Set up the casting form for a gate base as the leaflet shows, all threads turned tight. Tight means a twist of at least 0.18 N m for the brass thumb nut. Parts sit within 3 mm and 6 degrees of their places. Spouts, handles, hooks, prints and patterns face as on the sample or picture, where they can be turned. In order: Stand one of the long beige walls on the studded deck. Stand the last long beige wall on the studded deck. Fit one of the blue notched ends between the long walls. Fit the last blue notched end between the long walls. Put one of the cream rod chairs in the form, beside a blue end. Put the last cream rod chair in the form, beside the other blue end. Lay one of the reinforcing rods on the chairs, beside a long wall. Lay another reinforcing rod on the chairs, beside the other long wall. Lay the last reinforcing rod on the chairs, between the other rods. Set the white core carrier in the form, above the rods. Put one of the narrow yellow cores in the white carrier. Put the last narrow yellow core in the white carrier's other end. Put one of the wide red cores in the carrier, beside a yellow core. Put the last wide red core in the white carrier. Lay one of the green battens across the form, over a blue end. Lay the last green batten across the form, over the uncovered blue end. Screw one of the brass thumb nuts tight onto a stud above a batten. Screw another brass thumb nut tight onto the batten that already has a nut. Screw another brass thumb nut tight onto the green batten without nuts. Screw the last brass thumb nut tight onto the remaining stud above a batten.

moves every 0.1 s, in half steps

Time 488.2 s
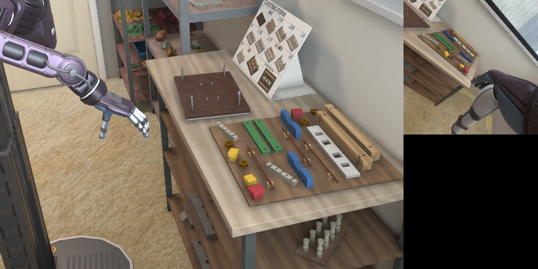C531 R452650506500600500598500519081t513490603i518589604m503590605r489590602l476588586e374572486

R500500503
hold
Ri501500500r500491501l500498501
Rm501500500r500464495l502480506
Ri502500500m502500500r502447473l505455497
Rr502457456l506449473
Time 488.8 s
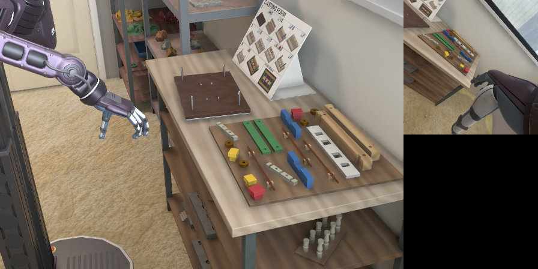C531 R452650505500600500598500519081t513490603i519589604m504590605r489553596l478565591e374572486

Rl503468461
Rl502490471
Rl500500486
Rr500501496
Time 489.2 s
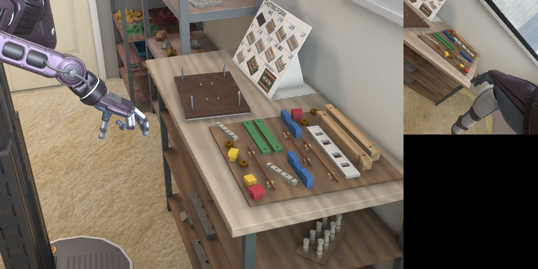C531 R452650505500600500598500519081t513489603i520589604m505590605r491533559l482532553e374572486

R501504504r500500498l501500498
R501512504r500500498l500500499e501514499
R503524503r500500498e500526500
R501536501r500500499e500538500
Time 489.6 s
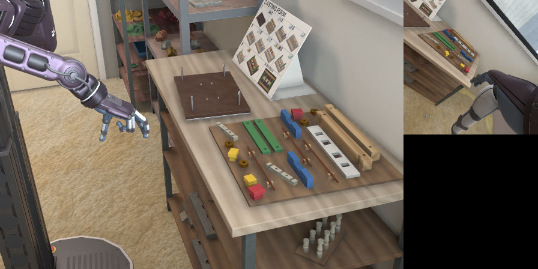C531 R452653506500600500598500519081t513489603i520589604m505590605r491533556l482532550e374575486

R500548503e504544499
R500550503e504544499
R501548504e504544499
R501542504e501542501
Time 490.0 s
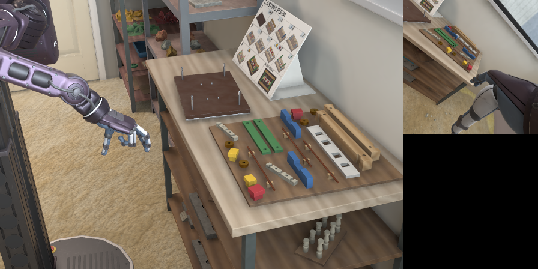C531 R452661505500600500598500519081t513489603i520589604m505590605r491533556l482532550e374584486

R501544504e500544500
R500546503e500546500
R500546503e500546500
R500544503e500546500
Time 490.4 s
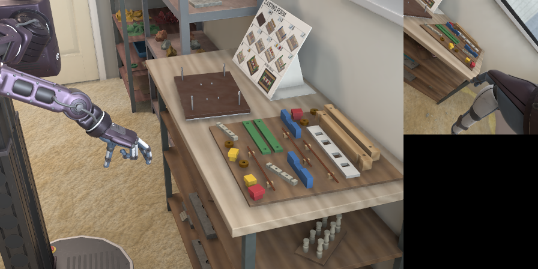C531 R452672506500600500598500519081t513489603i520589604m505590605r491533556l482532550e374593486

R500544503e500544500
R500542503e500544500
R501542501e503542500
R503542503e503542500
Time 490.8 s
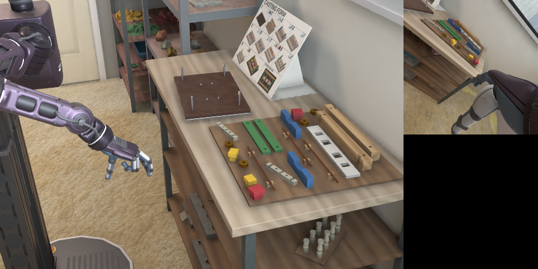C531 R452680506500600500598500519081t513489603i520589604m505590605r491533556l482532550e374602486

R501546504e503546500
R501546504e500546500
R500540503e499544501
R500530503e496538501
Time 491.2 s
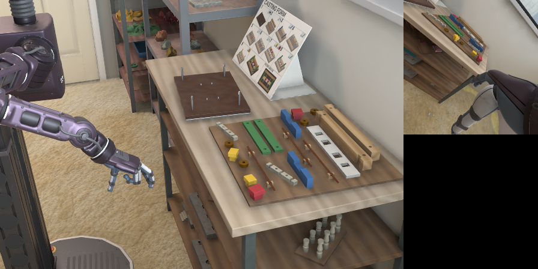C531 R452688506500600500598500519081t513489603i520589604m505590605r491533556l482532550e374611486

R500516503e497522503
hold
hold
hold
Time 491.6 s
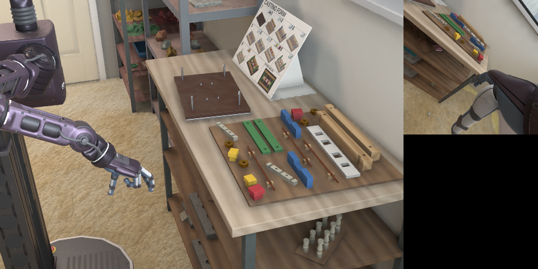C531 R452691506500600500598500519081t513489603i520589604m505590605r491533556l482532550e374614486

hold
hold
R500476503
R500452503
R500444503
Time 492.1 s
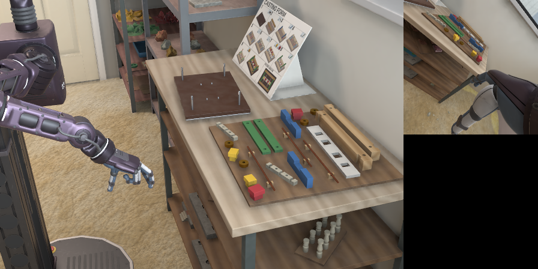C531 R452688506500600500598500519081t513489603i520589604m505590605r491533556l482532550e372611487

R501452504
R503470503
hold
R501498501
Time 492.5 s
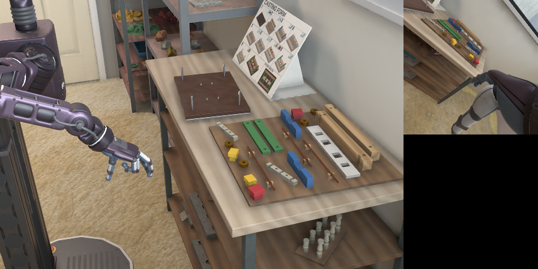C531 R452680506500600500598500519081t513489603i520589604m505590605r491533556l482532550e370609489

hold
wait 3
R501500504
hold
hold
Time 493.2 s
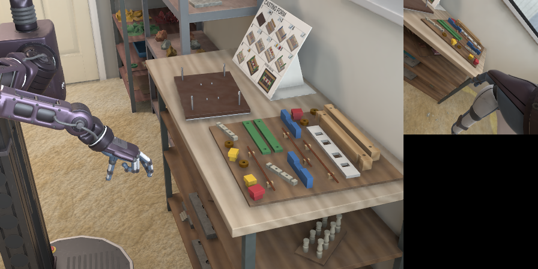C531 R452680506500600500598500519081t513489603i520589604m505590605r491533556l482532550e370609489

hold
B501498503
B502494510
B505487521
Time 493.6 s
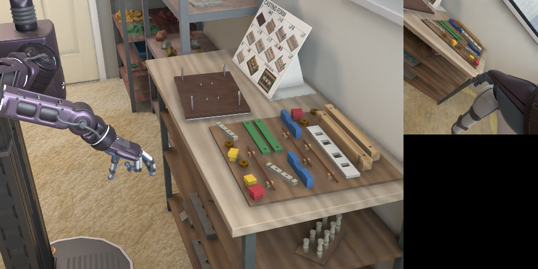C531 R453680506500600500598500520081t513489603i520589604m505590605r491533556l482532550e372609488

B508480533
B511473543
B513468552
B515463560
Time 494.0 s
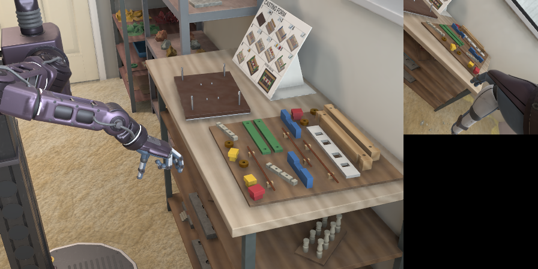C531 R474680509500600500594500535081t513489603i520589604m505590605r491533556l482532550e392609480

R501500504 B517459567
B519457572
B521454576
B521453578
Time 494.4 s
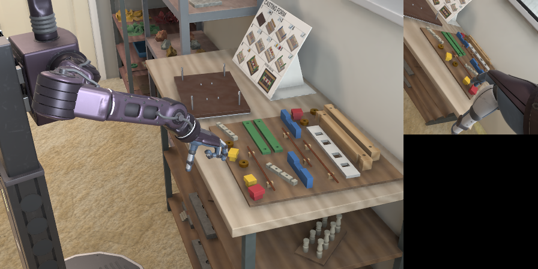C531 R503680519500600500584500555081t513489603i520589604m505590605r491533556l482532550e429609473

B521454577
B520455575
B519456573
B518459568
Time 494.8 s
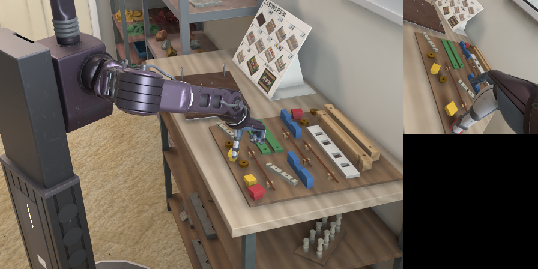C531 R530680536500600500569500572081t513489603i520589604m505590605r491533556l482532550e469609475

B516462562
B513467553
B511473544
B509479535
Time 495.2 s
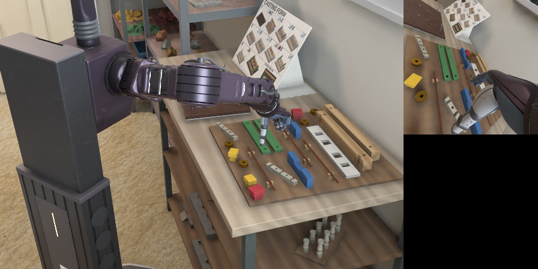C531 R545680550500600500558500581081t513489603i520589604m505590605r491533556l482532550e497608481

B506486524
B503493512
hold
hold
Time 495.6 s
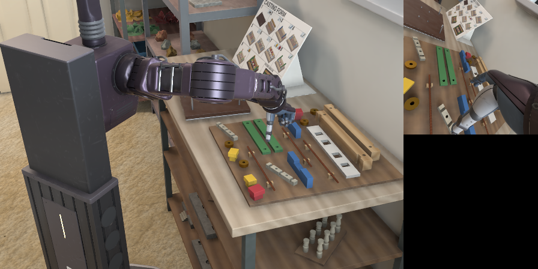C531 R549680555500600500555500584081t513489603i520589604m505590605r491533556l482532550e505608484

hold
hold
hold
hold
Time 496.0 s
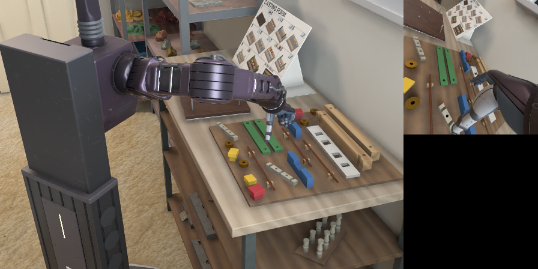C531 R549680555500600500555500584081t513489603i520589604m505590605r491533556l482532550e504609484

hold
R514502512501504501500t500505501i500493501m500494500
R533506521503506503500t500512501i500485501m500488500
R561510533503512506500t500513501m500488500
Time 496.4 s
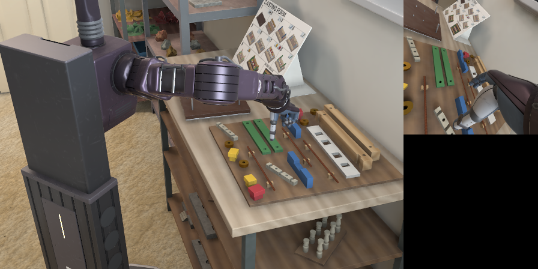C531 R553681557498600501557500582069t513498605i520578606m505581605r491533556l482532550e507610486

R582512544504516507500t500512500i500489500m500488500
R594514554507518507500t500512500i500489500m500488500
R599514556507520507500t500513500i500490500m500488500
R601514556507520507500t500505500i500495500m500495500
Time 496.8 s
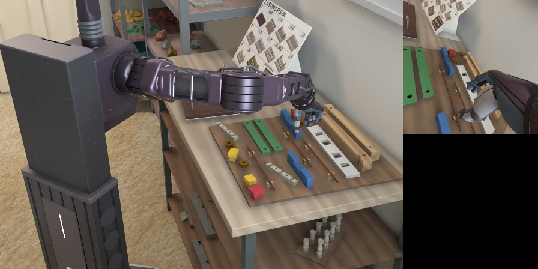C531 R573684567492600506567501574041t513512605i520565605m505567605r491533556l482532550e521620494

R601514556508520506500t500504500i500497500m500495500
R603516557508522506500t500499500i500499500m500499500r500501499
R600518557510524507500t500510499i500494499m500494499r500501498l501501499
R594522562512528507500t500502500i500499500m500499500r500501500l501500500
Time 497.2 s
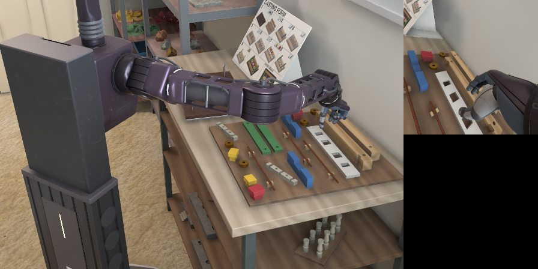C531 R591687577488599512576501565036t513515605i520563605m505564605r491534555l482533550e532634509

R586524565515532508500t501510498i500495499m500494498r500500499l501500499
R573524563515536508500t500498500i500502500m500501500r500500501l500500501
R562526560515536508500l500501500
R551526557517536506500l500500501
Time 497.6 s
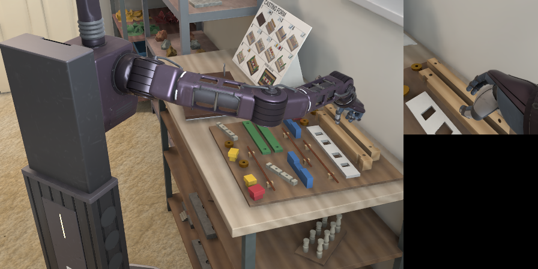C531 R606692590486596525589501546031t513518604i520562605m505562605r491534556l482533550e538645527

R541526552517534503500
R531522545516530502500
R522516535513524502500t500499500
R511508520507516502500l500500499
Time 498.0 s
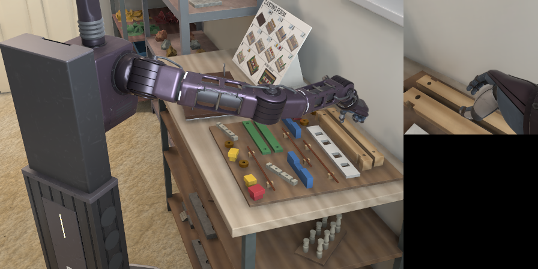C531 R613697600489592538596500527034t513516604i520563605m505563605r491534556l482533551e539650539

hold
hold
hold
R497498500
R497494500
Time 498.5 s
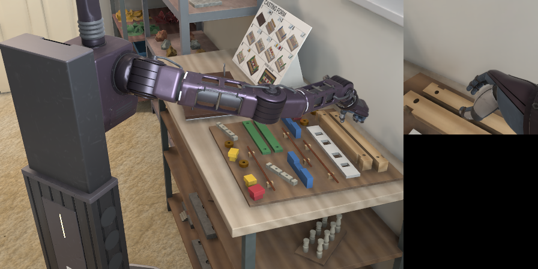C531 R614697601490591539597500524035t513516604i520563605m505563605r491534556l482533550e540651541

R499478496499500499500e502486493
R499464484494500497500e505476485
R503480459482500495500
R506508437473500495500
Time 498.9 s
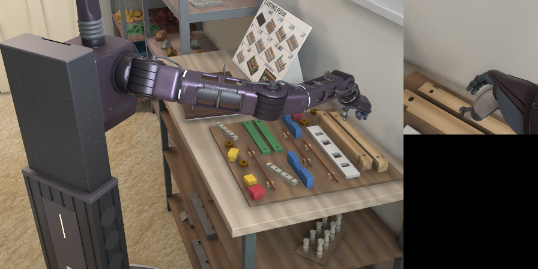C531 R615694595492594532597500524035t513516604i520563605m505563605r491534556l482533550e540647538

R506522437475502494500
R504520452480502494500
R501510472487500495500
hold
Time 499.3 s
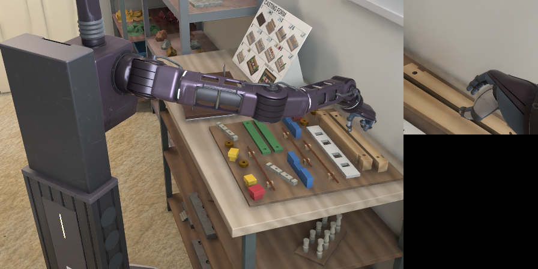C531 R616697586496598520597499523035t513516604i520563605m505563605r491534556l482533550e540647534

hold
hold
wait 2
R494496500
hold
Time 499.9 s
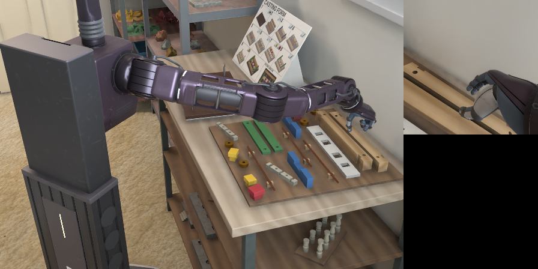C531 R616697586496598520597499523035t513516604i520563605m505563605r491534556l482533550e540647534

hold
hold
R499516499
R500532500
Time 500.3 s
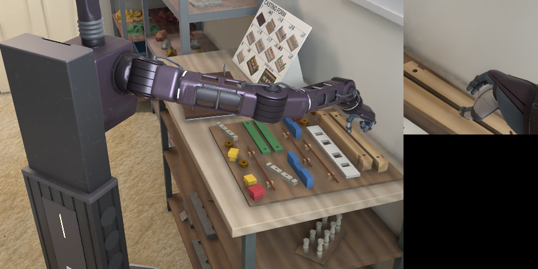C531 R616698586496598520597500523035t513516604i520563605m505563605r491534556l482533550e539647534

R499540501
R499534501
R497530500499500501500t500504500i500496500m500496500
Rt499503501
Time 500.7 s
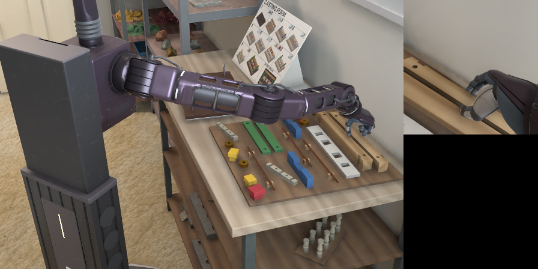C531 R616701585495598521597500523032t514518603i520562605m505562605r491534556l482533550e539649536

Ri500496500m500496500
Ri500496500m500501500
Ri500496500
Rt498501501i500496500
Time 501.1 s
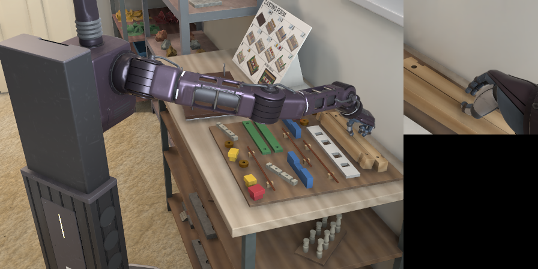C531 R616702585495598521597500523021t515526603i520557605m505562605r491534556l482533550e539649536

Rt498499501i500496500
Rt498498502i500501500
Rt498495502i500501500
Rt498497501i499498500m500498500r500500499
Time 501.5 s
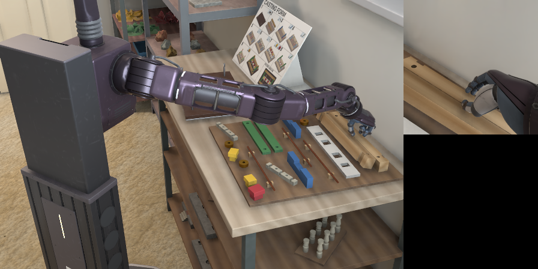C531 R616702586496598522597499523019t515528603i520557605m505562605r491534556l482533550e539649536

Rt498499500i499495499m500496499r500500498l500500498
Rr500500497l501500498
Rl501500498
R497518503r500500498l501501498
R497508503
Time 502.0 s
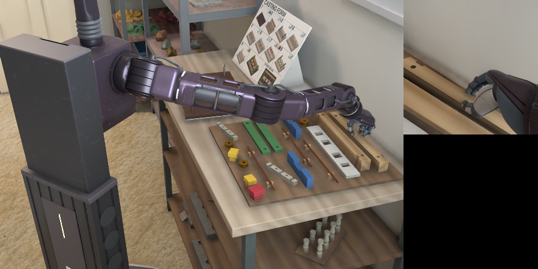C531 R616702586496598522597499523019t514527602i520556605m505560605r492534553l482533548e539649536

R497486503r500500498
R494460505
R480428516t500502500r500501498l500500499
R462416530t500504500i500497500m500498500l500500498
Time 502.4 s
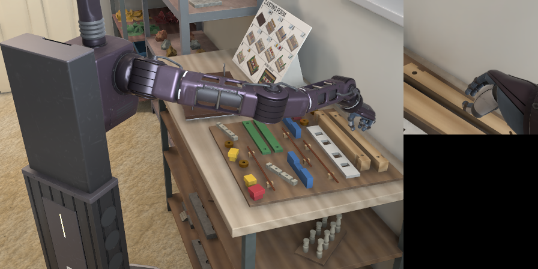C531 R615695587495598520597500523016t513527603i519552604m505559604r492534551l482534546e540646533

R442434549t500499502i501499501m500497501r500500505l500499504
R428460567500502500500t499500502i501499501m500497501r500499505
R418482577t499501501i500498501m500496501
R418494577t500504500i500496500m500495500e502498511
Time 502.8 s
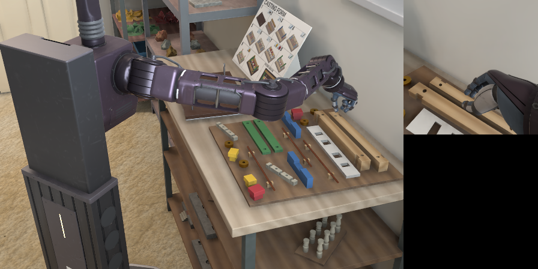C531 R602686599496598520598500522012t512528605i520551605m505555605r492534555l482533550e540643531

R445498549t500505500i500495500m500495500
Rt500505500i500495500m500495500
R496500501t500504500i500495500m500495500
R499500499t500505500i500495500m500495500
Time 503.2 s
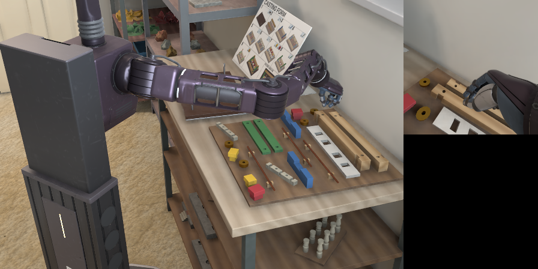C531 R596686605496598520597500522001t513534605i520545606m505549605r492534555l482533550e540643532

Rm500495500
Rt500498500i500501500m500501500
R507504490t500483500i501516500m500514500
R521512478t500480500i500519501m500518500
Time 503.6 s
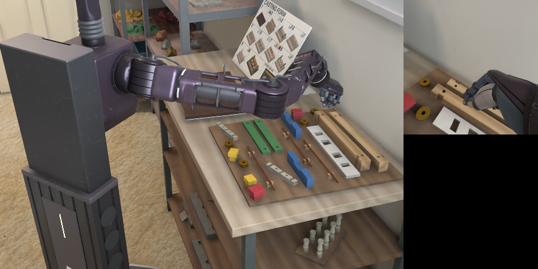C531 R596686605495598520597500522000t512534605i520543606m505547605r492534555l482533550e540643532

R539524460i500517499
R554532447500498500500i499509499
R563536438
R566536438
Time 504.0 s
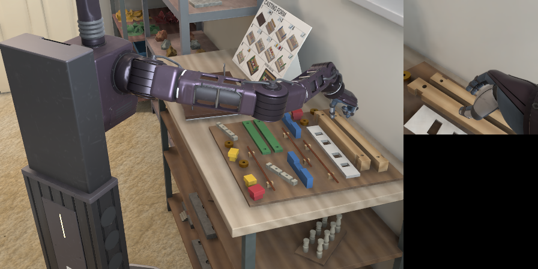C531 R606692595495598520597500523035t512516605i520563606m505563606r492534555l482533550e539644531

R556532445500498497500
R541524459
R522514477
R506504492500500500500
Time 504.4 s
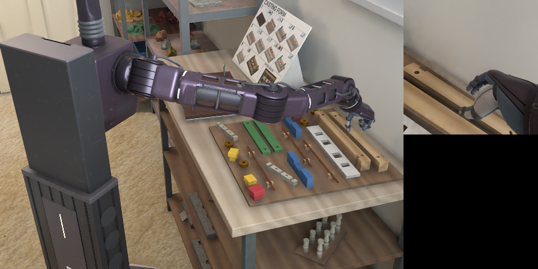C531 R616697586495598520597500524036t512515605i520563606m505563606r492534555l482533550e540647534

hold
hold
hold
R499514501
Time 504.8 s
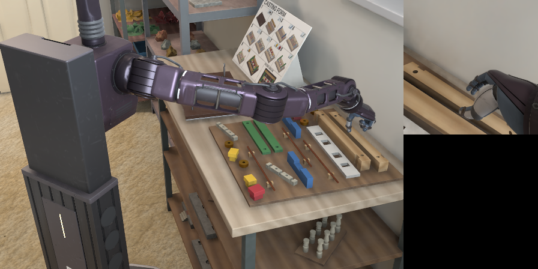C531 R616698586495598520597500524036t512515605i520563606m505563606r492534555l482533550e540647534

R500532500
R500538500
R499534499
R496518501
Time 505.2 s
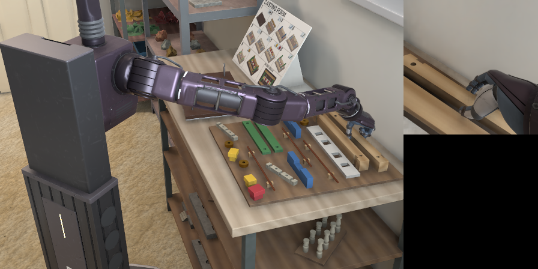C531 R616705586495598520597500524035t513516605i520563606m505563606r492534555l482533550e539650536

R496508501
Rt500499500
Rt500507500i500494500m500494500
hold
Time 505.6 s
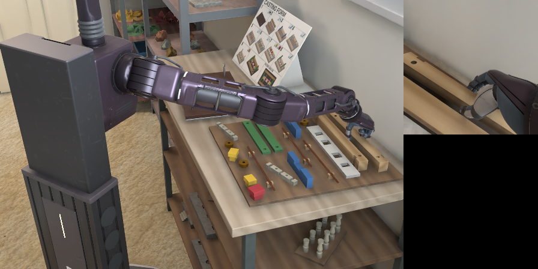C531 R616705586495598520597500524029t513519605i520560606m505560606r492534555l482533550e539650537

Ri500494500m500494500
Rt500502499i500497499m500499499
Rt500507498i499496499m500497499r500500499l500500499
Rt501512497i499494498m500495498r500500498l500500498
Rt501514496i499493498m500494498r500500497l501500498
Rl501500498
R497494500t501513497r500500498l501500498
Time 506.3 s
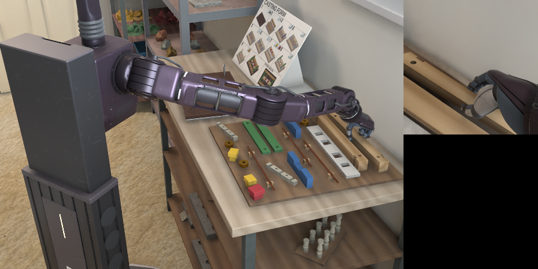C531 R616705586495598520597500524025t512521604i520558605m506558605r492534553l483533548e539650537

R497490500r500500498
R497480500r500500498l500500498
R494462500
R491442503r500500498l500500498
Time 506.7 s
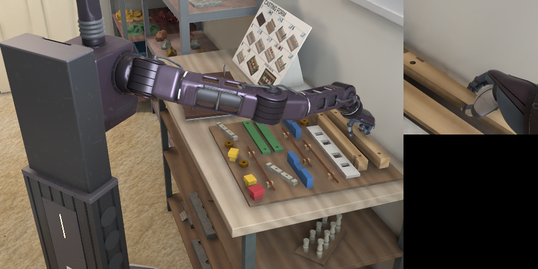C531 R616701586495598520597500524025t512521604i520558605m506558605r492533550l482533545e539649535

R481422515
R467418529
R445432549t502513497r500501498l500501499
R426458567500502500500e500480489
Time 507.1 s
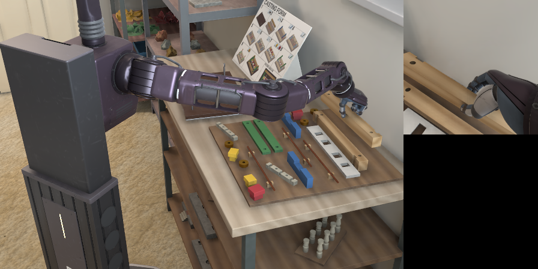C531 R609687593495598520597500524025t512521604i520558605m506558605r492534548l482533544e540644531

R415480576
R411492581
R411496581
R411498581501502501500r499501499l500501499
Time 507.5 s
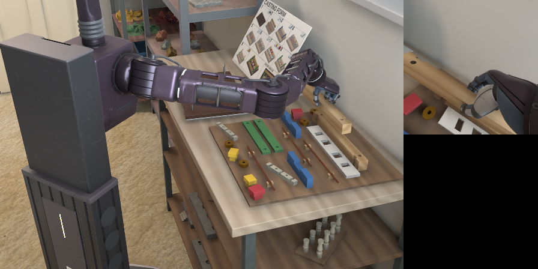C531 R591686610496598520597499523025t513521604i520558605m506558605r492534548l482534544e540643533

R413496579
R410496579499502501500
R408496578
R408498575e501504557
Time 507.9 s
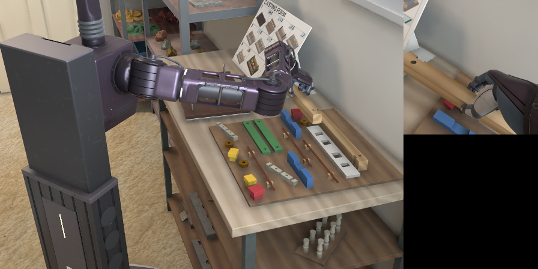C531 R574686625496598520598500522025t513521604i520558605m506558605r491535547l482535543e540646543

R406496572500502500500e502484561
R404496570e501474565
R402496568e498468568
R400496566e493454578
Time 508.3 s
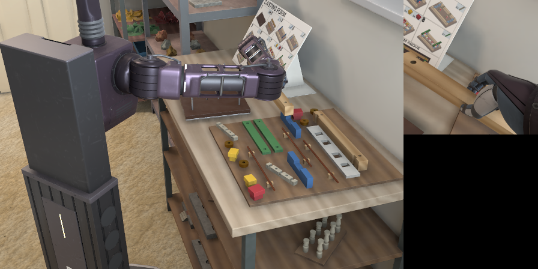C531 R554685640496598520598500521025t513521604i520558605m506558605r491535547l482535543e540642556

R400496563500502500500e487442583
R399494562
R399494559500502500500
R396496556e460436592
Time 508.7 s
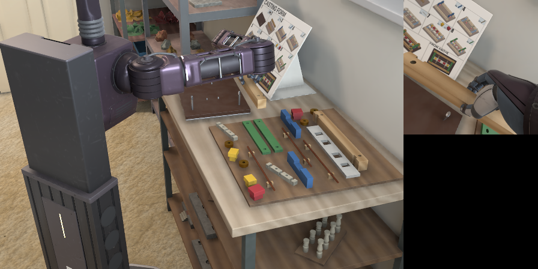C531 R535685652496598520598500519025t513521604i520558605m506558605r491535547l482535543e537632573

R395496555500502500500e450438593
R394496553e442448590
R394496553e432452588
R392496552500502500500e421450585
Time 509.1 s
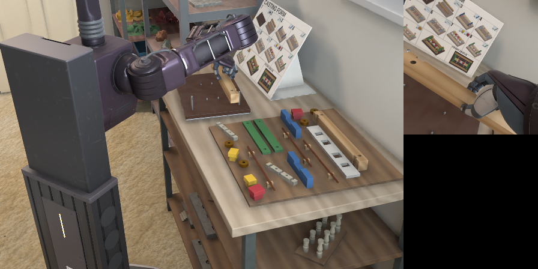C531 R514685663497598520598500519025t513521604i520558605m506558605r491535547l482535543e525620592

R392494552e408452583
R392494552e401458576
R396496550500502500500e400470566
R404496546e415496555
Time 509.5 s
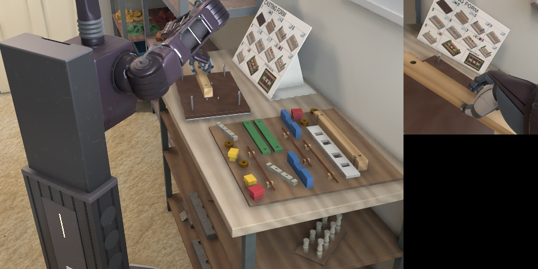C531 R495685673497598520599499517025t513521604i520558605m506558605r491535547l482535543e505612608

R421498536e441516539
R444498525501500501500e467526526
R470498512e487520512
hold
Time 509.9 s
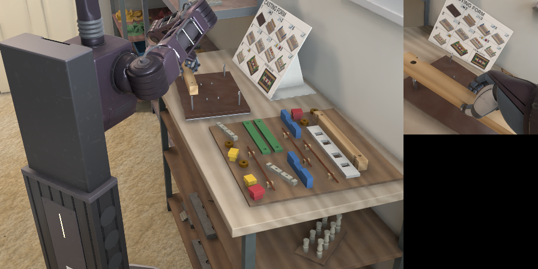C531 R483685679497598520599500517025t513521604i520558605m506558605r491535547l482535543e497616614

R499496499
hold
hold
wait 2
R500498497
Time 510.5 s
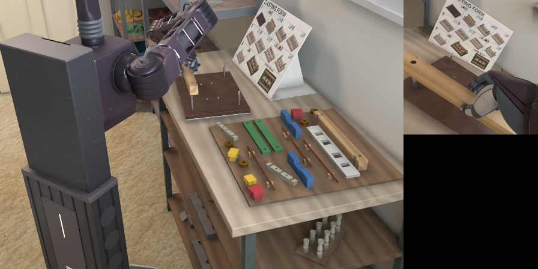C531 R483685679496598521599500517025t513521604i520558605m506558605r491535547l482535543e497616614

hold
hold
hold
R497504497
R496512498
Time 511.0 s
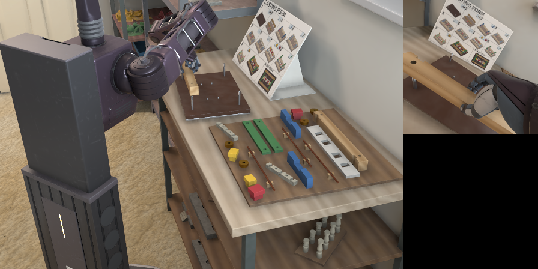C531 R483685678497598521599500517025t513521604i520558605m506558605r491535547l482535543e497616614

R496516498
R496516498
R497512497
R497508500
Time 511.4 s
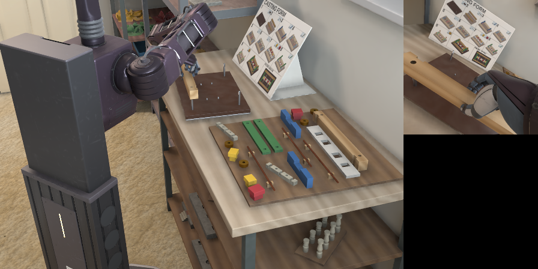C531 R483689678497598521599500517025t513521604i520558605m506558605r491535547l482535543e497619614

R497504500
R494502500
R499500499
R503500497e507508499
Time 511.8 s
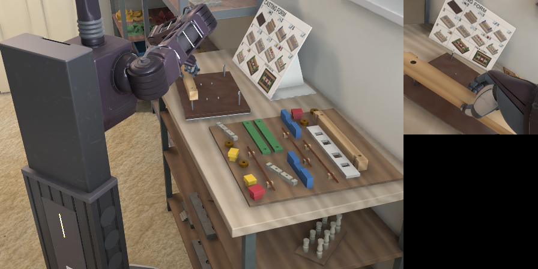C531 R483690678497598521599500517025t513521604i520558605m506558605r491535547l482535543e497619615

R503500497e509508497
R497502497
hold
hold
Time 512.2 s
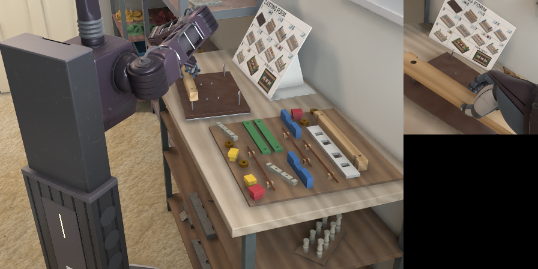C531 R483690678496598521599500517025t513521605i520558605m506558605r491535547l482535543e497621615

hold
R499504499
R499508499
R499510499
R499508499
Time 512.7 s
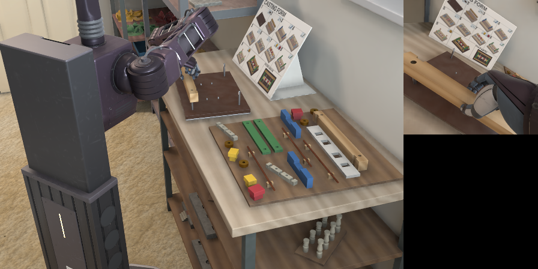C531 R483692678496598521599500517025t513521605i520558605m506558605r491535547l482535543e497622615

R497504500
R497502500
R496502498
R496502496
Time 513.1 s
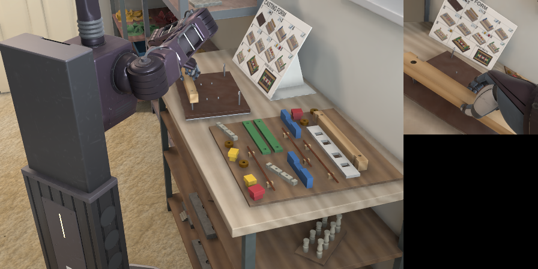C531 R483692678497598521599500517025t513521604i520558605m506558605r491535547l482535543e497622615

R499502496
R501498499
R500502500
R497506500
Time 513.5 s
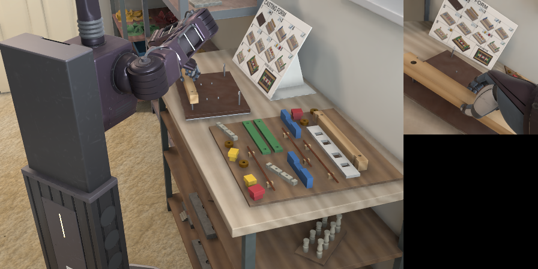C531 R483693678496598521599500517025t513521605i520558605m506558605r491535547l482535543e497623615

hold
hold
hold
hold
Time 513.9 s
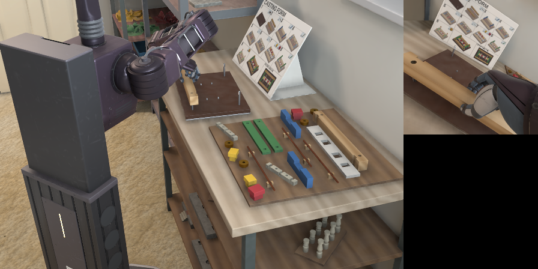C531 R483694678496598521599500517025t513521605i520558605m506558605r491535547l482535543e497623615

hold
R499508499e504518502
R499520499
R499528499
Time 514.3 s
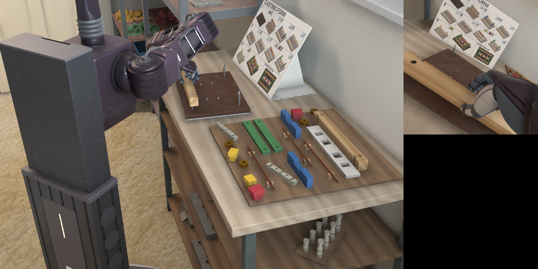C531 R483696678497598521599500517025t513521605i520558605m506558605r491535547l482535543e498626615

R497526500
R497524497
R497522497e501526501
R497514497e500520500
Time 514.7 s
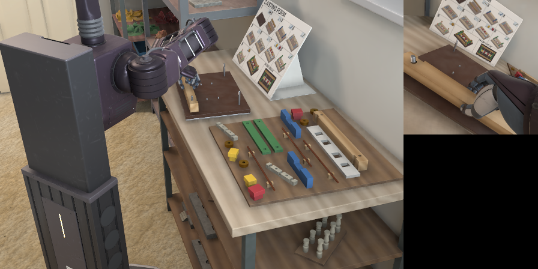C531 R483701678497598521599500517025t513521605i520558605m506558605r491535547l482535543e497631616

R499504499
hold
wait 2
Rt501507499i500497500m499497499
Rt500499500i500499500m500499500
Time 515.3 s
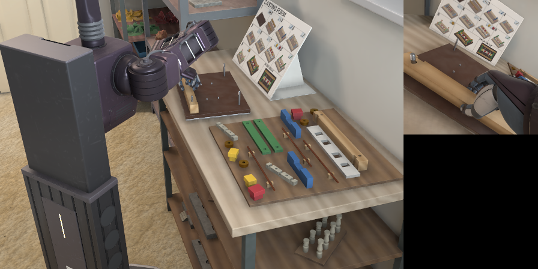C531 R483703678496598521599500517026t513520605i520558606m505559605r491535547l482535543e498632616

Rt500498500i500502500m500502500
R499500499t500496500i500504500m500504500
Rt500497500i500504500m500505500
Rt500497500m500503500
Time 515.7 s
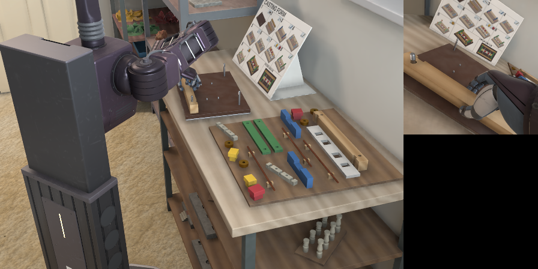C531 R483703678496598521599500517034t513517605i520562606m505563605r491535547l482535543e498632616

Rr500498502l501498502
Rr500499505l500499504
R499486499t500498500i500502500m500501500
R499462499r500500503l500500502e499466499
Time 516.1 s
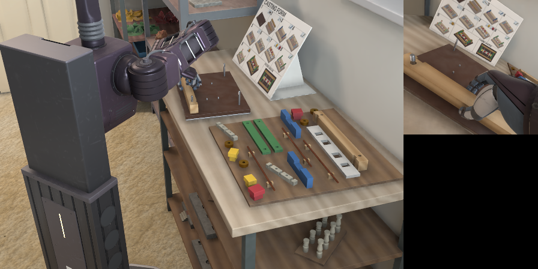C531 R483701678496598521599500517037t512515605i520564606m505564605r491534551l481534546e498631616

R513440491499500499500t500498500i500502500m500502500r500501503l501499503e512446489
R537432479497498500500r500501503l501499503e522420477
R565446464497498500500r500500502e534418466
R588472453496500498500r500500501e550438454
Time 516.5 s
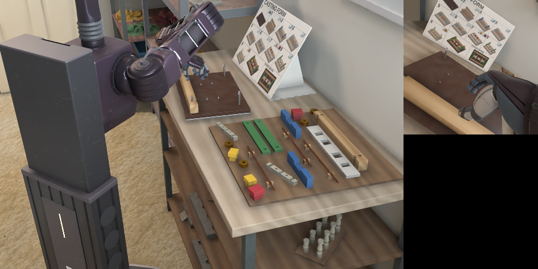C531 R490690675497598520598500518039t512514605i520565606m505565605r491534554l482532549e502617611

R601492447494500500500r500500501l500500501e564464445
R605500445494498500500r500500501
R605502445496498498500
R604504444496498498500
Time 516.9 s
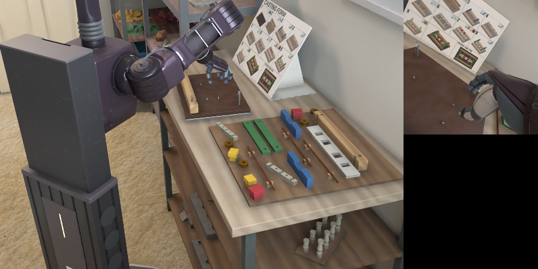C531 R514690662497599516598500519039t512513605i520565606m505565605r491534555l482532550e515612600

R601504444496500498500
R600502442494500497500
R600502442496498498500e556512425
R600502440496498498500e555518418
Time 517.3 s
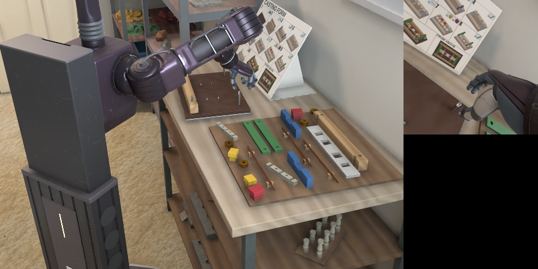C531 R534691651497599513598500520039t512513605i520565606m505565605r491534555l482532550e527613585

R598502435496498498500e551526417
R594502434494498497500e545532414
R593502432e540536414
R590502429496500498500e533538412
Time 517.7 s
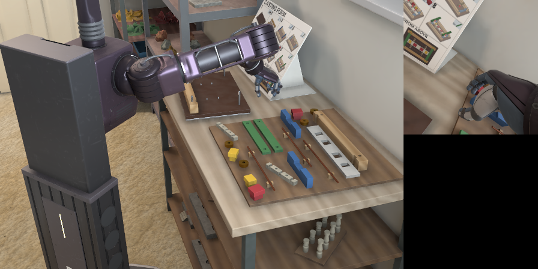C531 R552691639498599510598500521039t512513605i520565606m505565605r491534555l482532550e537619568

R590502427494500500500e525534416
R586502425494498500500e518532420
R586502422496498498500
R585502421494498497500
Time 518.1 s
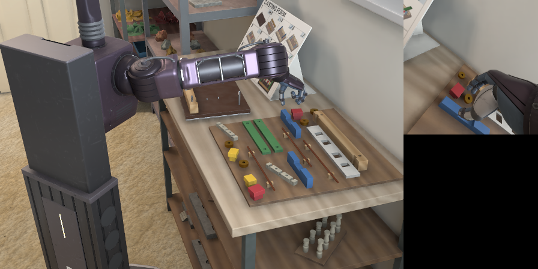C531 R573692622498600506598500522039t512513605i520565606m505565605r491534555l482532550e541626551

R582502421
R580502419496498498500
R581502416496498498500
R581502416494500497500
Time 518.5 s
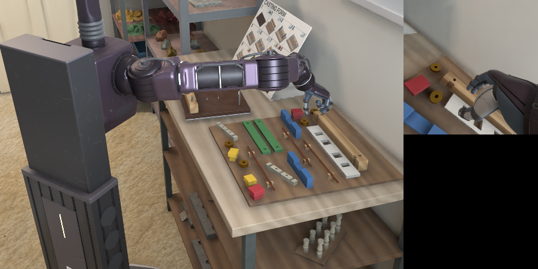C531 R589693605499600503597501523039t512513605i520565606m505565605r491534555l482532550e541629539

R579502418
R578502422496498498500
R561508437
R541522459497500497500
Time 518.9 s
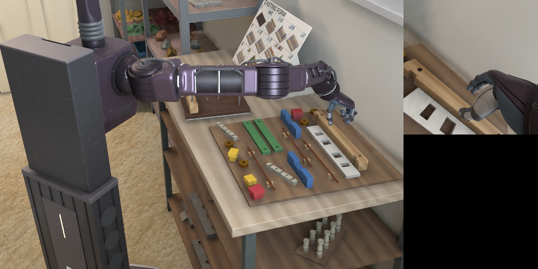C531 R603694592499600501597501524039t512513605i520565606m505565605r491534555l482532550e541631533

R519524479
R504514493499500499500
hold
hold
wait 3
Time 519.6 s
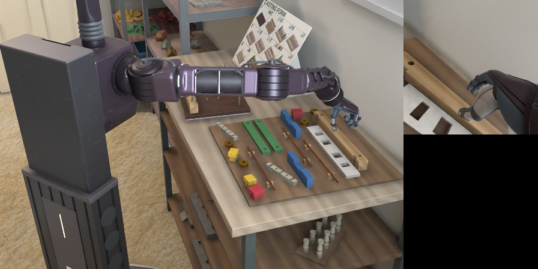C531 R606698589500600500597500524039t512513605i520565606m505565605r491534555l482532550e541633534

R497498503
hold
R496498501
hold
hold
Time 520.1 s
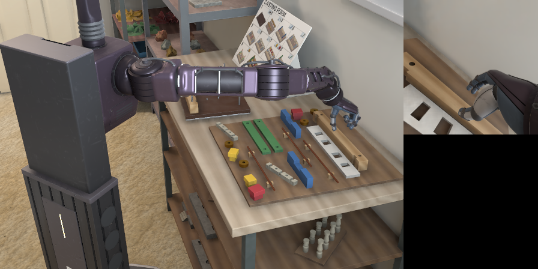C531 R605698589500600500597500524039t512513605i520565606m505565605r491534555l482532550e541632534

hold
R487514498
R479530495500502500500
R480538494
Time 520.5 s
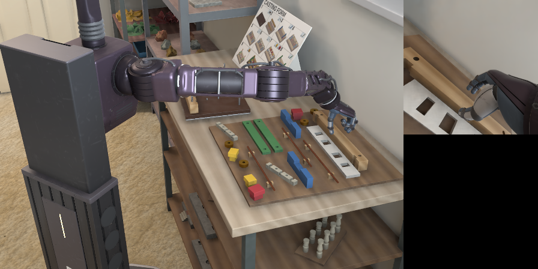C531 R604700589500600500597500523039t512513605i520565606m505565605r491534555l482532550e541633533

R489534497500502500500
R494520500
R499506501
hold
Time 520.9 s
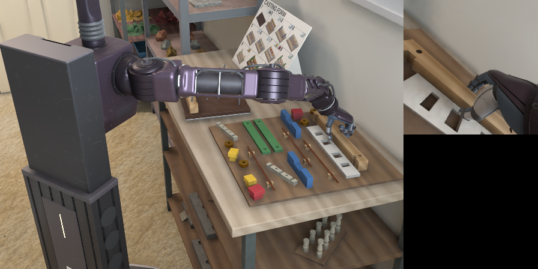C531 R603705588500600500597500523039t512513605i520565606m505565605r491534555l482532550e541635534

Rt500505500i500494500m500495500
hold
Rt500505500i500494500m500495500
Rt500505500i500496500m500495500
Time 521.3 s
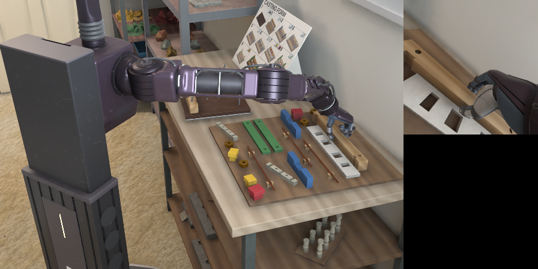C531 R603705588500600500597500523030t513518605i520560606m505561605r491534555l482532550e541635534

Rt500505500i500499500m500495500
Rt500502500m500495500
Rt500504499i499496499m500498499
Rt501509498i499494499m500497498r500500498l500501498
Rt501514496i499493498m500495497l501500498
Rr500500498l501500498
Rt501513497i499493499m500494499r500500498l501501498
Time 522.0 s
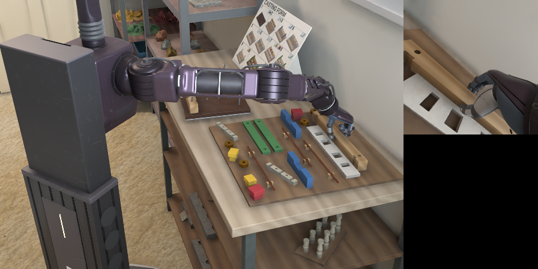C531 R603705588500600500597500523025t513521604i520558605m506558605r492534553l482533548e541635534

R497498500m499494498r500500498l501500498
Rr500500498l500500498
R497492500
R497482500i500493498r500500498l500500498
R497466500
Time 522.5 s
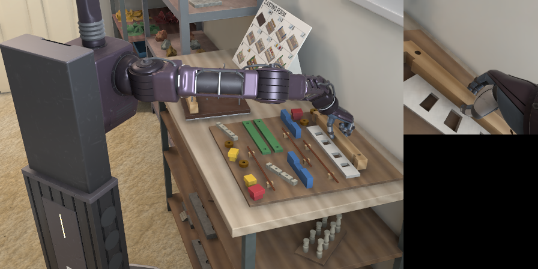C531 R603704588500600500597500523025t512520605i520557606m505558605r492534551l482533546e541635533

R497452500
R497434500m500495499r500501498l500501498
R496422501
R496418501
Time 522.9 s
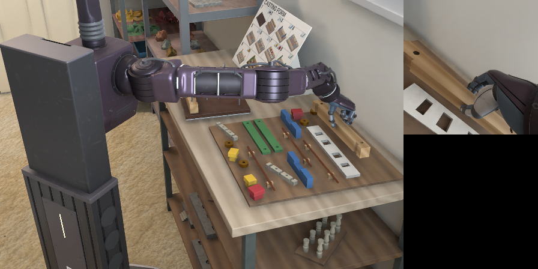C531 R603692588500600500597500523025t512520605i520557606m505558605r492535548l482534543e540632530

R497420500
R497434500m500494498r500501499l500501500e497480494
R497450500e497480497
R497470500e499490499
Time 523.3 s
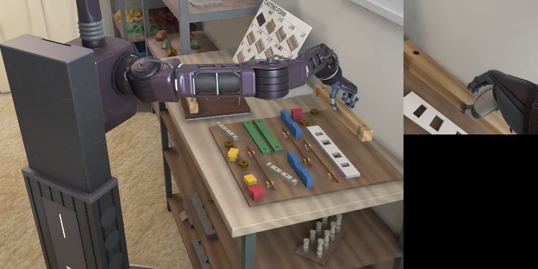C531 R603680588500600500597500523025t512520605i520557606m505558605r492535548l482535543e539628528

hold
hold
hold
R483498497
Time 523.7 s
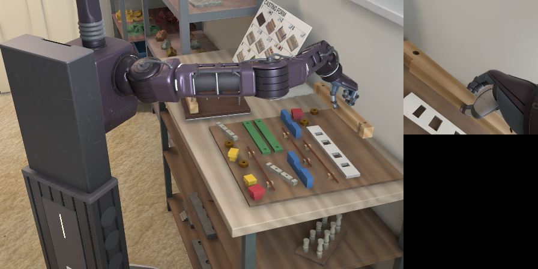C531 R603678588500600500597500523025t512520605i520557606m505558605r492536547l482535543e539628528

R465498492
R444498484
R427498478
R419496475
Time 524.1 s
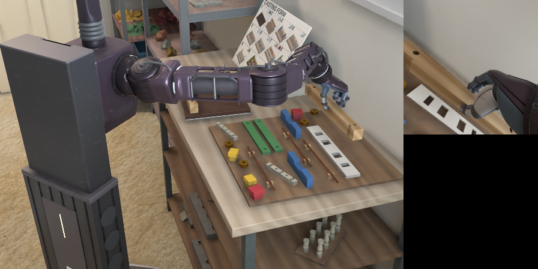C531 R593678585500600500597500522025t512520605i520557606m505558605r492536547l482535543e537630520

R419496475
R433498481
R449500487
R472498493
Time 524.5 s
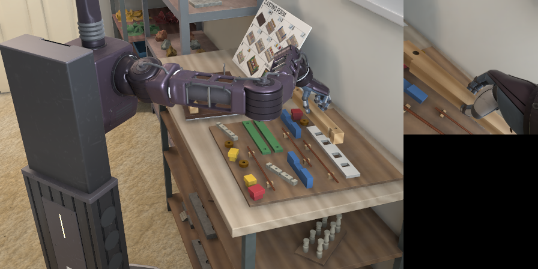C531 R580678581501600500597499522025t512520605i520557606m505558605r492536547l482535543e534633511

hold
hold
hold
R499498501
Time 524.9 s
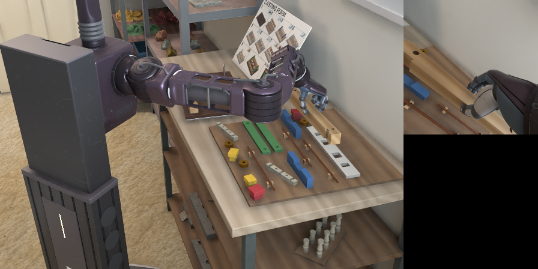C531 R579678581500600500597500522025t512520605i520557606m505558605r492536547l482535543e533634511

B500501499
B501507492
B502517480
B504530466
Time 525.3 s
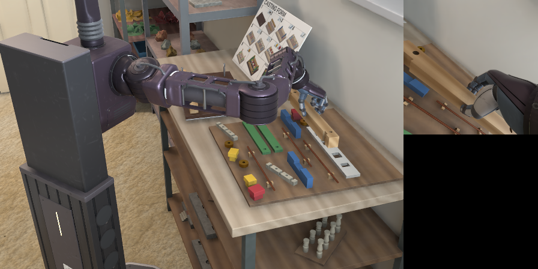C531 R577678577500600500598500518025t512520605i520557606m505558605r492536547l482535543e530634510

B506542453
B508550442
B509557434
B510561430
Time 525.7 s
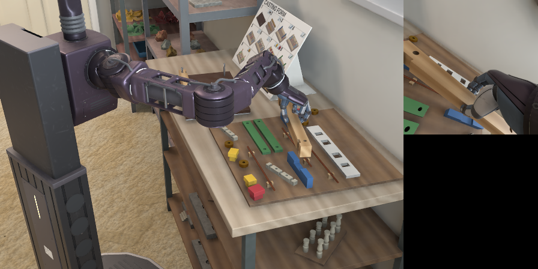C531 R561678565500600500600500500025t512520605i520557606m505558605r492536547l482535543e506634507

B511562428
B511561429
B510557433
B508551441
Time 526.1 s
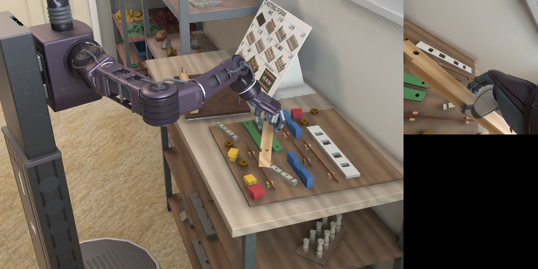C531 R544678556500600500598500482025t512520605i520557606m505558605r492536547l482535543e475634509

B506543450
Rt503513497 B504532463
B503520476
B502508490
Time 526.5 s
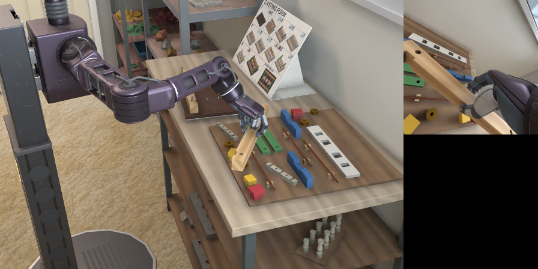C531 R532678551500600500595500470025t514520605i520557606m505557605r492536547l482535543e458634513

hold
hold
hold
hold
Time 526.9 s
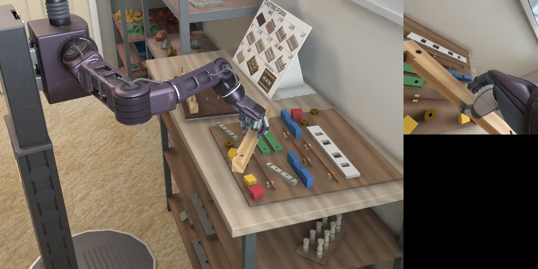C531 R533678550500600500595500470025t514520605i521557606m505557605r492536547l482535543e458634513

Rt500513497
hold
hold
R497498520500498500500
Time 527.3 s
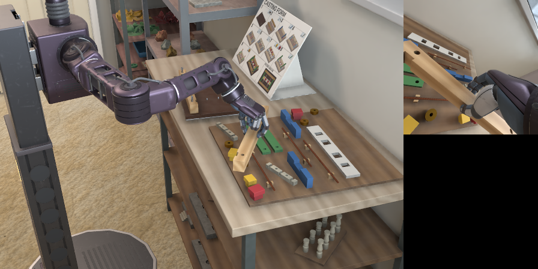C531 R532678551500600500595500470025t513520605i520557606m505557605r492536547l482535543e458634513

R494500544500496500500
R495502573500492500500
R493504595500490500500
R492504609500490500500
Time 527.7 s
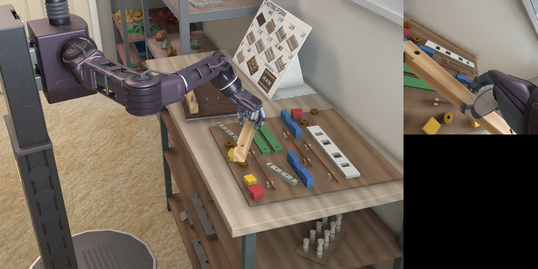C531 R532679563500600500597500474025t513520605i520557606m505557605r492536547l482535543e464631518

R491502613500490500500
R491502616500488500500e560474564
R491504616500488500500e559472571
R489504617500488500500e556468577
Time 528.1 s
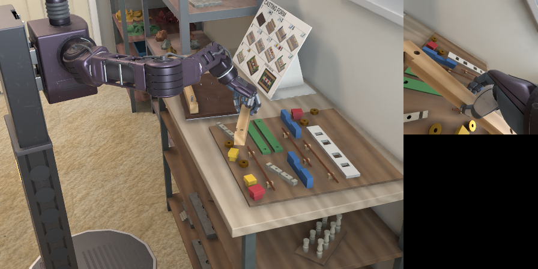C531 R530680589500600500598500483025t513520605i520557606m505557605r492536547l482535543e476626530

R491504616500488500500e552468585
R491502616500488500500e547464591
R489502614500488500500e539466592
R489502614501488499500e534476594
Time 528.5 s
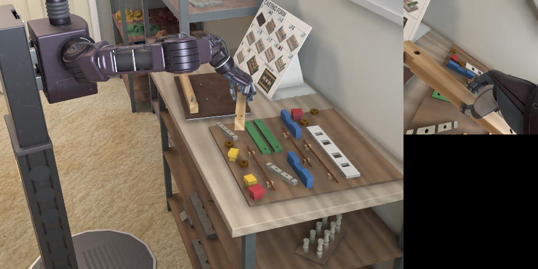C531 R529681609500600499599500490025t513520605i520557606m505557605r492536547l482535543e486619549

R491502616501488499500e529486599
R489504614501488501500e524496596
R491504616501488501500e518498598
R489504614500488500500e509490606
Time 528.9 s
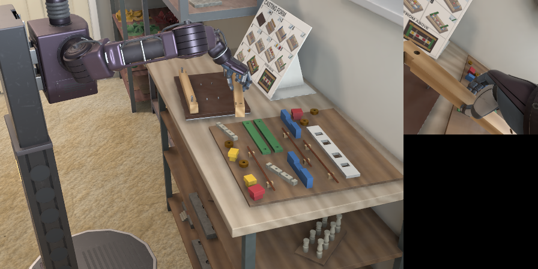C531 R527682635499600500600501499025t513520605i520557606m505557605r492536547l482535543e491617569

R491502613501488499500e501486603
R491500613501490499500
R489502614501490499500
R489504614501488499500
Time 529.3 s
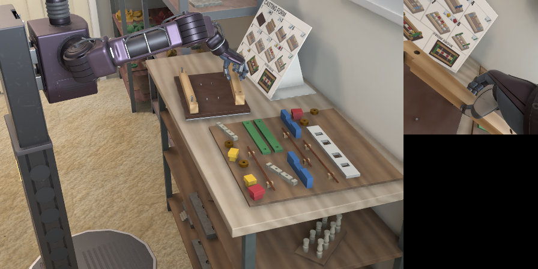C531 R525684658499600500600501507025t513520605i520557606m505557605r492536547l482535543e491617590

R489504614501488499500
R489502611501488499500
R490502603500488500500
R492502585
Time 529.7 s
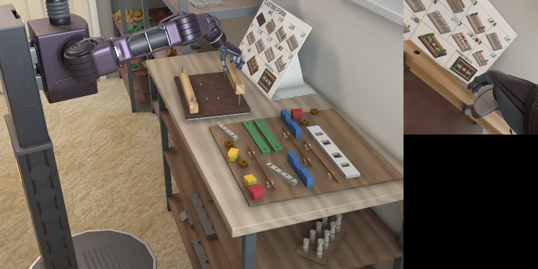C531 R524685680499600500599501515025t513520605i520557606m505557605r492536547l482535543e486623609

R494500561501494499500
R496498531
R498498510
hold
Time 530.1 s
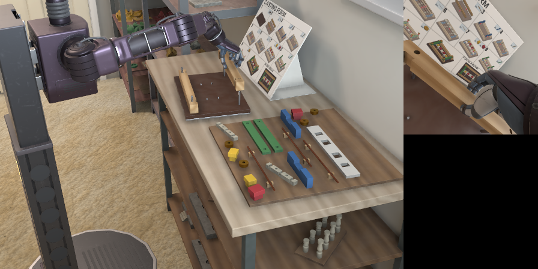C531 R523685686500600500599500517025t513520605i520557606m505557605r492536547l482535543e483626617

hold
hold
hold
hold
R499496499
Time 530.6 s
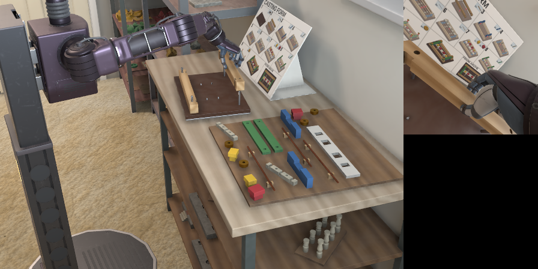C531 R524685686500600500599500517025t513520605i520557606m505557605r492536547l482535543e483626617

hold
hold
hold
R497510497
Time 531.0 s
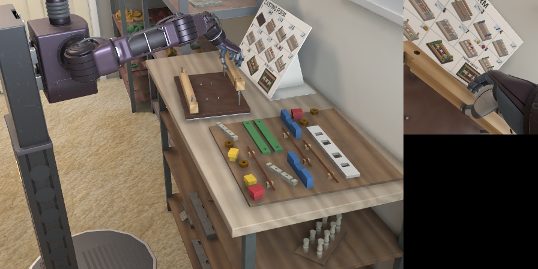C531 R524685686500600500599500517025t513520605i520557606m505557605r492536547l482535543e483626617

R497522497501500499500
R497522497
R499512499
hold
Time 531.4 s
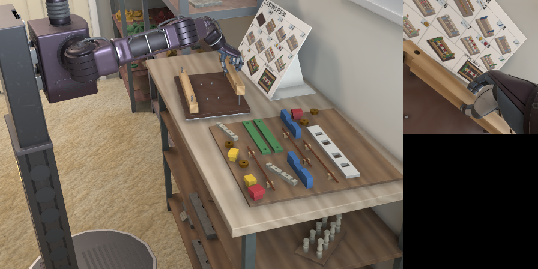C531 R524689685500600501599500517025t513520605i520557606m505557605r492536547l482535543e483628616

R499500499
R496500501
R493500501
R496500501
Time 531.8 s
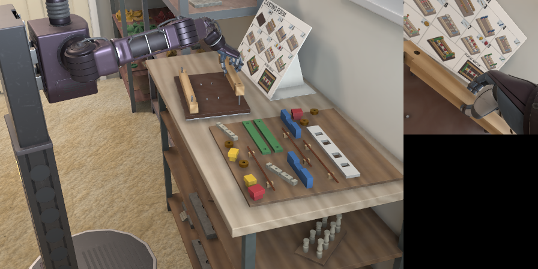C531 R523689685500600501599500517025t513520605i521557606m505557605r492536547l482535543e483629616

R499502499
hold
hold
hold
R497502500
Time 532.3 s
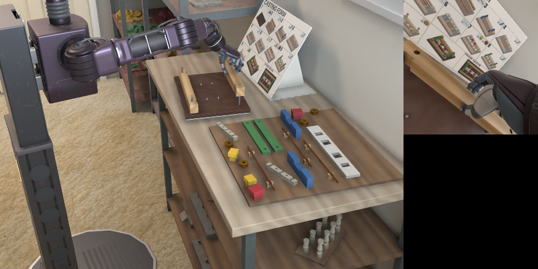C531 R524690685500600501599500517025t513520605i521557606m505557605r492536547l482535543e483629616

R497508500
R497510500
R497508500
R499504499
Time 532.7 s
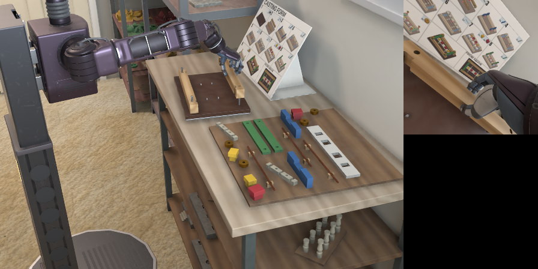C531 R524692685500600501599500516025t513520605i521557606m505557605r492536547l482535543e483630616

R499502499
R499502501
hold
R496502501
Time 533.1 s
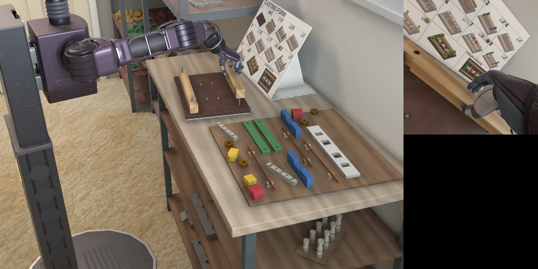C531 R524692685500600501599500517025t513520605i521557605m505557605r492536547l482535543e483631617

R494504500
R497506500
R500506500
hold
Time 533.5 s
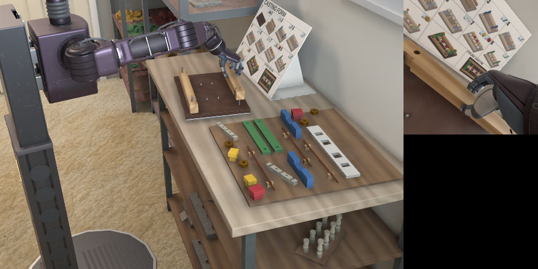C531 R524693685500600501599500516025t513520605i521557605m505557605r492536547l482535543e483631617

R497500500
hold
hold
R497508500
R497520500
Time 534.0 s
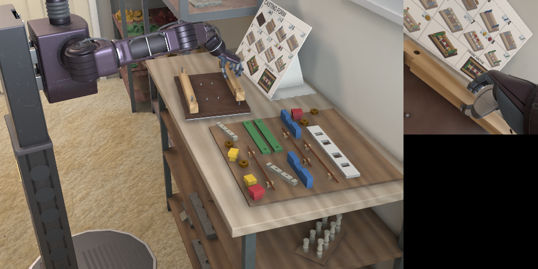C531 R524695685500600501599500517025t513520605i521557605m505557605r492536547l482535543e483632617

R497526500
R497524500e497510508
R497524500
R497522500
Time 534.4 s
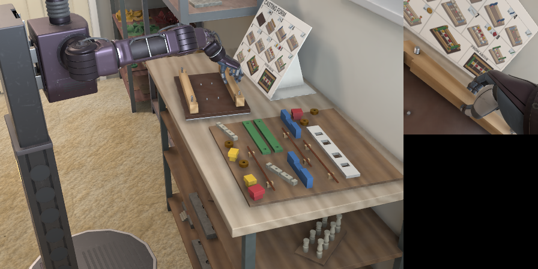C531 R524700685500600501599500517025t513520605i521557605m505557605r492536547l482535543e483635618

R499514501
R500504500
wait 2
Rt500506499i499496499m500497499
Rt500499500i500499500m500499500
Rt500498500i500502500m500502500
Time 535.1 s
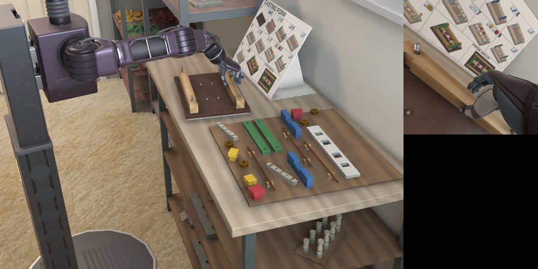C531 R524702685500600501599500517026t513519605i520557606m505557605r492536547l482535543e482636618

Rt500496500i500504500m500504500
R497500500t500496500i500507500m500506500r500500501l500500501
Rt500497500i500505500m500504500r500499504l500499503
Rt500499500i500502500r500499503l500499502
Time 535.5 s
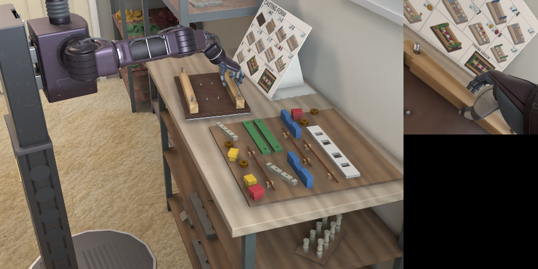C531 R524702685500600501599500517036t513515605i520564606m506563605r492535550l481534545e482636618

Rr500499505l501499504
R497486500t500499500i499501500m500502500r500499504l500500503
R499462499r500499504
R512450481t500504499i500498499m500498499l500499503
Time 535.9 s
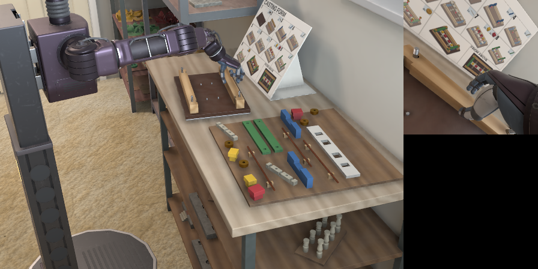C531 R524699685500600501599500517038t513514605i520564606m506565605r492534554l482534548e483635618

R530454450t500509499i500495499m500495499r499500500l501499501
R546472424500498500500t500502500i500499500m500499500r500500501l501499501e532470432
R557490408t500505499i500498500m500498500r500500499
R561502404499498501500t500500501i500500501m500499500r500500501
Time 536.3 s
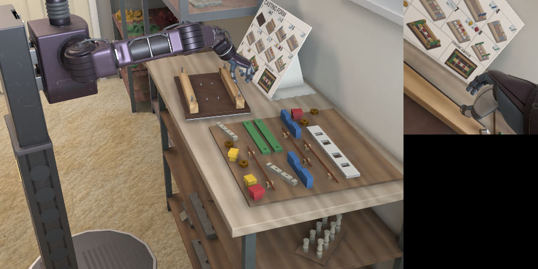C531 R532693672500600501598500517030t513519604i520561605m506562605r492534555l482533550e488629605

R560504403t500505499i500497499m500497499r500500499
R558506404499498499500t500501500i500499500m500499500r500500501e518500426
R560506403499498499500t500498500e514500430
R561506404e508504432
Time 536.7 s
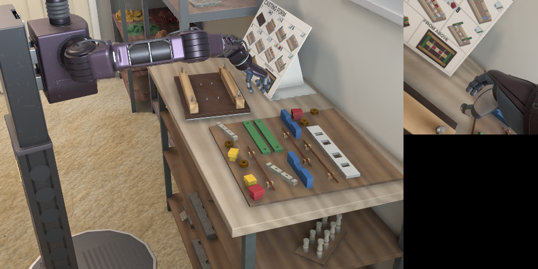C531 R546695650500600500598500519027t513521604i520560605m506560605r492534556l482533550e492629590

R561506404500498500500e508512438
R561506404e505512444
R560506403500498500500e503510451
R558508404
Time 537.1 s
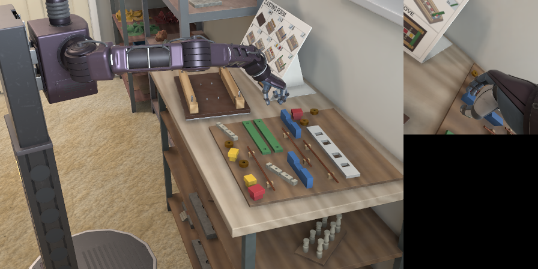C531 R558696633500600500598500520028t513519604i520560605m506560605r492534556l482533550e493631578

R557506408499498499500
R549504421499498499500
R539502439
R524500461
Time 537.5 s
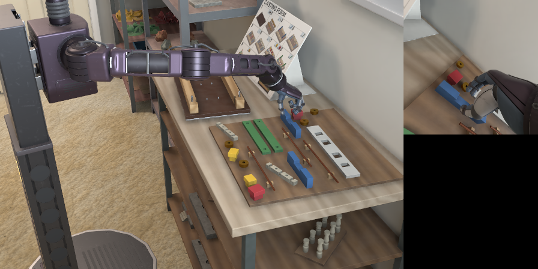C531 R569698615500600500598500521028t513519604i520560605m506560605r492534556l482533550e493635572

R509500483
hold
hold
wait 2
R496498504
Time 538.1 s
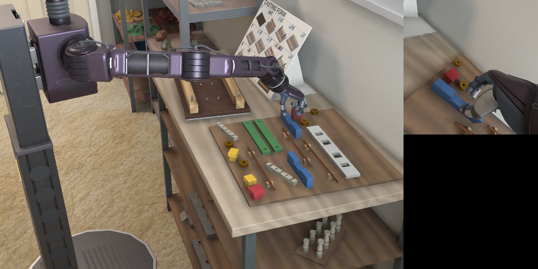C531 R570698614500600500598500521028t513519604i520560605m506560605r492534556l482533550e493636572

hold
hold
hold
R496510501
R496524501
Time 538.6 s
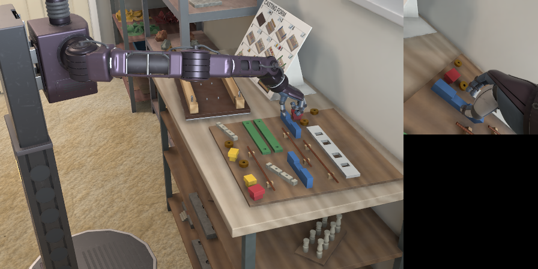C531 R569699614500600500598500521028t513519604i520560605m506560605r492534556l482533550e493636572

R497532500
R497530500
R497528500
R497524500
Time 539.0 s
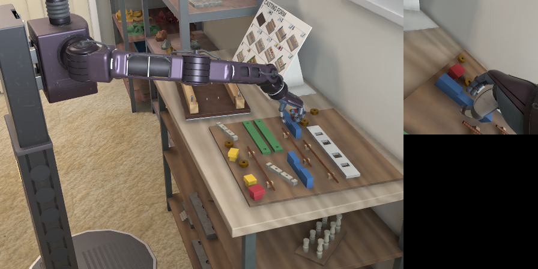C531 R569705614500600500598500521028t513519604i520560605m506560605r492534556l482533550e493640573

R497514500
R497504503
hold
Rt500504500i500495500m500496500
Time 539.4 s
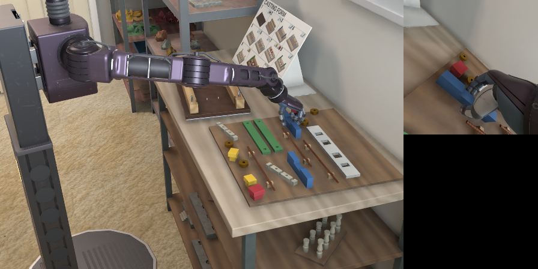C531 R569707614500600500598500521028t513519604i520560605m506560605r492534556l482533550e493642574

R497498500
Rt500504500i500495500m500496500
Rt500504500i500495500m500496500
Ri500495500m500496500
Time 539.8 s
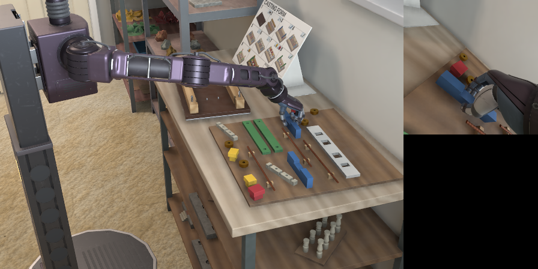C531 R569707614500600500598500521019t513523604i520555605m506556605r492534556l482533550e493642574

Rt500503500i500495500m500496500
Rt500499500i500500499m500496500
Ri500501500m500495500
Rt500505499i499497499m500499499
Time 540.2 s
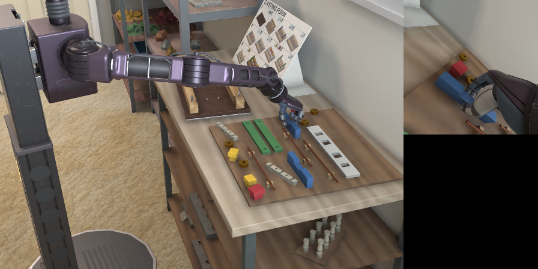C531 R569707614500600500598500521016t513523605i520552605m506551605r492534556l482533550e493642574

Rt501511498i499494499m500499499r500500498l500500499
Rt501514496i499493498m499497498l500500498
Rr500500497l501500498
Ri499493498m499495498l501500498
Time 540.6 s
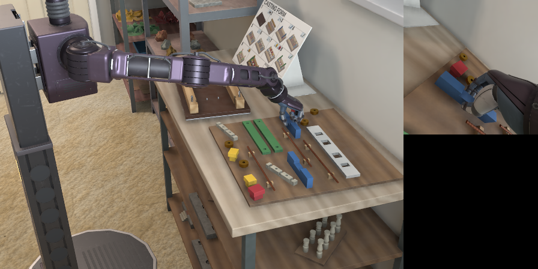C531 R569707614500600500598500521013t513526604i520551605m505552605r492534554l482533548e493642574

R497492500t501511497r500500498l501500498
R496482501500498500500m500495498r500500498l500500498
R494464503501496499500
R487452507501492499500r500500498l500500498e502466479
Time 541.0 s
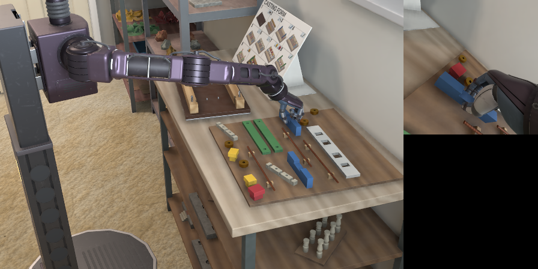C531 R569704615500600500597500523013t512525604i520551605m505552605r492533551l482533546e493640573

R470456515500482497500
R454468524500470497500r500500498l500501498
R445478529502464496500
R444484531502462496500
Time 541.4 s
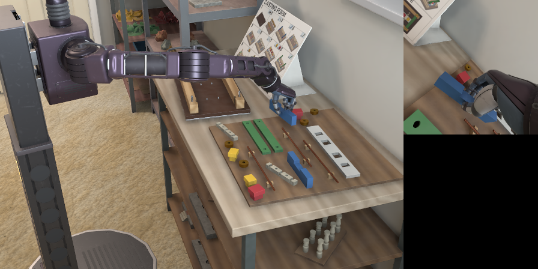C531 R562697619502600501592498539013t512525604i520551605m505552605r492533549l482534544e492633565

R444488531502460496500r500501499l500501499
R444488531503460497500
R444488531503462497500
R444486531503462497500e495492480
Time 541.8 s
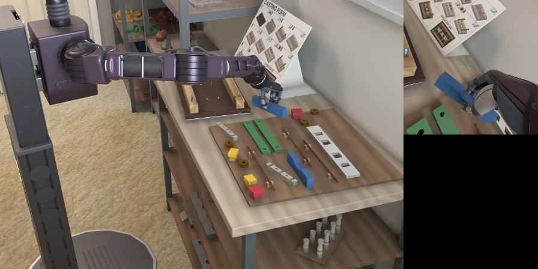C531 R552695624504600503580495560013t512525604i520551605m505552605r492534548l482534543e491632559

R444486531504462496500r499501499l500501500e494492479
R444486531506462497500
R444488531504462499500
R445488529504462499500
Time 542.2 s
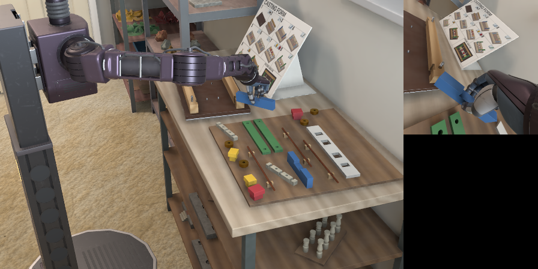C531 R540693631505600507559491581013t512525604i520551605m505552605r491535547l482535543e490631555

R445486529504460499500
R444486531504460499500i499493498r500501499
R445488529504462499500
R445488529504462499500
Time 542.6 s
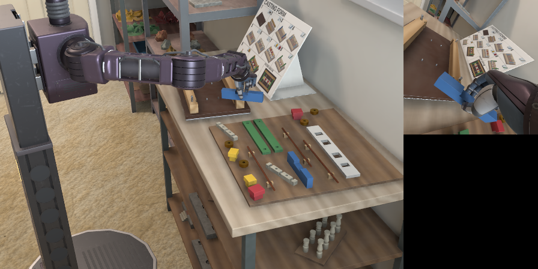C531 R530690637504599512534488593013t512525604i520551606m505552605r491536547l482535543e489633554

R445488529504462499500
R444486531506462497500
R444486531506462500500
R445488529506462500500e505508514
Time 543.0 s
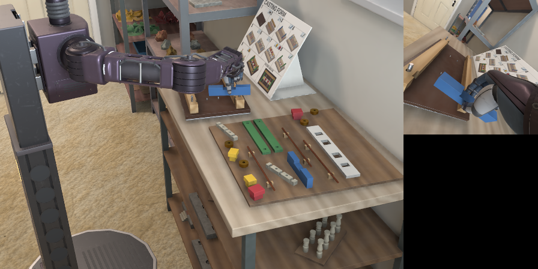C531 R519688643502599516509484598013t512525604i520551606m505552605r491536547l482535543e490636555

R447498531506462500500
R450510528504464499500
R464526520503474500500
R480534511501486501500
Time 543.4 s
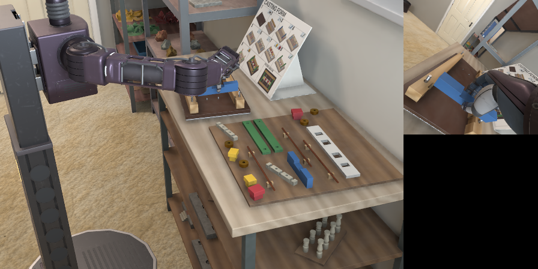C531 R510689648498598518487481597013t512525604i520551606m505552605r491536547l482535543e491639558

R491526505
hold
hold
hold
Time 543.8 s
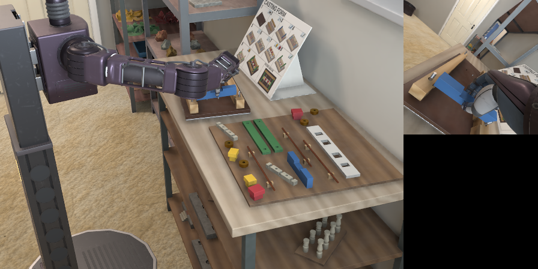C531 R509693649496598519483481597013t512525604i520551606m505552605r491536547l482535543e491642559

hold
hold
R499500499
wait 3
R497504503503504503500
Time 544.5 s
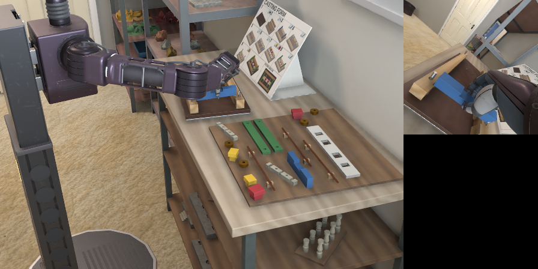C531 R509693648496598519483481597013t512525604i520551606m505552605r491536547l482535543e491642559

R497510506505508506500
R497512506
R497508503501504501500
R497504503
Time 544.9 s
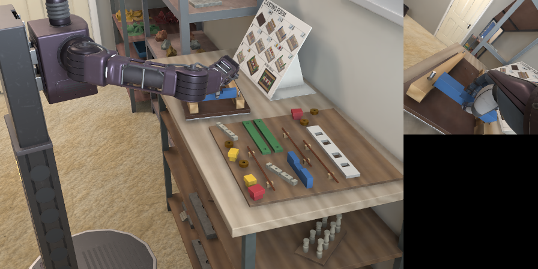C531 R509695649495598521488478597013t512525604i520551606m505552605r491536547l482535543e490644559

R496502501t502511497i498492497
R497502500
R497502497
R497502497
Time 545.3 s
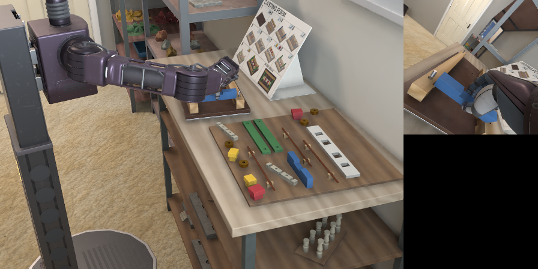C531 R509696649495598521488478597013t512525604i519550605m505551605r491536547l482535543e490644559

R497502500
R499504501
R497506503
hold
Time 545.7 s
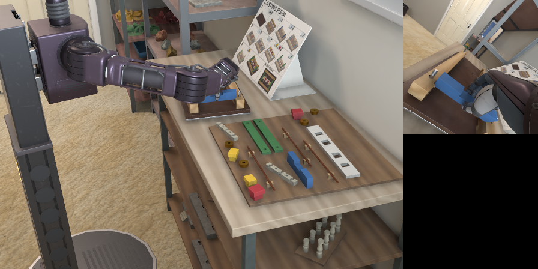C531 R509697649495598521488478597013t512525604i519550605m505551605r491536547l482535543e490645559

hold
hold
R497502506487500498500
R497504508475500496500
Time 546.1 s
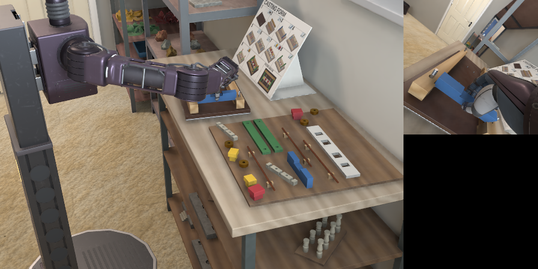C531 R509698649495599516488483598013t512525604i519550605m505551605r491536547l482535543e491644560

R497508508470500495500
R497512508475500494500
R497516506485500495500
R497518503
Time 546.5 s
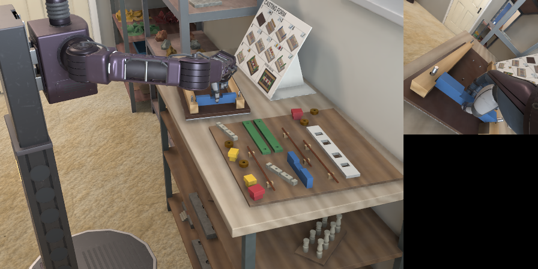C531 R509700650498600502488498599013t512525604i519550605m505551605r491536547l482535543e492640567

R497520500
R497520500
R497512500
hold
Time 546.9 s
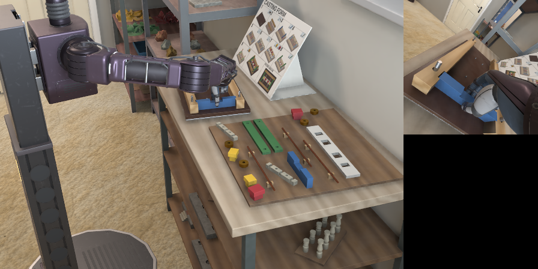C531 R509704650498600502488498599013t512525604i519550605m505551605r491536547l482535543e492642567

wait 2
Rt501506499i500496499m500498499
Rt500499500i500499500m500499500
Rt500498500i500502500m500502500
Rt500496500i499504500m500504500
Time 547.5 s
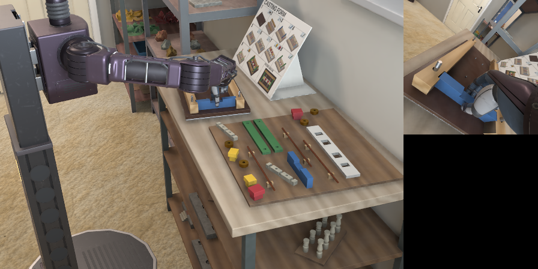C531 R508704650498600502488498599016t512523605i519551606m505552605r491536547l482535543e492642567

Ri500504500m500504500
Ri500505500m500503500r500500501l500500501
Rt501500500m500502500r500500503l500498502
Rr500497504l501497503
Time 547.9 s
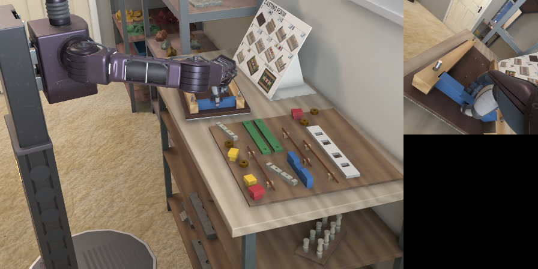C531 R509704650498600502488498599023t512521605i519556605m505556605r491536548l481535544e492642567

R499486501i501501500m500501500r500498505l500499503
R499462499r500500503l500500502
R511448479500508500500t500498500i500503500m500503500r500500503l500500501e498466474
R527454447500522497500r500500503l500500501e492460447
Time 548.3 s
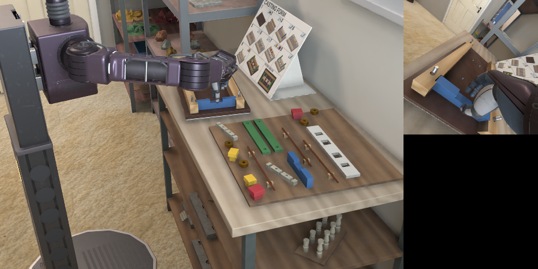C531 R509698649498600502489498599025t513521605i520558605m505558605r492534553l481533547e492638565

R541470421500534494500i500502500r500500502l501500501
R548486408499538493500r500500502l501500501
R551498405497538494500l500500501
R553504404497540494500l500500501
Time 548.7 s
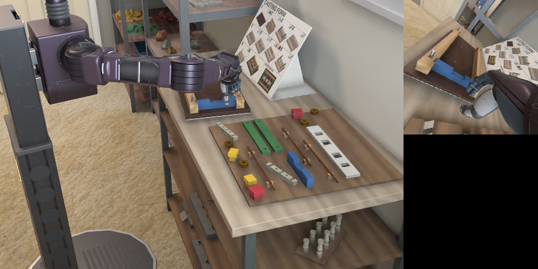C531 R519695631503600501514499599028t513519605i520560605m505560605r492534555l482533548e488634550

R553502404497540494500l500500501
R550502404497540494500l500500501e471494442
R551502403497540494500e471494448
R553502404496540493500e473494457
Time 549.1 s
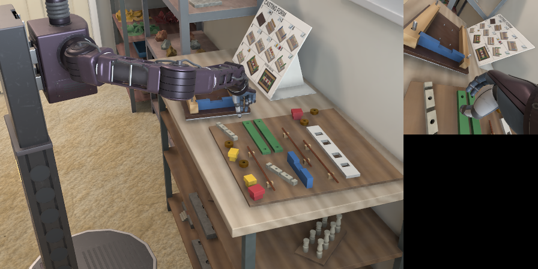C531 R529695614506600499538499592028t513519605i520560605m505560605r492534556l482533549e482633538

R553504404495540494500l501500501
R553502404495540494500
R554502406495540494500
R554502406495540494500
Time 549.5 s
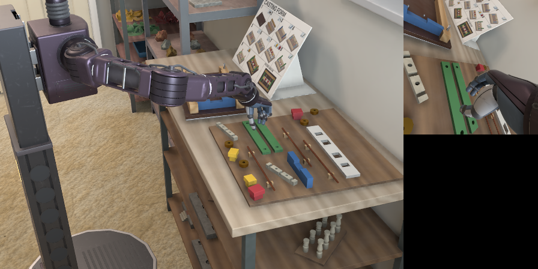C531 R541696591509599493565499576028t513519605i520560605m505560605r492534556l482533550e478633532

R553502407494540497500
R551502405494538497500
R553502404493540496500
R554502406493540496500
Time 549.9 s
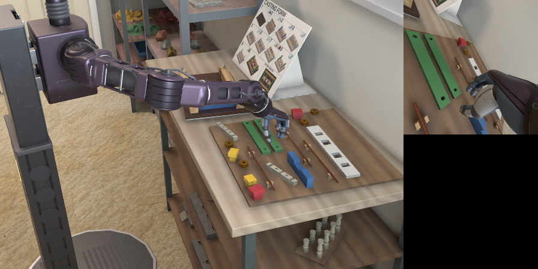C531 R553697572508599487583500555028t513519605i520560605m505560605r492534556l482533550e476635529

R553502407493540496500
R552502410494538497500
R546500421494534497500e518496522
R536500436494526497500e518494522
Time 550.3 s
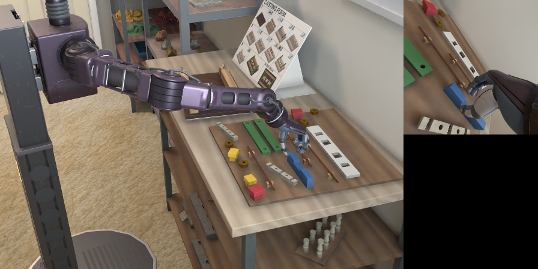C531 R563698553506598482595500531028t513519605i520560605m505560605r492534556l482533550e478635532

R523498460496516498500
R509498483497508500500
R501498499
hold
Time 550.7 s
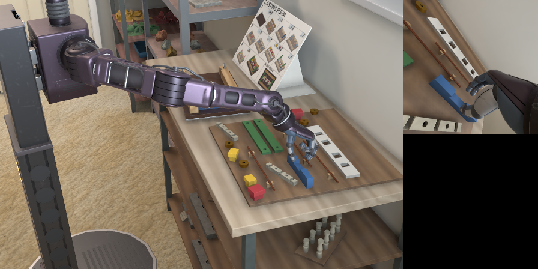C531 R566698547505598480597500524028t513519605i520560605m505560605r492534556l482533550e480635534

hold
R496512501
R494526503
R494532503
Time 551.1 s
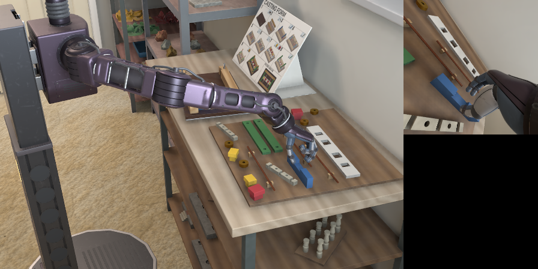C531 R566700547505598480597500524028t513519605i520560605m505560605r492534556l482533550e480636535

R496530501
R497528503
R497524503
R499514501
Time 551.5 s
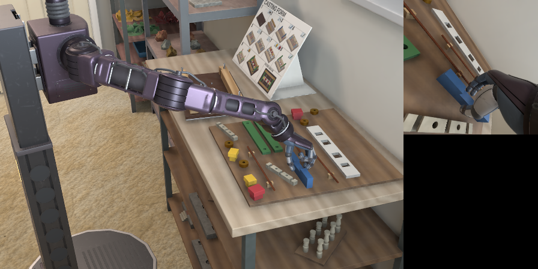C531 R566706548505598480597500524028t513519605i520560605m505560605r492534556l482533550e481639536

R497504500
hold
Rt500505500i500494500m500495500
hold
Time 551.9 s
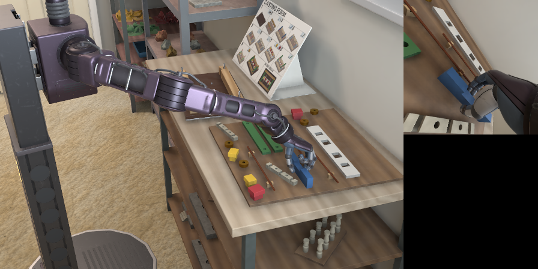C531 R566707547505598480597500524026t513520605i520559606m505559605r492534556l482533550e481639536

Rt500505500i500494500m500495500
Rt500505500i500494500m500495500
Rt500505500i500494500m500495500
Rt500501500i500497500m500495500
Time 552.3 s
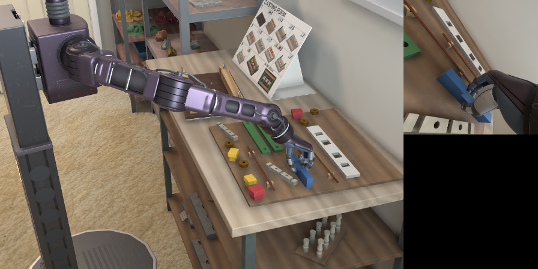C531 R566707547505598480597500524015t513525605i520552606m505553605r492534556l482533550e481639536

Rt500504499i499497499m500499499
Rt501509497i499496498m500498498r500500499l500500499
Rt501514496i499494498m500497498r500500497l500500498
Rm500495498
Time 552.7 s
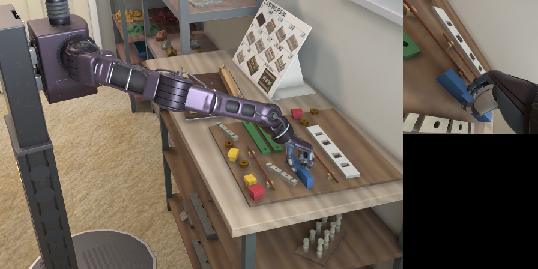C531 R566707547505598480597500524014t512526604i520551606m506552605r492534554l482533549e481639536

Ri499493498l500500498
Rr500500498l501500498
Rr500500498
R497492503r500500498l500500498
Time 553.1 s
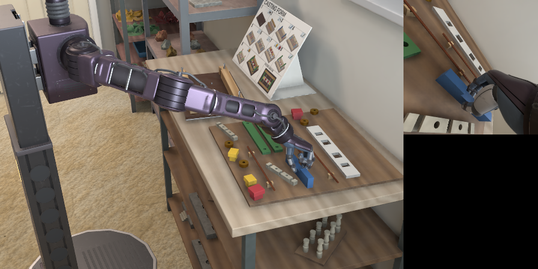C531 R566707547505598480597500524013t512526605i520551606m506552605r492534552l483533546e481639536

R497482503
R497462503r500500498l500500498
R494448508501498499500
R482444536500492497500t502512497r500500498l500501498
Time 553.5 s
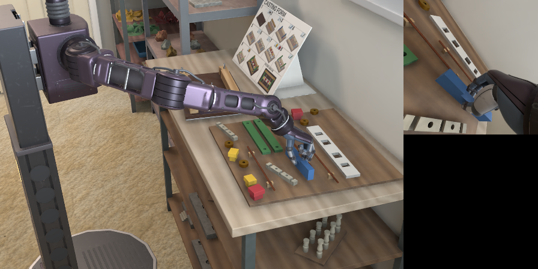C531 R565700549505598480597500525013t512526605i520551606m506552605r492533550l482533544e480637534

R470450567500484497500
R460466592500476497500
R454482603501474499500t502512496m499495498r500501499l500501499
R453490607501472499500
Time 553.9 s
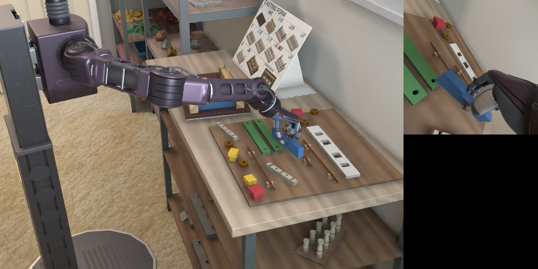C531 R559694564510598481592498538013t513526605i520551606m506552605r492534548l482535543e477634531

R453490605503472497500
R453490607503472497500
R453492607503472497500r500501499
R453490607501472499500
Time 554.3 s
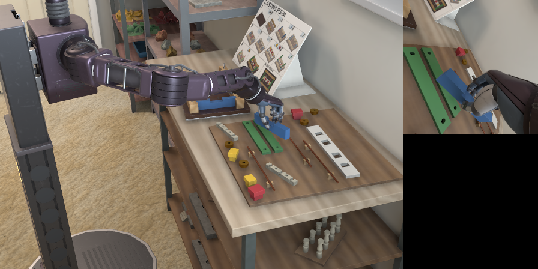C531 R549692588516598486582495557013t513526604i520551606m505552605r492535547l482535543e479633533

R453490605501472499500
R454490606503472497500
R454492606503472497500
R453492605503472497500
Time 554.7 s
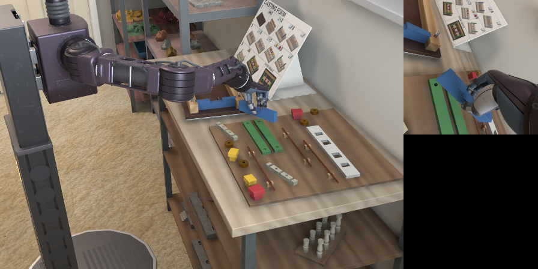C531 R541691607520597490571493570013t513526604i520551606m505552605r492535547l482535543e483634539

R453490605504472499500
R454490606504474499500
R454490606503474497500
R454490606503472497500
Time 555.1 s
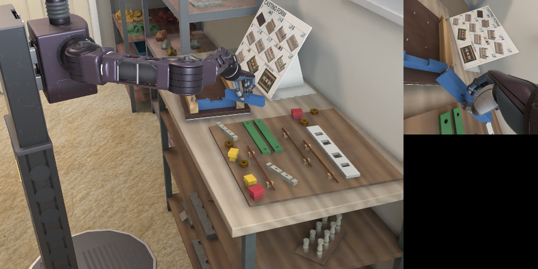C531 R531689631523597496554491584013t513526604i520551606m505552605r492535547l482535543e488634549

R453490605504472499500
R454488603504472499500
R454490603504472499500
R454490606504472499500
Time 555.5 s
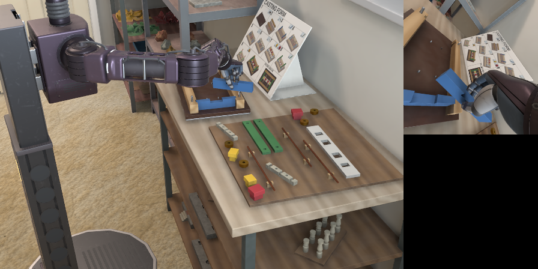C531 R522687653523597503536488592013t513526604i520551606m505552605r492535547l482535543e492635563

R454490606504472499500
R453490605503472497500
R454490603504474499500
R454488606504472499500
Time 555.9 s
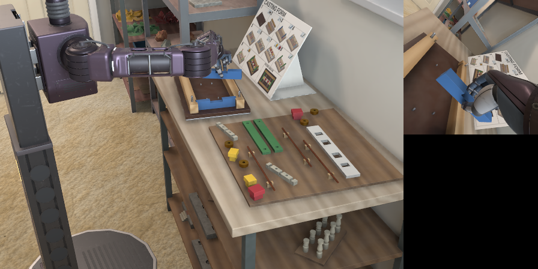C531 R515685671523597509520486597013t513526604i520551606m505552605r492535547l482535543e493636579

R456490605504472499500
R454490603504472499500
R454490603504474499500
R454490603504474499500
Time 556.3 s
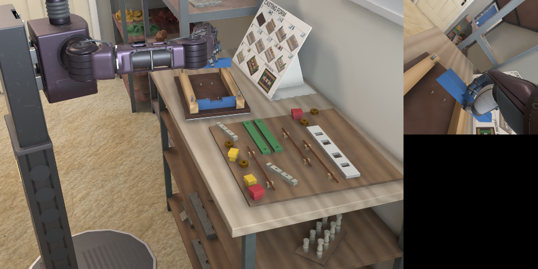C531 R506684693521596516501484599013t513526604i520551606m505552605r492535547l482535543e491637597

R456496602503474500500
R462518588503476500500e465486591
R468540568503482500500
R486546538504490499500
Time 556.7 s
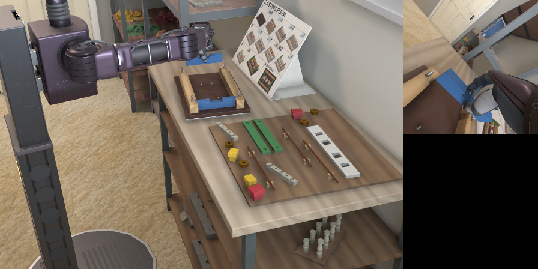C531 R498688712517596521484482597013t513526604i520551606m505552605r492535547l482535543e484637615

R492546515
R499526501
R497510500
hold
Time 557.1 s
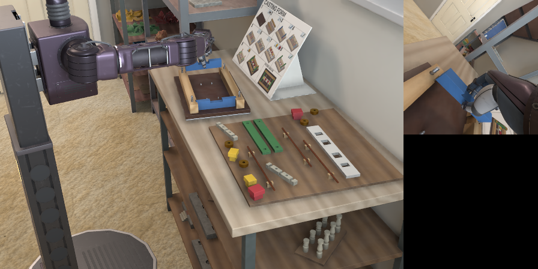C531 R498693713517596522483481597013t513526604i520551606m505552605r492535547l482535543e483643617

hold
hold
R499504501501502501500
R498512504506504503500
R498512504
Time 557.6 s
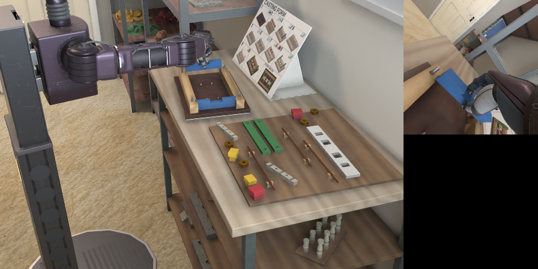C531 R498695713516596523485479597013t513526604i520551606m505552605r492535547l482535543e482644617

R499508501
R497504500
hold
R499502499
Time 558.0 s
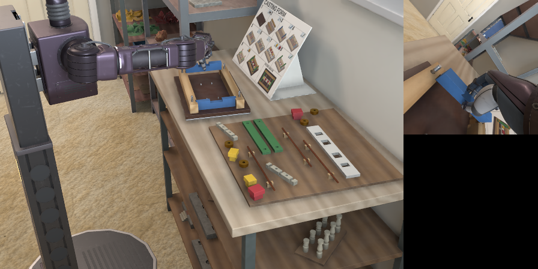C531 R498696714516596524485478596013t513526604i520551606m505552605r492535547l482535543e482645617

hold
R499502499
R497502500
R497504500t501511497r499501500
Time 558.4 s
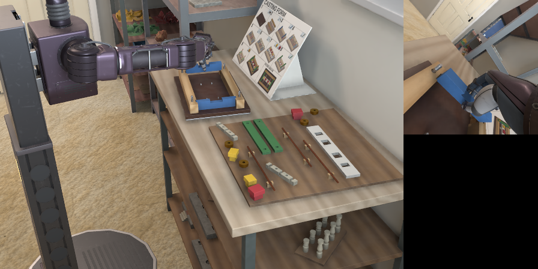C531 R498697713516596524485478596013t513526604i520551606m505552605r492535547l482535543e482645617

R497506503
hold
hold
hold
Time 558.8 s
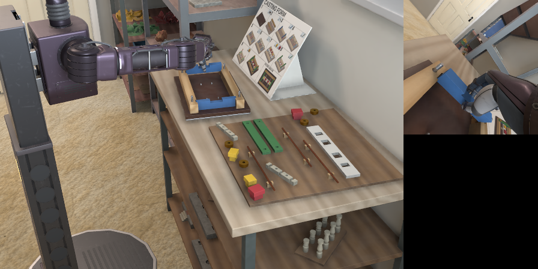C531 R498697714516596524485478596013t513526605i520551606m505552605r491536547l482535543e482646618

R497502503487500498500
R496506507477500496500
R494510508475500496500e472502546
R496512507477500496500e469512537
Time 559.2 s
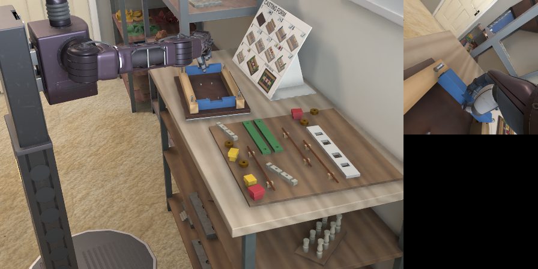C531 R497699714518598513485490598013t513526605i520551606m505552605r491536547l482535543e478645623

R497516503e479516528
R499520501e487518512
R499520499e496518504
R497518500
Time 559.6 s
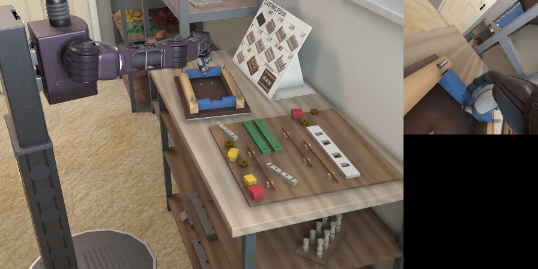C531 R498702714518598507485496599013t513526605i520551606m505552605r491536547l482535543e475649627

R497510500
R497504500
hold
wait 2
Rt501509498i499494498m500497499
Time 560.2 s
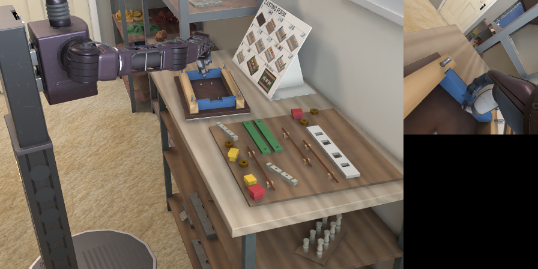C531 R497704714518598507485496599013t512526605i520551606m505552605r491536547l482535543e475650627

Rt500503499i500498499m500499499
Rt500499500i500501500m500501500
Rt500497500i500503500m500503500
Rt500495500i500505500m500505500
Rt500496500
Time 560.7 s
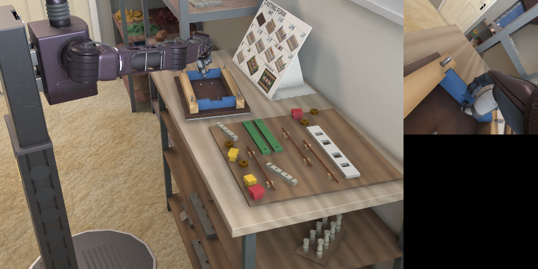C531 R497704714518598507485496599022t512522605i520555606m505556605r491536547l482535543e475650627

Rt500498500i500504500m500502500r500499502l500500501
Rr500499503l501498505
R497494500t500499500i500502500m500501500r501497504l500499503
R499474499m500502500r500499505l501499505
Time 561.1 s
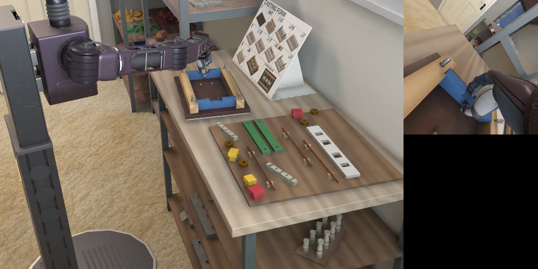C531 R497704714518598507485496599025t512520605i520558606m505558605r492534551l482534546e475650627

R502454490500504500500l500499503
R506448459499514501500r500501503l500499503
R512458423497526503500r500500502
R518474396497534506500
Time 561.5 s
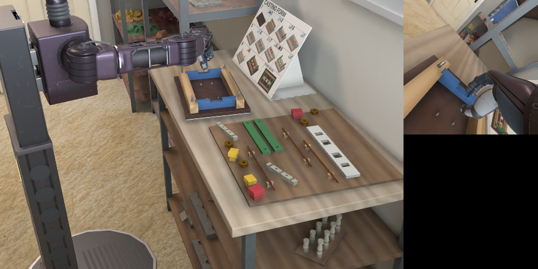C531 R499695704518598504497496600027t512520605i520559606m505559605r492534555l482533549e483642617

R519490386498536507500r500500501l501500501
R518498385500538508500e540472391
R519500383500540508500e532476396
R519500383498540507500
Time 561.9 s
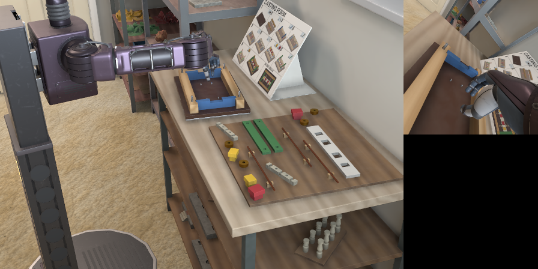C531 R503694684514599501520496598027t512520605i520559606m505559605r492534555l482533550e491636596

R519500383498538507500
R519498383500538506500
R521498382501540507500
R519500383501540507500
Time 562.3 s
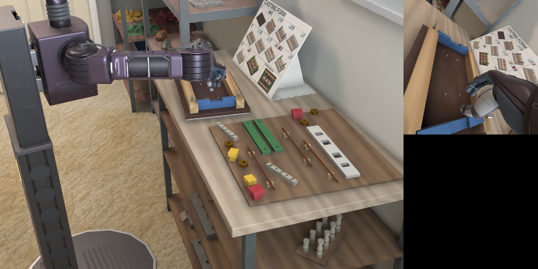C531 R508694657509600498549497587027t512520605i520559606m505559605r492534555l482533550e493636574

R521500385500538506500e488496402
R519500386500538506500
R521498385501538507500
R518498385503538506500
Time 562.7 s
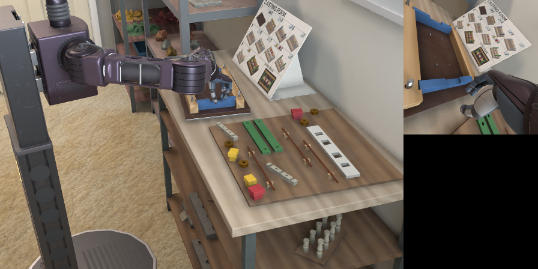C531 R511694637505600498568499573027t512520605i520559606m505559605r492534555l482533550e490636554

R519500383503538506500
R519500389501538504500
R517502399501534504500e459496426
R509514428503524503500
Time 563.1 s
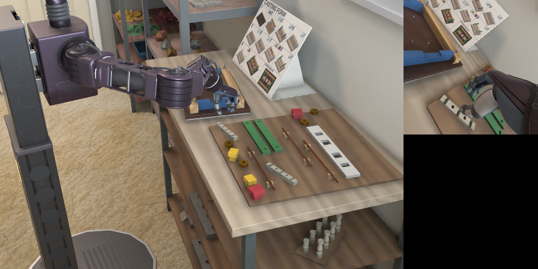C531 R515694614501600499584500554027t512520605i520559606m505559605r492534555l482533550e481637537

R506524459501514501500
R503520483
hold
hold
hold
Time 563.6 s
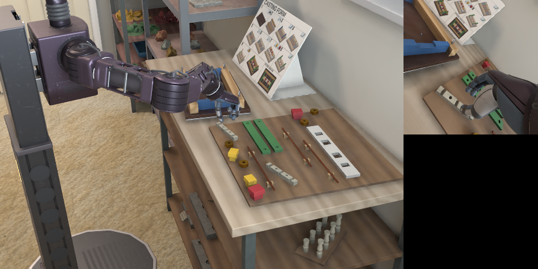C531 R517698608500600500588500548027t512520605i520559606m505559605r492534555l482533550e479638533

R496516501e503496506
R496534501
R496542501
R497540503
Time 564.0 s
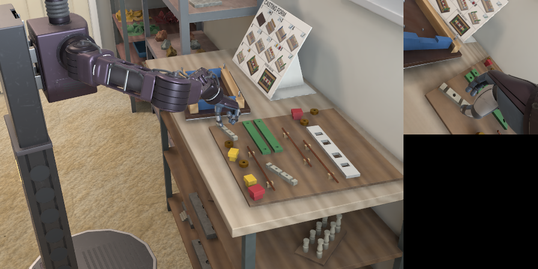C531 R516702608500600500588500548027t512520605i520559606m505559605r492534555l482533550e479639534

R499534501500502500500
R499530501
R499520501
hold
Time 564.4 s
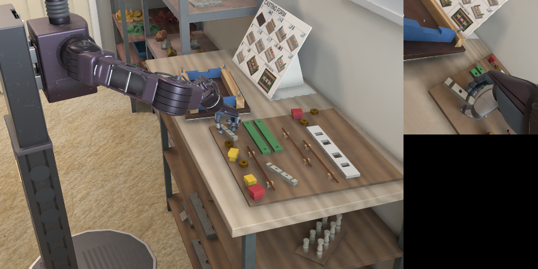C531 R516709608500600500588500548027t512520605i520559606m505559605r492534555l482533550e480641536

hold
Rt501506500i500494500m500496500
hold
Ri499493500m500496501
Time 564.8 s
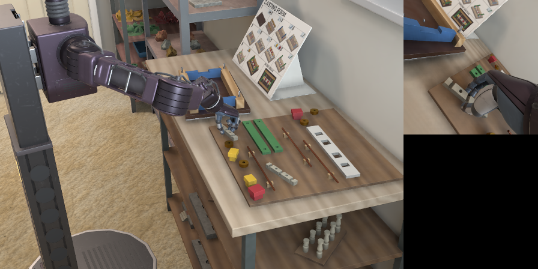C531 R516709608500600500588500548018t513525605i520554606m505556605r492534555l482533550e480642536

Rt500505500i499493500m500496501
Rt500504500i500493500m500495500
Rt500501500i500498499m500494499
Rt500500499m500494500
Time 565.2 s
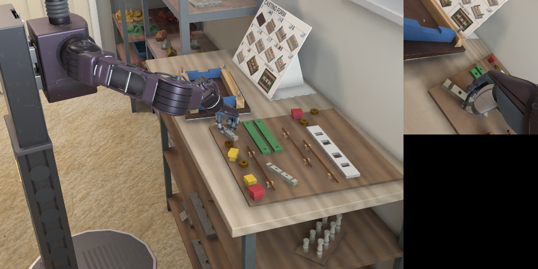C531 R516709608500600500588500548013t513526605i521550606m505552606r492534555l482533550e480641536

Rt500505498i499495498m500499499
Rt501511497i499493498m500498498r500500499l500500498
Rt501513497i499492499m500498498r500500497
Rm500497498
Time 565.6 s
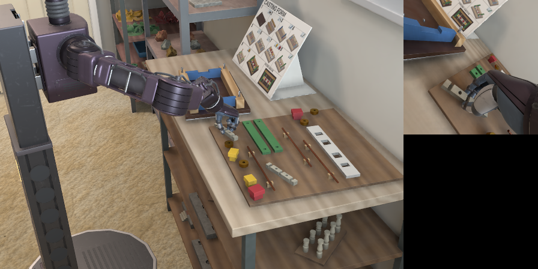C531 R516709608500600500588500548011t512526605i520549606m505551605r492534554l482533549e480642536

Rt501511497r500500498l501500498
Rm500496498r500500498
R499494501
R499484501t502511497r500500498l500500498
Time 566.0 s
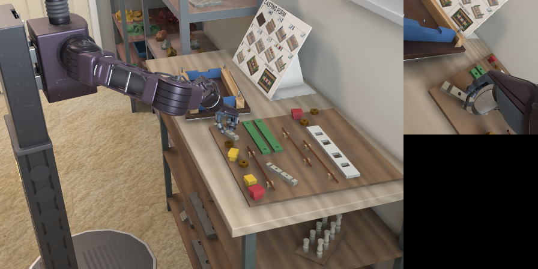C531 R516709608500600500588500548011t512527605i521549606m506551605r492534552l483533547e480641535

R497464503
R497446508500496500500t503511497i498493497m499496499r500500498l500500498
R495436524500486500500
R492436541500474500500r500501498l500501498
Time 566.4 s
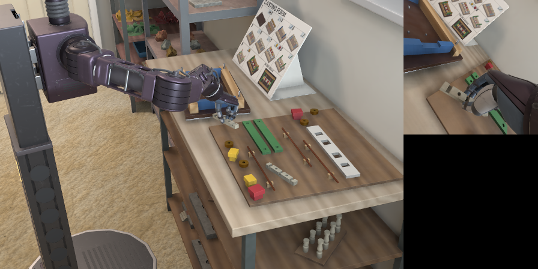C531 R516698611500600500585500553011t512526605i520549606m505551605r492534549l482533545e480638535

R488456555500466500500
R487478562500462500500e522486535
R487492565500460500500e524486540
R487496565500460500500r500501499l500501499
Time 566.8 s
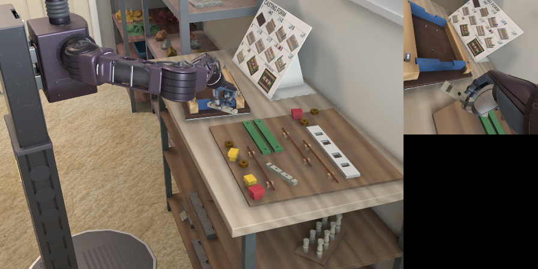C531 R513694623500600499568501574011t512526605i520549606m505551605r492535548l482534543e484635541

R488498563501462499500
R487500565501462499500
R487500565500460500500
R487498565500460500500
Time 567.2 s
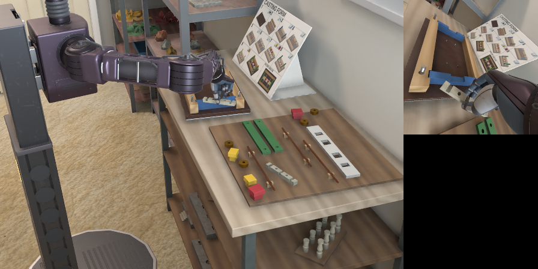C531 R511694636500600499545501589011t512526605i520549606m505551605r492535547l482535543e488634550

R488498563500460500500
R487498562500462500500
R485498563500460500500
R485498563501460499500
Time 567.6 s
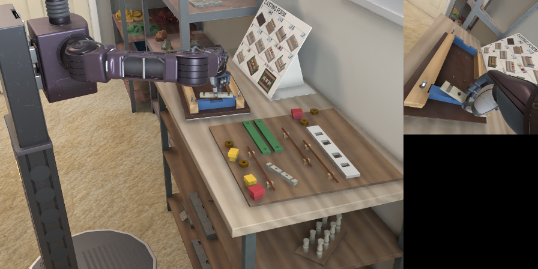C531 R509694649500600499519501598011t512526605i520549606m505551605r492535547l482535543e492634562

R487498565503460500500e511508561
R487500565500462500500
R485510563500462500500
R485522558501464499500
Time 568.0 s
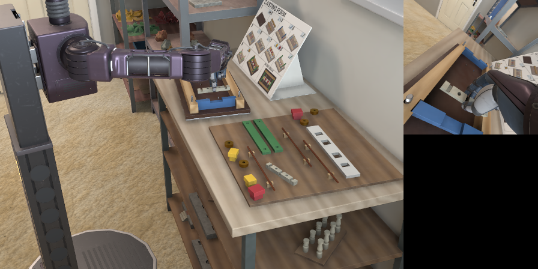C531 R507695662499600499492500600011t512526605i520549606m505551605r492535547l482535543e493637575

R490534539501474499500
R495538521501486499500
R497526508
hold
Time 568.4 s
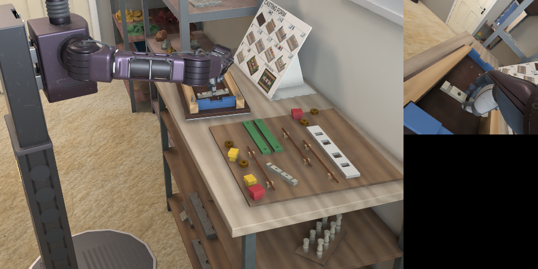C531 R506701666500600500483500599011t512526605i520549606m505551605r492535547l482535543e493643581

R497500500
hold
hold
R497506506489510502500
R498512510479518504500
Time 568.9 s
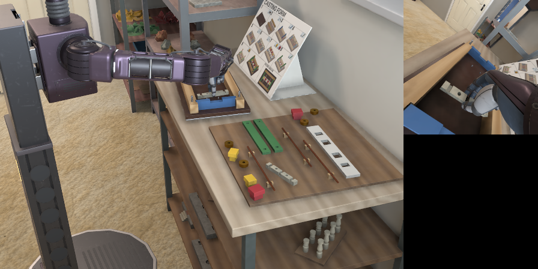C531 R506703666498600496487504599011t512526605i520549606m505551605r492535547l482535543e493643583

R498512510483514502500
R498510504
R497512500499502499500
R497512500
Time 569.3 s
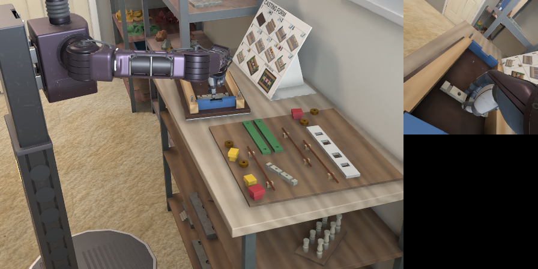C531 R506705666498600490492509599011t512526605i520549606m505551605r492535547l482535543e493642586

R496508501i499492497m500498499r499501499
hold
hold
hold
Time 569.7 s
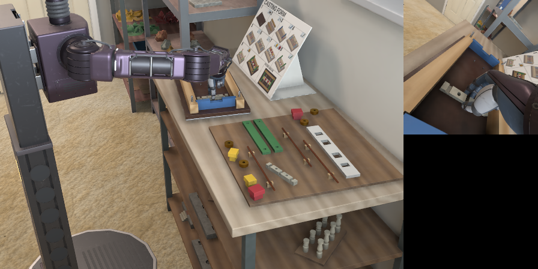C531 R506706666498600490492510599011t512526605i521548606m505551605r491536547l482535543e492643587

Rt502508498i499494498
Rt501503500i499498500m500499500
Rt500499500i500501500m500501500
Rt500497500i500503500m500503500
Rt500495500i500505500m500505500
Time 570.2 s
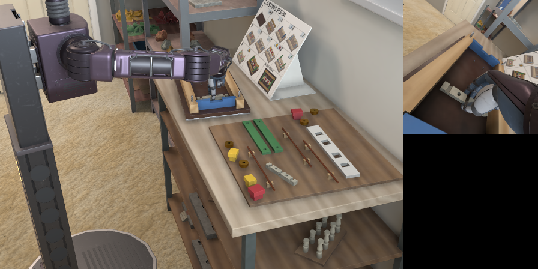C531 R506706666498600490492509599014t512524605i521550606m505552605r491536547l482535543e492643587

Rt500495499i500508499m500505500r500499504l500499503
Rt500498499i499506499m500503500r500499503
Rt500501500i499503500m500501500r500498506l500499505
R497496500r500500503l500499503
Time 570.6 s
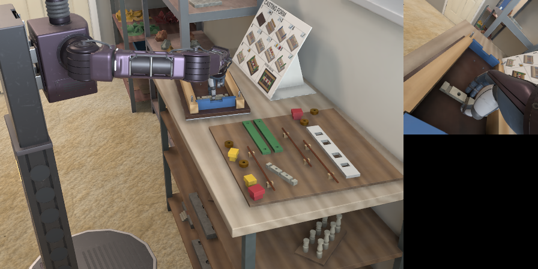C531 R506706666498600490492509599023t512521604i520557605m505557605r491535551l481534546e492643587

R499476499r500500503e503480497
R500452494500502500500t500498500i500502500m500502500r500500502l501500501
R508436473500506500500l501500501
R519436447500514500500l501500501
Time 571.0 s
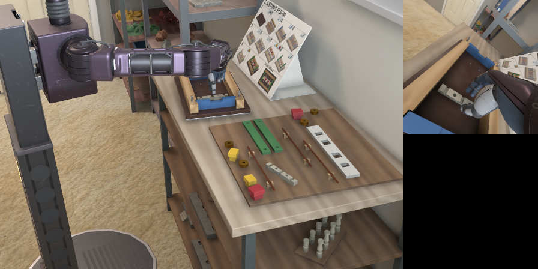C531 R507698664498600490494510599025t512521605i520558606m505558605r491534554l482533548e493637584

R531458419503520500500r500500501l500500501
R537484402503524500500l500500501e496484405
R540500391501526499500l500500501e489492401
R540502391501526499500r500499501e483496403
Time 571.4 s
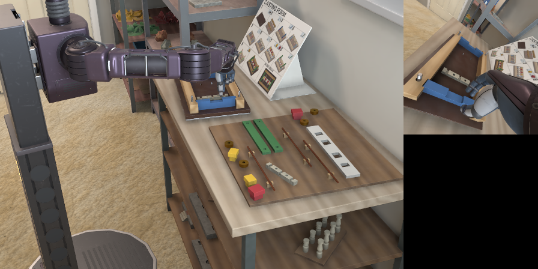C531 R514693646497600493510508599027t512520605i520559606m505559605r491534555l482533549e492633565

R540504391501526499500e477502409
R540504394501526499500e474500414
R540504394501526499500e470500421
R539504392501526499500
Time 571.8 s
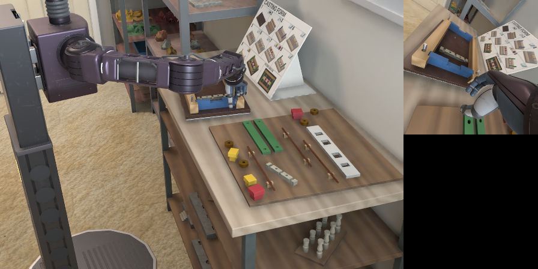C531 R523694624497600495528506596027t512520605i520559606m505559605r491533556l482533550e487634548

R539504392501526499500
R539504392501528499500
R542502392501528499500
R542502392500526497500
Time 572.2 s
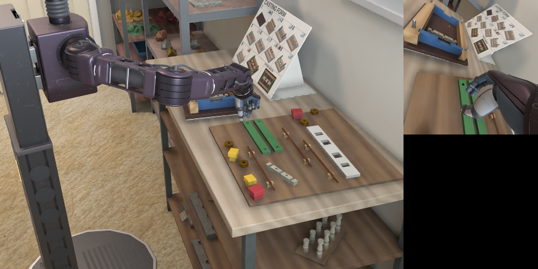C531 R530695605497600497544504590027t512520605i520559606m505559605r491533556l482533550e480635534

R540504394500526497500
R540504394500526497500
R539504392501526499500e477498470
R540504394500526497500
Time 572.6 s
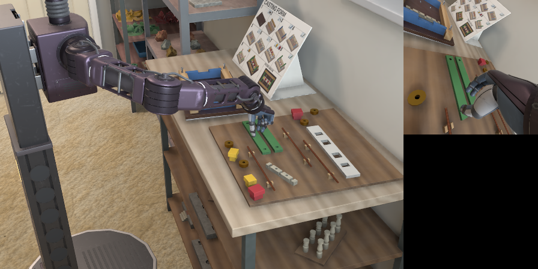C531 R540696580497600499561503579027t512520605i520559606m505559605r491533556l482533550e474636527

R540502394500528497500
R540504394500528497500
R539504395500526497500
R536504404500524497500
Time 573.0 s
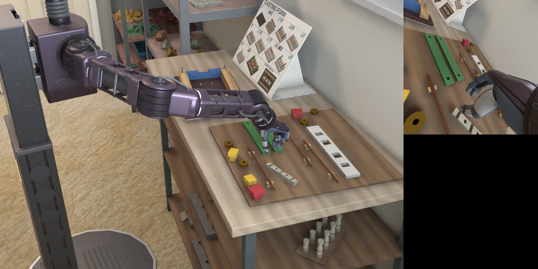C531 R548697558499600500575501566027t512520605i520559606m505559605r491533556l482533550e471637524

R529502423500520497500
R520500445499514499500
R509500472499508499500
R503498492
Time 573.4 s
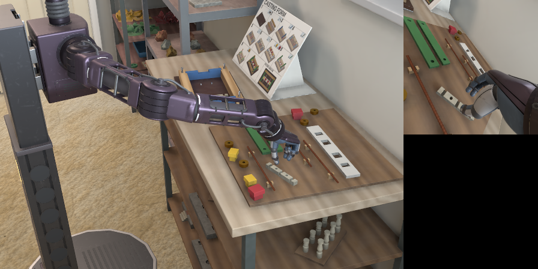C531 R553698546500600500582500558027t512520605i520559606m505559605r491533556l482533550e471638524

hold
hold
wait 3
R498498504
hold
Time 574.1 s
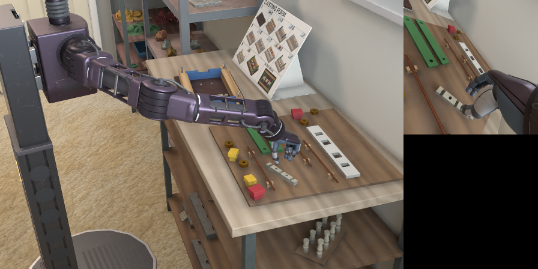C531 R553697546500600500582500558027t512520605i520559606m505559605r491533556l482533550e471638524

hold
hold
R496516501
R493534501
R494540500
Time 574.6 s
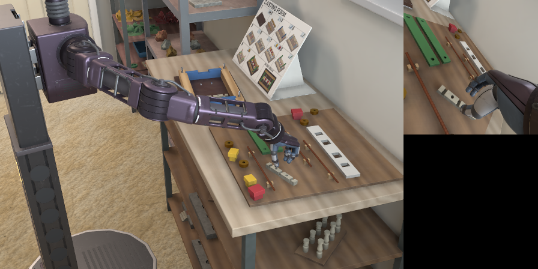C531 R553701546500600500582500558027t512520605i520559606m505559605r491533556l482533550e472639525

R497538500
R499536501
R497532503
R499518501
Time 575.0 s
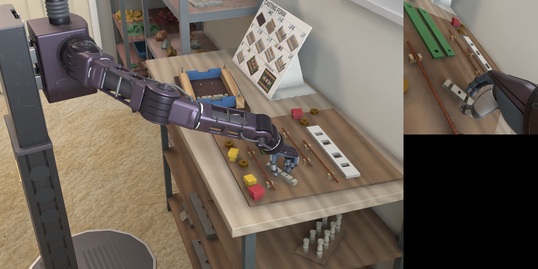C531 R553708546500600500582500558027t512520605i520559606m505559605r491533556l482533550e473642526

R499506501
hold
Rt500506500i500494500m500495500
hold
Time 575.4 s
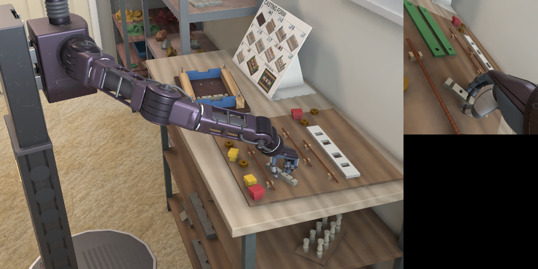C531 R553709546500600500582500558025t512520605i520558606m505558605r491533556l482533550e473643527

Ri500493500m500495500
Rt500505500i500493500m500495500
Rt500505500i500493500m500495500
Rt500503500i500492499m500495500
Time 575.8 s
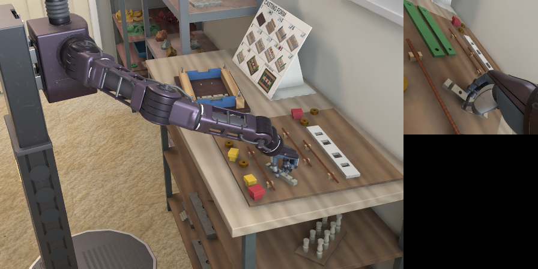C531 R553709546500600500582500558013t512526605i520551606m505552606r491533556l482533550e473643527

Rt501504499i500496499m500498499
Rt501510497i499496498m500497498r500501498l501500499
Rt502512496i499496498r500500497l501500498
Ri499495498m500496498
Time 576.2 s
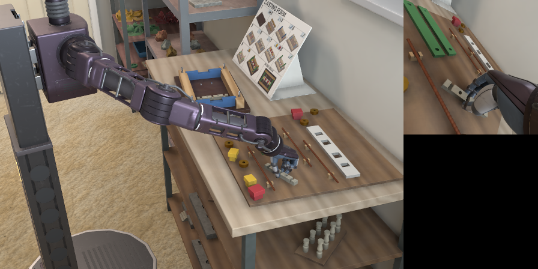C531 R553709546500600500582500558011t512527605i521550606m505551605r491534554l482533548e473643527

Rr500500498l501500498
R497492503r500500498l501500498
R497484503e500490497
R497464508500498500500r500500498l500500498e497480494
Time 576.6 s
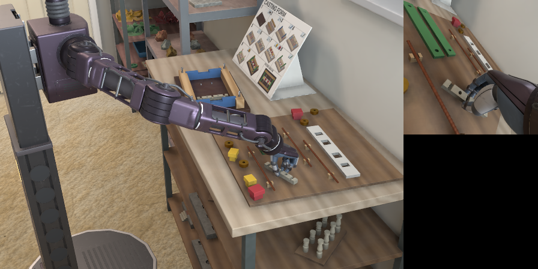C531 R553707546500600500582500558011t512527604i521550606m506551605r492533551l483533546e473642526

R492450521500496500500e493474490
R480454555500488500500i498494498r500500498l500500498
R466470589500480500500
R460480612500476500500r500501498l500501499
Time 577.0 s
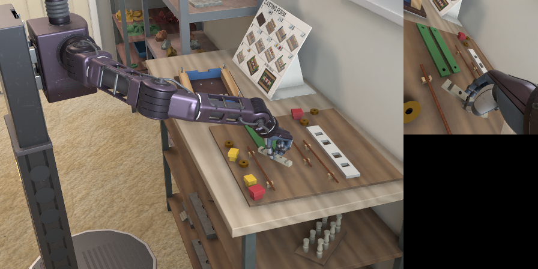C531 R548700558500600500576500565011t512527604i520550606m506551605r492533549l482533544e471637524

R459484618500476500500
R461484616500476500500
R458484616501476501500
R458484616501476501500r500501499l500501499e523490525
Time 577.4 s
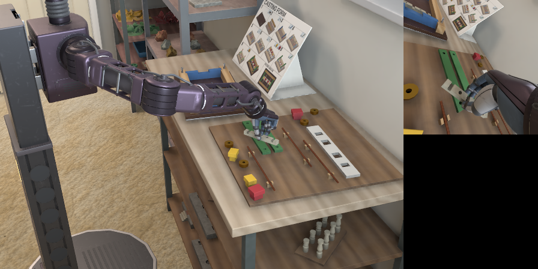C531 R541697581500600500564500577011t512527604i520550606m506551605r492534548l482534544e473636526

R458484616500476500500e527490532
R458486616500476500500e533488538
R458486616500476500500
R458484616501474501500
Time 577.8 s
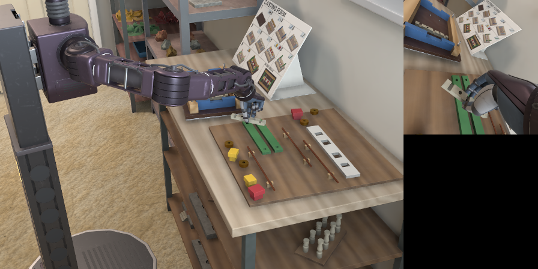C531 R534695602500600499552500586011t512527604i520550606m506551605r492535548l482535543e479634534

R459484615501476501500r500501499
R458484616500476500500
R458484616501476499500e534490572
R458484616500476500500
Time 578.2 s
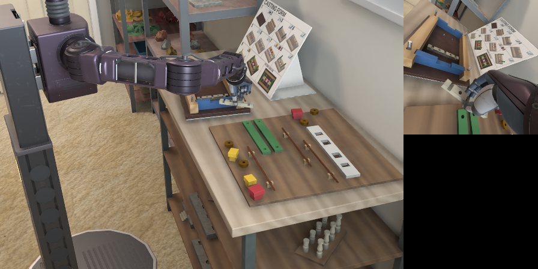C531 R525691628500600500534500594011t512527604i520550606m506551605r492536547l482535543e487633547

R459484615500476500500
R459486615500476500500
R458486613503476500500
R458484613503476500500e515496592
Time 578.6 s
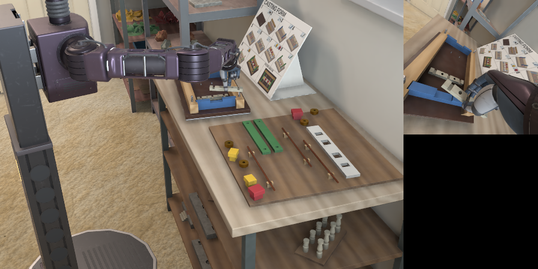C531 R518689648500600500520500598011t512527604i520550606m506551605r492536547l482535543e492632564

R458484613500476500500
R459484615500476500500
R458486616501476499500
R457486615501476499500
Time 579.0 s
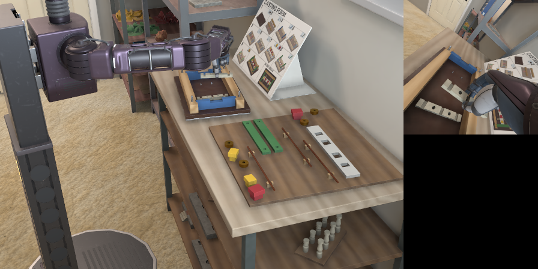C531 R509686674500600500501500600011t512527604i520550606m506551605r492536547l482535543e493633585

R458488613501476499500e481506611
R461506605500478500500
R464528594500480500500
R474552568501486499500
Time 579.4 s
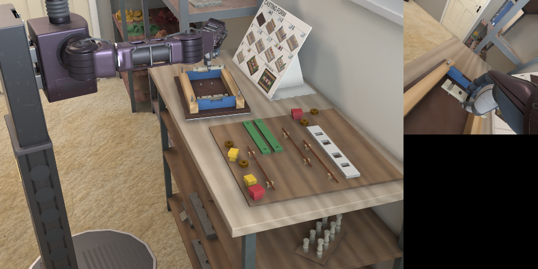C531 R502689694499600499486501599011t512527604i520550606m506551605r492536547l482535543e488637607

R483566543501492499500
R492564521501496499500
R496554507
R497532500
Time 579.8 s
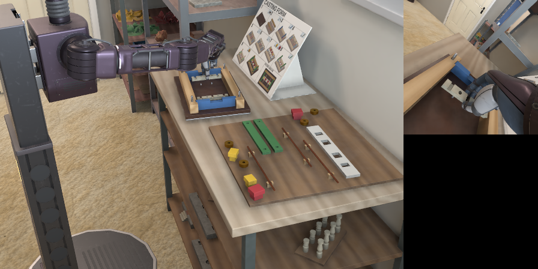C531 R500701698499600500483500599011t512527604i520550606m506551605r492536547l482535543e483646615

R497510500
hold
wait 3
R499498499
hold
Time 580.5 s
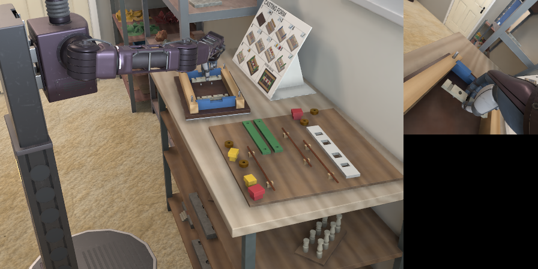C531 R500701698500600500483500599011t512527604i520550606m506551605r492536547l482535543e483646615

R499498499
hold
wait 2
R497508503494506497500
R496516504489510497500
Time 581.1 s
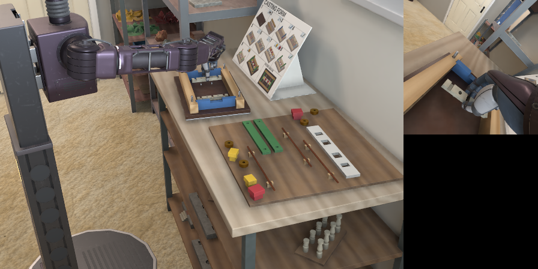C531 R501702698500600499484501599011t512527604i520550606m506551605r492536547l482535543e483646615

R496518504
R496512501496502498500
R497512500
R497512500
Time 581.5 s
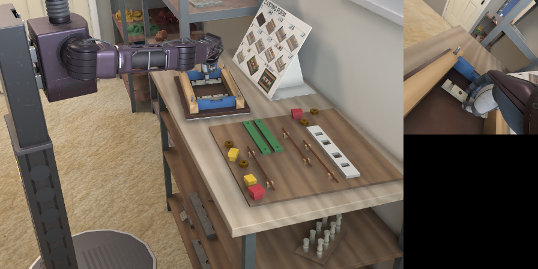C531 R500705698501600494487506599011t512527604i520550606m506551605r492536547l482535543e481647618

hold
R499502501
hold
hold
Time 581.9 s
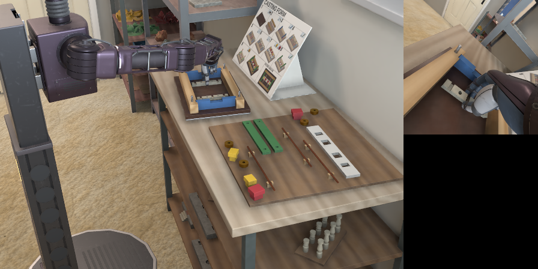C531 R500706699501600495487506599011t512527604i520550606m506551605r492536547l482535543e481648618

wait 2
Rt501507498i500496499m499497499
Rt500502500i500499500m500499500
Rt500499500i500501500m500501500
Rt500497500i500504500m500503500
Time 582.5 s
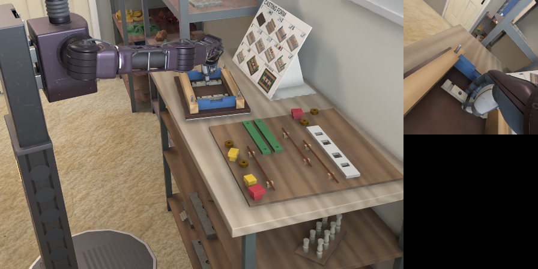C531 R500706699501600495487505599013t512525605i520550606m505551605r492536547l482535543e481648618

Rt500496500i500506500m500506500
Rm500504500
R497500500
Ri500504501
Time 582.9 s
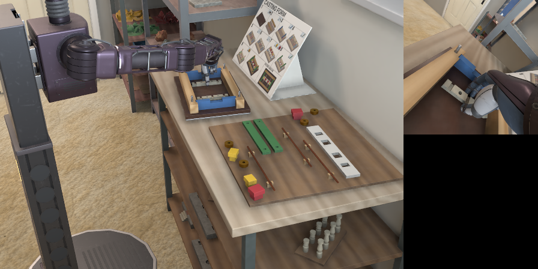C531 R500706699501600495487505599021t512521605i520554606m505556605r492536547l482535543e481648618

hold
hold
R497496500t500499500i500507500m500502500r500500501l500500501
R499476499r500499503l500499503e507478493
R502450496500502500500t501503499i500499499m500499499r500498508l501498507
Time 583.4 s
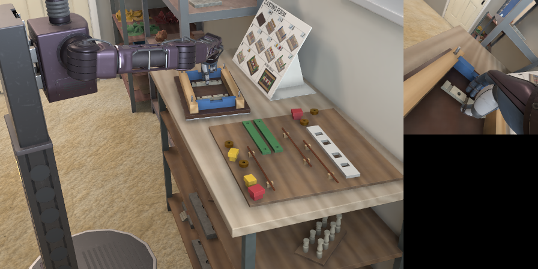C531 R500703698501600495488506599026t512521605i520560606m505558605r492535549l482534545e482646618

R510426482500508500500t501508498i500492499m500496499l501498505
R520420462500514500500t501503500i500495500m500497500r500499505l500499504
R536438433500524500500t500503500i500500499m500499500l500500501
R548462411501530501500t500497501i500501500m500501501l500500501e540458405
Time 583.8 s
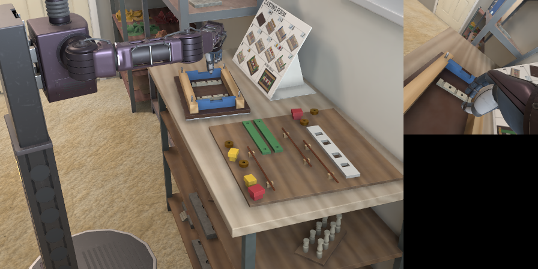C531 R506690689501600495500505600017t513526604i520555605m505555605r492534555l482533550e488636608

R556484401501534501500t500499500i500499500m500500501e530468398
R557496397501536501500m500499500e523476402
R557500397500536500500i500499500e516480409
R557500397500538500500e510486411
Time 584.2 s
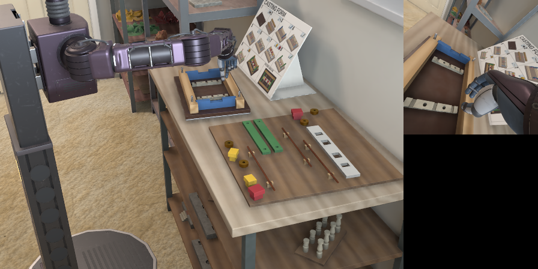C531 R518689668499600496525504597017t513525604i520554605m505554605r492534555l482533550e493631588

R557500397501538499500e504486414
R557502397501536499500e498490416
R559500396500536500500e495490425
R557500397500536500500
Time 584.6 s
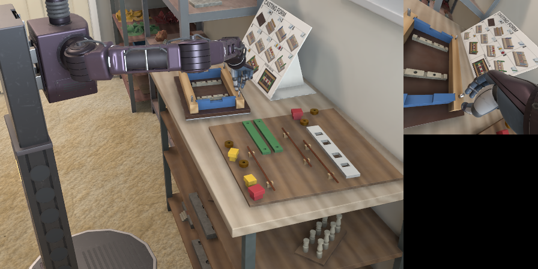C531 R530689647498600497549503587017t513525604i520554605m505554605r492534555l482533550e493628571

R557498400500536500500
R557500397499536499500
R557500397500536497500
R557500397501536499500e486496450
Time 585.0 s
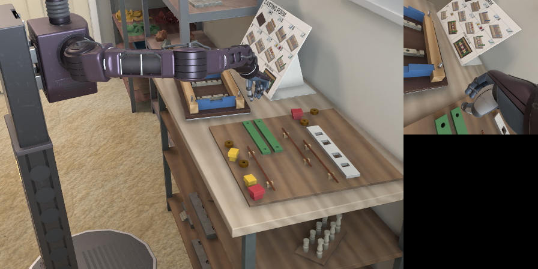C531 R542690626499600499569502572017t513525604i520554605m505554605r492534555l482533550e490629558

R557500397501538499500e487496457
R557498397500538500500
R557500397499536499500
R556500399499536499500
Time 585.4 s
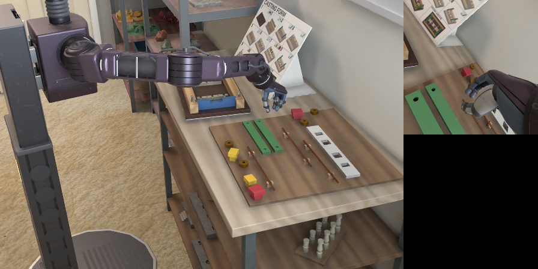C531 R554690605498600499585502552017t513525604i520554605m505554605r492534555l482533550e488629549

R557500397500536497500
R557500400500536497500
R554510406500534497500e500512497
R547520418499530499500e501510507
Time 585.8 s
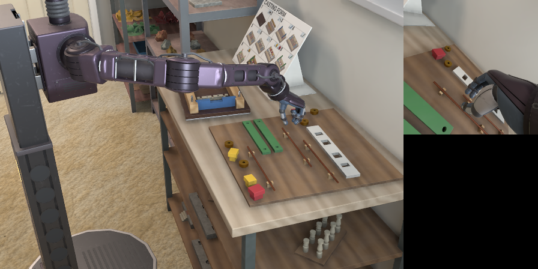C531 R566691585499600500595501530017t513525604i520554605m505554605r492534555l482533550e486631546

R530534444499520499500
R514538474499510499500
R502526493
hold
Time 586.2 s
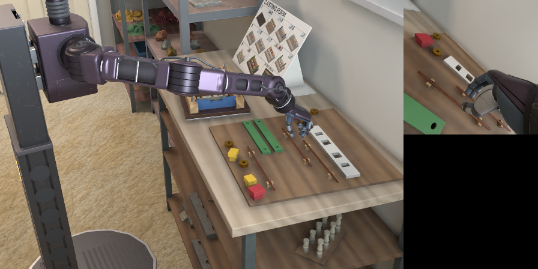C531 R569698579499600500597501523017t513525604i520554605m505554605r492534555l482533550e487635548

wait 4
R497498503
hold
hold
hold
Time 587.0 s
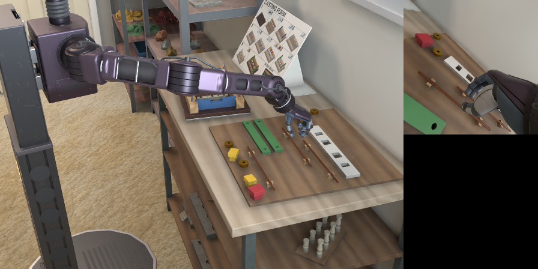C531 R569698580500600500597500523017t513525604i520554605m505554605r492534555l482533550e487635548

R496514501
R493528501501502499500
R493534501
R496532501
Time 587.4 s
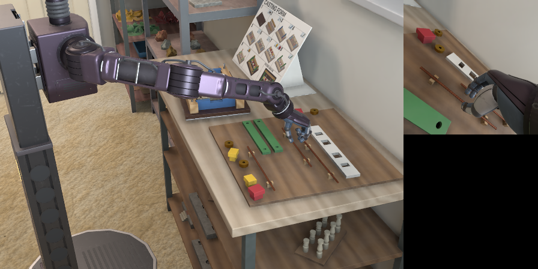C531 R568703580500600500597500522017t513525604i520554605m505554605r492534555l482533550e487637549

R499530501
R499526501
R497516500
hold
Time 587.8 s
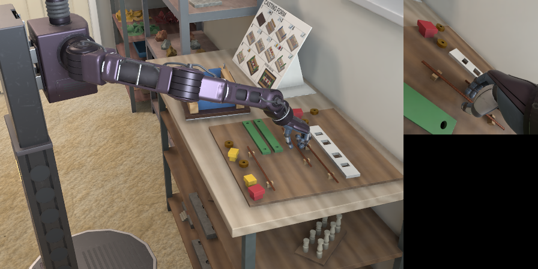C531 R569708580500600500597500522017t513525604i520554605m505554605r492534555l482533550e488640550

hold
Rt500504500i500496500m500496500
hold
Rt500504500i500496500m500495500
Rt500504500i500495500m500495500
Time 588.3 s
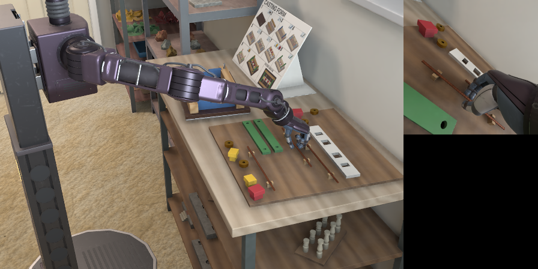C531 R568708580500600500597500522009t513528604i520550605m505550605r492534555l482533550e488640550

Rt500504500m500495500
Rt500504500i500495500m500495500
Rt500504500i500496500m500500499
Rt500502499i500498499m500498499
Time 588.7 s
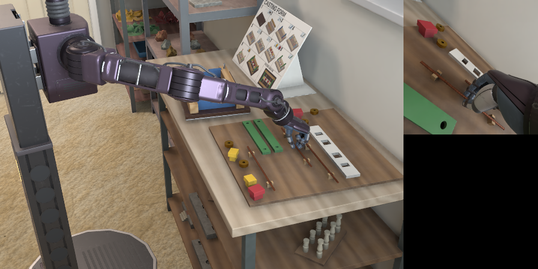C531 R569708580500600500597500522003t513531605i520546606m506547606r492534555l482533550e488640550

Rt500505498i499498498m499496498r500500498l500500498
hold
R496496501t500506498i499496499m500495498r500500497l501500498
R496490501l501500498
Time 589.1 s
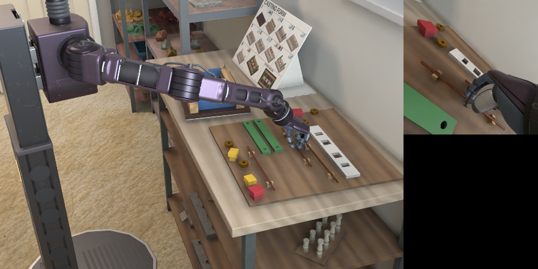C531 R568708580500600500597500522003t513532604i520547605m505547605r492534553l482533548e488640550

R497480500r500500498
R496462501r500500498l500500498
R494442505
R484426521499500501500
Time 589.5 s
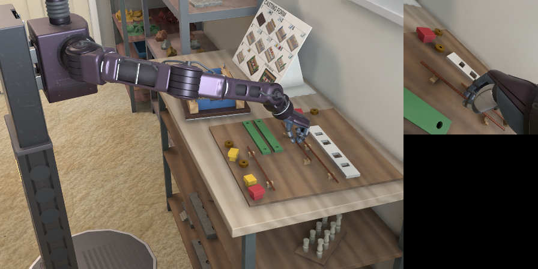C531 R568701580500600500597500522002t513531604i520546605m506546605r492534551l482533546e487637548

R470420539498500504500e493452487
R451438562498500507500t501506499r499501499l500501499e497456494
R437466581497502508500e498464504
R428488595498502510500e506474519
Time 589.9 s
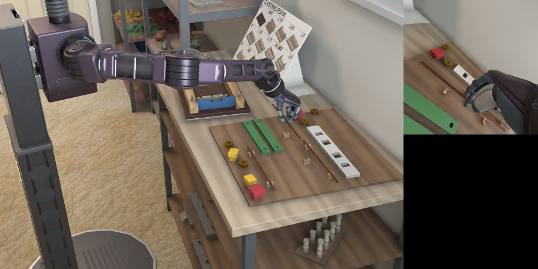C531 R560689591497600499598504522002t513531605i520546605m506546605r492534550l482534545e486628547

R426500597498502510500
R426502597498500510500
R426502597498502510500
R427502598498502510500t501507498m499497499r500501500
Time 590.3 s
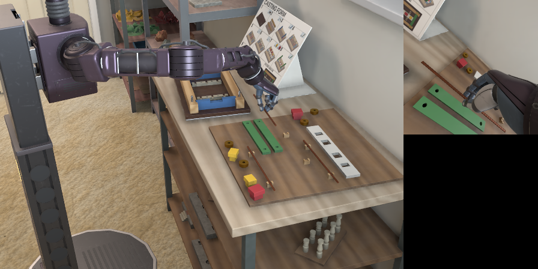C531 R547690608491600498597509521002t513531605i520546605m506546605r491534550l482534545e489625553

R427504598498502510500e515488557
R426504597498500510500e515486566
R428502595498500510500
R428504595498502510500
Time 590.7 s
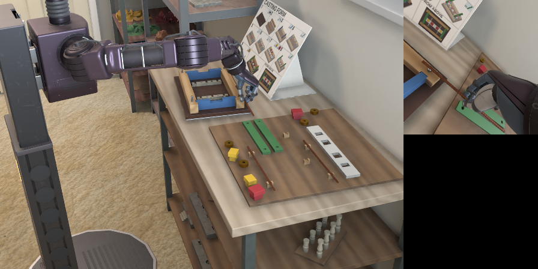C531 R531691630484599496597517520002t513531605i520546605m505546606r491535550l482534545e492623566

R426504597498502510500
R426502597498502510500e503496582
R426502597500500511500e499496586
R426502597498502510500
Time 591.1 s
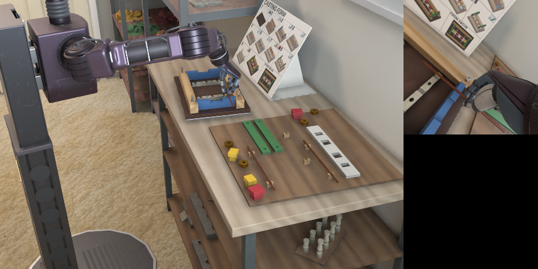C531 R516692649477597495595524518002t513531605i520546605m505546606r491535550l482534545e492623583

R426504597498502510500
R428504595498502510500e480492598
R428504595498502510500e473490597
R432512591500500508500e470504594
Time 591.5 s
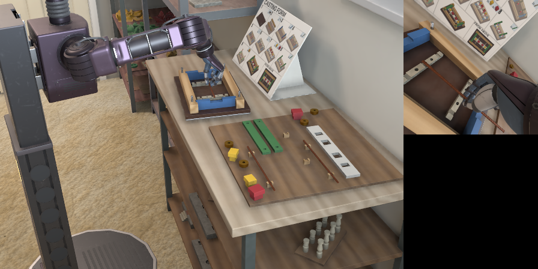C531 R502692669470595494594531516002t513531605i520546606m505546606r491535550l482534545e489622602

R438524580500500508500
R460534551
R479540525
R493528507
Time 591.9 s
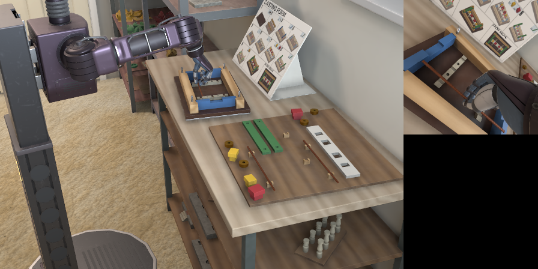C531 R493699680466594494593534516002t513531605i520546606m505546606r491535550l482534545e485627614

hold
hold
hold
hold
hold
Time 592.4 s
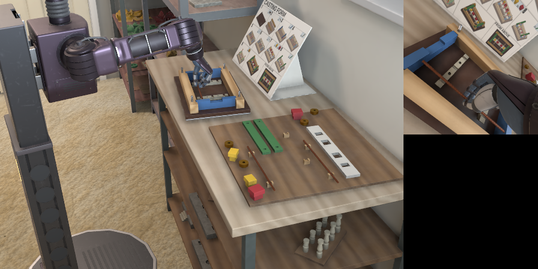C531 R493700680466594494593534516002t513531605i520546606m505546606r491535550l482534545e484628614

R499500499t500507497m500498499
hold
R499500499
hold
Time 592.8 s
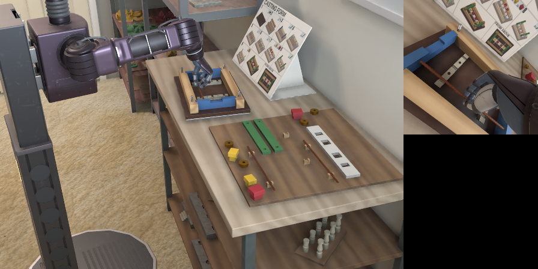C531 R493701680466594494593534516002t513532604i520546606m505546606r491535550l482534545e485628614

hold
R497512500497504500500
R497522500497506500500
R496524501
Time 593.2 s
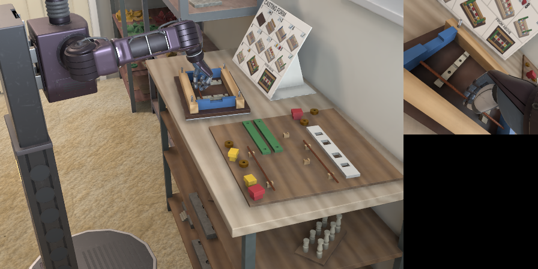C531 R493703680466594494593535514002t513532604i520546606m505547606r491535550l482534545e484630615

R499514501
R497510500
R497508500
hold
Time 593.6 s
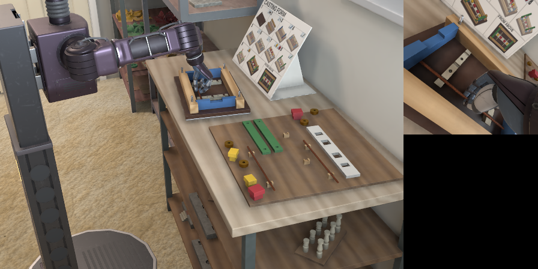C531 R493706680466594494593534513002t513532604i520546605m505547606r491535550l482534545e484632615

hold
hold
Rt500503499i500499499m500498499
Rt501500500i500499500m500499500
R497500500t500498500i500502500m500502500
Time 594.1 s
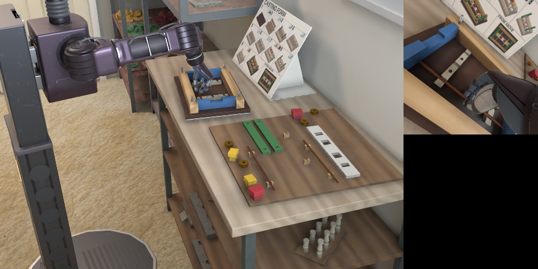C531 R493706680466594494593534513003t513531604i520546605m505546606r491535550l482534545e484632616

Rt500496500i500505500m500505500
Rt500496500m500505500
Rt500498500
Ri500504501m500503501
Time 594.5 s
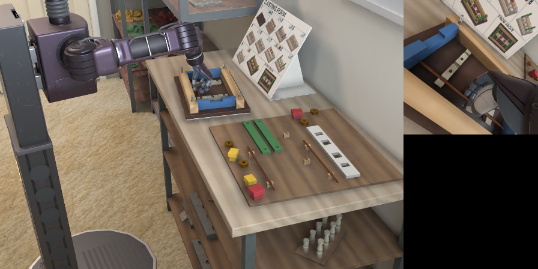C531 R493706680466594494593534513010t513527604i520549605m505550605r491535550l482534545e484632616

Rt500501500i500504501m500503501
R501488499499500499500t500499500i500507501m500507500r500500502l500500501
R502462496t500498500i500508501r500499504l500499503
R506448475500500497500i500504500m500503500
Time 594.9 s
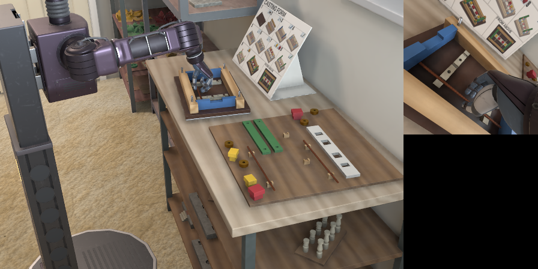C531 R493703680467594493593534513017t513526604i519555606m505555605r492535552l482533546e484630615

R518450440502498496500i501500500m500499500r500499503l500499503e525452439
R530466409502498493500i501498500m500498500r500500502e531458413
R536482392502498493500i500498500e530470398
R538494388500498492500r500500501l501500501e525480392
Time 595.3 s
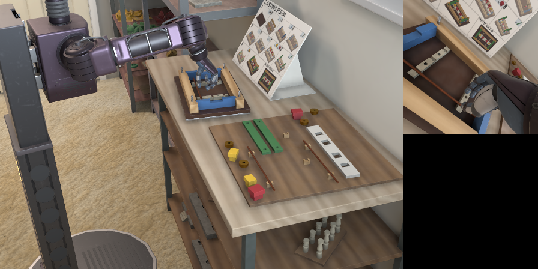C531 R499696664471595494594530515017t513525604i520554606m505555605r492534555l482532549e490622599

R538498388500498492500e516480392
R538496388500498492500e509484393
R536496387500496492500e502490388
R536496387500496492500e494494385
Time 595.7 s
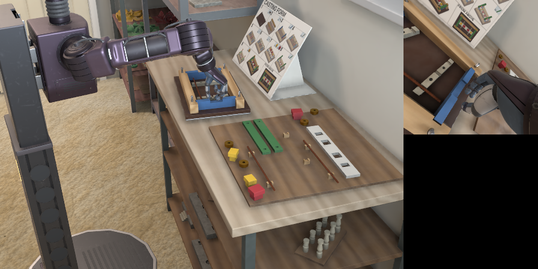C531 R506695644476597495596525516017t513525604i520554606m505554605r492534555l482532550e492619577

R536498387500498492500e487500386
R538498388500498492500e480514385
R538498388502498490500e471526382
R539498387502498490500
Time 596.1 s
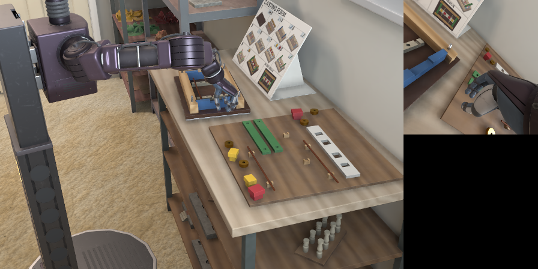C531 R514695621482598496596519519017t513525604i520554606m505554605r492534555l482532550e488622553

R538496388503498492500
R538496388502498493500e447532396
R538496388500498492500e444534408
R538498385500498492500e440524419
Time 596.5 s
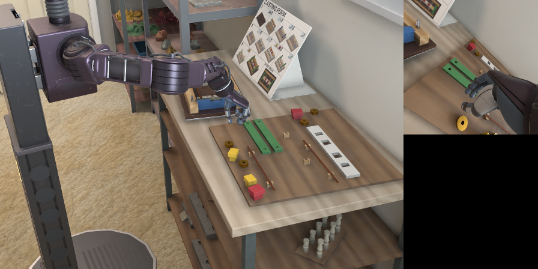C531 R523695595488599497597512521017t513525604i520554606m505554605r492534555l482532550e478627532

R539496387502498490500
R538496388502498490500
R538496388502498490500
R538498388502498490500
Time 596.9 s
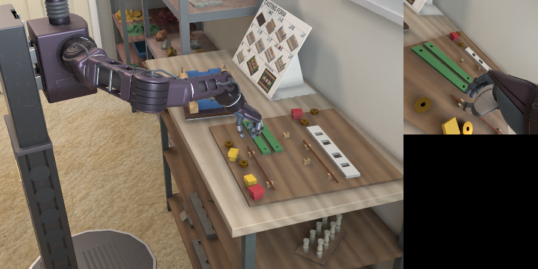C531 R532694572495600499597506522017t513525604i520554606m505554605r492534555l482532550e466632519

R536498392502498490500
R531506410500498492500
R520520443
R509524472
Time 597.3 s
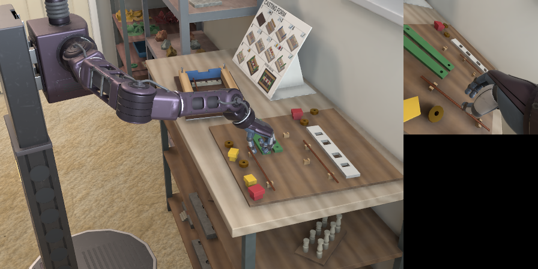C531 R538695554499600500597501523017t513525604i520554606m505554605r492534555l482532550e460634515

R503514492
hold
hold
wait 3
R498498504
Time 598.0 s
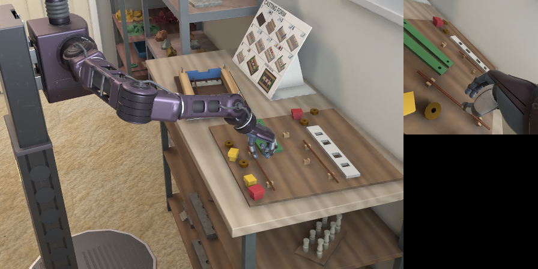C531 R539698552500600500597500524017t513525604i520554606m505554605r492534555l482532550e460635515

hold
R498500504
R500500503
hold
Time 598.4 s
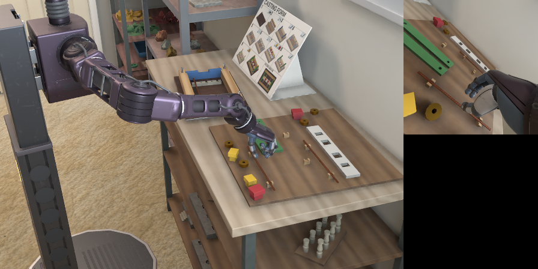C531 R539698552500600500597500524017t513525604i520554606m505554605r492534555l482532550e460635515

hold
R496514501
R494528503
R496534501
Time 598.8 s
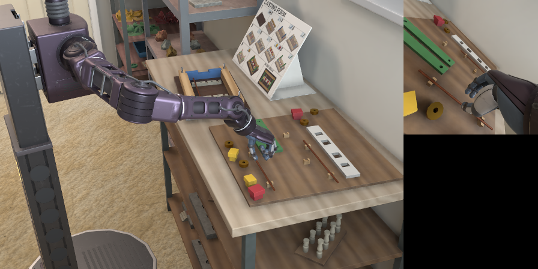C531 R538700553500600500597500524017t513525604i520554606m505554605r492534555l482532550e461635515

R499532501
R497532500
R497528503501498499500
R499516501
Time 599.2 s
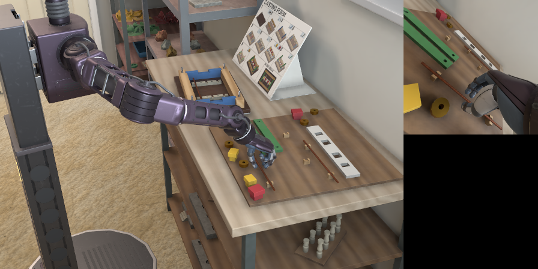C531 R538706552500600500597500524017t513525604i520554606m505554605r492534555l482532550e462635516

hold
hold
Rt500504500i500494500m500495500
hold
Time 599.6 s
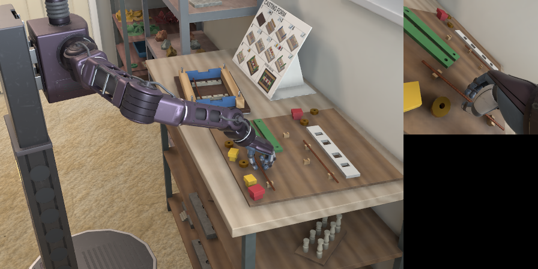C531 R538708552500600500597500524012t513527604i520551606m505552606r492534555l482532550e463636517

Rt500504500i500494500m500494500
Rt500504500i500494500m500494500
Rt500504500i500494500m500494500
Rt500504500i500496499m500494499
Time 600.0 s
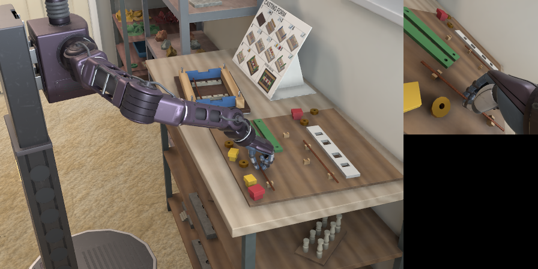C531 R539708552500600500597500524003t513530605i520546607m506546606r492534555l482532550e463636517

Rt500502500m500498499
Rt501506498i499495498m499497498r500500498l500501499
R496500501l500500498
Ri499497498r500500497
Rl500500498
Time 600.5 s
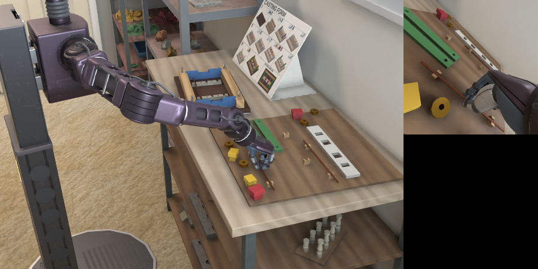C531 R539708553500600500597500524002t513530605i520544606m505545606r492534553l482533548e463636517

R496494501
R496484501r500500498l501501498
R497464503
R497444508
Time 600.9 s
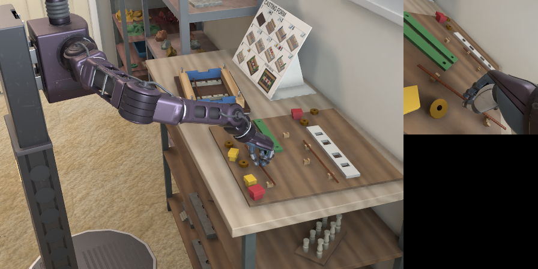C531 R538703553500600500597500524002t512529605i520543606m505545605r492534551l483533546e462635516

R498432532500502497500
R497432561t501507498i500499499r500501499l500501499
R497452590500502494500
R496478610502502493500
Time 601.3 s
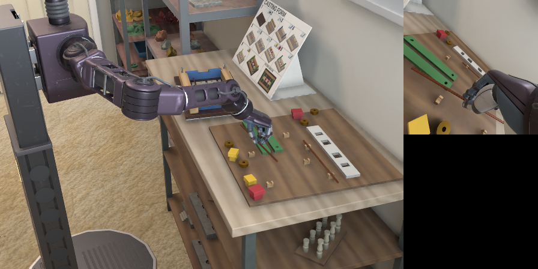C531 R538692563503600501597497523002t512529605i520543606m505545605r492535550l482534545e463634517

R496494619502500493500
R496496622503500492500
R493498621502502490500
R493498621502502490500e559490568
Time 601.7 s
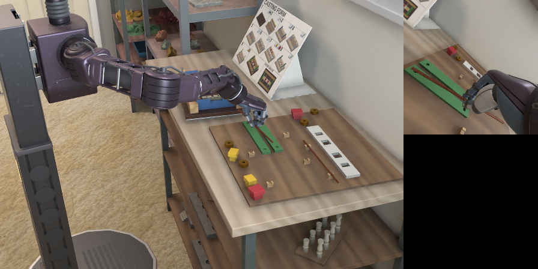C531 R538691590509600502597491522002t512529605i520542606m505545605r492535550l482534545e474632527

R490496621503502492500e558492577
R489496620503502492500e553492580
R483498617503502492500
R481496617502502490500
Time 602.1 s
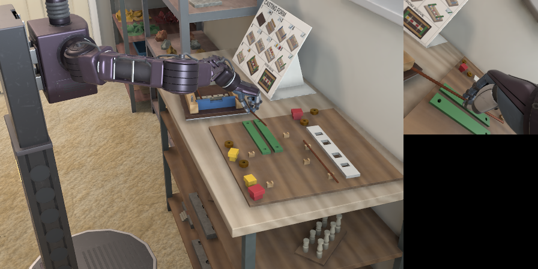C531 R536691611514599503597485520002t512529605i520542606m505545605r492535550l482534545e485631543

R476494618502502490500
R472496617502502490500e534504600
R469498614502502493500e526504601
R465496615503500492500e519500605
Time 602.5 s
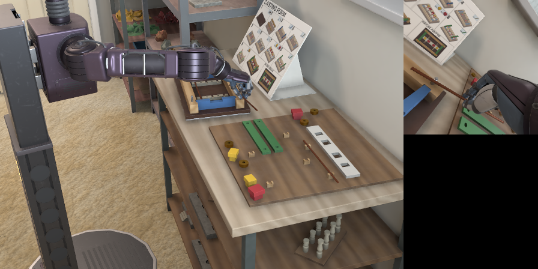C531 R531690637521598504596479519002t512529605i520542606m505545605r492535550l482534545e492632563

R459498615502500490500e512486615
R457496612502502490500e502470625
R457494612502502490500e489456634
R455496610500502492500e476460632
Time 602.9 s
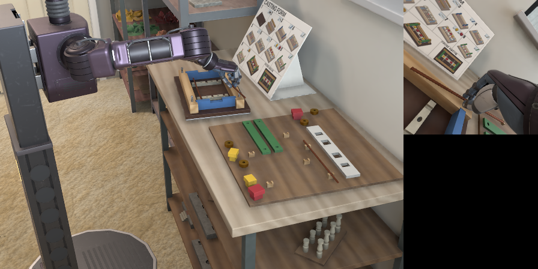C531 R523690660527596505594472518002t512529605i520542606m505545605r492535550l482534545e492627588

R457494609502502490500e469482622
R455500608502502490500e465510612
R460522592502502493500e466534595
R468542571502500496500e469546575
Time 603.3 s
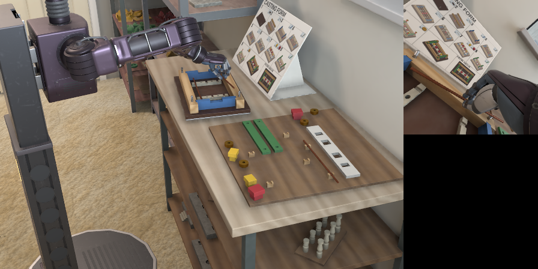C531 R515693680532594505593467516002t512529605i520542606m505545605r492535550l482534545e486627611

R480550540502500496500e479546547
R490546518t502508497i500500499e486534526
R496528504e493520512
Re500512500
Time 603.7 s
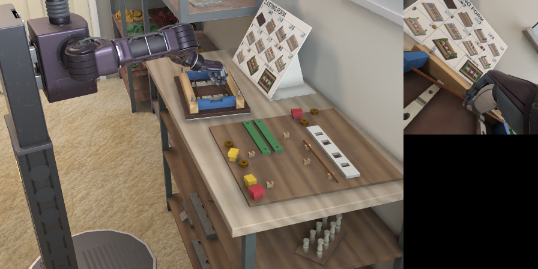C531 R514700684534594506593466516002t512529604i520542606m505545605r492535550l482534545e482634618

hold
R499500499
hold
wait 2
R496498498
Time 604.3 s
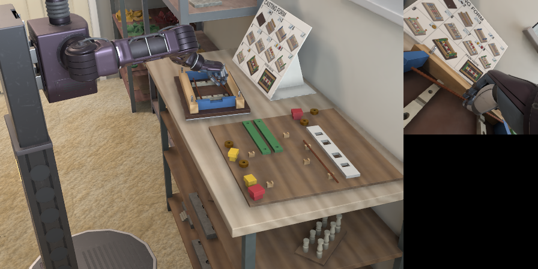C531 R514701684534594506593466516002t512529604i520542606m505545605r492535550l482534545e483635618

hold
R497498497
hold
hold
hold
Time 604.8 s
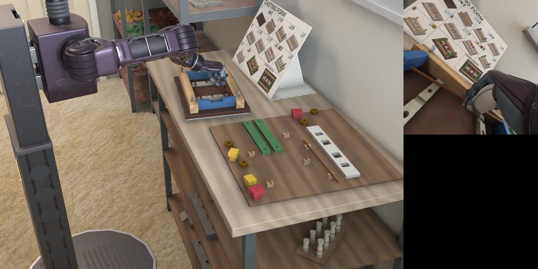C531 R514701683534594506593466516002t512529604i520542606m505545605r492535550l482534545e483635617

R496502501503508500500
R496506501506516500500
R497510503507520502500
R497510503507518502500
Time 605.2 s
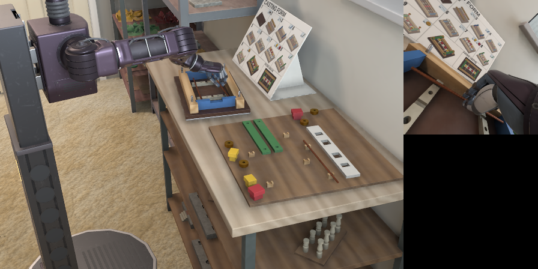C531 R513702684534594506594466506002t512529604i520543606m505545605r492535550l482534545e482637619

R497508500506512500500
R497508500
R497508500
R497510500
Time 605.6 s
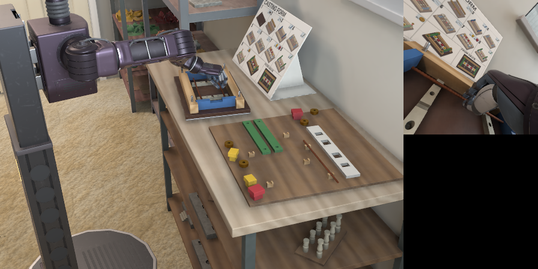C531 R513704684534594507594466501002t512529604i520543606m505545605r492535550l482534545e481640620

hold
hold
hold
R496498501
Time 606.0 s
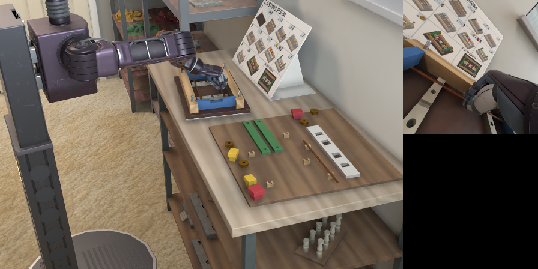C531 R513705684534594507594466501002t512530604i520543606m505545605r492535550l482534545e481640620

Rt502506499m500498499
R497500503t501502500m500499500
Rt500499500i500501500m500501500
Rt500497500i500503501m500503500
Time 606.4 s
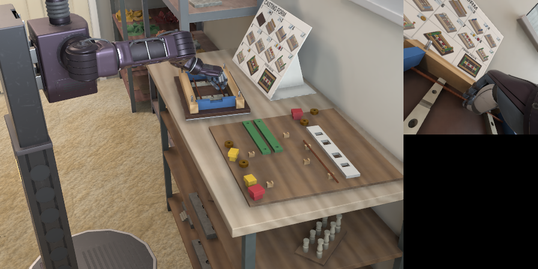C531 R513705684534594507594466501003t512529605i520543606m505546606r492535550l482534545e481640621

Rt500495499i500507501m500505499
Rt500494500i500510500m500506500r500500502l500500501
Rt501498500i500510499r500499504l500500502
Rt501502500i500506498l500499504
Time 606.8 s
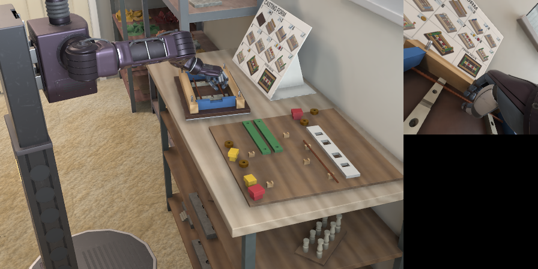C531 R513705684534594507594466501013t512524604i520549607m505550605r492535551l482534545e481640621

R499496499i500502499m501503500
R499478499t500502500r500500502l500499502
R500458500e503462500
R499438501m500503501l500500501
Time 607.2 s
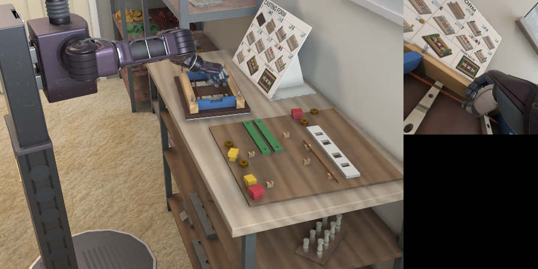C531 R513702684534594507594466501014t513526604i520553605m506552605r492534555l482533549e481637620

R496426501m500500501e500430497
R497420500m500499500e497426497
R497424500e494432497
R497440500e494450497
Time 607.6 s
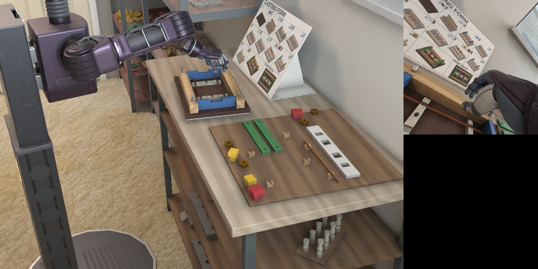C531 R513686684534594507594466501014t512526604i520553605m506553605r492534555l482533550e481623620

R497456500e496464496
R500474500
hold
hold
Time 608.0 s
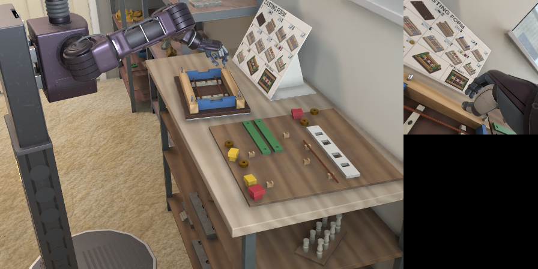C531 R513680684534594507594466501014t512526604i520553605m506553605r492534555l482533550e480619619

hold
B500499501
B503491508
B508477521
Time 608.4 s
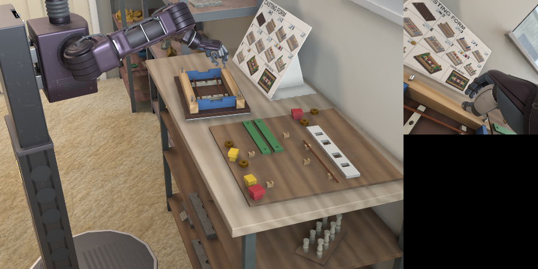C531 R513680685534594507594466502014t512526604i520553605m506553605r492534555l482533550e481619619

R502500496 B513463534
B516454541
B516452543
B515457539
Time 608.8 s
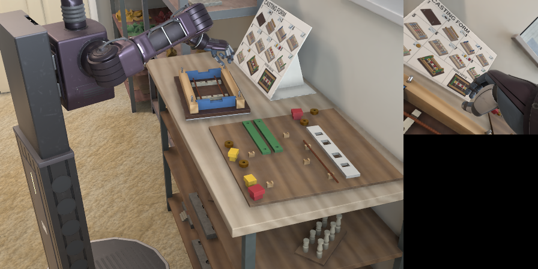C531 R519680685532594511593466514014t512526604i520553605m506553605r492534555l482533550e493619617

B511468530
B506483515
hold
hold
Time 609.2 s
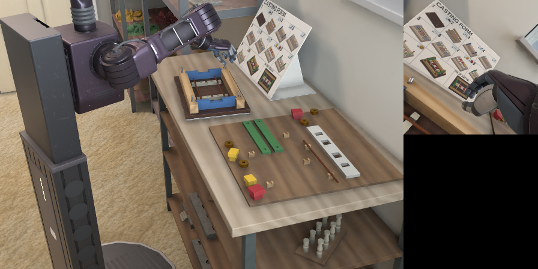C531 R521680686532594513592466518014t512526604i520553605m506553605r492534555l482533550e499619617

hold
hold
hold
hold
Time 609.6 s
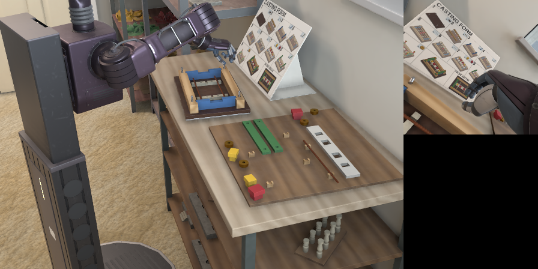C531 R520680686532594513592466517014t512526604i520553605m506553605r492534555l482533550e499619616

hold
R499498499t500498500i500501500m500502500
R506500486e503486492
R519504471499500501500m500501500e509476480
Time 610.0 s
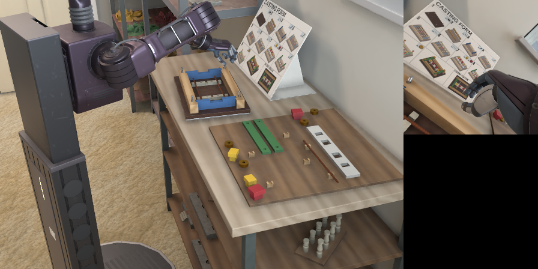C531 R521680685532594512592466518016t512525604i520553605m506554605r492534555l482533550e499618616

R536506447498500504500e525474460
R549508429498500507500
R559510417498498507500
R562512411497498508500e548490417
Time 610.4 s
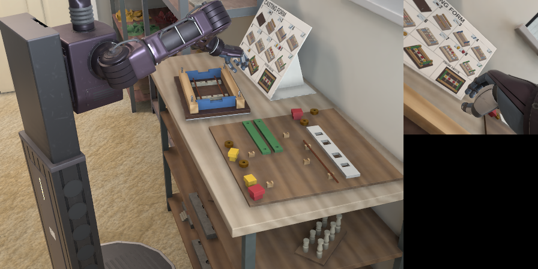C531 R532683670528595512594470519017t512524604i520553605m506554605r492534555l482533550e507614605

R565512409496500507500e545498411
R564512410496500507500e541504407
R562512409496500507500e536508406
R560512409498498507500e530512401
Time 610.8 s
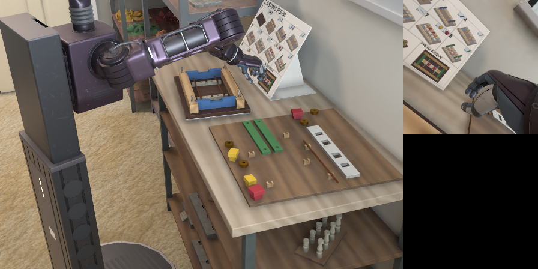C531 R545685652523597509595476520017t512524604i520553605m506554605r492534555l482533550e515614586

R558512407498498507500e527526395
R557512406497498508500e522538392
R554512403496500507500e513540391
R551512403497500506500e505540397
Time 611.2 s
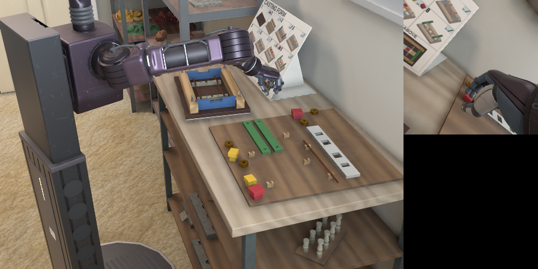C531 R555688635518598508596481521017t512524604i520553605m506554605r492534555l482533550e519621565

R548512403497500506500e496530402
R547512401496498507500e489518409
R543512400497498508500e484518416
R542512398498500507500e480522417
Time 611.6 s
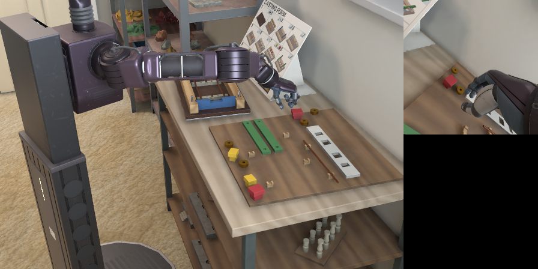C531 R566691612512599505597487523017t512524604i520553605m506554605r492534555l482533550e518626546

R539512395497500506500
R536512395496500507500
R533512395496498507500
R532512396498498507500
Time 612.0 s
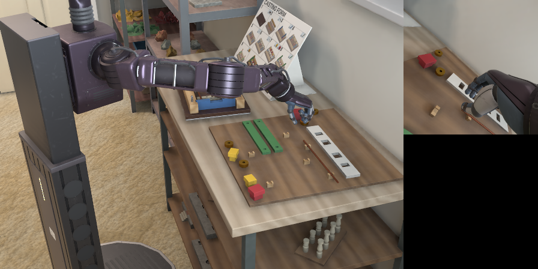C531 R574694591507600503597492524017t512524604i520553605m506554605r492534555l482533550e513629532

R532512393497500506500
R532510393496500507500
R530510398496500507500
R529510405497498506500
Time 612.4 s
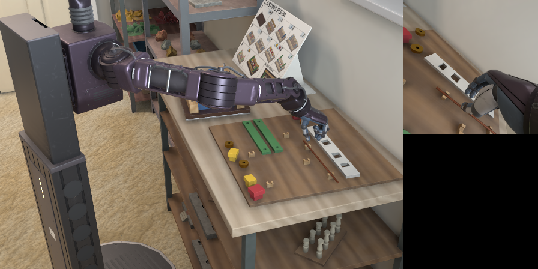C531 R580696569502600501597498524017t512524604i520553605m506554605r492534555l482533550e508631522

R522508424498498504500
R514506448
R506502475499500501500
R502500493
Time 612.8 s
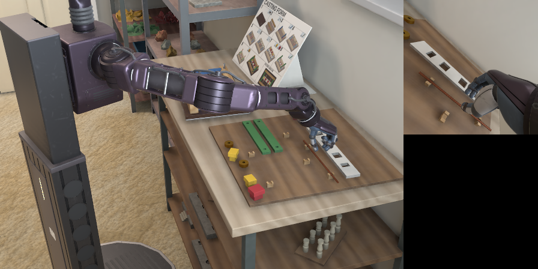C531 R583698560500600501597500525017t512524604i520553605m506554605r492534555l482533550e506632520

R499498501
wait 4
R497498503
hold
R497498503
hold
hold
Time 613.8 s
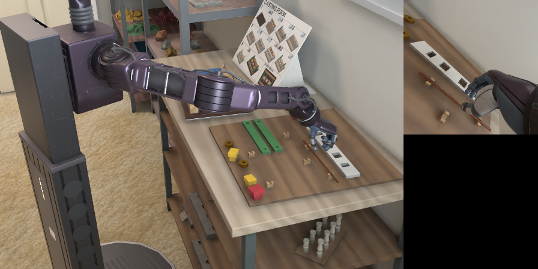C531 R583698560500600500597500524017t512524604i520553605m506554605r492534555l482533550e506632520

R497514500
R496528498
R496536498
R497534500
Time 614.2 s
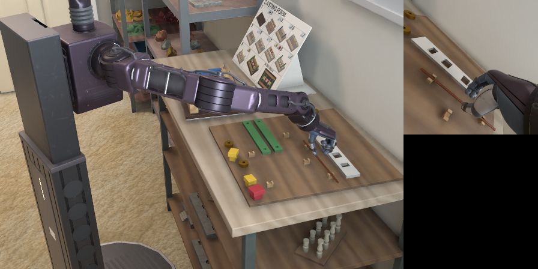C531 R583702560500600500597500525017t512524604i520553605m506554605r492534555l482533550e507634521

R499532501
R499528501
R499516501
hold
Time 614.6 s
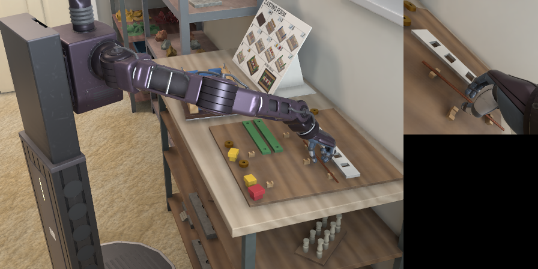C531 R583708560500600500597500525017t512524604i520553605m506554605r492534555l482533550e508635522

hold
Rt500505500i500496500m500495500
hold
Ri500495500m500495500
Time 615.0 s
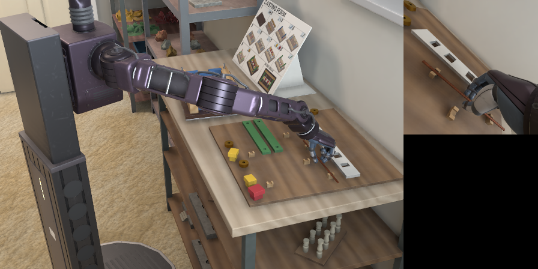C531 R583708560500600500597500525009t512528604i520550605m506550605r492534555l482533550e508635522

Rt500504500i500495500m500495500
Rt500504500i500495500m500495500
Rt500504500i500495500m500495500
Rt500501500i500499500m500499500
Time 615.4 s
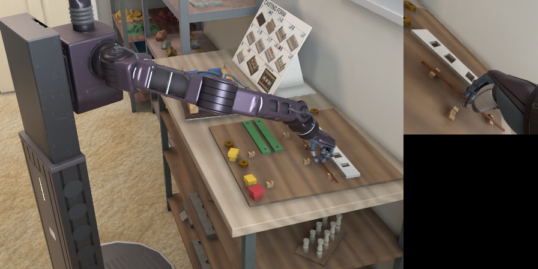C531 R583708560500600501597500525003t512531605i520546606m506546606r492534555l482533550e508635522

Rt501505498i499497499m499497498r500500499l501500499
R496500501t501506498r500500497l500500498
Rt501508498i499495498m499495498
R496498501t501507498l500500498
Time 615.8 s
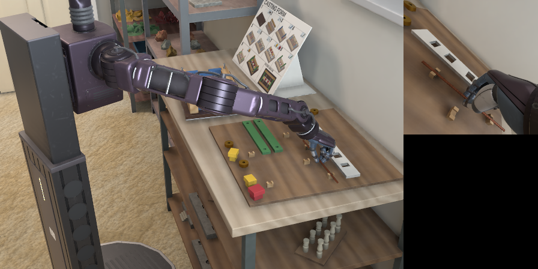C531 R583708560500600501597500525002t513532604i520546606m505546606r492534553l482533548e508635522

R497492500r500500498l501500498
R497482500r500500498
R497462503t500506498l500501498
R493444507
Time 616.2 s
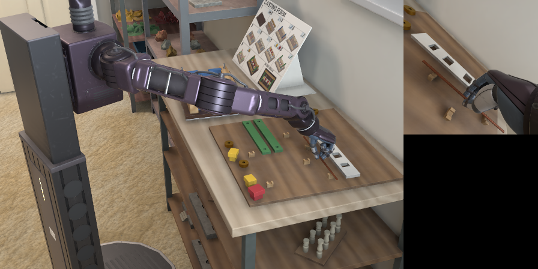C531 R583704560500600500597500525002t513531605i520546605m505545606r492534551l482534546e507634521

R479432528500502500500r500501499
R464434550
R451454576
R440478591
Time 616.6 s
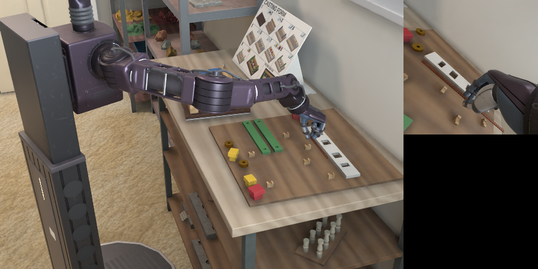C531 R575692571500600500597500524002t512531605i520545605m505545606r492535550l482534545e505632519

R435492600499502501500
R433496601e523488536
R433498601500502500500e527484543
R435496600
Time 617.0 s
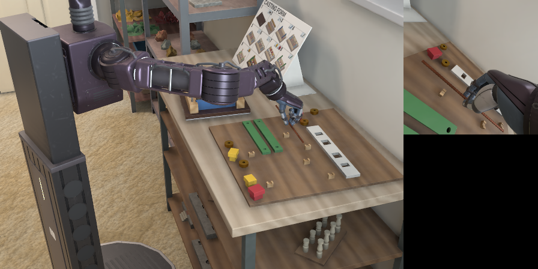C531 R564691588500600500597500522002t512531605i520545605m505545606r492535550l482534545e510630525

R433496598
R432498600500502500500
R433498601
R435496600e528488586
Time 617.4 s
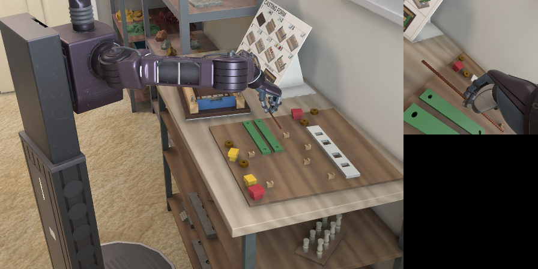C531 R549691611501600500598499521002t512531605i520545605m505545606r492535550l482534545e516628539

R435496600e524484590
R433496598501502501500e518470604
R432496600e509458615
R433494598e499454622
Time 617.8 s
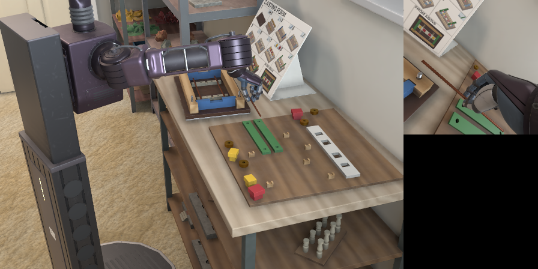C531 R536691631500600501598500520002t512531605i520545605m505545606r492535550l482534545e520623560

R433496598499502501500e489460623
R433496598e479462621
R433496598500502500500e475486614
R433494598
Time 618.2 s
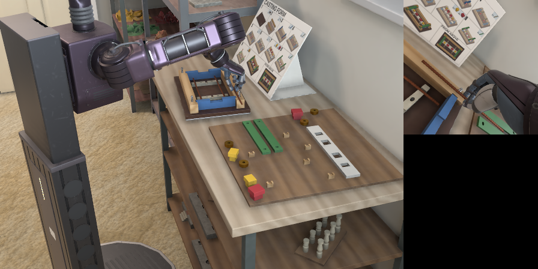C531 R525690648500600500598500519002t512531605i520545605m505545606r492535550l482534545e516616584

R433496598
R433496598
R432498600500502500500e450512599
R435502597e443512594
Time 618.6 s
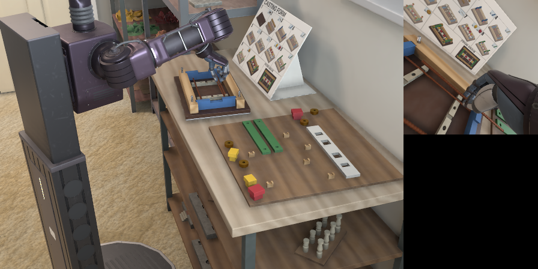C531 R510690671500600500598500518002t512531605i520545605m505545606r492535550l482534545e508619605

R442520582
R455542564501500499500
R475550537e476552536
R488546517e491552517
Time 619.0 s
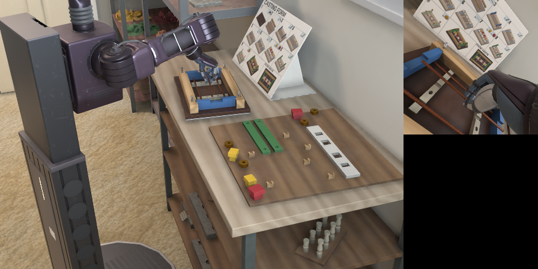C531 R502698682500600500598500517002t512531605i520545605m505545606r492535550l482534545e499627618

R496528501e503536500
Re503512497
R499500499
hold
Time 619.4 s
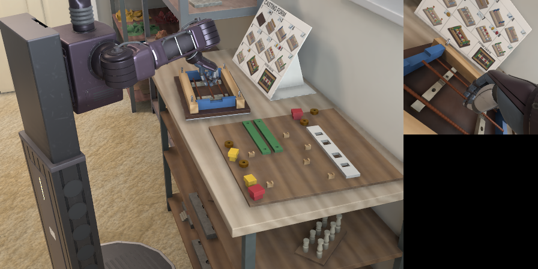C531 R502700682500600500598500518002t512531605i520545605m505545606r492535550l482534545e499631618

hold
R500510500497500500500
R503522500496500498500
R503524500
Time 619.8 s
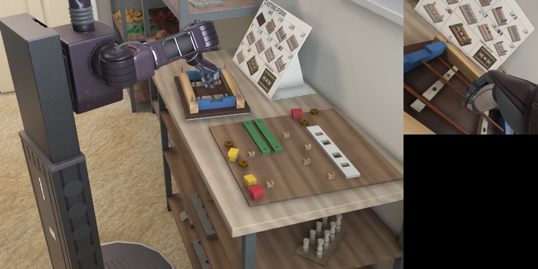C531 R503703683500600498598500518002t512531605i520545605m505545606r492535550l482534545e499632619

R500516500
R499510499
R499508499e501516499
hold
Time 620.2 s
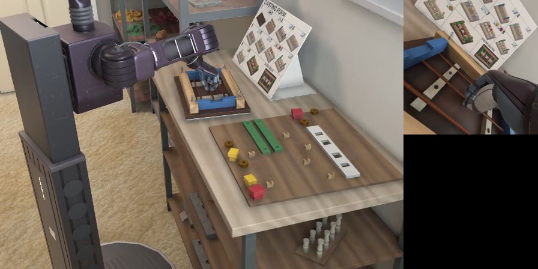C531 R503706682501600498598500518002t512531605i520545605m505545606r492535550l482534545e499635619

hold
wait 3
R496500498
R497500497
hold
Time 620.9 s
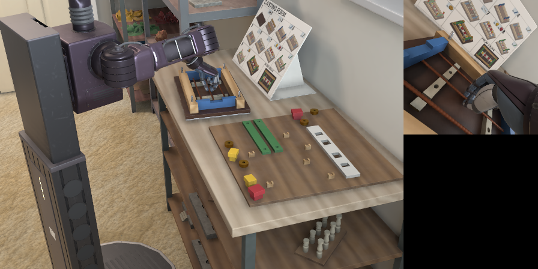C531 R503706682501600498598500518002t512531605i520545605m505545606r492535550l482534545e499636619

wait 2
Rt500504499i500498500m500498499
Rt500501500i500501500m500500501
Rt500498500i500502500m500502500
Rt500496500i500504500m500504500
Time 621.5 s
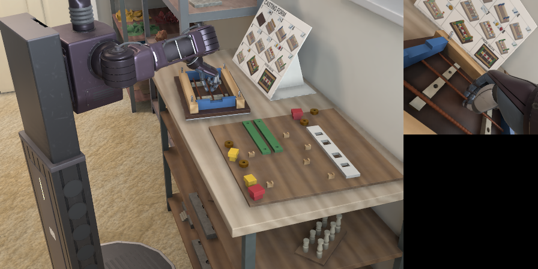C531 R503706682501600498598500518005t512529605i520547606m505547606r492535550l482534545e499636619

Rt500495500i500506500m500507499r500500501l500500501
Rt500497500r500499503l500499502
Rm500503500r500499504l500499503
Rr500499504l500499503
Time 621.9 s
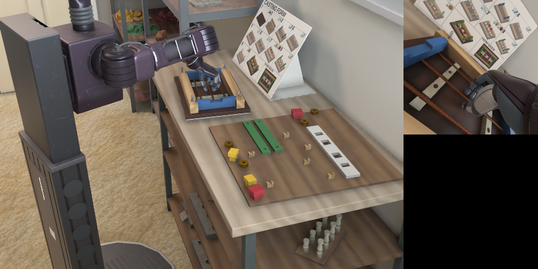C531 R503706682501600498598500518014t512526605i520552606m505553606r492534553l482533547e499636619

R497486500t501499500i500502500m500501500l500499503
R499462499
R507436490t500489500i500511500m500511500e506436492
R519420474t500481500i500519500m500519500e508398479
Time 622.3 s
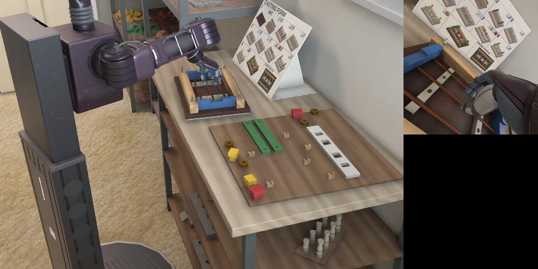C531 R504697681501600498598499518026t513520605i520559606m505559606r492533555l482533550e500630618

R538428453e514394462
R556454431e532428440
R571480417e545458422
R576496412500498500500e550478412
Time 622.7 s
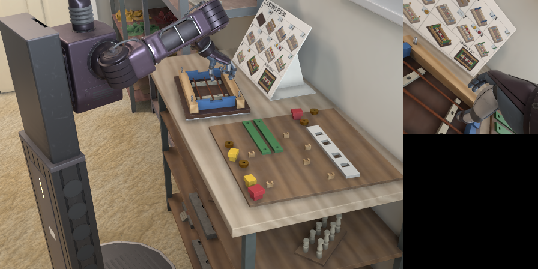C531 R516689667501600499598499518053t513507605i520572606m505572606r492533555l482533550e505614607

R577502409e547490410
R575504410e541494407
R575504410e534496408
R577504409500498500500
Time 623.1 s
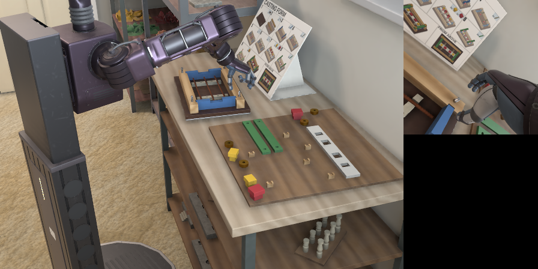C531 R532690649501600499598500519054t513506605i520572606m505572606r492533555l482533550e514612588

R577504409e529518396
R575504410e525532392
R575504410500500500500e518540393
R574502412e509540398
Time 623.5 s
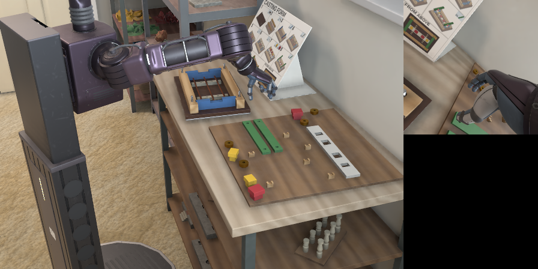C531 R546691633500600499598500520054t513506605i520572606m505572606r492533555l482533550e519618567

R575502413e502540405
R576504412
R577504409500498500500
R575504410
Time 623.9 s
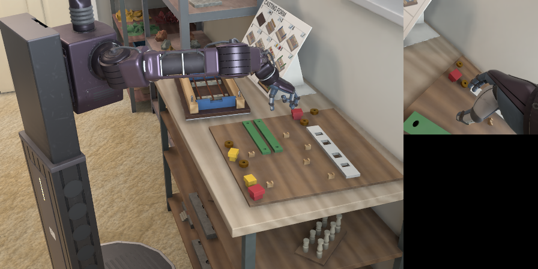C531 R562692615500600499598500520054t513506605i520572606m505572606r492533555l482533550e518624549

R575504410
R574504412501500499500
R575502413
R576502412
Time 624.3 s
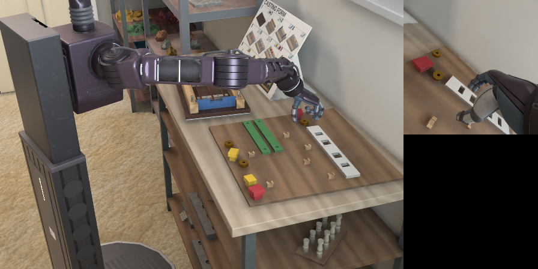C531 R580693594500600500598500521054t513506605i520572606m505572606r492533555l482533550e516627540

R575502413501498499500
R572502413
R559510428
R538522456
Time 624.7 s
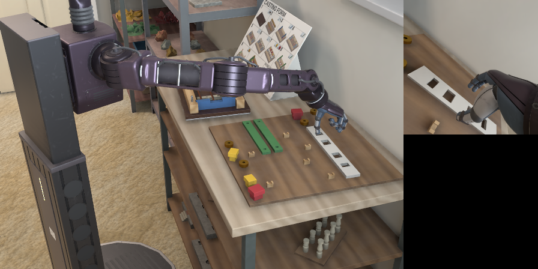C531 R593695578500600501598500521054t513506605i520572606m505572606r492533555l482533550e516631538

R518524481
R503512494
R499502499
hold
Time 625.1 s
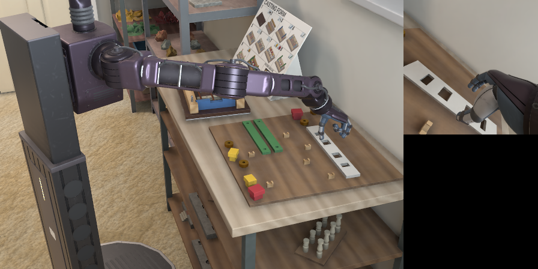C531 R595698577500600501598500522054t513506605i520572606m505572606r492533555l482533550e516633539

hold
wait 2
R496498501
R496498504
hold
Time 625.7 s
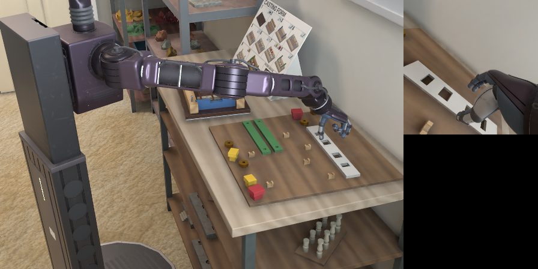C531 R595698577500600500598500522054t513506605i520572606m505572606r492533555l482533550e516633539

hold
hold
R499514499
R499532496
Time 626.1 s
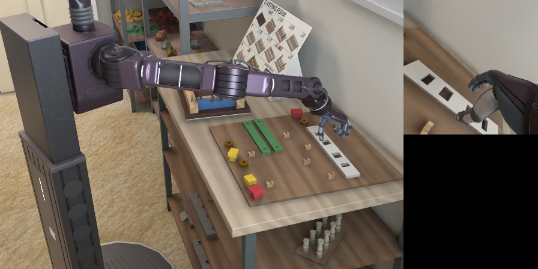C531 R595700577500600500598500522054t513506605i520572606m505572606r492533555l482533550e516634540

R500540497
R499538499
R497536503
R496532501
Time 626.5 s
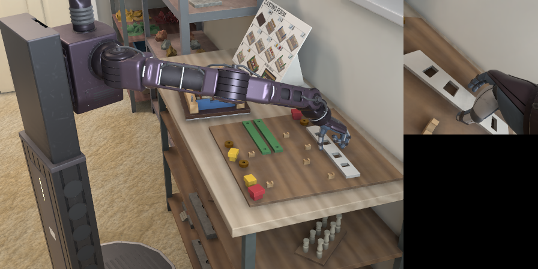C531 R595708577500600500598500522054t513506605i520572606m505572606r492533555l482533550e517638542

R497518500
hold
hold
Rt500505500i500496500m500495500
hold
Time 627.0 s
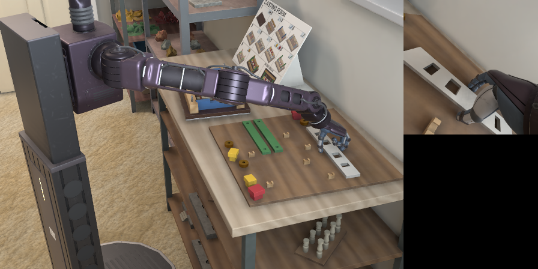C531 R595709576500600501598500522052t513507605i520572606m505572605r492533555l482533550e517639543

Ri500496500m500495500
Rt500504500i500495500m500495500
Rt500504500i500495500m500495500
Rt500504500i500495500m500495500
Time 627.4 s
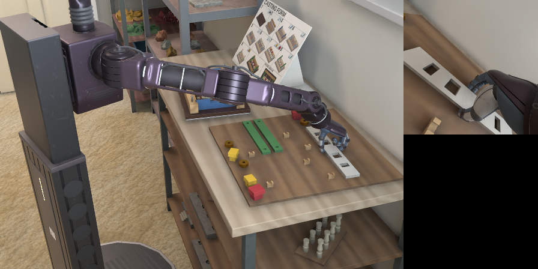C531 R595709576500600500598500522042t513512605i520566606m505566605r492533555l482533550e517639543

Rt500499500i500494500m500495500
Rt500504499i500498499m500498499
Rt500509499i500497499m500497499r499501498l501501498
Rt501514498i499497499m500497499r500500497
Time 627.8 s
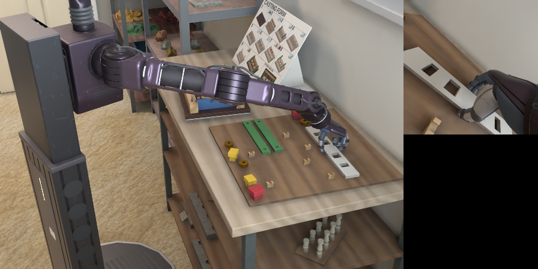C531 R595709576500600500598500522040t513511604i520564605m505564605r492534555l482533549e517639543

hold
Rt501513498i499494499m500494499r500500498l500500498
Rr500500498
R497492503r500500498l500500498
R497482503r500500498l500500498
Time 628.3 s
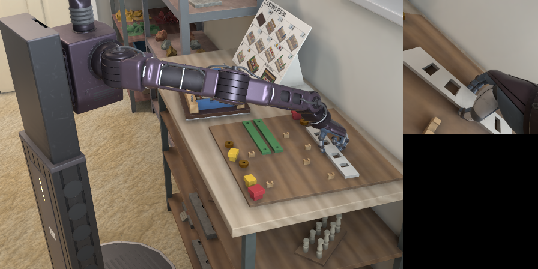C531 R595709576500600500598500522039t513513604i520564605m505564605r492533551l482533546e517639543

R497462503e497476491
R491442505r500501498l500501498
R475428523499500501500
R457428545
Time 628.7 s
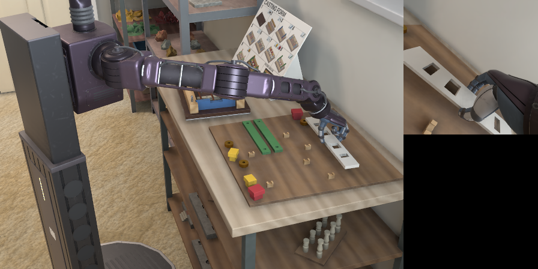C531 R594702577500600500598500522039t513513604i520564605m505564605r492534549l482534544e516633540

R440448567500500503500
R427472583500502503500r499501499l500501499
R418488591e504480513
R419492592500500503500e508480526
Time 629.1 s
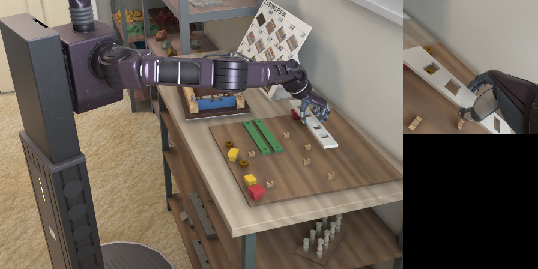C531 R580693594499600500598501521039t513513604i520564605m505564605r491535548l482535543e516628539

R419492592498500504500
R421492591498502504500
R418492591
R418492591501500504500e511488556
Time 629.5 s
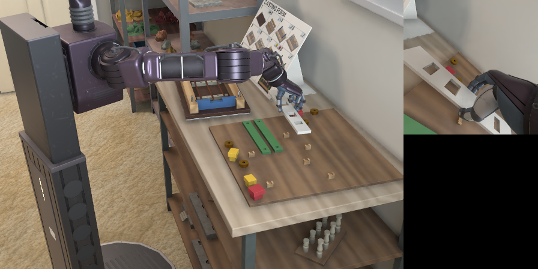C531 R564691612497600499598503520039t513513604i520564605m505564605r491535547l482535543e518626547

R419492589500500506500e511486567
R419490589e508486570
R421490591500500503500e506492577
R421492591500502503500e502492581
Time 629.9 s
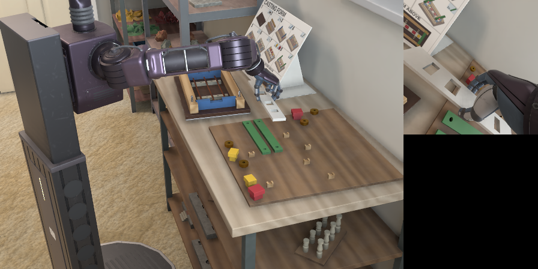C531 R550690628495600499598506520039t513513604i520564605m505564605r491535547l482535543e520623561

R419492589498502504500e496488589
R418492591498500504500e487474594
R419490592500500503500e478466600
R419490589500500503500e470466602
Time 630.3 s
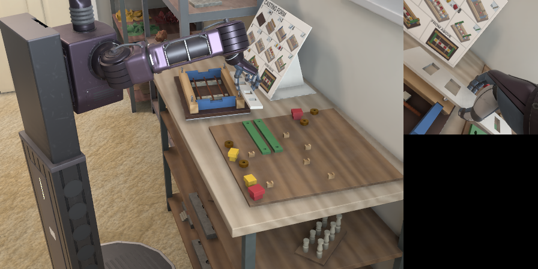C531 R533689648492600498598508519038t513513604i520564605m505564605r491535547l482535543e517619581

R419492589500502503500e461470602
R419490589500502503500e454474600
R419490592500500503500e452488595
R421492591500500503500e449502592
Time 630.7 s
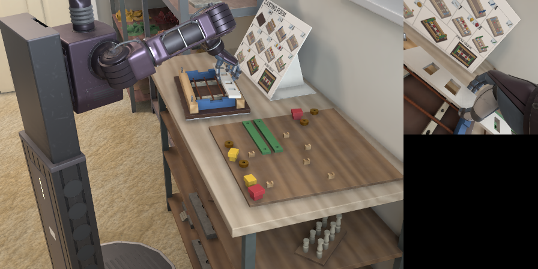C531 R519687664490599498598510518038t513513604i520564605m505564605r491535547l482535543e509614601

R424502585
R431512576500500503500
R453528549
R475536523501500501500
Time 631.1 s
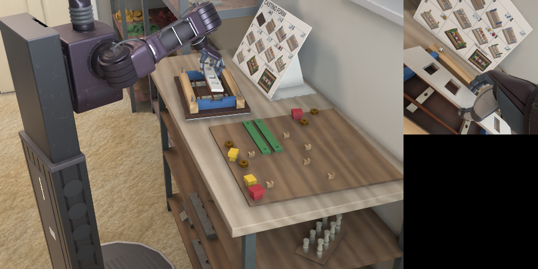C531 R504690682488599497598512517038t513513604i520564605m505564605r491535547l482535543e500619616

R491528505
hold
hold
hold
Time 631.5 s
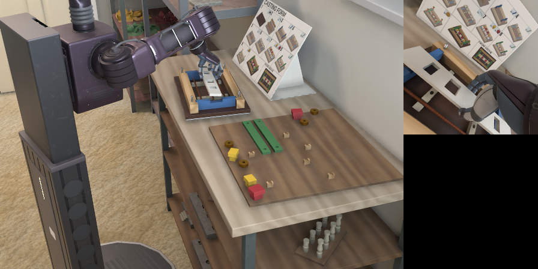C531 R503694682488599498598512518038t513513604i520564605m505564605r491535547l482535543e499621617

hold
hold
R501498499
hold
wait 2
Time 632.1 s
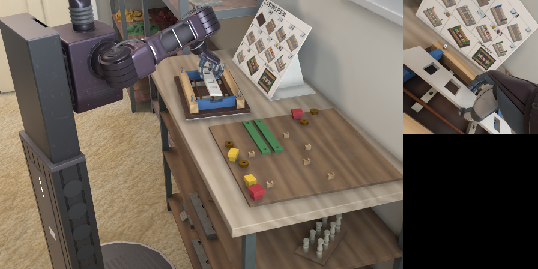C531 R503693682488599498598512518038t513513604i520564605m505564605r491535547l482535543e499621617

R499512496499500499500
R500524494
R499522496499500499500
R499512499
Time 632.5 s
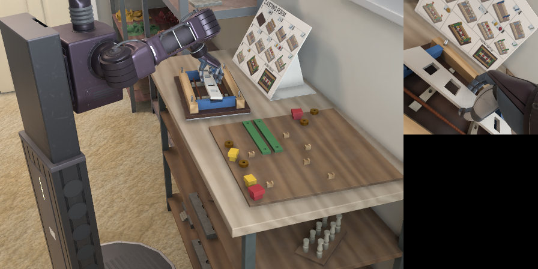C531 R503697682488599497598512517038t513513604i520564605m505564605r491535547l482535543e499623617

R497504500
R497502500
R500502500
R503502500
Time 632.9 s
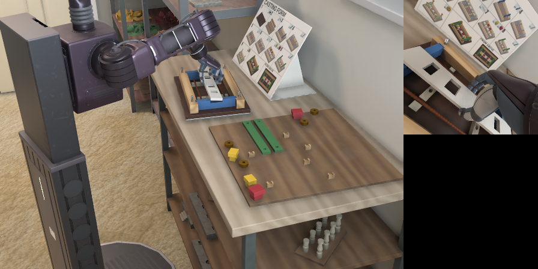C531 R504698682489599497598512517038t513513604i520564605m505564605r491535547l482535543e499624618

R500502500
R497504500
R496504498
R496504498
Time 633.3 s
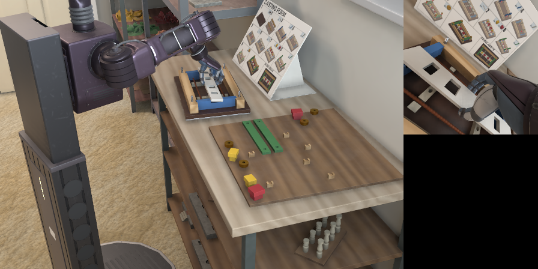C531 R504699682489599497598512517038t513513604i520564605m505564605r491535547l482535543e499625618

hold
hold
hold
R494502500502500487500e498514504
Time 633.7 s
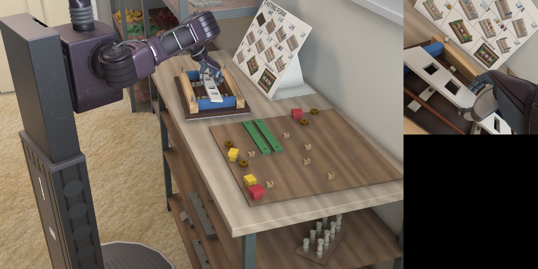C531 R504700682489599497598512517038t513513604i520564605m505564605r491535547l482535543e499625618

R493506501504500475500t500509499i500496500m500495499r500501499
R494504500504500477500t500503500i500499500m500498500r500501500
Rt500499500i500501500m500501500r500499500e499504501
Rt500497500i500503500m500503500r500499500
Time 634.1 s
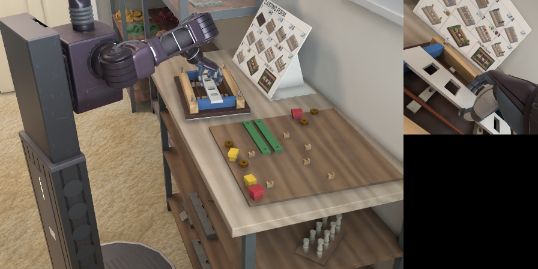C531 R503700682501600499598499518040t513512605i520565605m505565606r491536547l482535543e498627619

Rt500496500i500504500m500505500
hold
Rm500503500r500500502l500499502
Ri500502500r500499505
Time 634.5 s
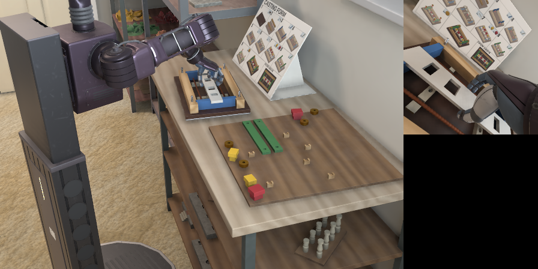C531 R504700682501600499598499518048t513509605i520568605m505569606r491535547l482535543e498627619

R497496500r500499504l501498504
R497476500l500500503e506492492
R497450500t500501500r500500502l501499504
R499426499e502452490
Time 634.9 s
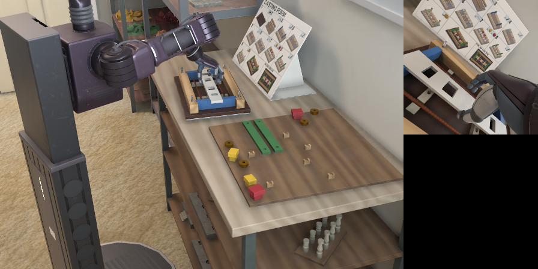C531 R503697682501600499598499518050t513508605i520570605m505570606r492534552l482534547e499626618

R496416498r500500502e495432489
R496422498r500500502l500500501e488430493
R497442500e489450494
R499468501r500500502
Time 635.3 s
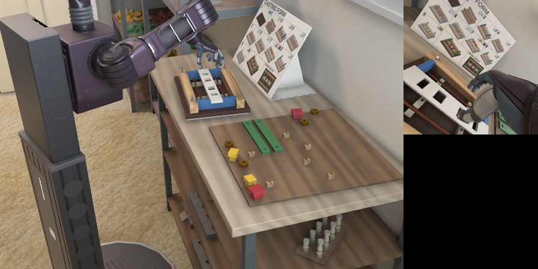C531 R503681681501600499598499518049t513509605i520570605m505570606r492534554l482533550e498613616

Rr500500501
hold
hold
hold
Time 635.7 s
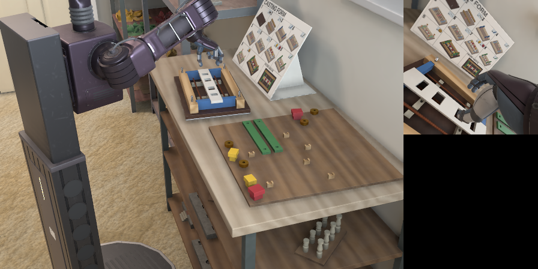C531 R503680682501600499598499518049t513509605i520570605m505570606r492534555l482533550e497612616

B500503496
B501510483
B503521466
B506530451
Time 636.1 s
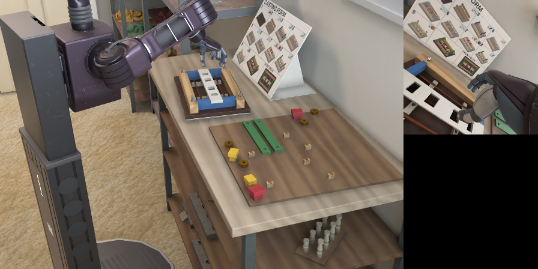C531 R506680679501600499599499512049t513509605i520570605m505570606r492534555l482533550e496612615

B507536441
B507539436
B507539436
B507535442
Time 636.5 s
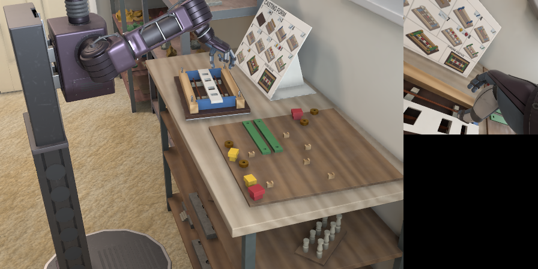C531 R515680675501600499600499494049t513509605i520570605m505570606r492534555l482533550e493612613

B505529453
B503520467
B502509485
hold
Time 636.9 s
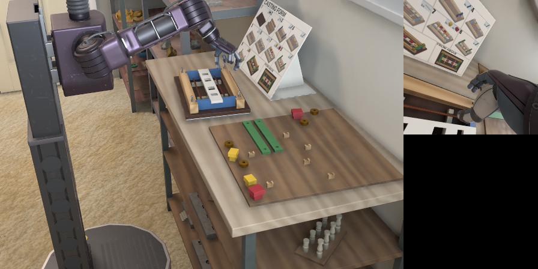C531 R519680672501600499599499483049t513509605i520570605m505570606r492534555l482533550e492612612

hold
hold
R496498501
hold
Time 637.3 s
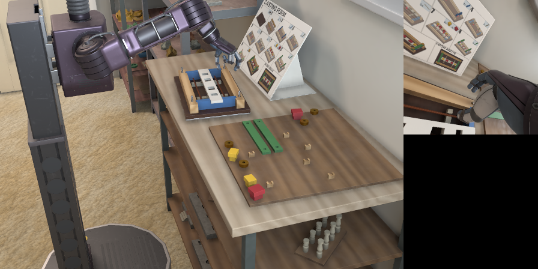C531 R519680672500600499599499483049t513509605i520570605m505570606r492534555l482533550e492612612

hold
hold
R499502482500492500500t500503500i500497500m500497500e502484482
R498506460500484500500t500504500i500498500m500497499e506470459
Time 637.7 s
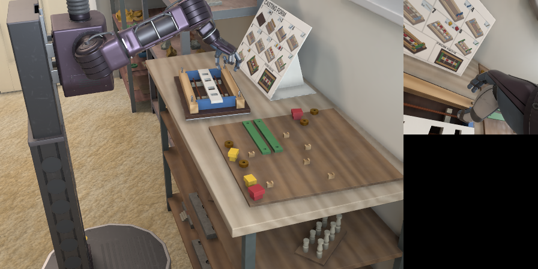C531 R520680669500600499599499487046t513510605i520569605m505569606r492534555l482533550e492611611

R499510429500474500500t500503500i500497500m500497500e515470428
R499514411500468500500t500504500i500498500m500498500e523484399
R499516400500464500500t500501500i500499500m500499500e524496379
R499516397500460500500t500499500e515500373
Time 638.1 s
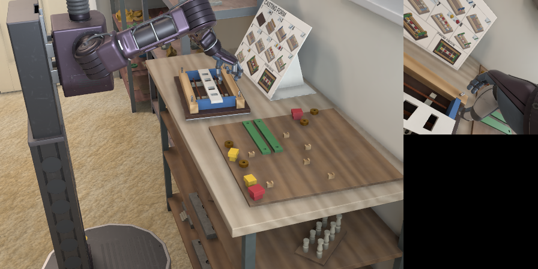C531 R520683654501600499600499506041t513513605i520567605m505566605r492534555l482533550e496608592

R499516397500460500500t500499500e506506369
R496518397500460500500e497520363
R496518399499462501500e489538354
R498518398499462501500e476552352
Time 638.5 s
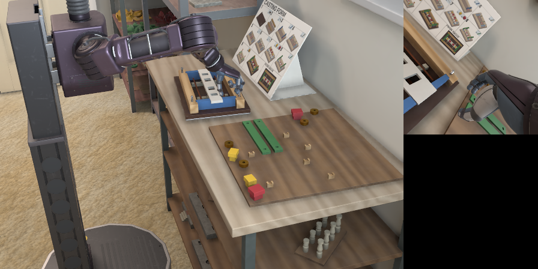C531 R520687631501600499593499537042t513512605i520567605m505566605r492534555l482533550e496611565

R499518397500460500500e459554354
R498518398501460501500e444552361
R498516398500460500500e432554372
R500516398500462500500e424550387
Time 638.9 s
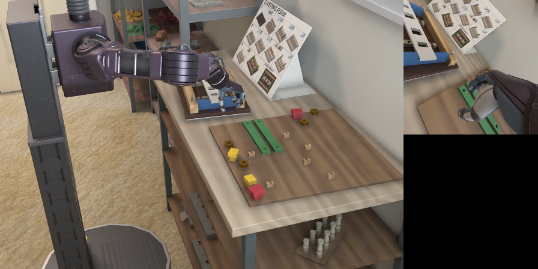C531 R520690610501600500579499561042t513512605i520567605m505566605r492534555l482533550e486622537

R502518397500460500500e420542403
R500518398500460500500e421538418
R499516400499460499500e427530437
R499516400497460500500
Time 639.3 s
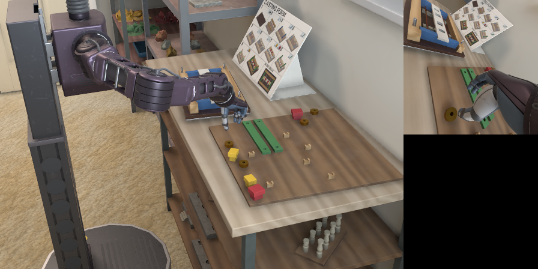C531 R520694589500600501560499580042t513512605i520567605m505566605r492534555l482533550e470630520

R500516401499460499500
R500516404500460500500
R500514421500468500500
R499510443500474500500
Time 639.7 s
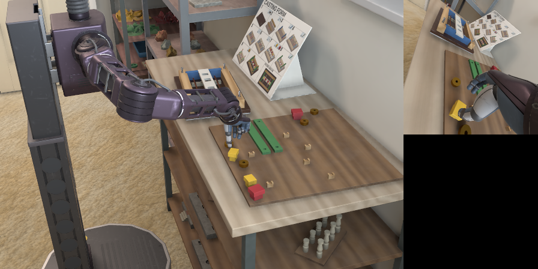C531 R520697571500600501540499592042t513512605i520567605m505566605r492534555l482533550e461633514

R498504472
hold
hold
R499500501
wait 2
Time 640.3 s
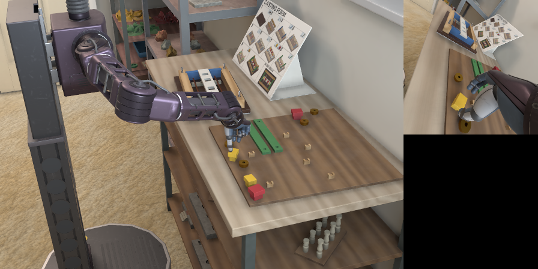C531 R520698568500600501536499593042t513512605i520567605m505566605r492534555l482533550e460634514

hold
hold
R500500503
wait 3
R499516501499498499500
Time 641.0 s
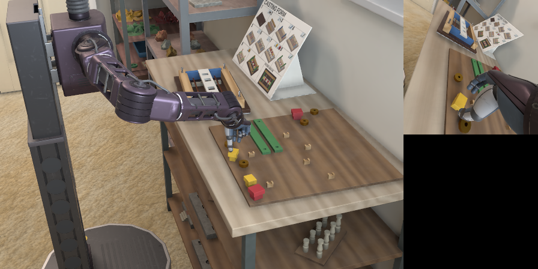C531 R520698568500600501536499593042t513512605i520567605m505566605r492534555l482533550e460634514

R499530501
R499536501499498501500
R500530503
R499518501
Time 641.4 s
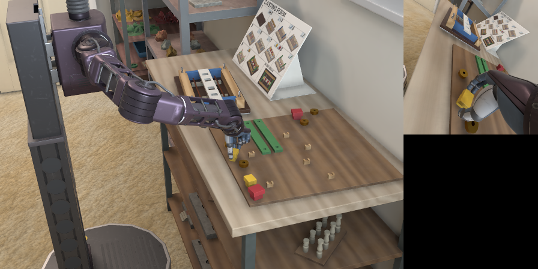C531 R520705568500600500534500594042t513512605i520567605m505566605r492534555l482533550e462634515

R499506501
hold
Rt500505500i500495500m500495500
hold
Rt500505500i500495500m500495500
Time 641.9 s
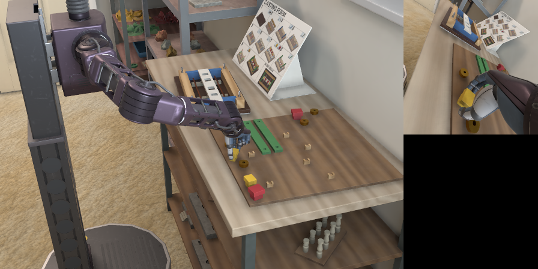C531 R520705568500600500535500594035t513516605i520563605m505563605r492534555l482533550e462635515

Rt500504500i500495500m500495500
Rt500504500i500495500m500495500
Rt500504500i500495500m500495500
Rt500503499i500499499m500499499
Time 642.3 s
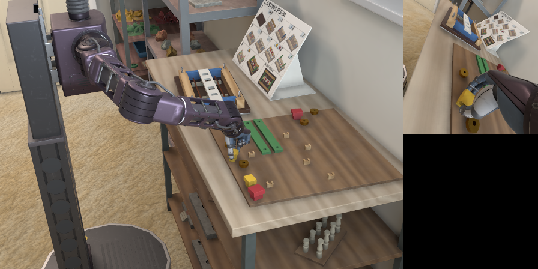C531 R520705568500600500535500594029t513518605i520559606m505558606r492534555l482533550e462635515

Rt500508498i500498499m500498499r500500499l500500499
Rt501511498i499497499m500497499r500500497l500500498
Rt501509498m500496499l501500498
Rt501509498i499495499m500495498l501500498
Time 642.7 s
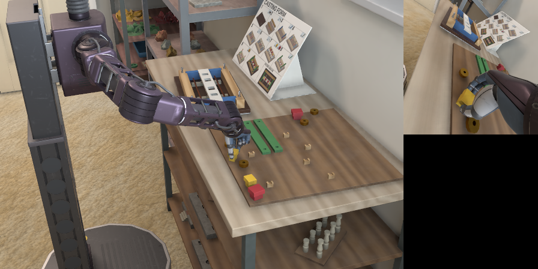C531 R520705568500600500535500594027t513519604i520560605m505559605r492534553l482533548e462635515

R497492503r500500498l501500498
R498484504r500500498
R498466507500502500500
R497454517500504500500i500495499r500500498l500500498
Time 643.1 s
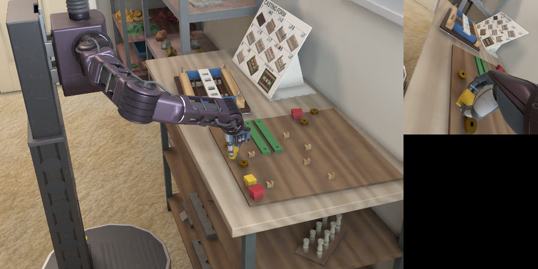C531 R520702568500600500535500594027t513519604i519559605m506558605r492533551l483533546e461634514

R491458546500516500500
R487472583500526500500
R484482606500534500500r500501498l500501498
R484486614500536500500
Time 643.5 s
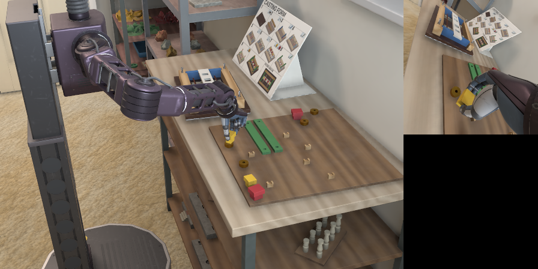C531 R518696582500600499549501587027t513519604i520559605m506558605r492534549l482534544e464633516

R484488614500538500500e561478544
R482488613500538500500e573476560
R482486613501538499500e576482569
R484486614503538500500r500501499l500501500e578490580
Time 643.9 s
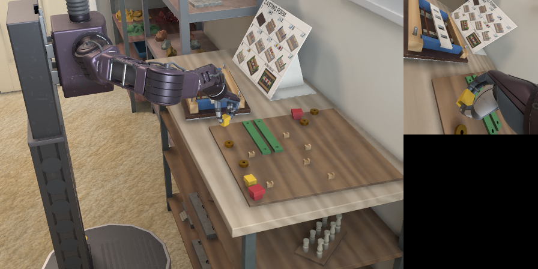C531 R515693604500600499569501572027t513519604i520559605m506558605r492534548l482534543e478629527

R484488614503538500500
R484488614501538499500
R482488613500538500500
R482488613500538500500r499501500e559492636
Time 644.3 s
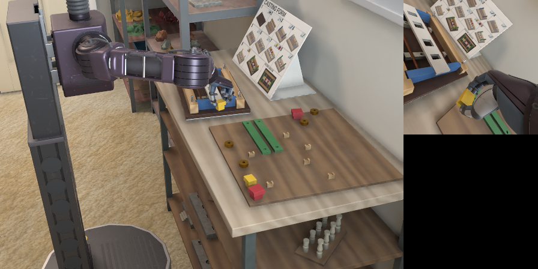C531 R512691624500600500584500555027t513519604i520559605m506558605r492535547l482535543e494629549

R481488611501538501500e543468649
R481486611501538499500e528450655
R482486607501536499500e508438654
R483490598500532500500e489438650
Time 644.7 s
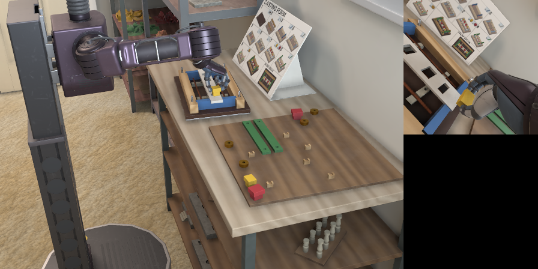C531 R509689649500600500596500528027t513519604i520559605m506558605r491536547l482535543e500620580

R486506570500522500500e484458611
R492520541500512500500e486482570
R497518514e492494535
R497506503500502500500e497498511
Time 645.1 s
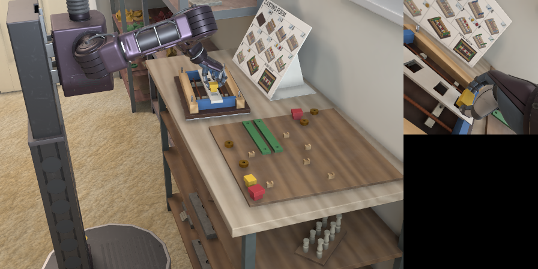C531 R507691659500600500598500518027t513519604i520559605m506558605r491536547l482535543e497614597

hold
R497498500
R499500501
R500504500499498499500
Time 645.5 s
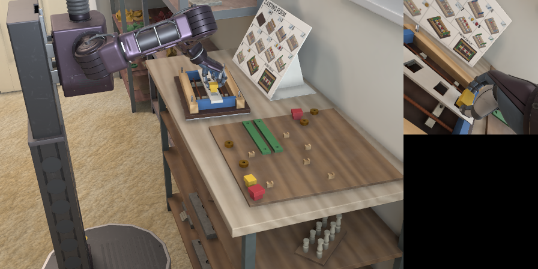C531 R507691659500600500598500517027t513519604i520559605m506558605r491536547l482535543e497614597

R501512499499496499500
R501518499497496500500
R500516500
R499512501
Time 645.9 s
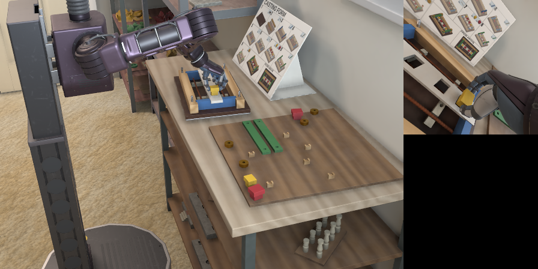C531 R508694659500600498598500519027t513519604i520559605m506558605r491536547l482535543e497616597

R499510501
R497508500
hold
hold
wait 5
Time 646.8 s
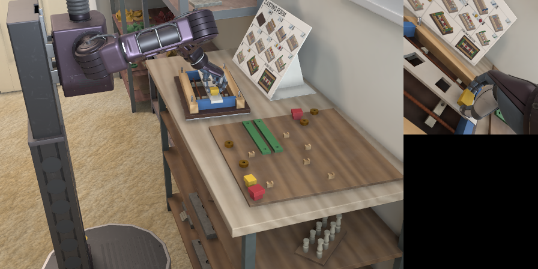C531 R507696659500600499598500519027t513519604i520559605m506558605r491536547l482535543e498618597

R494508500
R494518500t500507499i500497500m500497500
R494516500t500502500i500499500m500499500
Rt500499500i500501500m500501500
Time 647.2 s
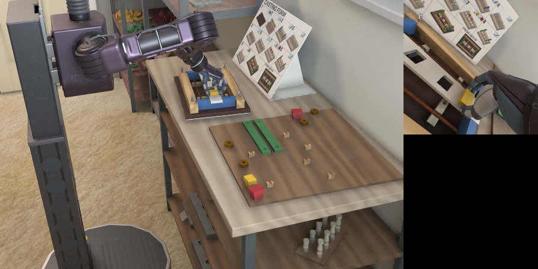C531 R507698659500600499598500519028t513518604i520559605m506559605r491536547l482535543e498619598

Rt500497500i500503500m500503500
Rt500496500i500504500m500504500
Rt500497500
Rm500502500
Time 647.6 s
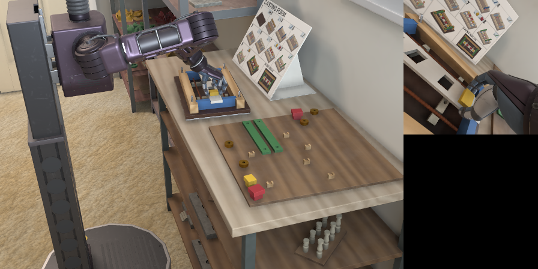C531 R507698659500600499598500519035t513515604i520562605m506562605r491536547l482535543e498619598

Ri500503500
R499498501
R502478496
R507460488t500501500i500499500
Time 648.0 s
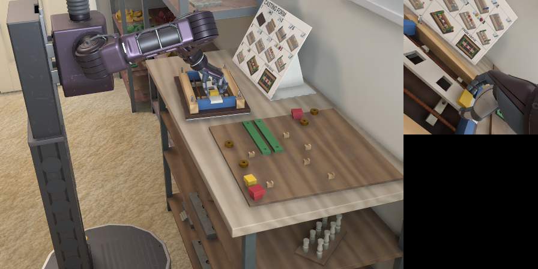C531 R507696658500600499598500519037t513514604i520564605m506563605r491536547l482535543e498618597

R524466456500498500500i500499500r500500501l500498502e502468446
R542484425500496500500m500501500r500498505l500499502e504478417
R553498404500494500500r500499504l500498504e503490398
R557504400
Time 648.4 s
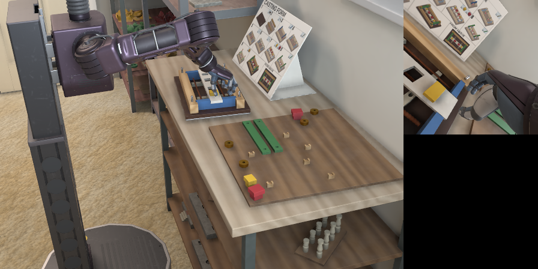C531 R516693643500600499598500522036t513515604i520563605m506564605r491534551l481533546e498614582

R556504401500496500500r500500502l500500502e494520385
R554504403500496500500l501500501e487536378
R553504401500494500500r500500502l501500501e478540380
R550504398l501500501e470536389
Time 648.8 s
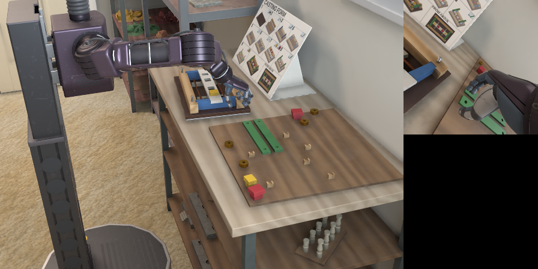C531 R527694622500600499597501525036t513515604i520563605m506564605r491534553l482533548e496620559

R544504395501496499500r500500502l500500501e461528397
R537504394501496499500i500501500l500500501e455522405
R530504392500496500500l500500501e448530406
R523504390499494499500e442524412
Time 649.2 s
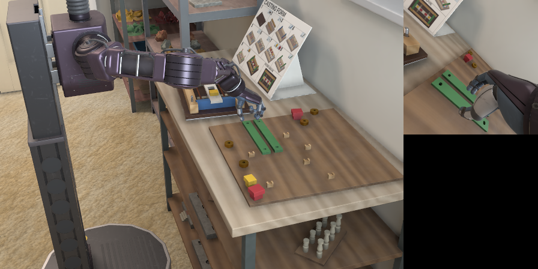C531 R535695601500600500596500528036t513515604i520564605m506564605r491534555l482533549e487625539

R515504387l501500501e436522417
R509502387500496500500e433522426
R499504385500496500500
R494504385500494500500
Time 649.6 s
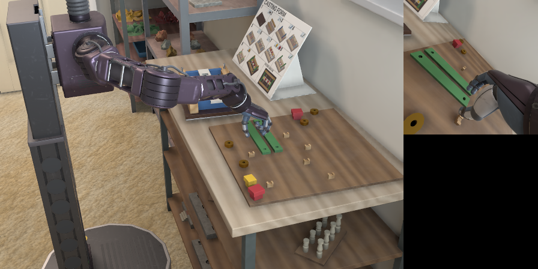C531 R537696580500600500595500531036t513515604i520564605m506564605r491534555l482533550e474630523

R487504386500494500500
R482504388500494500500
R480504388
R480504390500496500500
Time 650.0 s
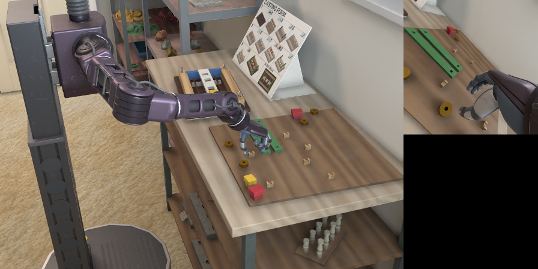C531 R533697554500600501594500534036t513515604i520564605m506564605r491534555l482533550e458634513

R479504393500494500500
R481504400
R483502420497496500500
R489502444
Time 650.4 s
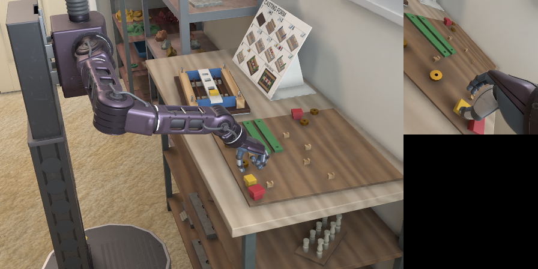C531 R530698537500600501593500537036t513515604i520564605m506564605r491534555l482533550e447637508

R494500473
hold
R499498501500500500500
hold
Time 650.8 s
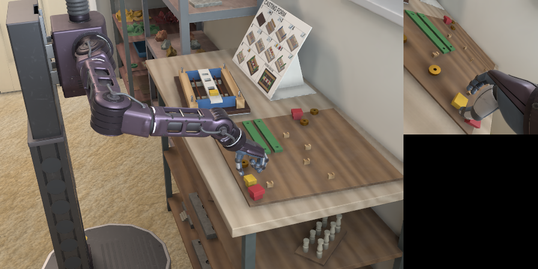C531 R529698533500600500593500537036t513515604i520564605m506564605r491534555l482533550e446638508

hold
R500516503500498500500
R501530504
R501536504
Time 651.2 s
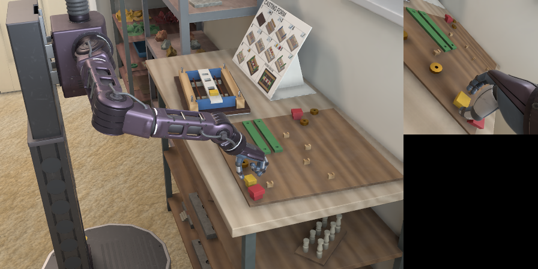C531 R529701533500600500592500538036t513515604i520564605m506564605r491534555l482533550e447638508

R500530503
R499518501
hold
hold
Rt500505500i500496500m500495500
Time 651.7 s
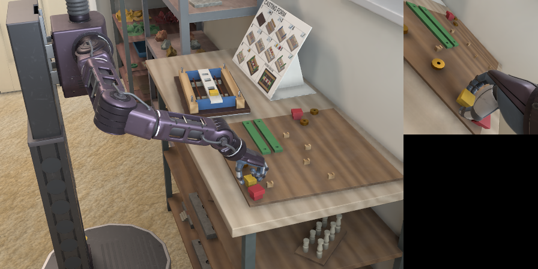C531 R529705533500600500592500538036t513515604i520564605m506564605r491534555l482533550e448637509

hold
Rt500505500i500496500m500495500
Rt500504500i500496500m500495500
Rt500504500i500496500m500495500
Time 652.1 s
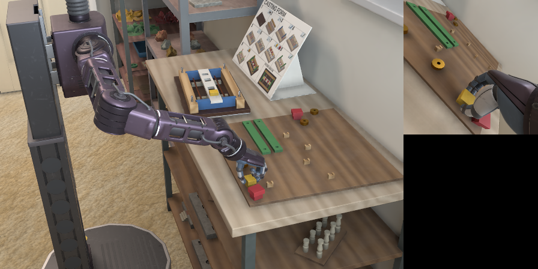C531 R529705533500600500592500538025t513521604i520559605m506558605r491534555l482533550e448637509

Rt500504500i500496500m500495500
Rt500499500i500496500m499500500
Rt500503499i499500500m499498499
Rt500508498i499498499m500496498r500500499l500500499
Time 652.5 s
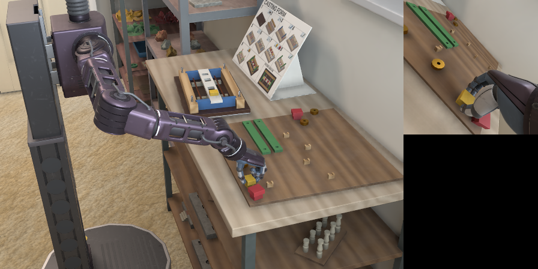C531 R529705533500600500592500538024t513520605i520556605m505556605r491534555l482533550e448637509

Rt501511497m500495498r500500497l500500498
Ri500497499
Rt500509498l501500498
Ri500496499r500500498l501500498
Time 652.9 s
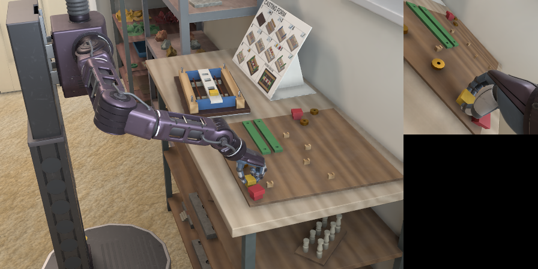C531 R529705533500600500592500538021t513523604i520557605m505556605r491534553l482533548e448638509

R500492503r500500498
R500482503
R498464504r500500498l500500498
R498448513500498500500
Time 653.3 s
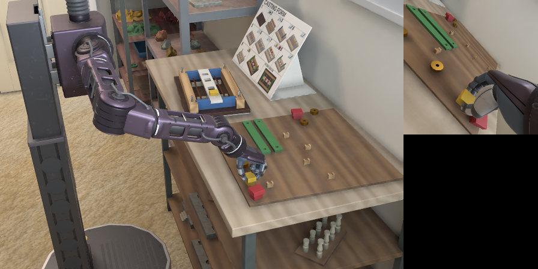C531 R530702533500600500592500538022t513522604i520557605m505556605r491534551l483533546e447637508

R496446542500490500500
R496454578500484500500r500501498l500501498
R495470606500478500500
R493484616500476500500
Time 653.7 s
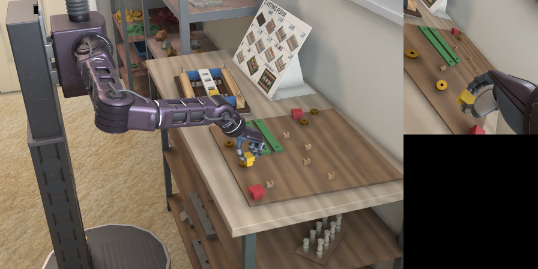C531 R529693546500600500588500547022t513522604i520557605m505556605r492535548l482534543e449636509

R493492619500474500500
R493494619500474500500r500501499l500501500
R493494619500474500500e560482532
R493492621500474500500e565480537
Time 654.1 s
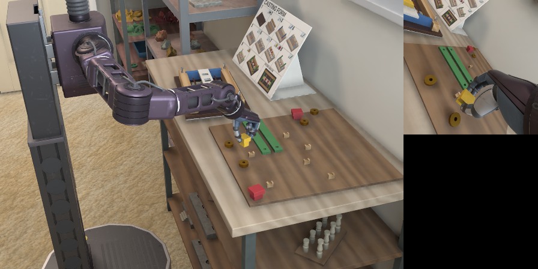C531 R528691569500600500579500562022t513522604i520557605m505556605r492536547l482535543e460634513

R492492620500474500500e568476543
R490494619500476500500
R489494617500476500500
R488494618500474500500
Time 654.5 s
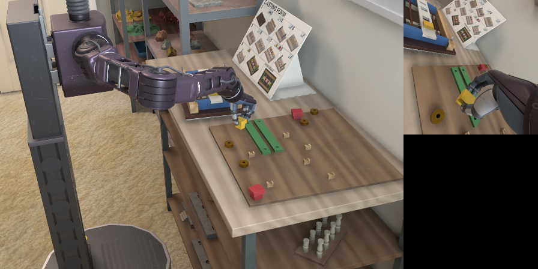C531 R526690593500600499567500575022t513522604i520557605m505556605r492536547l482535543e474629523

R486492617501474499500
R483492620503474500500e563486573
R481492617501474501500e558484577
R478492617500474500500e554486581
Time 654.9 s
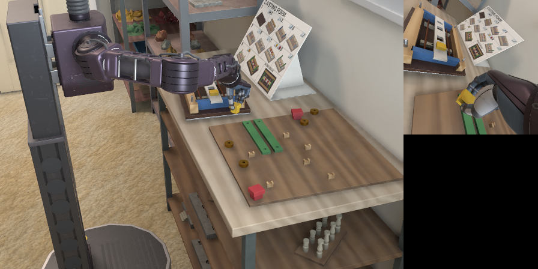C531 R524689614500600500554500584022t513522604i520557605m505556605r492536547l482535543e487627538

R476492615501474499500e547488582
R475492617501474499500
R472492617500474500500
R469492614500474500500
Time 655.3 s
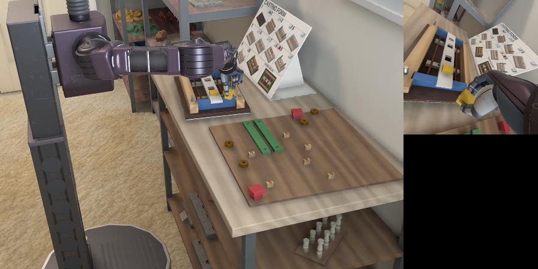C531 R519687640500600500535500594022t513522604i520557605m505556605r492536547l482535543e496625556

R468492612500474500500
R467492614501474499500e519500597
R464492613501474499500e514502602
R461492613501472499500e507508601
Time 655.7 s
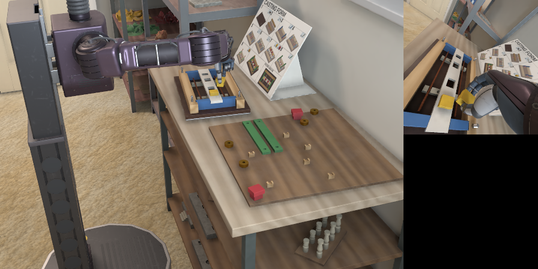C531 R512686663500600500517500598022t513522604i520557605m505556605r492536547l482535543e500625577

R461492611500474500500e500514599
R461492611500474500500e494520605
R462492612501474499500e485520604
R462494612501474499500e477522607
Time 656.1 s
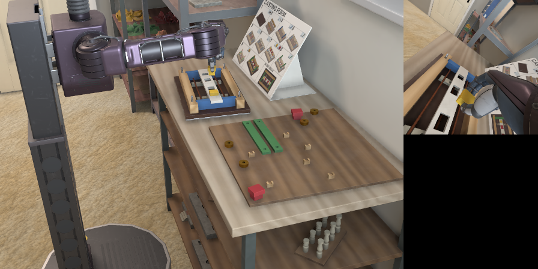C531 R505685686500600500498500600022t513522604i520557605m505556605r492536547l482535543e499629598

R464504605501476499500
R467514594501478499500
R477530560501484499500e472552564
R488536528
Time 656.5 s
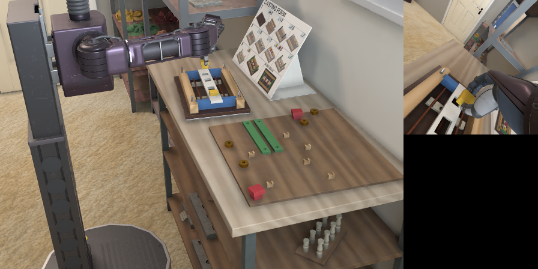C531 R499688704500600500483500599022t513522604i520557605m505556605r492536547l482535543e493636617

R496526507
hold
hold
R500500500500500500500
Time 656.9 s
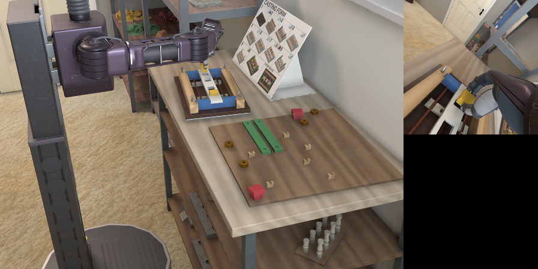C531 R499691705500600500483500598022t513522604i520557605m505556605r492536547l482535543e492640618

R500500500
hold
R497502500500498500500
R501510499503492500500
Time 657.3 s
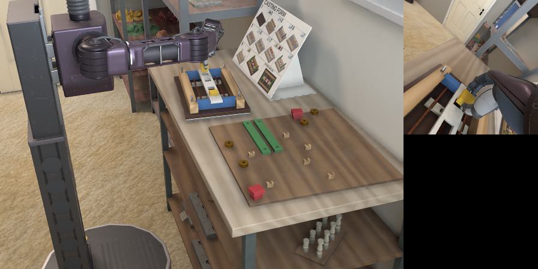C531 R499691705500600500483500598022t513522604i520557605m505556605r492536547l482535543e492640618

R503516500503490500500
R501514501
R499512501
R497510500
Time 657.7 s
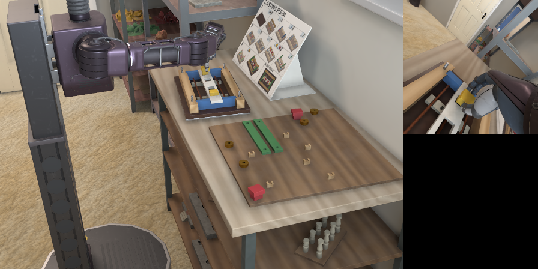C531 R500694705500600501478499597022t513522604i520557605m505556605r492536547l482535543e491643618

R499510499
hold
hold
hold
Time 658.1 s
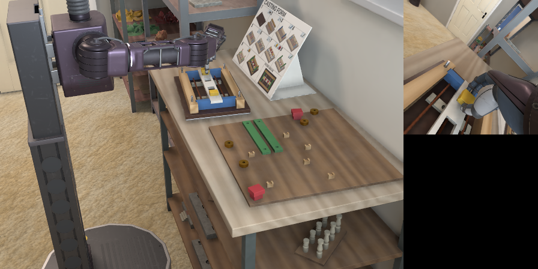C531 R500696705500600501478499598022t513522604i520557605m505556605r492536547l482535543e491644618

R496508501
R496516501t499506499i499497500m500496499
R497516500t500502500i500499500m500499500
Rt500499500i500501500m500501500
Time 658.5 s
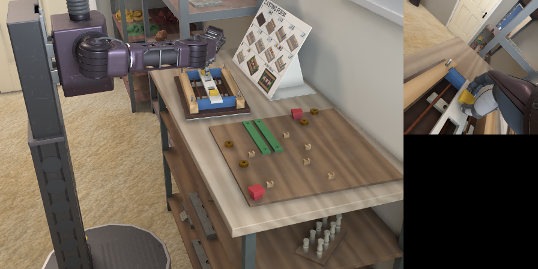C531 R499698705500600501478499597022t512522604i520557605m505556605r492536547l482535543e491645619

Rt501497500i500504500m500503500
Rt500497500m500503500
hold
Rt500497500i500499500
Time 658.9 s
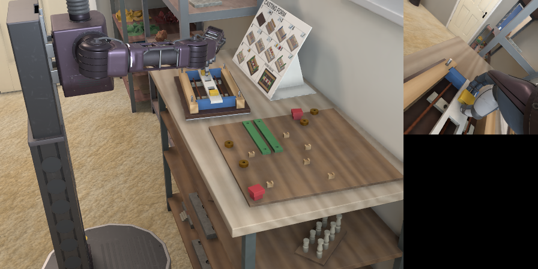C531 R499698705500600501478499598027t513520604i520560605m505559606r492536547l482535543e491645619

Ri500499500
R499496499
R502476496500502500500t500498500
R510458490500508500500t500494500i500505500m500506500r500500501l500500501
R528464471500520500500t500492500i500508500m500509500
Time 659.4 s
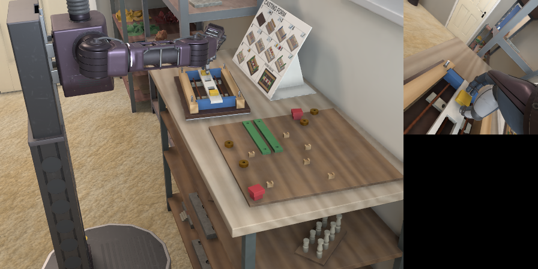C531 R500695704500600501479499598030t513518604i520560605m505560606r492536547l482535543e492643617

R547484453500532500500i500508500r500498505l500498504e527470450
R557496441500538500500r500499503l500499503
R561500440500540500500l501498503
R559500440500538500500r500499503l501499503
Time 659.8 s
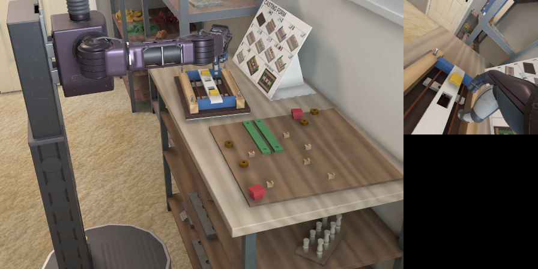C531 R511692693500600501505499600046t513510604i520568605m505568606r492535551l482533547e497638606

R558500442500538500500l501499503
R558500442500538500500
R560500441500540500500r500500502e511478457
R560500441499540499500
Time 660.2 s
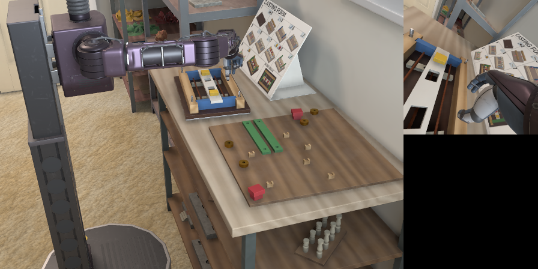C531 R522693683500600502528499596046t513510604i520568605m505569606r492533554l482532550e500635596

R560502441497540500500
R560502441499540501500
R560500441500540500500
R558500442500538500500
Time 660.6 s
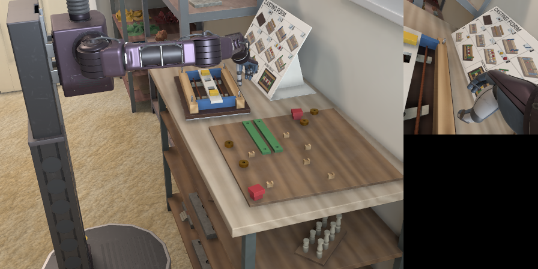C531 R536693669500600501556499583046t513510604i520568605m505569606r492533555l482532550e501633589

R558500442499538499500
R558500442499540499500e501494480
R560500441499540499500e501494483
R558500442500540500500e499496484
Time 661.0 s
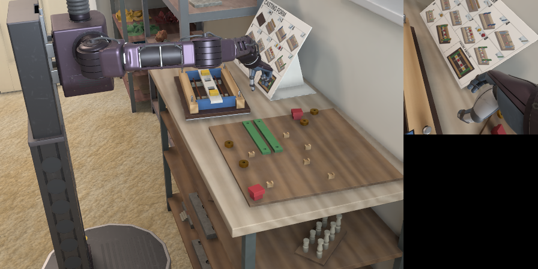C531 R547693659500600501574499567046t513510604i520568605m505569606r492533555l482532550e501632584

R560500441500540500500e502500493
R560502441499540501500
R558500442499538499500
R558500442499538499500
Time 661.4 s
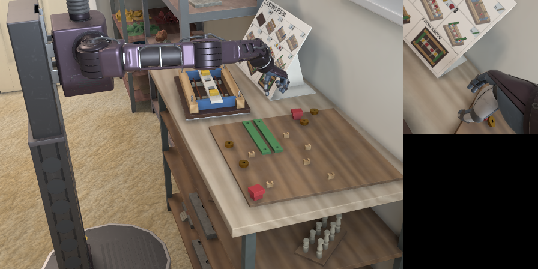C531 R561694645500600501591500541046t513510604i520568605m505569606r492533555l482532550e501632583

R558500442500540500500
R558500442500540500500
R556504445500538500500
R541514459499528499500
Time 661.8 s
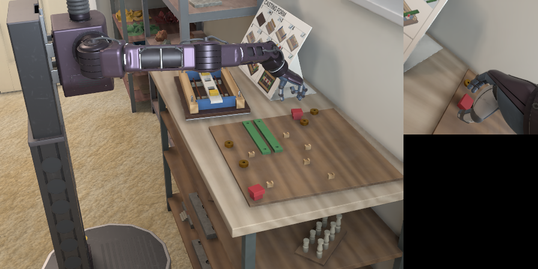C531 R574694633500600501599500515046t513510604i520568605m505569606r492533555l482532550e501635585

R523524475499516499500
R510520490499508499500
hold
hold
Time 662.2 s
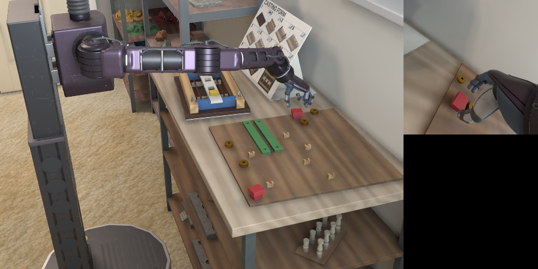C531 R577698630500600500600500507046t513510604i520568605m505569606r492533555l482532550e501639588

hold
R499512501
R499528501
R499534501
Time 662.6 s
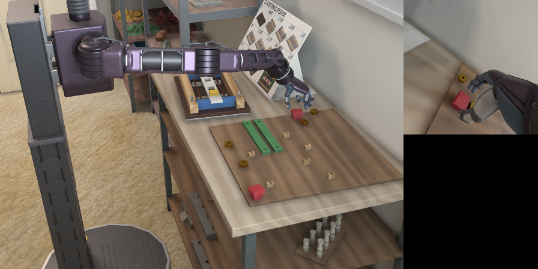C531 R577701630500600500600500507046t513510604i520568605m505569606r492533555l482532550e500641589

R497530503
R497516503
R496506501
hold
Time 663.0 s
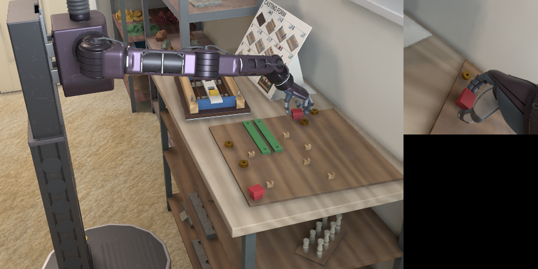C531 R577705630500600500600500507046t513510604i520568605m505569606r492533555l482532550e500643591

Rt500506500i500495500m500495499
hold
Ri500495500m500495500
Rt500504500i500495500m500496500
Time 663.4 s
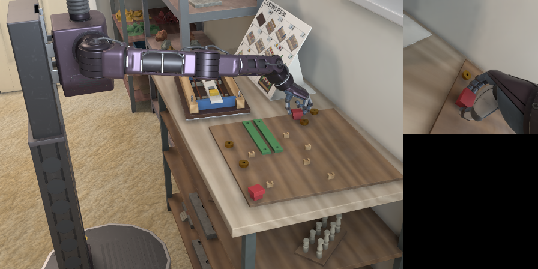C531 R577705630500600500600500507036t513515604i520564605m505564605r492533555l482532550e500643591

Rt500504500i500495500m500496500
Ri500495500m500495500
Rt501500500i500499500m499500500
Rt500505499i500498499m500499499r500500499
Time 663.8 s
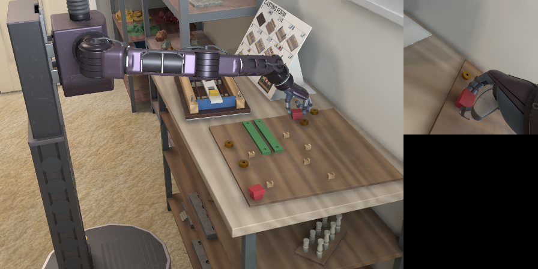C531 R577705630500600500600500507032t513516605i520560606m505561605r492533555l482532550e500643591

Rt501510498i500497499m500497499r500500498l500500498
Rr500500497l501500498
Ri499495499m500496499l501500498
Rt500508499r500500498l501500498
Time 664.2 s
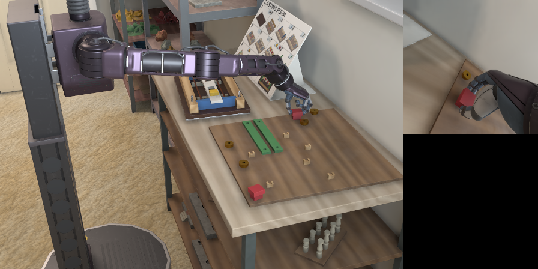C531 R577705630500600500600500507031t513517604i520561605m505561605r492533553l483532548e500643591

Rr500500498l500500498
R499492501r500500498l500500498
R497482500
R494462503500498500500r500500498l500500498e503472486
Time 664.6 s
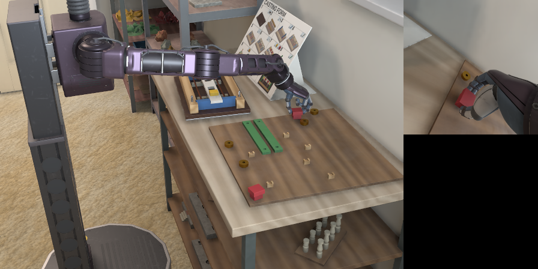C531 R577704630500600500600500507031t512517604i520561605m505561605r492533551l483532546e500642590

R486450508500492500500e506460478
R467454520500480500500e504454463
R448466529500468500500r500501499l500501499e504462452
R438476533500460500500
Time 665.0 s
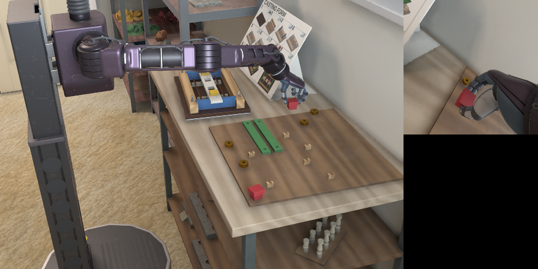C531 R572695633500600500598500519031t512517604i520561605m505561605r492533549l482533544e501634583

R437480535500460500500
R438480536500460500500
R437480538500460500500r499501499l500501499
R437482538500460500500
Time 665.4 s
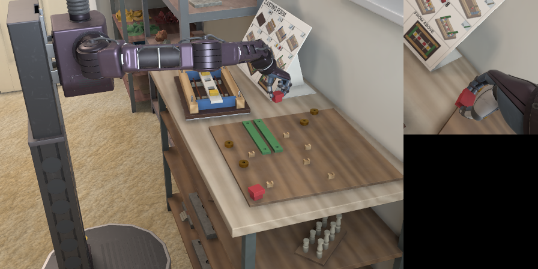C531 R560692640501600500589499546031t512517604i520561605m505561605r492534548l482534543e501631576

R438482536500460500500
R438482536499460501500
R437482535500460503500e499486493
R437480538501460501500r500501499l500501500
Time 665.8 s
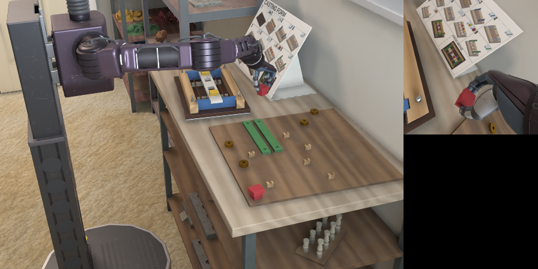C531 R547688647500600500573500568031t512517604i520561605m505561605r491535548l482534543e500628573

R437480538500460500500
R437482538500458500500
R437482535500458500500
R438482536500460500500
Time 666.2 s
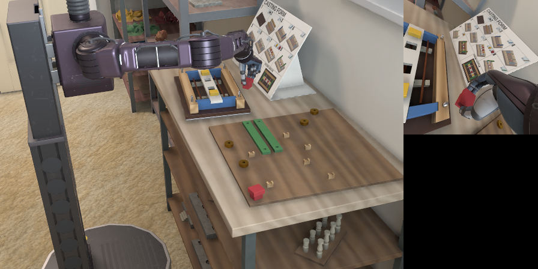C531 R535685654500600500550500586031t512517604i520561605m505561605r491536547l482535543e500627573

R438482536500462500500
R437482538501460501500
R437482535501460501500e501494516
R438482536500460500500e501496518
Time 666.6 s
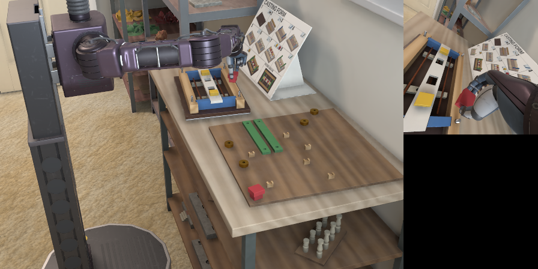C531 R523681662500600501525499597031t512517604i520561605m505561605r491536547l482535543e500627575

R438482536500460500500e502500526
R438490536499460501500
R438500536500462500500
R445528532500466500500
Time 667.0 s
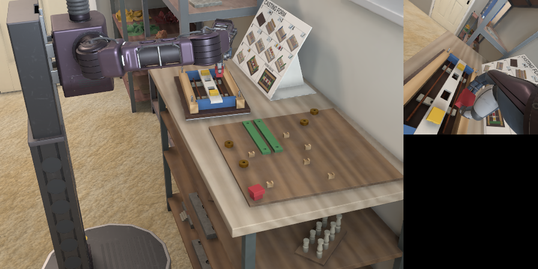C531 R512679668500600500500500600031t512517604i520561605m505561605r491536547l482535543e501627581

R454550527500472500500
R473558515500482500500
R487550507
R494528503
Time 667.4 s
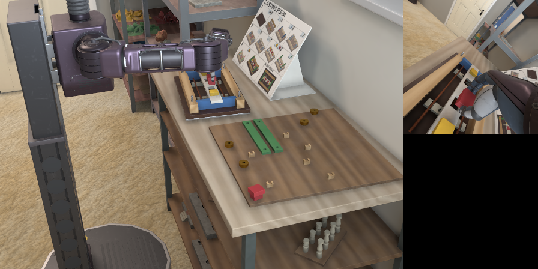C531 R505690672500600500483500599031t512517604i520561605m505561605r491536547l482535543e501635585

R496510501
hold
hold
R499506501
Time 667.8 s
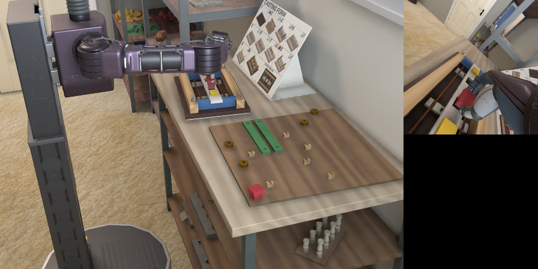C531 R505691672500600500483500599031t512517604i520561605m505561605r491536547l482535543e501636585

R500512503
R498514504
R497510503
R496510501
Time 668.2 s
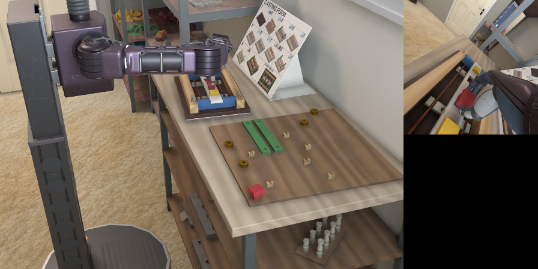C531 R505694672500600500483500599031t512517604i520561605m505561605r491536547l482535543e501638586

R497510500
R499508501
R499502501
hold
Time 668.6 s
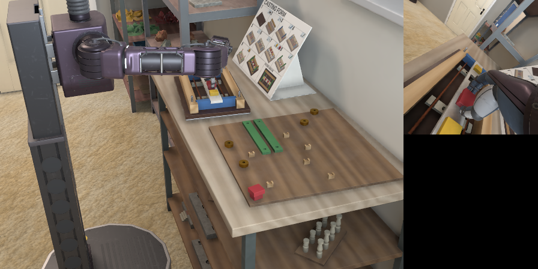C531 R505695672500600500483500599031t512517604i520561605m505561605r491536547l482535543e501639586

hold
R497508500
R496518501t501507499i500497500m500497499e500502506
Rt500502500i500499500m500499500e500504506
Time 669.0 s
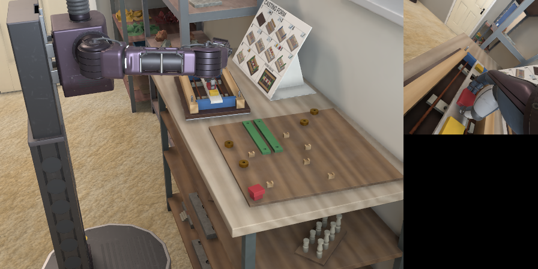C531 R505697672500600500484500599031t512517604i520561605m505561605r491536547l482535543e501639586

Rt500499500i500501500m500501500
R497500500t500497500i500503500m500503500
Rt500496500i500504500m500504500
Rt500497500
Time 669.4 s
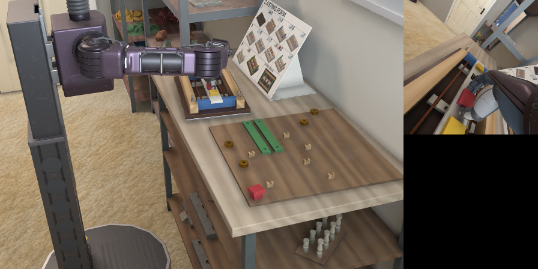C531 R505698672500600500483500599038t512513604i520564605m505564605r491536547l482535543e501639586

Rr500500503l500499503
Ri500501500m500501500r500499503l500499502
R499496501t500497500i500503500m500503500r500498506l501498505
R499476496i500503500r500500504l500499502
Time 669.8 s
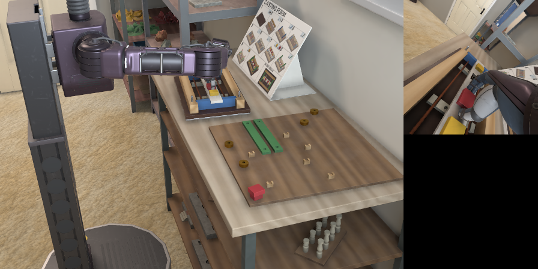C531 R505697672500600500483500599043t512511604i520567605m505567605r492534552l482533546e501639586

R505458485500504500500r500500503
R514464451499512501500m500501500r500500502l500500501
R527482417498520504500i500501500e498478419
R534496396500524506500e490488402
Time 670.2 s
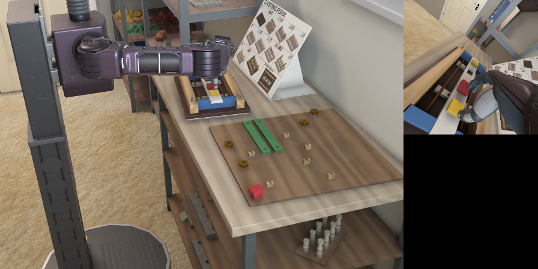C531 R509692661499600500493500600046t512510604i520568605m506568605r492534554l482533548e501635576

R537500391500526506500r500500501l500500501e485490399
R537500391498526504500l500500501
R535502391498526504500l500500501
R535502391498526504500l501500501
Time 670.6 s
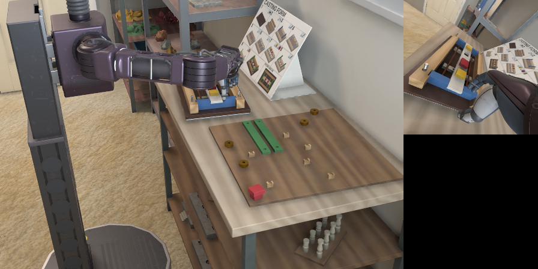C531 R516692641496600501509500600046t512510604i520569605m506568605r492534555l481533549e497634556

R535502391501526504500
R535502391501528504500e457498417
R530502389500528506500l500500501
R528500389498526504500
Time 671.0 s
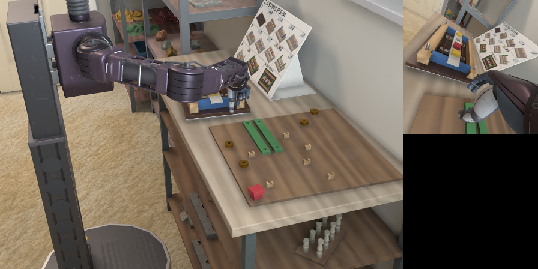C531 R523693618493600503528499596046t512510604i520569605m506568605r492534555l482533549e488634539

R526500388501526504500
R523500388501526504500
R521502387501526504500
R518500387501526504500
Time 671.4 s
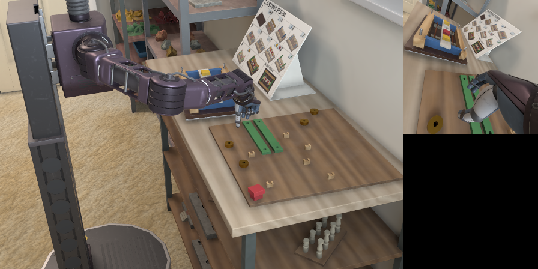C531 R528693592490599506547499588046t512510604i520569605m506568605r492534555l482533550e477636526

R515502387501528504500e449496454
R514502386501528504500
R511500386501526501500
R508500386501526501500
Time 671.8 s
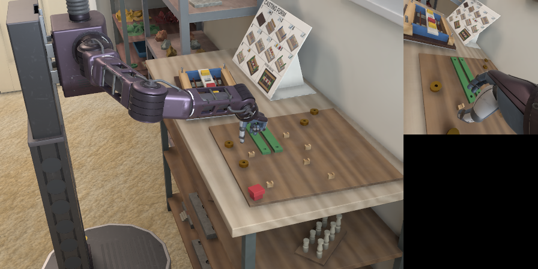C531 R531693569489599510563499578046t512510604i520569605m506568605r492534555l482533550e466636518

R505502386503526503500
R504502384501528504500
R502500385501526504500
R501500384503526503500
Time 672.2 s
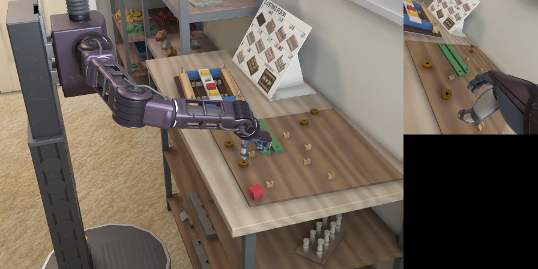C531 R532694545489598514576500565046t512510604i520569605m506568605r492534555l482533550e458636513

R502502385503526503500
R504502390503526503500
R503504398503524503500
R501516428501518501500
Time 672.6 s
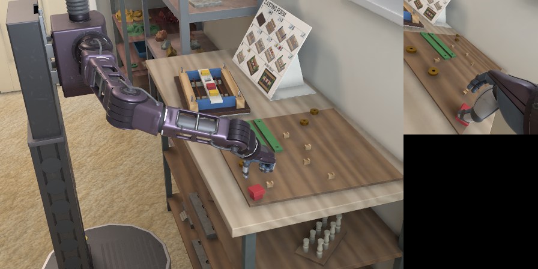C531 R532694526489598518585500552046t512510604i520569605m506568605r492534555l482533550e455636511

R500524459500510500500
R499520484
hold
hold
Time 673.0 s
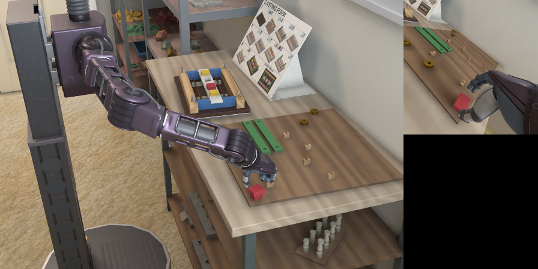C531 R533698520490598519588500548046t512510604i520569605m506568605r492534555l482533550e456637512

hold
R500498503500502500500
R500502503
R500514503
R498526504
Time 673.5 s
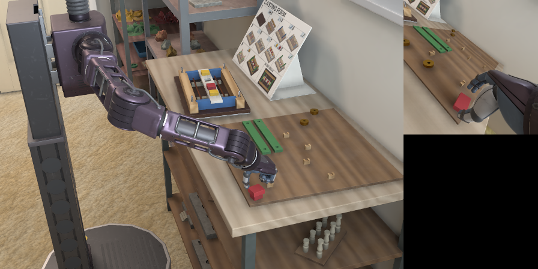C531 R533699520490598519588500548046t512510604i520569605m506568605r492534555l482533550e456637512

R498532504499502499500
R500528503
R500516503
hold
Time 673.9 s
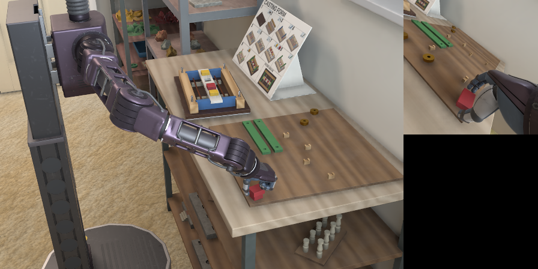C531 R533705520491598518588500547046t512510604i520569605m506568605r492534555l482533550e457638512

hold
Rt500505500i500495500m500495500
R499498501
Rt500505500i500495500m500495500
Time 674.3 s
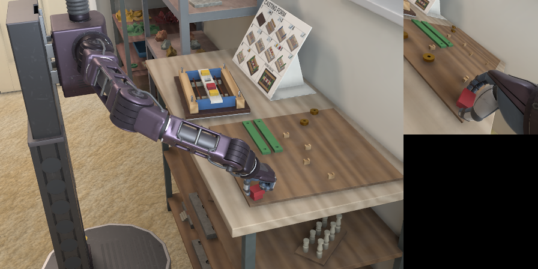C531 R533705520491598518588500547040t512513605i520565605m505565605r492534555l482533550e457638512

Rt500504500i500495500m500495500
Rt500504500i500495500m500495500
Rt500504500i500495500m500495500
Rt500501500i500499500m500499500
Rt501506499i500498499m500498499l500500499
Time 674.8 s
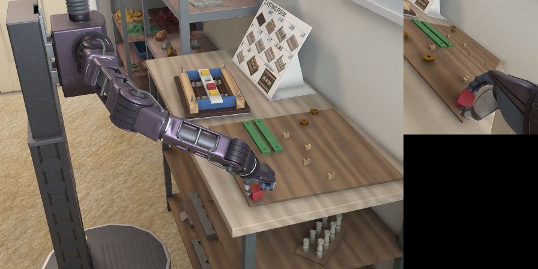C531 R533705520491598518588500547033t512515605i520560606m506560606r492534555l482533550e457638512

Rt501510498i500497499m500497499r500500497l501500498
hold
Rt501510498i499495499m500495498l501500498
R500492503r500500498l500500498
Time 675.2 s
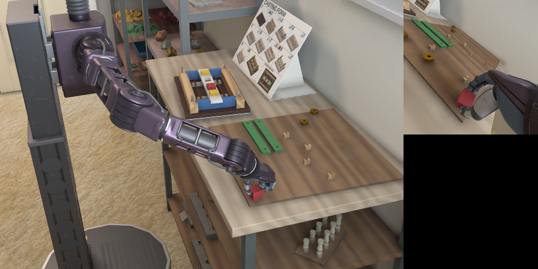C531 R533705520491598518588500547031t513517604i520561605m506560605r492534552l483533548e457638512

R498482504m499495499r500500498l500500498
R498464507500498500500r500500498l500500498
R498452518500496500500
R497458552500490500500t500509499r500500498l500501498
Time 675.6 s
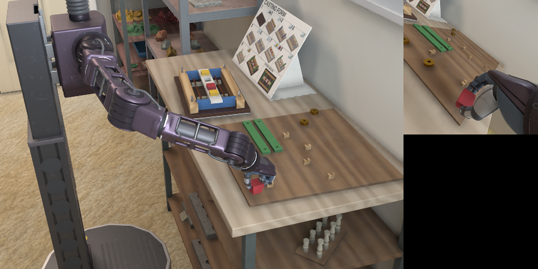C531 R533700521491598518588500547031t513517604i520561605m505560605r492534550l482533546e455637511

R494474590499482501500
R494486613500478500500
R495490617500476500500r500501498l500501498
R495490617501476501500
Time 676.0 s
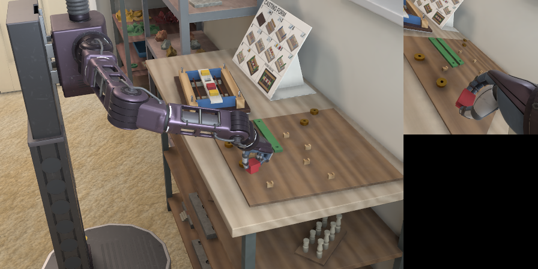C531 R532695538489598517582500558031t512517605i520560605m505560605r492534549l482534544e456636512

R495490617501476501500
R495490620500476500500
R493490619500476500500r499501500
R492490617500476500500
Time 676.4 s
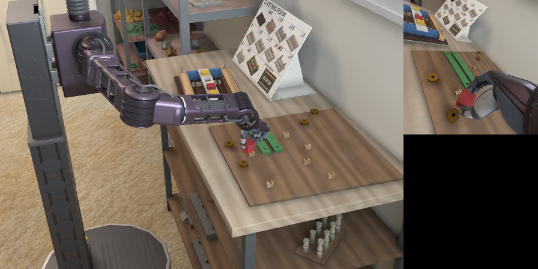C531 R531693565485598514570500572031t512517605i520560605m505560605r492535547l482535543e463637515

R490488619500476500500e551486531
R489488617501476499500e554480537
R488488616501478499500e555482541
R483492617501478501500
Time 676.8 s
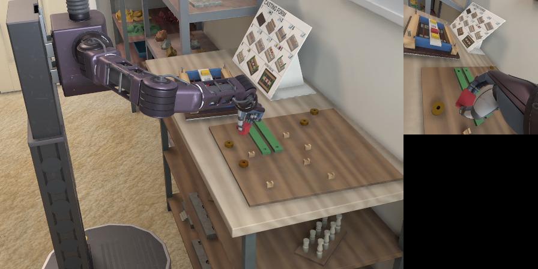C531 R529691588483598512557500582031t512517605i520560605m505560605r491536547l482535543e474635523

R483490617500476500500
R481488617500476500500
R478490617500476500500
R475490617500476500500
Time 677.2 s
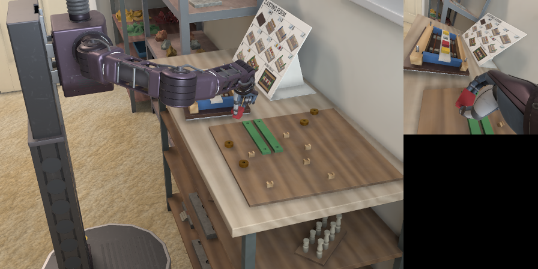C531 R525690611481598508542500591031t512517605i520560605m505560605r491536547l482535543e485634535

R475488614501476499500e550494574
R472488614501476499500e546494578
R469490614500476500500e541494585
R468490612501476501500t499509498e535498585
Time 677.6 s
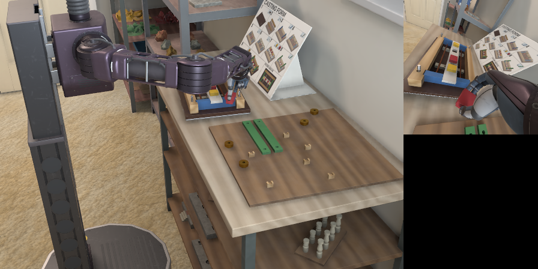C531 R520688634480598505526500597031t512517605i520560605m505560605r491536547l482535543e495633551

R465490612501478501500e530496587
R462490612501478499500
R461490611501476499500
R463490609500476500500
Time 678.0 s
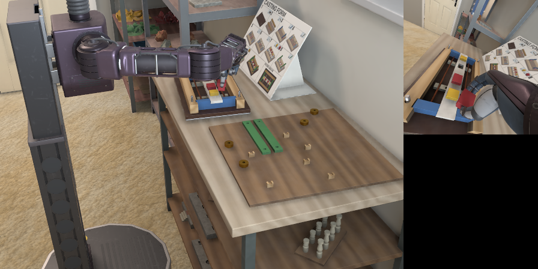C531 R513686656479598502510500600031t511517604i519560605m505560605r491536547l482535543e500633571

R463488609500476500500e508502605
R462488612501476499500e499502613
R461490611501476499500e491506613
R463502603500478500500e482516613
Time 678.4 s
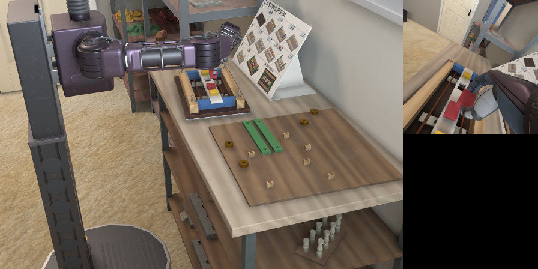C531 R507684676479598499495500600031t511517604i519560605m505560605r491536547l482535543e500634593

R467514591500482500500e477522604
R478528562501488499500t502509498m500495498
R489536529
R496526507
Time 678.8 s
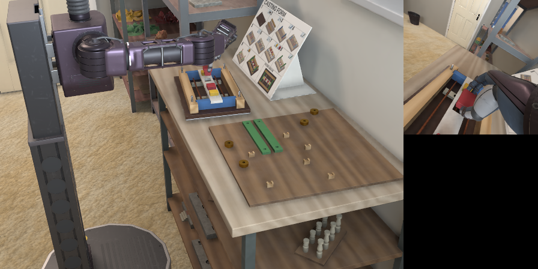C531 R502688691479598496483500599031t512517604i519560605m505560605r491536547l482535543e496639608

R499510499
hold
hold
hold
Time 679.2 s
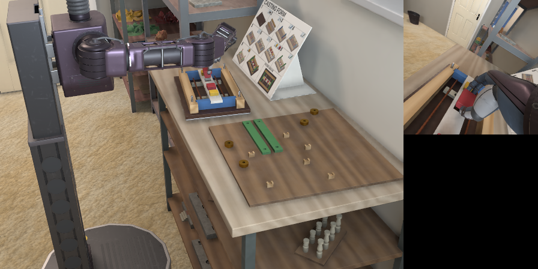C531 R502690692479598497483500599031t512516604i519560605m505560605r491536547l482535543e496640608

R500510503501496501500
R501518501504492504500
R500520503
R499514501501496501500
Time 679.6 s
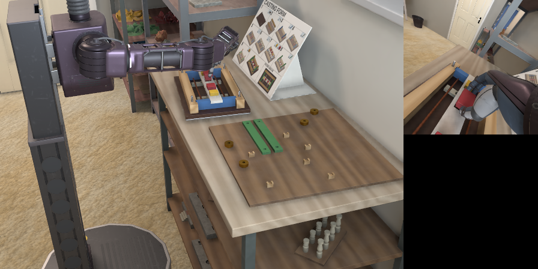C531 R502693692477597498480498598031t512516604i519560605m505560605r491536547l482535543e495643609

R497512500
R497510500
R497508500
Rt499510499i500496500
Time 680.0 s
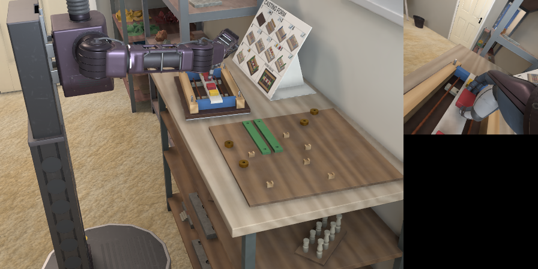C531 R502696692477597498479497598031t513516604i519560605m505560605r491536547l482535543e495645610

hold
hold
R499498501
R499504501
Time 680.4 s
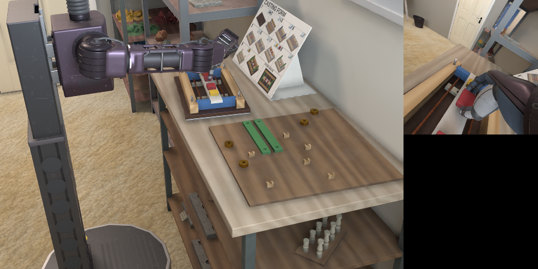C531 R502696692477597498479497598031t512516605i520560606m505560605r491536547l482535543e495645610

R497514503
R496516501t500505499i500498499m500498499
R496510501t500501500i500501500m500500501
Rt500498500i500502500m500502500
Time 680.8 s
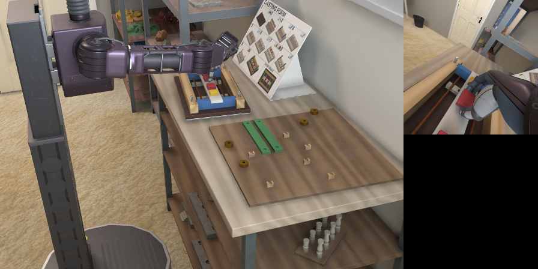C531 R502698692477597498479497598033t512515605i520561605m505560605r491536547l482535543e495647610

Rt500496500i500504500m500504500
Rt500496500i500505500m500505500
Rt500496500
Ri500502500m500503500
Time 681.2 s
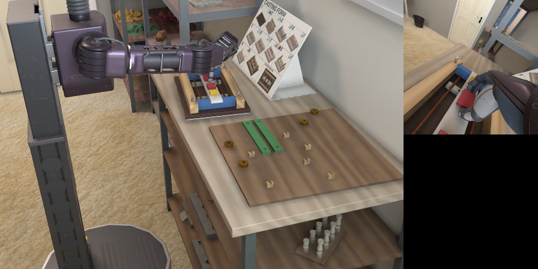C531 R502698692477597498479497598040t512512605i520566605m505563605r491536547l482535543e495647610

Rt500497500m500503500
R499486501m500503500
R499462499499502499500t500498500m500503500
R508450482499510499500t501503500i500499500m500499500r501498508l501498507e517462471
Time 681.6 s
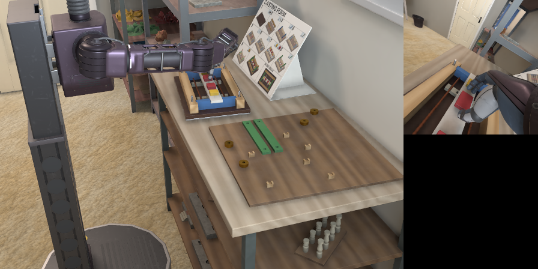C531 R502693692478597498480498598044t512510605i520566605m505566605r491536547l482535543e495645610

R520454457500522497500t501509500i500496500m500496500r501498507l501498506e525454433
R533470436500534494500t501505500r500499507l500499506
R538486426500538494500t500503499m500499500r500500502
R536496425499540496500t500507499i500495500m500496500r500500499l500500499
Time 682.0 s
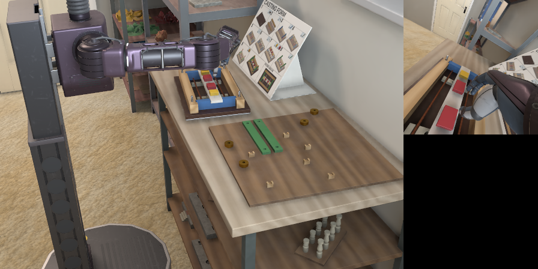C531 R509688679481598503503498600034t513516604i520562605m505563605r492534555l482533550e500636594

R535500426499540496500t500501500i500499500m500499501r500500501l500500501
R536500428499538496500i500501500r500500501e502462426
R538500426497538494500m500501500l500500501
R536500428497540494500t500498500
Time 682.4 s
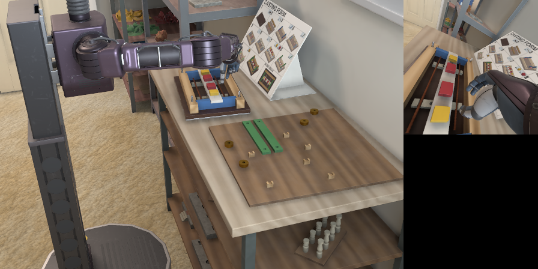C531 R517689664486599506530498595032t513517604i520562605m505562605r492534556l482533550e501629579

R536500428497540494500
R538500429496540496500
R538500429496540496500
R538502429496540496500
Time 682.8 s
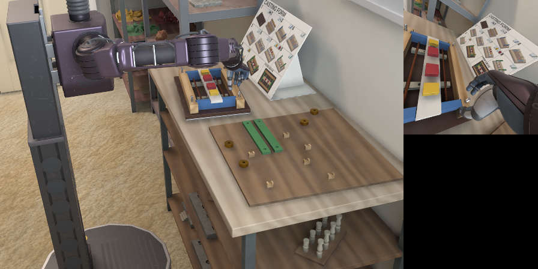C531 R524689651491599507552499585033t513516604i520562605m505562605r492534556l482533550e499624567

R536502428496540496500e487486454
R538500429495540494500
R538500429493540496500
R538502429494540497500
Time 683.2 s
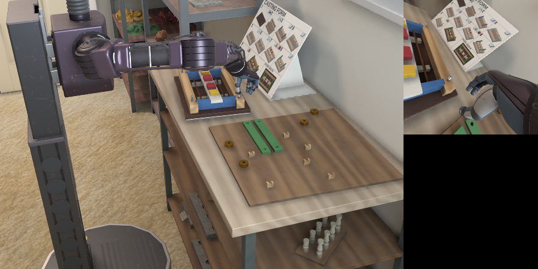C531 R534689634496600506576499565033t513516604i520562605m505562605r492534556l482533550e496622558

R538500429494540497500
R538500429494540497500
R538500429494540497500e488498473
R536506430493538498500
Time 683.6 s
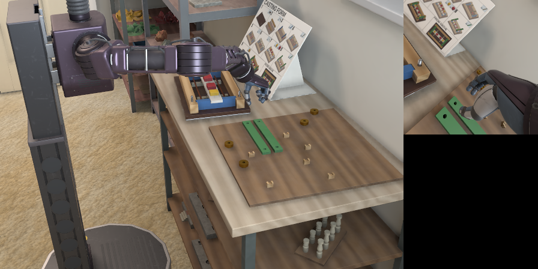C531 R542690620499600503591499541033t513516604i520562605m505562605r492534556l482533550e494623551

R536516430493538498500
R529528446493530498500
R517538468496518498500
R506534489499508499500
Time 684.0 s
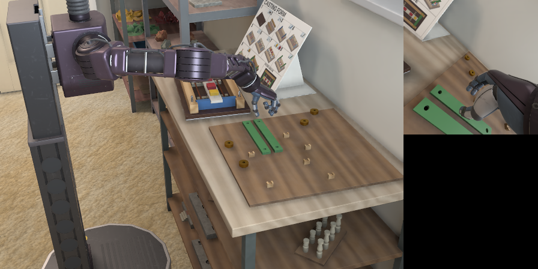C531 R547696610500600500597500524033t513516604i520562605m505562605r492534556l482533550e493626549

R499518499
R499504501
hold
hold
R496516501
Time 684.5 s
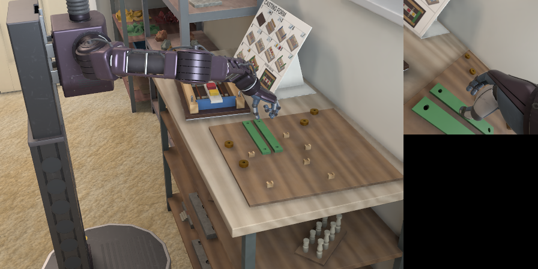C531 R547697610501600500597499524033t513516604i520562605m505562605r492534556l482533550e493627549

R496534501499500501500
R497542500
R499540501e504518507
R499536501e503514506
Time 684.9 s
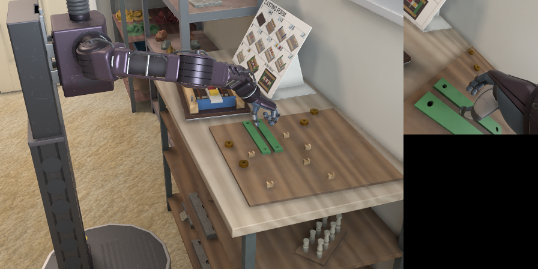C531 R547705610500600500597500524033t513516604i520562605m505562605r492534556l482533550e494631551

R497532503e504516507
R496520501e501512501
Re500504500
hold
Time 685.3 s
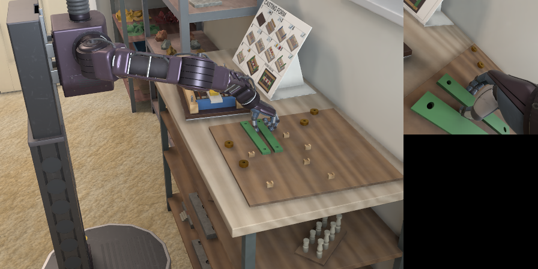C531 R547709610500600500597500524033t513516604i520562605m505562605r492534556l482533550e495633552

Rt500505500i500495500m500495500
R499500501
Ri500494500m500495500
Rt500504500i500494500m500495500
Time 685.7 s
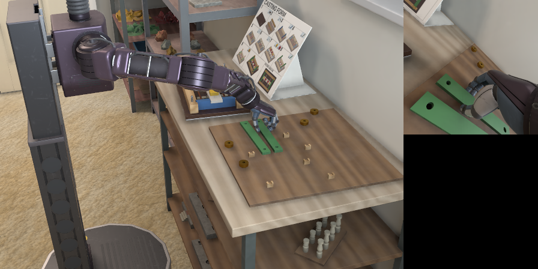C531 R547709610500600500597500524026t513520604i520558606m505558605r492534556l482533550e495633552

Rt500499500i500494500m501500500
Rt500501500i500497500m500499500
Rt500506499i499497499m500497499r500500499
Rt501512497i499496498m499495498r500500498l501500498
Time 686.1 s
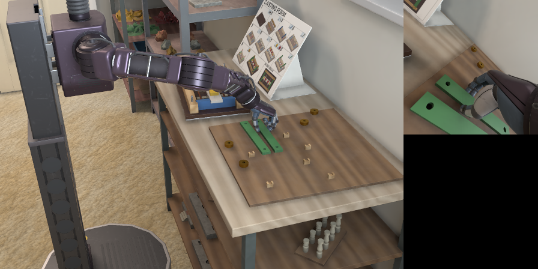C531 R547709610500600500597500524024t512520605i520556606m505557605r492534555l482533550e495633552

Rt501513497i499495498m500494498r500500497
Ri499494498l501500498
Rr500500498l500500498
R499492501r500500498l500500498
R499482501500498500500r500500498l500500498
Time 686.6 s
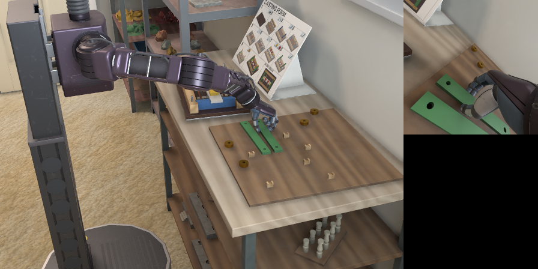C531 R547709610500600500597500524023t513521604i520556605m506556605r492534552l482533547e495633552

R496464504500496500500
R488450508500492500500r500500498l500501498
R475454520500480500500
R462468530500468500500
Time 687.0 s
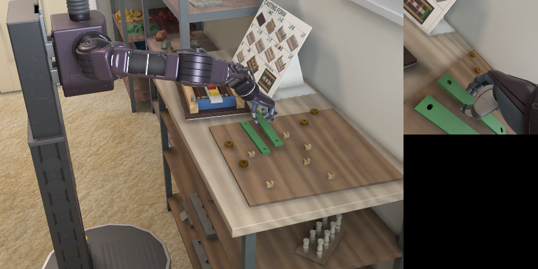C531 R545701611500600500595500530023t513521604i520556605m506556605r492534550l482534545e494629550

R456478535500460500500r500501498l500501498e496478496
R455482537500460500500
R453484538500460500500
R453484538500460500500
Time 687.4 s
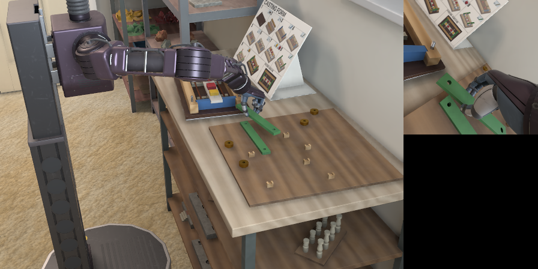C531 R537698618500600500585500552023t513521604i520556605m506556605r492534548l482535543e493625549

R456482538500460500500m499494498r499501499
R456482538500460500500
R455484537500460500500
R453484538501460501500e501494504
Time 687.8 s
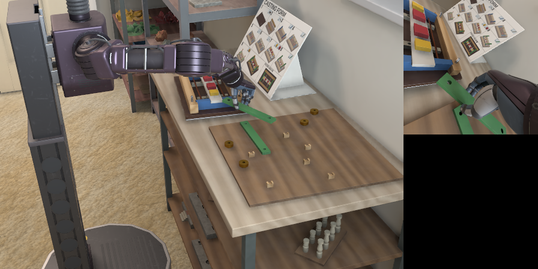C531 R528694626500600500565500576023t513521604i520556605m505556605r491535547l482535543e493622550

R453484538501460501500
R455482537500460500500
R455482537500460500500
R453484538500460500500
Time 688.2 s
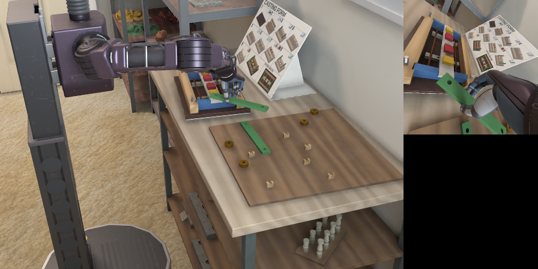C531 R520692632500600500544500590023t513521604i520556605m505556605r491535547l482535543e494620553

R455484540500460500500
R455484537500460500500
R455484537500460500500
R453484538500460500500
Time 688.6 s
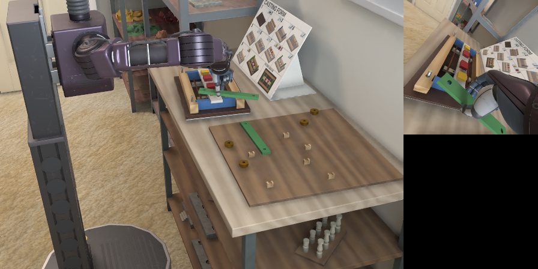C531 R510688640500600500514500599023t513521604i520556605m505556605r491535547l482535543e495619557

R455484537500460500500
R456486535500460500500
R464502529501468501500
R474516522501478501500e508514520
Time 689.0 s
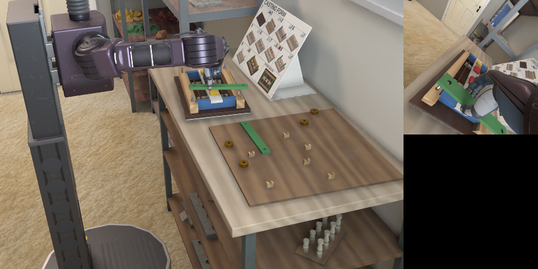C531 R502686647500600500488500599023t513521604i520556605m505556605r491535547l482535543e497622562

R485516511500488500500e505508517
hold
hold
hold
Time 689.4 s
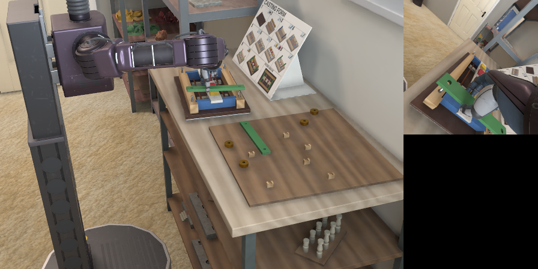C531 R500688648500600500483500598023t513521604i520556605m505556605r491535547l482535543e498623564

R499508501502502496500
R497516503503500492500
R494518503502500490500
R494516503502500490500
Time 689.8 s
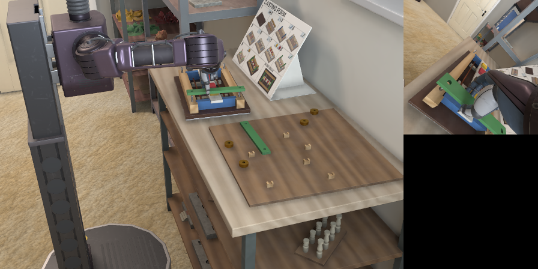C531 R500691649504600501483499599023t513521604i520556605m505556605r491535547l482535543e498623564

R496512501t500512497r500501500
R497510500
R497506500
R497502500499500499500
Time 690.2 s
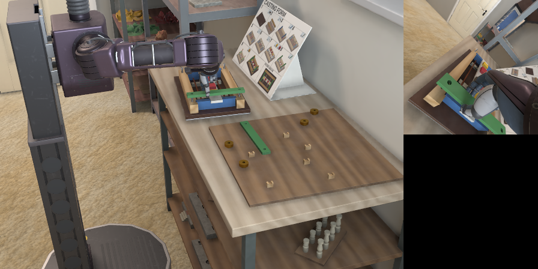C531 R500693648506600502483499599023t512521604i520556605m505556605r491536547l482535543e498623565

R497500503
R500500506
R498502504
R499504501
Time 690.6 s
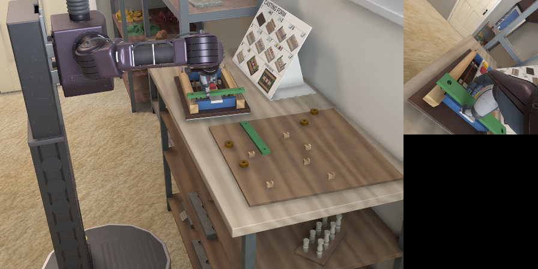C531 R500693649507600501483500599023t512521604i520556605m505556605r491536547l482535543e498623565

hold
hold
R497500500
hold
hold
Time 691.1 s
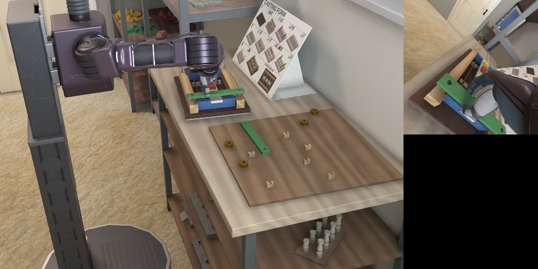C531 R500694649507600501483500599023t512521604i520556605m505556605r491536547l482535543e498623565

R497504500503500500500
R497508500504502499500
R497512500503502500500
R496510501
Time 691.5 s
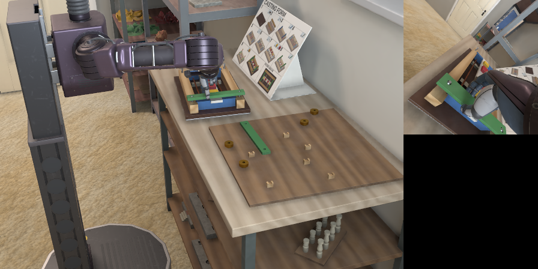C531 R500696648507600503484498599023t512521604i520556605m505556605r491536547l482535543e498625565

hold
R497502500
R499502501
R501502501
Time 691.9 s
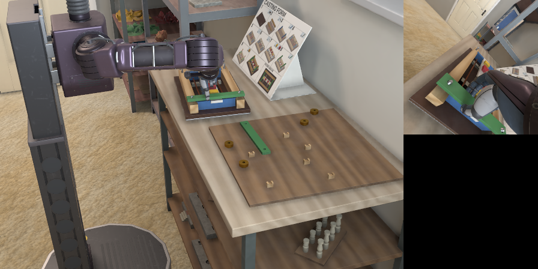C531 R500697648507600503484498599023t512521604i520556605m505556605r491536547l482535543e499625565

R500500503
R498500504
R496504504
R496508501
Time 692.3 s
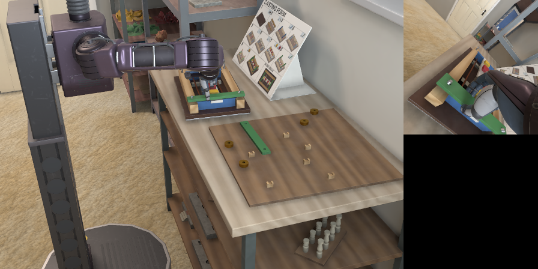C531 R500697649507600503484498599023t512521604i520556605m505556605r491536547l482535543e499626565

R497506500
hold
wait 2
Rt500506499i500497500m500497499
Rt499500500i500499500m500499500
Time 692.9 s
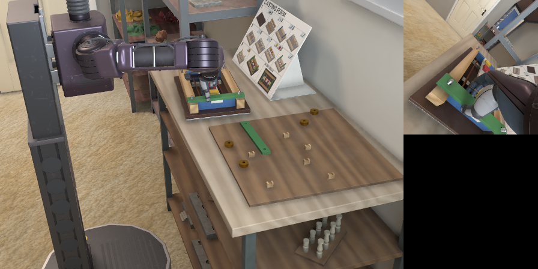C531 R500698649507600503484498599023t512521604i520556605m505556605r491536547l482535543e499626565

Rt500498500i500502500m500502500
Rt500496500i500504500m500504500
Ri500504500m500504500
Ri500503500m500504500r500500501l500500501
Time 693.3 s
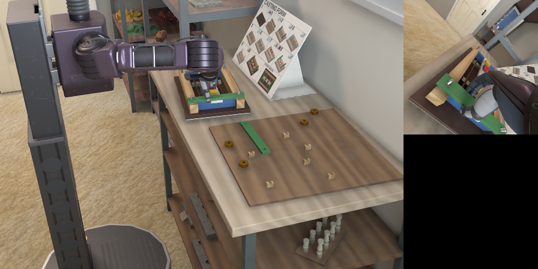C531 R500698649507600503484498599030t512517604i520560606m505560606r491536547l482535543e499626565

Ri500502500l500499503
Rt501500500r500498505
R499488499500502500500t501498500i500504500m500503500r500499503l501498504
R502468496500504500500i500503500r500498504l500500503
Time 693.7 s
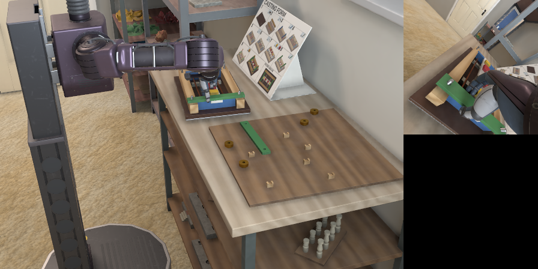C531 R500697649507600503484498599034t512516604i520562606m505563606r491534551l482534546e499626565

R510462488500514500500t500498500r500498503
R521476475500526500500r500499503l500500501e490472474
R528492466499534501500l500500501e488478470
R531500463499538501500
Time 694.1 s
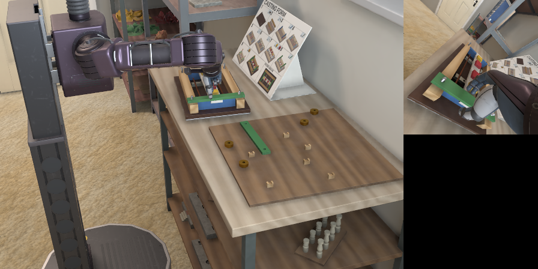C531 R503692645507600503496498600038t512514604i520564606m505565606r492533554l482534548e497621560

R532504461499540501500r500501501l500500501
R534504463500538503500
R534506463500538503500l501500501
R531506463499538501500
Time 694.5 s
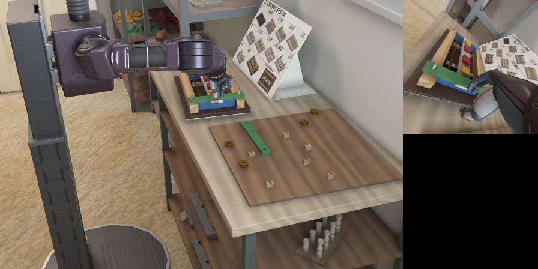C531 R510693637505600501523498597038t512514604i520564606m505565606r492534555l481534549e495623553

R531504463500540500500l501499501
R532504461501540501500
R532504461500538503500
R534504463499538501500
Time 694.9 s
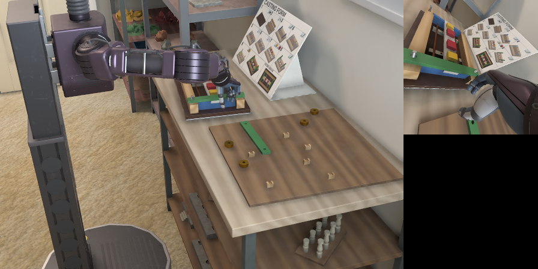C531 R518694628504600500552499586038t512514604i520564606m505565606r492534555l482533550e492626547

R534504463500538500500
R532504461501538501500e489506480
R531504463501538501500
R531504463500538500500
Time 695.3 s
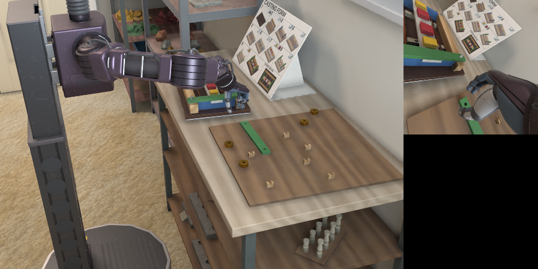C531 R525695620502600499573499569038t512514604i520564606m505565606r492534555l482533550e490628543

R532504461500540500500
R532504461500538503500
R534504463501538501500
R534504463500538500500
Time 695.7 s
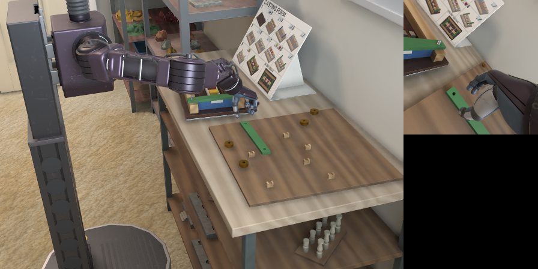C531 R531696613501600499587500550038t512514604i520564606m505565606r492534555l482533550e489630541

R531504463500538500500
R527504467501534501500
R519502477500524500500
R509500489500512500500
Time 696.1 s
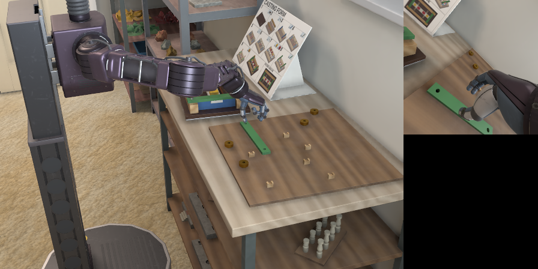C531 R538697605500600500597500525038t512514604i520564606m505565606r492534555l482533550e489632540

hold
hold
R492516500500496500500e500502500
R487532498499492499500
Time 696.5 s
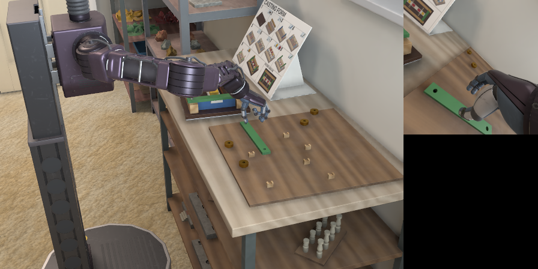C531 R538697605500600500597500524038t512514604i520564606m505565606r492534555l482533550e489632540

R490542498
R494540500
R497538503
R497532503
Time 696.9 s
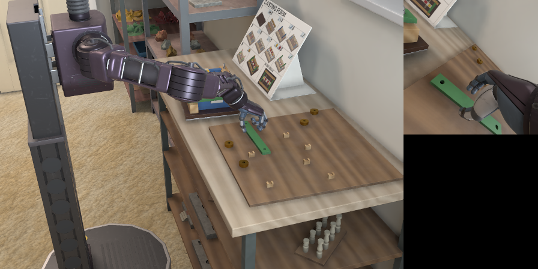C531 R537706604500600500596500527038t512514604i520564606m505565606r492534555l482533550e489636541

R499520501
hold
R499500501
Rt500505500i500495500m500495500
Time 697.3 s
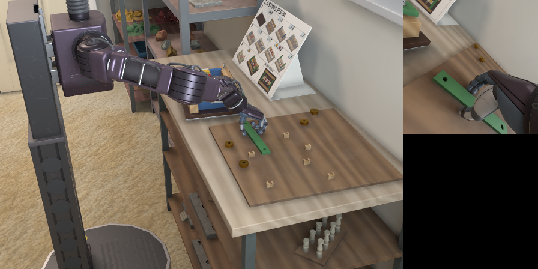C531 R537709604501600500596500527038t512514604i520564605m505564605r492534555l482533550e489637541

hold
Rt500505500i500494500m500495500
Rt500504500i500494500m500495500
Rt500504500i500494500m500495500
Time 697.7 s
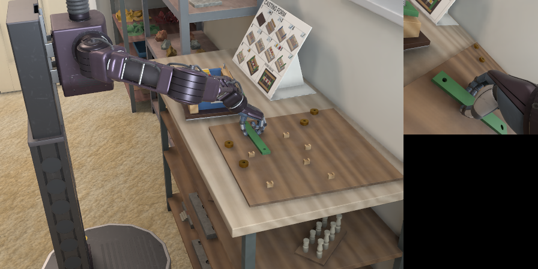C531 R537709604500600500596500527026t512519605i520557606m505558606r492534555l482533550e489637541

Rt500504500i500494500m500495500
Rt500501500i500498500m500499500
Rt501506499i500497499m500498499l500500499
Rt501511497i499495498m500496498r500500498l500500498
Rt501513497i499494498m500495498
Rt501513497i499493498m500494498r500500498l501500498
Rr500500498l501500498
Rr500500498
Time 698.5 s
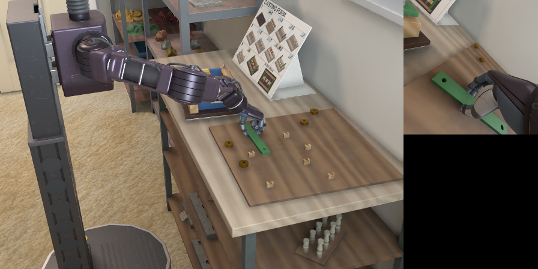C531 R537709604500600500596500527023t513520604i520555605m505556605r492534552l483533547e489637541

R499494501r500500498l500500498
R499484501
R499464501r500500498l500500498
R497444506500498500500
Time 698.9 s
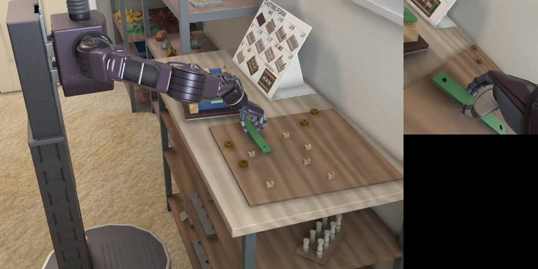C531 R537705604500600500596500527023t513520604i520555605m505556605r492534550l482533545e489636541

R491428520500492500500r500500498l500501498
R483420538500486500500e501452504
R472436564500476500500
R463458587500468500500r500501499l500501499
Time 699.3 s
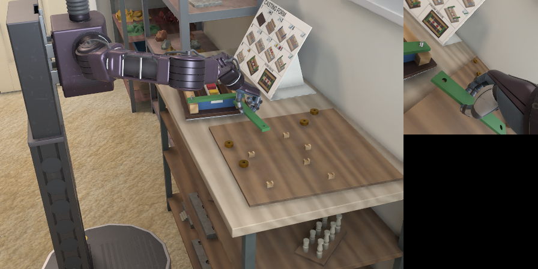C531 R533691614501600500592499539023t513520604i520555605m505556605r492534549l482534544e489628542

R459480599499462501500
R457490600500462500500
R457496600500462500500e528492565
R457498600500462500500r500501499e526492569
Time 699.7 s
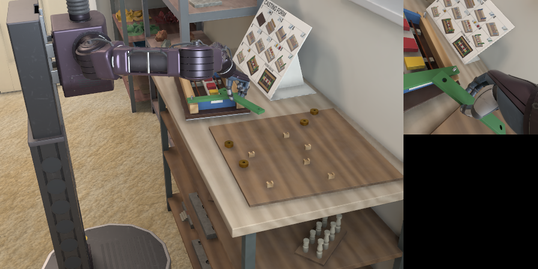C531 R525690633500600500579500562023t513520604i520555605m505556605r492534548l482535543e495626553

R457498600500462500500e523492571
R456498602501460501500e520498574
R457496600501462501500e516496576
R457496600501462499500e513498578
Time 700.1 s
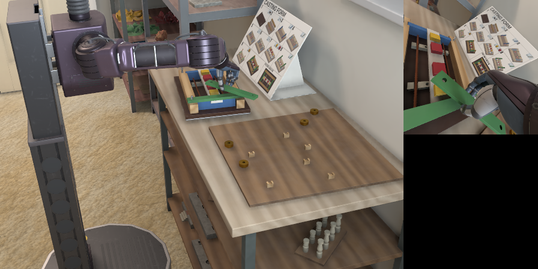C531 R517689651500600500562501579023t513520604i520555605m505556605r492535547l482535543e499625569

R457498600501462499500e509498582
R456498599501462499500e504498584
R456496599500462500500
R457496600500462500500
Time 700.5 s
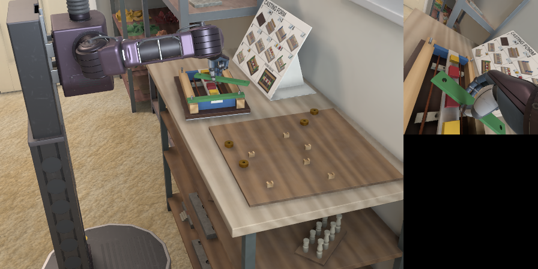C531 R509689671500600500539500592023t513520604i520555605m505556605r492535547l482535543e500624586

R457496600500462500500
R457496600503462500500
R456496599503460500500
R457498598501462499500
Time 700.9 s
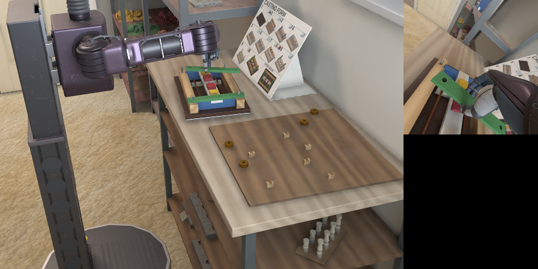C531 R501688692500600500512500599023t513520604i520555605m505556605r492535547l482535543e498628604

R457498598501462499500
R459498593501464499500e459554588
R466498575501470499500e459552574
R476500553500478500500e463538557
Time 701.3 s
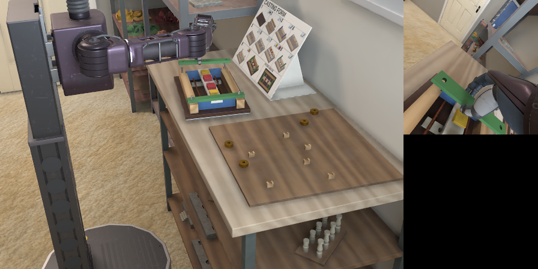C531 R492688711499600500486500599023t513520604i520555605m505556605r492535547l482535543e490638621

R486500526
hold
R500498500
R500498500501500499500
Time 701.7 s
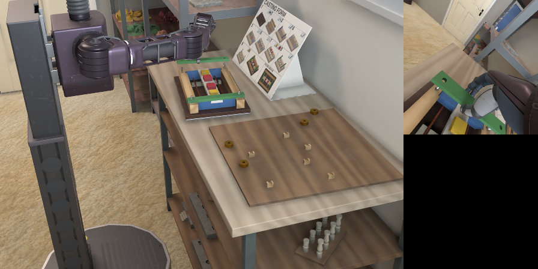C531 R492688713499600500483500599023t513520604i520555605m505556605r492535547l482535543e487640626

hold
R497504500500500497500
R497510500502502496500
R497516500502504496500
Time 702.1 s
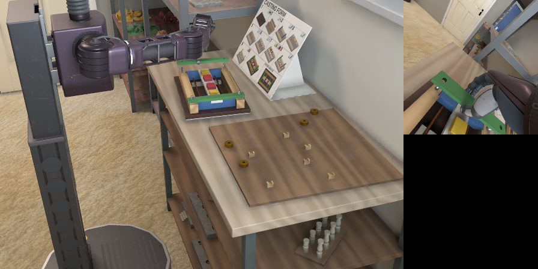C531 R492689714501600501483499599023t513520604i520555605m505556605r492535547l482535543e487641625

R497518500502504496500
R499516501502502496500
R499512501
R499508499
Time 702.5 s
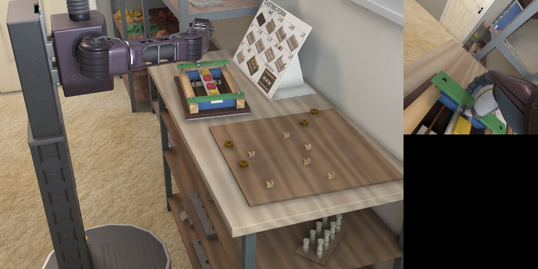C531 R492693714503600502485499599023t513520604i520555605m505556605r492535547l482535543e487642625

R497504497
hold
R498500504
R498502504
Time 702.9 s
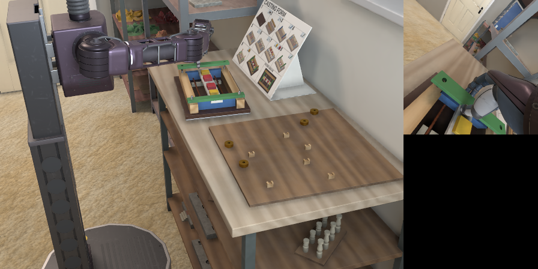C531 R492693714503600502485499599023t513520604i520555605m505556605r492535547l482535543e487643625

R499504501
hold
R499502499
hold
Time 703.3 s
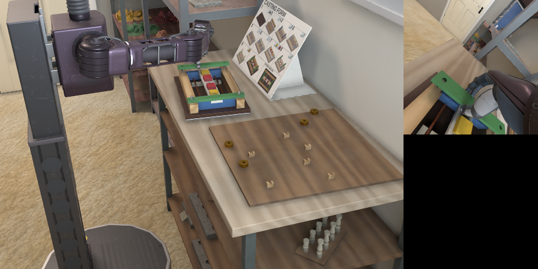C531 R492694714503600502485499599023t513520604i520555605m505556605r492535547l482535543e487643625

hold
hold
R497504500
R497510500501500499500
R497512500e499516499
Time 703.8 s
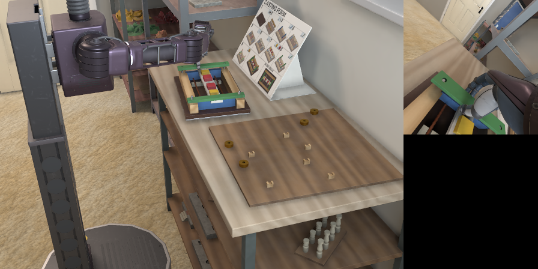C531 R492695714503600502485499599023t513520604i520555605m505556605r492535547l482535543e487644625

R497508500e499514499
R497504497e500512497
R496502498
R499502499
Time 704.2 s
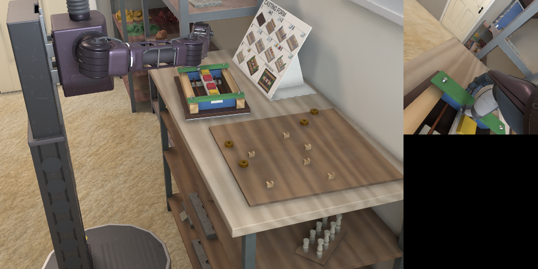C531 R492696714504600502485498599023t513520604i520555605m505556605r492535547l482535543e487646625

R500500500
R499500501
R497500503
R497504503
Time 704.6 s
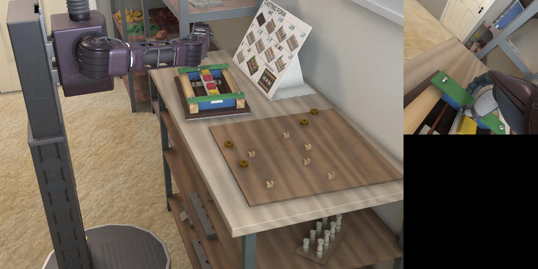C531 R492697714504600502485498599023t513520604i520555605m505556605r492535547l482535543e487647625

R499508499
Rt502513497i499494499r499501500
hold
R497500500
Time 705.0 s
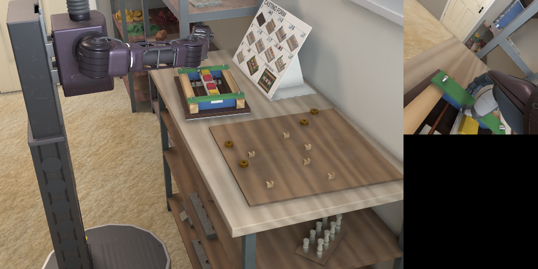C531 R492698714504600502485498599023t513520604i520555606m505556605r491536547l482535543e487647625

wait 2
Rt501507499i500497499m500497499
Rt500499500i500499500m500499500
Rt500498500i500502500m500502500
Rt500496500i500504500m500504500
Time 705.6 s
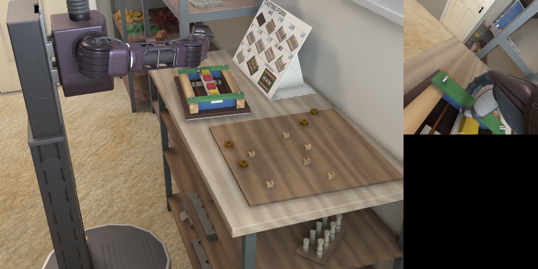C531 R492698714504600502485498599027t513518605i520557606m505557606r491536547l482535543e487647625

Rt500495500i500508500m500507500r500500501l500500501
Rt500497500i500506500m500505500r500499504l501498502
Rt500500499r500499503l500499504
Rt500502500i500500499r500499505l500499503
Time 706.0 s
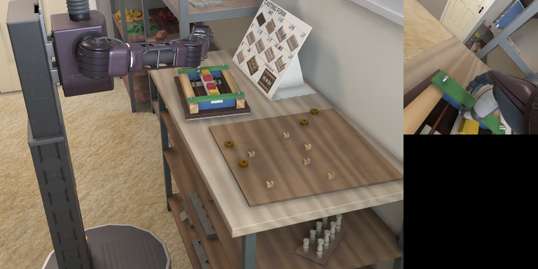C531 R492698714504600502485498599035t513515604i520563606m505563606r491535551l482533546e487647625

R499486496t500498500i500503500m500503500r500499504
R500466492i500503500r500499504l500500501
R505458468l501500501
R512470431l501500501
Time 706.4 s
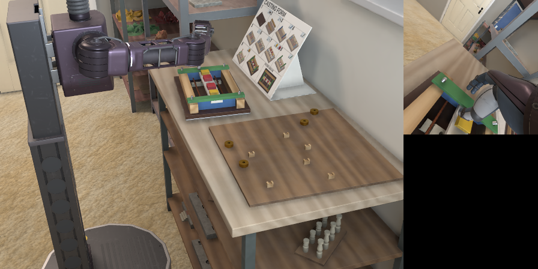C531 R492693711504600502485498599040t513513604i520566606m505565606r491534555l482533547e489644622

R520488399499500501500l501500501e551482400
R522496386l500500501e546486388
R521498385l500500501
R521498385l500500502
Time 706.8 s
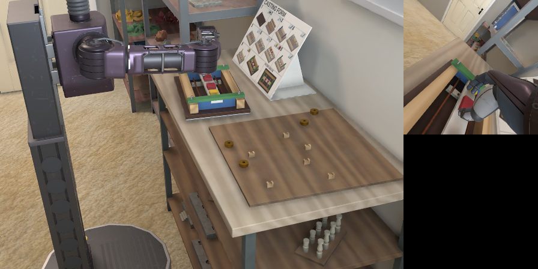C531 R497691687504600502485498599040t513513604i520566606m505565606r491534555l482533549e498642601

R521498385
R521498385
R521500385497500503500
R521500385e492496392
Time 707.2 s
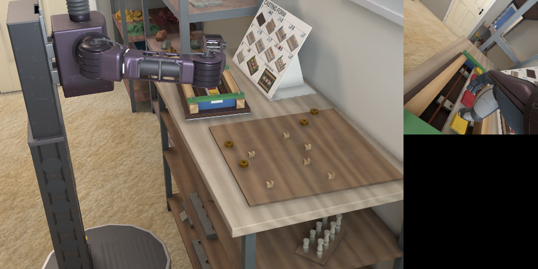C531 R501691667503600502486498599040t513513604i520566606m505565606r491534555l482533550e500643578

R521500385e485490393
R521498387499498501500
R522498386
R522498386
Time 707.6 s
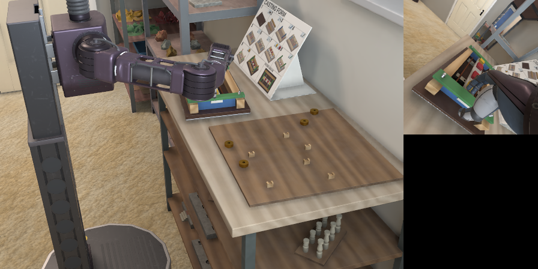C531 R506691644502600502485499599040t513513604i520566606m505565606r491534555l482533550e496641556

R521500387499500501500
R521500387
R521498387499500501500
R521498387e453492432
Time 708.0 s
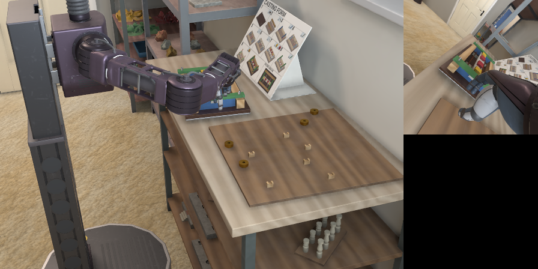C531 R510691620501600501485499599040t513513604i520566606m505565606r491534555l482533550e487642538

R522498389499500501500e451486436
R522498389
R520502393499500501500
R520514399
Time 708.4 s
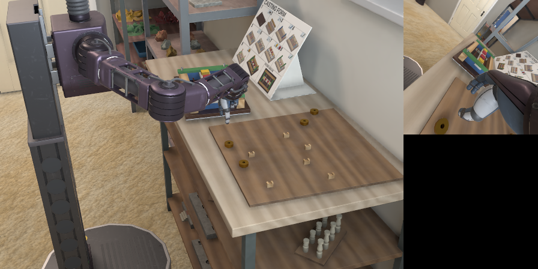C531 R516691595501600501485499599040t513513604i520566606m505565606r491534555l482533550e477640526

R515528423
R507538458
R502534484
hold
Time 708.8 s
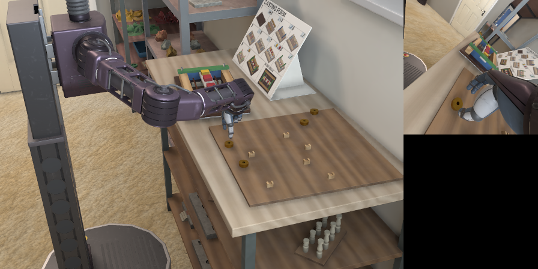C531 R517697586500600501485499599040t513513604i520566606m505565606r491534555l482533550e473642523

R500504503
hold
hold
R499516501
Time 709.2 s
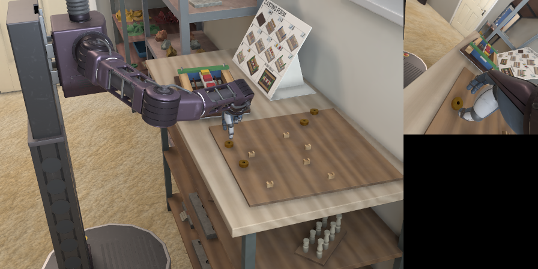C531 R517698587500600501485499599040t513513604i520566606m505565606r491534555l482533550e473642523

R500532503
R500540503497500500500
R500536503
R499534501
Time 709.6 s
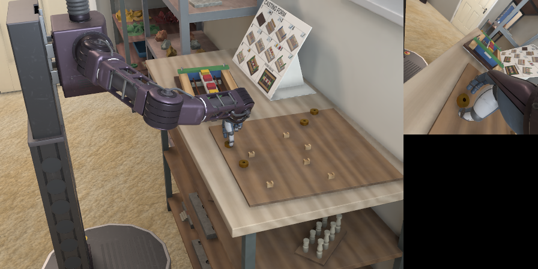C531 R518706587500600499485501599040t513513604i520566606m505565606r491534555l482533550e474644524

R499530501
R497520500
hold
hold
Rt500505500i500494500m500494500
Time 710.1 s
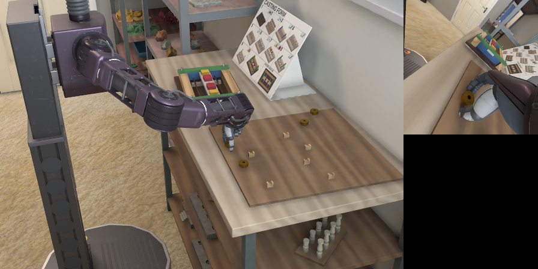C531 R517709587500600499485501599040t513513604i520566606m505565606r491534555l482533550e475646525

hold
Rt500505500i500494500m500494500
Rt500504500i500494500m500494500
Rt500504500i500494500m500494500
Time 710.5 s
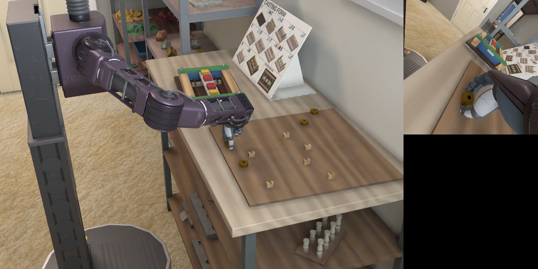C531 R517709587500600499485501599028t513518605i520559606m505558606r491534555l482533550e475646525

Rt500504500i500493500m500494500
Rt500499500m500494500
Rt500505499i499497499m500498499
Rt501511498i499496498m500497498r500500498l500500498
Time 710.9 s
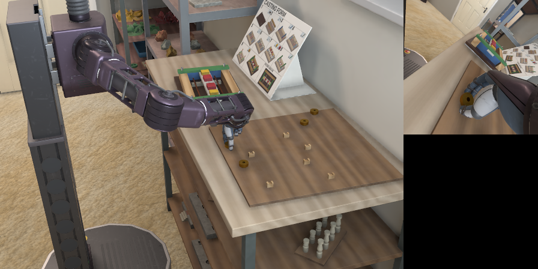C531 R517709587500600499485501599023t513518605i520554606m505553606r491534555l482533550e475646525

Rt501514497l501500498
Rt501512497i499495498m500496498r500500497
Rt501512497i499493498m500494498l501501498
Rr500500498
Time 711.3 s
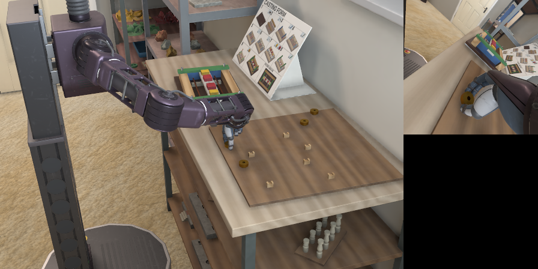C531 R517709587500600499485501599021t513521604i520555605m506554606r491534552l482534547e475646525

R500492503r500500498l500500498
R500482503
R500466506m499494498r500500498l500500498e500482497
R500452514
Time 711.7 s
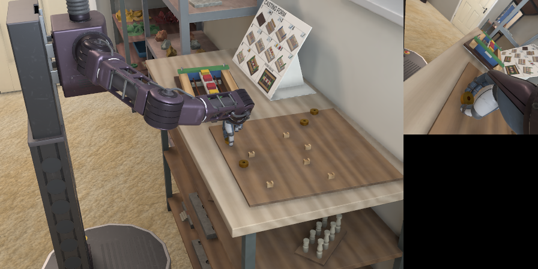C531 R518705587500600499485501599021t513521604i520555605m505554606r492534550l482534545e475644525

R506454547500498500500r500501498l500501498
R512462580
R516470602501498501500
R518472610501498501500r500501498l500501499
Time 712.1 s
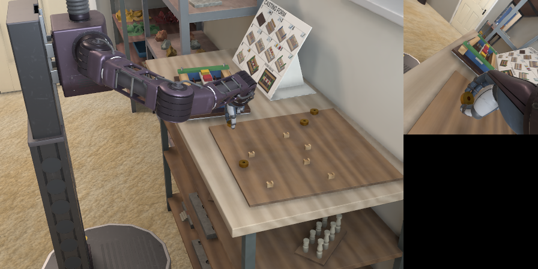C531 R520697603500600500483500599021t513521604i520555605m505554606r492535549l482534544e481643531

R518474610500498500500e554494570
R518474610500498500500
R518474607500498500500
R516474608501496499500
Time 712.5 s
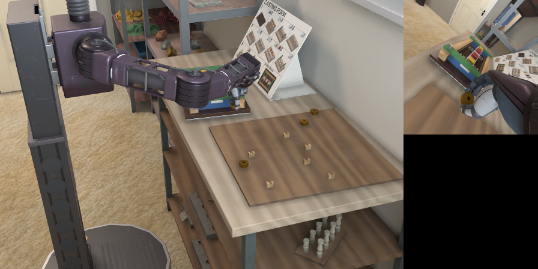C531 R525692625499600500482500598021t513521604i520555605m505554606r492535547l482535543e492642547

R516474608
R515474607
R515476604501498499500e527488596
R514480594e521486593
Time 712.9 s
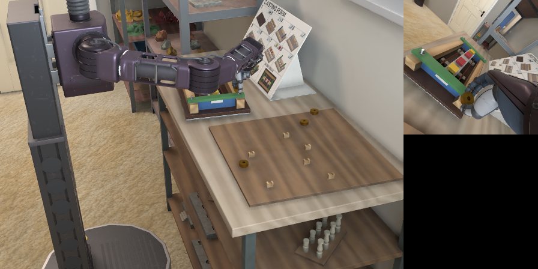C531 R528688646499600500480500598021t513521604i520555605m505554606r492535547l482535543e499641566

R509498568
R504514540
R501516516
hold
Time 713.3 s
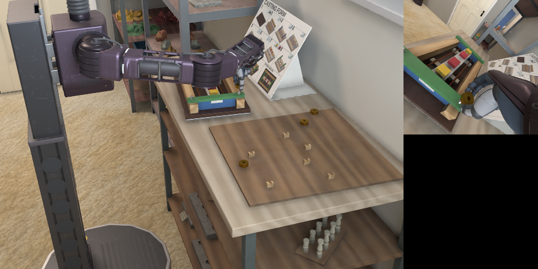C531 R530690653500600500480500598021t513521604i520555605m505554606r492535547l482535543e500642576

R497500503
hold
hold
R499508501
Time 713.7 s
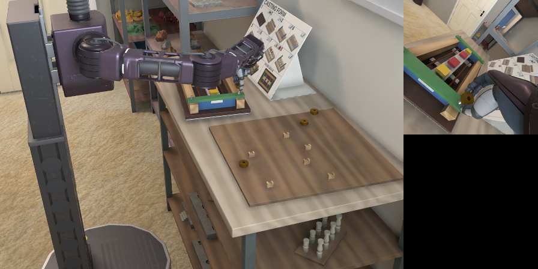C531 R529690653500600501480499598021t513521604i520555605m505554606r492535547l482535543e500642576

R498516504
R498518504
R497512503
R497510500
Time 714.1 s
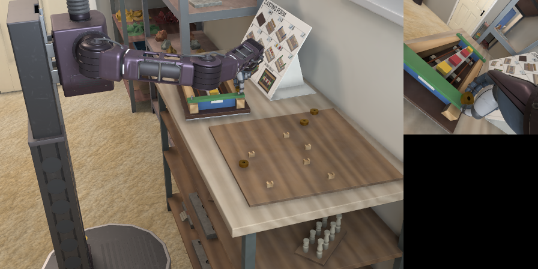C531 R530693654500600501480499598021t513521604i520555605m505554606r492535547l482535543e500644577

R497510500
hold
hold
hold
R499502501497536500500t500506499i499496499m500497499
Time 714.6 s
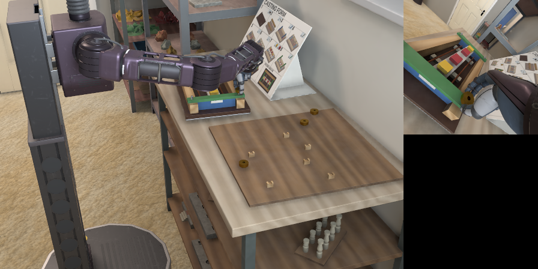C531 R530694654500600501480499598021t513521604i520555605m505554606r492535547l482535543e500644577

R500502500497574500500t500499500i500499500m500499500
R497500500500592500500t500501500i500501500m500501500e501454463
R497502500500590500500t500501500i500499500m500499500e499466476
R496502501500586500500t501500500i500500499m500500499e498506489
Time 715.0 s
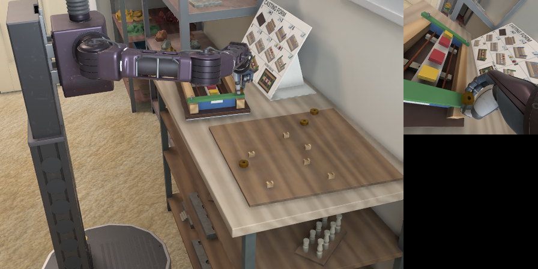C531 R530695654500600499534501594024t512520604i521556606m505555606r492535547l482535543e500638571

R498498504501560499500t501497500i500502500m500502500
R503494506503530500500t501490500i500512500m500513500r500500502l500498502
R504494507t501490500i499511500m500512500r500499503l500499502
R504496507t500494500i499507500m500507499r500499506l501498505
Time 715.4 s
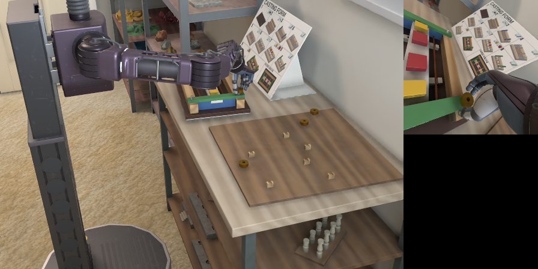C531 R530694654500600500558500581041t513512605i521565606m505565606r492535549l481534544e500640571

R503498509t500501500i499501500r500499505l500500503
R503498509i500499500l500500502
R494498520499494499500r500500502l500500501
R486498532500490500500t500503500r500500502l501499503
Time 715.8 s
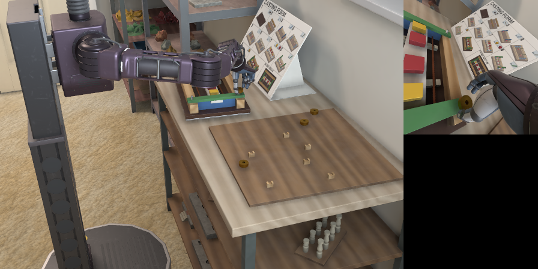C531 R531694655500600500558500581044t513510605i520566605m505566605r492534554l481534547e500640573

R490498542501486499500t501505500
R506500544501484499500t501508500l500500501
R522500532500484500500t499509499
R533500515500486500500t497509499
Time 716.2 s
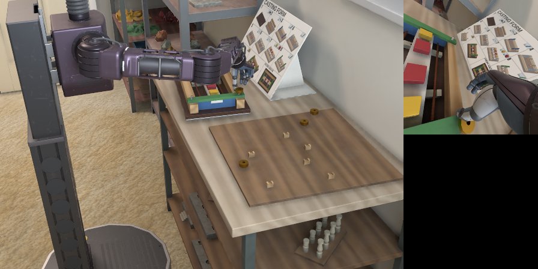C531 R531694664500600500549500587041t516513605i520566605m505566605r492534555l482533550e501641580

R534500493501486499500t496505499
R526500475501484499500t495502500
R510498466500484500500t498498500l501500501
R490498466499484499500t499496501
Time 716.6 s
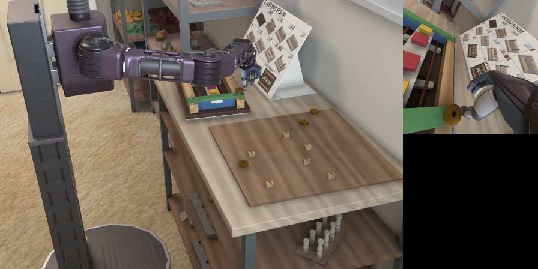C531 R537694661500600501541500591035t512518604i520566605m505566605r492534555l482533550e500642578

R470500474499486499500t501496500
R458500484500486500500t501496500
R456500506500484500500t503497500
R460500524500484500500t505498501
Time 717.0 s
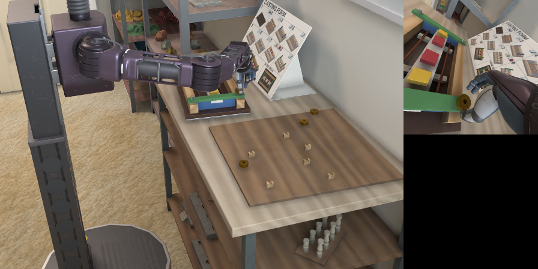C531 R532694656500600500531500595041t509512604i520566605m505566605r492534555l482533550e500643573

R473498539500486500500t505501501
R489498546500486500500t505505500
R511498539500486500500t502507500
R527500526500484500500t499508500
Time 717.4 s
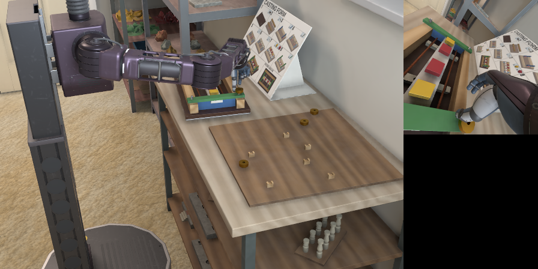C531 R528694664500600500519500598043t517510605i520566605m505566605r492534555l482533550e500644580

R535500505500484500500t497506500
R532500487500486500500t495503500
R519502471500486500500t495500500
R503500462500486500500t496497500
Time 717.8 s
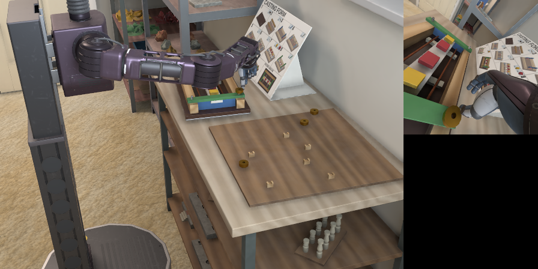C531 R534694662500600500509500600034t514519604i520566605m505566605r492534555l482533550e500646583

R483500464500484500500t497495500e500496465
R464500473500484500500t499494500e498498463
R455498493500486500500t501494500e498498474
R453498511500486500500t504496500
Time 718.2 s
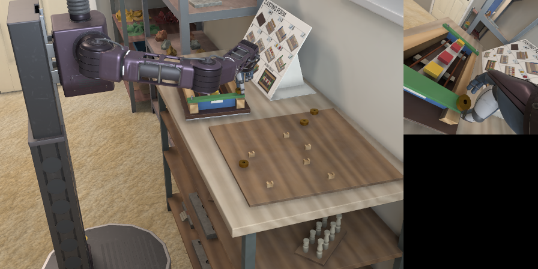C531 R530695656500600500498500600042t507511604i520566605m505566605r492534555l482533550e500645576

R464498529500486500500t506500500
R479500542500484500500t506504500
R500500544500484500500t503507500
R519500537500486500500t500508500
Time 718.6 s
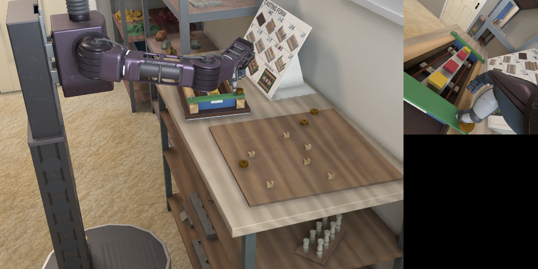C531 R525695662500600500488500599045t518508604i520566605m505566605r492534555l482533550e500646582

R531500518500488500500t496507500
R537500498500488500500t494503500
R530500477t494500500
R515500464501496499500t495497500
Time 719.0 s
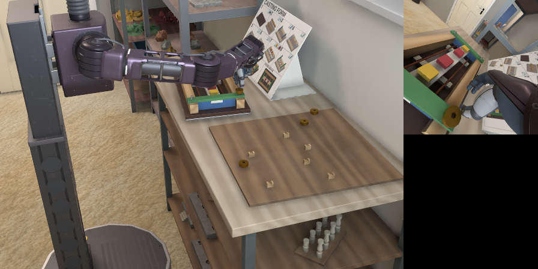C531 R531694663500600500480500598035t513518604i520566605m505566605r492534555l482533550e500647588

R496500460t497495501
R476500465t499494501
R462500483t502494501
R455500504t504497500
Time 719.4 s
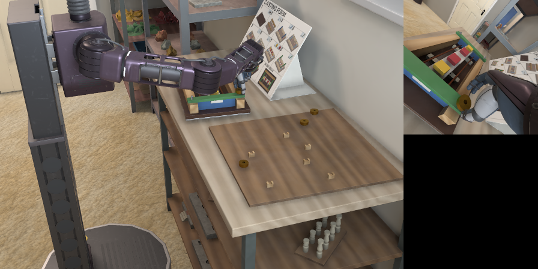C531 R529695656500600500480500598042t507511604i520566605m505566605r492534555l482533550e500648579

R464498526t506500500e503492506
R477498540t506504500
R499498545t503507500
R519500540t499509500
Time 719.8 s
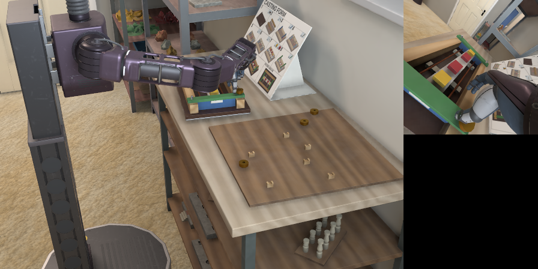C531 R524695661500600500480500598047t516507605i520566605m505566605r492534555l482533550e500647582

R535500522500500500500t496508500
R544500500t494504500
R535500478t494501500
R518500464t495498500
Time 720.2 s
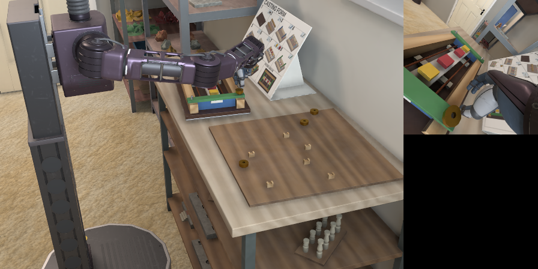C531 R531695664500600500480500598035t514518604i520566605m505566605r492534555l482533550e500647588

R496500460t497496500
R476500465t499494500
R475500471t502494500
R485498475t505496500
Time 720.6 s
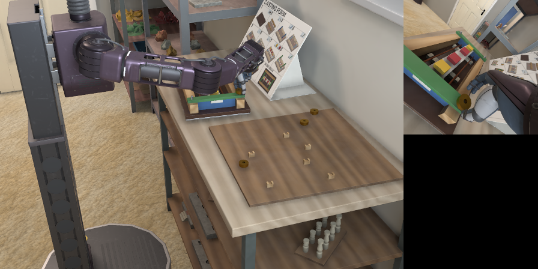C531 R530695656500600500480500598040t508513604i520566605m505566605r492534555l482533550e500648579

R496498484t505498500
Rt502500500
hold
hold
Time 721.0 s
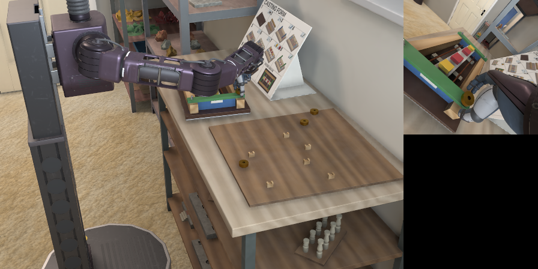C531 R530695653500600500480500598041t512512604i520566605m505566605r492534555l482533550e499648577

Rt500501500
R491498508
R474498522
R465498536e501492510
R470498544
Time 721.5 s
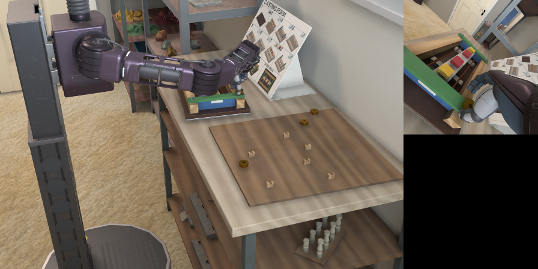C531 R526695657500600500480500598044t512510604i520566605m505566605r492534555l482533550e500648578

R487498548
R510498543t498506500
R527500529t496506500
R541500508t494504500
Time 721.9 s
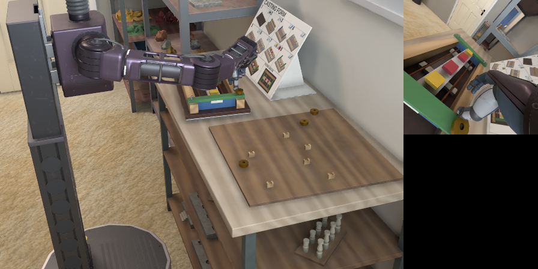C531 R526695665500600500480500598039t516515604i520566605m505566605r492534555l482533550e500647586

R539502489t495501500
R526500470t496499500
R507500461t498497500
R484498463t501497500
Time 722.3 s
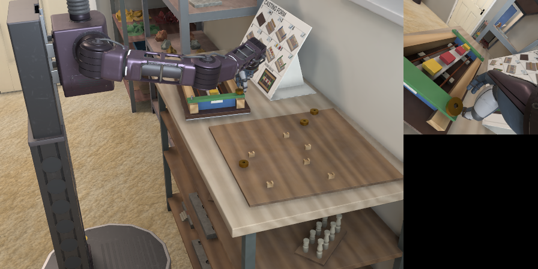C531 R532695660500600500480500598037t509516604i520566605m505566605r492534555l482533550e500648585

R467500473
R458500493t505497501
R457498516t506500501e500494489
R466498534t506503500
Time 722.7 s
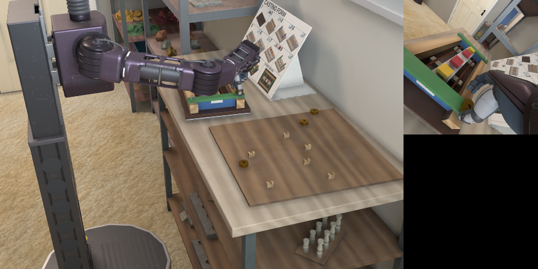C531 R526695657500600500480500598046t511507605i520566605m505566605r492534555l482533550e500648578

R486498543t504506500
R510500543t501508500
R529500531t498507500
R538500508t495504499
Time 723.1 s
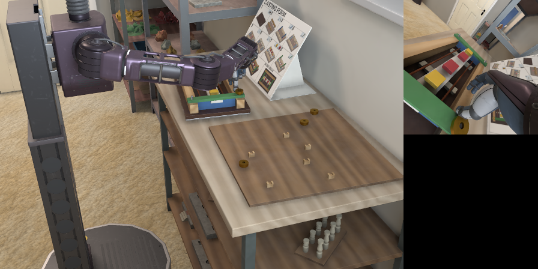C531 R527695665500600500480500598038t518515605i520566605m505566605r492534555l482533550e500647586

R536500488t495501499
R525500471t495498500
R508500459t496495500
R487500454t498493501
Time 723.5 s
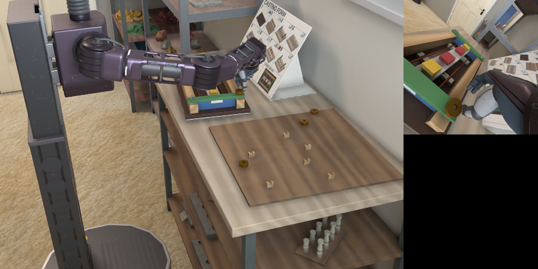C531 R532695661500600500480500598033t510520603i520566605m505566605r492534555l482533550e500648586

R475500455t502498501i500499500
R477500470t504510499i500495499m500496499r500500499l500500499
R486500485t505524494i499489498m500490497r500500497l500500498
R494500497t505532488i498484496m500485495
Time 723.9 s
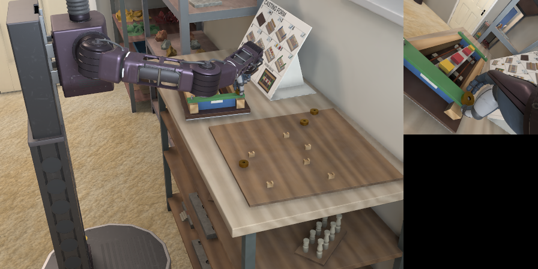C531 R529695653500600500480500598027t512522604i520560604m505562604r492534554l482533549e499648577

Rt501495501i500501501m500500502r500500501l500500501
Rt501491502i501504502r500500502
Rt501490501i501505501m500503502
Ri500502500
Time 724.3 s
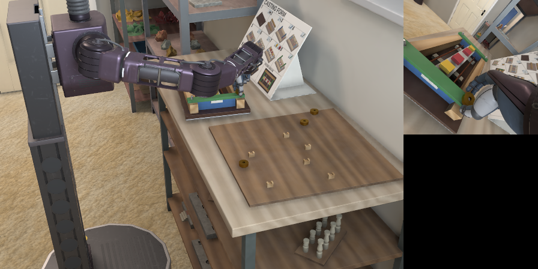C531 R529695653500600500480500598032t513517605i520562606m505561606r492534555l482533550e499648577

Rt500499500
Rt500506500i500495500m500494500
Rt500506500m500495500
Rt500505500i500495500m500494500
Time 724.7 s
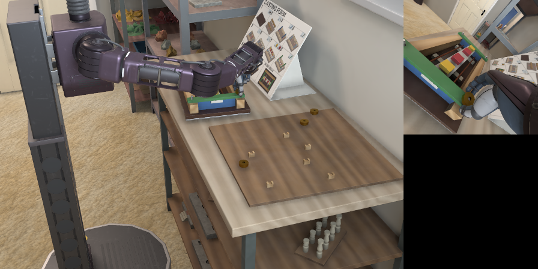C531 R529695653500600500480500598027t513519604i520559605m505558606r492534555l482533550e499648577

Rt500504500i500495500m500496500
Ri500498499m500497499
Rt501520494i499491497m500490495r500500499l500500498
Rt503534485i498484494m499483492r500500497
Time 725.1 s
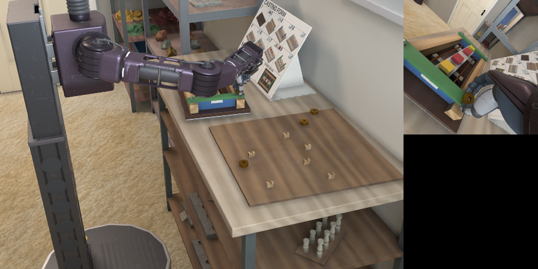C531 R529696653500600500480500598020t513522604i520554605m505556605r492534555l482533549e499648577

Rt504536482i498483494m499482491
R499498501500514500500t503531486i498485495m500483492l501500498e500490489
R500498503499550499500t501522492i498489497m501486495r500500498
R498498504497582500500t501520493i497491497m500487495r500500498l501500498
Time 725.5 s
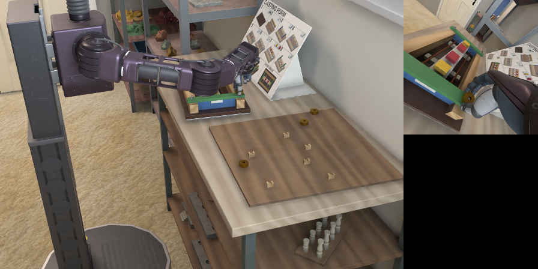C531 R529696653500600499494501600019t513523604i521553605m506556605r492534552l483533547e499647574

R497500503500596500500t501520493i497492498m499488496r500500498l500500498
R499500501500598500500t502517494i498493498m499489496r500500498l500500498e499486482
R500500503500598500500t503513496i499495499m499491497r500500498l500500498
R503500503500600500500t505509498i499497499m499492497r500500498
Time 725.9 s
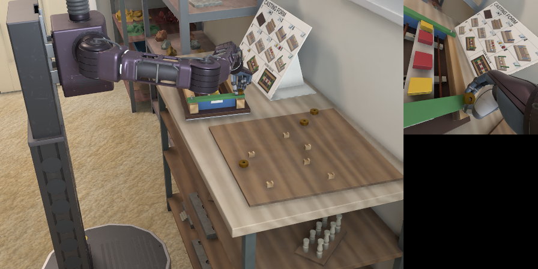C531 R529695654500600499556501583020t509523604i520553605m506557606r492534549l482533545e499643570

R503500503501602499500t507511497m499490496r500501498l500501498
R503498500501592499500t508515496i499496499m499488496e504502545
R501498499501558499500t509520494i499494498m498486495
Rt510523492i498492497m498484493r499501499l500501499
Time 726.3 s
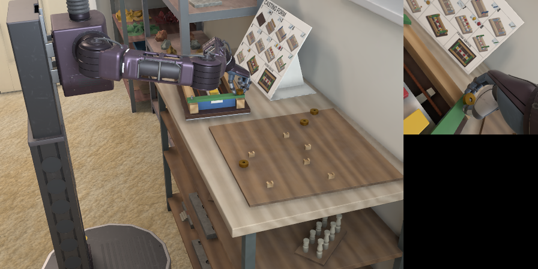C531 R529695655500600501592499538020t508522604i520552604m506558606r492535548l482534543e500644577

Ri498494498
Rt511523492r499501500
Rt511520493m498486494r500501500
Rt505509498i499497499m499493498
Rt500499500i500501500m500501500r500499500
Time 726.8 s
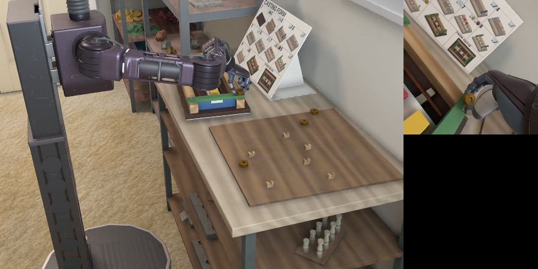C531 R529695655500600501593499538020t508522604i520552605m506558606r491536547l482535542e500645577

Rt500497500i500502500m500502500r500499500
Rt500496500i500504500m500504500
hold
Rm500501500
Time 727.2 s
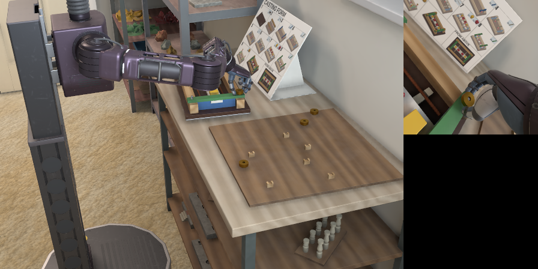C531 R529695654500600500593499537028t508518604i520557605m506562606r492535547l482535542e500644577

hold
hold
R497500503499478501500
R499500501500448500500
R497498500500430500500e498486463
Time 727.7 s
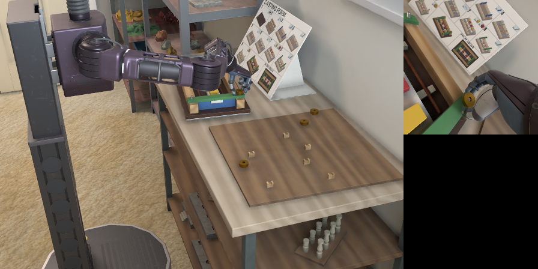C531 R529696654500600500586500551029t508518604i520557605m506562606r492535547l482535542e500644575

R496496498500424500500
R497496500501444499500t501500500i500501500l500500501
R499498501r500500501
hold
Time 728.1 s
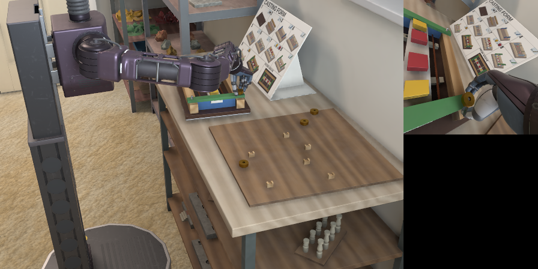C531 R529695654500600500561500579029t509518604i520557605m506561606r492535547l482535543e500642570

R499498501500500500500t504502501i500500501m499496500r500499506l501498506
Rt504504501i500497501m499493500r500499508l501498507
Rt503505500i500496500m499493499
Rt501503500r500500503
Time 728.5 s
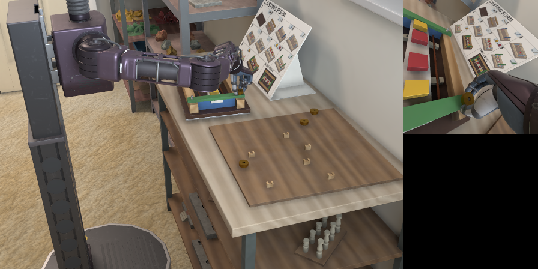C531 R529695654500600501561500580024t512520605i520556606m505557606r492534555l482533550e500642570

Rt501510498i499496499m500495498
Rt502523493i498490497m500489495r500500498l500500498
Rt504533486i497485494m499484492
R497500503499528501500t503530487i498486495m499485493r500500497l501500498
R497500503499568501500t503529488i498485495m499484493l501500498
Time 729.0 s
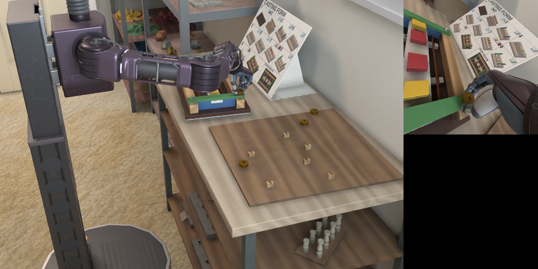C531 R529695654500600500565500576020t512523604i520554605m505556605r492534553l482533548e500642571

R499500501499596499500t503527490i498486496m500485494r500500498e505502550
R501500501499604499500t507525491i498489497m499485495r500500498l500500498e508474570
R501498499499578499500t511522493i498492497m499487495r500500498l500500498e505464555
R502498496499540499500t514516496i499497499m498489496r500500498
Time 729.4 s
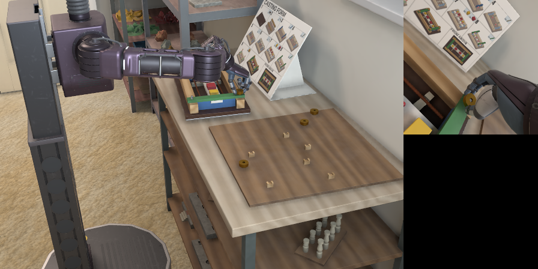C531 R529695655500600500597500524018t503523603i520550604m507558606r492534551l482533546e501639582

Rt516512498i499501500m498490497r500500498l500500498
R502500493500504500500t514508499i499502500m498492497r500500498
Rt512506499i499503500m498493497r500501498l500501499
Ri499501500r500501499
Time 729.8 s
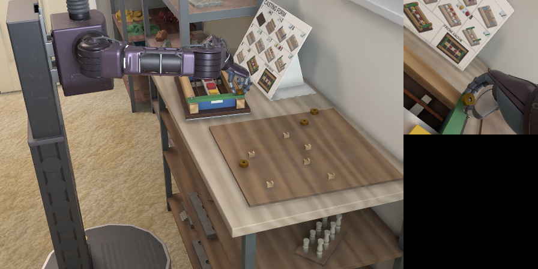C531 R529695655501600500598499519021t507522604i521553605m506558606r492534549l482533544e501639582

Rt505505499m500497499r500501500
Rt498502500i500497500m500502501r500500501l500499500
Rt496499500i501499500m501504502r500499501
Rt497497500i501501500m500506501r500499500
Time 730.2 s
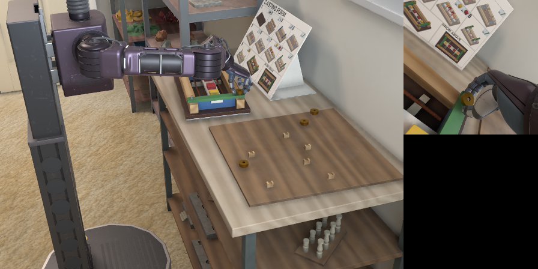C531 R530695654500600500598500518024t508520604i520555606m505557606r492534549l482533544e501639582

Rt499494499i500506499m500508500r500499501l500500501
Rt503494500i500508499m500505499r500500502l500500502
Rt504497500i499506500r500501504l501500503
Rt504500501l501500504
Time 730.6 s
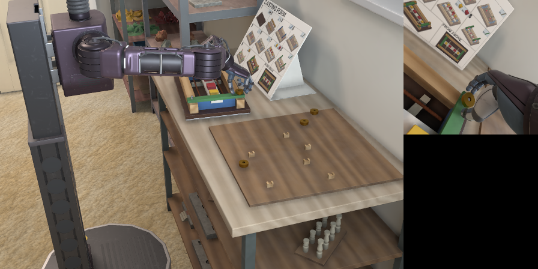C531 R530695654500600500598500518036t509515604i521562605m506564606r492534551l482533546e501639582

R497492500t503498501i499503501m500502500r500500503l500500503e501488501
R496472493500496500500t502498500l500500502e502468490
R495458477500490500500i500502500r500500502
R496470440500478500500l500500501
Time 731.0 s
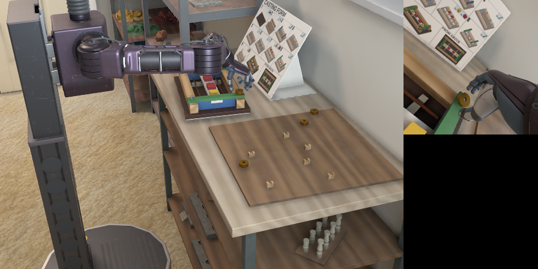C531 R529691652500600500598500521040t512513604i520565606m506566606r492534554l482533549e501634580

R496494408500468500500
R498506392500462500500
R495510389500460500500e464496374
R494510391500460500500e454494378
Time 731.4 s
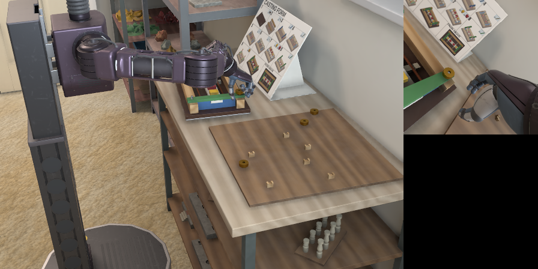C531 R529691632500600500590500544040t512513604i520565605m506566606r492534555l482533550e496634556

R494510394500460500500
R495510392499460501500
R496510391499460501500
R496508391500460500500
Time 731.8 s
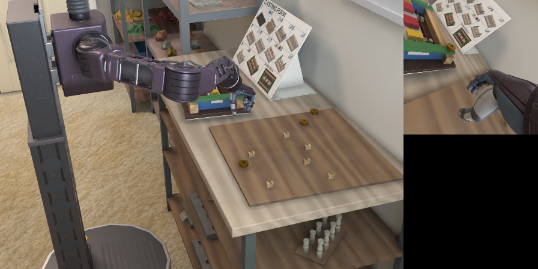C531 R528693613500600500576500565041t512513604i520565605m506566606r492534555l482533550e485633534

R495508392500460500500
R496510394500460500500
R495510392499460499500
R495510392499460499500
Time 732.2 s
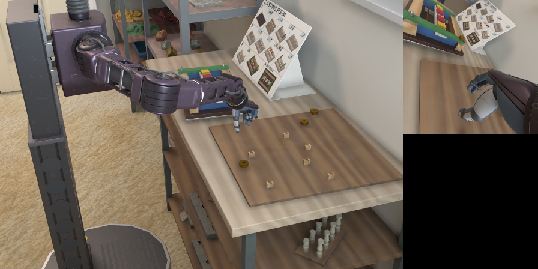C531 R528695588500600500553500585041t512513604i520565605m506566606r492534555l482533550e472634522

R495510392500458500500
R496510397500458500500
R497508404500462500500
R497506423499470499500
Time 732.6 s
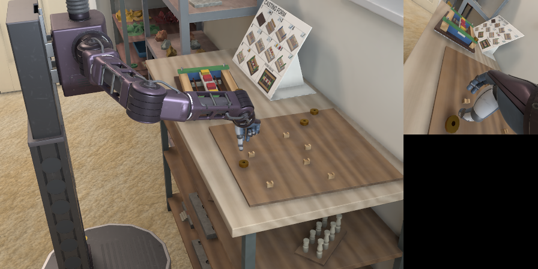C531 R527698566500600501528499596041t512513604i520565605m506566606r492534555l482533550e465636517

R496504446499478499500
R498502474
R499500493
hold
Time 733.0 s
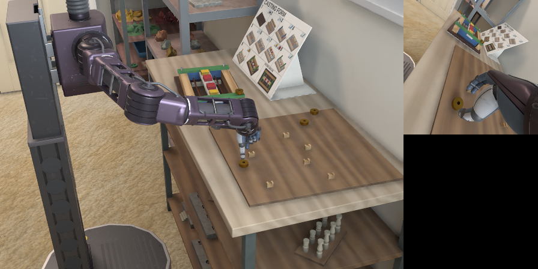C531 R527698559500600500519500598041t512513604i520565605m506566606r492534555l482533550e465636516

hold
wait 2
R500500503
hold
hold
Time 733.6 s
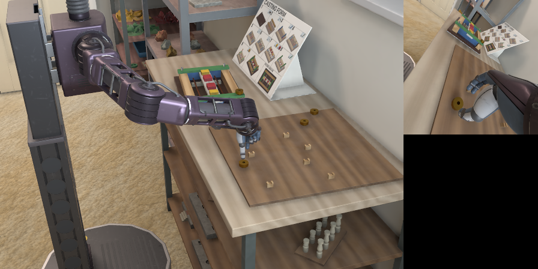C531 R527698559500600500519500598041t512513604i520565605m506566606r492534555l482533550e465636517

R499516501
R500530500
R500538500
R500536503
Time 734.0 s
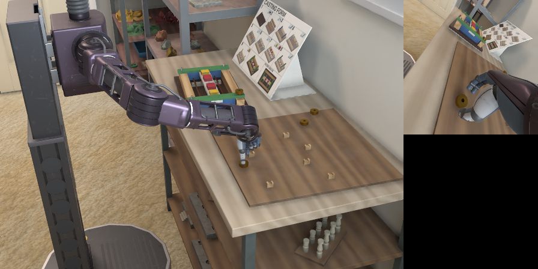C531 R527704559500600500519500598041t512513604i520565605m506566606r492534555l482533550e466637517

R500532503
R499528501
R499516501
hold
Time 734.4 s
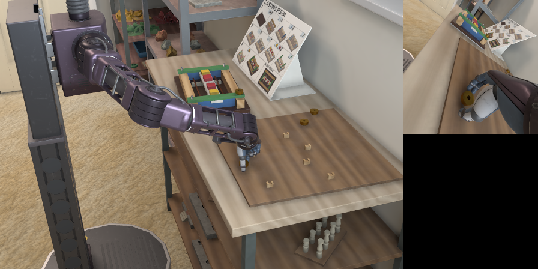C531 R527709559500600500519500598041t512513604i520565605m506566606r492534555l482533550e467639518

R499500501
Rt501505500i500495500m500494500
hold
Ri500495500m500494500
Rt500504500i500495500m500494500
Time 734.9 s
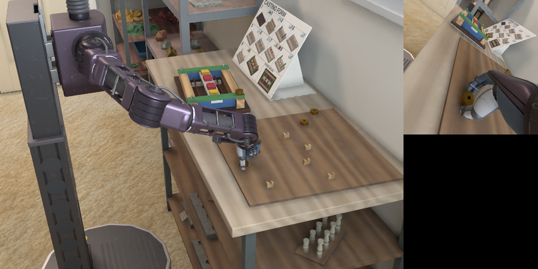C531 R527709559500600500519500598031t513517604i520561605m506560606r492534555l482533550e467639518

Ri500495500m500494500
Rt500504500i500495500m500494500
Rt500501500i500494500m500494500
Ri500499500m500498499
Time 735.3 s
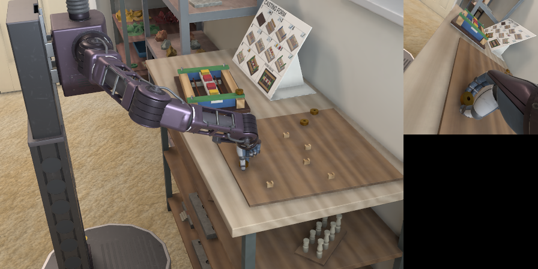C531 R527709559500600500519500598024t513518605i520556606m506555606r492534555l482533550e467639518

Rt500506499i500498499m500497498
Rt501512498i499497499m499496498r500500498l500500498
Rt501512497l501500498
Rt501512498i499495499m500494498r499500497
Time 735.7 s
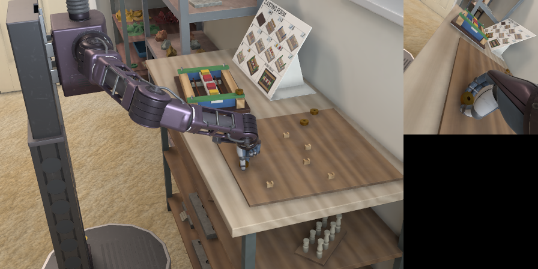C531 R527709559500600500519500598023t513520604i520555606m505554606r492534554l482533548e467639518

Ri499494499m500493498l501501498
R499492501r500500498
R498482504500498500500r500500498l500500498
R497464508
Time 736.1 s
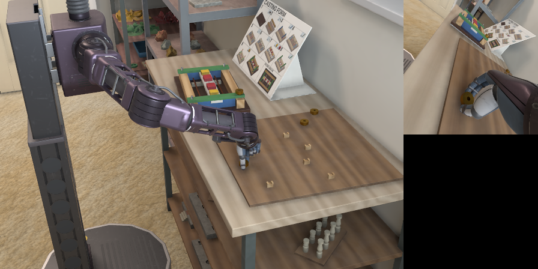C531 R527708559500600500518500598022t513520605i520555606m505554606r492534551l483533546e467639518

R492450518500494500500i500495498r500500498l500500498
R476454547500484500500
R462466579500474500500t500512497r500501498l500501498
R454476600499468501500e522486512
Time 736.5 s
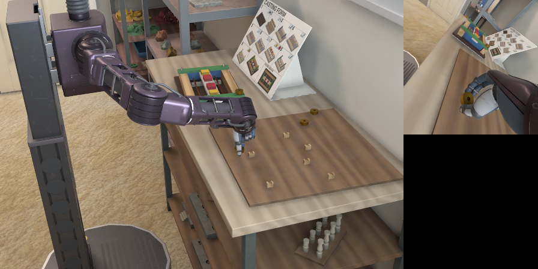C531 R523700567500600500509500600022t513520605i520554605m505554606r492534549l482534544e466637518

R453480607500466500500e533484521
R451480609500464500500
R450480607501464501500r500501499l500501499
R450480607501466501500
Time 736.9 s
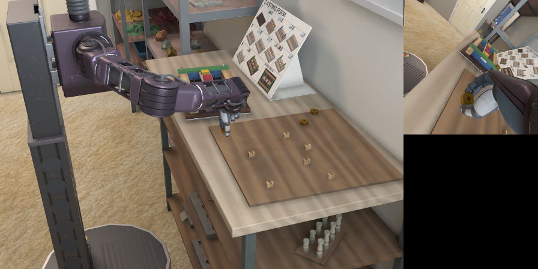C531 R514696589500600500484500599022t513520605i520555605m505554606r492535548l482534543e474635523

R450482607500466500500
R450482607500466500500e553492554
R450480607500464500500e555488564
R451480606501464501500e557490575
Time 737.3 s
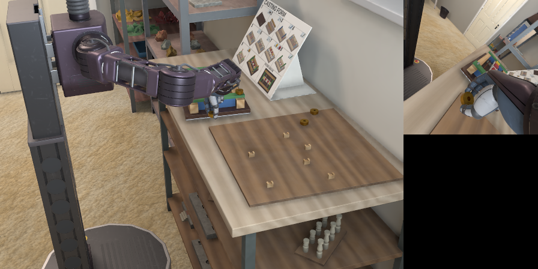C531 R504692610500600499461501592022t513520605i520555605m505554606r492536547l482535543e484633534

R450480607501466501500e554492581
R451480606501466501500e551492589
R451480606501466499500e545490592
R453482602501466499500e539490600
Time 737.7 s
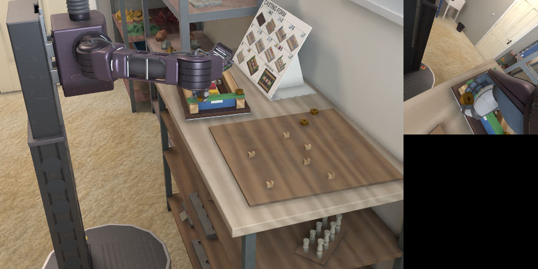C531 R494688631500600500440500580022t513520605i520555605m505554606r492536547l482535543e495631552

R454486595500470500500
R467502570500478500500
R479514542501486501500
R491518517
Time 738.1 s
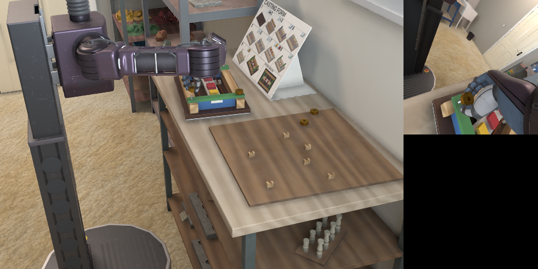C531 R488688646500600500427500568022t513520605i520555605m505554606r492536547l482535543e500632568

hold
hold
hold
R494508503
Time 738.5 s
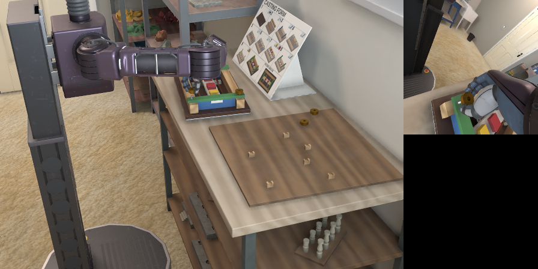C531 R488690646499600500427499568022t513520605i520555605m505554606r492536547l482535543e500633569

R494518503
R496520504
R497516503
R499512501
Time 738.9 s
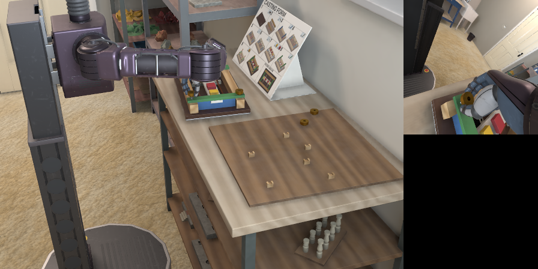C531 R487693647499600500427499568022t512520605i520554605m505554606r492536547l482535543e500635569

R497510500
hold
R497502503
hold
hold
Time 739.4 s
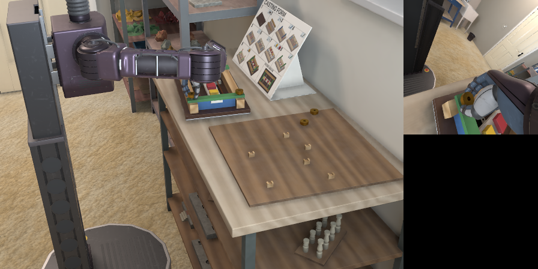C531 R487694647499600500427500568022t512519605i520554605m505554606r492536547l482535543e500635569

R499502501499546499500t501509498i499497499m500496498e495476474
R499504501497588497500t500503500i500499500m500498500e491440462
R499502501501596499500t499500500i500501500m500500501
R497502500501580501500t499500500i500499500m500499500
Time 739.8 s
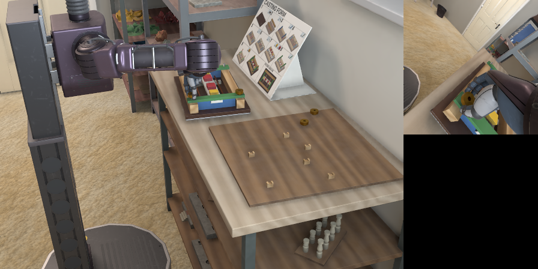C531 R487695647501600499464501593024t512519605i520555605m505555606r492536547l482535543e499626565

R497500500501570501500t500501500i500499500e495484486
R499498501501552501500t501498500i500502500m500501499
R503494506503530500500t501491500i500511500m500512499r500500501l500500501
R503494509500510500500t501491500i500512500m500513499l500499503
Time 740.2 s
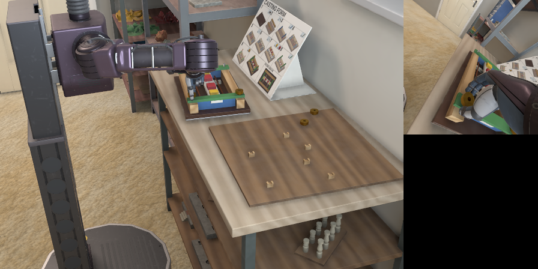C531 R487694647500600501499499600035t512514605i521561605m505562606r492536548l482535543e498625563

R500496511t500496500i499508500m500509499r500499505
R500498511t500501500m500502500r500499503l501498504
R498500510m500499500l500500503
R488500511500498500500r500500502
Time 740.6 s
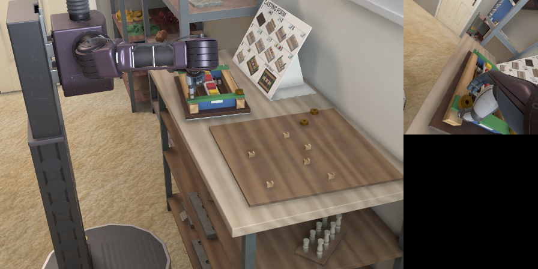C531 R488694649500600500500500600043t512511605i520566605m505567605r492535551l482533547e498625564

R473498518500492500500m500499500l500500501
R468498527500486500500t501503500l500500501
R475500537500484500500t502506499r500500502
R493500542500484500500t501508499l500500501
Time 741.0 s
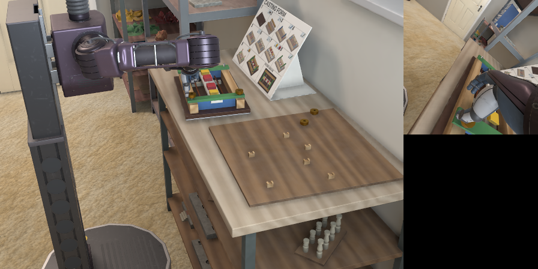C531 R483694654499600500491500600044t515510605i520566605m505566605r492535554l481534549e500625570

R513500537500484500500t498509499r500499502l501499502
R529500522501486499500
R535500503501486499500t496503500
R529500484501484499500t498499500
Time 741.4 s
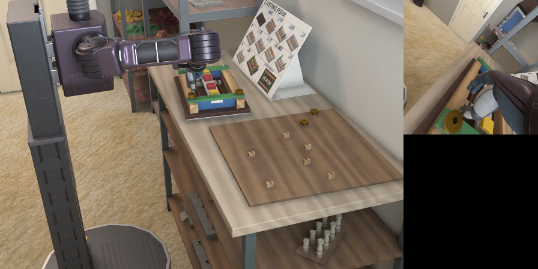C531 R488694657500600500481500598036t513518604i520566605m505566605r492534555l482533550e500624574

R518500469500484500500t499497501
R501500463500486500500t500496501
R481500463500486500500t501494501
R464500473500484500500t502495500
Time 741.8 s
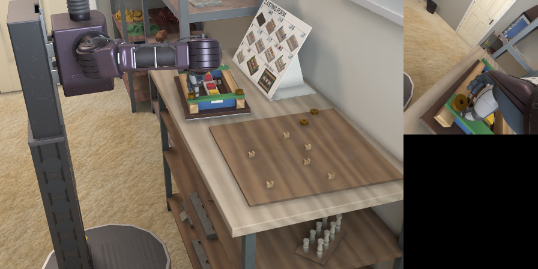C531 R488694650500600501471499596041t508513605i520566605m505566605r492534555l482533550e499626567

R452500490500484500500t505496500
R453500511499486499500t506500500
R464500531499486499500t505503500e506496538
R482500539500484500500t503506500e507502540
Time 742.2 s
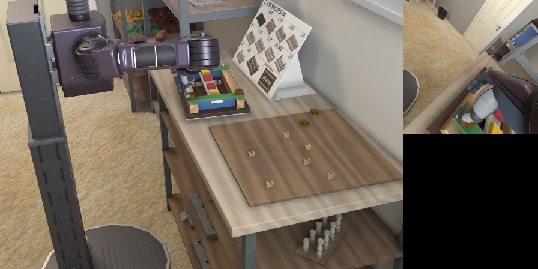C531 R481694651500600500462500592046t515507605i520566605m505566605r492534555l482533550e500626570

R502500540501484501500t500507500
R519500529500486500500t497506500
R532502514500486500500t495504500
R536500494500484500500t495501500
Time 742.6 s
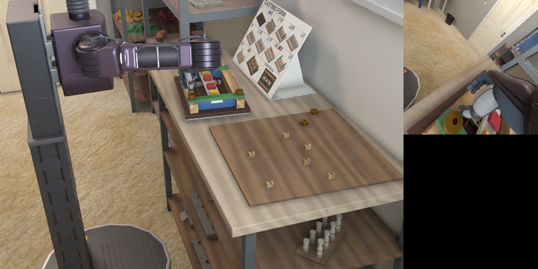C531 R485694657500600500451500587036t515518604i520566605m505566605r492534555l482533550e501630575

R529502475500484500500t495498500
R512502464500484500500t497496500
R493500460500486500500t499494500
R474500467500486500500t501494500
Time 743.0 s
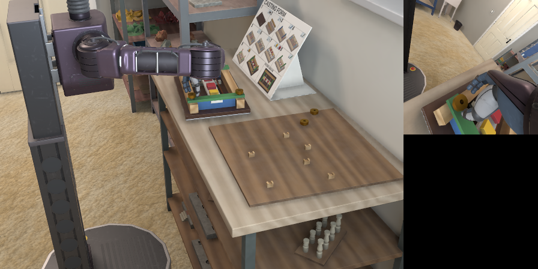C531 R487694651500600500443500582038t508516604i520566605m505566605r492534555l482533550e500633570

R458500479500486500500
R453500497500484500500t506499501
R456500517499484499500t506504501
R468500533500486500500t504507500e507496540
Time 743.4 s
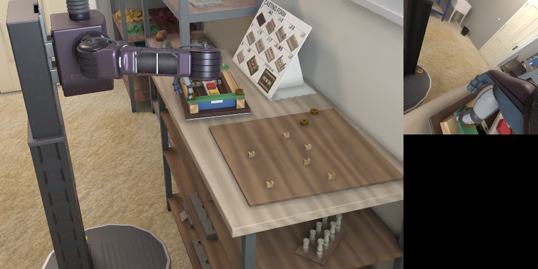C531 R480695649500600500435500576048t514505605i520566605m505566605r492534555l482533550e500634570

R487498542500486500500t501509500
R509498538500486500500t498508500
R527500526500486500500t495505500
R537502507500490500500t494502500
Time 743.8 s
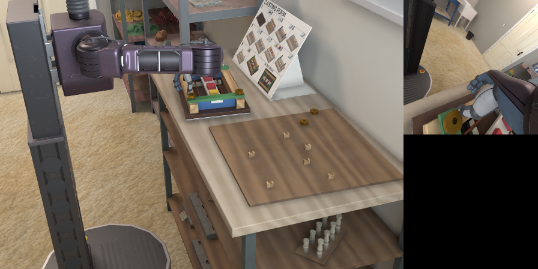C531 R481694655500600500428500569036t516517604i520566605m505566605r492534555l482533550e501635577

R537502487t495499500
R525500471t497496500
R507500461t499494500
R483500464t501494500
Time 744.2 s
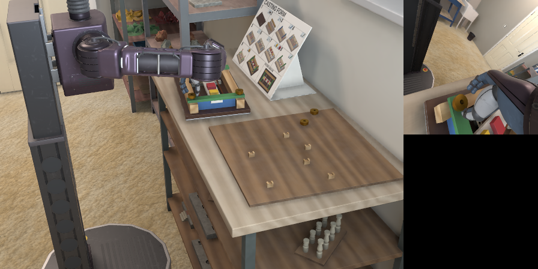C531 R486695650500600500426500568039t507514604i520566605m505566605r492534555l482533550e500636573

R464500473t504495500
R455500493t507500500e500486494
R456500514t507504501
R468498533t505507500
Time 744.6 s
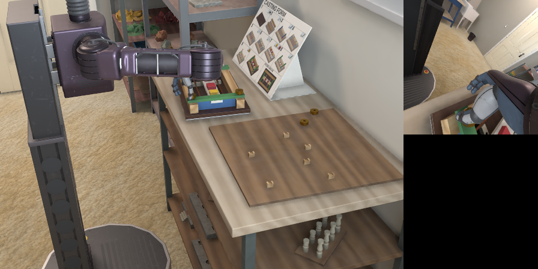C531 R479695649500600500427500568047t515507604i520566605m505566605r492534555l482533550e500634571

R487498545t501509500
R510500543t498508500
R529500531t495505500
R538500511t494501500
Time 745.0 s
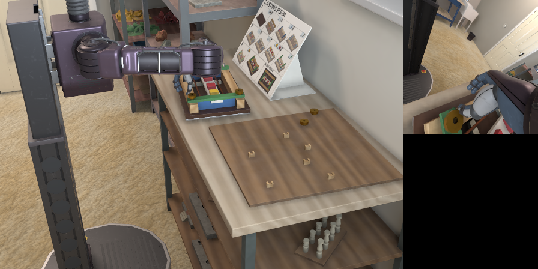C531 R482695655500600500427500568035t516519604i520566605m505566605r492534555l482533550e501635577

R537500490t494497500
R524502472t496495500
R507502461t498494501
R497500462t501493501e496496463
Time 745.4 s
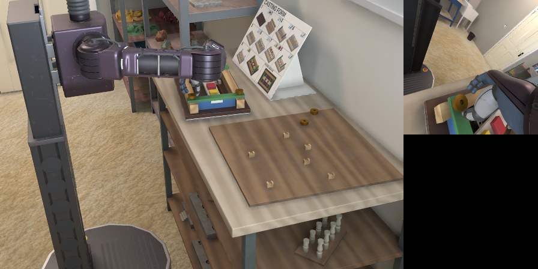C531 R486695650500600500427500568039t507515604i520566605m505566605r492534555l482533550e500636573

R501500469t505495501e497490473
R505498482t506498500e498494486
Rt503500500
R501500501t501501500
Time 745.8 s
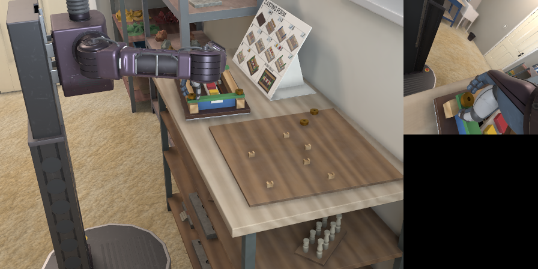C531 R487695646500600500427500568042t513512605i520566605m505566605r492534555l482533550e500635569

hold
Rt500501500
R493498501
R473498503
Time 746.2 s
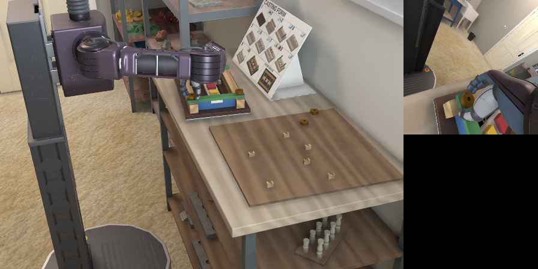C531 R487695646500600500427500568041t513512605i520566605m505566605r492534555l482533550e500636569

R454498507
R450498517
R458498528t500503500
R477500540t499506500
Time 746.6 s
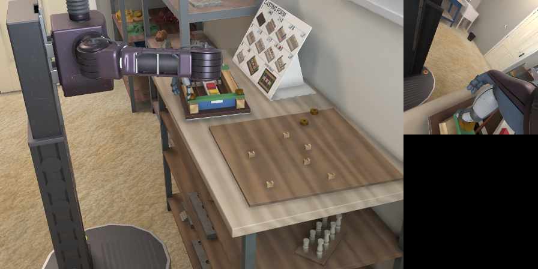C531 R478695650500600500427500568044t516510605i520566605m505566605r492534555l482533550e500635572

R499500545t497506500
R523500536t495505499
R536502521t494502499e501504513
R538502497t496499499e500502500
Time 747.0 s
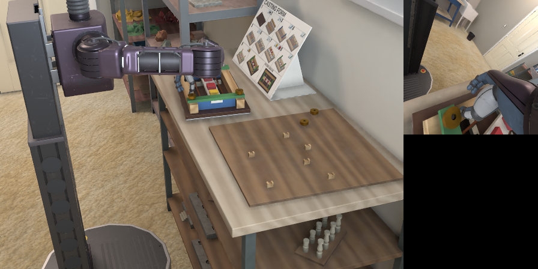C531 R483695656500600500427500568037t512516604i520566605m505566605r492534555l482533550e501636578

R532500478t499497500
R515498467t501496501
R496500460t502496501
R476500468t504497501
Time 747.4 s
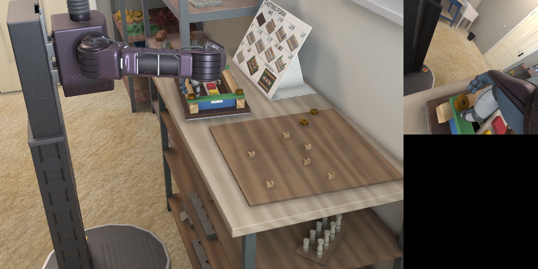C531 R486695650500600500427500568041t508513604i520566605m505566605r492534555l482533550e500636572

R460500480t506499501
R455500504t507503500
R460500524t505506500
R479500539t502507500e506492538
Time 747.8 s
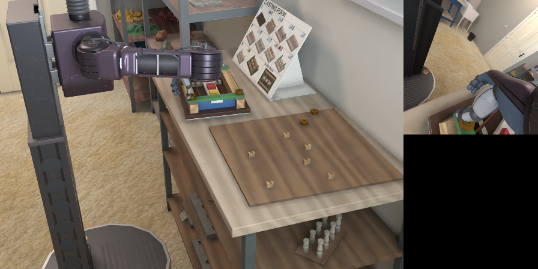C531 R478695650500600500427500568044t517510605i520566605m505566605r492534555l482533550e500635572

R497500544t498507500
R520500536t496505499
R536500521t494502499
R538502497t495499500
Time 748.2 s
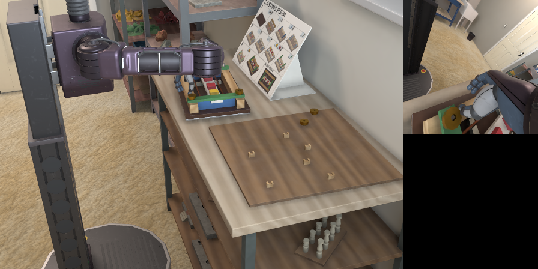C531 R483695656500600500427500568035t514519604i520566605m505566605r492534555l482533550e501636578

R533502477t495496500
R518500461t498496500
R507500452t501498501i500496500m500496500
R500498462t504507500m500496499l500500499
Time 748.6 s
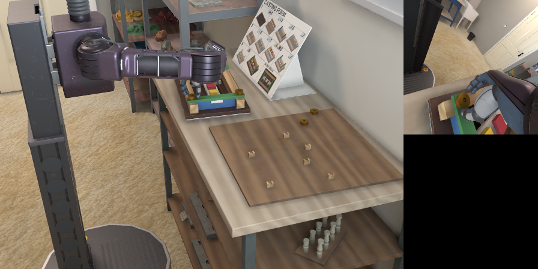C531 R487695649500600500427500568037t508515604i520565605m505565605r492534555l482533550e500637571

R498498477t506520496i500491499m500491498r500500498l500500498
R499498493t505530490i499488497m499488496
Rt503496501i500501501m500501501r500500501l500500501
R493498501t504492502i500504501
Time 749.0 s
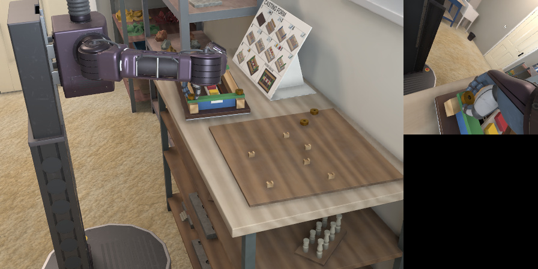C531 R488695646500600500427500568023t510523603i519558605m505558604r492534554l482533549e500637568

Rt504491502i501504501m501505502
Rt502495500m500502500
Rt500499500
Rt499508500i500494500m500494500
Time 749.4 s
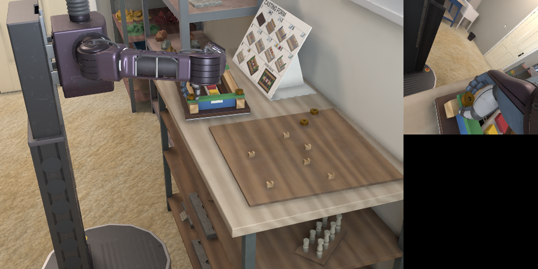C531 R487695646500600500427500568034t514515605i520562606m505562605r492534556l482533550e500637568

Rt499507500m500495500
Rt499507500i500494500m500495500
Rt500503499i500498499m500499499
Rt501516496i499493498m500494498r500500498l500500499
Rt502527490i498488496m499488495l501500498
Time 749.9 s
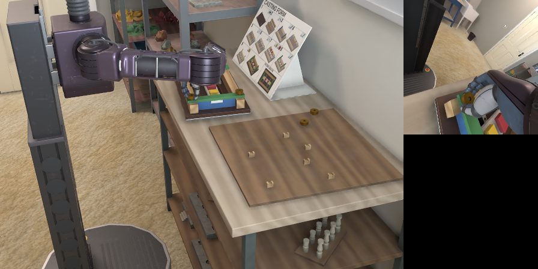C531 R487695646500600500427500568021t513522605i520555605m505557605r492534555l482533550e500637568

R497498503500506500500t503532486i498485495m499485494r500500497
R497498503500538500500l501500498e496478479
R498500504499574499500t503532485i497484494m500484493r500500498l500500498
R498500504499588499500t502530487i497486495m500485494r500500498l500500498
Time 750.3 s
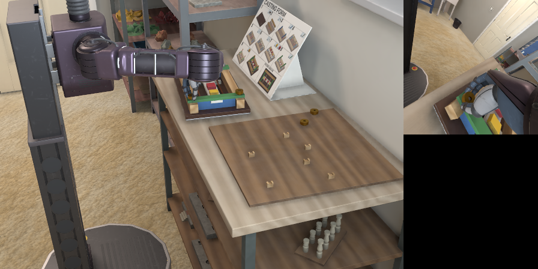C531 R487696646500600499453501588019t513524604i520554605m505556605r492534552l483533547e499633565

R498500504500582500500t502527489i497487496m500486495r500500498l500500498
R497500503500578500500t502522492i498490497m499489496r500500498l500500498e495488480
R498500504500582500500t503519494i499492498m499491497r500500498e495546474
R500500506500590500500t505516495i499494498m499492497r500500498l500501498
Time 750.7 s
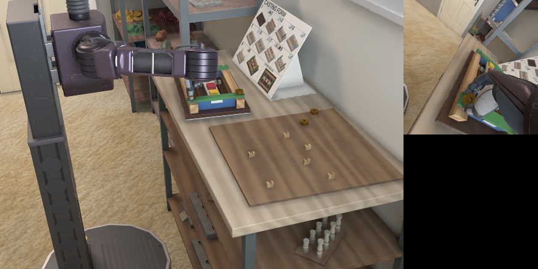C531 R486696646500600499506501600019t509523604i520553605m505557605r492533550l482533545e498631561

R501500504501596499500t507514496i499496499m500493498
R504500504501590499500t508512497i499497499m500493498r499501499e505540526
R504498504501560499500t508513497i499496499m500490497l500501499
Rt508517495i499495499m499488496r500501499
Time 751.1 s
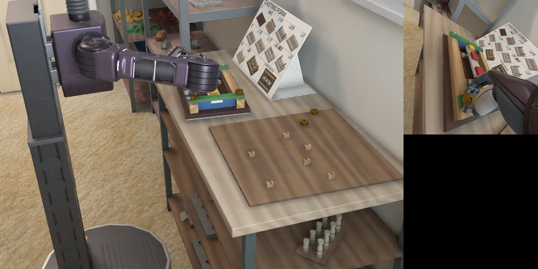C531 R486695647500600500552500586020t509523604i520553605m506558605r492534548l482534544e499640564

Rt509519494r500501499
Rr500501499l500501499
Rt510517495m499489496
R503500500500516500500
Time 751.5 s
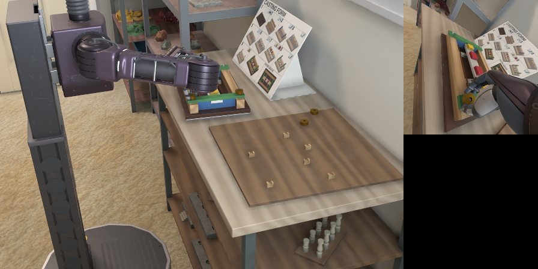C531 R486695647500600500554500584020t510523604i521553605m506558606r492535547l482535543e499640564

R501500501500540500500t510516495i498496498m499490496r500501499e506498533
R501500501500544500500e509488538
R503500503499528499500t510515496
R503500500t510519494i499495498m498488495
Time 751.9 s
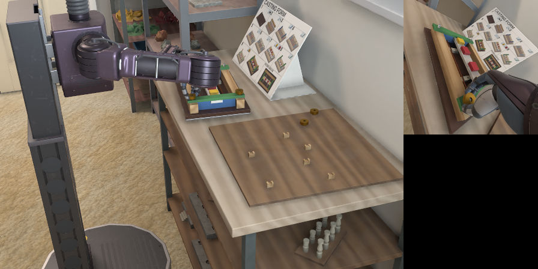C531 R486695647500600501571499570020t510522604i520552604m506558605r492536547l482535542e500639570

Rt511523492i498494498m498486494
Rt511524491i498493498
Rt508518495i499495499m499490497
Rt502505499i500498499m500497499
Rt500498500i500501500m501501500
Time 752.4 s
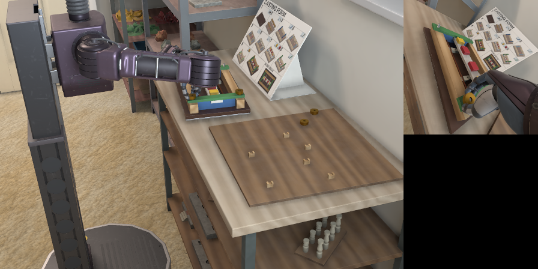C531 R486695647501600501571499570020t510523604i520552605m505558606r492536547l482535542e500639570

Rt500496500i500504500m500503500
R503500500499500501500i500504500m500504500
R500500500
Rt500499500m500500499
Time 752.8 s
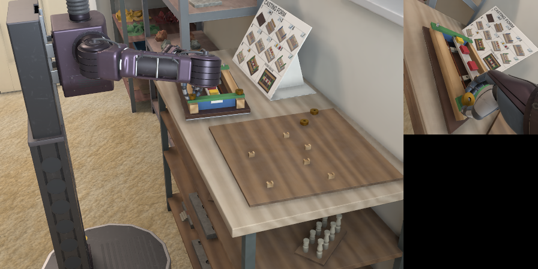C531 R487695647500600500572500570028t510519604i521557605m506562606r492536547l482535542e500639570

Rm500499500
R499500501500492500500
R499500501500462500500e497474473
R497500500500432500500t501499500i500501500m500499500r500499502l500499502
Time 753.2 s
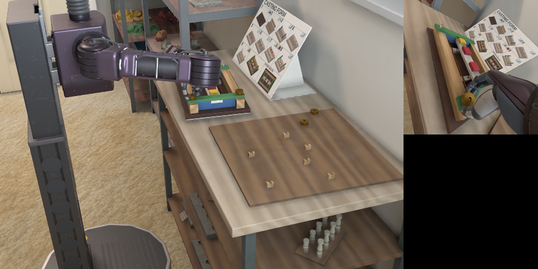C531 R487695647500600500564500577028t510518604i521557605m505561606r492536547l482535542e500638568

R497498500500414500500t502499500i500502501r500499503l500499503
R496498498500412500500t502500500i499503501r500498506l501498505e492444471
R497498500501418501500
R499498501501426501500l500500503
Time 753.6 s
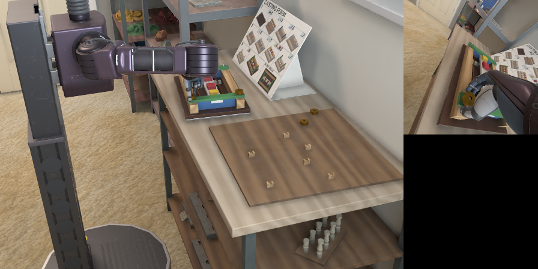C531 R487695646500600499517501598030t512518604i520560605m505561605r492534551l482534546e498627562

R500496503501444499500t501500500r500500502l500500501
R501496501501472499500r500500502l500500501
R499498501l500500501
Rr500500502l500500501
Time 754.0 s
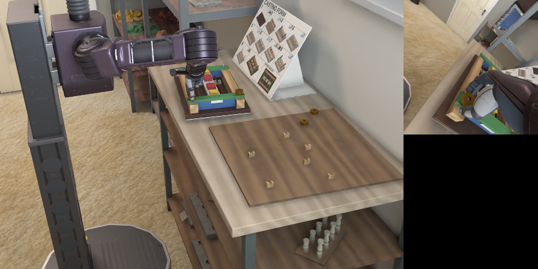C531 R487695646500600500486500599030t512518604i520560606m505561605r492534554l482533549e498620565

Rt500505500i500494500m500495500l500499501
hold
Rt500505500m500494500
Rt501507499i500496499m500496499
Rt502523492i499488496m499489495r500500498l501501499
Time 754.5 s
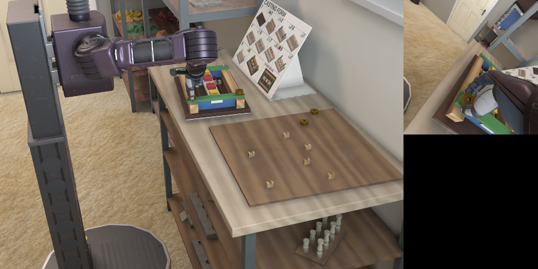C531 R487695646500600500486500599023t512521605i520556606m506557606r492534556l482532550e498620565

Rt504535483i498482493m499483491l501500498
R497500500500514500500t504533485i497484494m499484492r500500497l501500498e500514492
R496500501500540500500t504530487i497486495l500500498e501548475
R497500503499562499500t505527488i497488495m499485493r500500498l500500498
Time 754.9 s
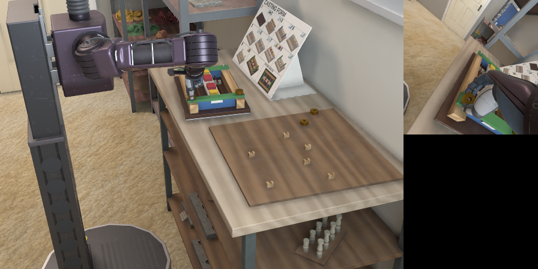C531 R487695646500600500492500600020t511523604i520554605m505557605r492533553l483533548e498624563

R500500503499578499500t507524491i498490497m500487495r500500498l500500498
R503500503500594500500t509520493i498492497m500488495r500500498
R504498504501588499500t512518495i498493498r500500498l500501498
R503498503501554499500t514516496m499488496r500500498
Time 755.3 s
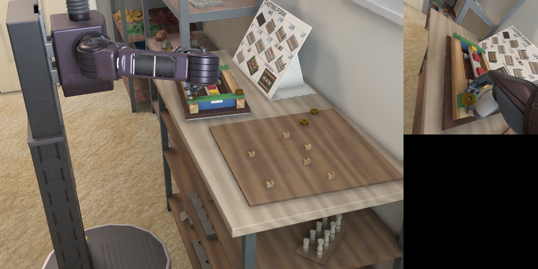C531 R487695646500600500552500586019t504524603i521554605m506557605r492533551l482533545e499636564

Rt516516496m499490497r500500498l500501498
R496498501500504500500t517516496i498493498m499492497r500501498
Rt517515496i498494498l500501499
Rt513512498i498495499m499494498
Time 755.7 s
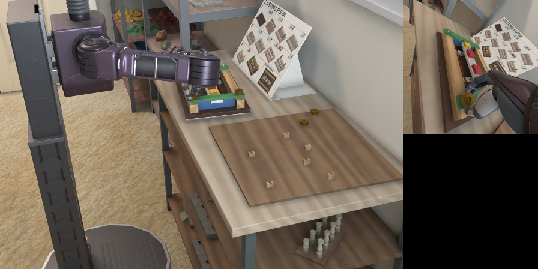C531 R487695647500600501559500581021t510522604i520554605m506557605r492534548l482534543e499637566

Rt500505499i499498499m500497499
Rt491499499i500501500m501500500r500499501l500499501
Rt492497499i501503500m501502500
Rt494496499i501504500m500504500
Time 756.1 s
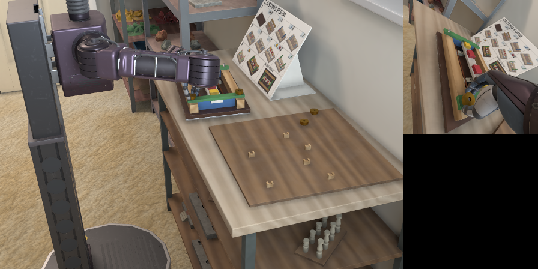C531 R487695647500600500559500581024t506521604i521556605m506559605r492533549l482534544e499637566

hold
R499500501i500502500m500501500
Rt504499501i499502500m500499500r500500502l500500501
R497500503500496500500t506500501r499501504
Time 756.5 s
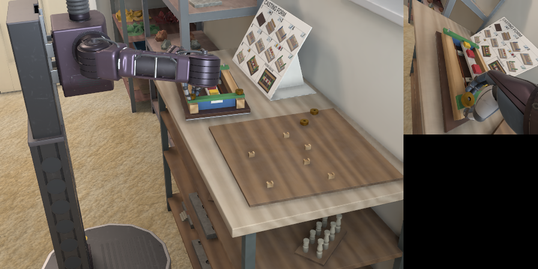C531 R487695646500600500559500581030t505518603i521559605m506561605r492533549l482534544e499637566

R499500501500470500500t506500501l501499504
R497500500500440500500t505501500r500500502
R499500499500422500500r500500502l500500503
R497500500500418500500l500500502e496436496
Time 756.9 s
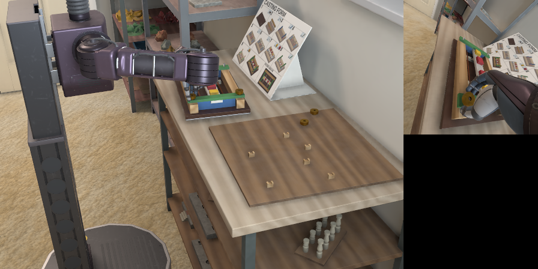C531 R487695646500600500529500596029t512518604i520560605m506560605r492534553l482533548e498633561

R499498501500422500500r500500502
R500496503500428500500m499500500l500500501e499444520
R500496503501444499500
R499498501503470500500
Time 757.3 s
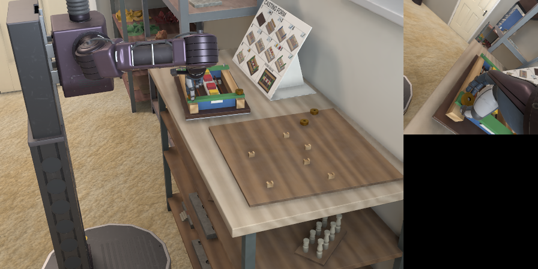C531 R487695646500600500481500598029t512519604i520560605m505560605r492534555l482533550e498623564

hold
R497500500500498500500
Rt500504500i500496500m500495500
hold
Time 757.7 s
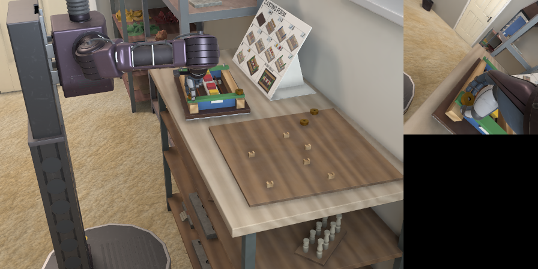C531 R487695646500600501476499597029t512519604i520560605m505560605r492534555l482533550e498623564

Ri500496500m500495500
Rt501505499m500497498
Rt502522493i498490497m500489495r500500498l500500499
Rt505536483i497483493m500482491l501500498
R499500501499512501500t506539479i497481492m499479490r500500497e500502497
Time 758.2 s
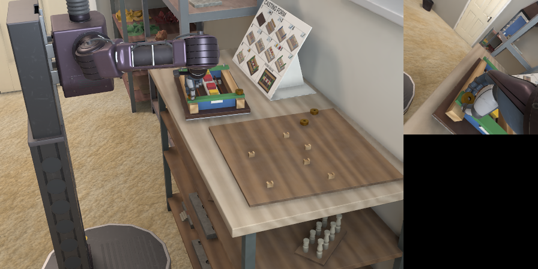C531 R487695646500600500477500597020t513523604i519555605m506556605r492534553l482533548e498623564

R497500503497538500500t505539479i498480492m498478490l501501498e500508492
R497500503499560499500t505537481i498482493m500479490r500500498l500500498
R498500504500574500500t507534483i497484494m500479491r500500498l500500498
R497500503500582500500t508530487i496489496m494483493r500500498l500500498
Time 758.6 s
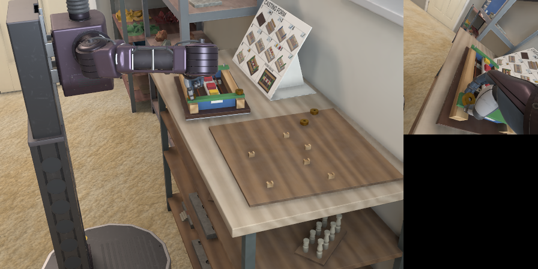C531 R486695646499600499517501599018t505524603i520552604m510557605r492534551l482533546e498628562

R501500501501588499500t511524492i498493498m494486495r500500498
R506498503501588499500t516517495i499497499m495487495r500500498l500501498
R507498502501560499500t518514497i499499500m497488496r500501498e506522530
R500498503500526500500t516510498m499492497
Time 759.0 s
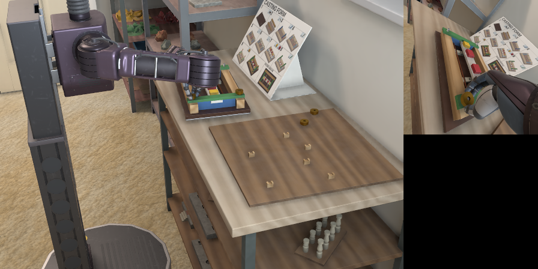C531 R488695646500600501561499579019t506524603i521555605m505555605r492534548l482534544e499637566

Rt514510498i498496499l500501499
Ri498494498m500495498r500501499
Rt514514497i497493498m500494498
R493492504t516519494i497491497m500491497
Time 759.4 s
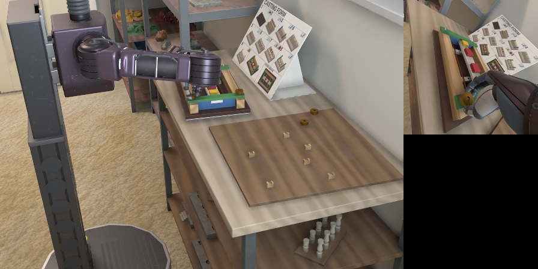C531 R488695646500600501562499579020t506523604i521555605m505555605r492535548l482535543e499637566

R493474504t517521493i497490497m500491496r499501499
R493454504t517520493
R490432504m500493497
R490436504t498509497i500496499m500496499
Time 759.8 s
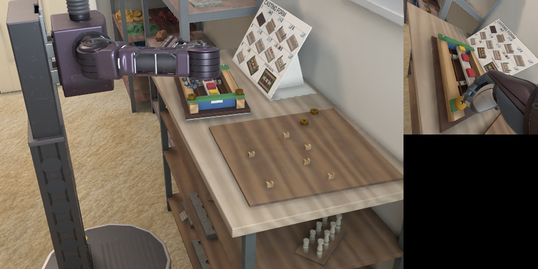C531 R487686647500600501562499579000t522539599i518548603m505547602r491536547l482535543e499632566

R497450503t492486506i502506503m500507504r500498509l501498507
R500468500i502506502
R500486500t496488504
Rr500500502
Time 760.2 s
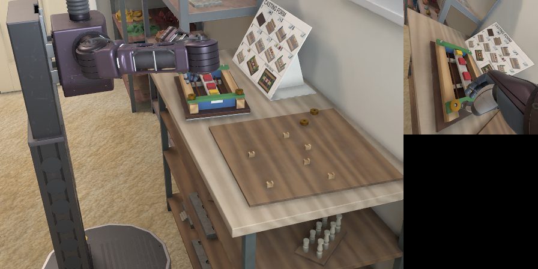C531 R487680647500600500562500579016t513526605i520553605m505554606r491534556l482533550e499627566

hold
hold
hold
B501500505
B502501517
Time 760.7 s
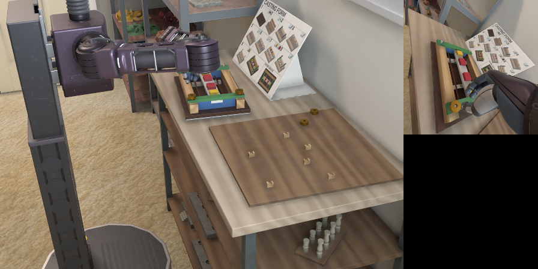C531 R487680648500600500561500579016t513525605i520554605m505554606r491534556l482533550e499627566

B504503531
B505504545
B506504556
B508505565
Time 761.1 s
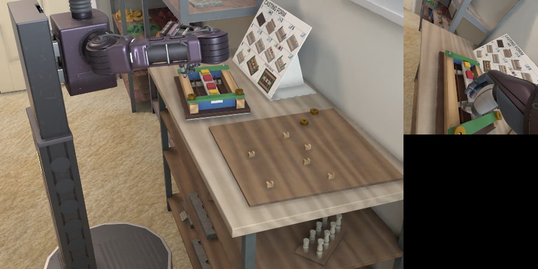C531 R484680661500600500551500586016t513525605i520554605m505554606r491534556l482533550e506627582

B509506570
B508506571
B508506571
B508505566
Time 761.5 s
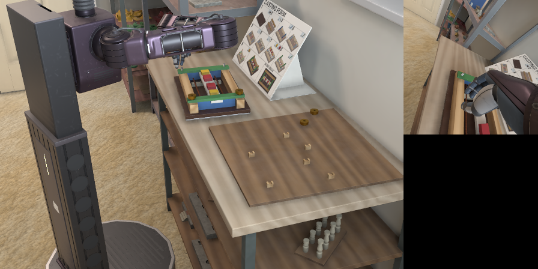C531 R473680685500600500529500596016t513525605i520554605m505554606r491534556l482533550e513627611

B507505558
B505504547
B504503534
B503501521
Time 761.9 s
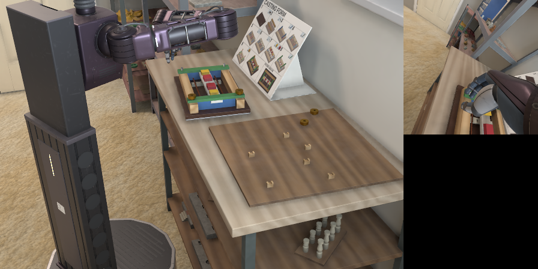C531 R465680697500600500516500599016t513525605i520554605m505554606r491534556l482533550e515627631

hold
hold
hold
hold
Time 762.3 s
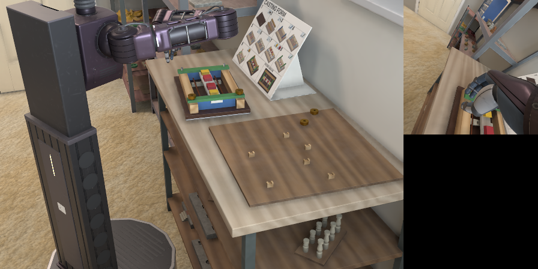C531 R465680697500600500515500599016t513525605i520554605m505554606r491534556l482533550e515627632

hold
hold
hold
R514502495t500497500i500503500m500503500
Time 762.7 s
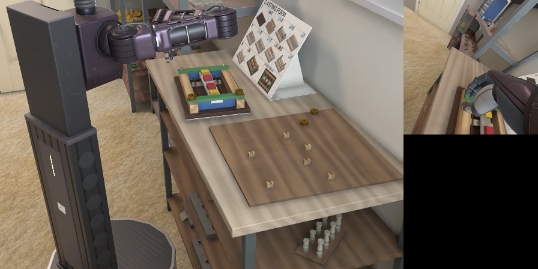C531 R465680697500600500515500599016t513525605i520554605m505554606r491534556l482533550e515627632

R533504488500502500500t500488500i500512500m500512500
R559506478500506500500
R580508471500506500500
R597510466500506500500
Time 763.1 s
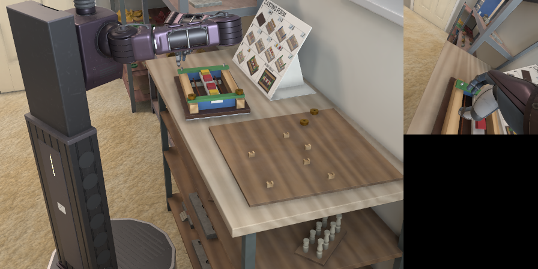C531 R476681693500600500518500598038t513514605i520565605m505565606r491534556l482533550e518628620

R603510464500508500500e505504403
R606510464500508500500e499502408
R603510464500508500500e494502415
R603512464501508499500
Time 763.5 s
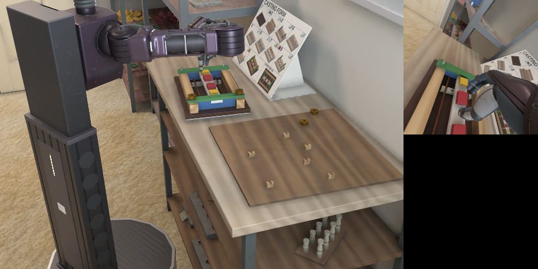C531 R500684685499600500524500597040t513513605i520566605m505566606r491534556l482533550e518629601

R605510462500508497500
R605510460499508499500
R602512457500508500500
R599512451500508500500
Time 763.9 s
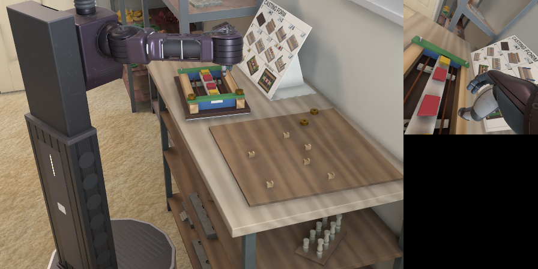C531 R519686678500600500528500596040t513513605i520566605m505566606r491534556l482533550e516631589

R598512447499510499500
R594512442499510499500
R593512438500510497500
R588512434501508499500
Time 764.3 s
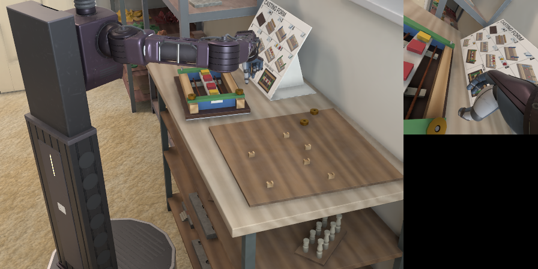C531 R541689664500600500535500594040t513513605i520566605m505566606r491534556l482533550e513633581

R586514431500508500500
R583514428499510499500e491500478
R580514425499510499500
R576512420500510497500
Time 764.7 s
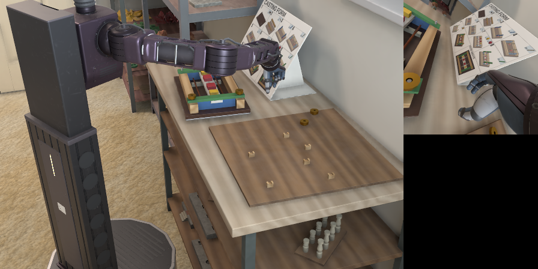C531 R556692651500600500540500591040t513513605i520566605m505566606r491534556l482533550e511634576

R572514416499510499500
R569514413499510499500
R566514413500510500500
R561514416500510500500
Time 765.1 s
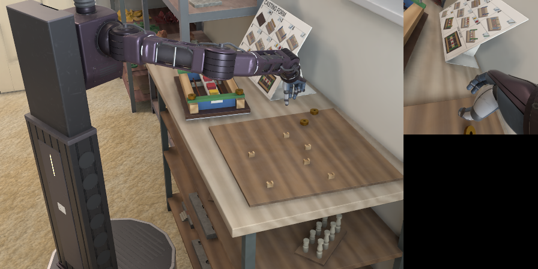C531 R573695631499600500548500588040t513513605i520566605m505566606r491534556l482533550e510635574

R558512421499508499500
R545510436499506499500
R531506457499504499500
R515502478
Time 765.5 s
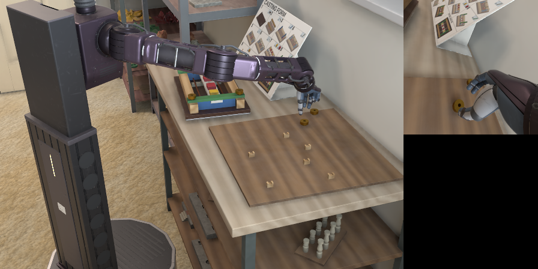C531 R581697620500600500551500586040t513513605i520566605m505566606r491534556l482533550e511638576

hold
hold
hold
hold
R500516500500502500500
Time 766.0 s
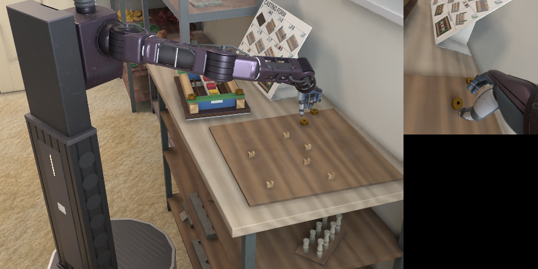C531 R582698619500600500551500586040t513513605i520566605m505566606r491534556l482533550e511638576

R501532501
R501540501
R499538501
R497534500
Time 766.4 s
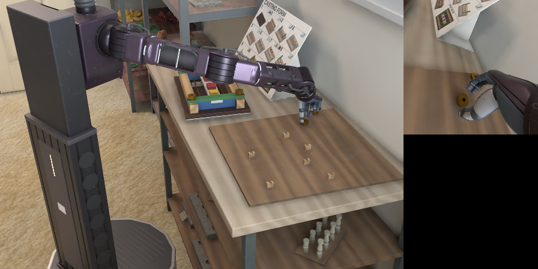C531 R582706619500600500552500586040t513513605i520566605m505566606r491534556l482533550e512641579

R496530501
R499518501
hold
hold
R496498501t500506500i500495500m500494500
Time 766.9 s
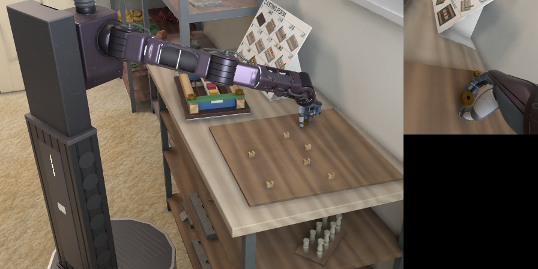C531 R582709619500600500552500586040t513513605i520566605m505566606r491534556l482533550e512643581

hold
Rt500506500i500495500m500494500
Rt500505500i500495500m500494500
Rt500504500i500496500m500494500
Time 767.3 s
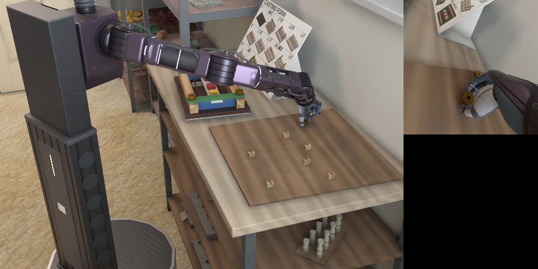C531 R582709619500600500552500586027t513520605i520559605m505559606r491534556l482533550e512643580

Rt499505500i500495500m500494500
Rt500502499i499500500m500498499
Rt500507498i499499499m500497498r500500499l500500499
Rt501512497i499497499m500495498r500500497l500500498
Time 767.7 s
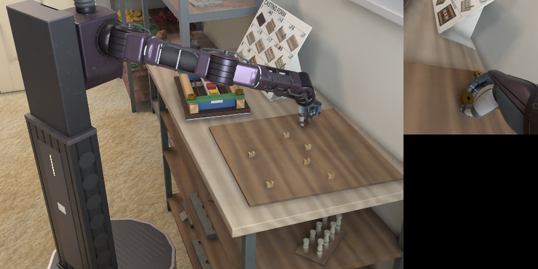C531 R582709619500600500552500586024t513521605i520558605m505556606r491534555l482533550e512643580

Ri500495499m500495498
Rm500494498l501500498
Rr500500498l501500498
R497496500r500500498
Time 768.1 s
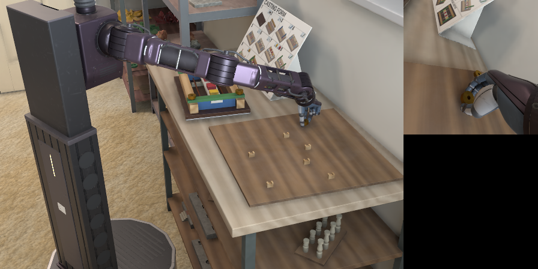C531 R582709619500600500552500586022t513522604i520557605m505556606r492534552l482533547e512643580

R497490500r500500498l500500498
R497482503
R494466505r500500498l500500498
R488452514501496499500
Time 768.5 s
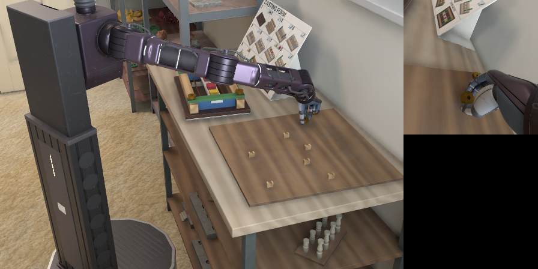C531 R582706619500600500552500586022t513522604i520557605m505556606r492533550l482533545e512641579

R470456541500488500500
R452468572500478500500r500501498l500501499
R439478593500472500500
R437482597500472500500e504488510
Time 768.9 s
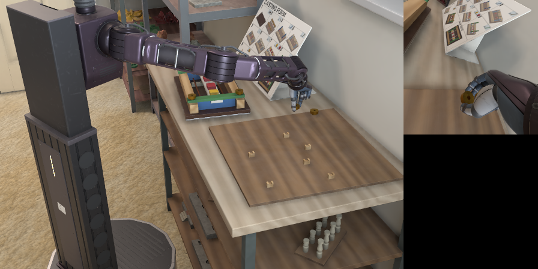C531 R574699632500600500540500592022t513522604i520557605m505556606r492534548l482534544e511638577

R435484597500472500500e509490519
R435484597500472500500e512494527
R436484596500472500500e513496532
R436484596501472501500
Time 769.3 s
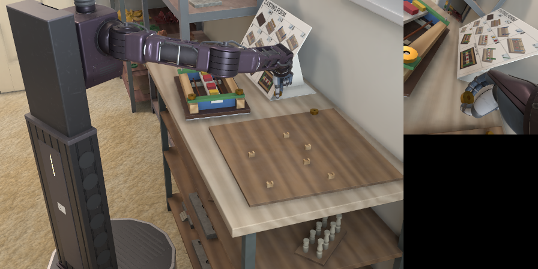C531 R562696651501600500522500598022t513522604i520557605m505556606r492534548l482534544e513637582

R436484596500472500500
R436484596500472500500
R436484596500472500500
R435482597501472501500e514494561
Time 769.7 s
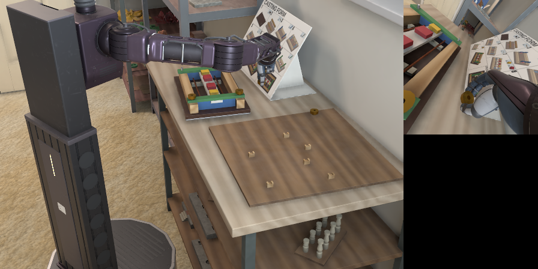C531 R549693670501600500502500600022t513522604i520557605m505556606r492534548l482534544e517637592

R436484596501472501500e513490570
R437484597500472500500e509492574
R436484598500472500500
R435482597500472500500
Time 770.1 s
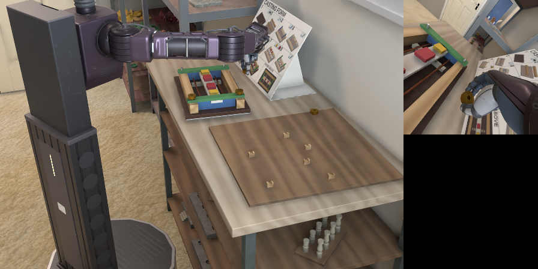C531 R537690690500600500482500598022t513522604i520557605m505556606r492534548l482534544e519635607

R433484595500472500500
R435484594501472499500
R438484591501474499500
R444488583500476500500e482498589
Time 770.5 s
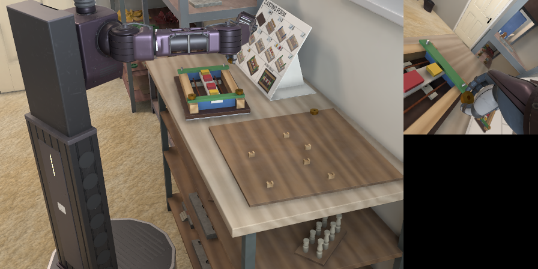C531 R524687709500600500464500593022t513522604i520557605m505556606r492534548l482534544e517636625

R458502561500482500500
R476516536503490500500
R488518514
hold
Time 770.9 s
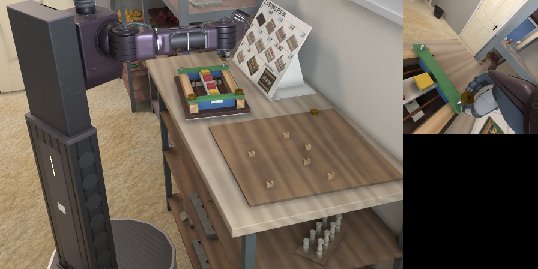C531 R519689718500600500456500590022t513522604i520557605m505556606r492534548l482534544e514638635

R497500500500500500500
hold
hold
R499508499
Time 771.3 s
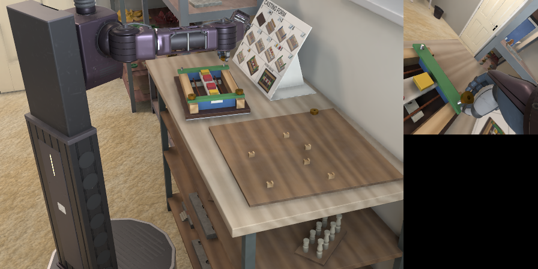C531 R518690718500600500455499590022t513522604i520557605m505556606r492534548l482534544e514638635

R499516499499500499500
R499518499
R497512500
R497510500
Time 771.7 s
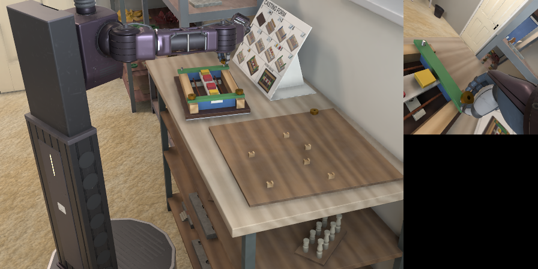C531 R519693718500600500455500590022t513522604i520557605m505556606r492534548l482534544e514639635

R497508500
R497506500
hold
hold
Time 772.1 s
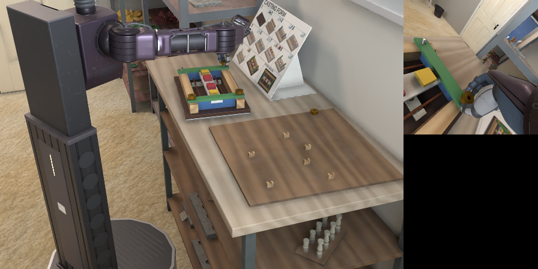C531 R519694718500600500455500590022t513522604i520557605m505556606r492534548l482534544e514640635

R497500500500534500500e508478479
R499500499499566499500
R499500499500582500500
R497500500500580500500
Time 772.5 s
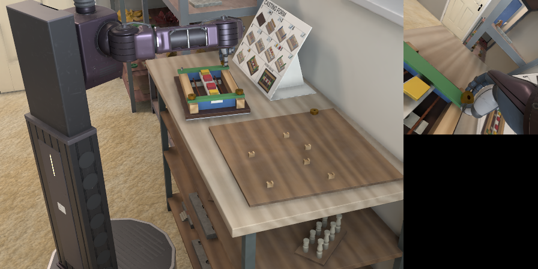C531 R519694718501600499490501599022t513522604i520557605m505556605r492534548l482534544e515633632

R496500498501578501500e500466500
R497500500501570501500t500508498i499496499m500496498r500501500l500501499e500498503
R498498504501544501500t500502500i500499500m500498500r500501500l500501500
R501496507500520500500t501499500i500501500m500501500r500499500l500500501
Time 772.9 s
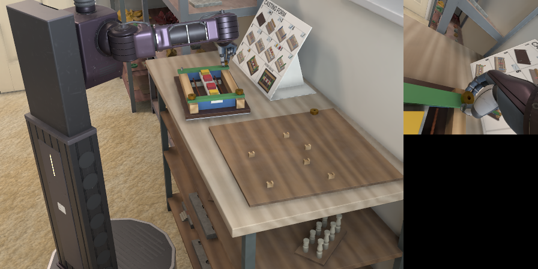C531 R519694718500600500534500594023t513521605i520557605m505556605r492535548l482535543e515630632

R501496510t501497500i500504500m500504500r500499500l500499501
R502498511t501496500i500506500m500507500
R501498510t500494499i500507500m500508500r500500503l501499502
R497498511500498500500t500496499m500506500r500499503l501499503
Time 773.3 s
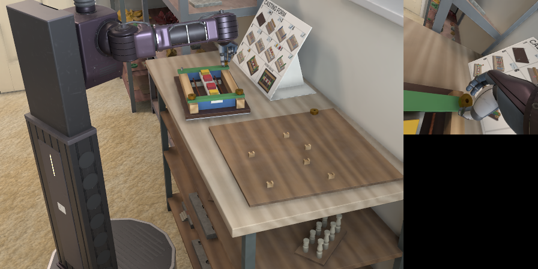C531 R519694720500600500536500593038t513513605i520563605m505563606r492534549l482534544e515630633

R487498521501492499500r500500505
R476498530501488499500r500500504
R482498539500486500500t501503500l500500501
R499498542500486500500t501507500r500500502l500500501
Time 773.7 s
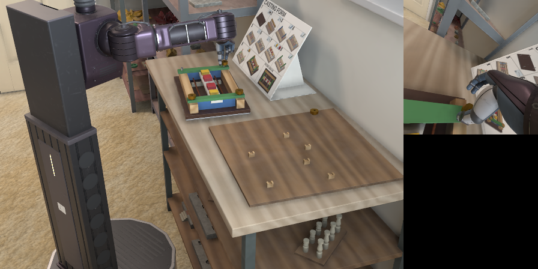C531 R517694725500600500529500596047t513506604i520565605m505566605r492533554l482533547e513631638

R520498533500484500500t499508500l500500501
R532500517500484500500t497508500r500500501l500500501
R536500494501486499500t496505500l500500501
R528500477501486499500t496502500l500500501
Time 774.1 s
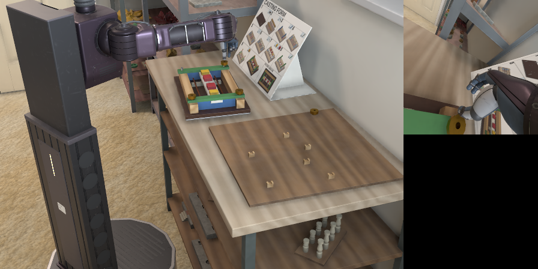C531 R521694729500600500519500598037t515516604i520565605m505566605r492533555l482533548e512634641

R512500464500484500500t496500500l500500501
R494500459500484500500t497497500
R476498468500484500500t499496500l500500501
R461498482500486500500t501495500
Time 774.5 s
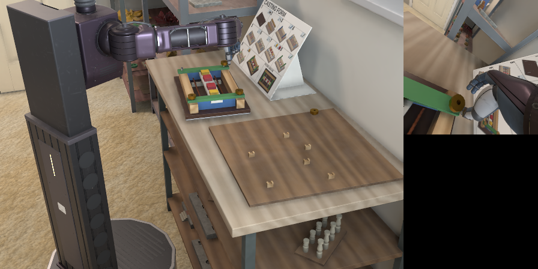C531 R522694722500600500509500600038t509516604i520565605m505566605r492533555l482533549e515635634

R453500500500486500500t503496501
R456500517500486500500
R468498533500484500500t506502501e489502535
R484498542500484500500t505506500
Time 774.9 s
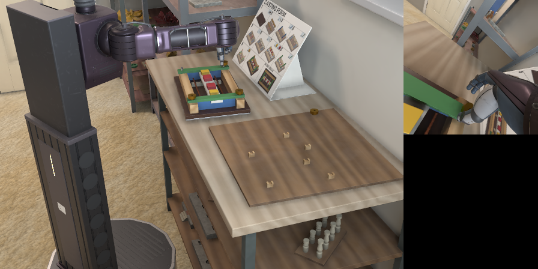C531 R515694723500600500498500600047t513506605i520565605m505566605r492533555l482533550e514635636

R507500540500486500500t502509500
R525500529500486500500t499509499
R535500508500484500500t496507499
R533500488501484499500
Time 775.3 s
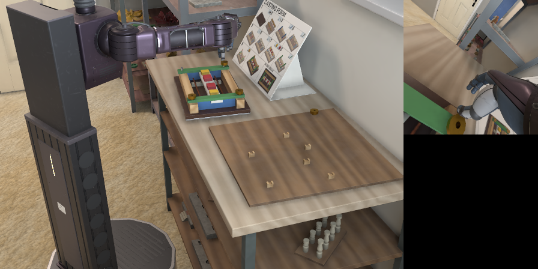C531 R518694729500600500488500599036t517517604i520565605m505566605r492533555l482533550e511638643

R522500471501486499500t495499500
R505500462500486500500
R483500461500484500500t498495501
R468500469500484500500t500494501
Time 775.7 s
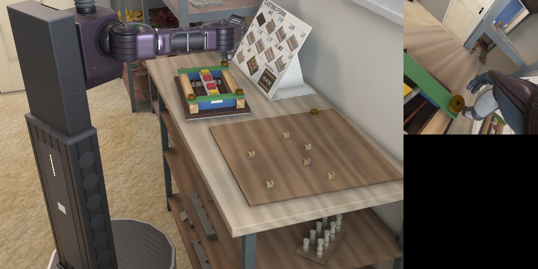C531 R521694723500600500477500597035t509518604i520565605m505566605r492533555l482533550e513640637

R457500486500486500500t502494501
R452500504500486500500t505497500e499494501
R457498524500486500500t506500500
R472498537500484500500t506504500
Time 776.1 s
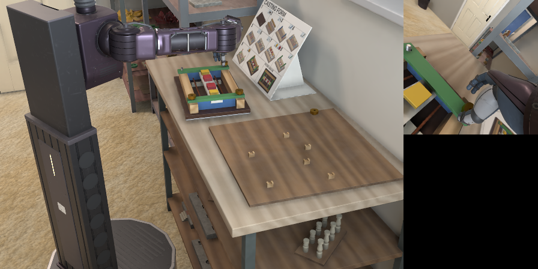C531 R513694722500600500467500595047t512506604i520565605m505566605r492533555l482533550e513639636

R494500541500486500500t503508500
R514500536500486500500t499509500
R530500521500486500500t495507500
R537500501500488500500t493503500
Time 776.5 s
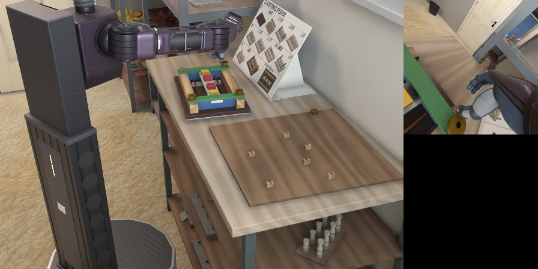C531 R514694729500600500458500591037t518517604i520565605m505566605r492533555l482533550e509642646

R530500480t494499500
R520500465t496496500
R500498459t498494500
R481498463t500493500
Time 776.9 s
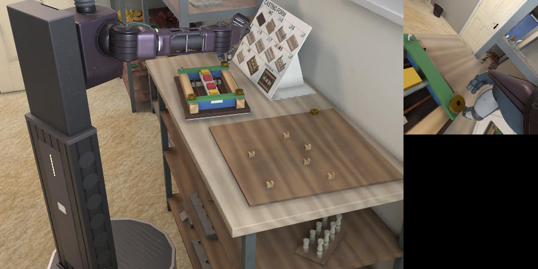C531 R519695723500600500455500590036t508517604i520565605m505566605r492533555l482533550e511643641

R463498478t503494501
R455498499t505497501e506490489
R460498521t506501501
R472498537t505504500
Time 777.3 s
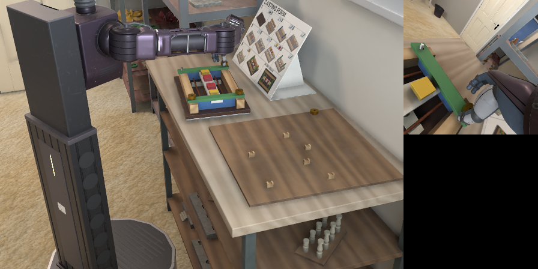C531 R513695721500600500456500590048t512506605i520565605m505566605r492533555l482533550e513641638

R494500544t502508500
R514500539t499509500
R535500522t495507500
R541502503t494503499
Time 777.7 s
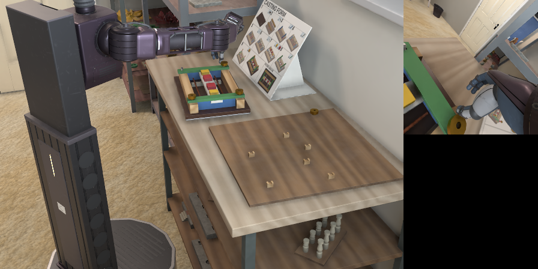C531 R514695729500600500456500590037t517516605i520565605m505566605r492533555l482533550e509642646

R535500481t494499499
R521500467t496496500
R500498459t498494501
R484500460t500493501
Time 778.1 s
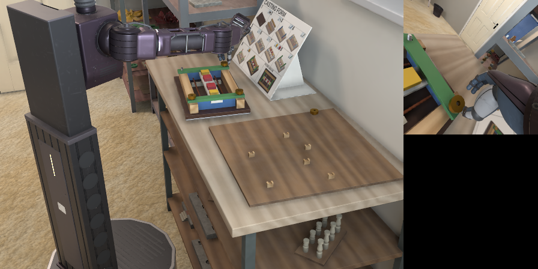C531 R520695724500600500456500590035t510518604i520565605m505566605r492533555l482533550e511643641

R487498466t503494501
R495498474e511492471
R500498486t503499500
Rt502501500
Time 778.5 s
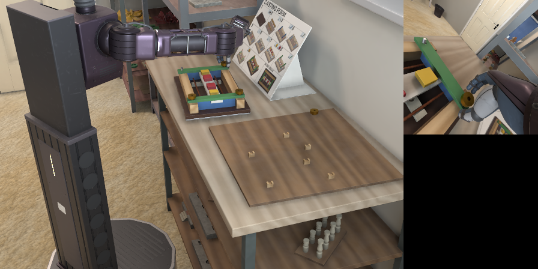C531 R518695718500600500456500590042t512511605i520565605m505566605r492533555l482533550e514642635

hold
hold
Rt500501500
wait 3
R497498500
hold
hold
R477498511
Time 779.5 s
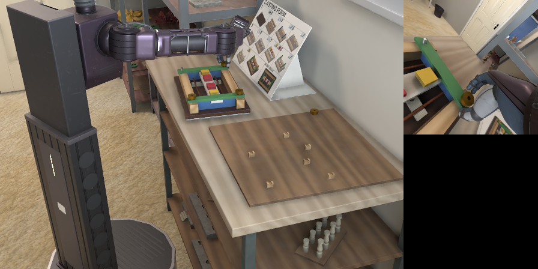C531 R518695718500600500456500590041t513513605i520565605m505566605r492533555l482533550e514642635

R457498521
R455498534
R469500540
R492500544t499505500
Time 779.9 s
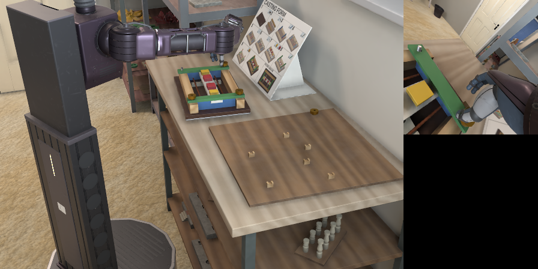C531 R511695723500600500456500590045t516508605i520565605m505566605r492533555l482533550e512642640

R514500539t497506499
R533500524t494505499
R539502504t494502499
R535500481t495499500
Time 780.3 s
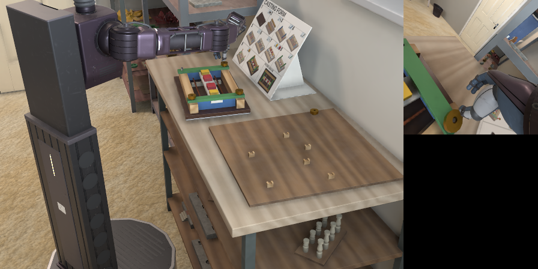C531 R516695729500600500456500590036t513518604i520565605m505566605r492533555l482533550e508643646

R522500465t497497500
R501498460t499496501
R481500463t501496501e523490457
R463500478t503496501
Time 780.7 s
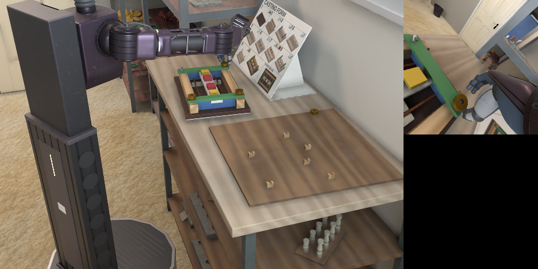C531 R519695722500600500456500590040t508514604i520565605m505566605r492533555l482533550e512642639

R455498496t505498501
R458498517t506501500
R471500536t506505500
R492500544t503507500
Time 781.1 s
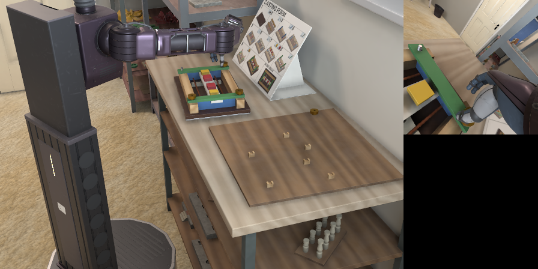C531 R511695723500600500456500590046t515507605i520565605m505566605r492533555l482533550e512642639

R513500540t499508500
R530500524t496506499
R539500504t494503499
R536500483t494499500
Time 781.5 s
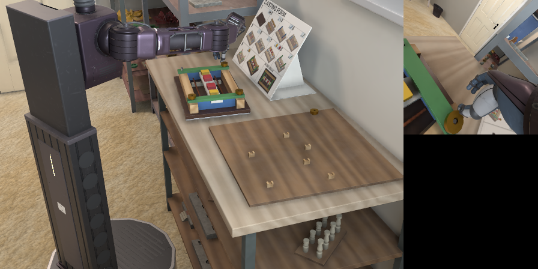C531 R516695728500600500456500590033t517520604i520565605m505566605r492533555l482533550e508643646

R527500467t493495501
R507500452t497493501
R492500447t500494501i499496500m500496500
R486498459t504504500i499498500m500497499e520492454
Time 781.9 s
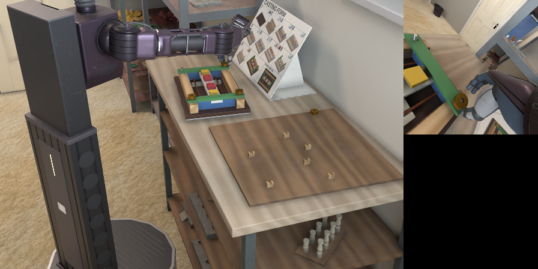C531 R519695721500600500456500590037t509516604i520565605m505565605r492533555l482533550e512643638

R489498477t505515497i499494499m500494498r500501498l501500498
R493498493t504522494i499491498m500491497r500500497
Rt501495501i500500501m500500501r500500501l500500501
Rt500491502i501503501
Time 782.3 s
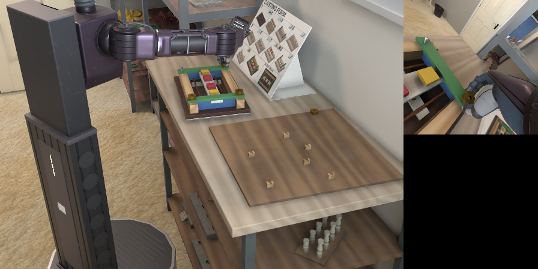C531 R518695717500600500456500590023t512524603i519559605m505560604r492534553l482533549e514642634

Rt501490502
Rt500496500
R497498500500488500500t500501500i500499500m500499500
R499498501500468500500
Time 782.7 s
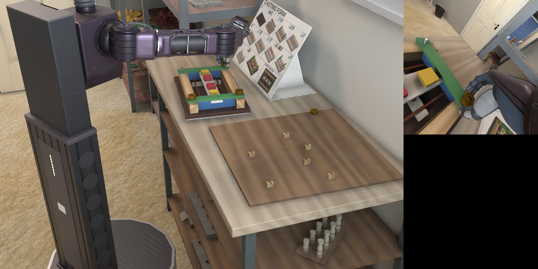C531 R518695718500600500453500588034t513516605i520562605m505562605r492534556l482533550e514642635

R499500501500462500500t500502500
hold
hold
hold
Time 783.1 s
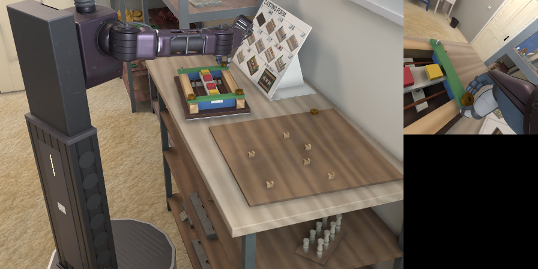C531 R518695718500600500439500579031t513518605i520561605m505561605r492534556l482533550e512644640

R497498497500500500500t500506500i500495500m500495500
R497498500
Rt500505500i500495500m500495500
Rt500508498i499497499m500496499l501500499
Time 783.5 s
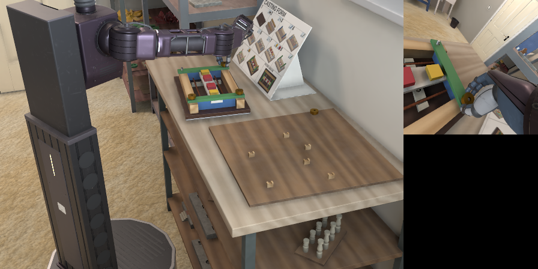C531 R518695718500600500439500579023t513521605i520556605m505557606r492534556l482533550e512644639

Rt502524491i499490497m500489495r500500498l501500498
Rt504536482i498484493m499483491
R499498501501520499500t503534484i498485494m499484492r500500497l500500498
R499498501499558499500t503532485i498485495m500483493l500500498
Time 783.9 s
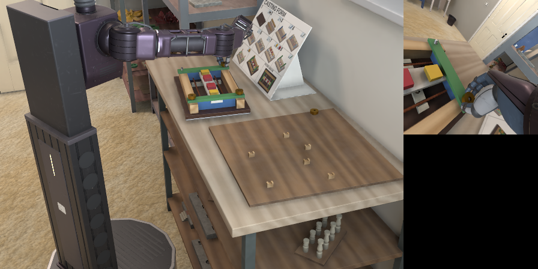C531 R518695717500600500443500582019t514524604i520554604m504556605r492534553l482533548e512644638

R499498501499584499500t502531486r500500498e523464448
R498498504500590500500t502529488i498487496m500485494r500500498l501500498
R499500501503588500500t504525490i497491497m498487495r500500498
R499500501500586500500t506520493i498495498m498489496r500500498l500500498
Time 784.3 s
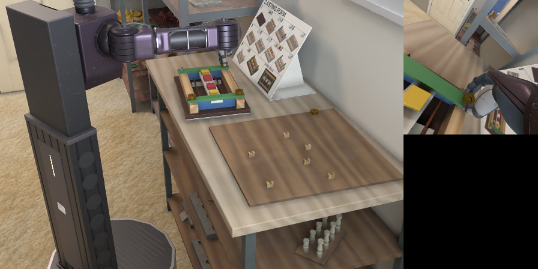C531 R517695718500600499504501600019t508524604i521552604m506558606r492533551l483533546e516636631

R500500503500588500500t508513496i498498499m498492497r500500498l500500498
R503500503500594500500t509510498i499499500m499492498r500500498
R503498503501596499500t510512497m498491497l500501498
R504498502501570499500t510516496i499497499m498488496r499501499l500501499
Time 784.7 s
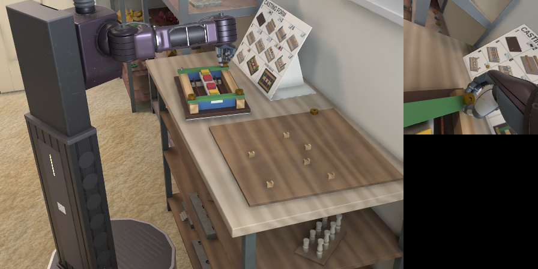C531 R518695718500600500561500579022t509522604i521555605m505557606r492533549l482534544e515633634

R503500500501534499500t511520494i498493498m499487495e496542507
Rt510522493i498491497l500501499
Rr500501499
Rt511523492i498491497
Rt507514497i499494499m499494498
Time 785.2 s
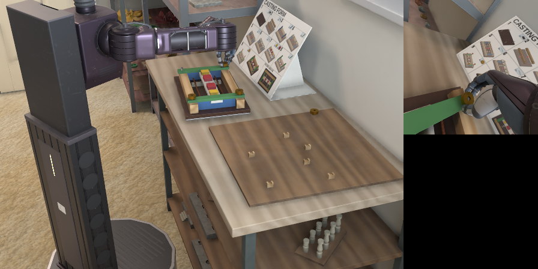C531 R518695718500600500567500574021t509522604i521555605m505556605r492535548l482535543e514638635

Rt501502500i500499500m500499500r500500501
Rt500498500i500502500m500502500r500499501l500500501
Rt500497500i500504500m500504500
Rt501497500i500504500
Rm500502500
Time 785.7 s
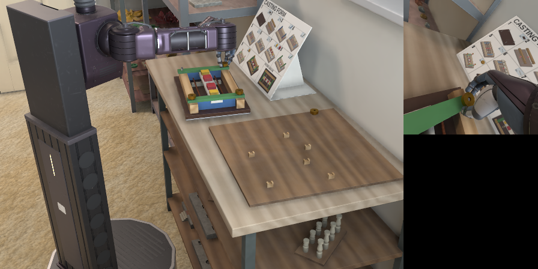C531 R518695718500600500567500574029t509518605i521559605m505560605r492534548l482535544e514638635

R497498500
Rt502500500r500500503l500500501
R497498500500486500500i499501500r500499503l501498503
R496498498500450500500t503500500r500499503l500499503
R496498498500434500500r500500504l501498503
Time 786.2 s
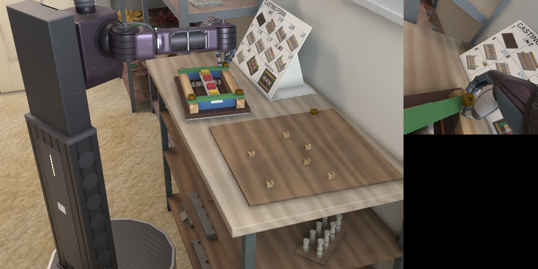C531 R518695718500600500556500583030t511518605i520560605m505560605r492533551l482533546e515638633

R499498499501454499500l501499502
Rr500501503l501499502
Rt500501500
R497498500500500500500t500506500i500495500m500495500l500500502
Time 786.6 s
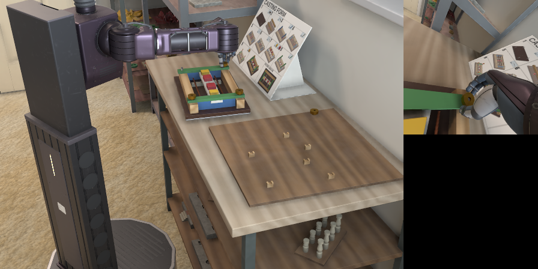C531 R518695718500600500539500592030t512518605i520560605m505560605r492534555l483532549e515638631

hold
Rt500503500i500495500m500495500
Rt501511497i499496499m500495498
Rt502525492i498490497m500489495r500500498l500500498
Rt504534484i498485494m499484492
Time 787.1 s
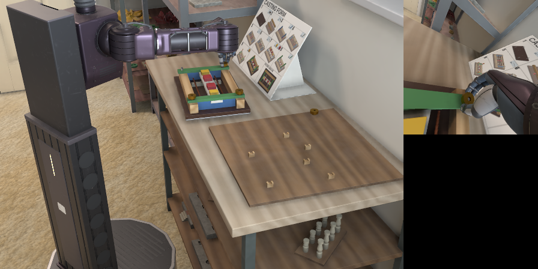C531 R518695718500600500538500592022t512522605i519556605m505557605r492534555l482532550e516638630

R497498500500512500500t504532486m499485493r500500497l501500498
R496498501500544500500t504531487i498485495m500484494l501500498
R497498503500574500500r500500498e489500535
R497498503500590500500t506528489i498486496m500485494r500500498l500500498
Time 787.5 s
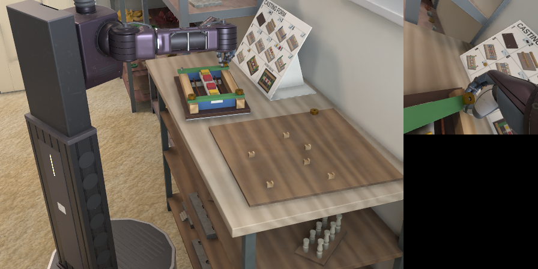C531 R518695718500600500561500579020t508523604i520554605m506557605r492534552l483532547e515638634

R499498501499578499500t509527490i498489496m498486494r500500498l500500498e481492550
R501498499499546499500t513523492i498492498m498487495r500500498
R502498496500518500500t510517495i499497499m498489496r500500498l500501498
R503498494t511514496i499499500m499491497r500500498
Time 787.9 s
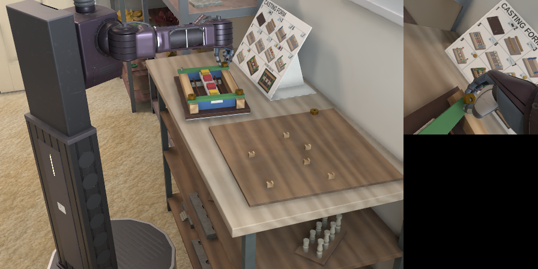C531 R517695719500600500585500552019t509524604i520552605m506558606r492534549l482533544e512638641

Rt510512497i499499500r500501498
R502500496499502499500t509511497i499499499m499492497l500501499
R500500497499522499500i499498499m499490496e492482518
R500500497499546501500t507514496i499496499m499489496r499501499e483464540
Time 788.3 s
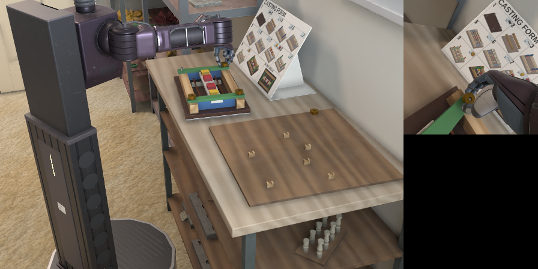C531 R518695719500600500590500545021t512523604i520554605m506558606r492535548l482534543e511637642

R501500499500544500500t507520493i499493498m499486494l500501500
R502498496t506525491i498491497m498483493
Rt500520493m498483493r500501499
R502498490499502501500t499519493i499494498
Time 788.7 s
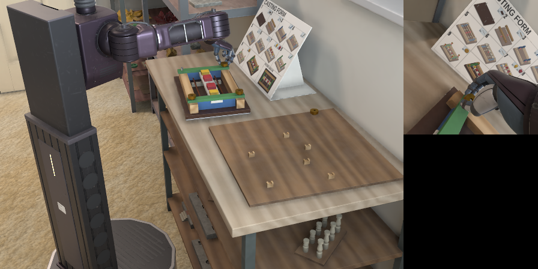C531 R518695720500600501595499531014t517527604i519551604m505558605r491536547l482535543e509633647

Rt499517493i499495498m499485494
Rt498515494i500497499m500487495
R502490487t498512496i500498500m500489496
R505470482t497511497i500499500e503464492
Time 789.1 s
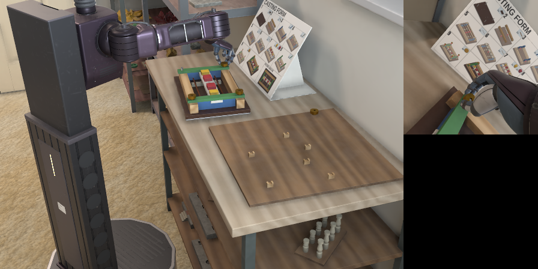C531 R518695719500600500595500531016t517527604i520552605m506559606r492536547l482535543e509633647

R514458465t498507498m499493497e509442478
R532466429t499502499i499498499m499498499e519428450
R543492402500502500500t500489501i500507500m500511502r500500501l500500501e525446427
R549506394t499482502i500514501m500514502r500497503l500499503e528470410
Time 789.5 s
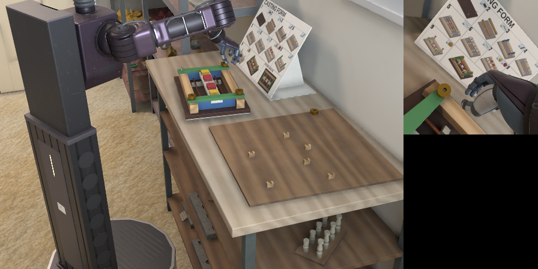C531 R525690704501600500596499529019t516526603i519554604m505559605r492536547l482535543e513621637

R549510397499502501500t498485501r500498505l500499502e529494399
R550510396t498491501i500508501m500504500r500499503l500498504e523500396
R553508396500502500500t498496500r500500502l500500503e518514393
R558508399r500501503e511518394
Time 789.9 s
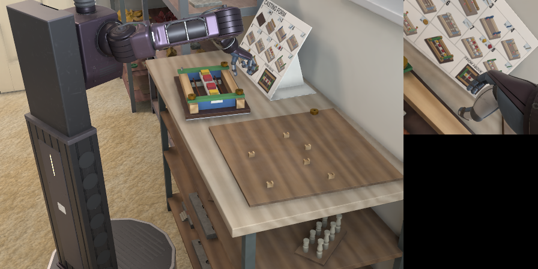C531 R536692683500600501596500528039t513514604i520565606m505566605r492534552l481534548e517621616

R565508403500502500500t499499500l501500501e503518401
R572508408r500500503l500500501e497518409
R578508413500502500500l500500501e493526413
R585508421499502499500l500500501
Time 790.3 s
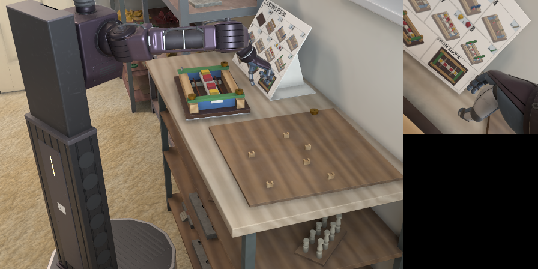C531 R551694665500600501596500527040t513513604i520565606m505566605r492534555l481534549e517625597

R590508427499502499500l501499501
R594506431
R597506437500502500500
R598506438
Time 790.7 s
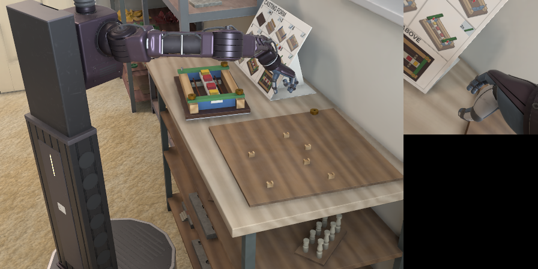C531 R571696651499600500597501526040t513513604i520565606m505566605r492534555l482533550e516629590

R598506438500504497500e504508510
R595506441e505506520
R587504446
R566502460
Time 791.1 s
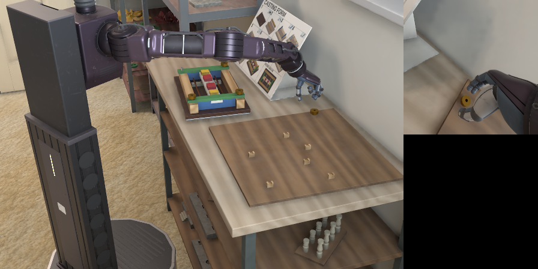C531 R587697641500600500597500525040t513513604i520565606m505566605r492534555l482533550e517630593

R543502473
R520500489
hold
hold
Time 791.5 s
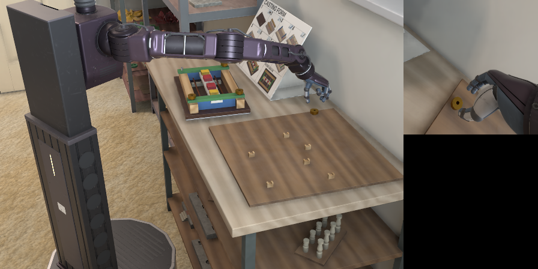C531 R594698637500600500597500525040t513513604i520565606m505566605r492534555l482533550e517633596

hold
hold
R496514501
R496530501
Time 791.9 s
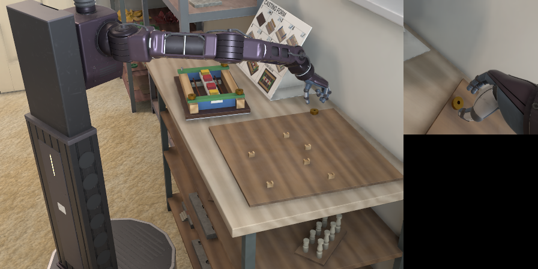C531 R594699637500600500597500525040t513513604i520565606m505566605r492534555l482533550e517633596

R497540500
R497538500
R497534500
R496530501
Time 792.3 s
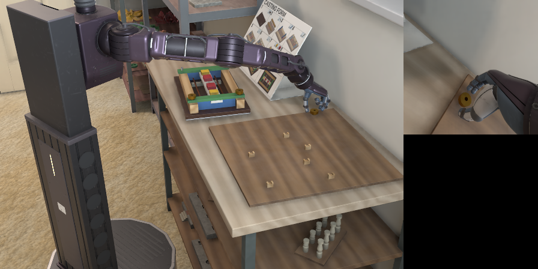C531 R594707637500600500597500525040t513513604i520565606m505566605r492534555l482533550e518637598

R497518500
hold
hold
Rt500505500i500495500m500495500
hold
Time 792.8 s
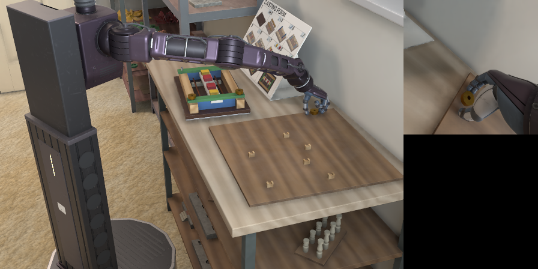C531 R594709637500600500597500525038t513514604i520564606m505565605r492534555l482533550e518639599

Rt500505500i500494500m500495500
Rt500504500i500494500m500494500
Rt500504500i500494500m500495500
Rt500504500i500494500m500494500
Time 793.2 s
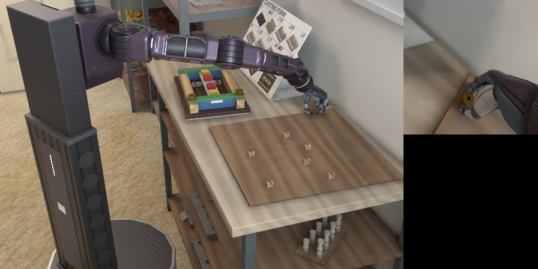C531 R594709637500600500597500525026t513519604i520557606m505557606r492534555l482533550e518639599

Rt500499500i500499500m500494500
Rm500497500
Rt500506499i500496499m500499499
Rt501513497i500493498m500498498r500500498l500500498
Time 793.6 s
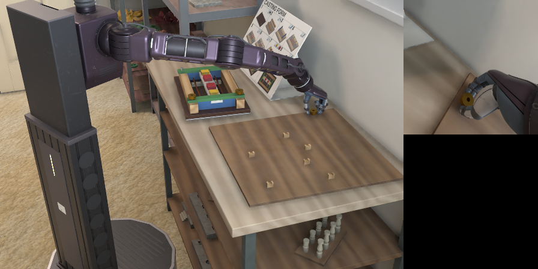C531 R594709637500600500597500525025t513518605i520555606m505554606r492534555l482533550e518639599

Rt500509499i500496499m500499499
Ri499496499m500497499r500500497
R496496501t501508499i499495499l501500498
R496490501r500500498
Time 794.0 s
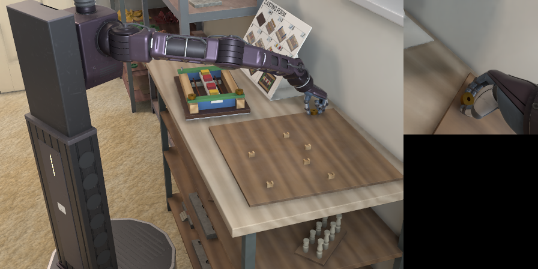C531 R594709637500600500597500525023t512520605i520555606m505555605r492534552l482533547e518639599

R496482501r500500498l501500498
R493464501500498500500t501509498r500500498l500500498
R486452508500494500500r500500498
R464458520500482500500m500496498r500501498l500501499
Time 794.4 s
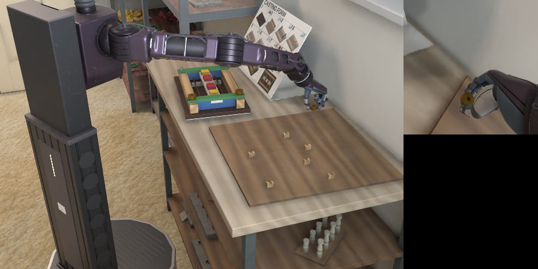C531 R593705638500600500597500525023t513520605i520554606m505555605r492534550l483533545e517635596

R444472534500470500500t501509498i499494498l500501499
R434484540500462500500t501510498r500501498l500501499
R431488543500460500500t501511497i499493498l500501499
R429490542501460501500i499494498l500501499
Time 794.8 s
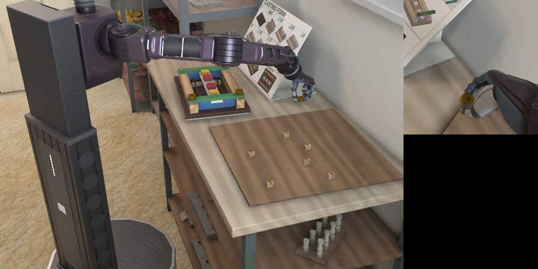C531 R581699645501600500588500548022t513520605i520554605m506555605r492535548l482534544e516633589

R429490542501460501500r499501499
R432490542500462500500
R431490543500462500500
R429490542499462501500
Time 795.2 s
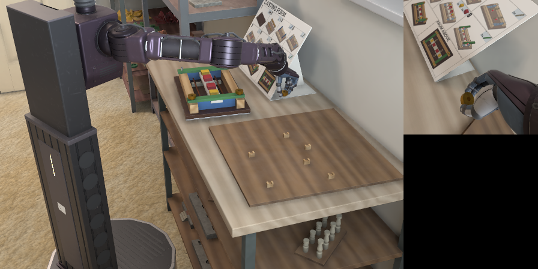C531 R568698654501600500572499570022t513520604i520554605m506555605r491536547l482535543e515632585

R431490540499460501500
R432490542501460501500
R432490542501462501500
R431490543500462500500
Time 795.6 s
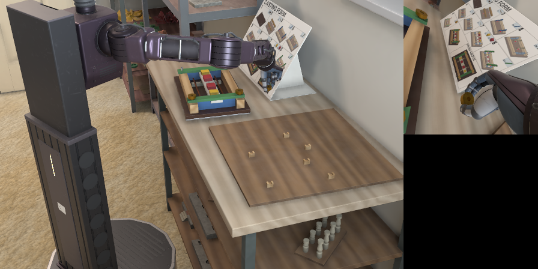C531 R556696661500600500553500585022t513520604i520554605m506555605r491536547l482535543e515632585

R431490543500462500500
R431490543500460500500
R432492542501460501500
R432490542501462501500
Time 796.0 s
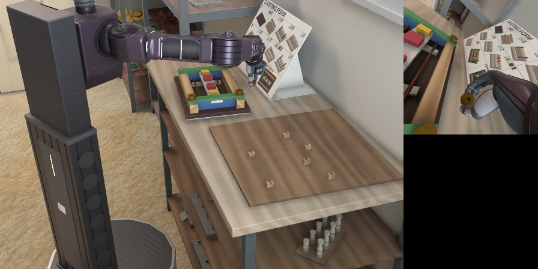C531 R541694671501600500524500597022t513520604i520554605m506555605r491536547l482535543e515632587

R431490540499462501500
R431490540500462500500
R432490542500462500500
R431490543500462500500
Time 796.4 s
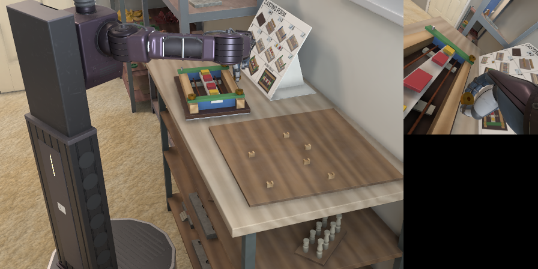C531 R527692679500600500498500600022t513520604i520554605m506555605r491536547l482535543e517632593

R432490542500460500500
R432490542500460500500
R432490542500462500500
R431490543500462500500
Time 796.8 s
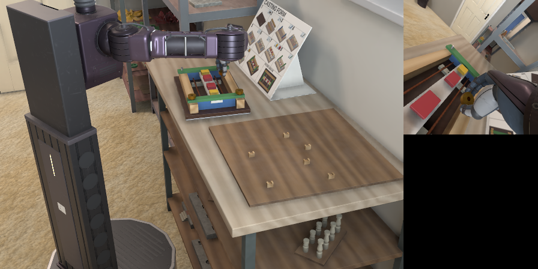C531 R514691687501600500471500596022t513520604i520554605m506555605r491536547l482535543e518633601

R429490542500462500500
R429490542500460500500
R432490542500462500500
R432492542500462503500
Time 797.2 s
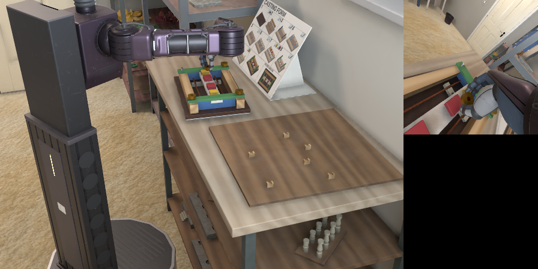C531 R500689696501600500446501584022t513520604i520554605m506555605r491536547l482535543e519634613

R432492542500462503500
R431490540500462500500
R431490540500462500500
R431490540500460500500
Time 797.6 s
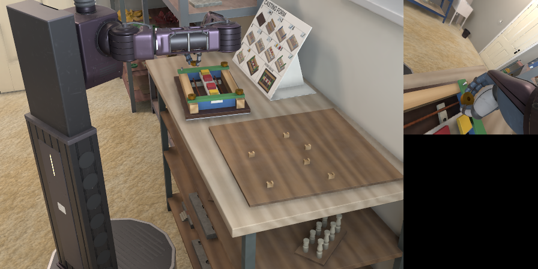C531 R489687703500600500428500569022t513520604i520554605m506555605r491536547l482535543e517635626

R435494539500462500500
R449506531501472499500
R467520520500484500500e487468542
R483518508500492500500
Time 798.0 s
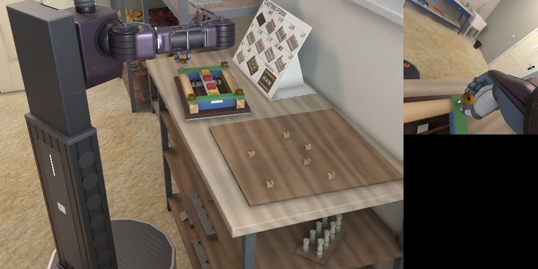C531 R477688710500600500414500551022t513520604i520554605m506555605r491536547l482535543e513635638

hold
hold
hold
hold
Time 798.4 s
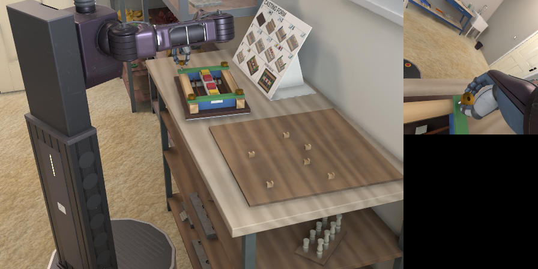C531 R476690711500600500413500549022t513520604i520554605m506555605r491536547l482535543e513632639

R496508501
R494518503
R496520501
R497514503t502511498i498493498
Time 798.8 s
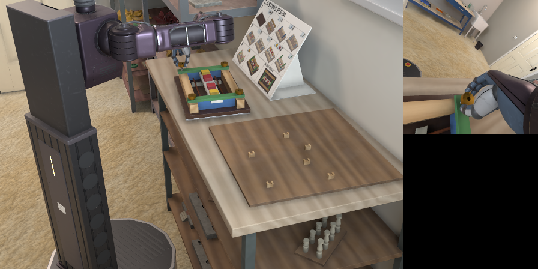C531 R476692711500600500413500549022t513520604i520554605m506555605r491536547l482535543e513634640

R499510501
R497510500
hold
hold
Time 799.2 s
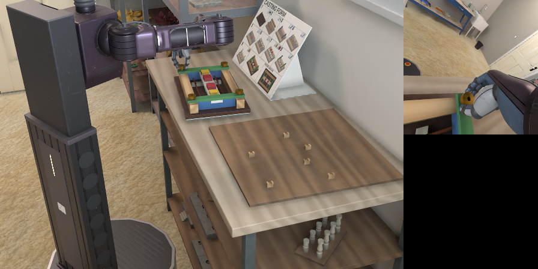C531 R476694711500600500413500549022t514520604i519554605m506554605r491536547l482535543e512635640

R499502501500536500500
R499502501500570497500
R499502499501584499500t500510498m500498500e502414484
R499502499500576500500
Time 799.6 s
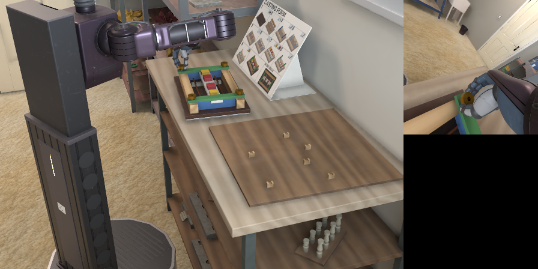C531 R476694711501600500437501577022t514520604i519554605m506554605r491536547l482535543e513627637

R497502497499564501500e490444507
R496502498499560501500i500494499e505506490
R499500501501548501500t501505499i500497499m500498499
R501498504503528500500t502500500i500501500m500499500
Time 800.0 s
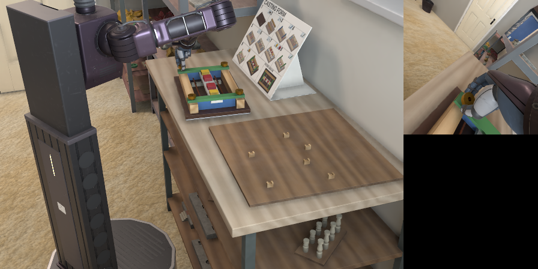C531 R476694711500600499473500596022t512520604i520554605m506555605r491536547l482535543e513622636

R501496507t501498500i499503500m500502500
R498496510t500496500i499504500m500504500
R497498511t500492500i500510500m500510500r500500501l500500501
R495500510t499494500r500499504l500499503
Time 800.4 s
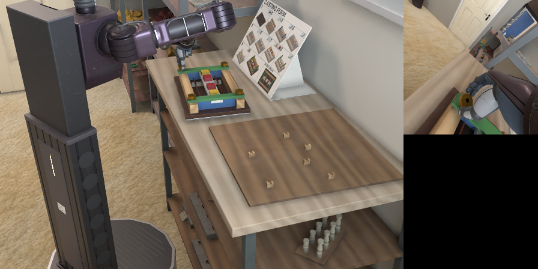C531 R476694712500600500477500597034t514513605i519560605m506560605r491536547l482535543e513623637

R487500509500496500500t499496500r500499503
R471500510500490500500r500499505l501498504
R464498517500486500500
R467498529500486500500r500499504l501499503
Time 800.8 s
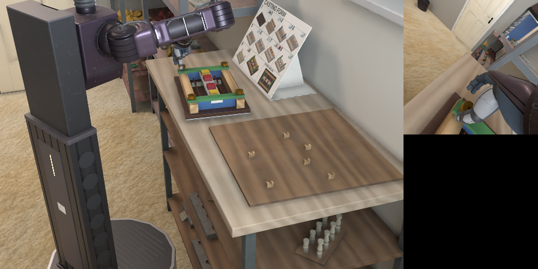C531 R473694714500600500472500596047t512506605i520565605m506565605r491534552l482533547e511623641

R483498538500486500500t500506499r500500502
R503500538500486500500t498508499r500500502
R523500528501484499500t495508499l500500501
R538500511501484499500t493505500
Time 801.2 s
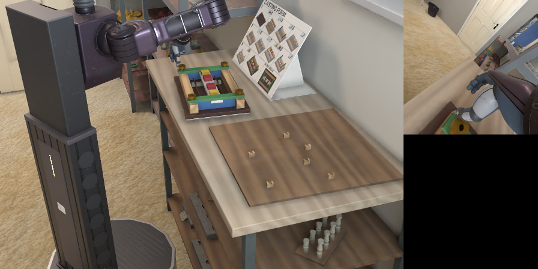C531 R470694721500600500463500593042t517512604i520566605m506565605r491534555l482532550e509623646

R538502491500484500500t494501500
R529502473500486500500t496498500
R508500462500486500500t499498500
R489498459500484500500t501499501
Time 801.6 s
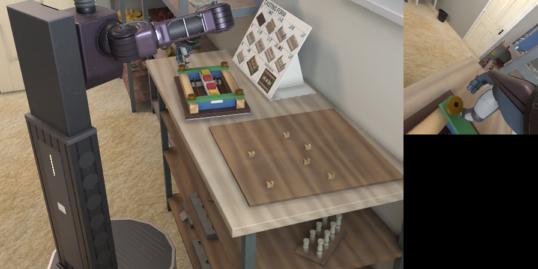C531 R477694717500600500453500588039t510514604i520566605m506565605r491534556l482532550e512625640

R471500467500484500500t502499501e505494487
R458500482500486500500t505499501
R453500500500486500500
R455500520500484500500t506505500
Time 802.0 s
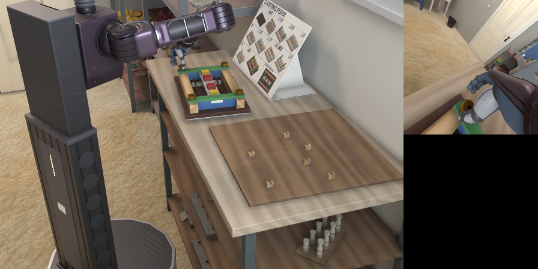C531 R471694713500600500443500582046t512507605i520566605m506565605r491534556l482532550e512625640

R472500534500484500500t503508500
R493500539500486500500t500509500
R512500533500486500500
R528500521500484500500t496503499
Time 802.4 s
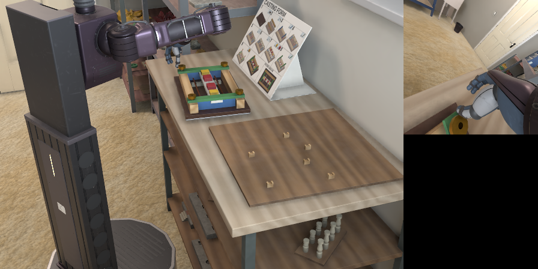C531 R468694719500600500436500577038t518515605i520566605m506565605r491534556l482532550e510629645

R532500502500484500500t495500499
R532500484500486500500t495498500
R522500468500486500500t496495500
R504502458500484500500t498494501
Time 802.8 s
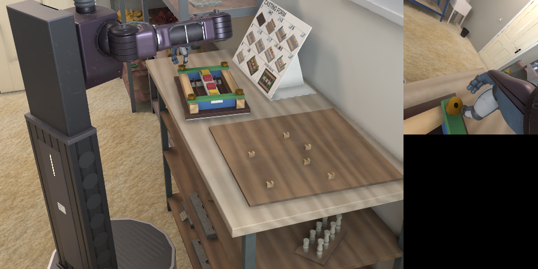C531 R475694717500600500427500569034t511519604i520566605m506565605r491534556l482532550e512633642

R484500460500484500500t500493501e511494479
R464500468500486500500t504495501
R455500487500486500500t506498500
R453500506500486500500t506502500
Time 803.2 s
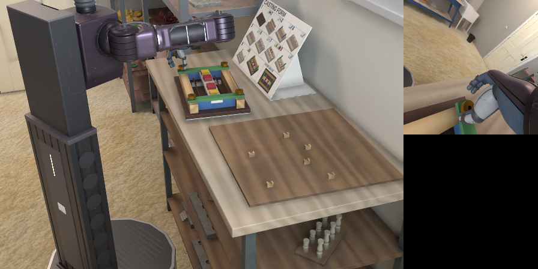C531 R471694711500600500421500561047t511507605i520566605m506565605r491534556l482532550e513633639

R462500524500484500500t504506500
R479500536500484500500t501508500
R500498538500486500500t498508500
R520500533500488500500t494505500
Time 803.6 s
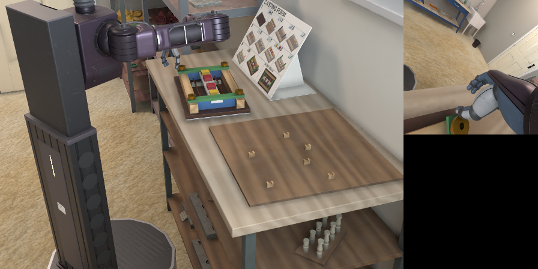C531 R466694716500600500415500552038t519515604i520566605m506565605r491534556l482532550e509635646

R535500517501492499500t493501500
R538502497t494498500
R533502477t496496500
R515500464t499495500
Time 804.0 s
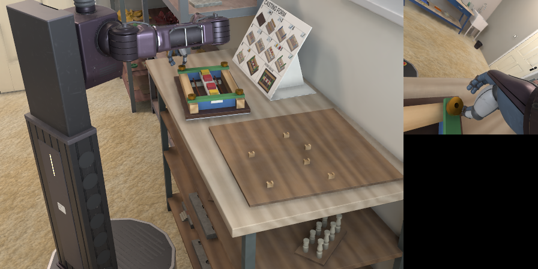C531 R473695717500600500413500549035t510518604i520566605m506565605r491534556l482532550e510637645

R496498460t501494500e515492469
R473498465t504495500e509486483
R458500482t506499500
R453500503t506503501
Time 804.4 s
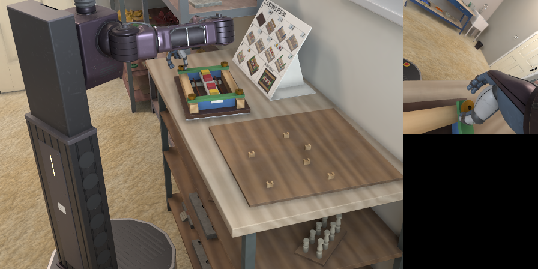C531 R471695710500600500413500549047t510506604i520566605m506565605r491534556l482532550e512635640

R462498524t504506501
R477498540t501508500
R499500542t498508500
R521500537500498500500t494505500
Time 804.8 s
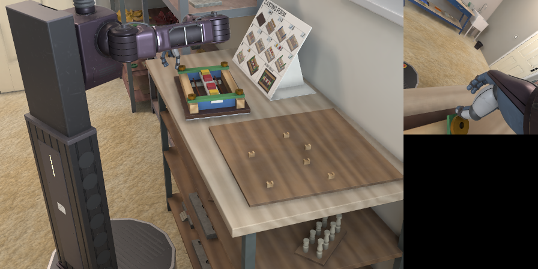C531 R466695716500600500413500549038t519515604i520566605m506565605r491534556l482532550e509636646

R535502520t493501500
R540502498t493497500
R532500478t495495500e514496474
R515500464t498494500
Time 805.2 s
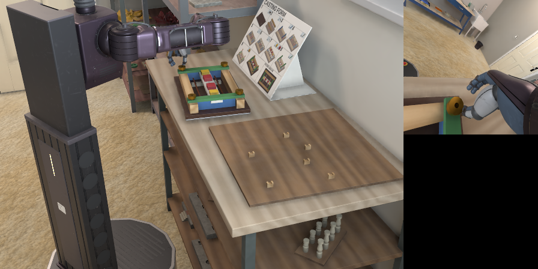C531 R473695717500600500412500548035t510518604i520566605m506565605r491534556l482532550e510637645

R507498463t501494500
R509500472t504495500
R512498483t505498501
Rt503500501
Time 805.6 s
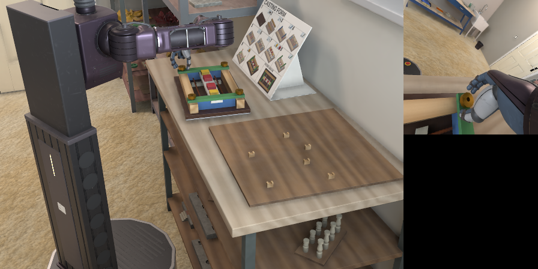C531 R476695711500600500413500548042t511511604i520566605m506565605r491534556l482532550e513637639

R500500500t502501500
hold
Rt500501500
R493498498
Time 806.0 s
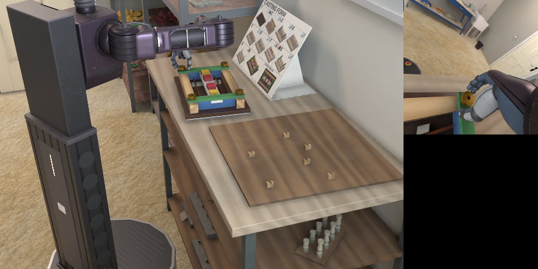C531 R476695711500600500413500548041t513513604i520566605m506565605r491534556l482532550e513637639

R472498496
R452498496
R446500504
R453500517e488494528
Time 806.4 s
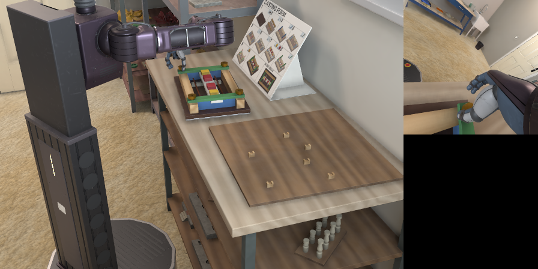C531 R471695710500600500412500548044t513509605i520566605m506565605r491534556l482532550e512636641

R469500532t499506500e483498535
R489500543t497507499e483502532
R513500540t494506499e486508524
R530500529t494502499e493510512
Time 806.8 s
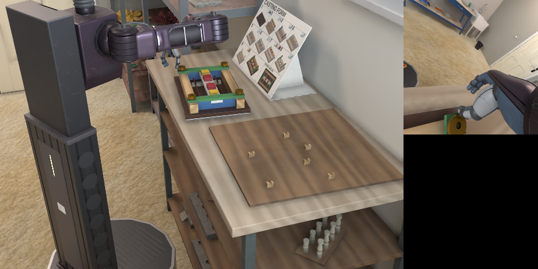C531 R467695717500600500413500548037t515517604i520566605m506565605r491534556l482532550e509636647

R539500507t495499500e503506492
R536502486t498497500
R522498468t501497501
R504498461t502496501
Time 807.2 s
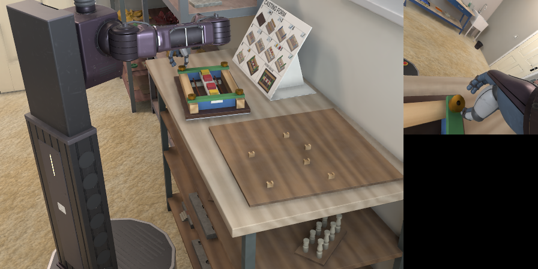C531 R474695716500600500413500548038t509516604i520566605m506565605r491534556l482532550e510637644

R483500464t504496501
R466500472t506499500
R455500493t507502500
R456500514t505506500
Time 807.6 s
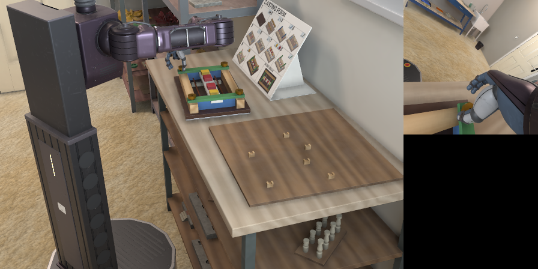C531 R470695710500600500413500548046t514507605i520566605m506565605r491534556l482532550e512636641

R469500532t502508500e483498535
R489500541t498508500e482500536
R511500539e486502526
R530500529t494502500
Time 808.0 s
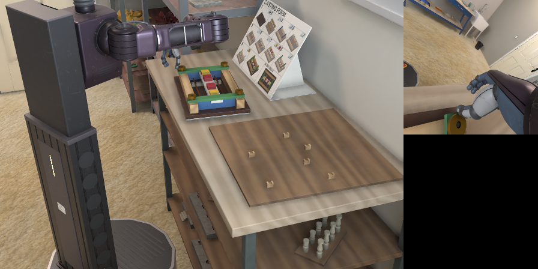C531 R467695717500600500413500549036t517517605i520566605m506565605r491534556l482532550e509636647

R544500508t494499500
R546500490t495496500
R529500467t498496500
R511498454t501500500i500499500m500499500
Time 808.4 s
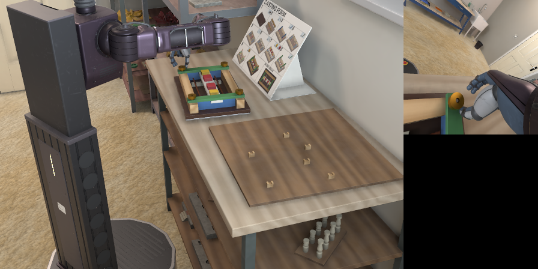C531 R475695716500600500412500548038t511516604i520566605m506565605r491534556l482532550e510638644

R503498459t501508499i500496499m499496499r500500499l500500499
R502498476t503519496i499491499m499491498r500500498l500500498
R500500492t504528491i499487497m499487496r500500497l501500498
Rt501496501i500500501m500501501r500500501l500500501
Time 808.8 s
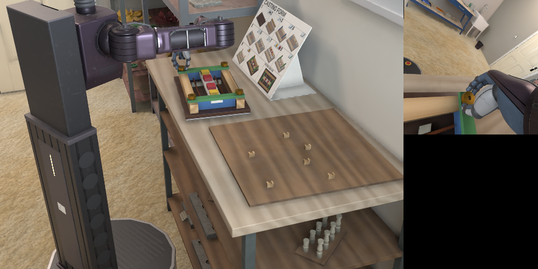C531 R477695710500600500413500549022t512524603i519558604m505558604r491534554l482532549e513637639

Rt500491502i501504501
Rt500490502i501504501m501504502l500500501
Rt500495500
Rt500508500i500495500m500495500
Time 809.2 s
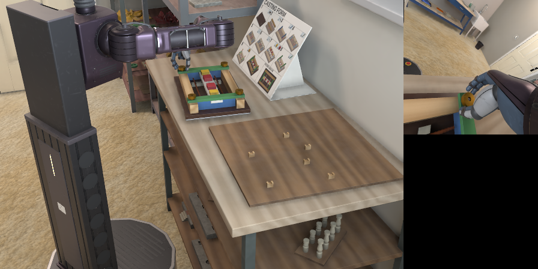C531 R476695710500600500412500548035t512515605i520562605m505562606r491534555l482532550e513637639

Rt500508500
Rt500507500i500494500m500494500
Rt500505499i500498500m500498499
Rt502518494i499493498m500492497r500500498l500501499
Rt503530487i498487495m499486493l501500498
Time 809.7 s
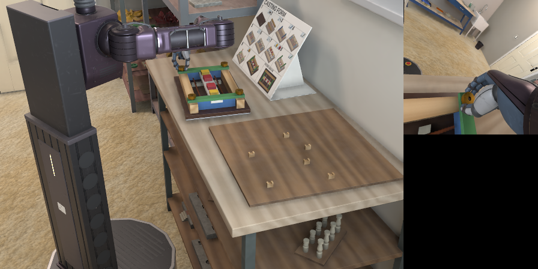C531 R476695710500600500412500548022t513522605i520556605m505557605r491534555l482533550e513637639

R497498500500522500500t503531486i498486495m499485493r500500497l501500498
R497498503499560499500t503530487i498486495m499484493l501501498e512462478
R497498503500580497500m500485494r500500498l501500498e506432483
R497498503501578499500t502528488r500500498l500500498
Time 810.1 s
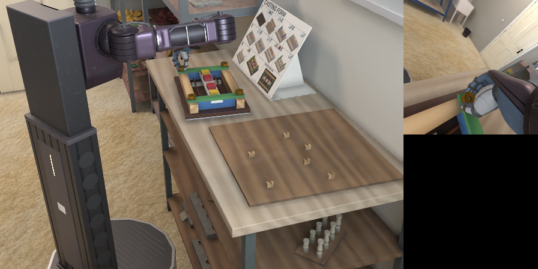C531 R476696710501600499433502574019t513524604i520555605m505557605r492534552l483533547e514630636

R496498501501570501500t502526489i498488496m500487495r500500498l500500498e497446497
R494500500500572503500t502524491i498490497m499487495r500500498l500500498e502498493
R496500501499582501500t503521492i498491497m499489496r500500498e506544492
R498500504500592500500t506519494i499493498m500490496r500501498l500501498
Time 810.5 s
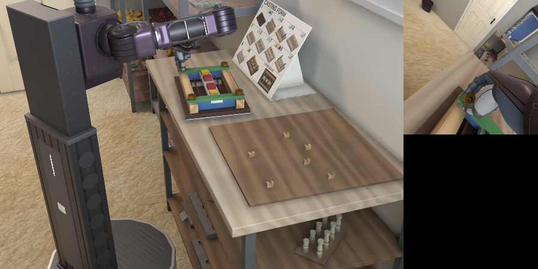C531 R475696710500600499477501597019t509524604i520554605m505558605r492534550l482533545e514628635

R501498504501598499500t507518494i499494498m500489496r500501498
R500498503501588499500
R500498503501552499500t508517495m499488496r500501499l500501499
R501498501501520499500t509519494
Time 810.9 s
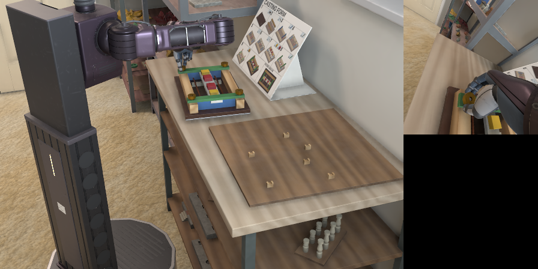C531 R475695711500600500529500596020t508524604i520554605m506558605r492535548l482534543e513636639

Rt510520493i499493498m499487495
R500498500500502500500
Rt511522493i498493498m498486495r500501499
Rt512522493
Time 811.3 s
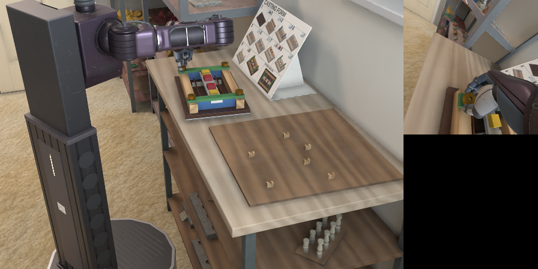C531 R476695711500600500532500595020t508524604i520553605m506558605r492536547l482535543e513636639

R499498499500522500500e494488517
R500498500500544500500t512521493e485472539
R500498500500542500500t511520493m499486495
Rt511519494e489482524
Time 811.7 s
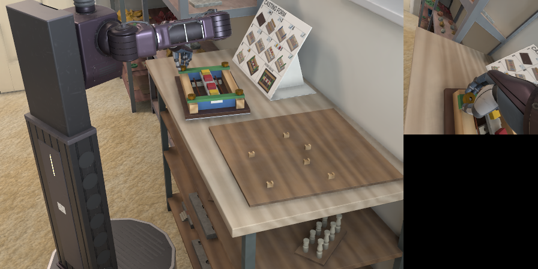C531 R476695711500600501552499585020t510524604i520553605m505559606r492536547l482535542e511633644

Ri499494498m499487495
Rt511518494
hold
Rt507511497i499497499m499492497
Rt501502500i500499500m500498500
Rt500498500i500502500m500502500
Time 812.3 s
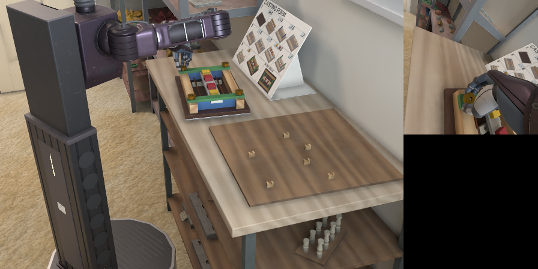C531 R476695711500600501552499585021t510523604i521554605m505560606r492536547l482535542e510632645

Rt500496500i500504500m500503500
Rt500496500i500504500m500504500
hold
R497500500i499502500m500499500
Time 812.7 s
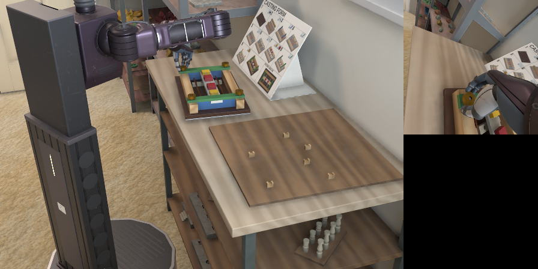C531 R476695711500600501553500585030t510519605i521558605m506564606r492536547l482535542e510632645

hold
R497500500499484499500
R497500500497446500500t501499500i500499500r500499501l500500501e517484465
R499500499499410501500i500499500r500499502l500499502e521468450
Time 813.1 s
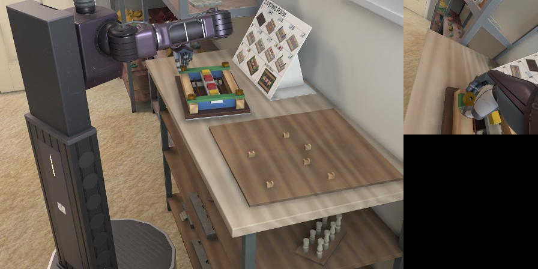C531 R476696711500600499540501592030t510518605i520559605m506561606r492536547l482535543e511631642

R500498497499392501500t501499500i501500500r500499503l500499503
R500498500501406501500t501500500i500501500r500499503l501499503
R500496503504444502500t501500500m500499499r500499504l501499503
R498496504
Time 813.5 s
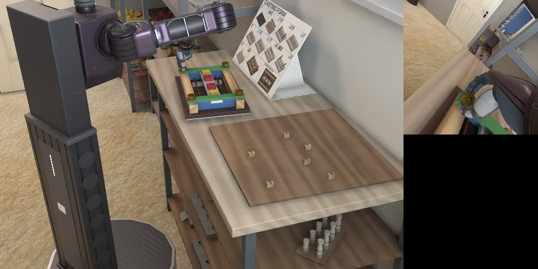C531 R476695711500600500480500598030t511518605i520559605m506561605r492534552l482533547e513624636

Rt501500500r500500503l500499502
Rt501506500i500496500m500495500r500500503l500500503
hold
Rt501506500i500496500m500495500
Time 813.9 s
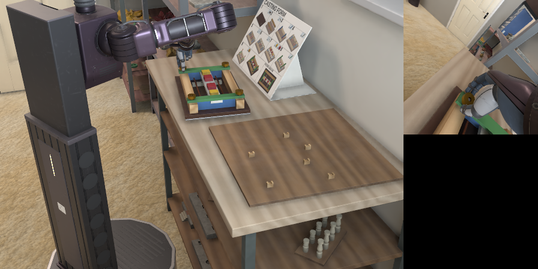C531 R476695711500600500480500598025t512520605i520556605m506558606r492534555l482533550e513624636

Rt501506499i500499500m500498499
Rt503522493i499492498m499490496r500500499l500500499
Rt505536483i498484494m499483492r500500497l500500498
R497500500499514499500t505538481i498483493m499481491l501500498
R496500501499550499500t505536482i497483493l501500498
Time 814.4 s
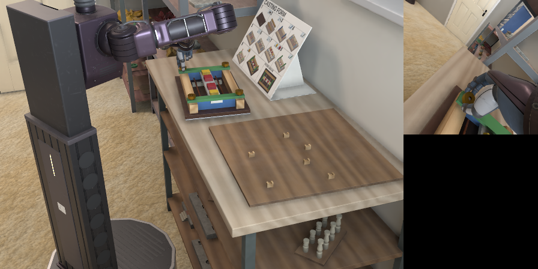C531 R476695711500600500483500598020t511523604i521554605m505557605r492534553l482533548e513624636

R497500503500582500500t506534484i496484494m499481492r500500498l501500498e497536517
R498498504501598499500t508531486i497487496m500483493r500500498
R501498504501586499500t510528489i498489497m500485495r500500498l500500498
R504498502501552499500t507523491i499493498m500487495r499500498l500500498
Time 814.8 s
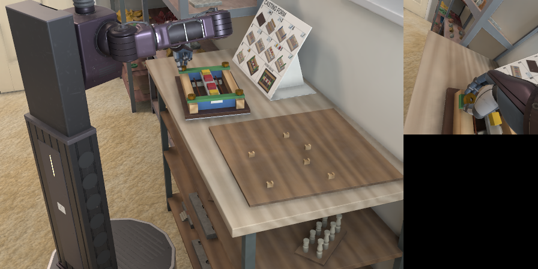C531 R475695711500600500539500592017t508524604i520551604m506558605r492534551l483533546e511631642

Rt509520494i498497499m498488496r499500498
Rt511515496i499499500m498490497r500501498l500501498
Rt511512497i499501500m499491497
Rt509510498m499493498
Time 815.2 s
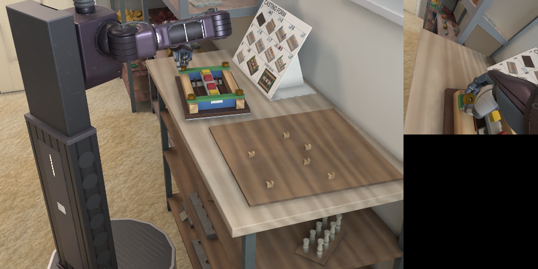C531 R476695711500600501546499589020t509523604i520553605m506559606r492535548l482534544e511632643

Rt503504499m500497499
Rt497500500i500499500m500501500r500499501l500499501
Rt497498500i500501500m500503500
Rt498497500i500503500m500505500
Rt501492499i500509500m500507499r500500502l500500501
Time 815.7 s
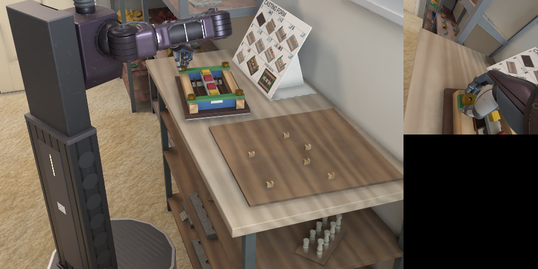C531 R476695711500600501547499588025t508520604i520555605m506562606r492534549l482533544e511632643

Rt503493499i499510500m500502499l501499502
Rt504496500r499501504l500500504
R497498500i500502500r499500503l500500503
R497480500r500500503l500500502
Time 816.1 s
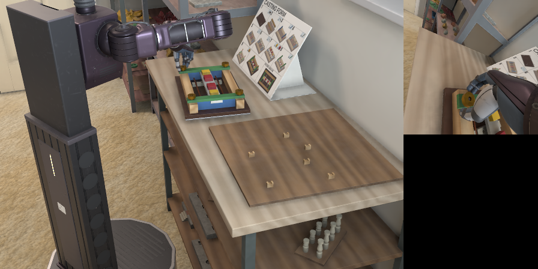C531 R477695711500600500547500588037t511514604i520564605m506564605r491534553l482533548e511632643

R497458497500498500500t501496500i500504500m500504500l500500501e502466493
R491440484500488500500t501489500i500512500m500512500r500500502l500500502
R484432466500476500500t501489500
R480436453499466501500i500507500
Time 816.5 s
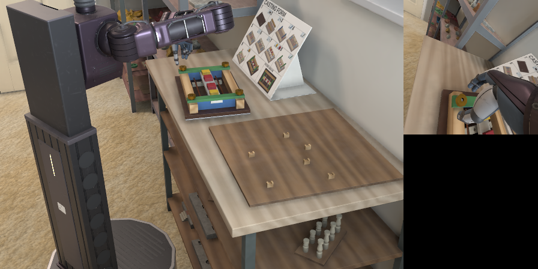C531 R475685708500600501540499592055t512506604i520573605m506573605r492534555l482533550e512624639

R479444448497462500500
R480456453499466499500
R483464461500472500500
R488478476500482500500
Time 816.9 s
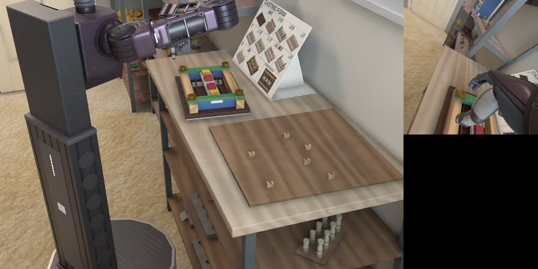C531 R472675698501600500517500599060t512503604i520575605m506576605r492534555l482533550e515618628

hold
hold
hold
hold
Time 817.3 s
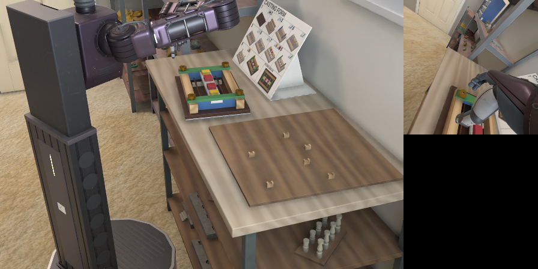C531 R471674697500600500514500599060t512503604i520575605m506576605r492534555l482533550e515617626

hold
hold
hold
hold
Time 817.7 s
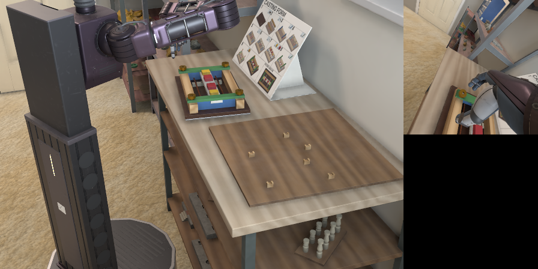C531 R471674697500600500514500599060t512503604i520575605m506576605r492534555l482533550e515617626

hold
hold
hold
hold
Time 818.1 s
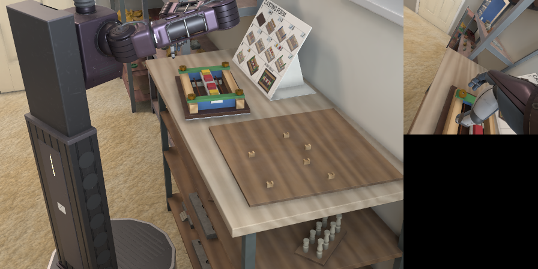C531 R471674697500600500514500599060t512503604i520575605m506576605r492534555l482533550e515617626

done
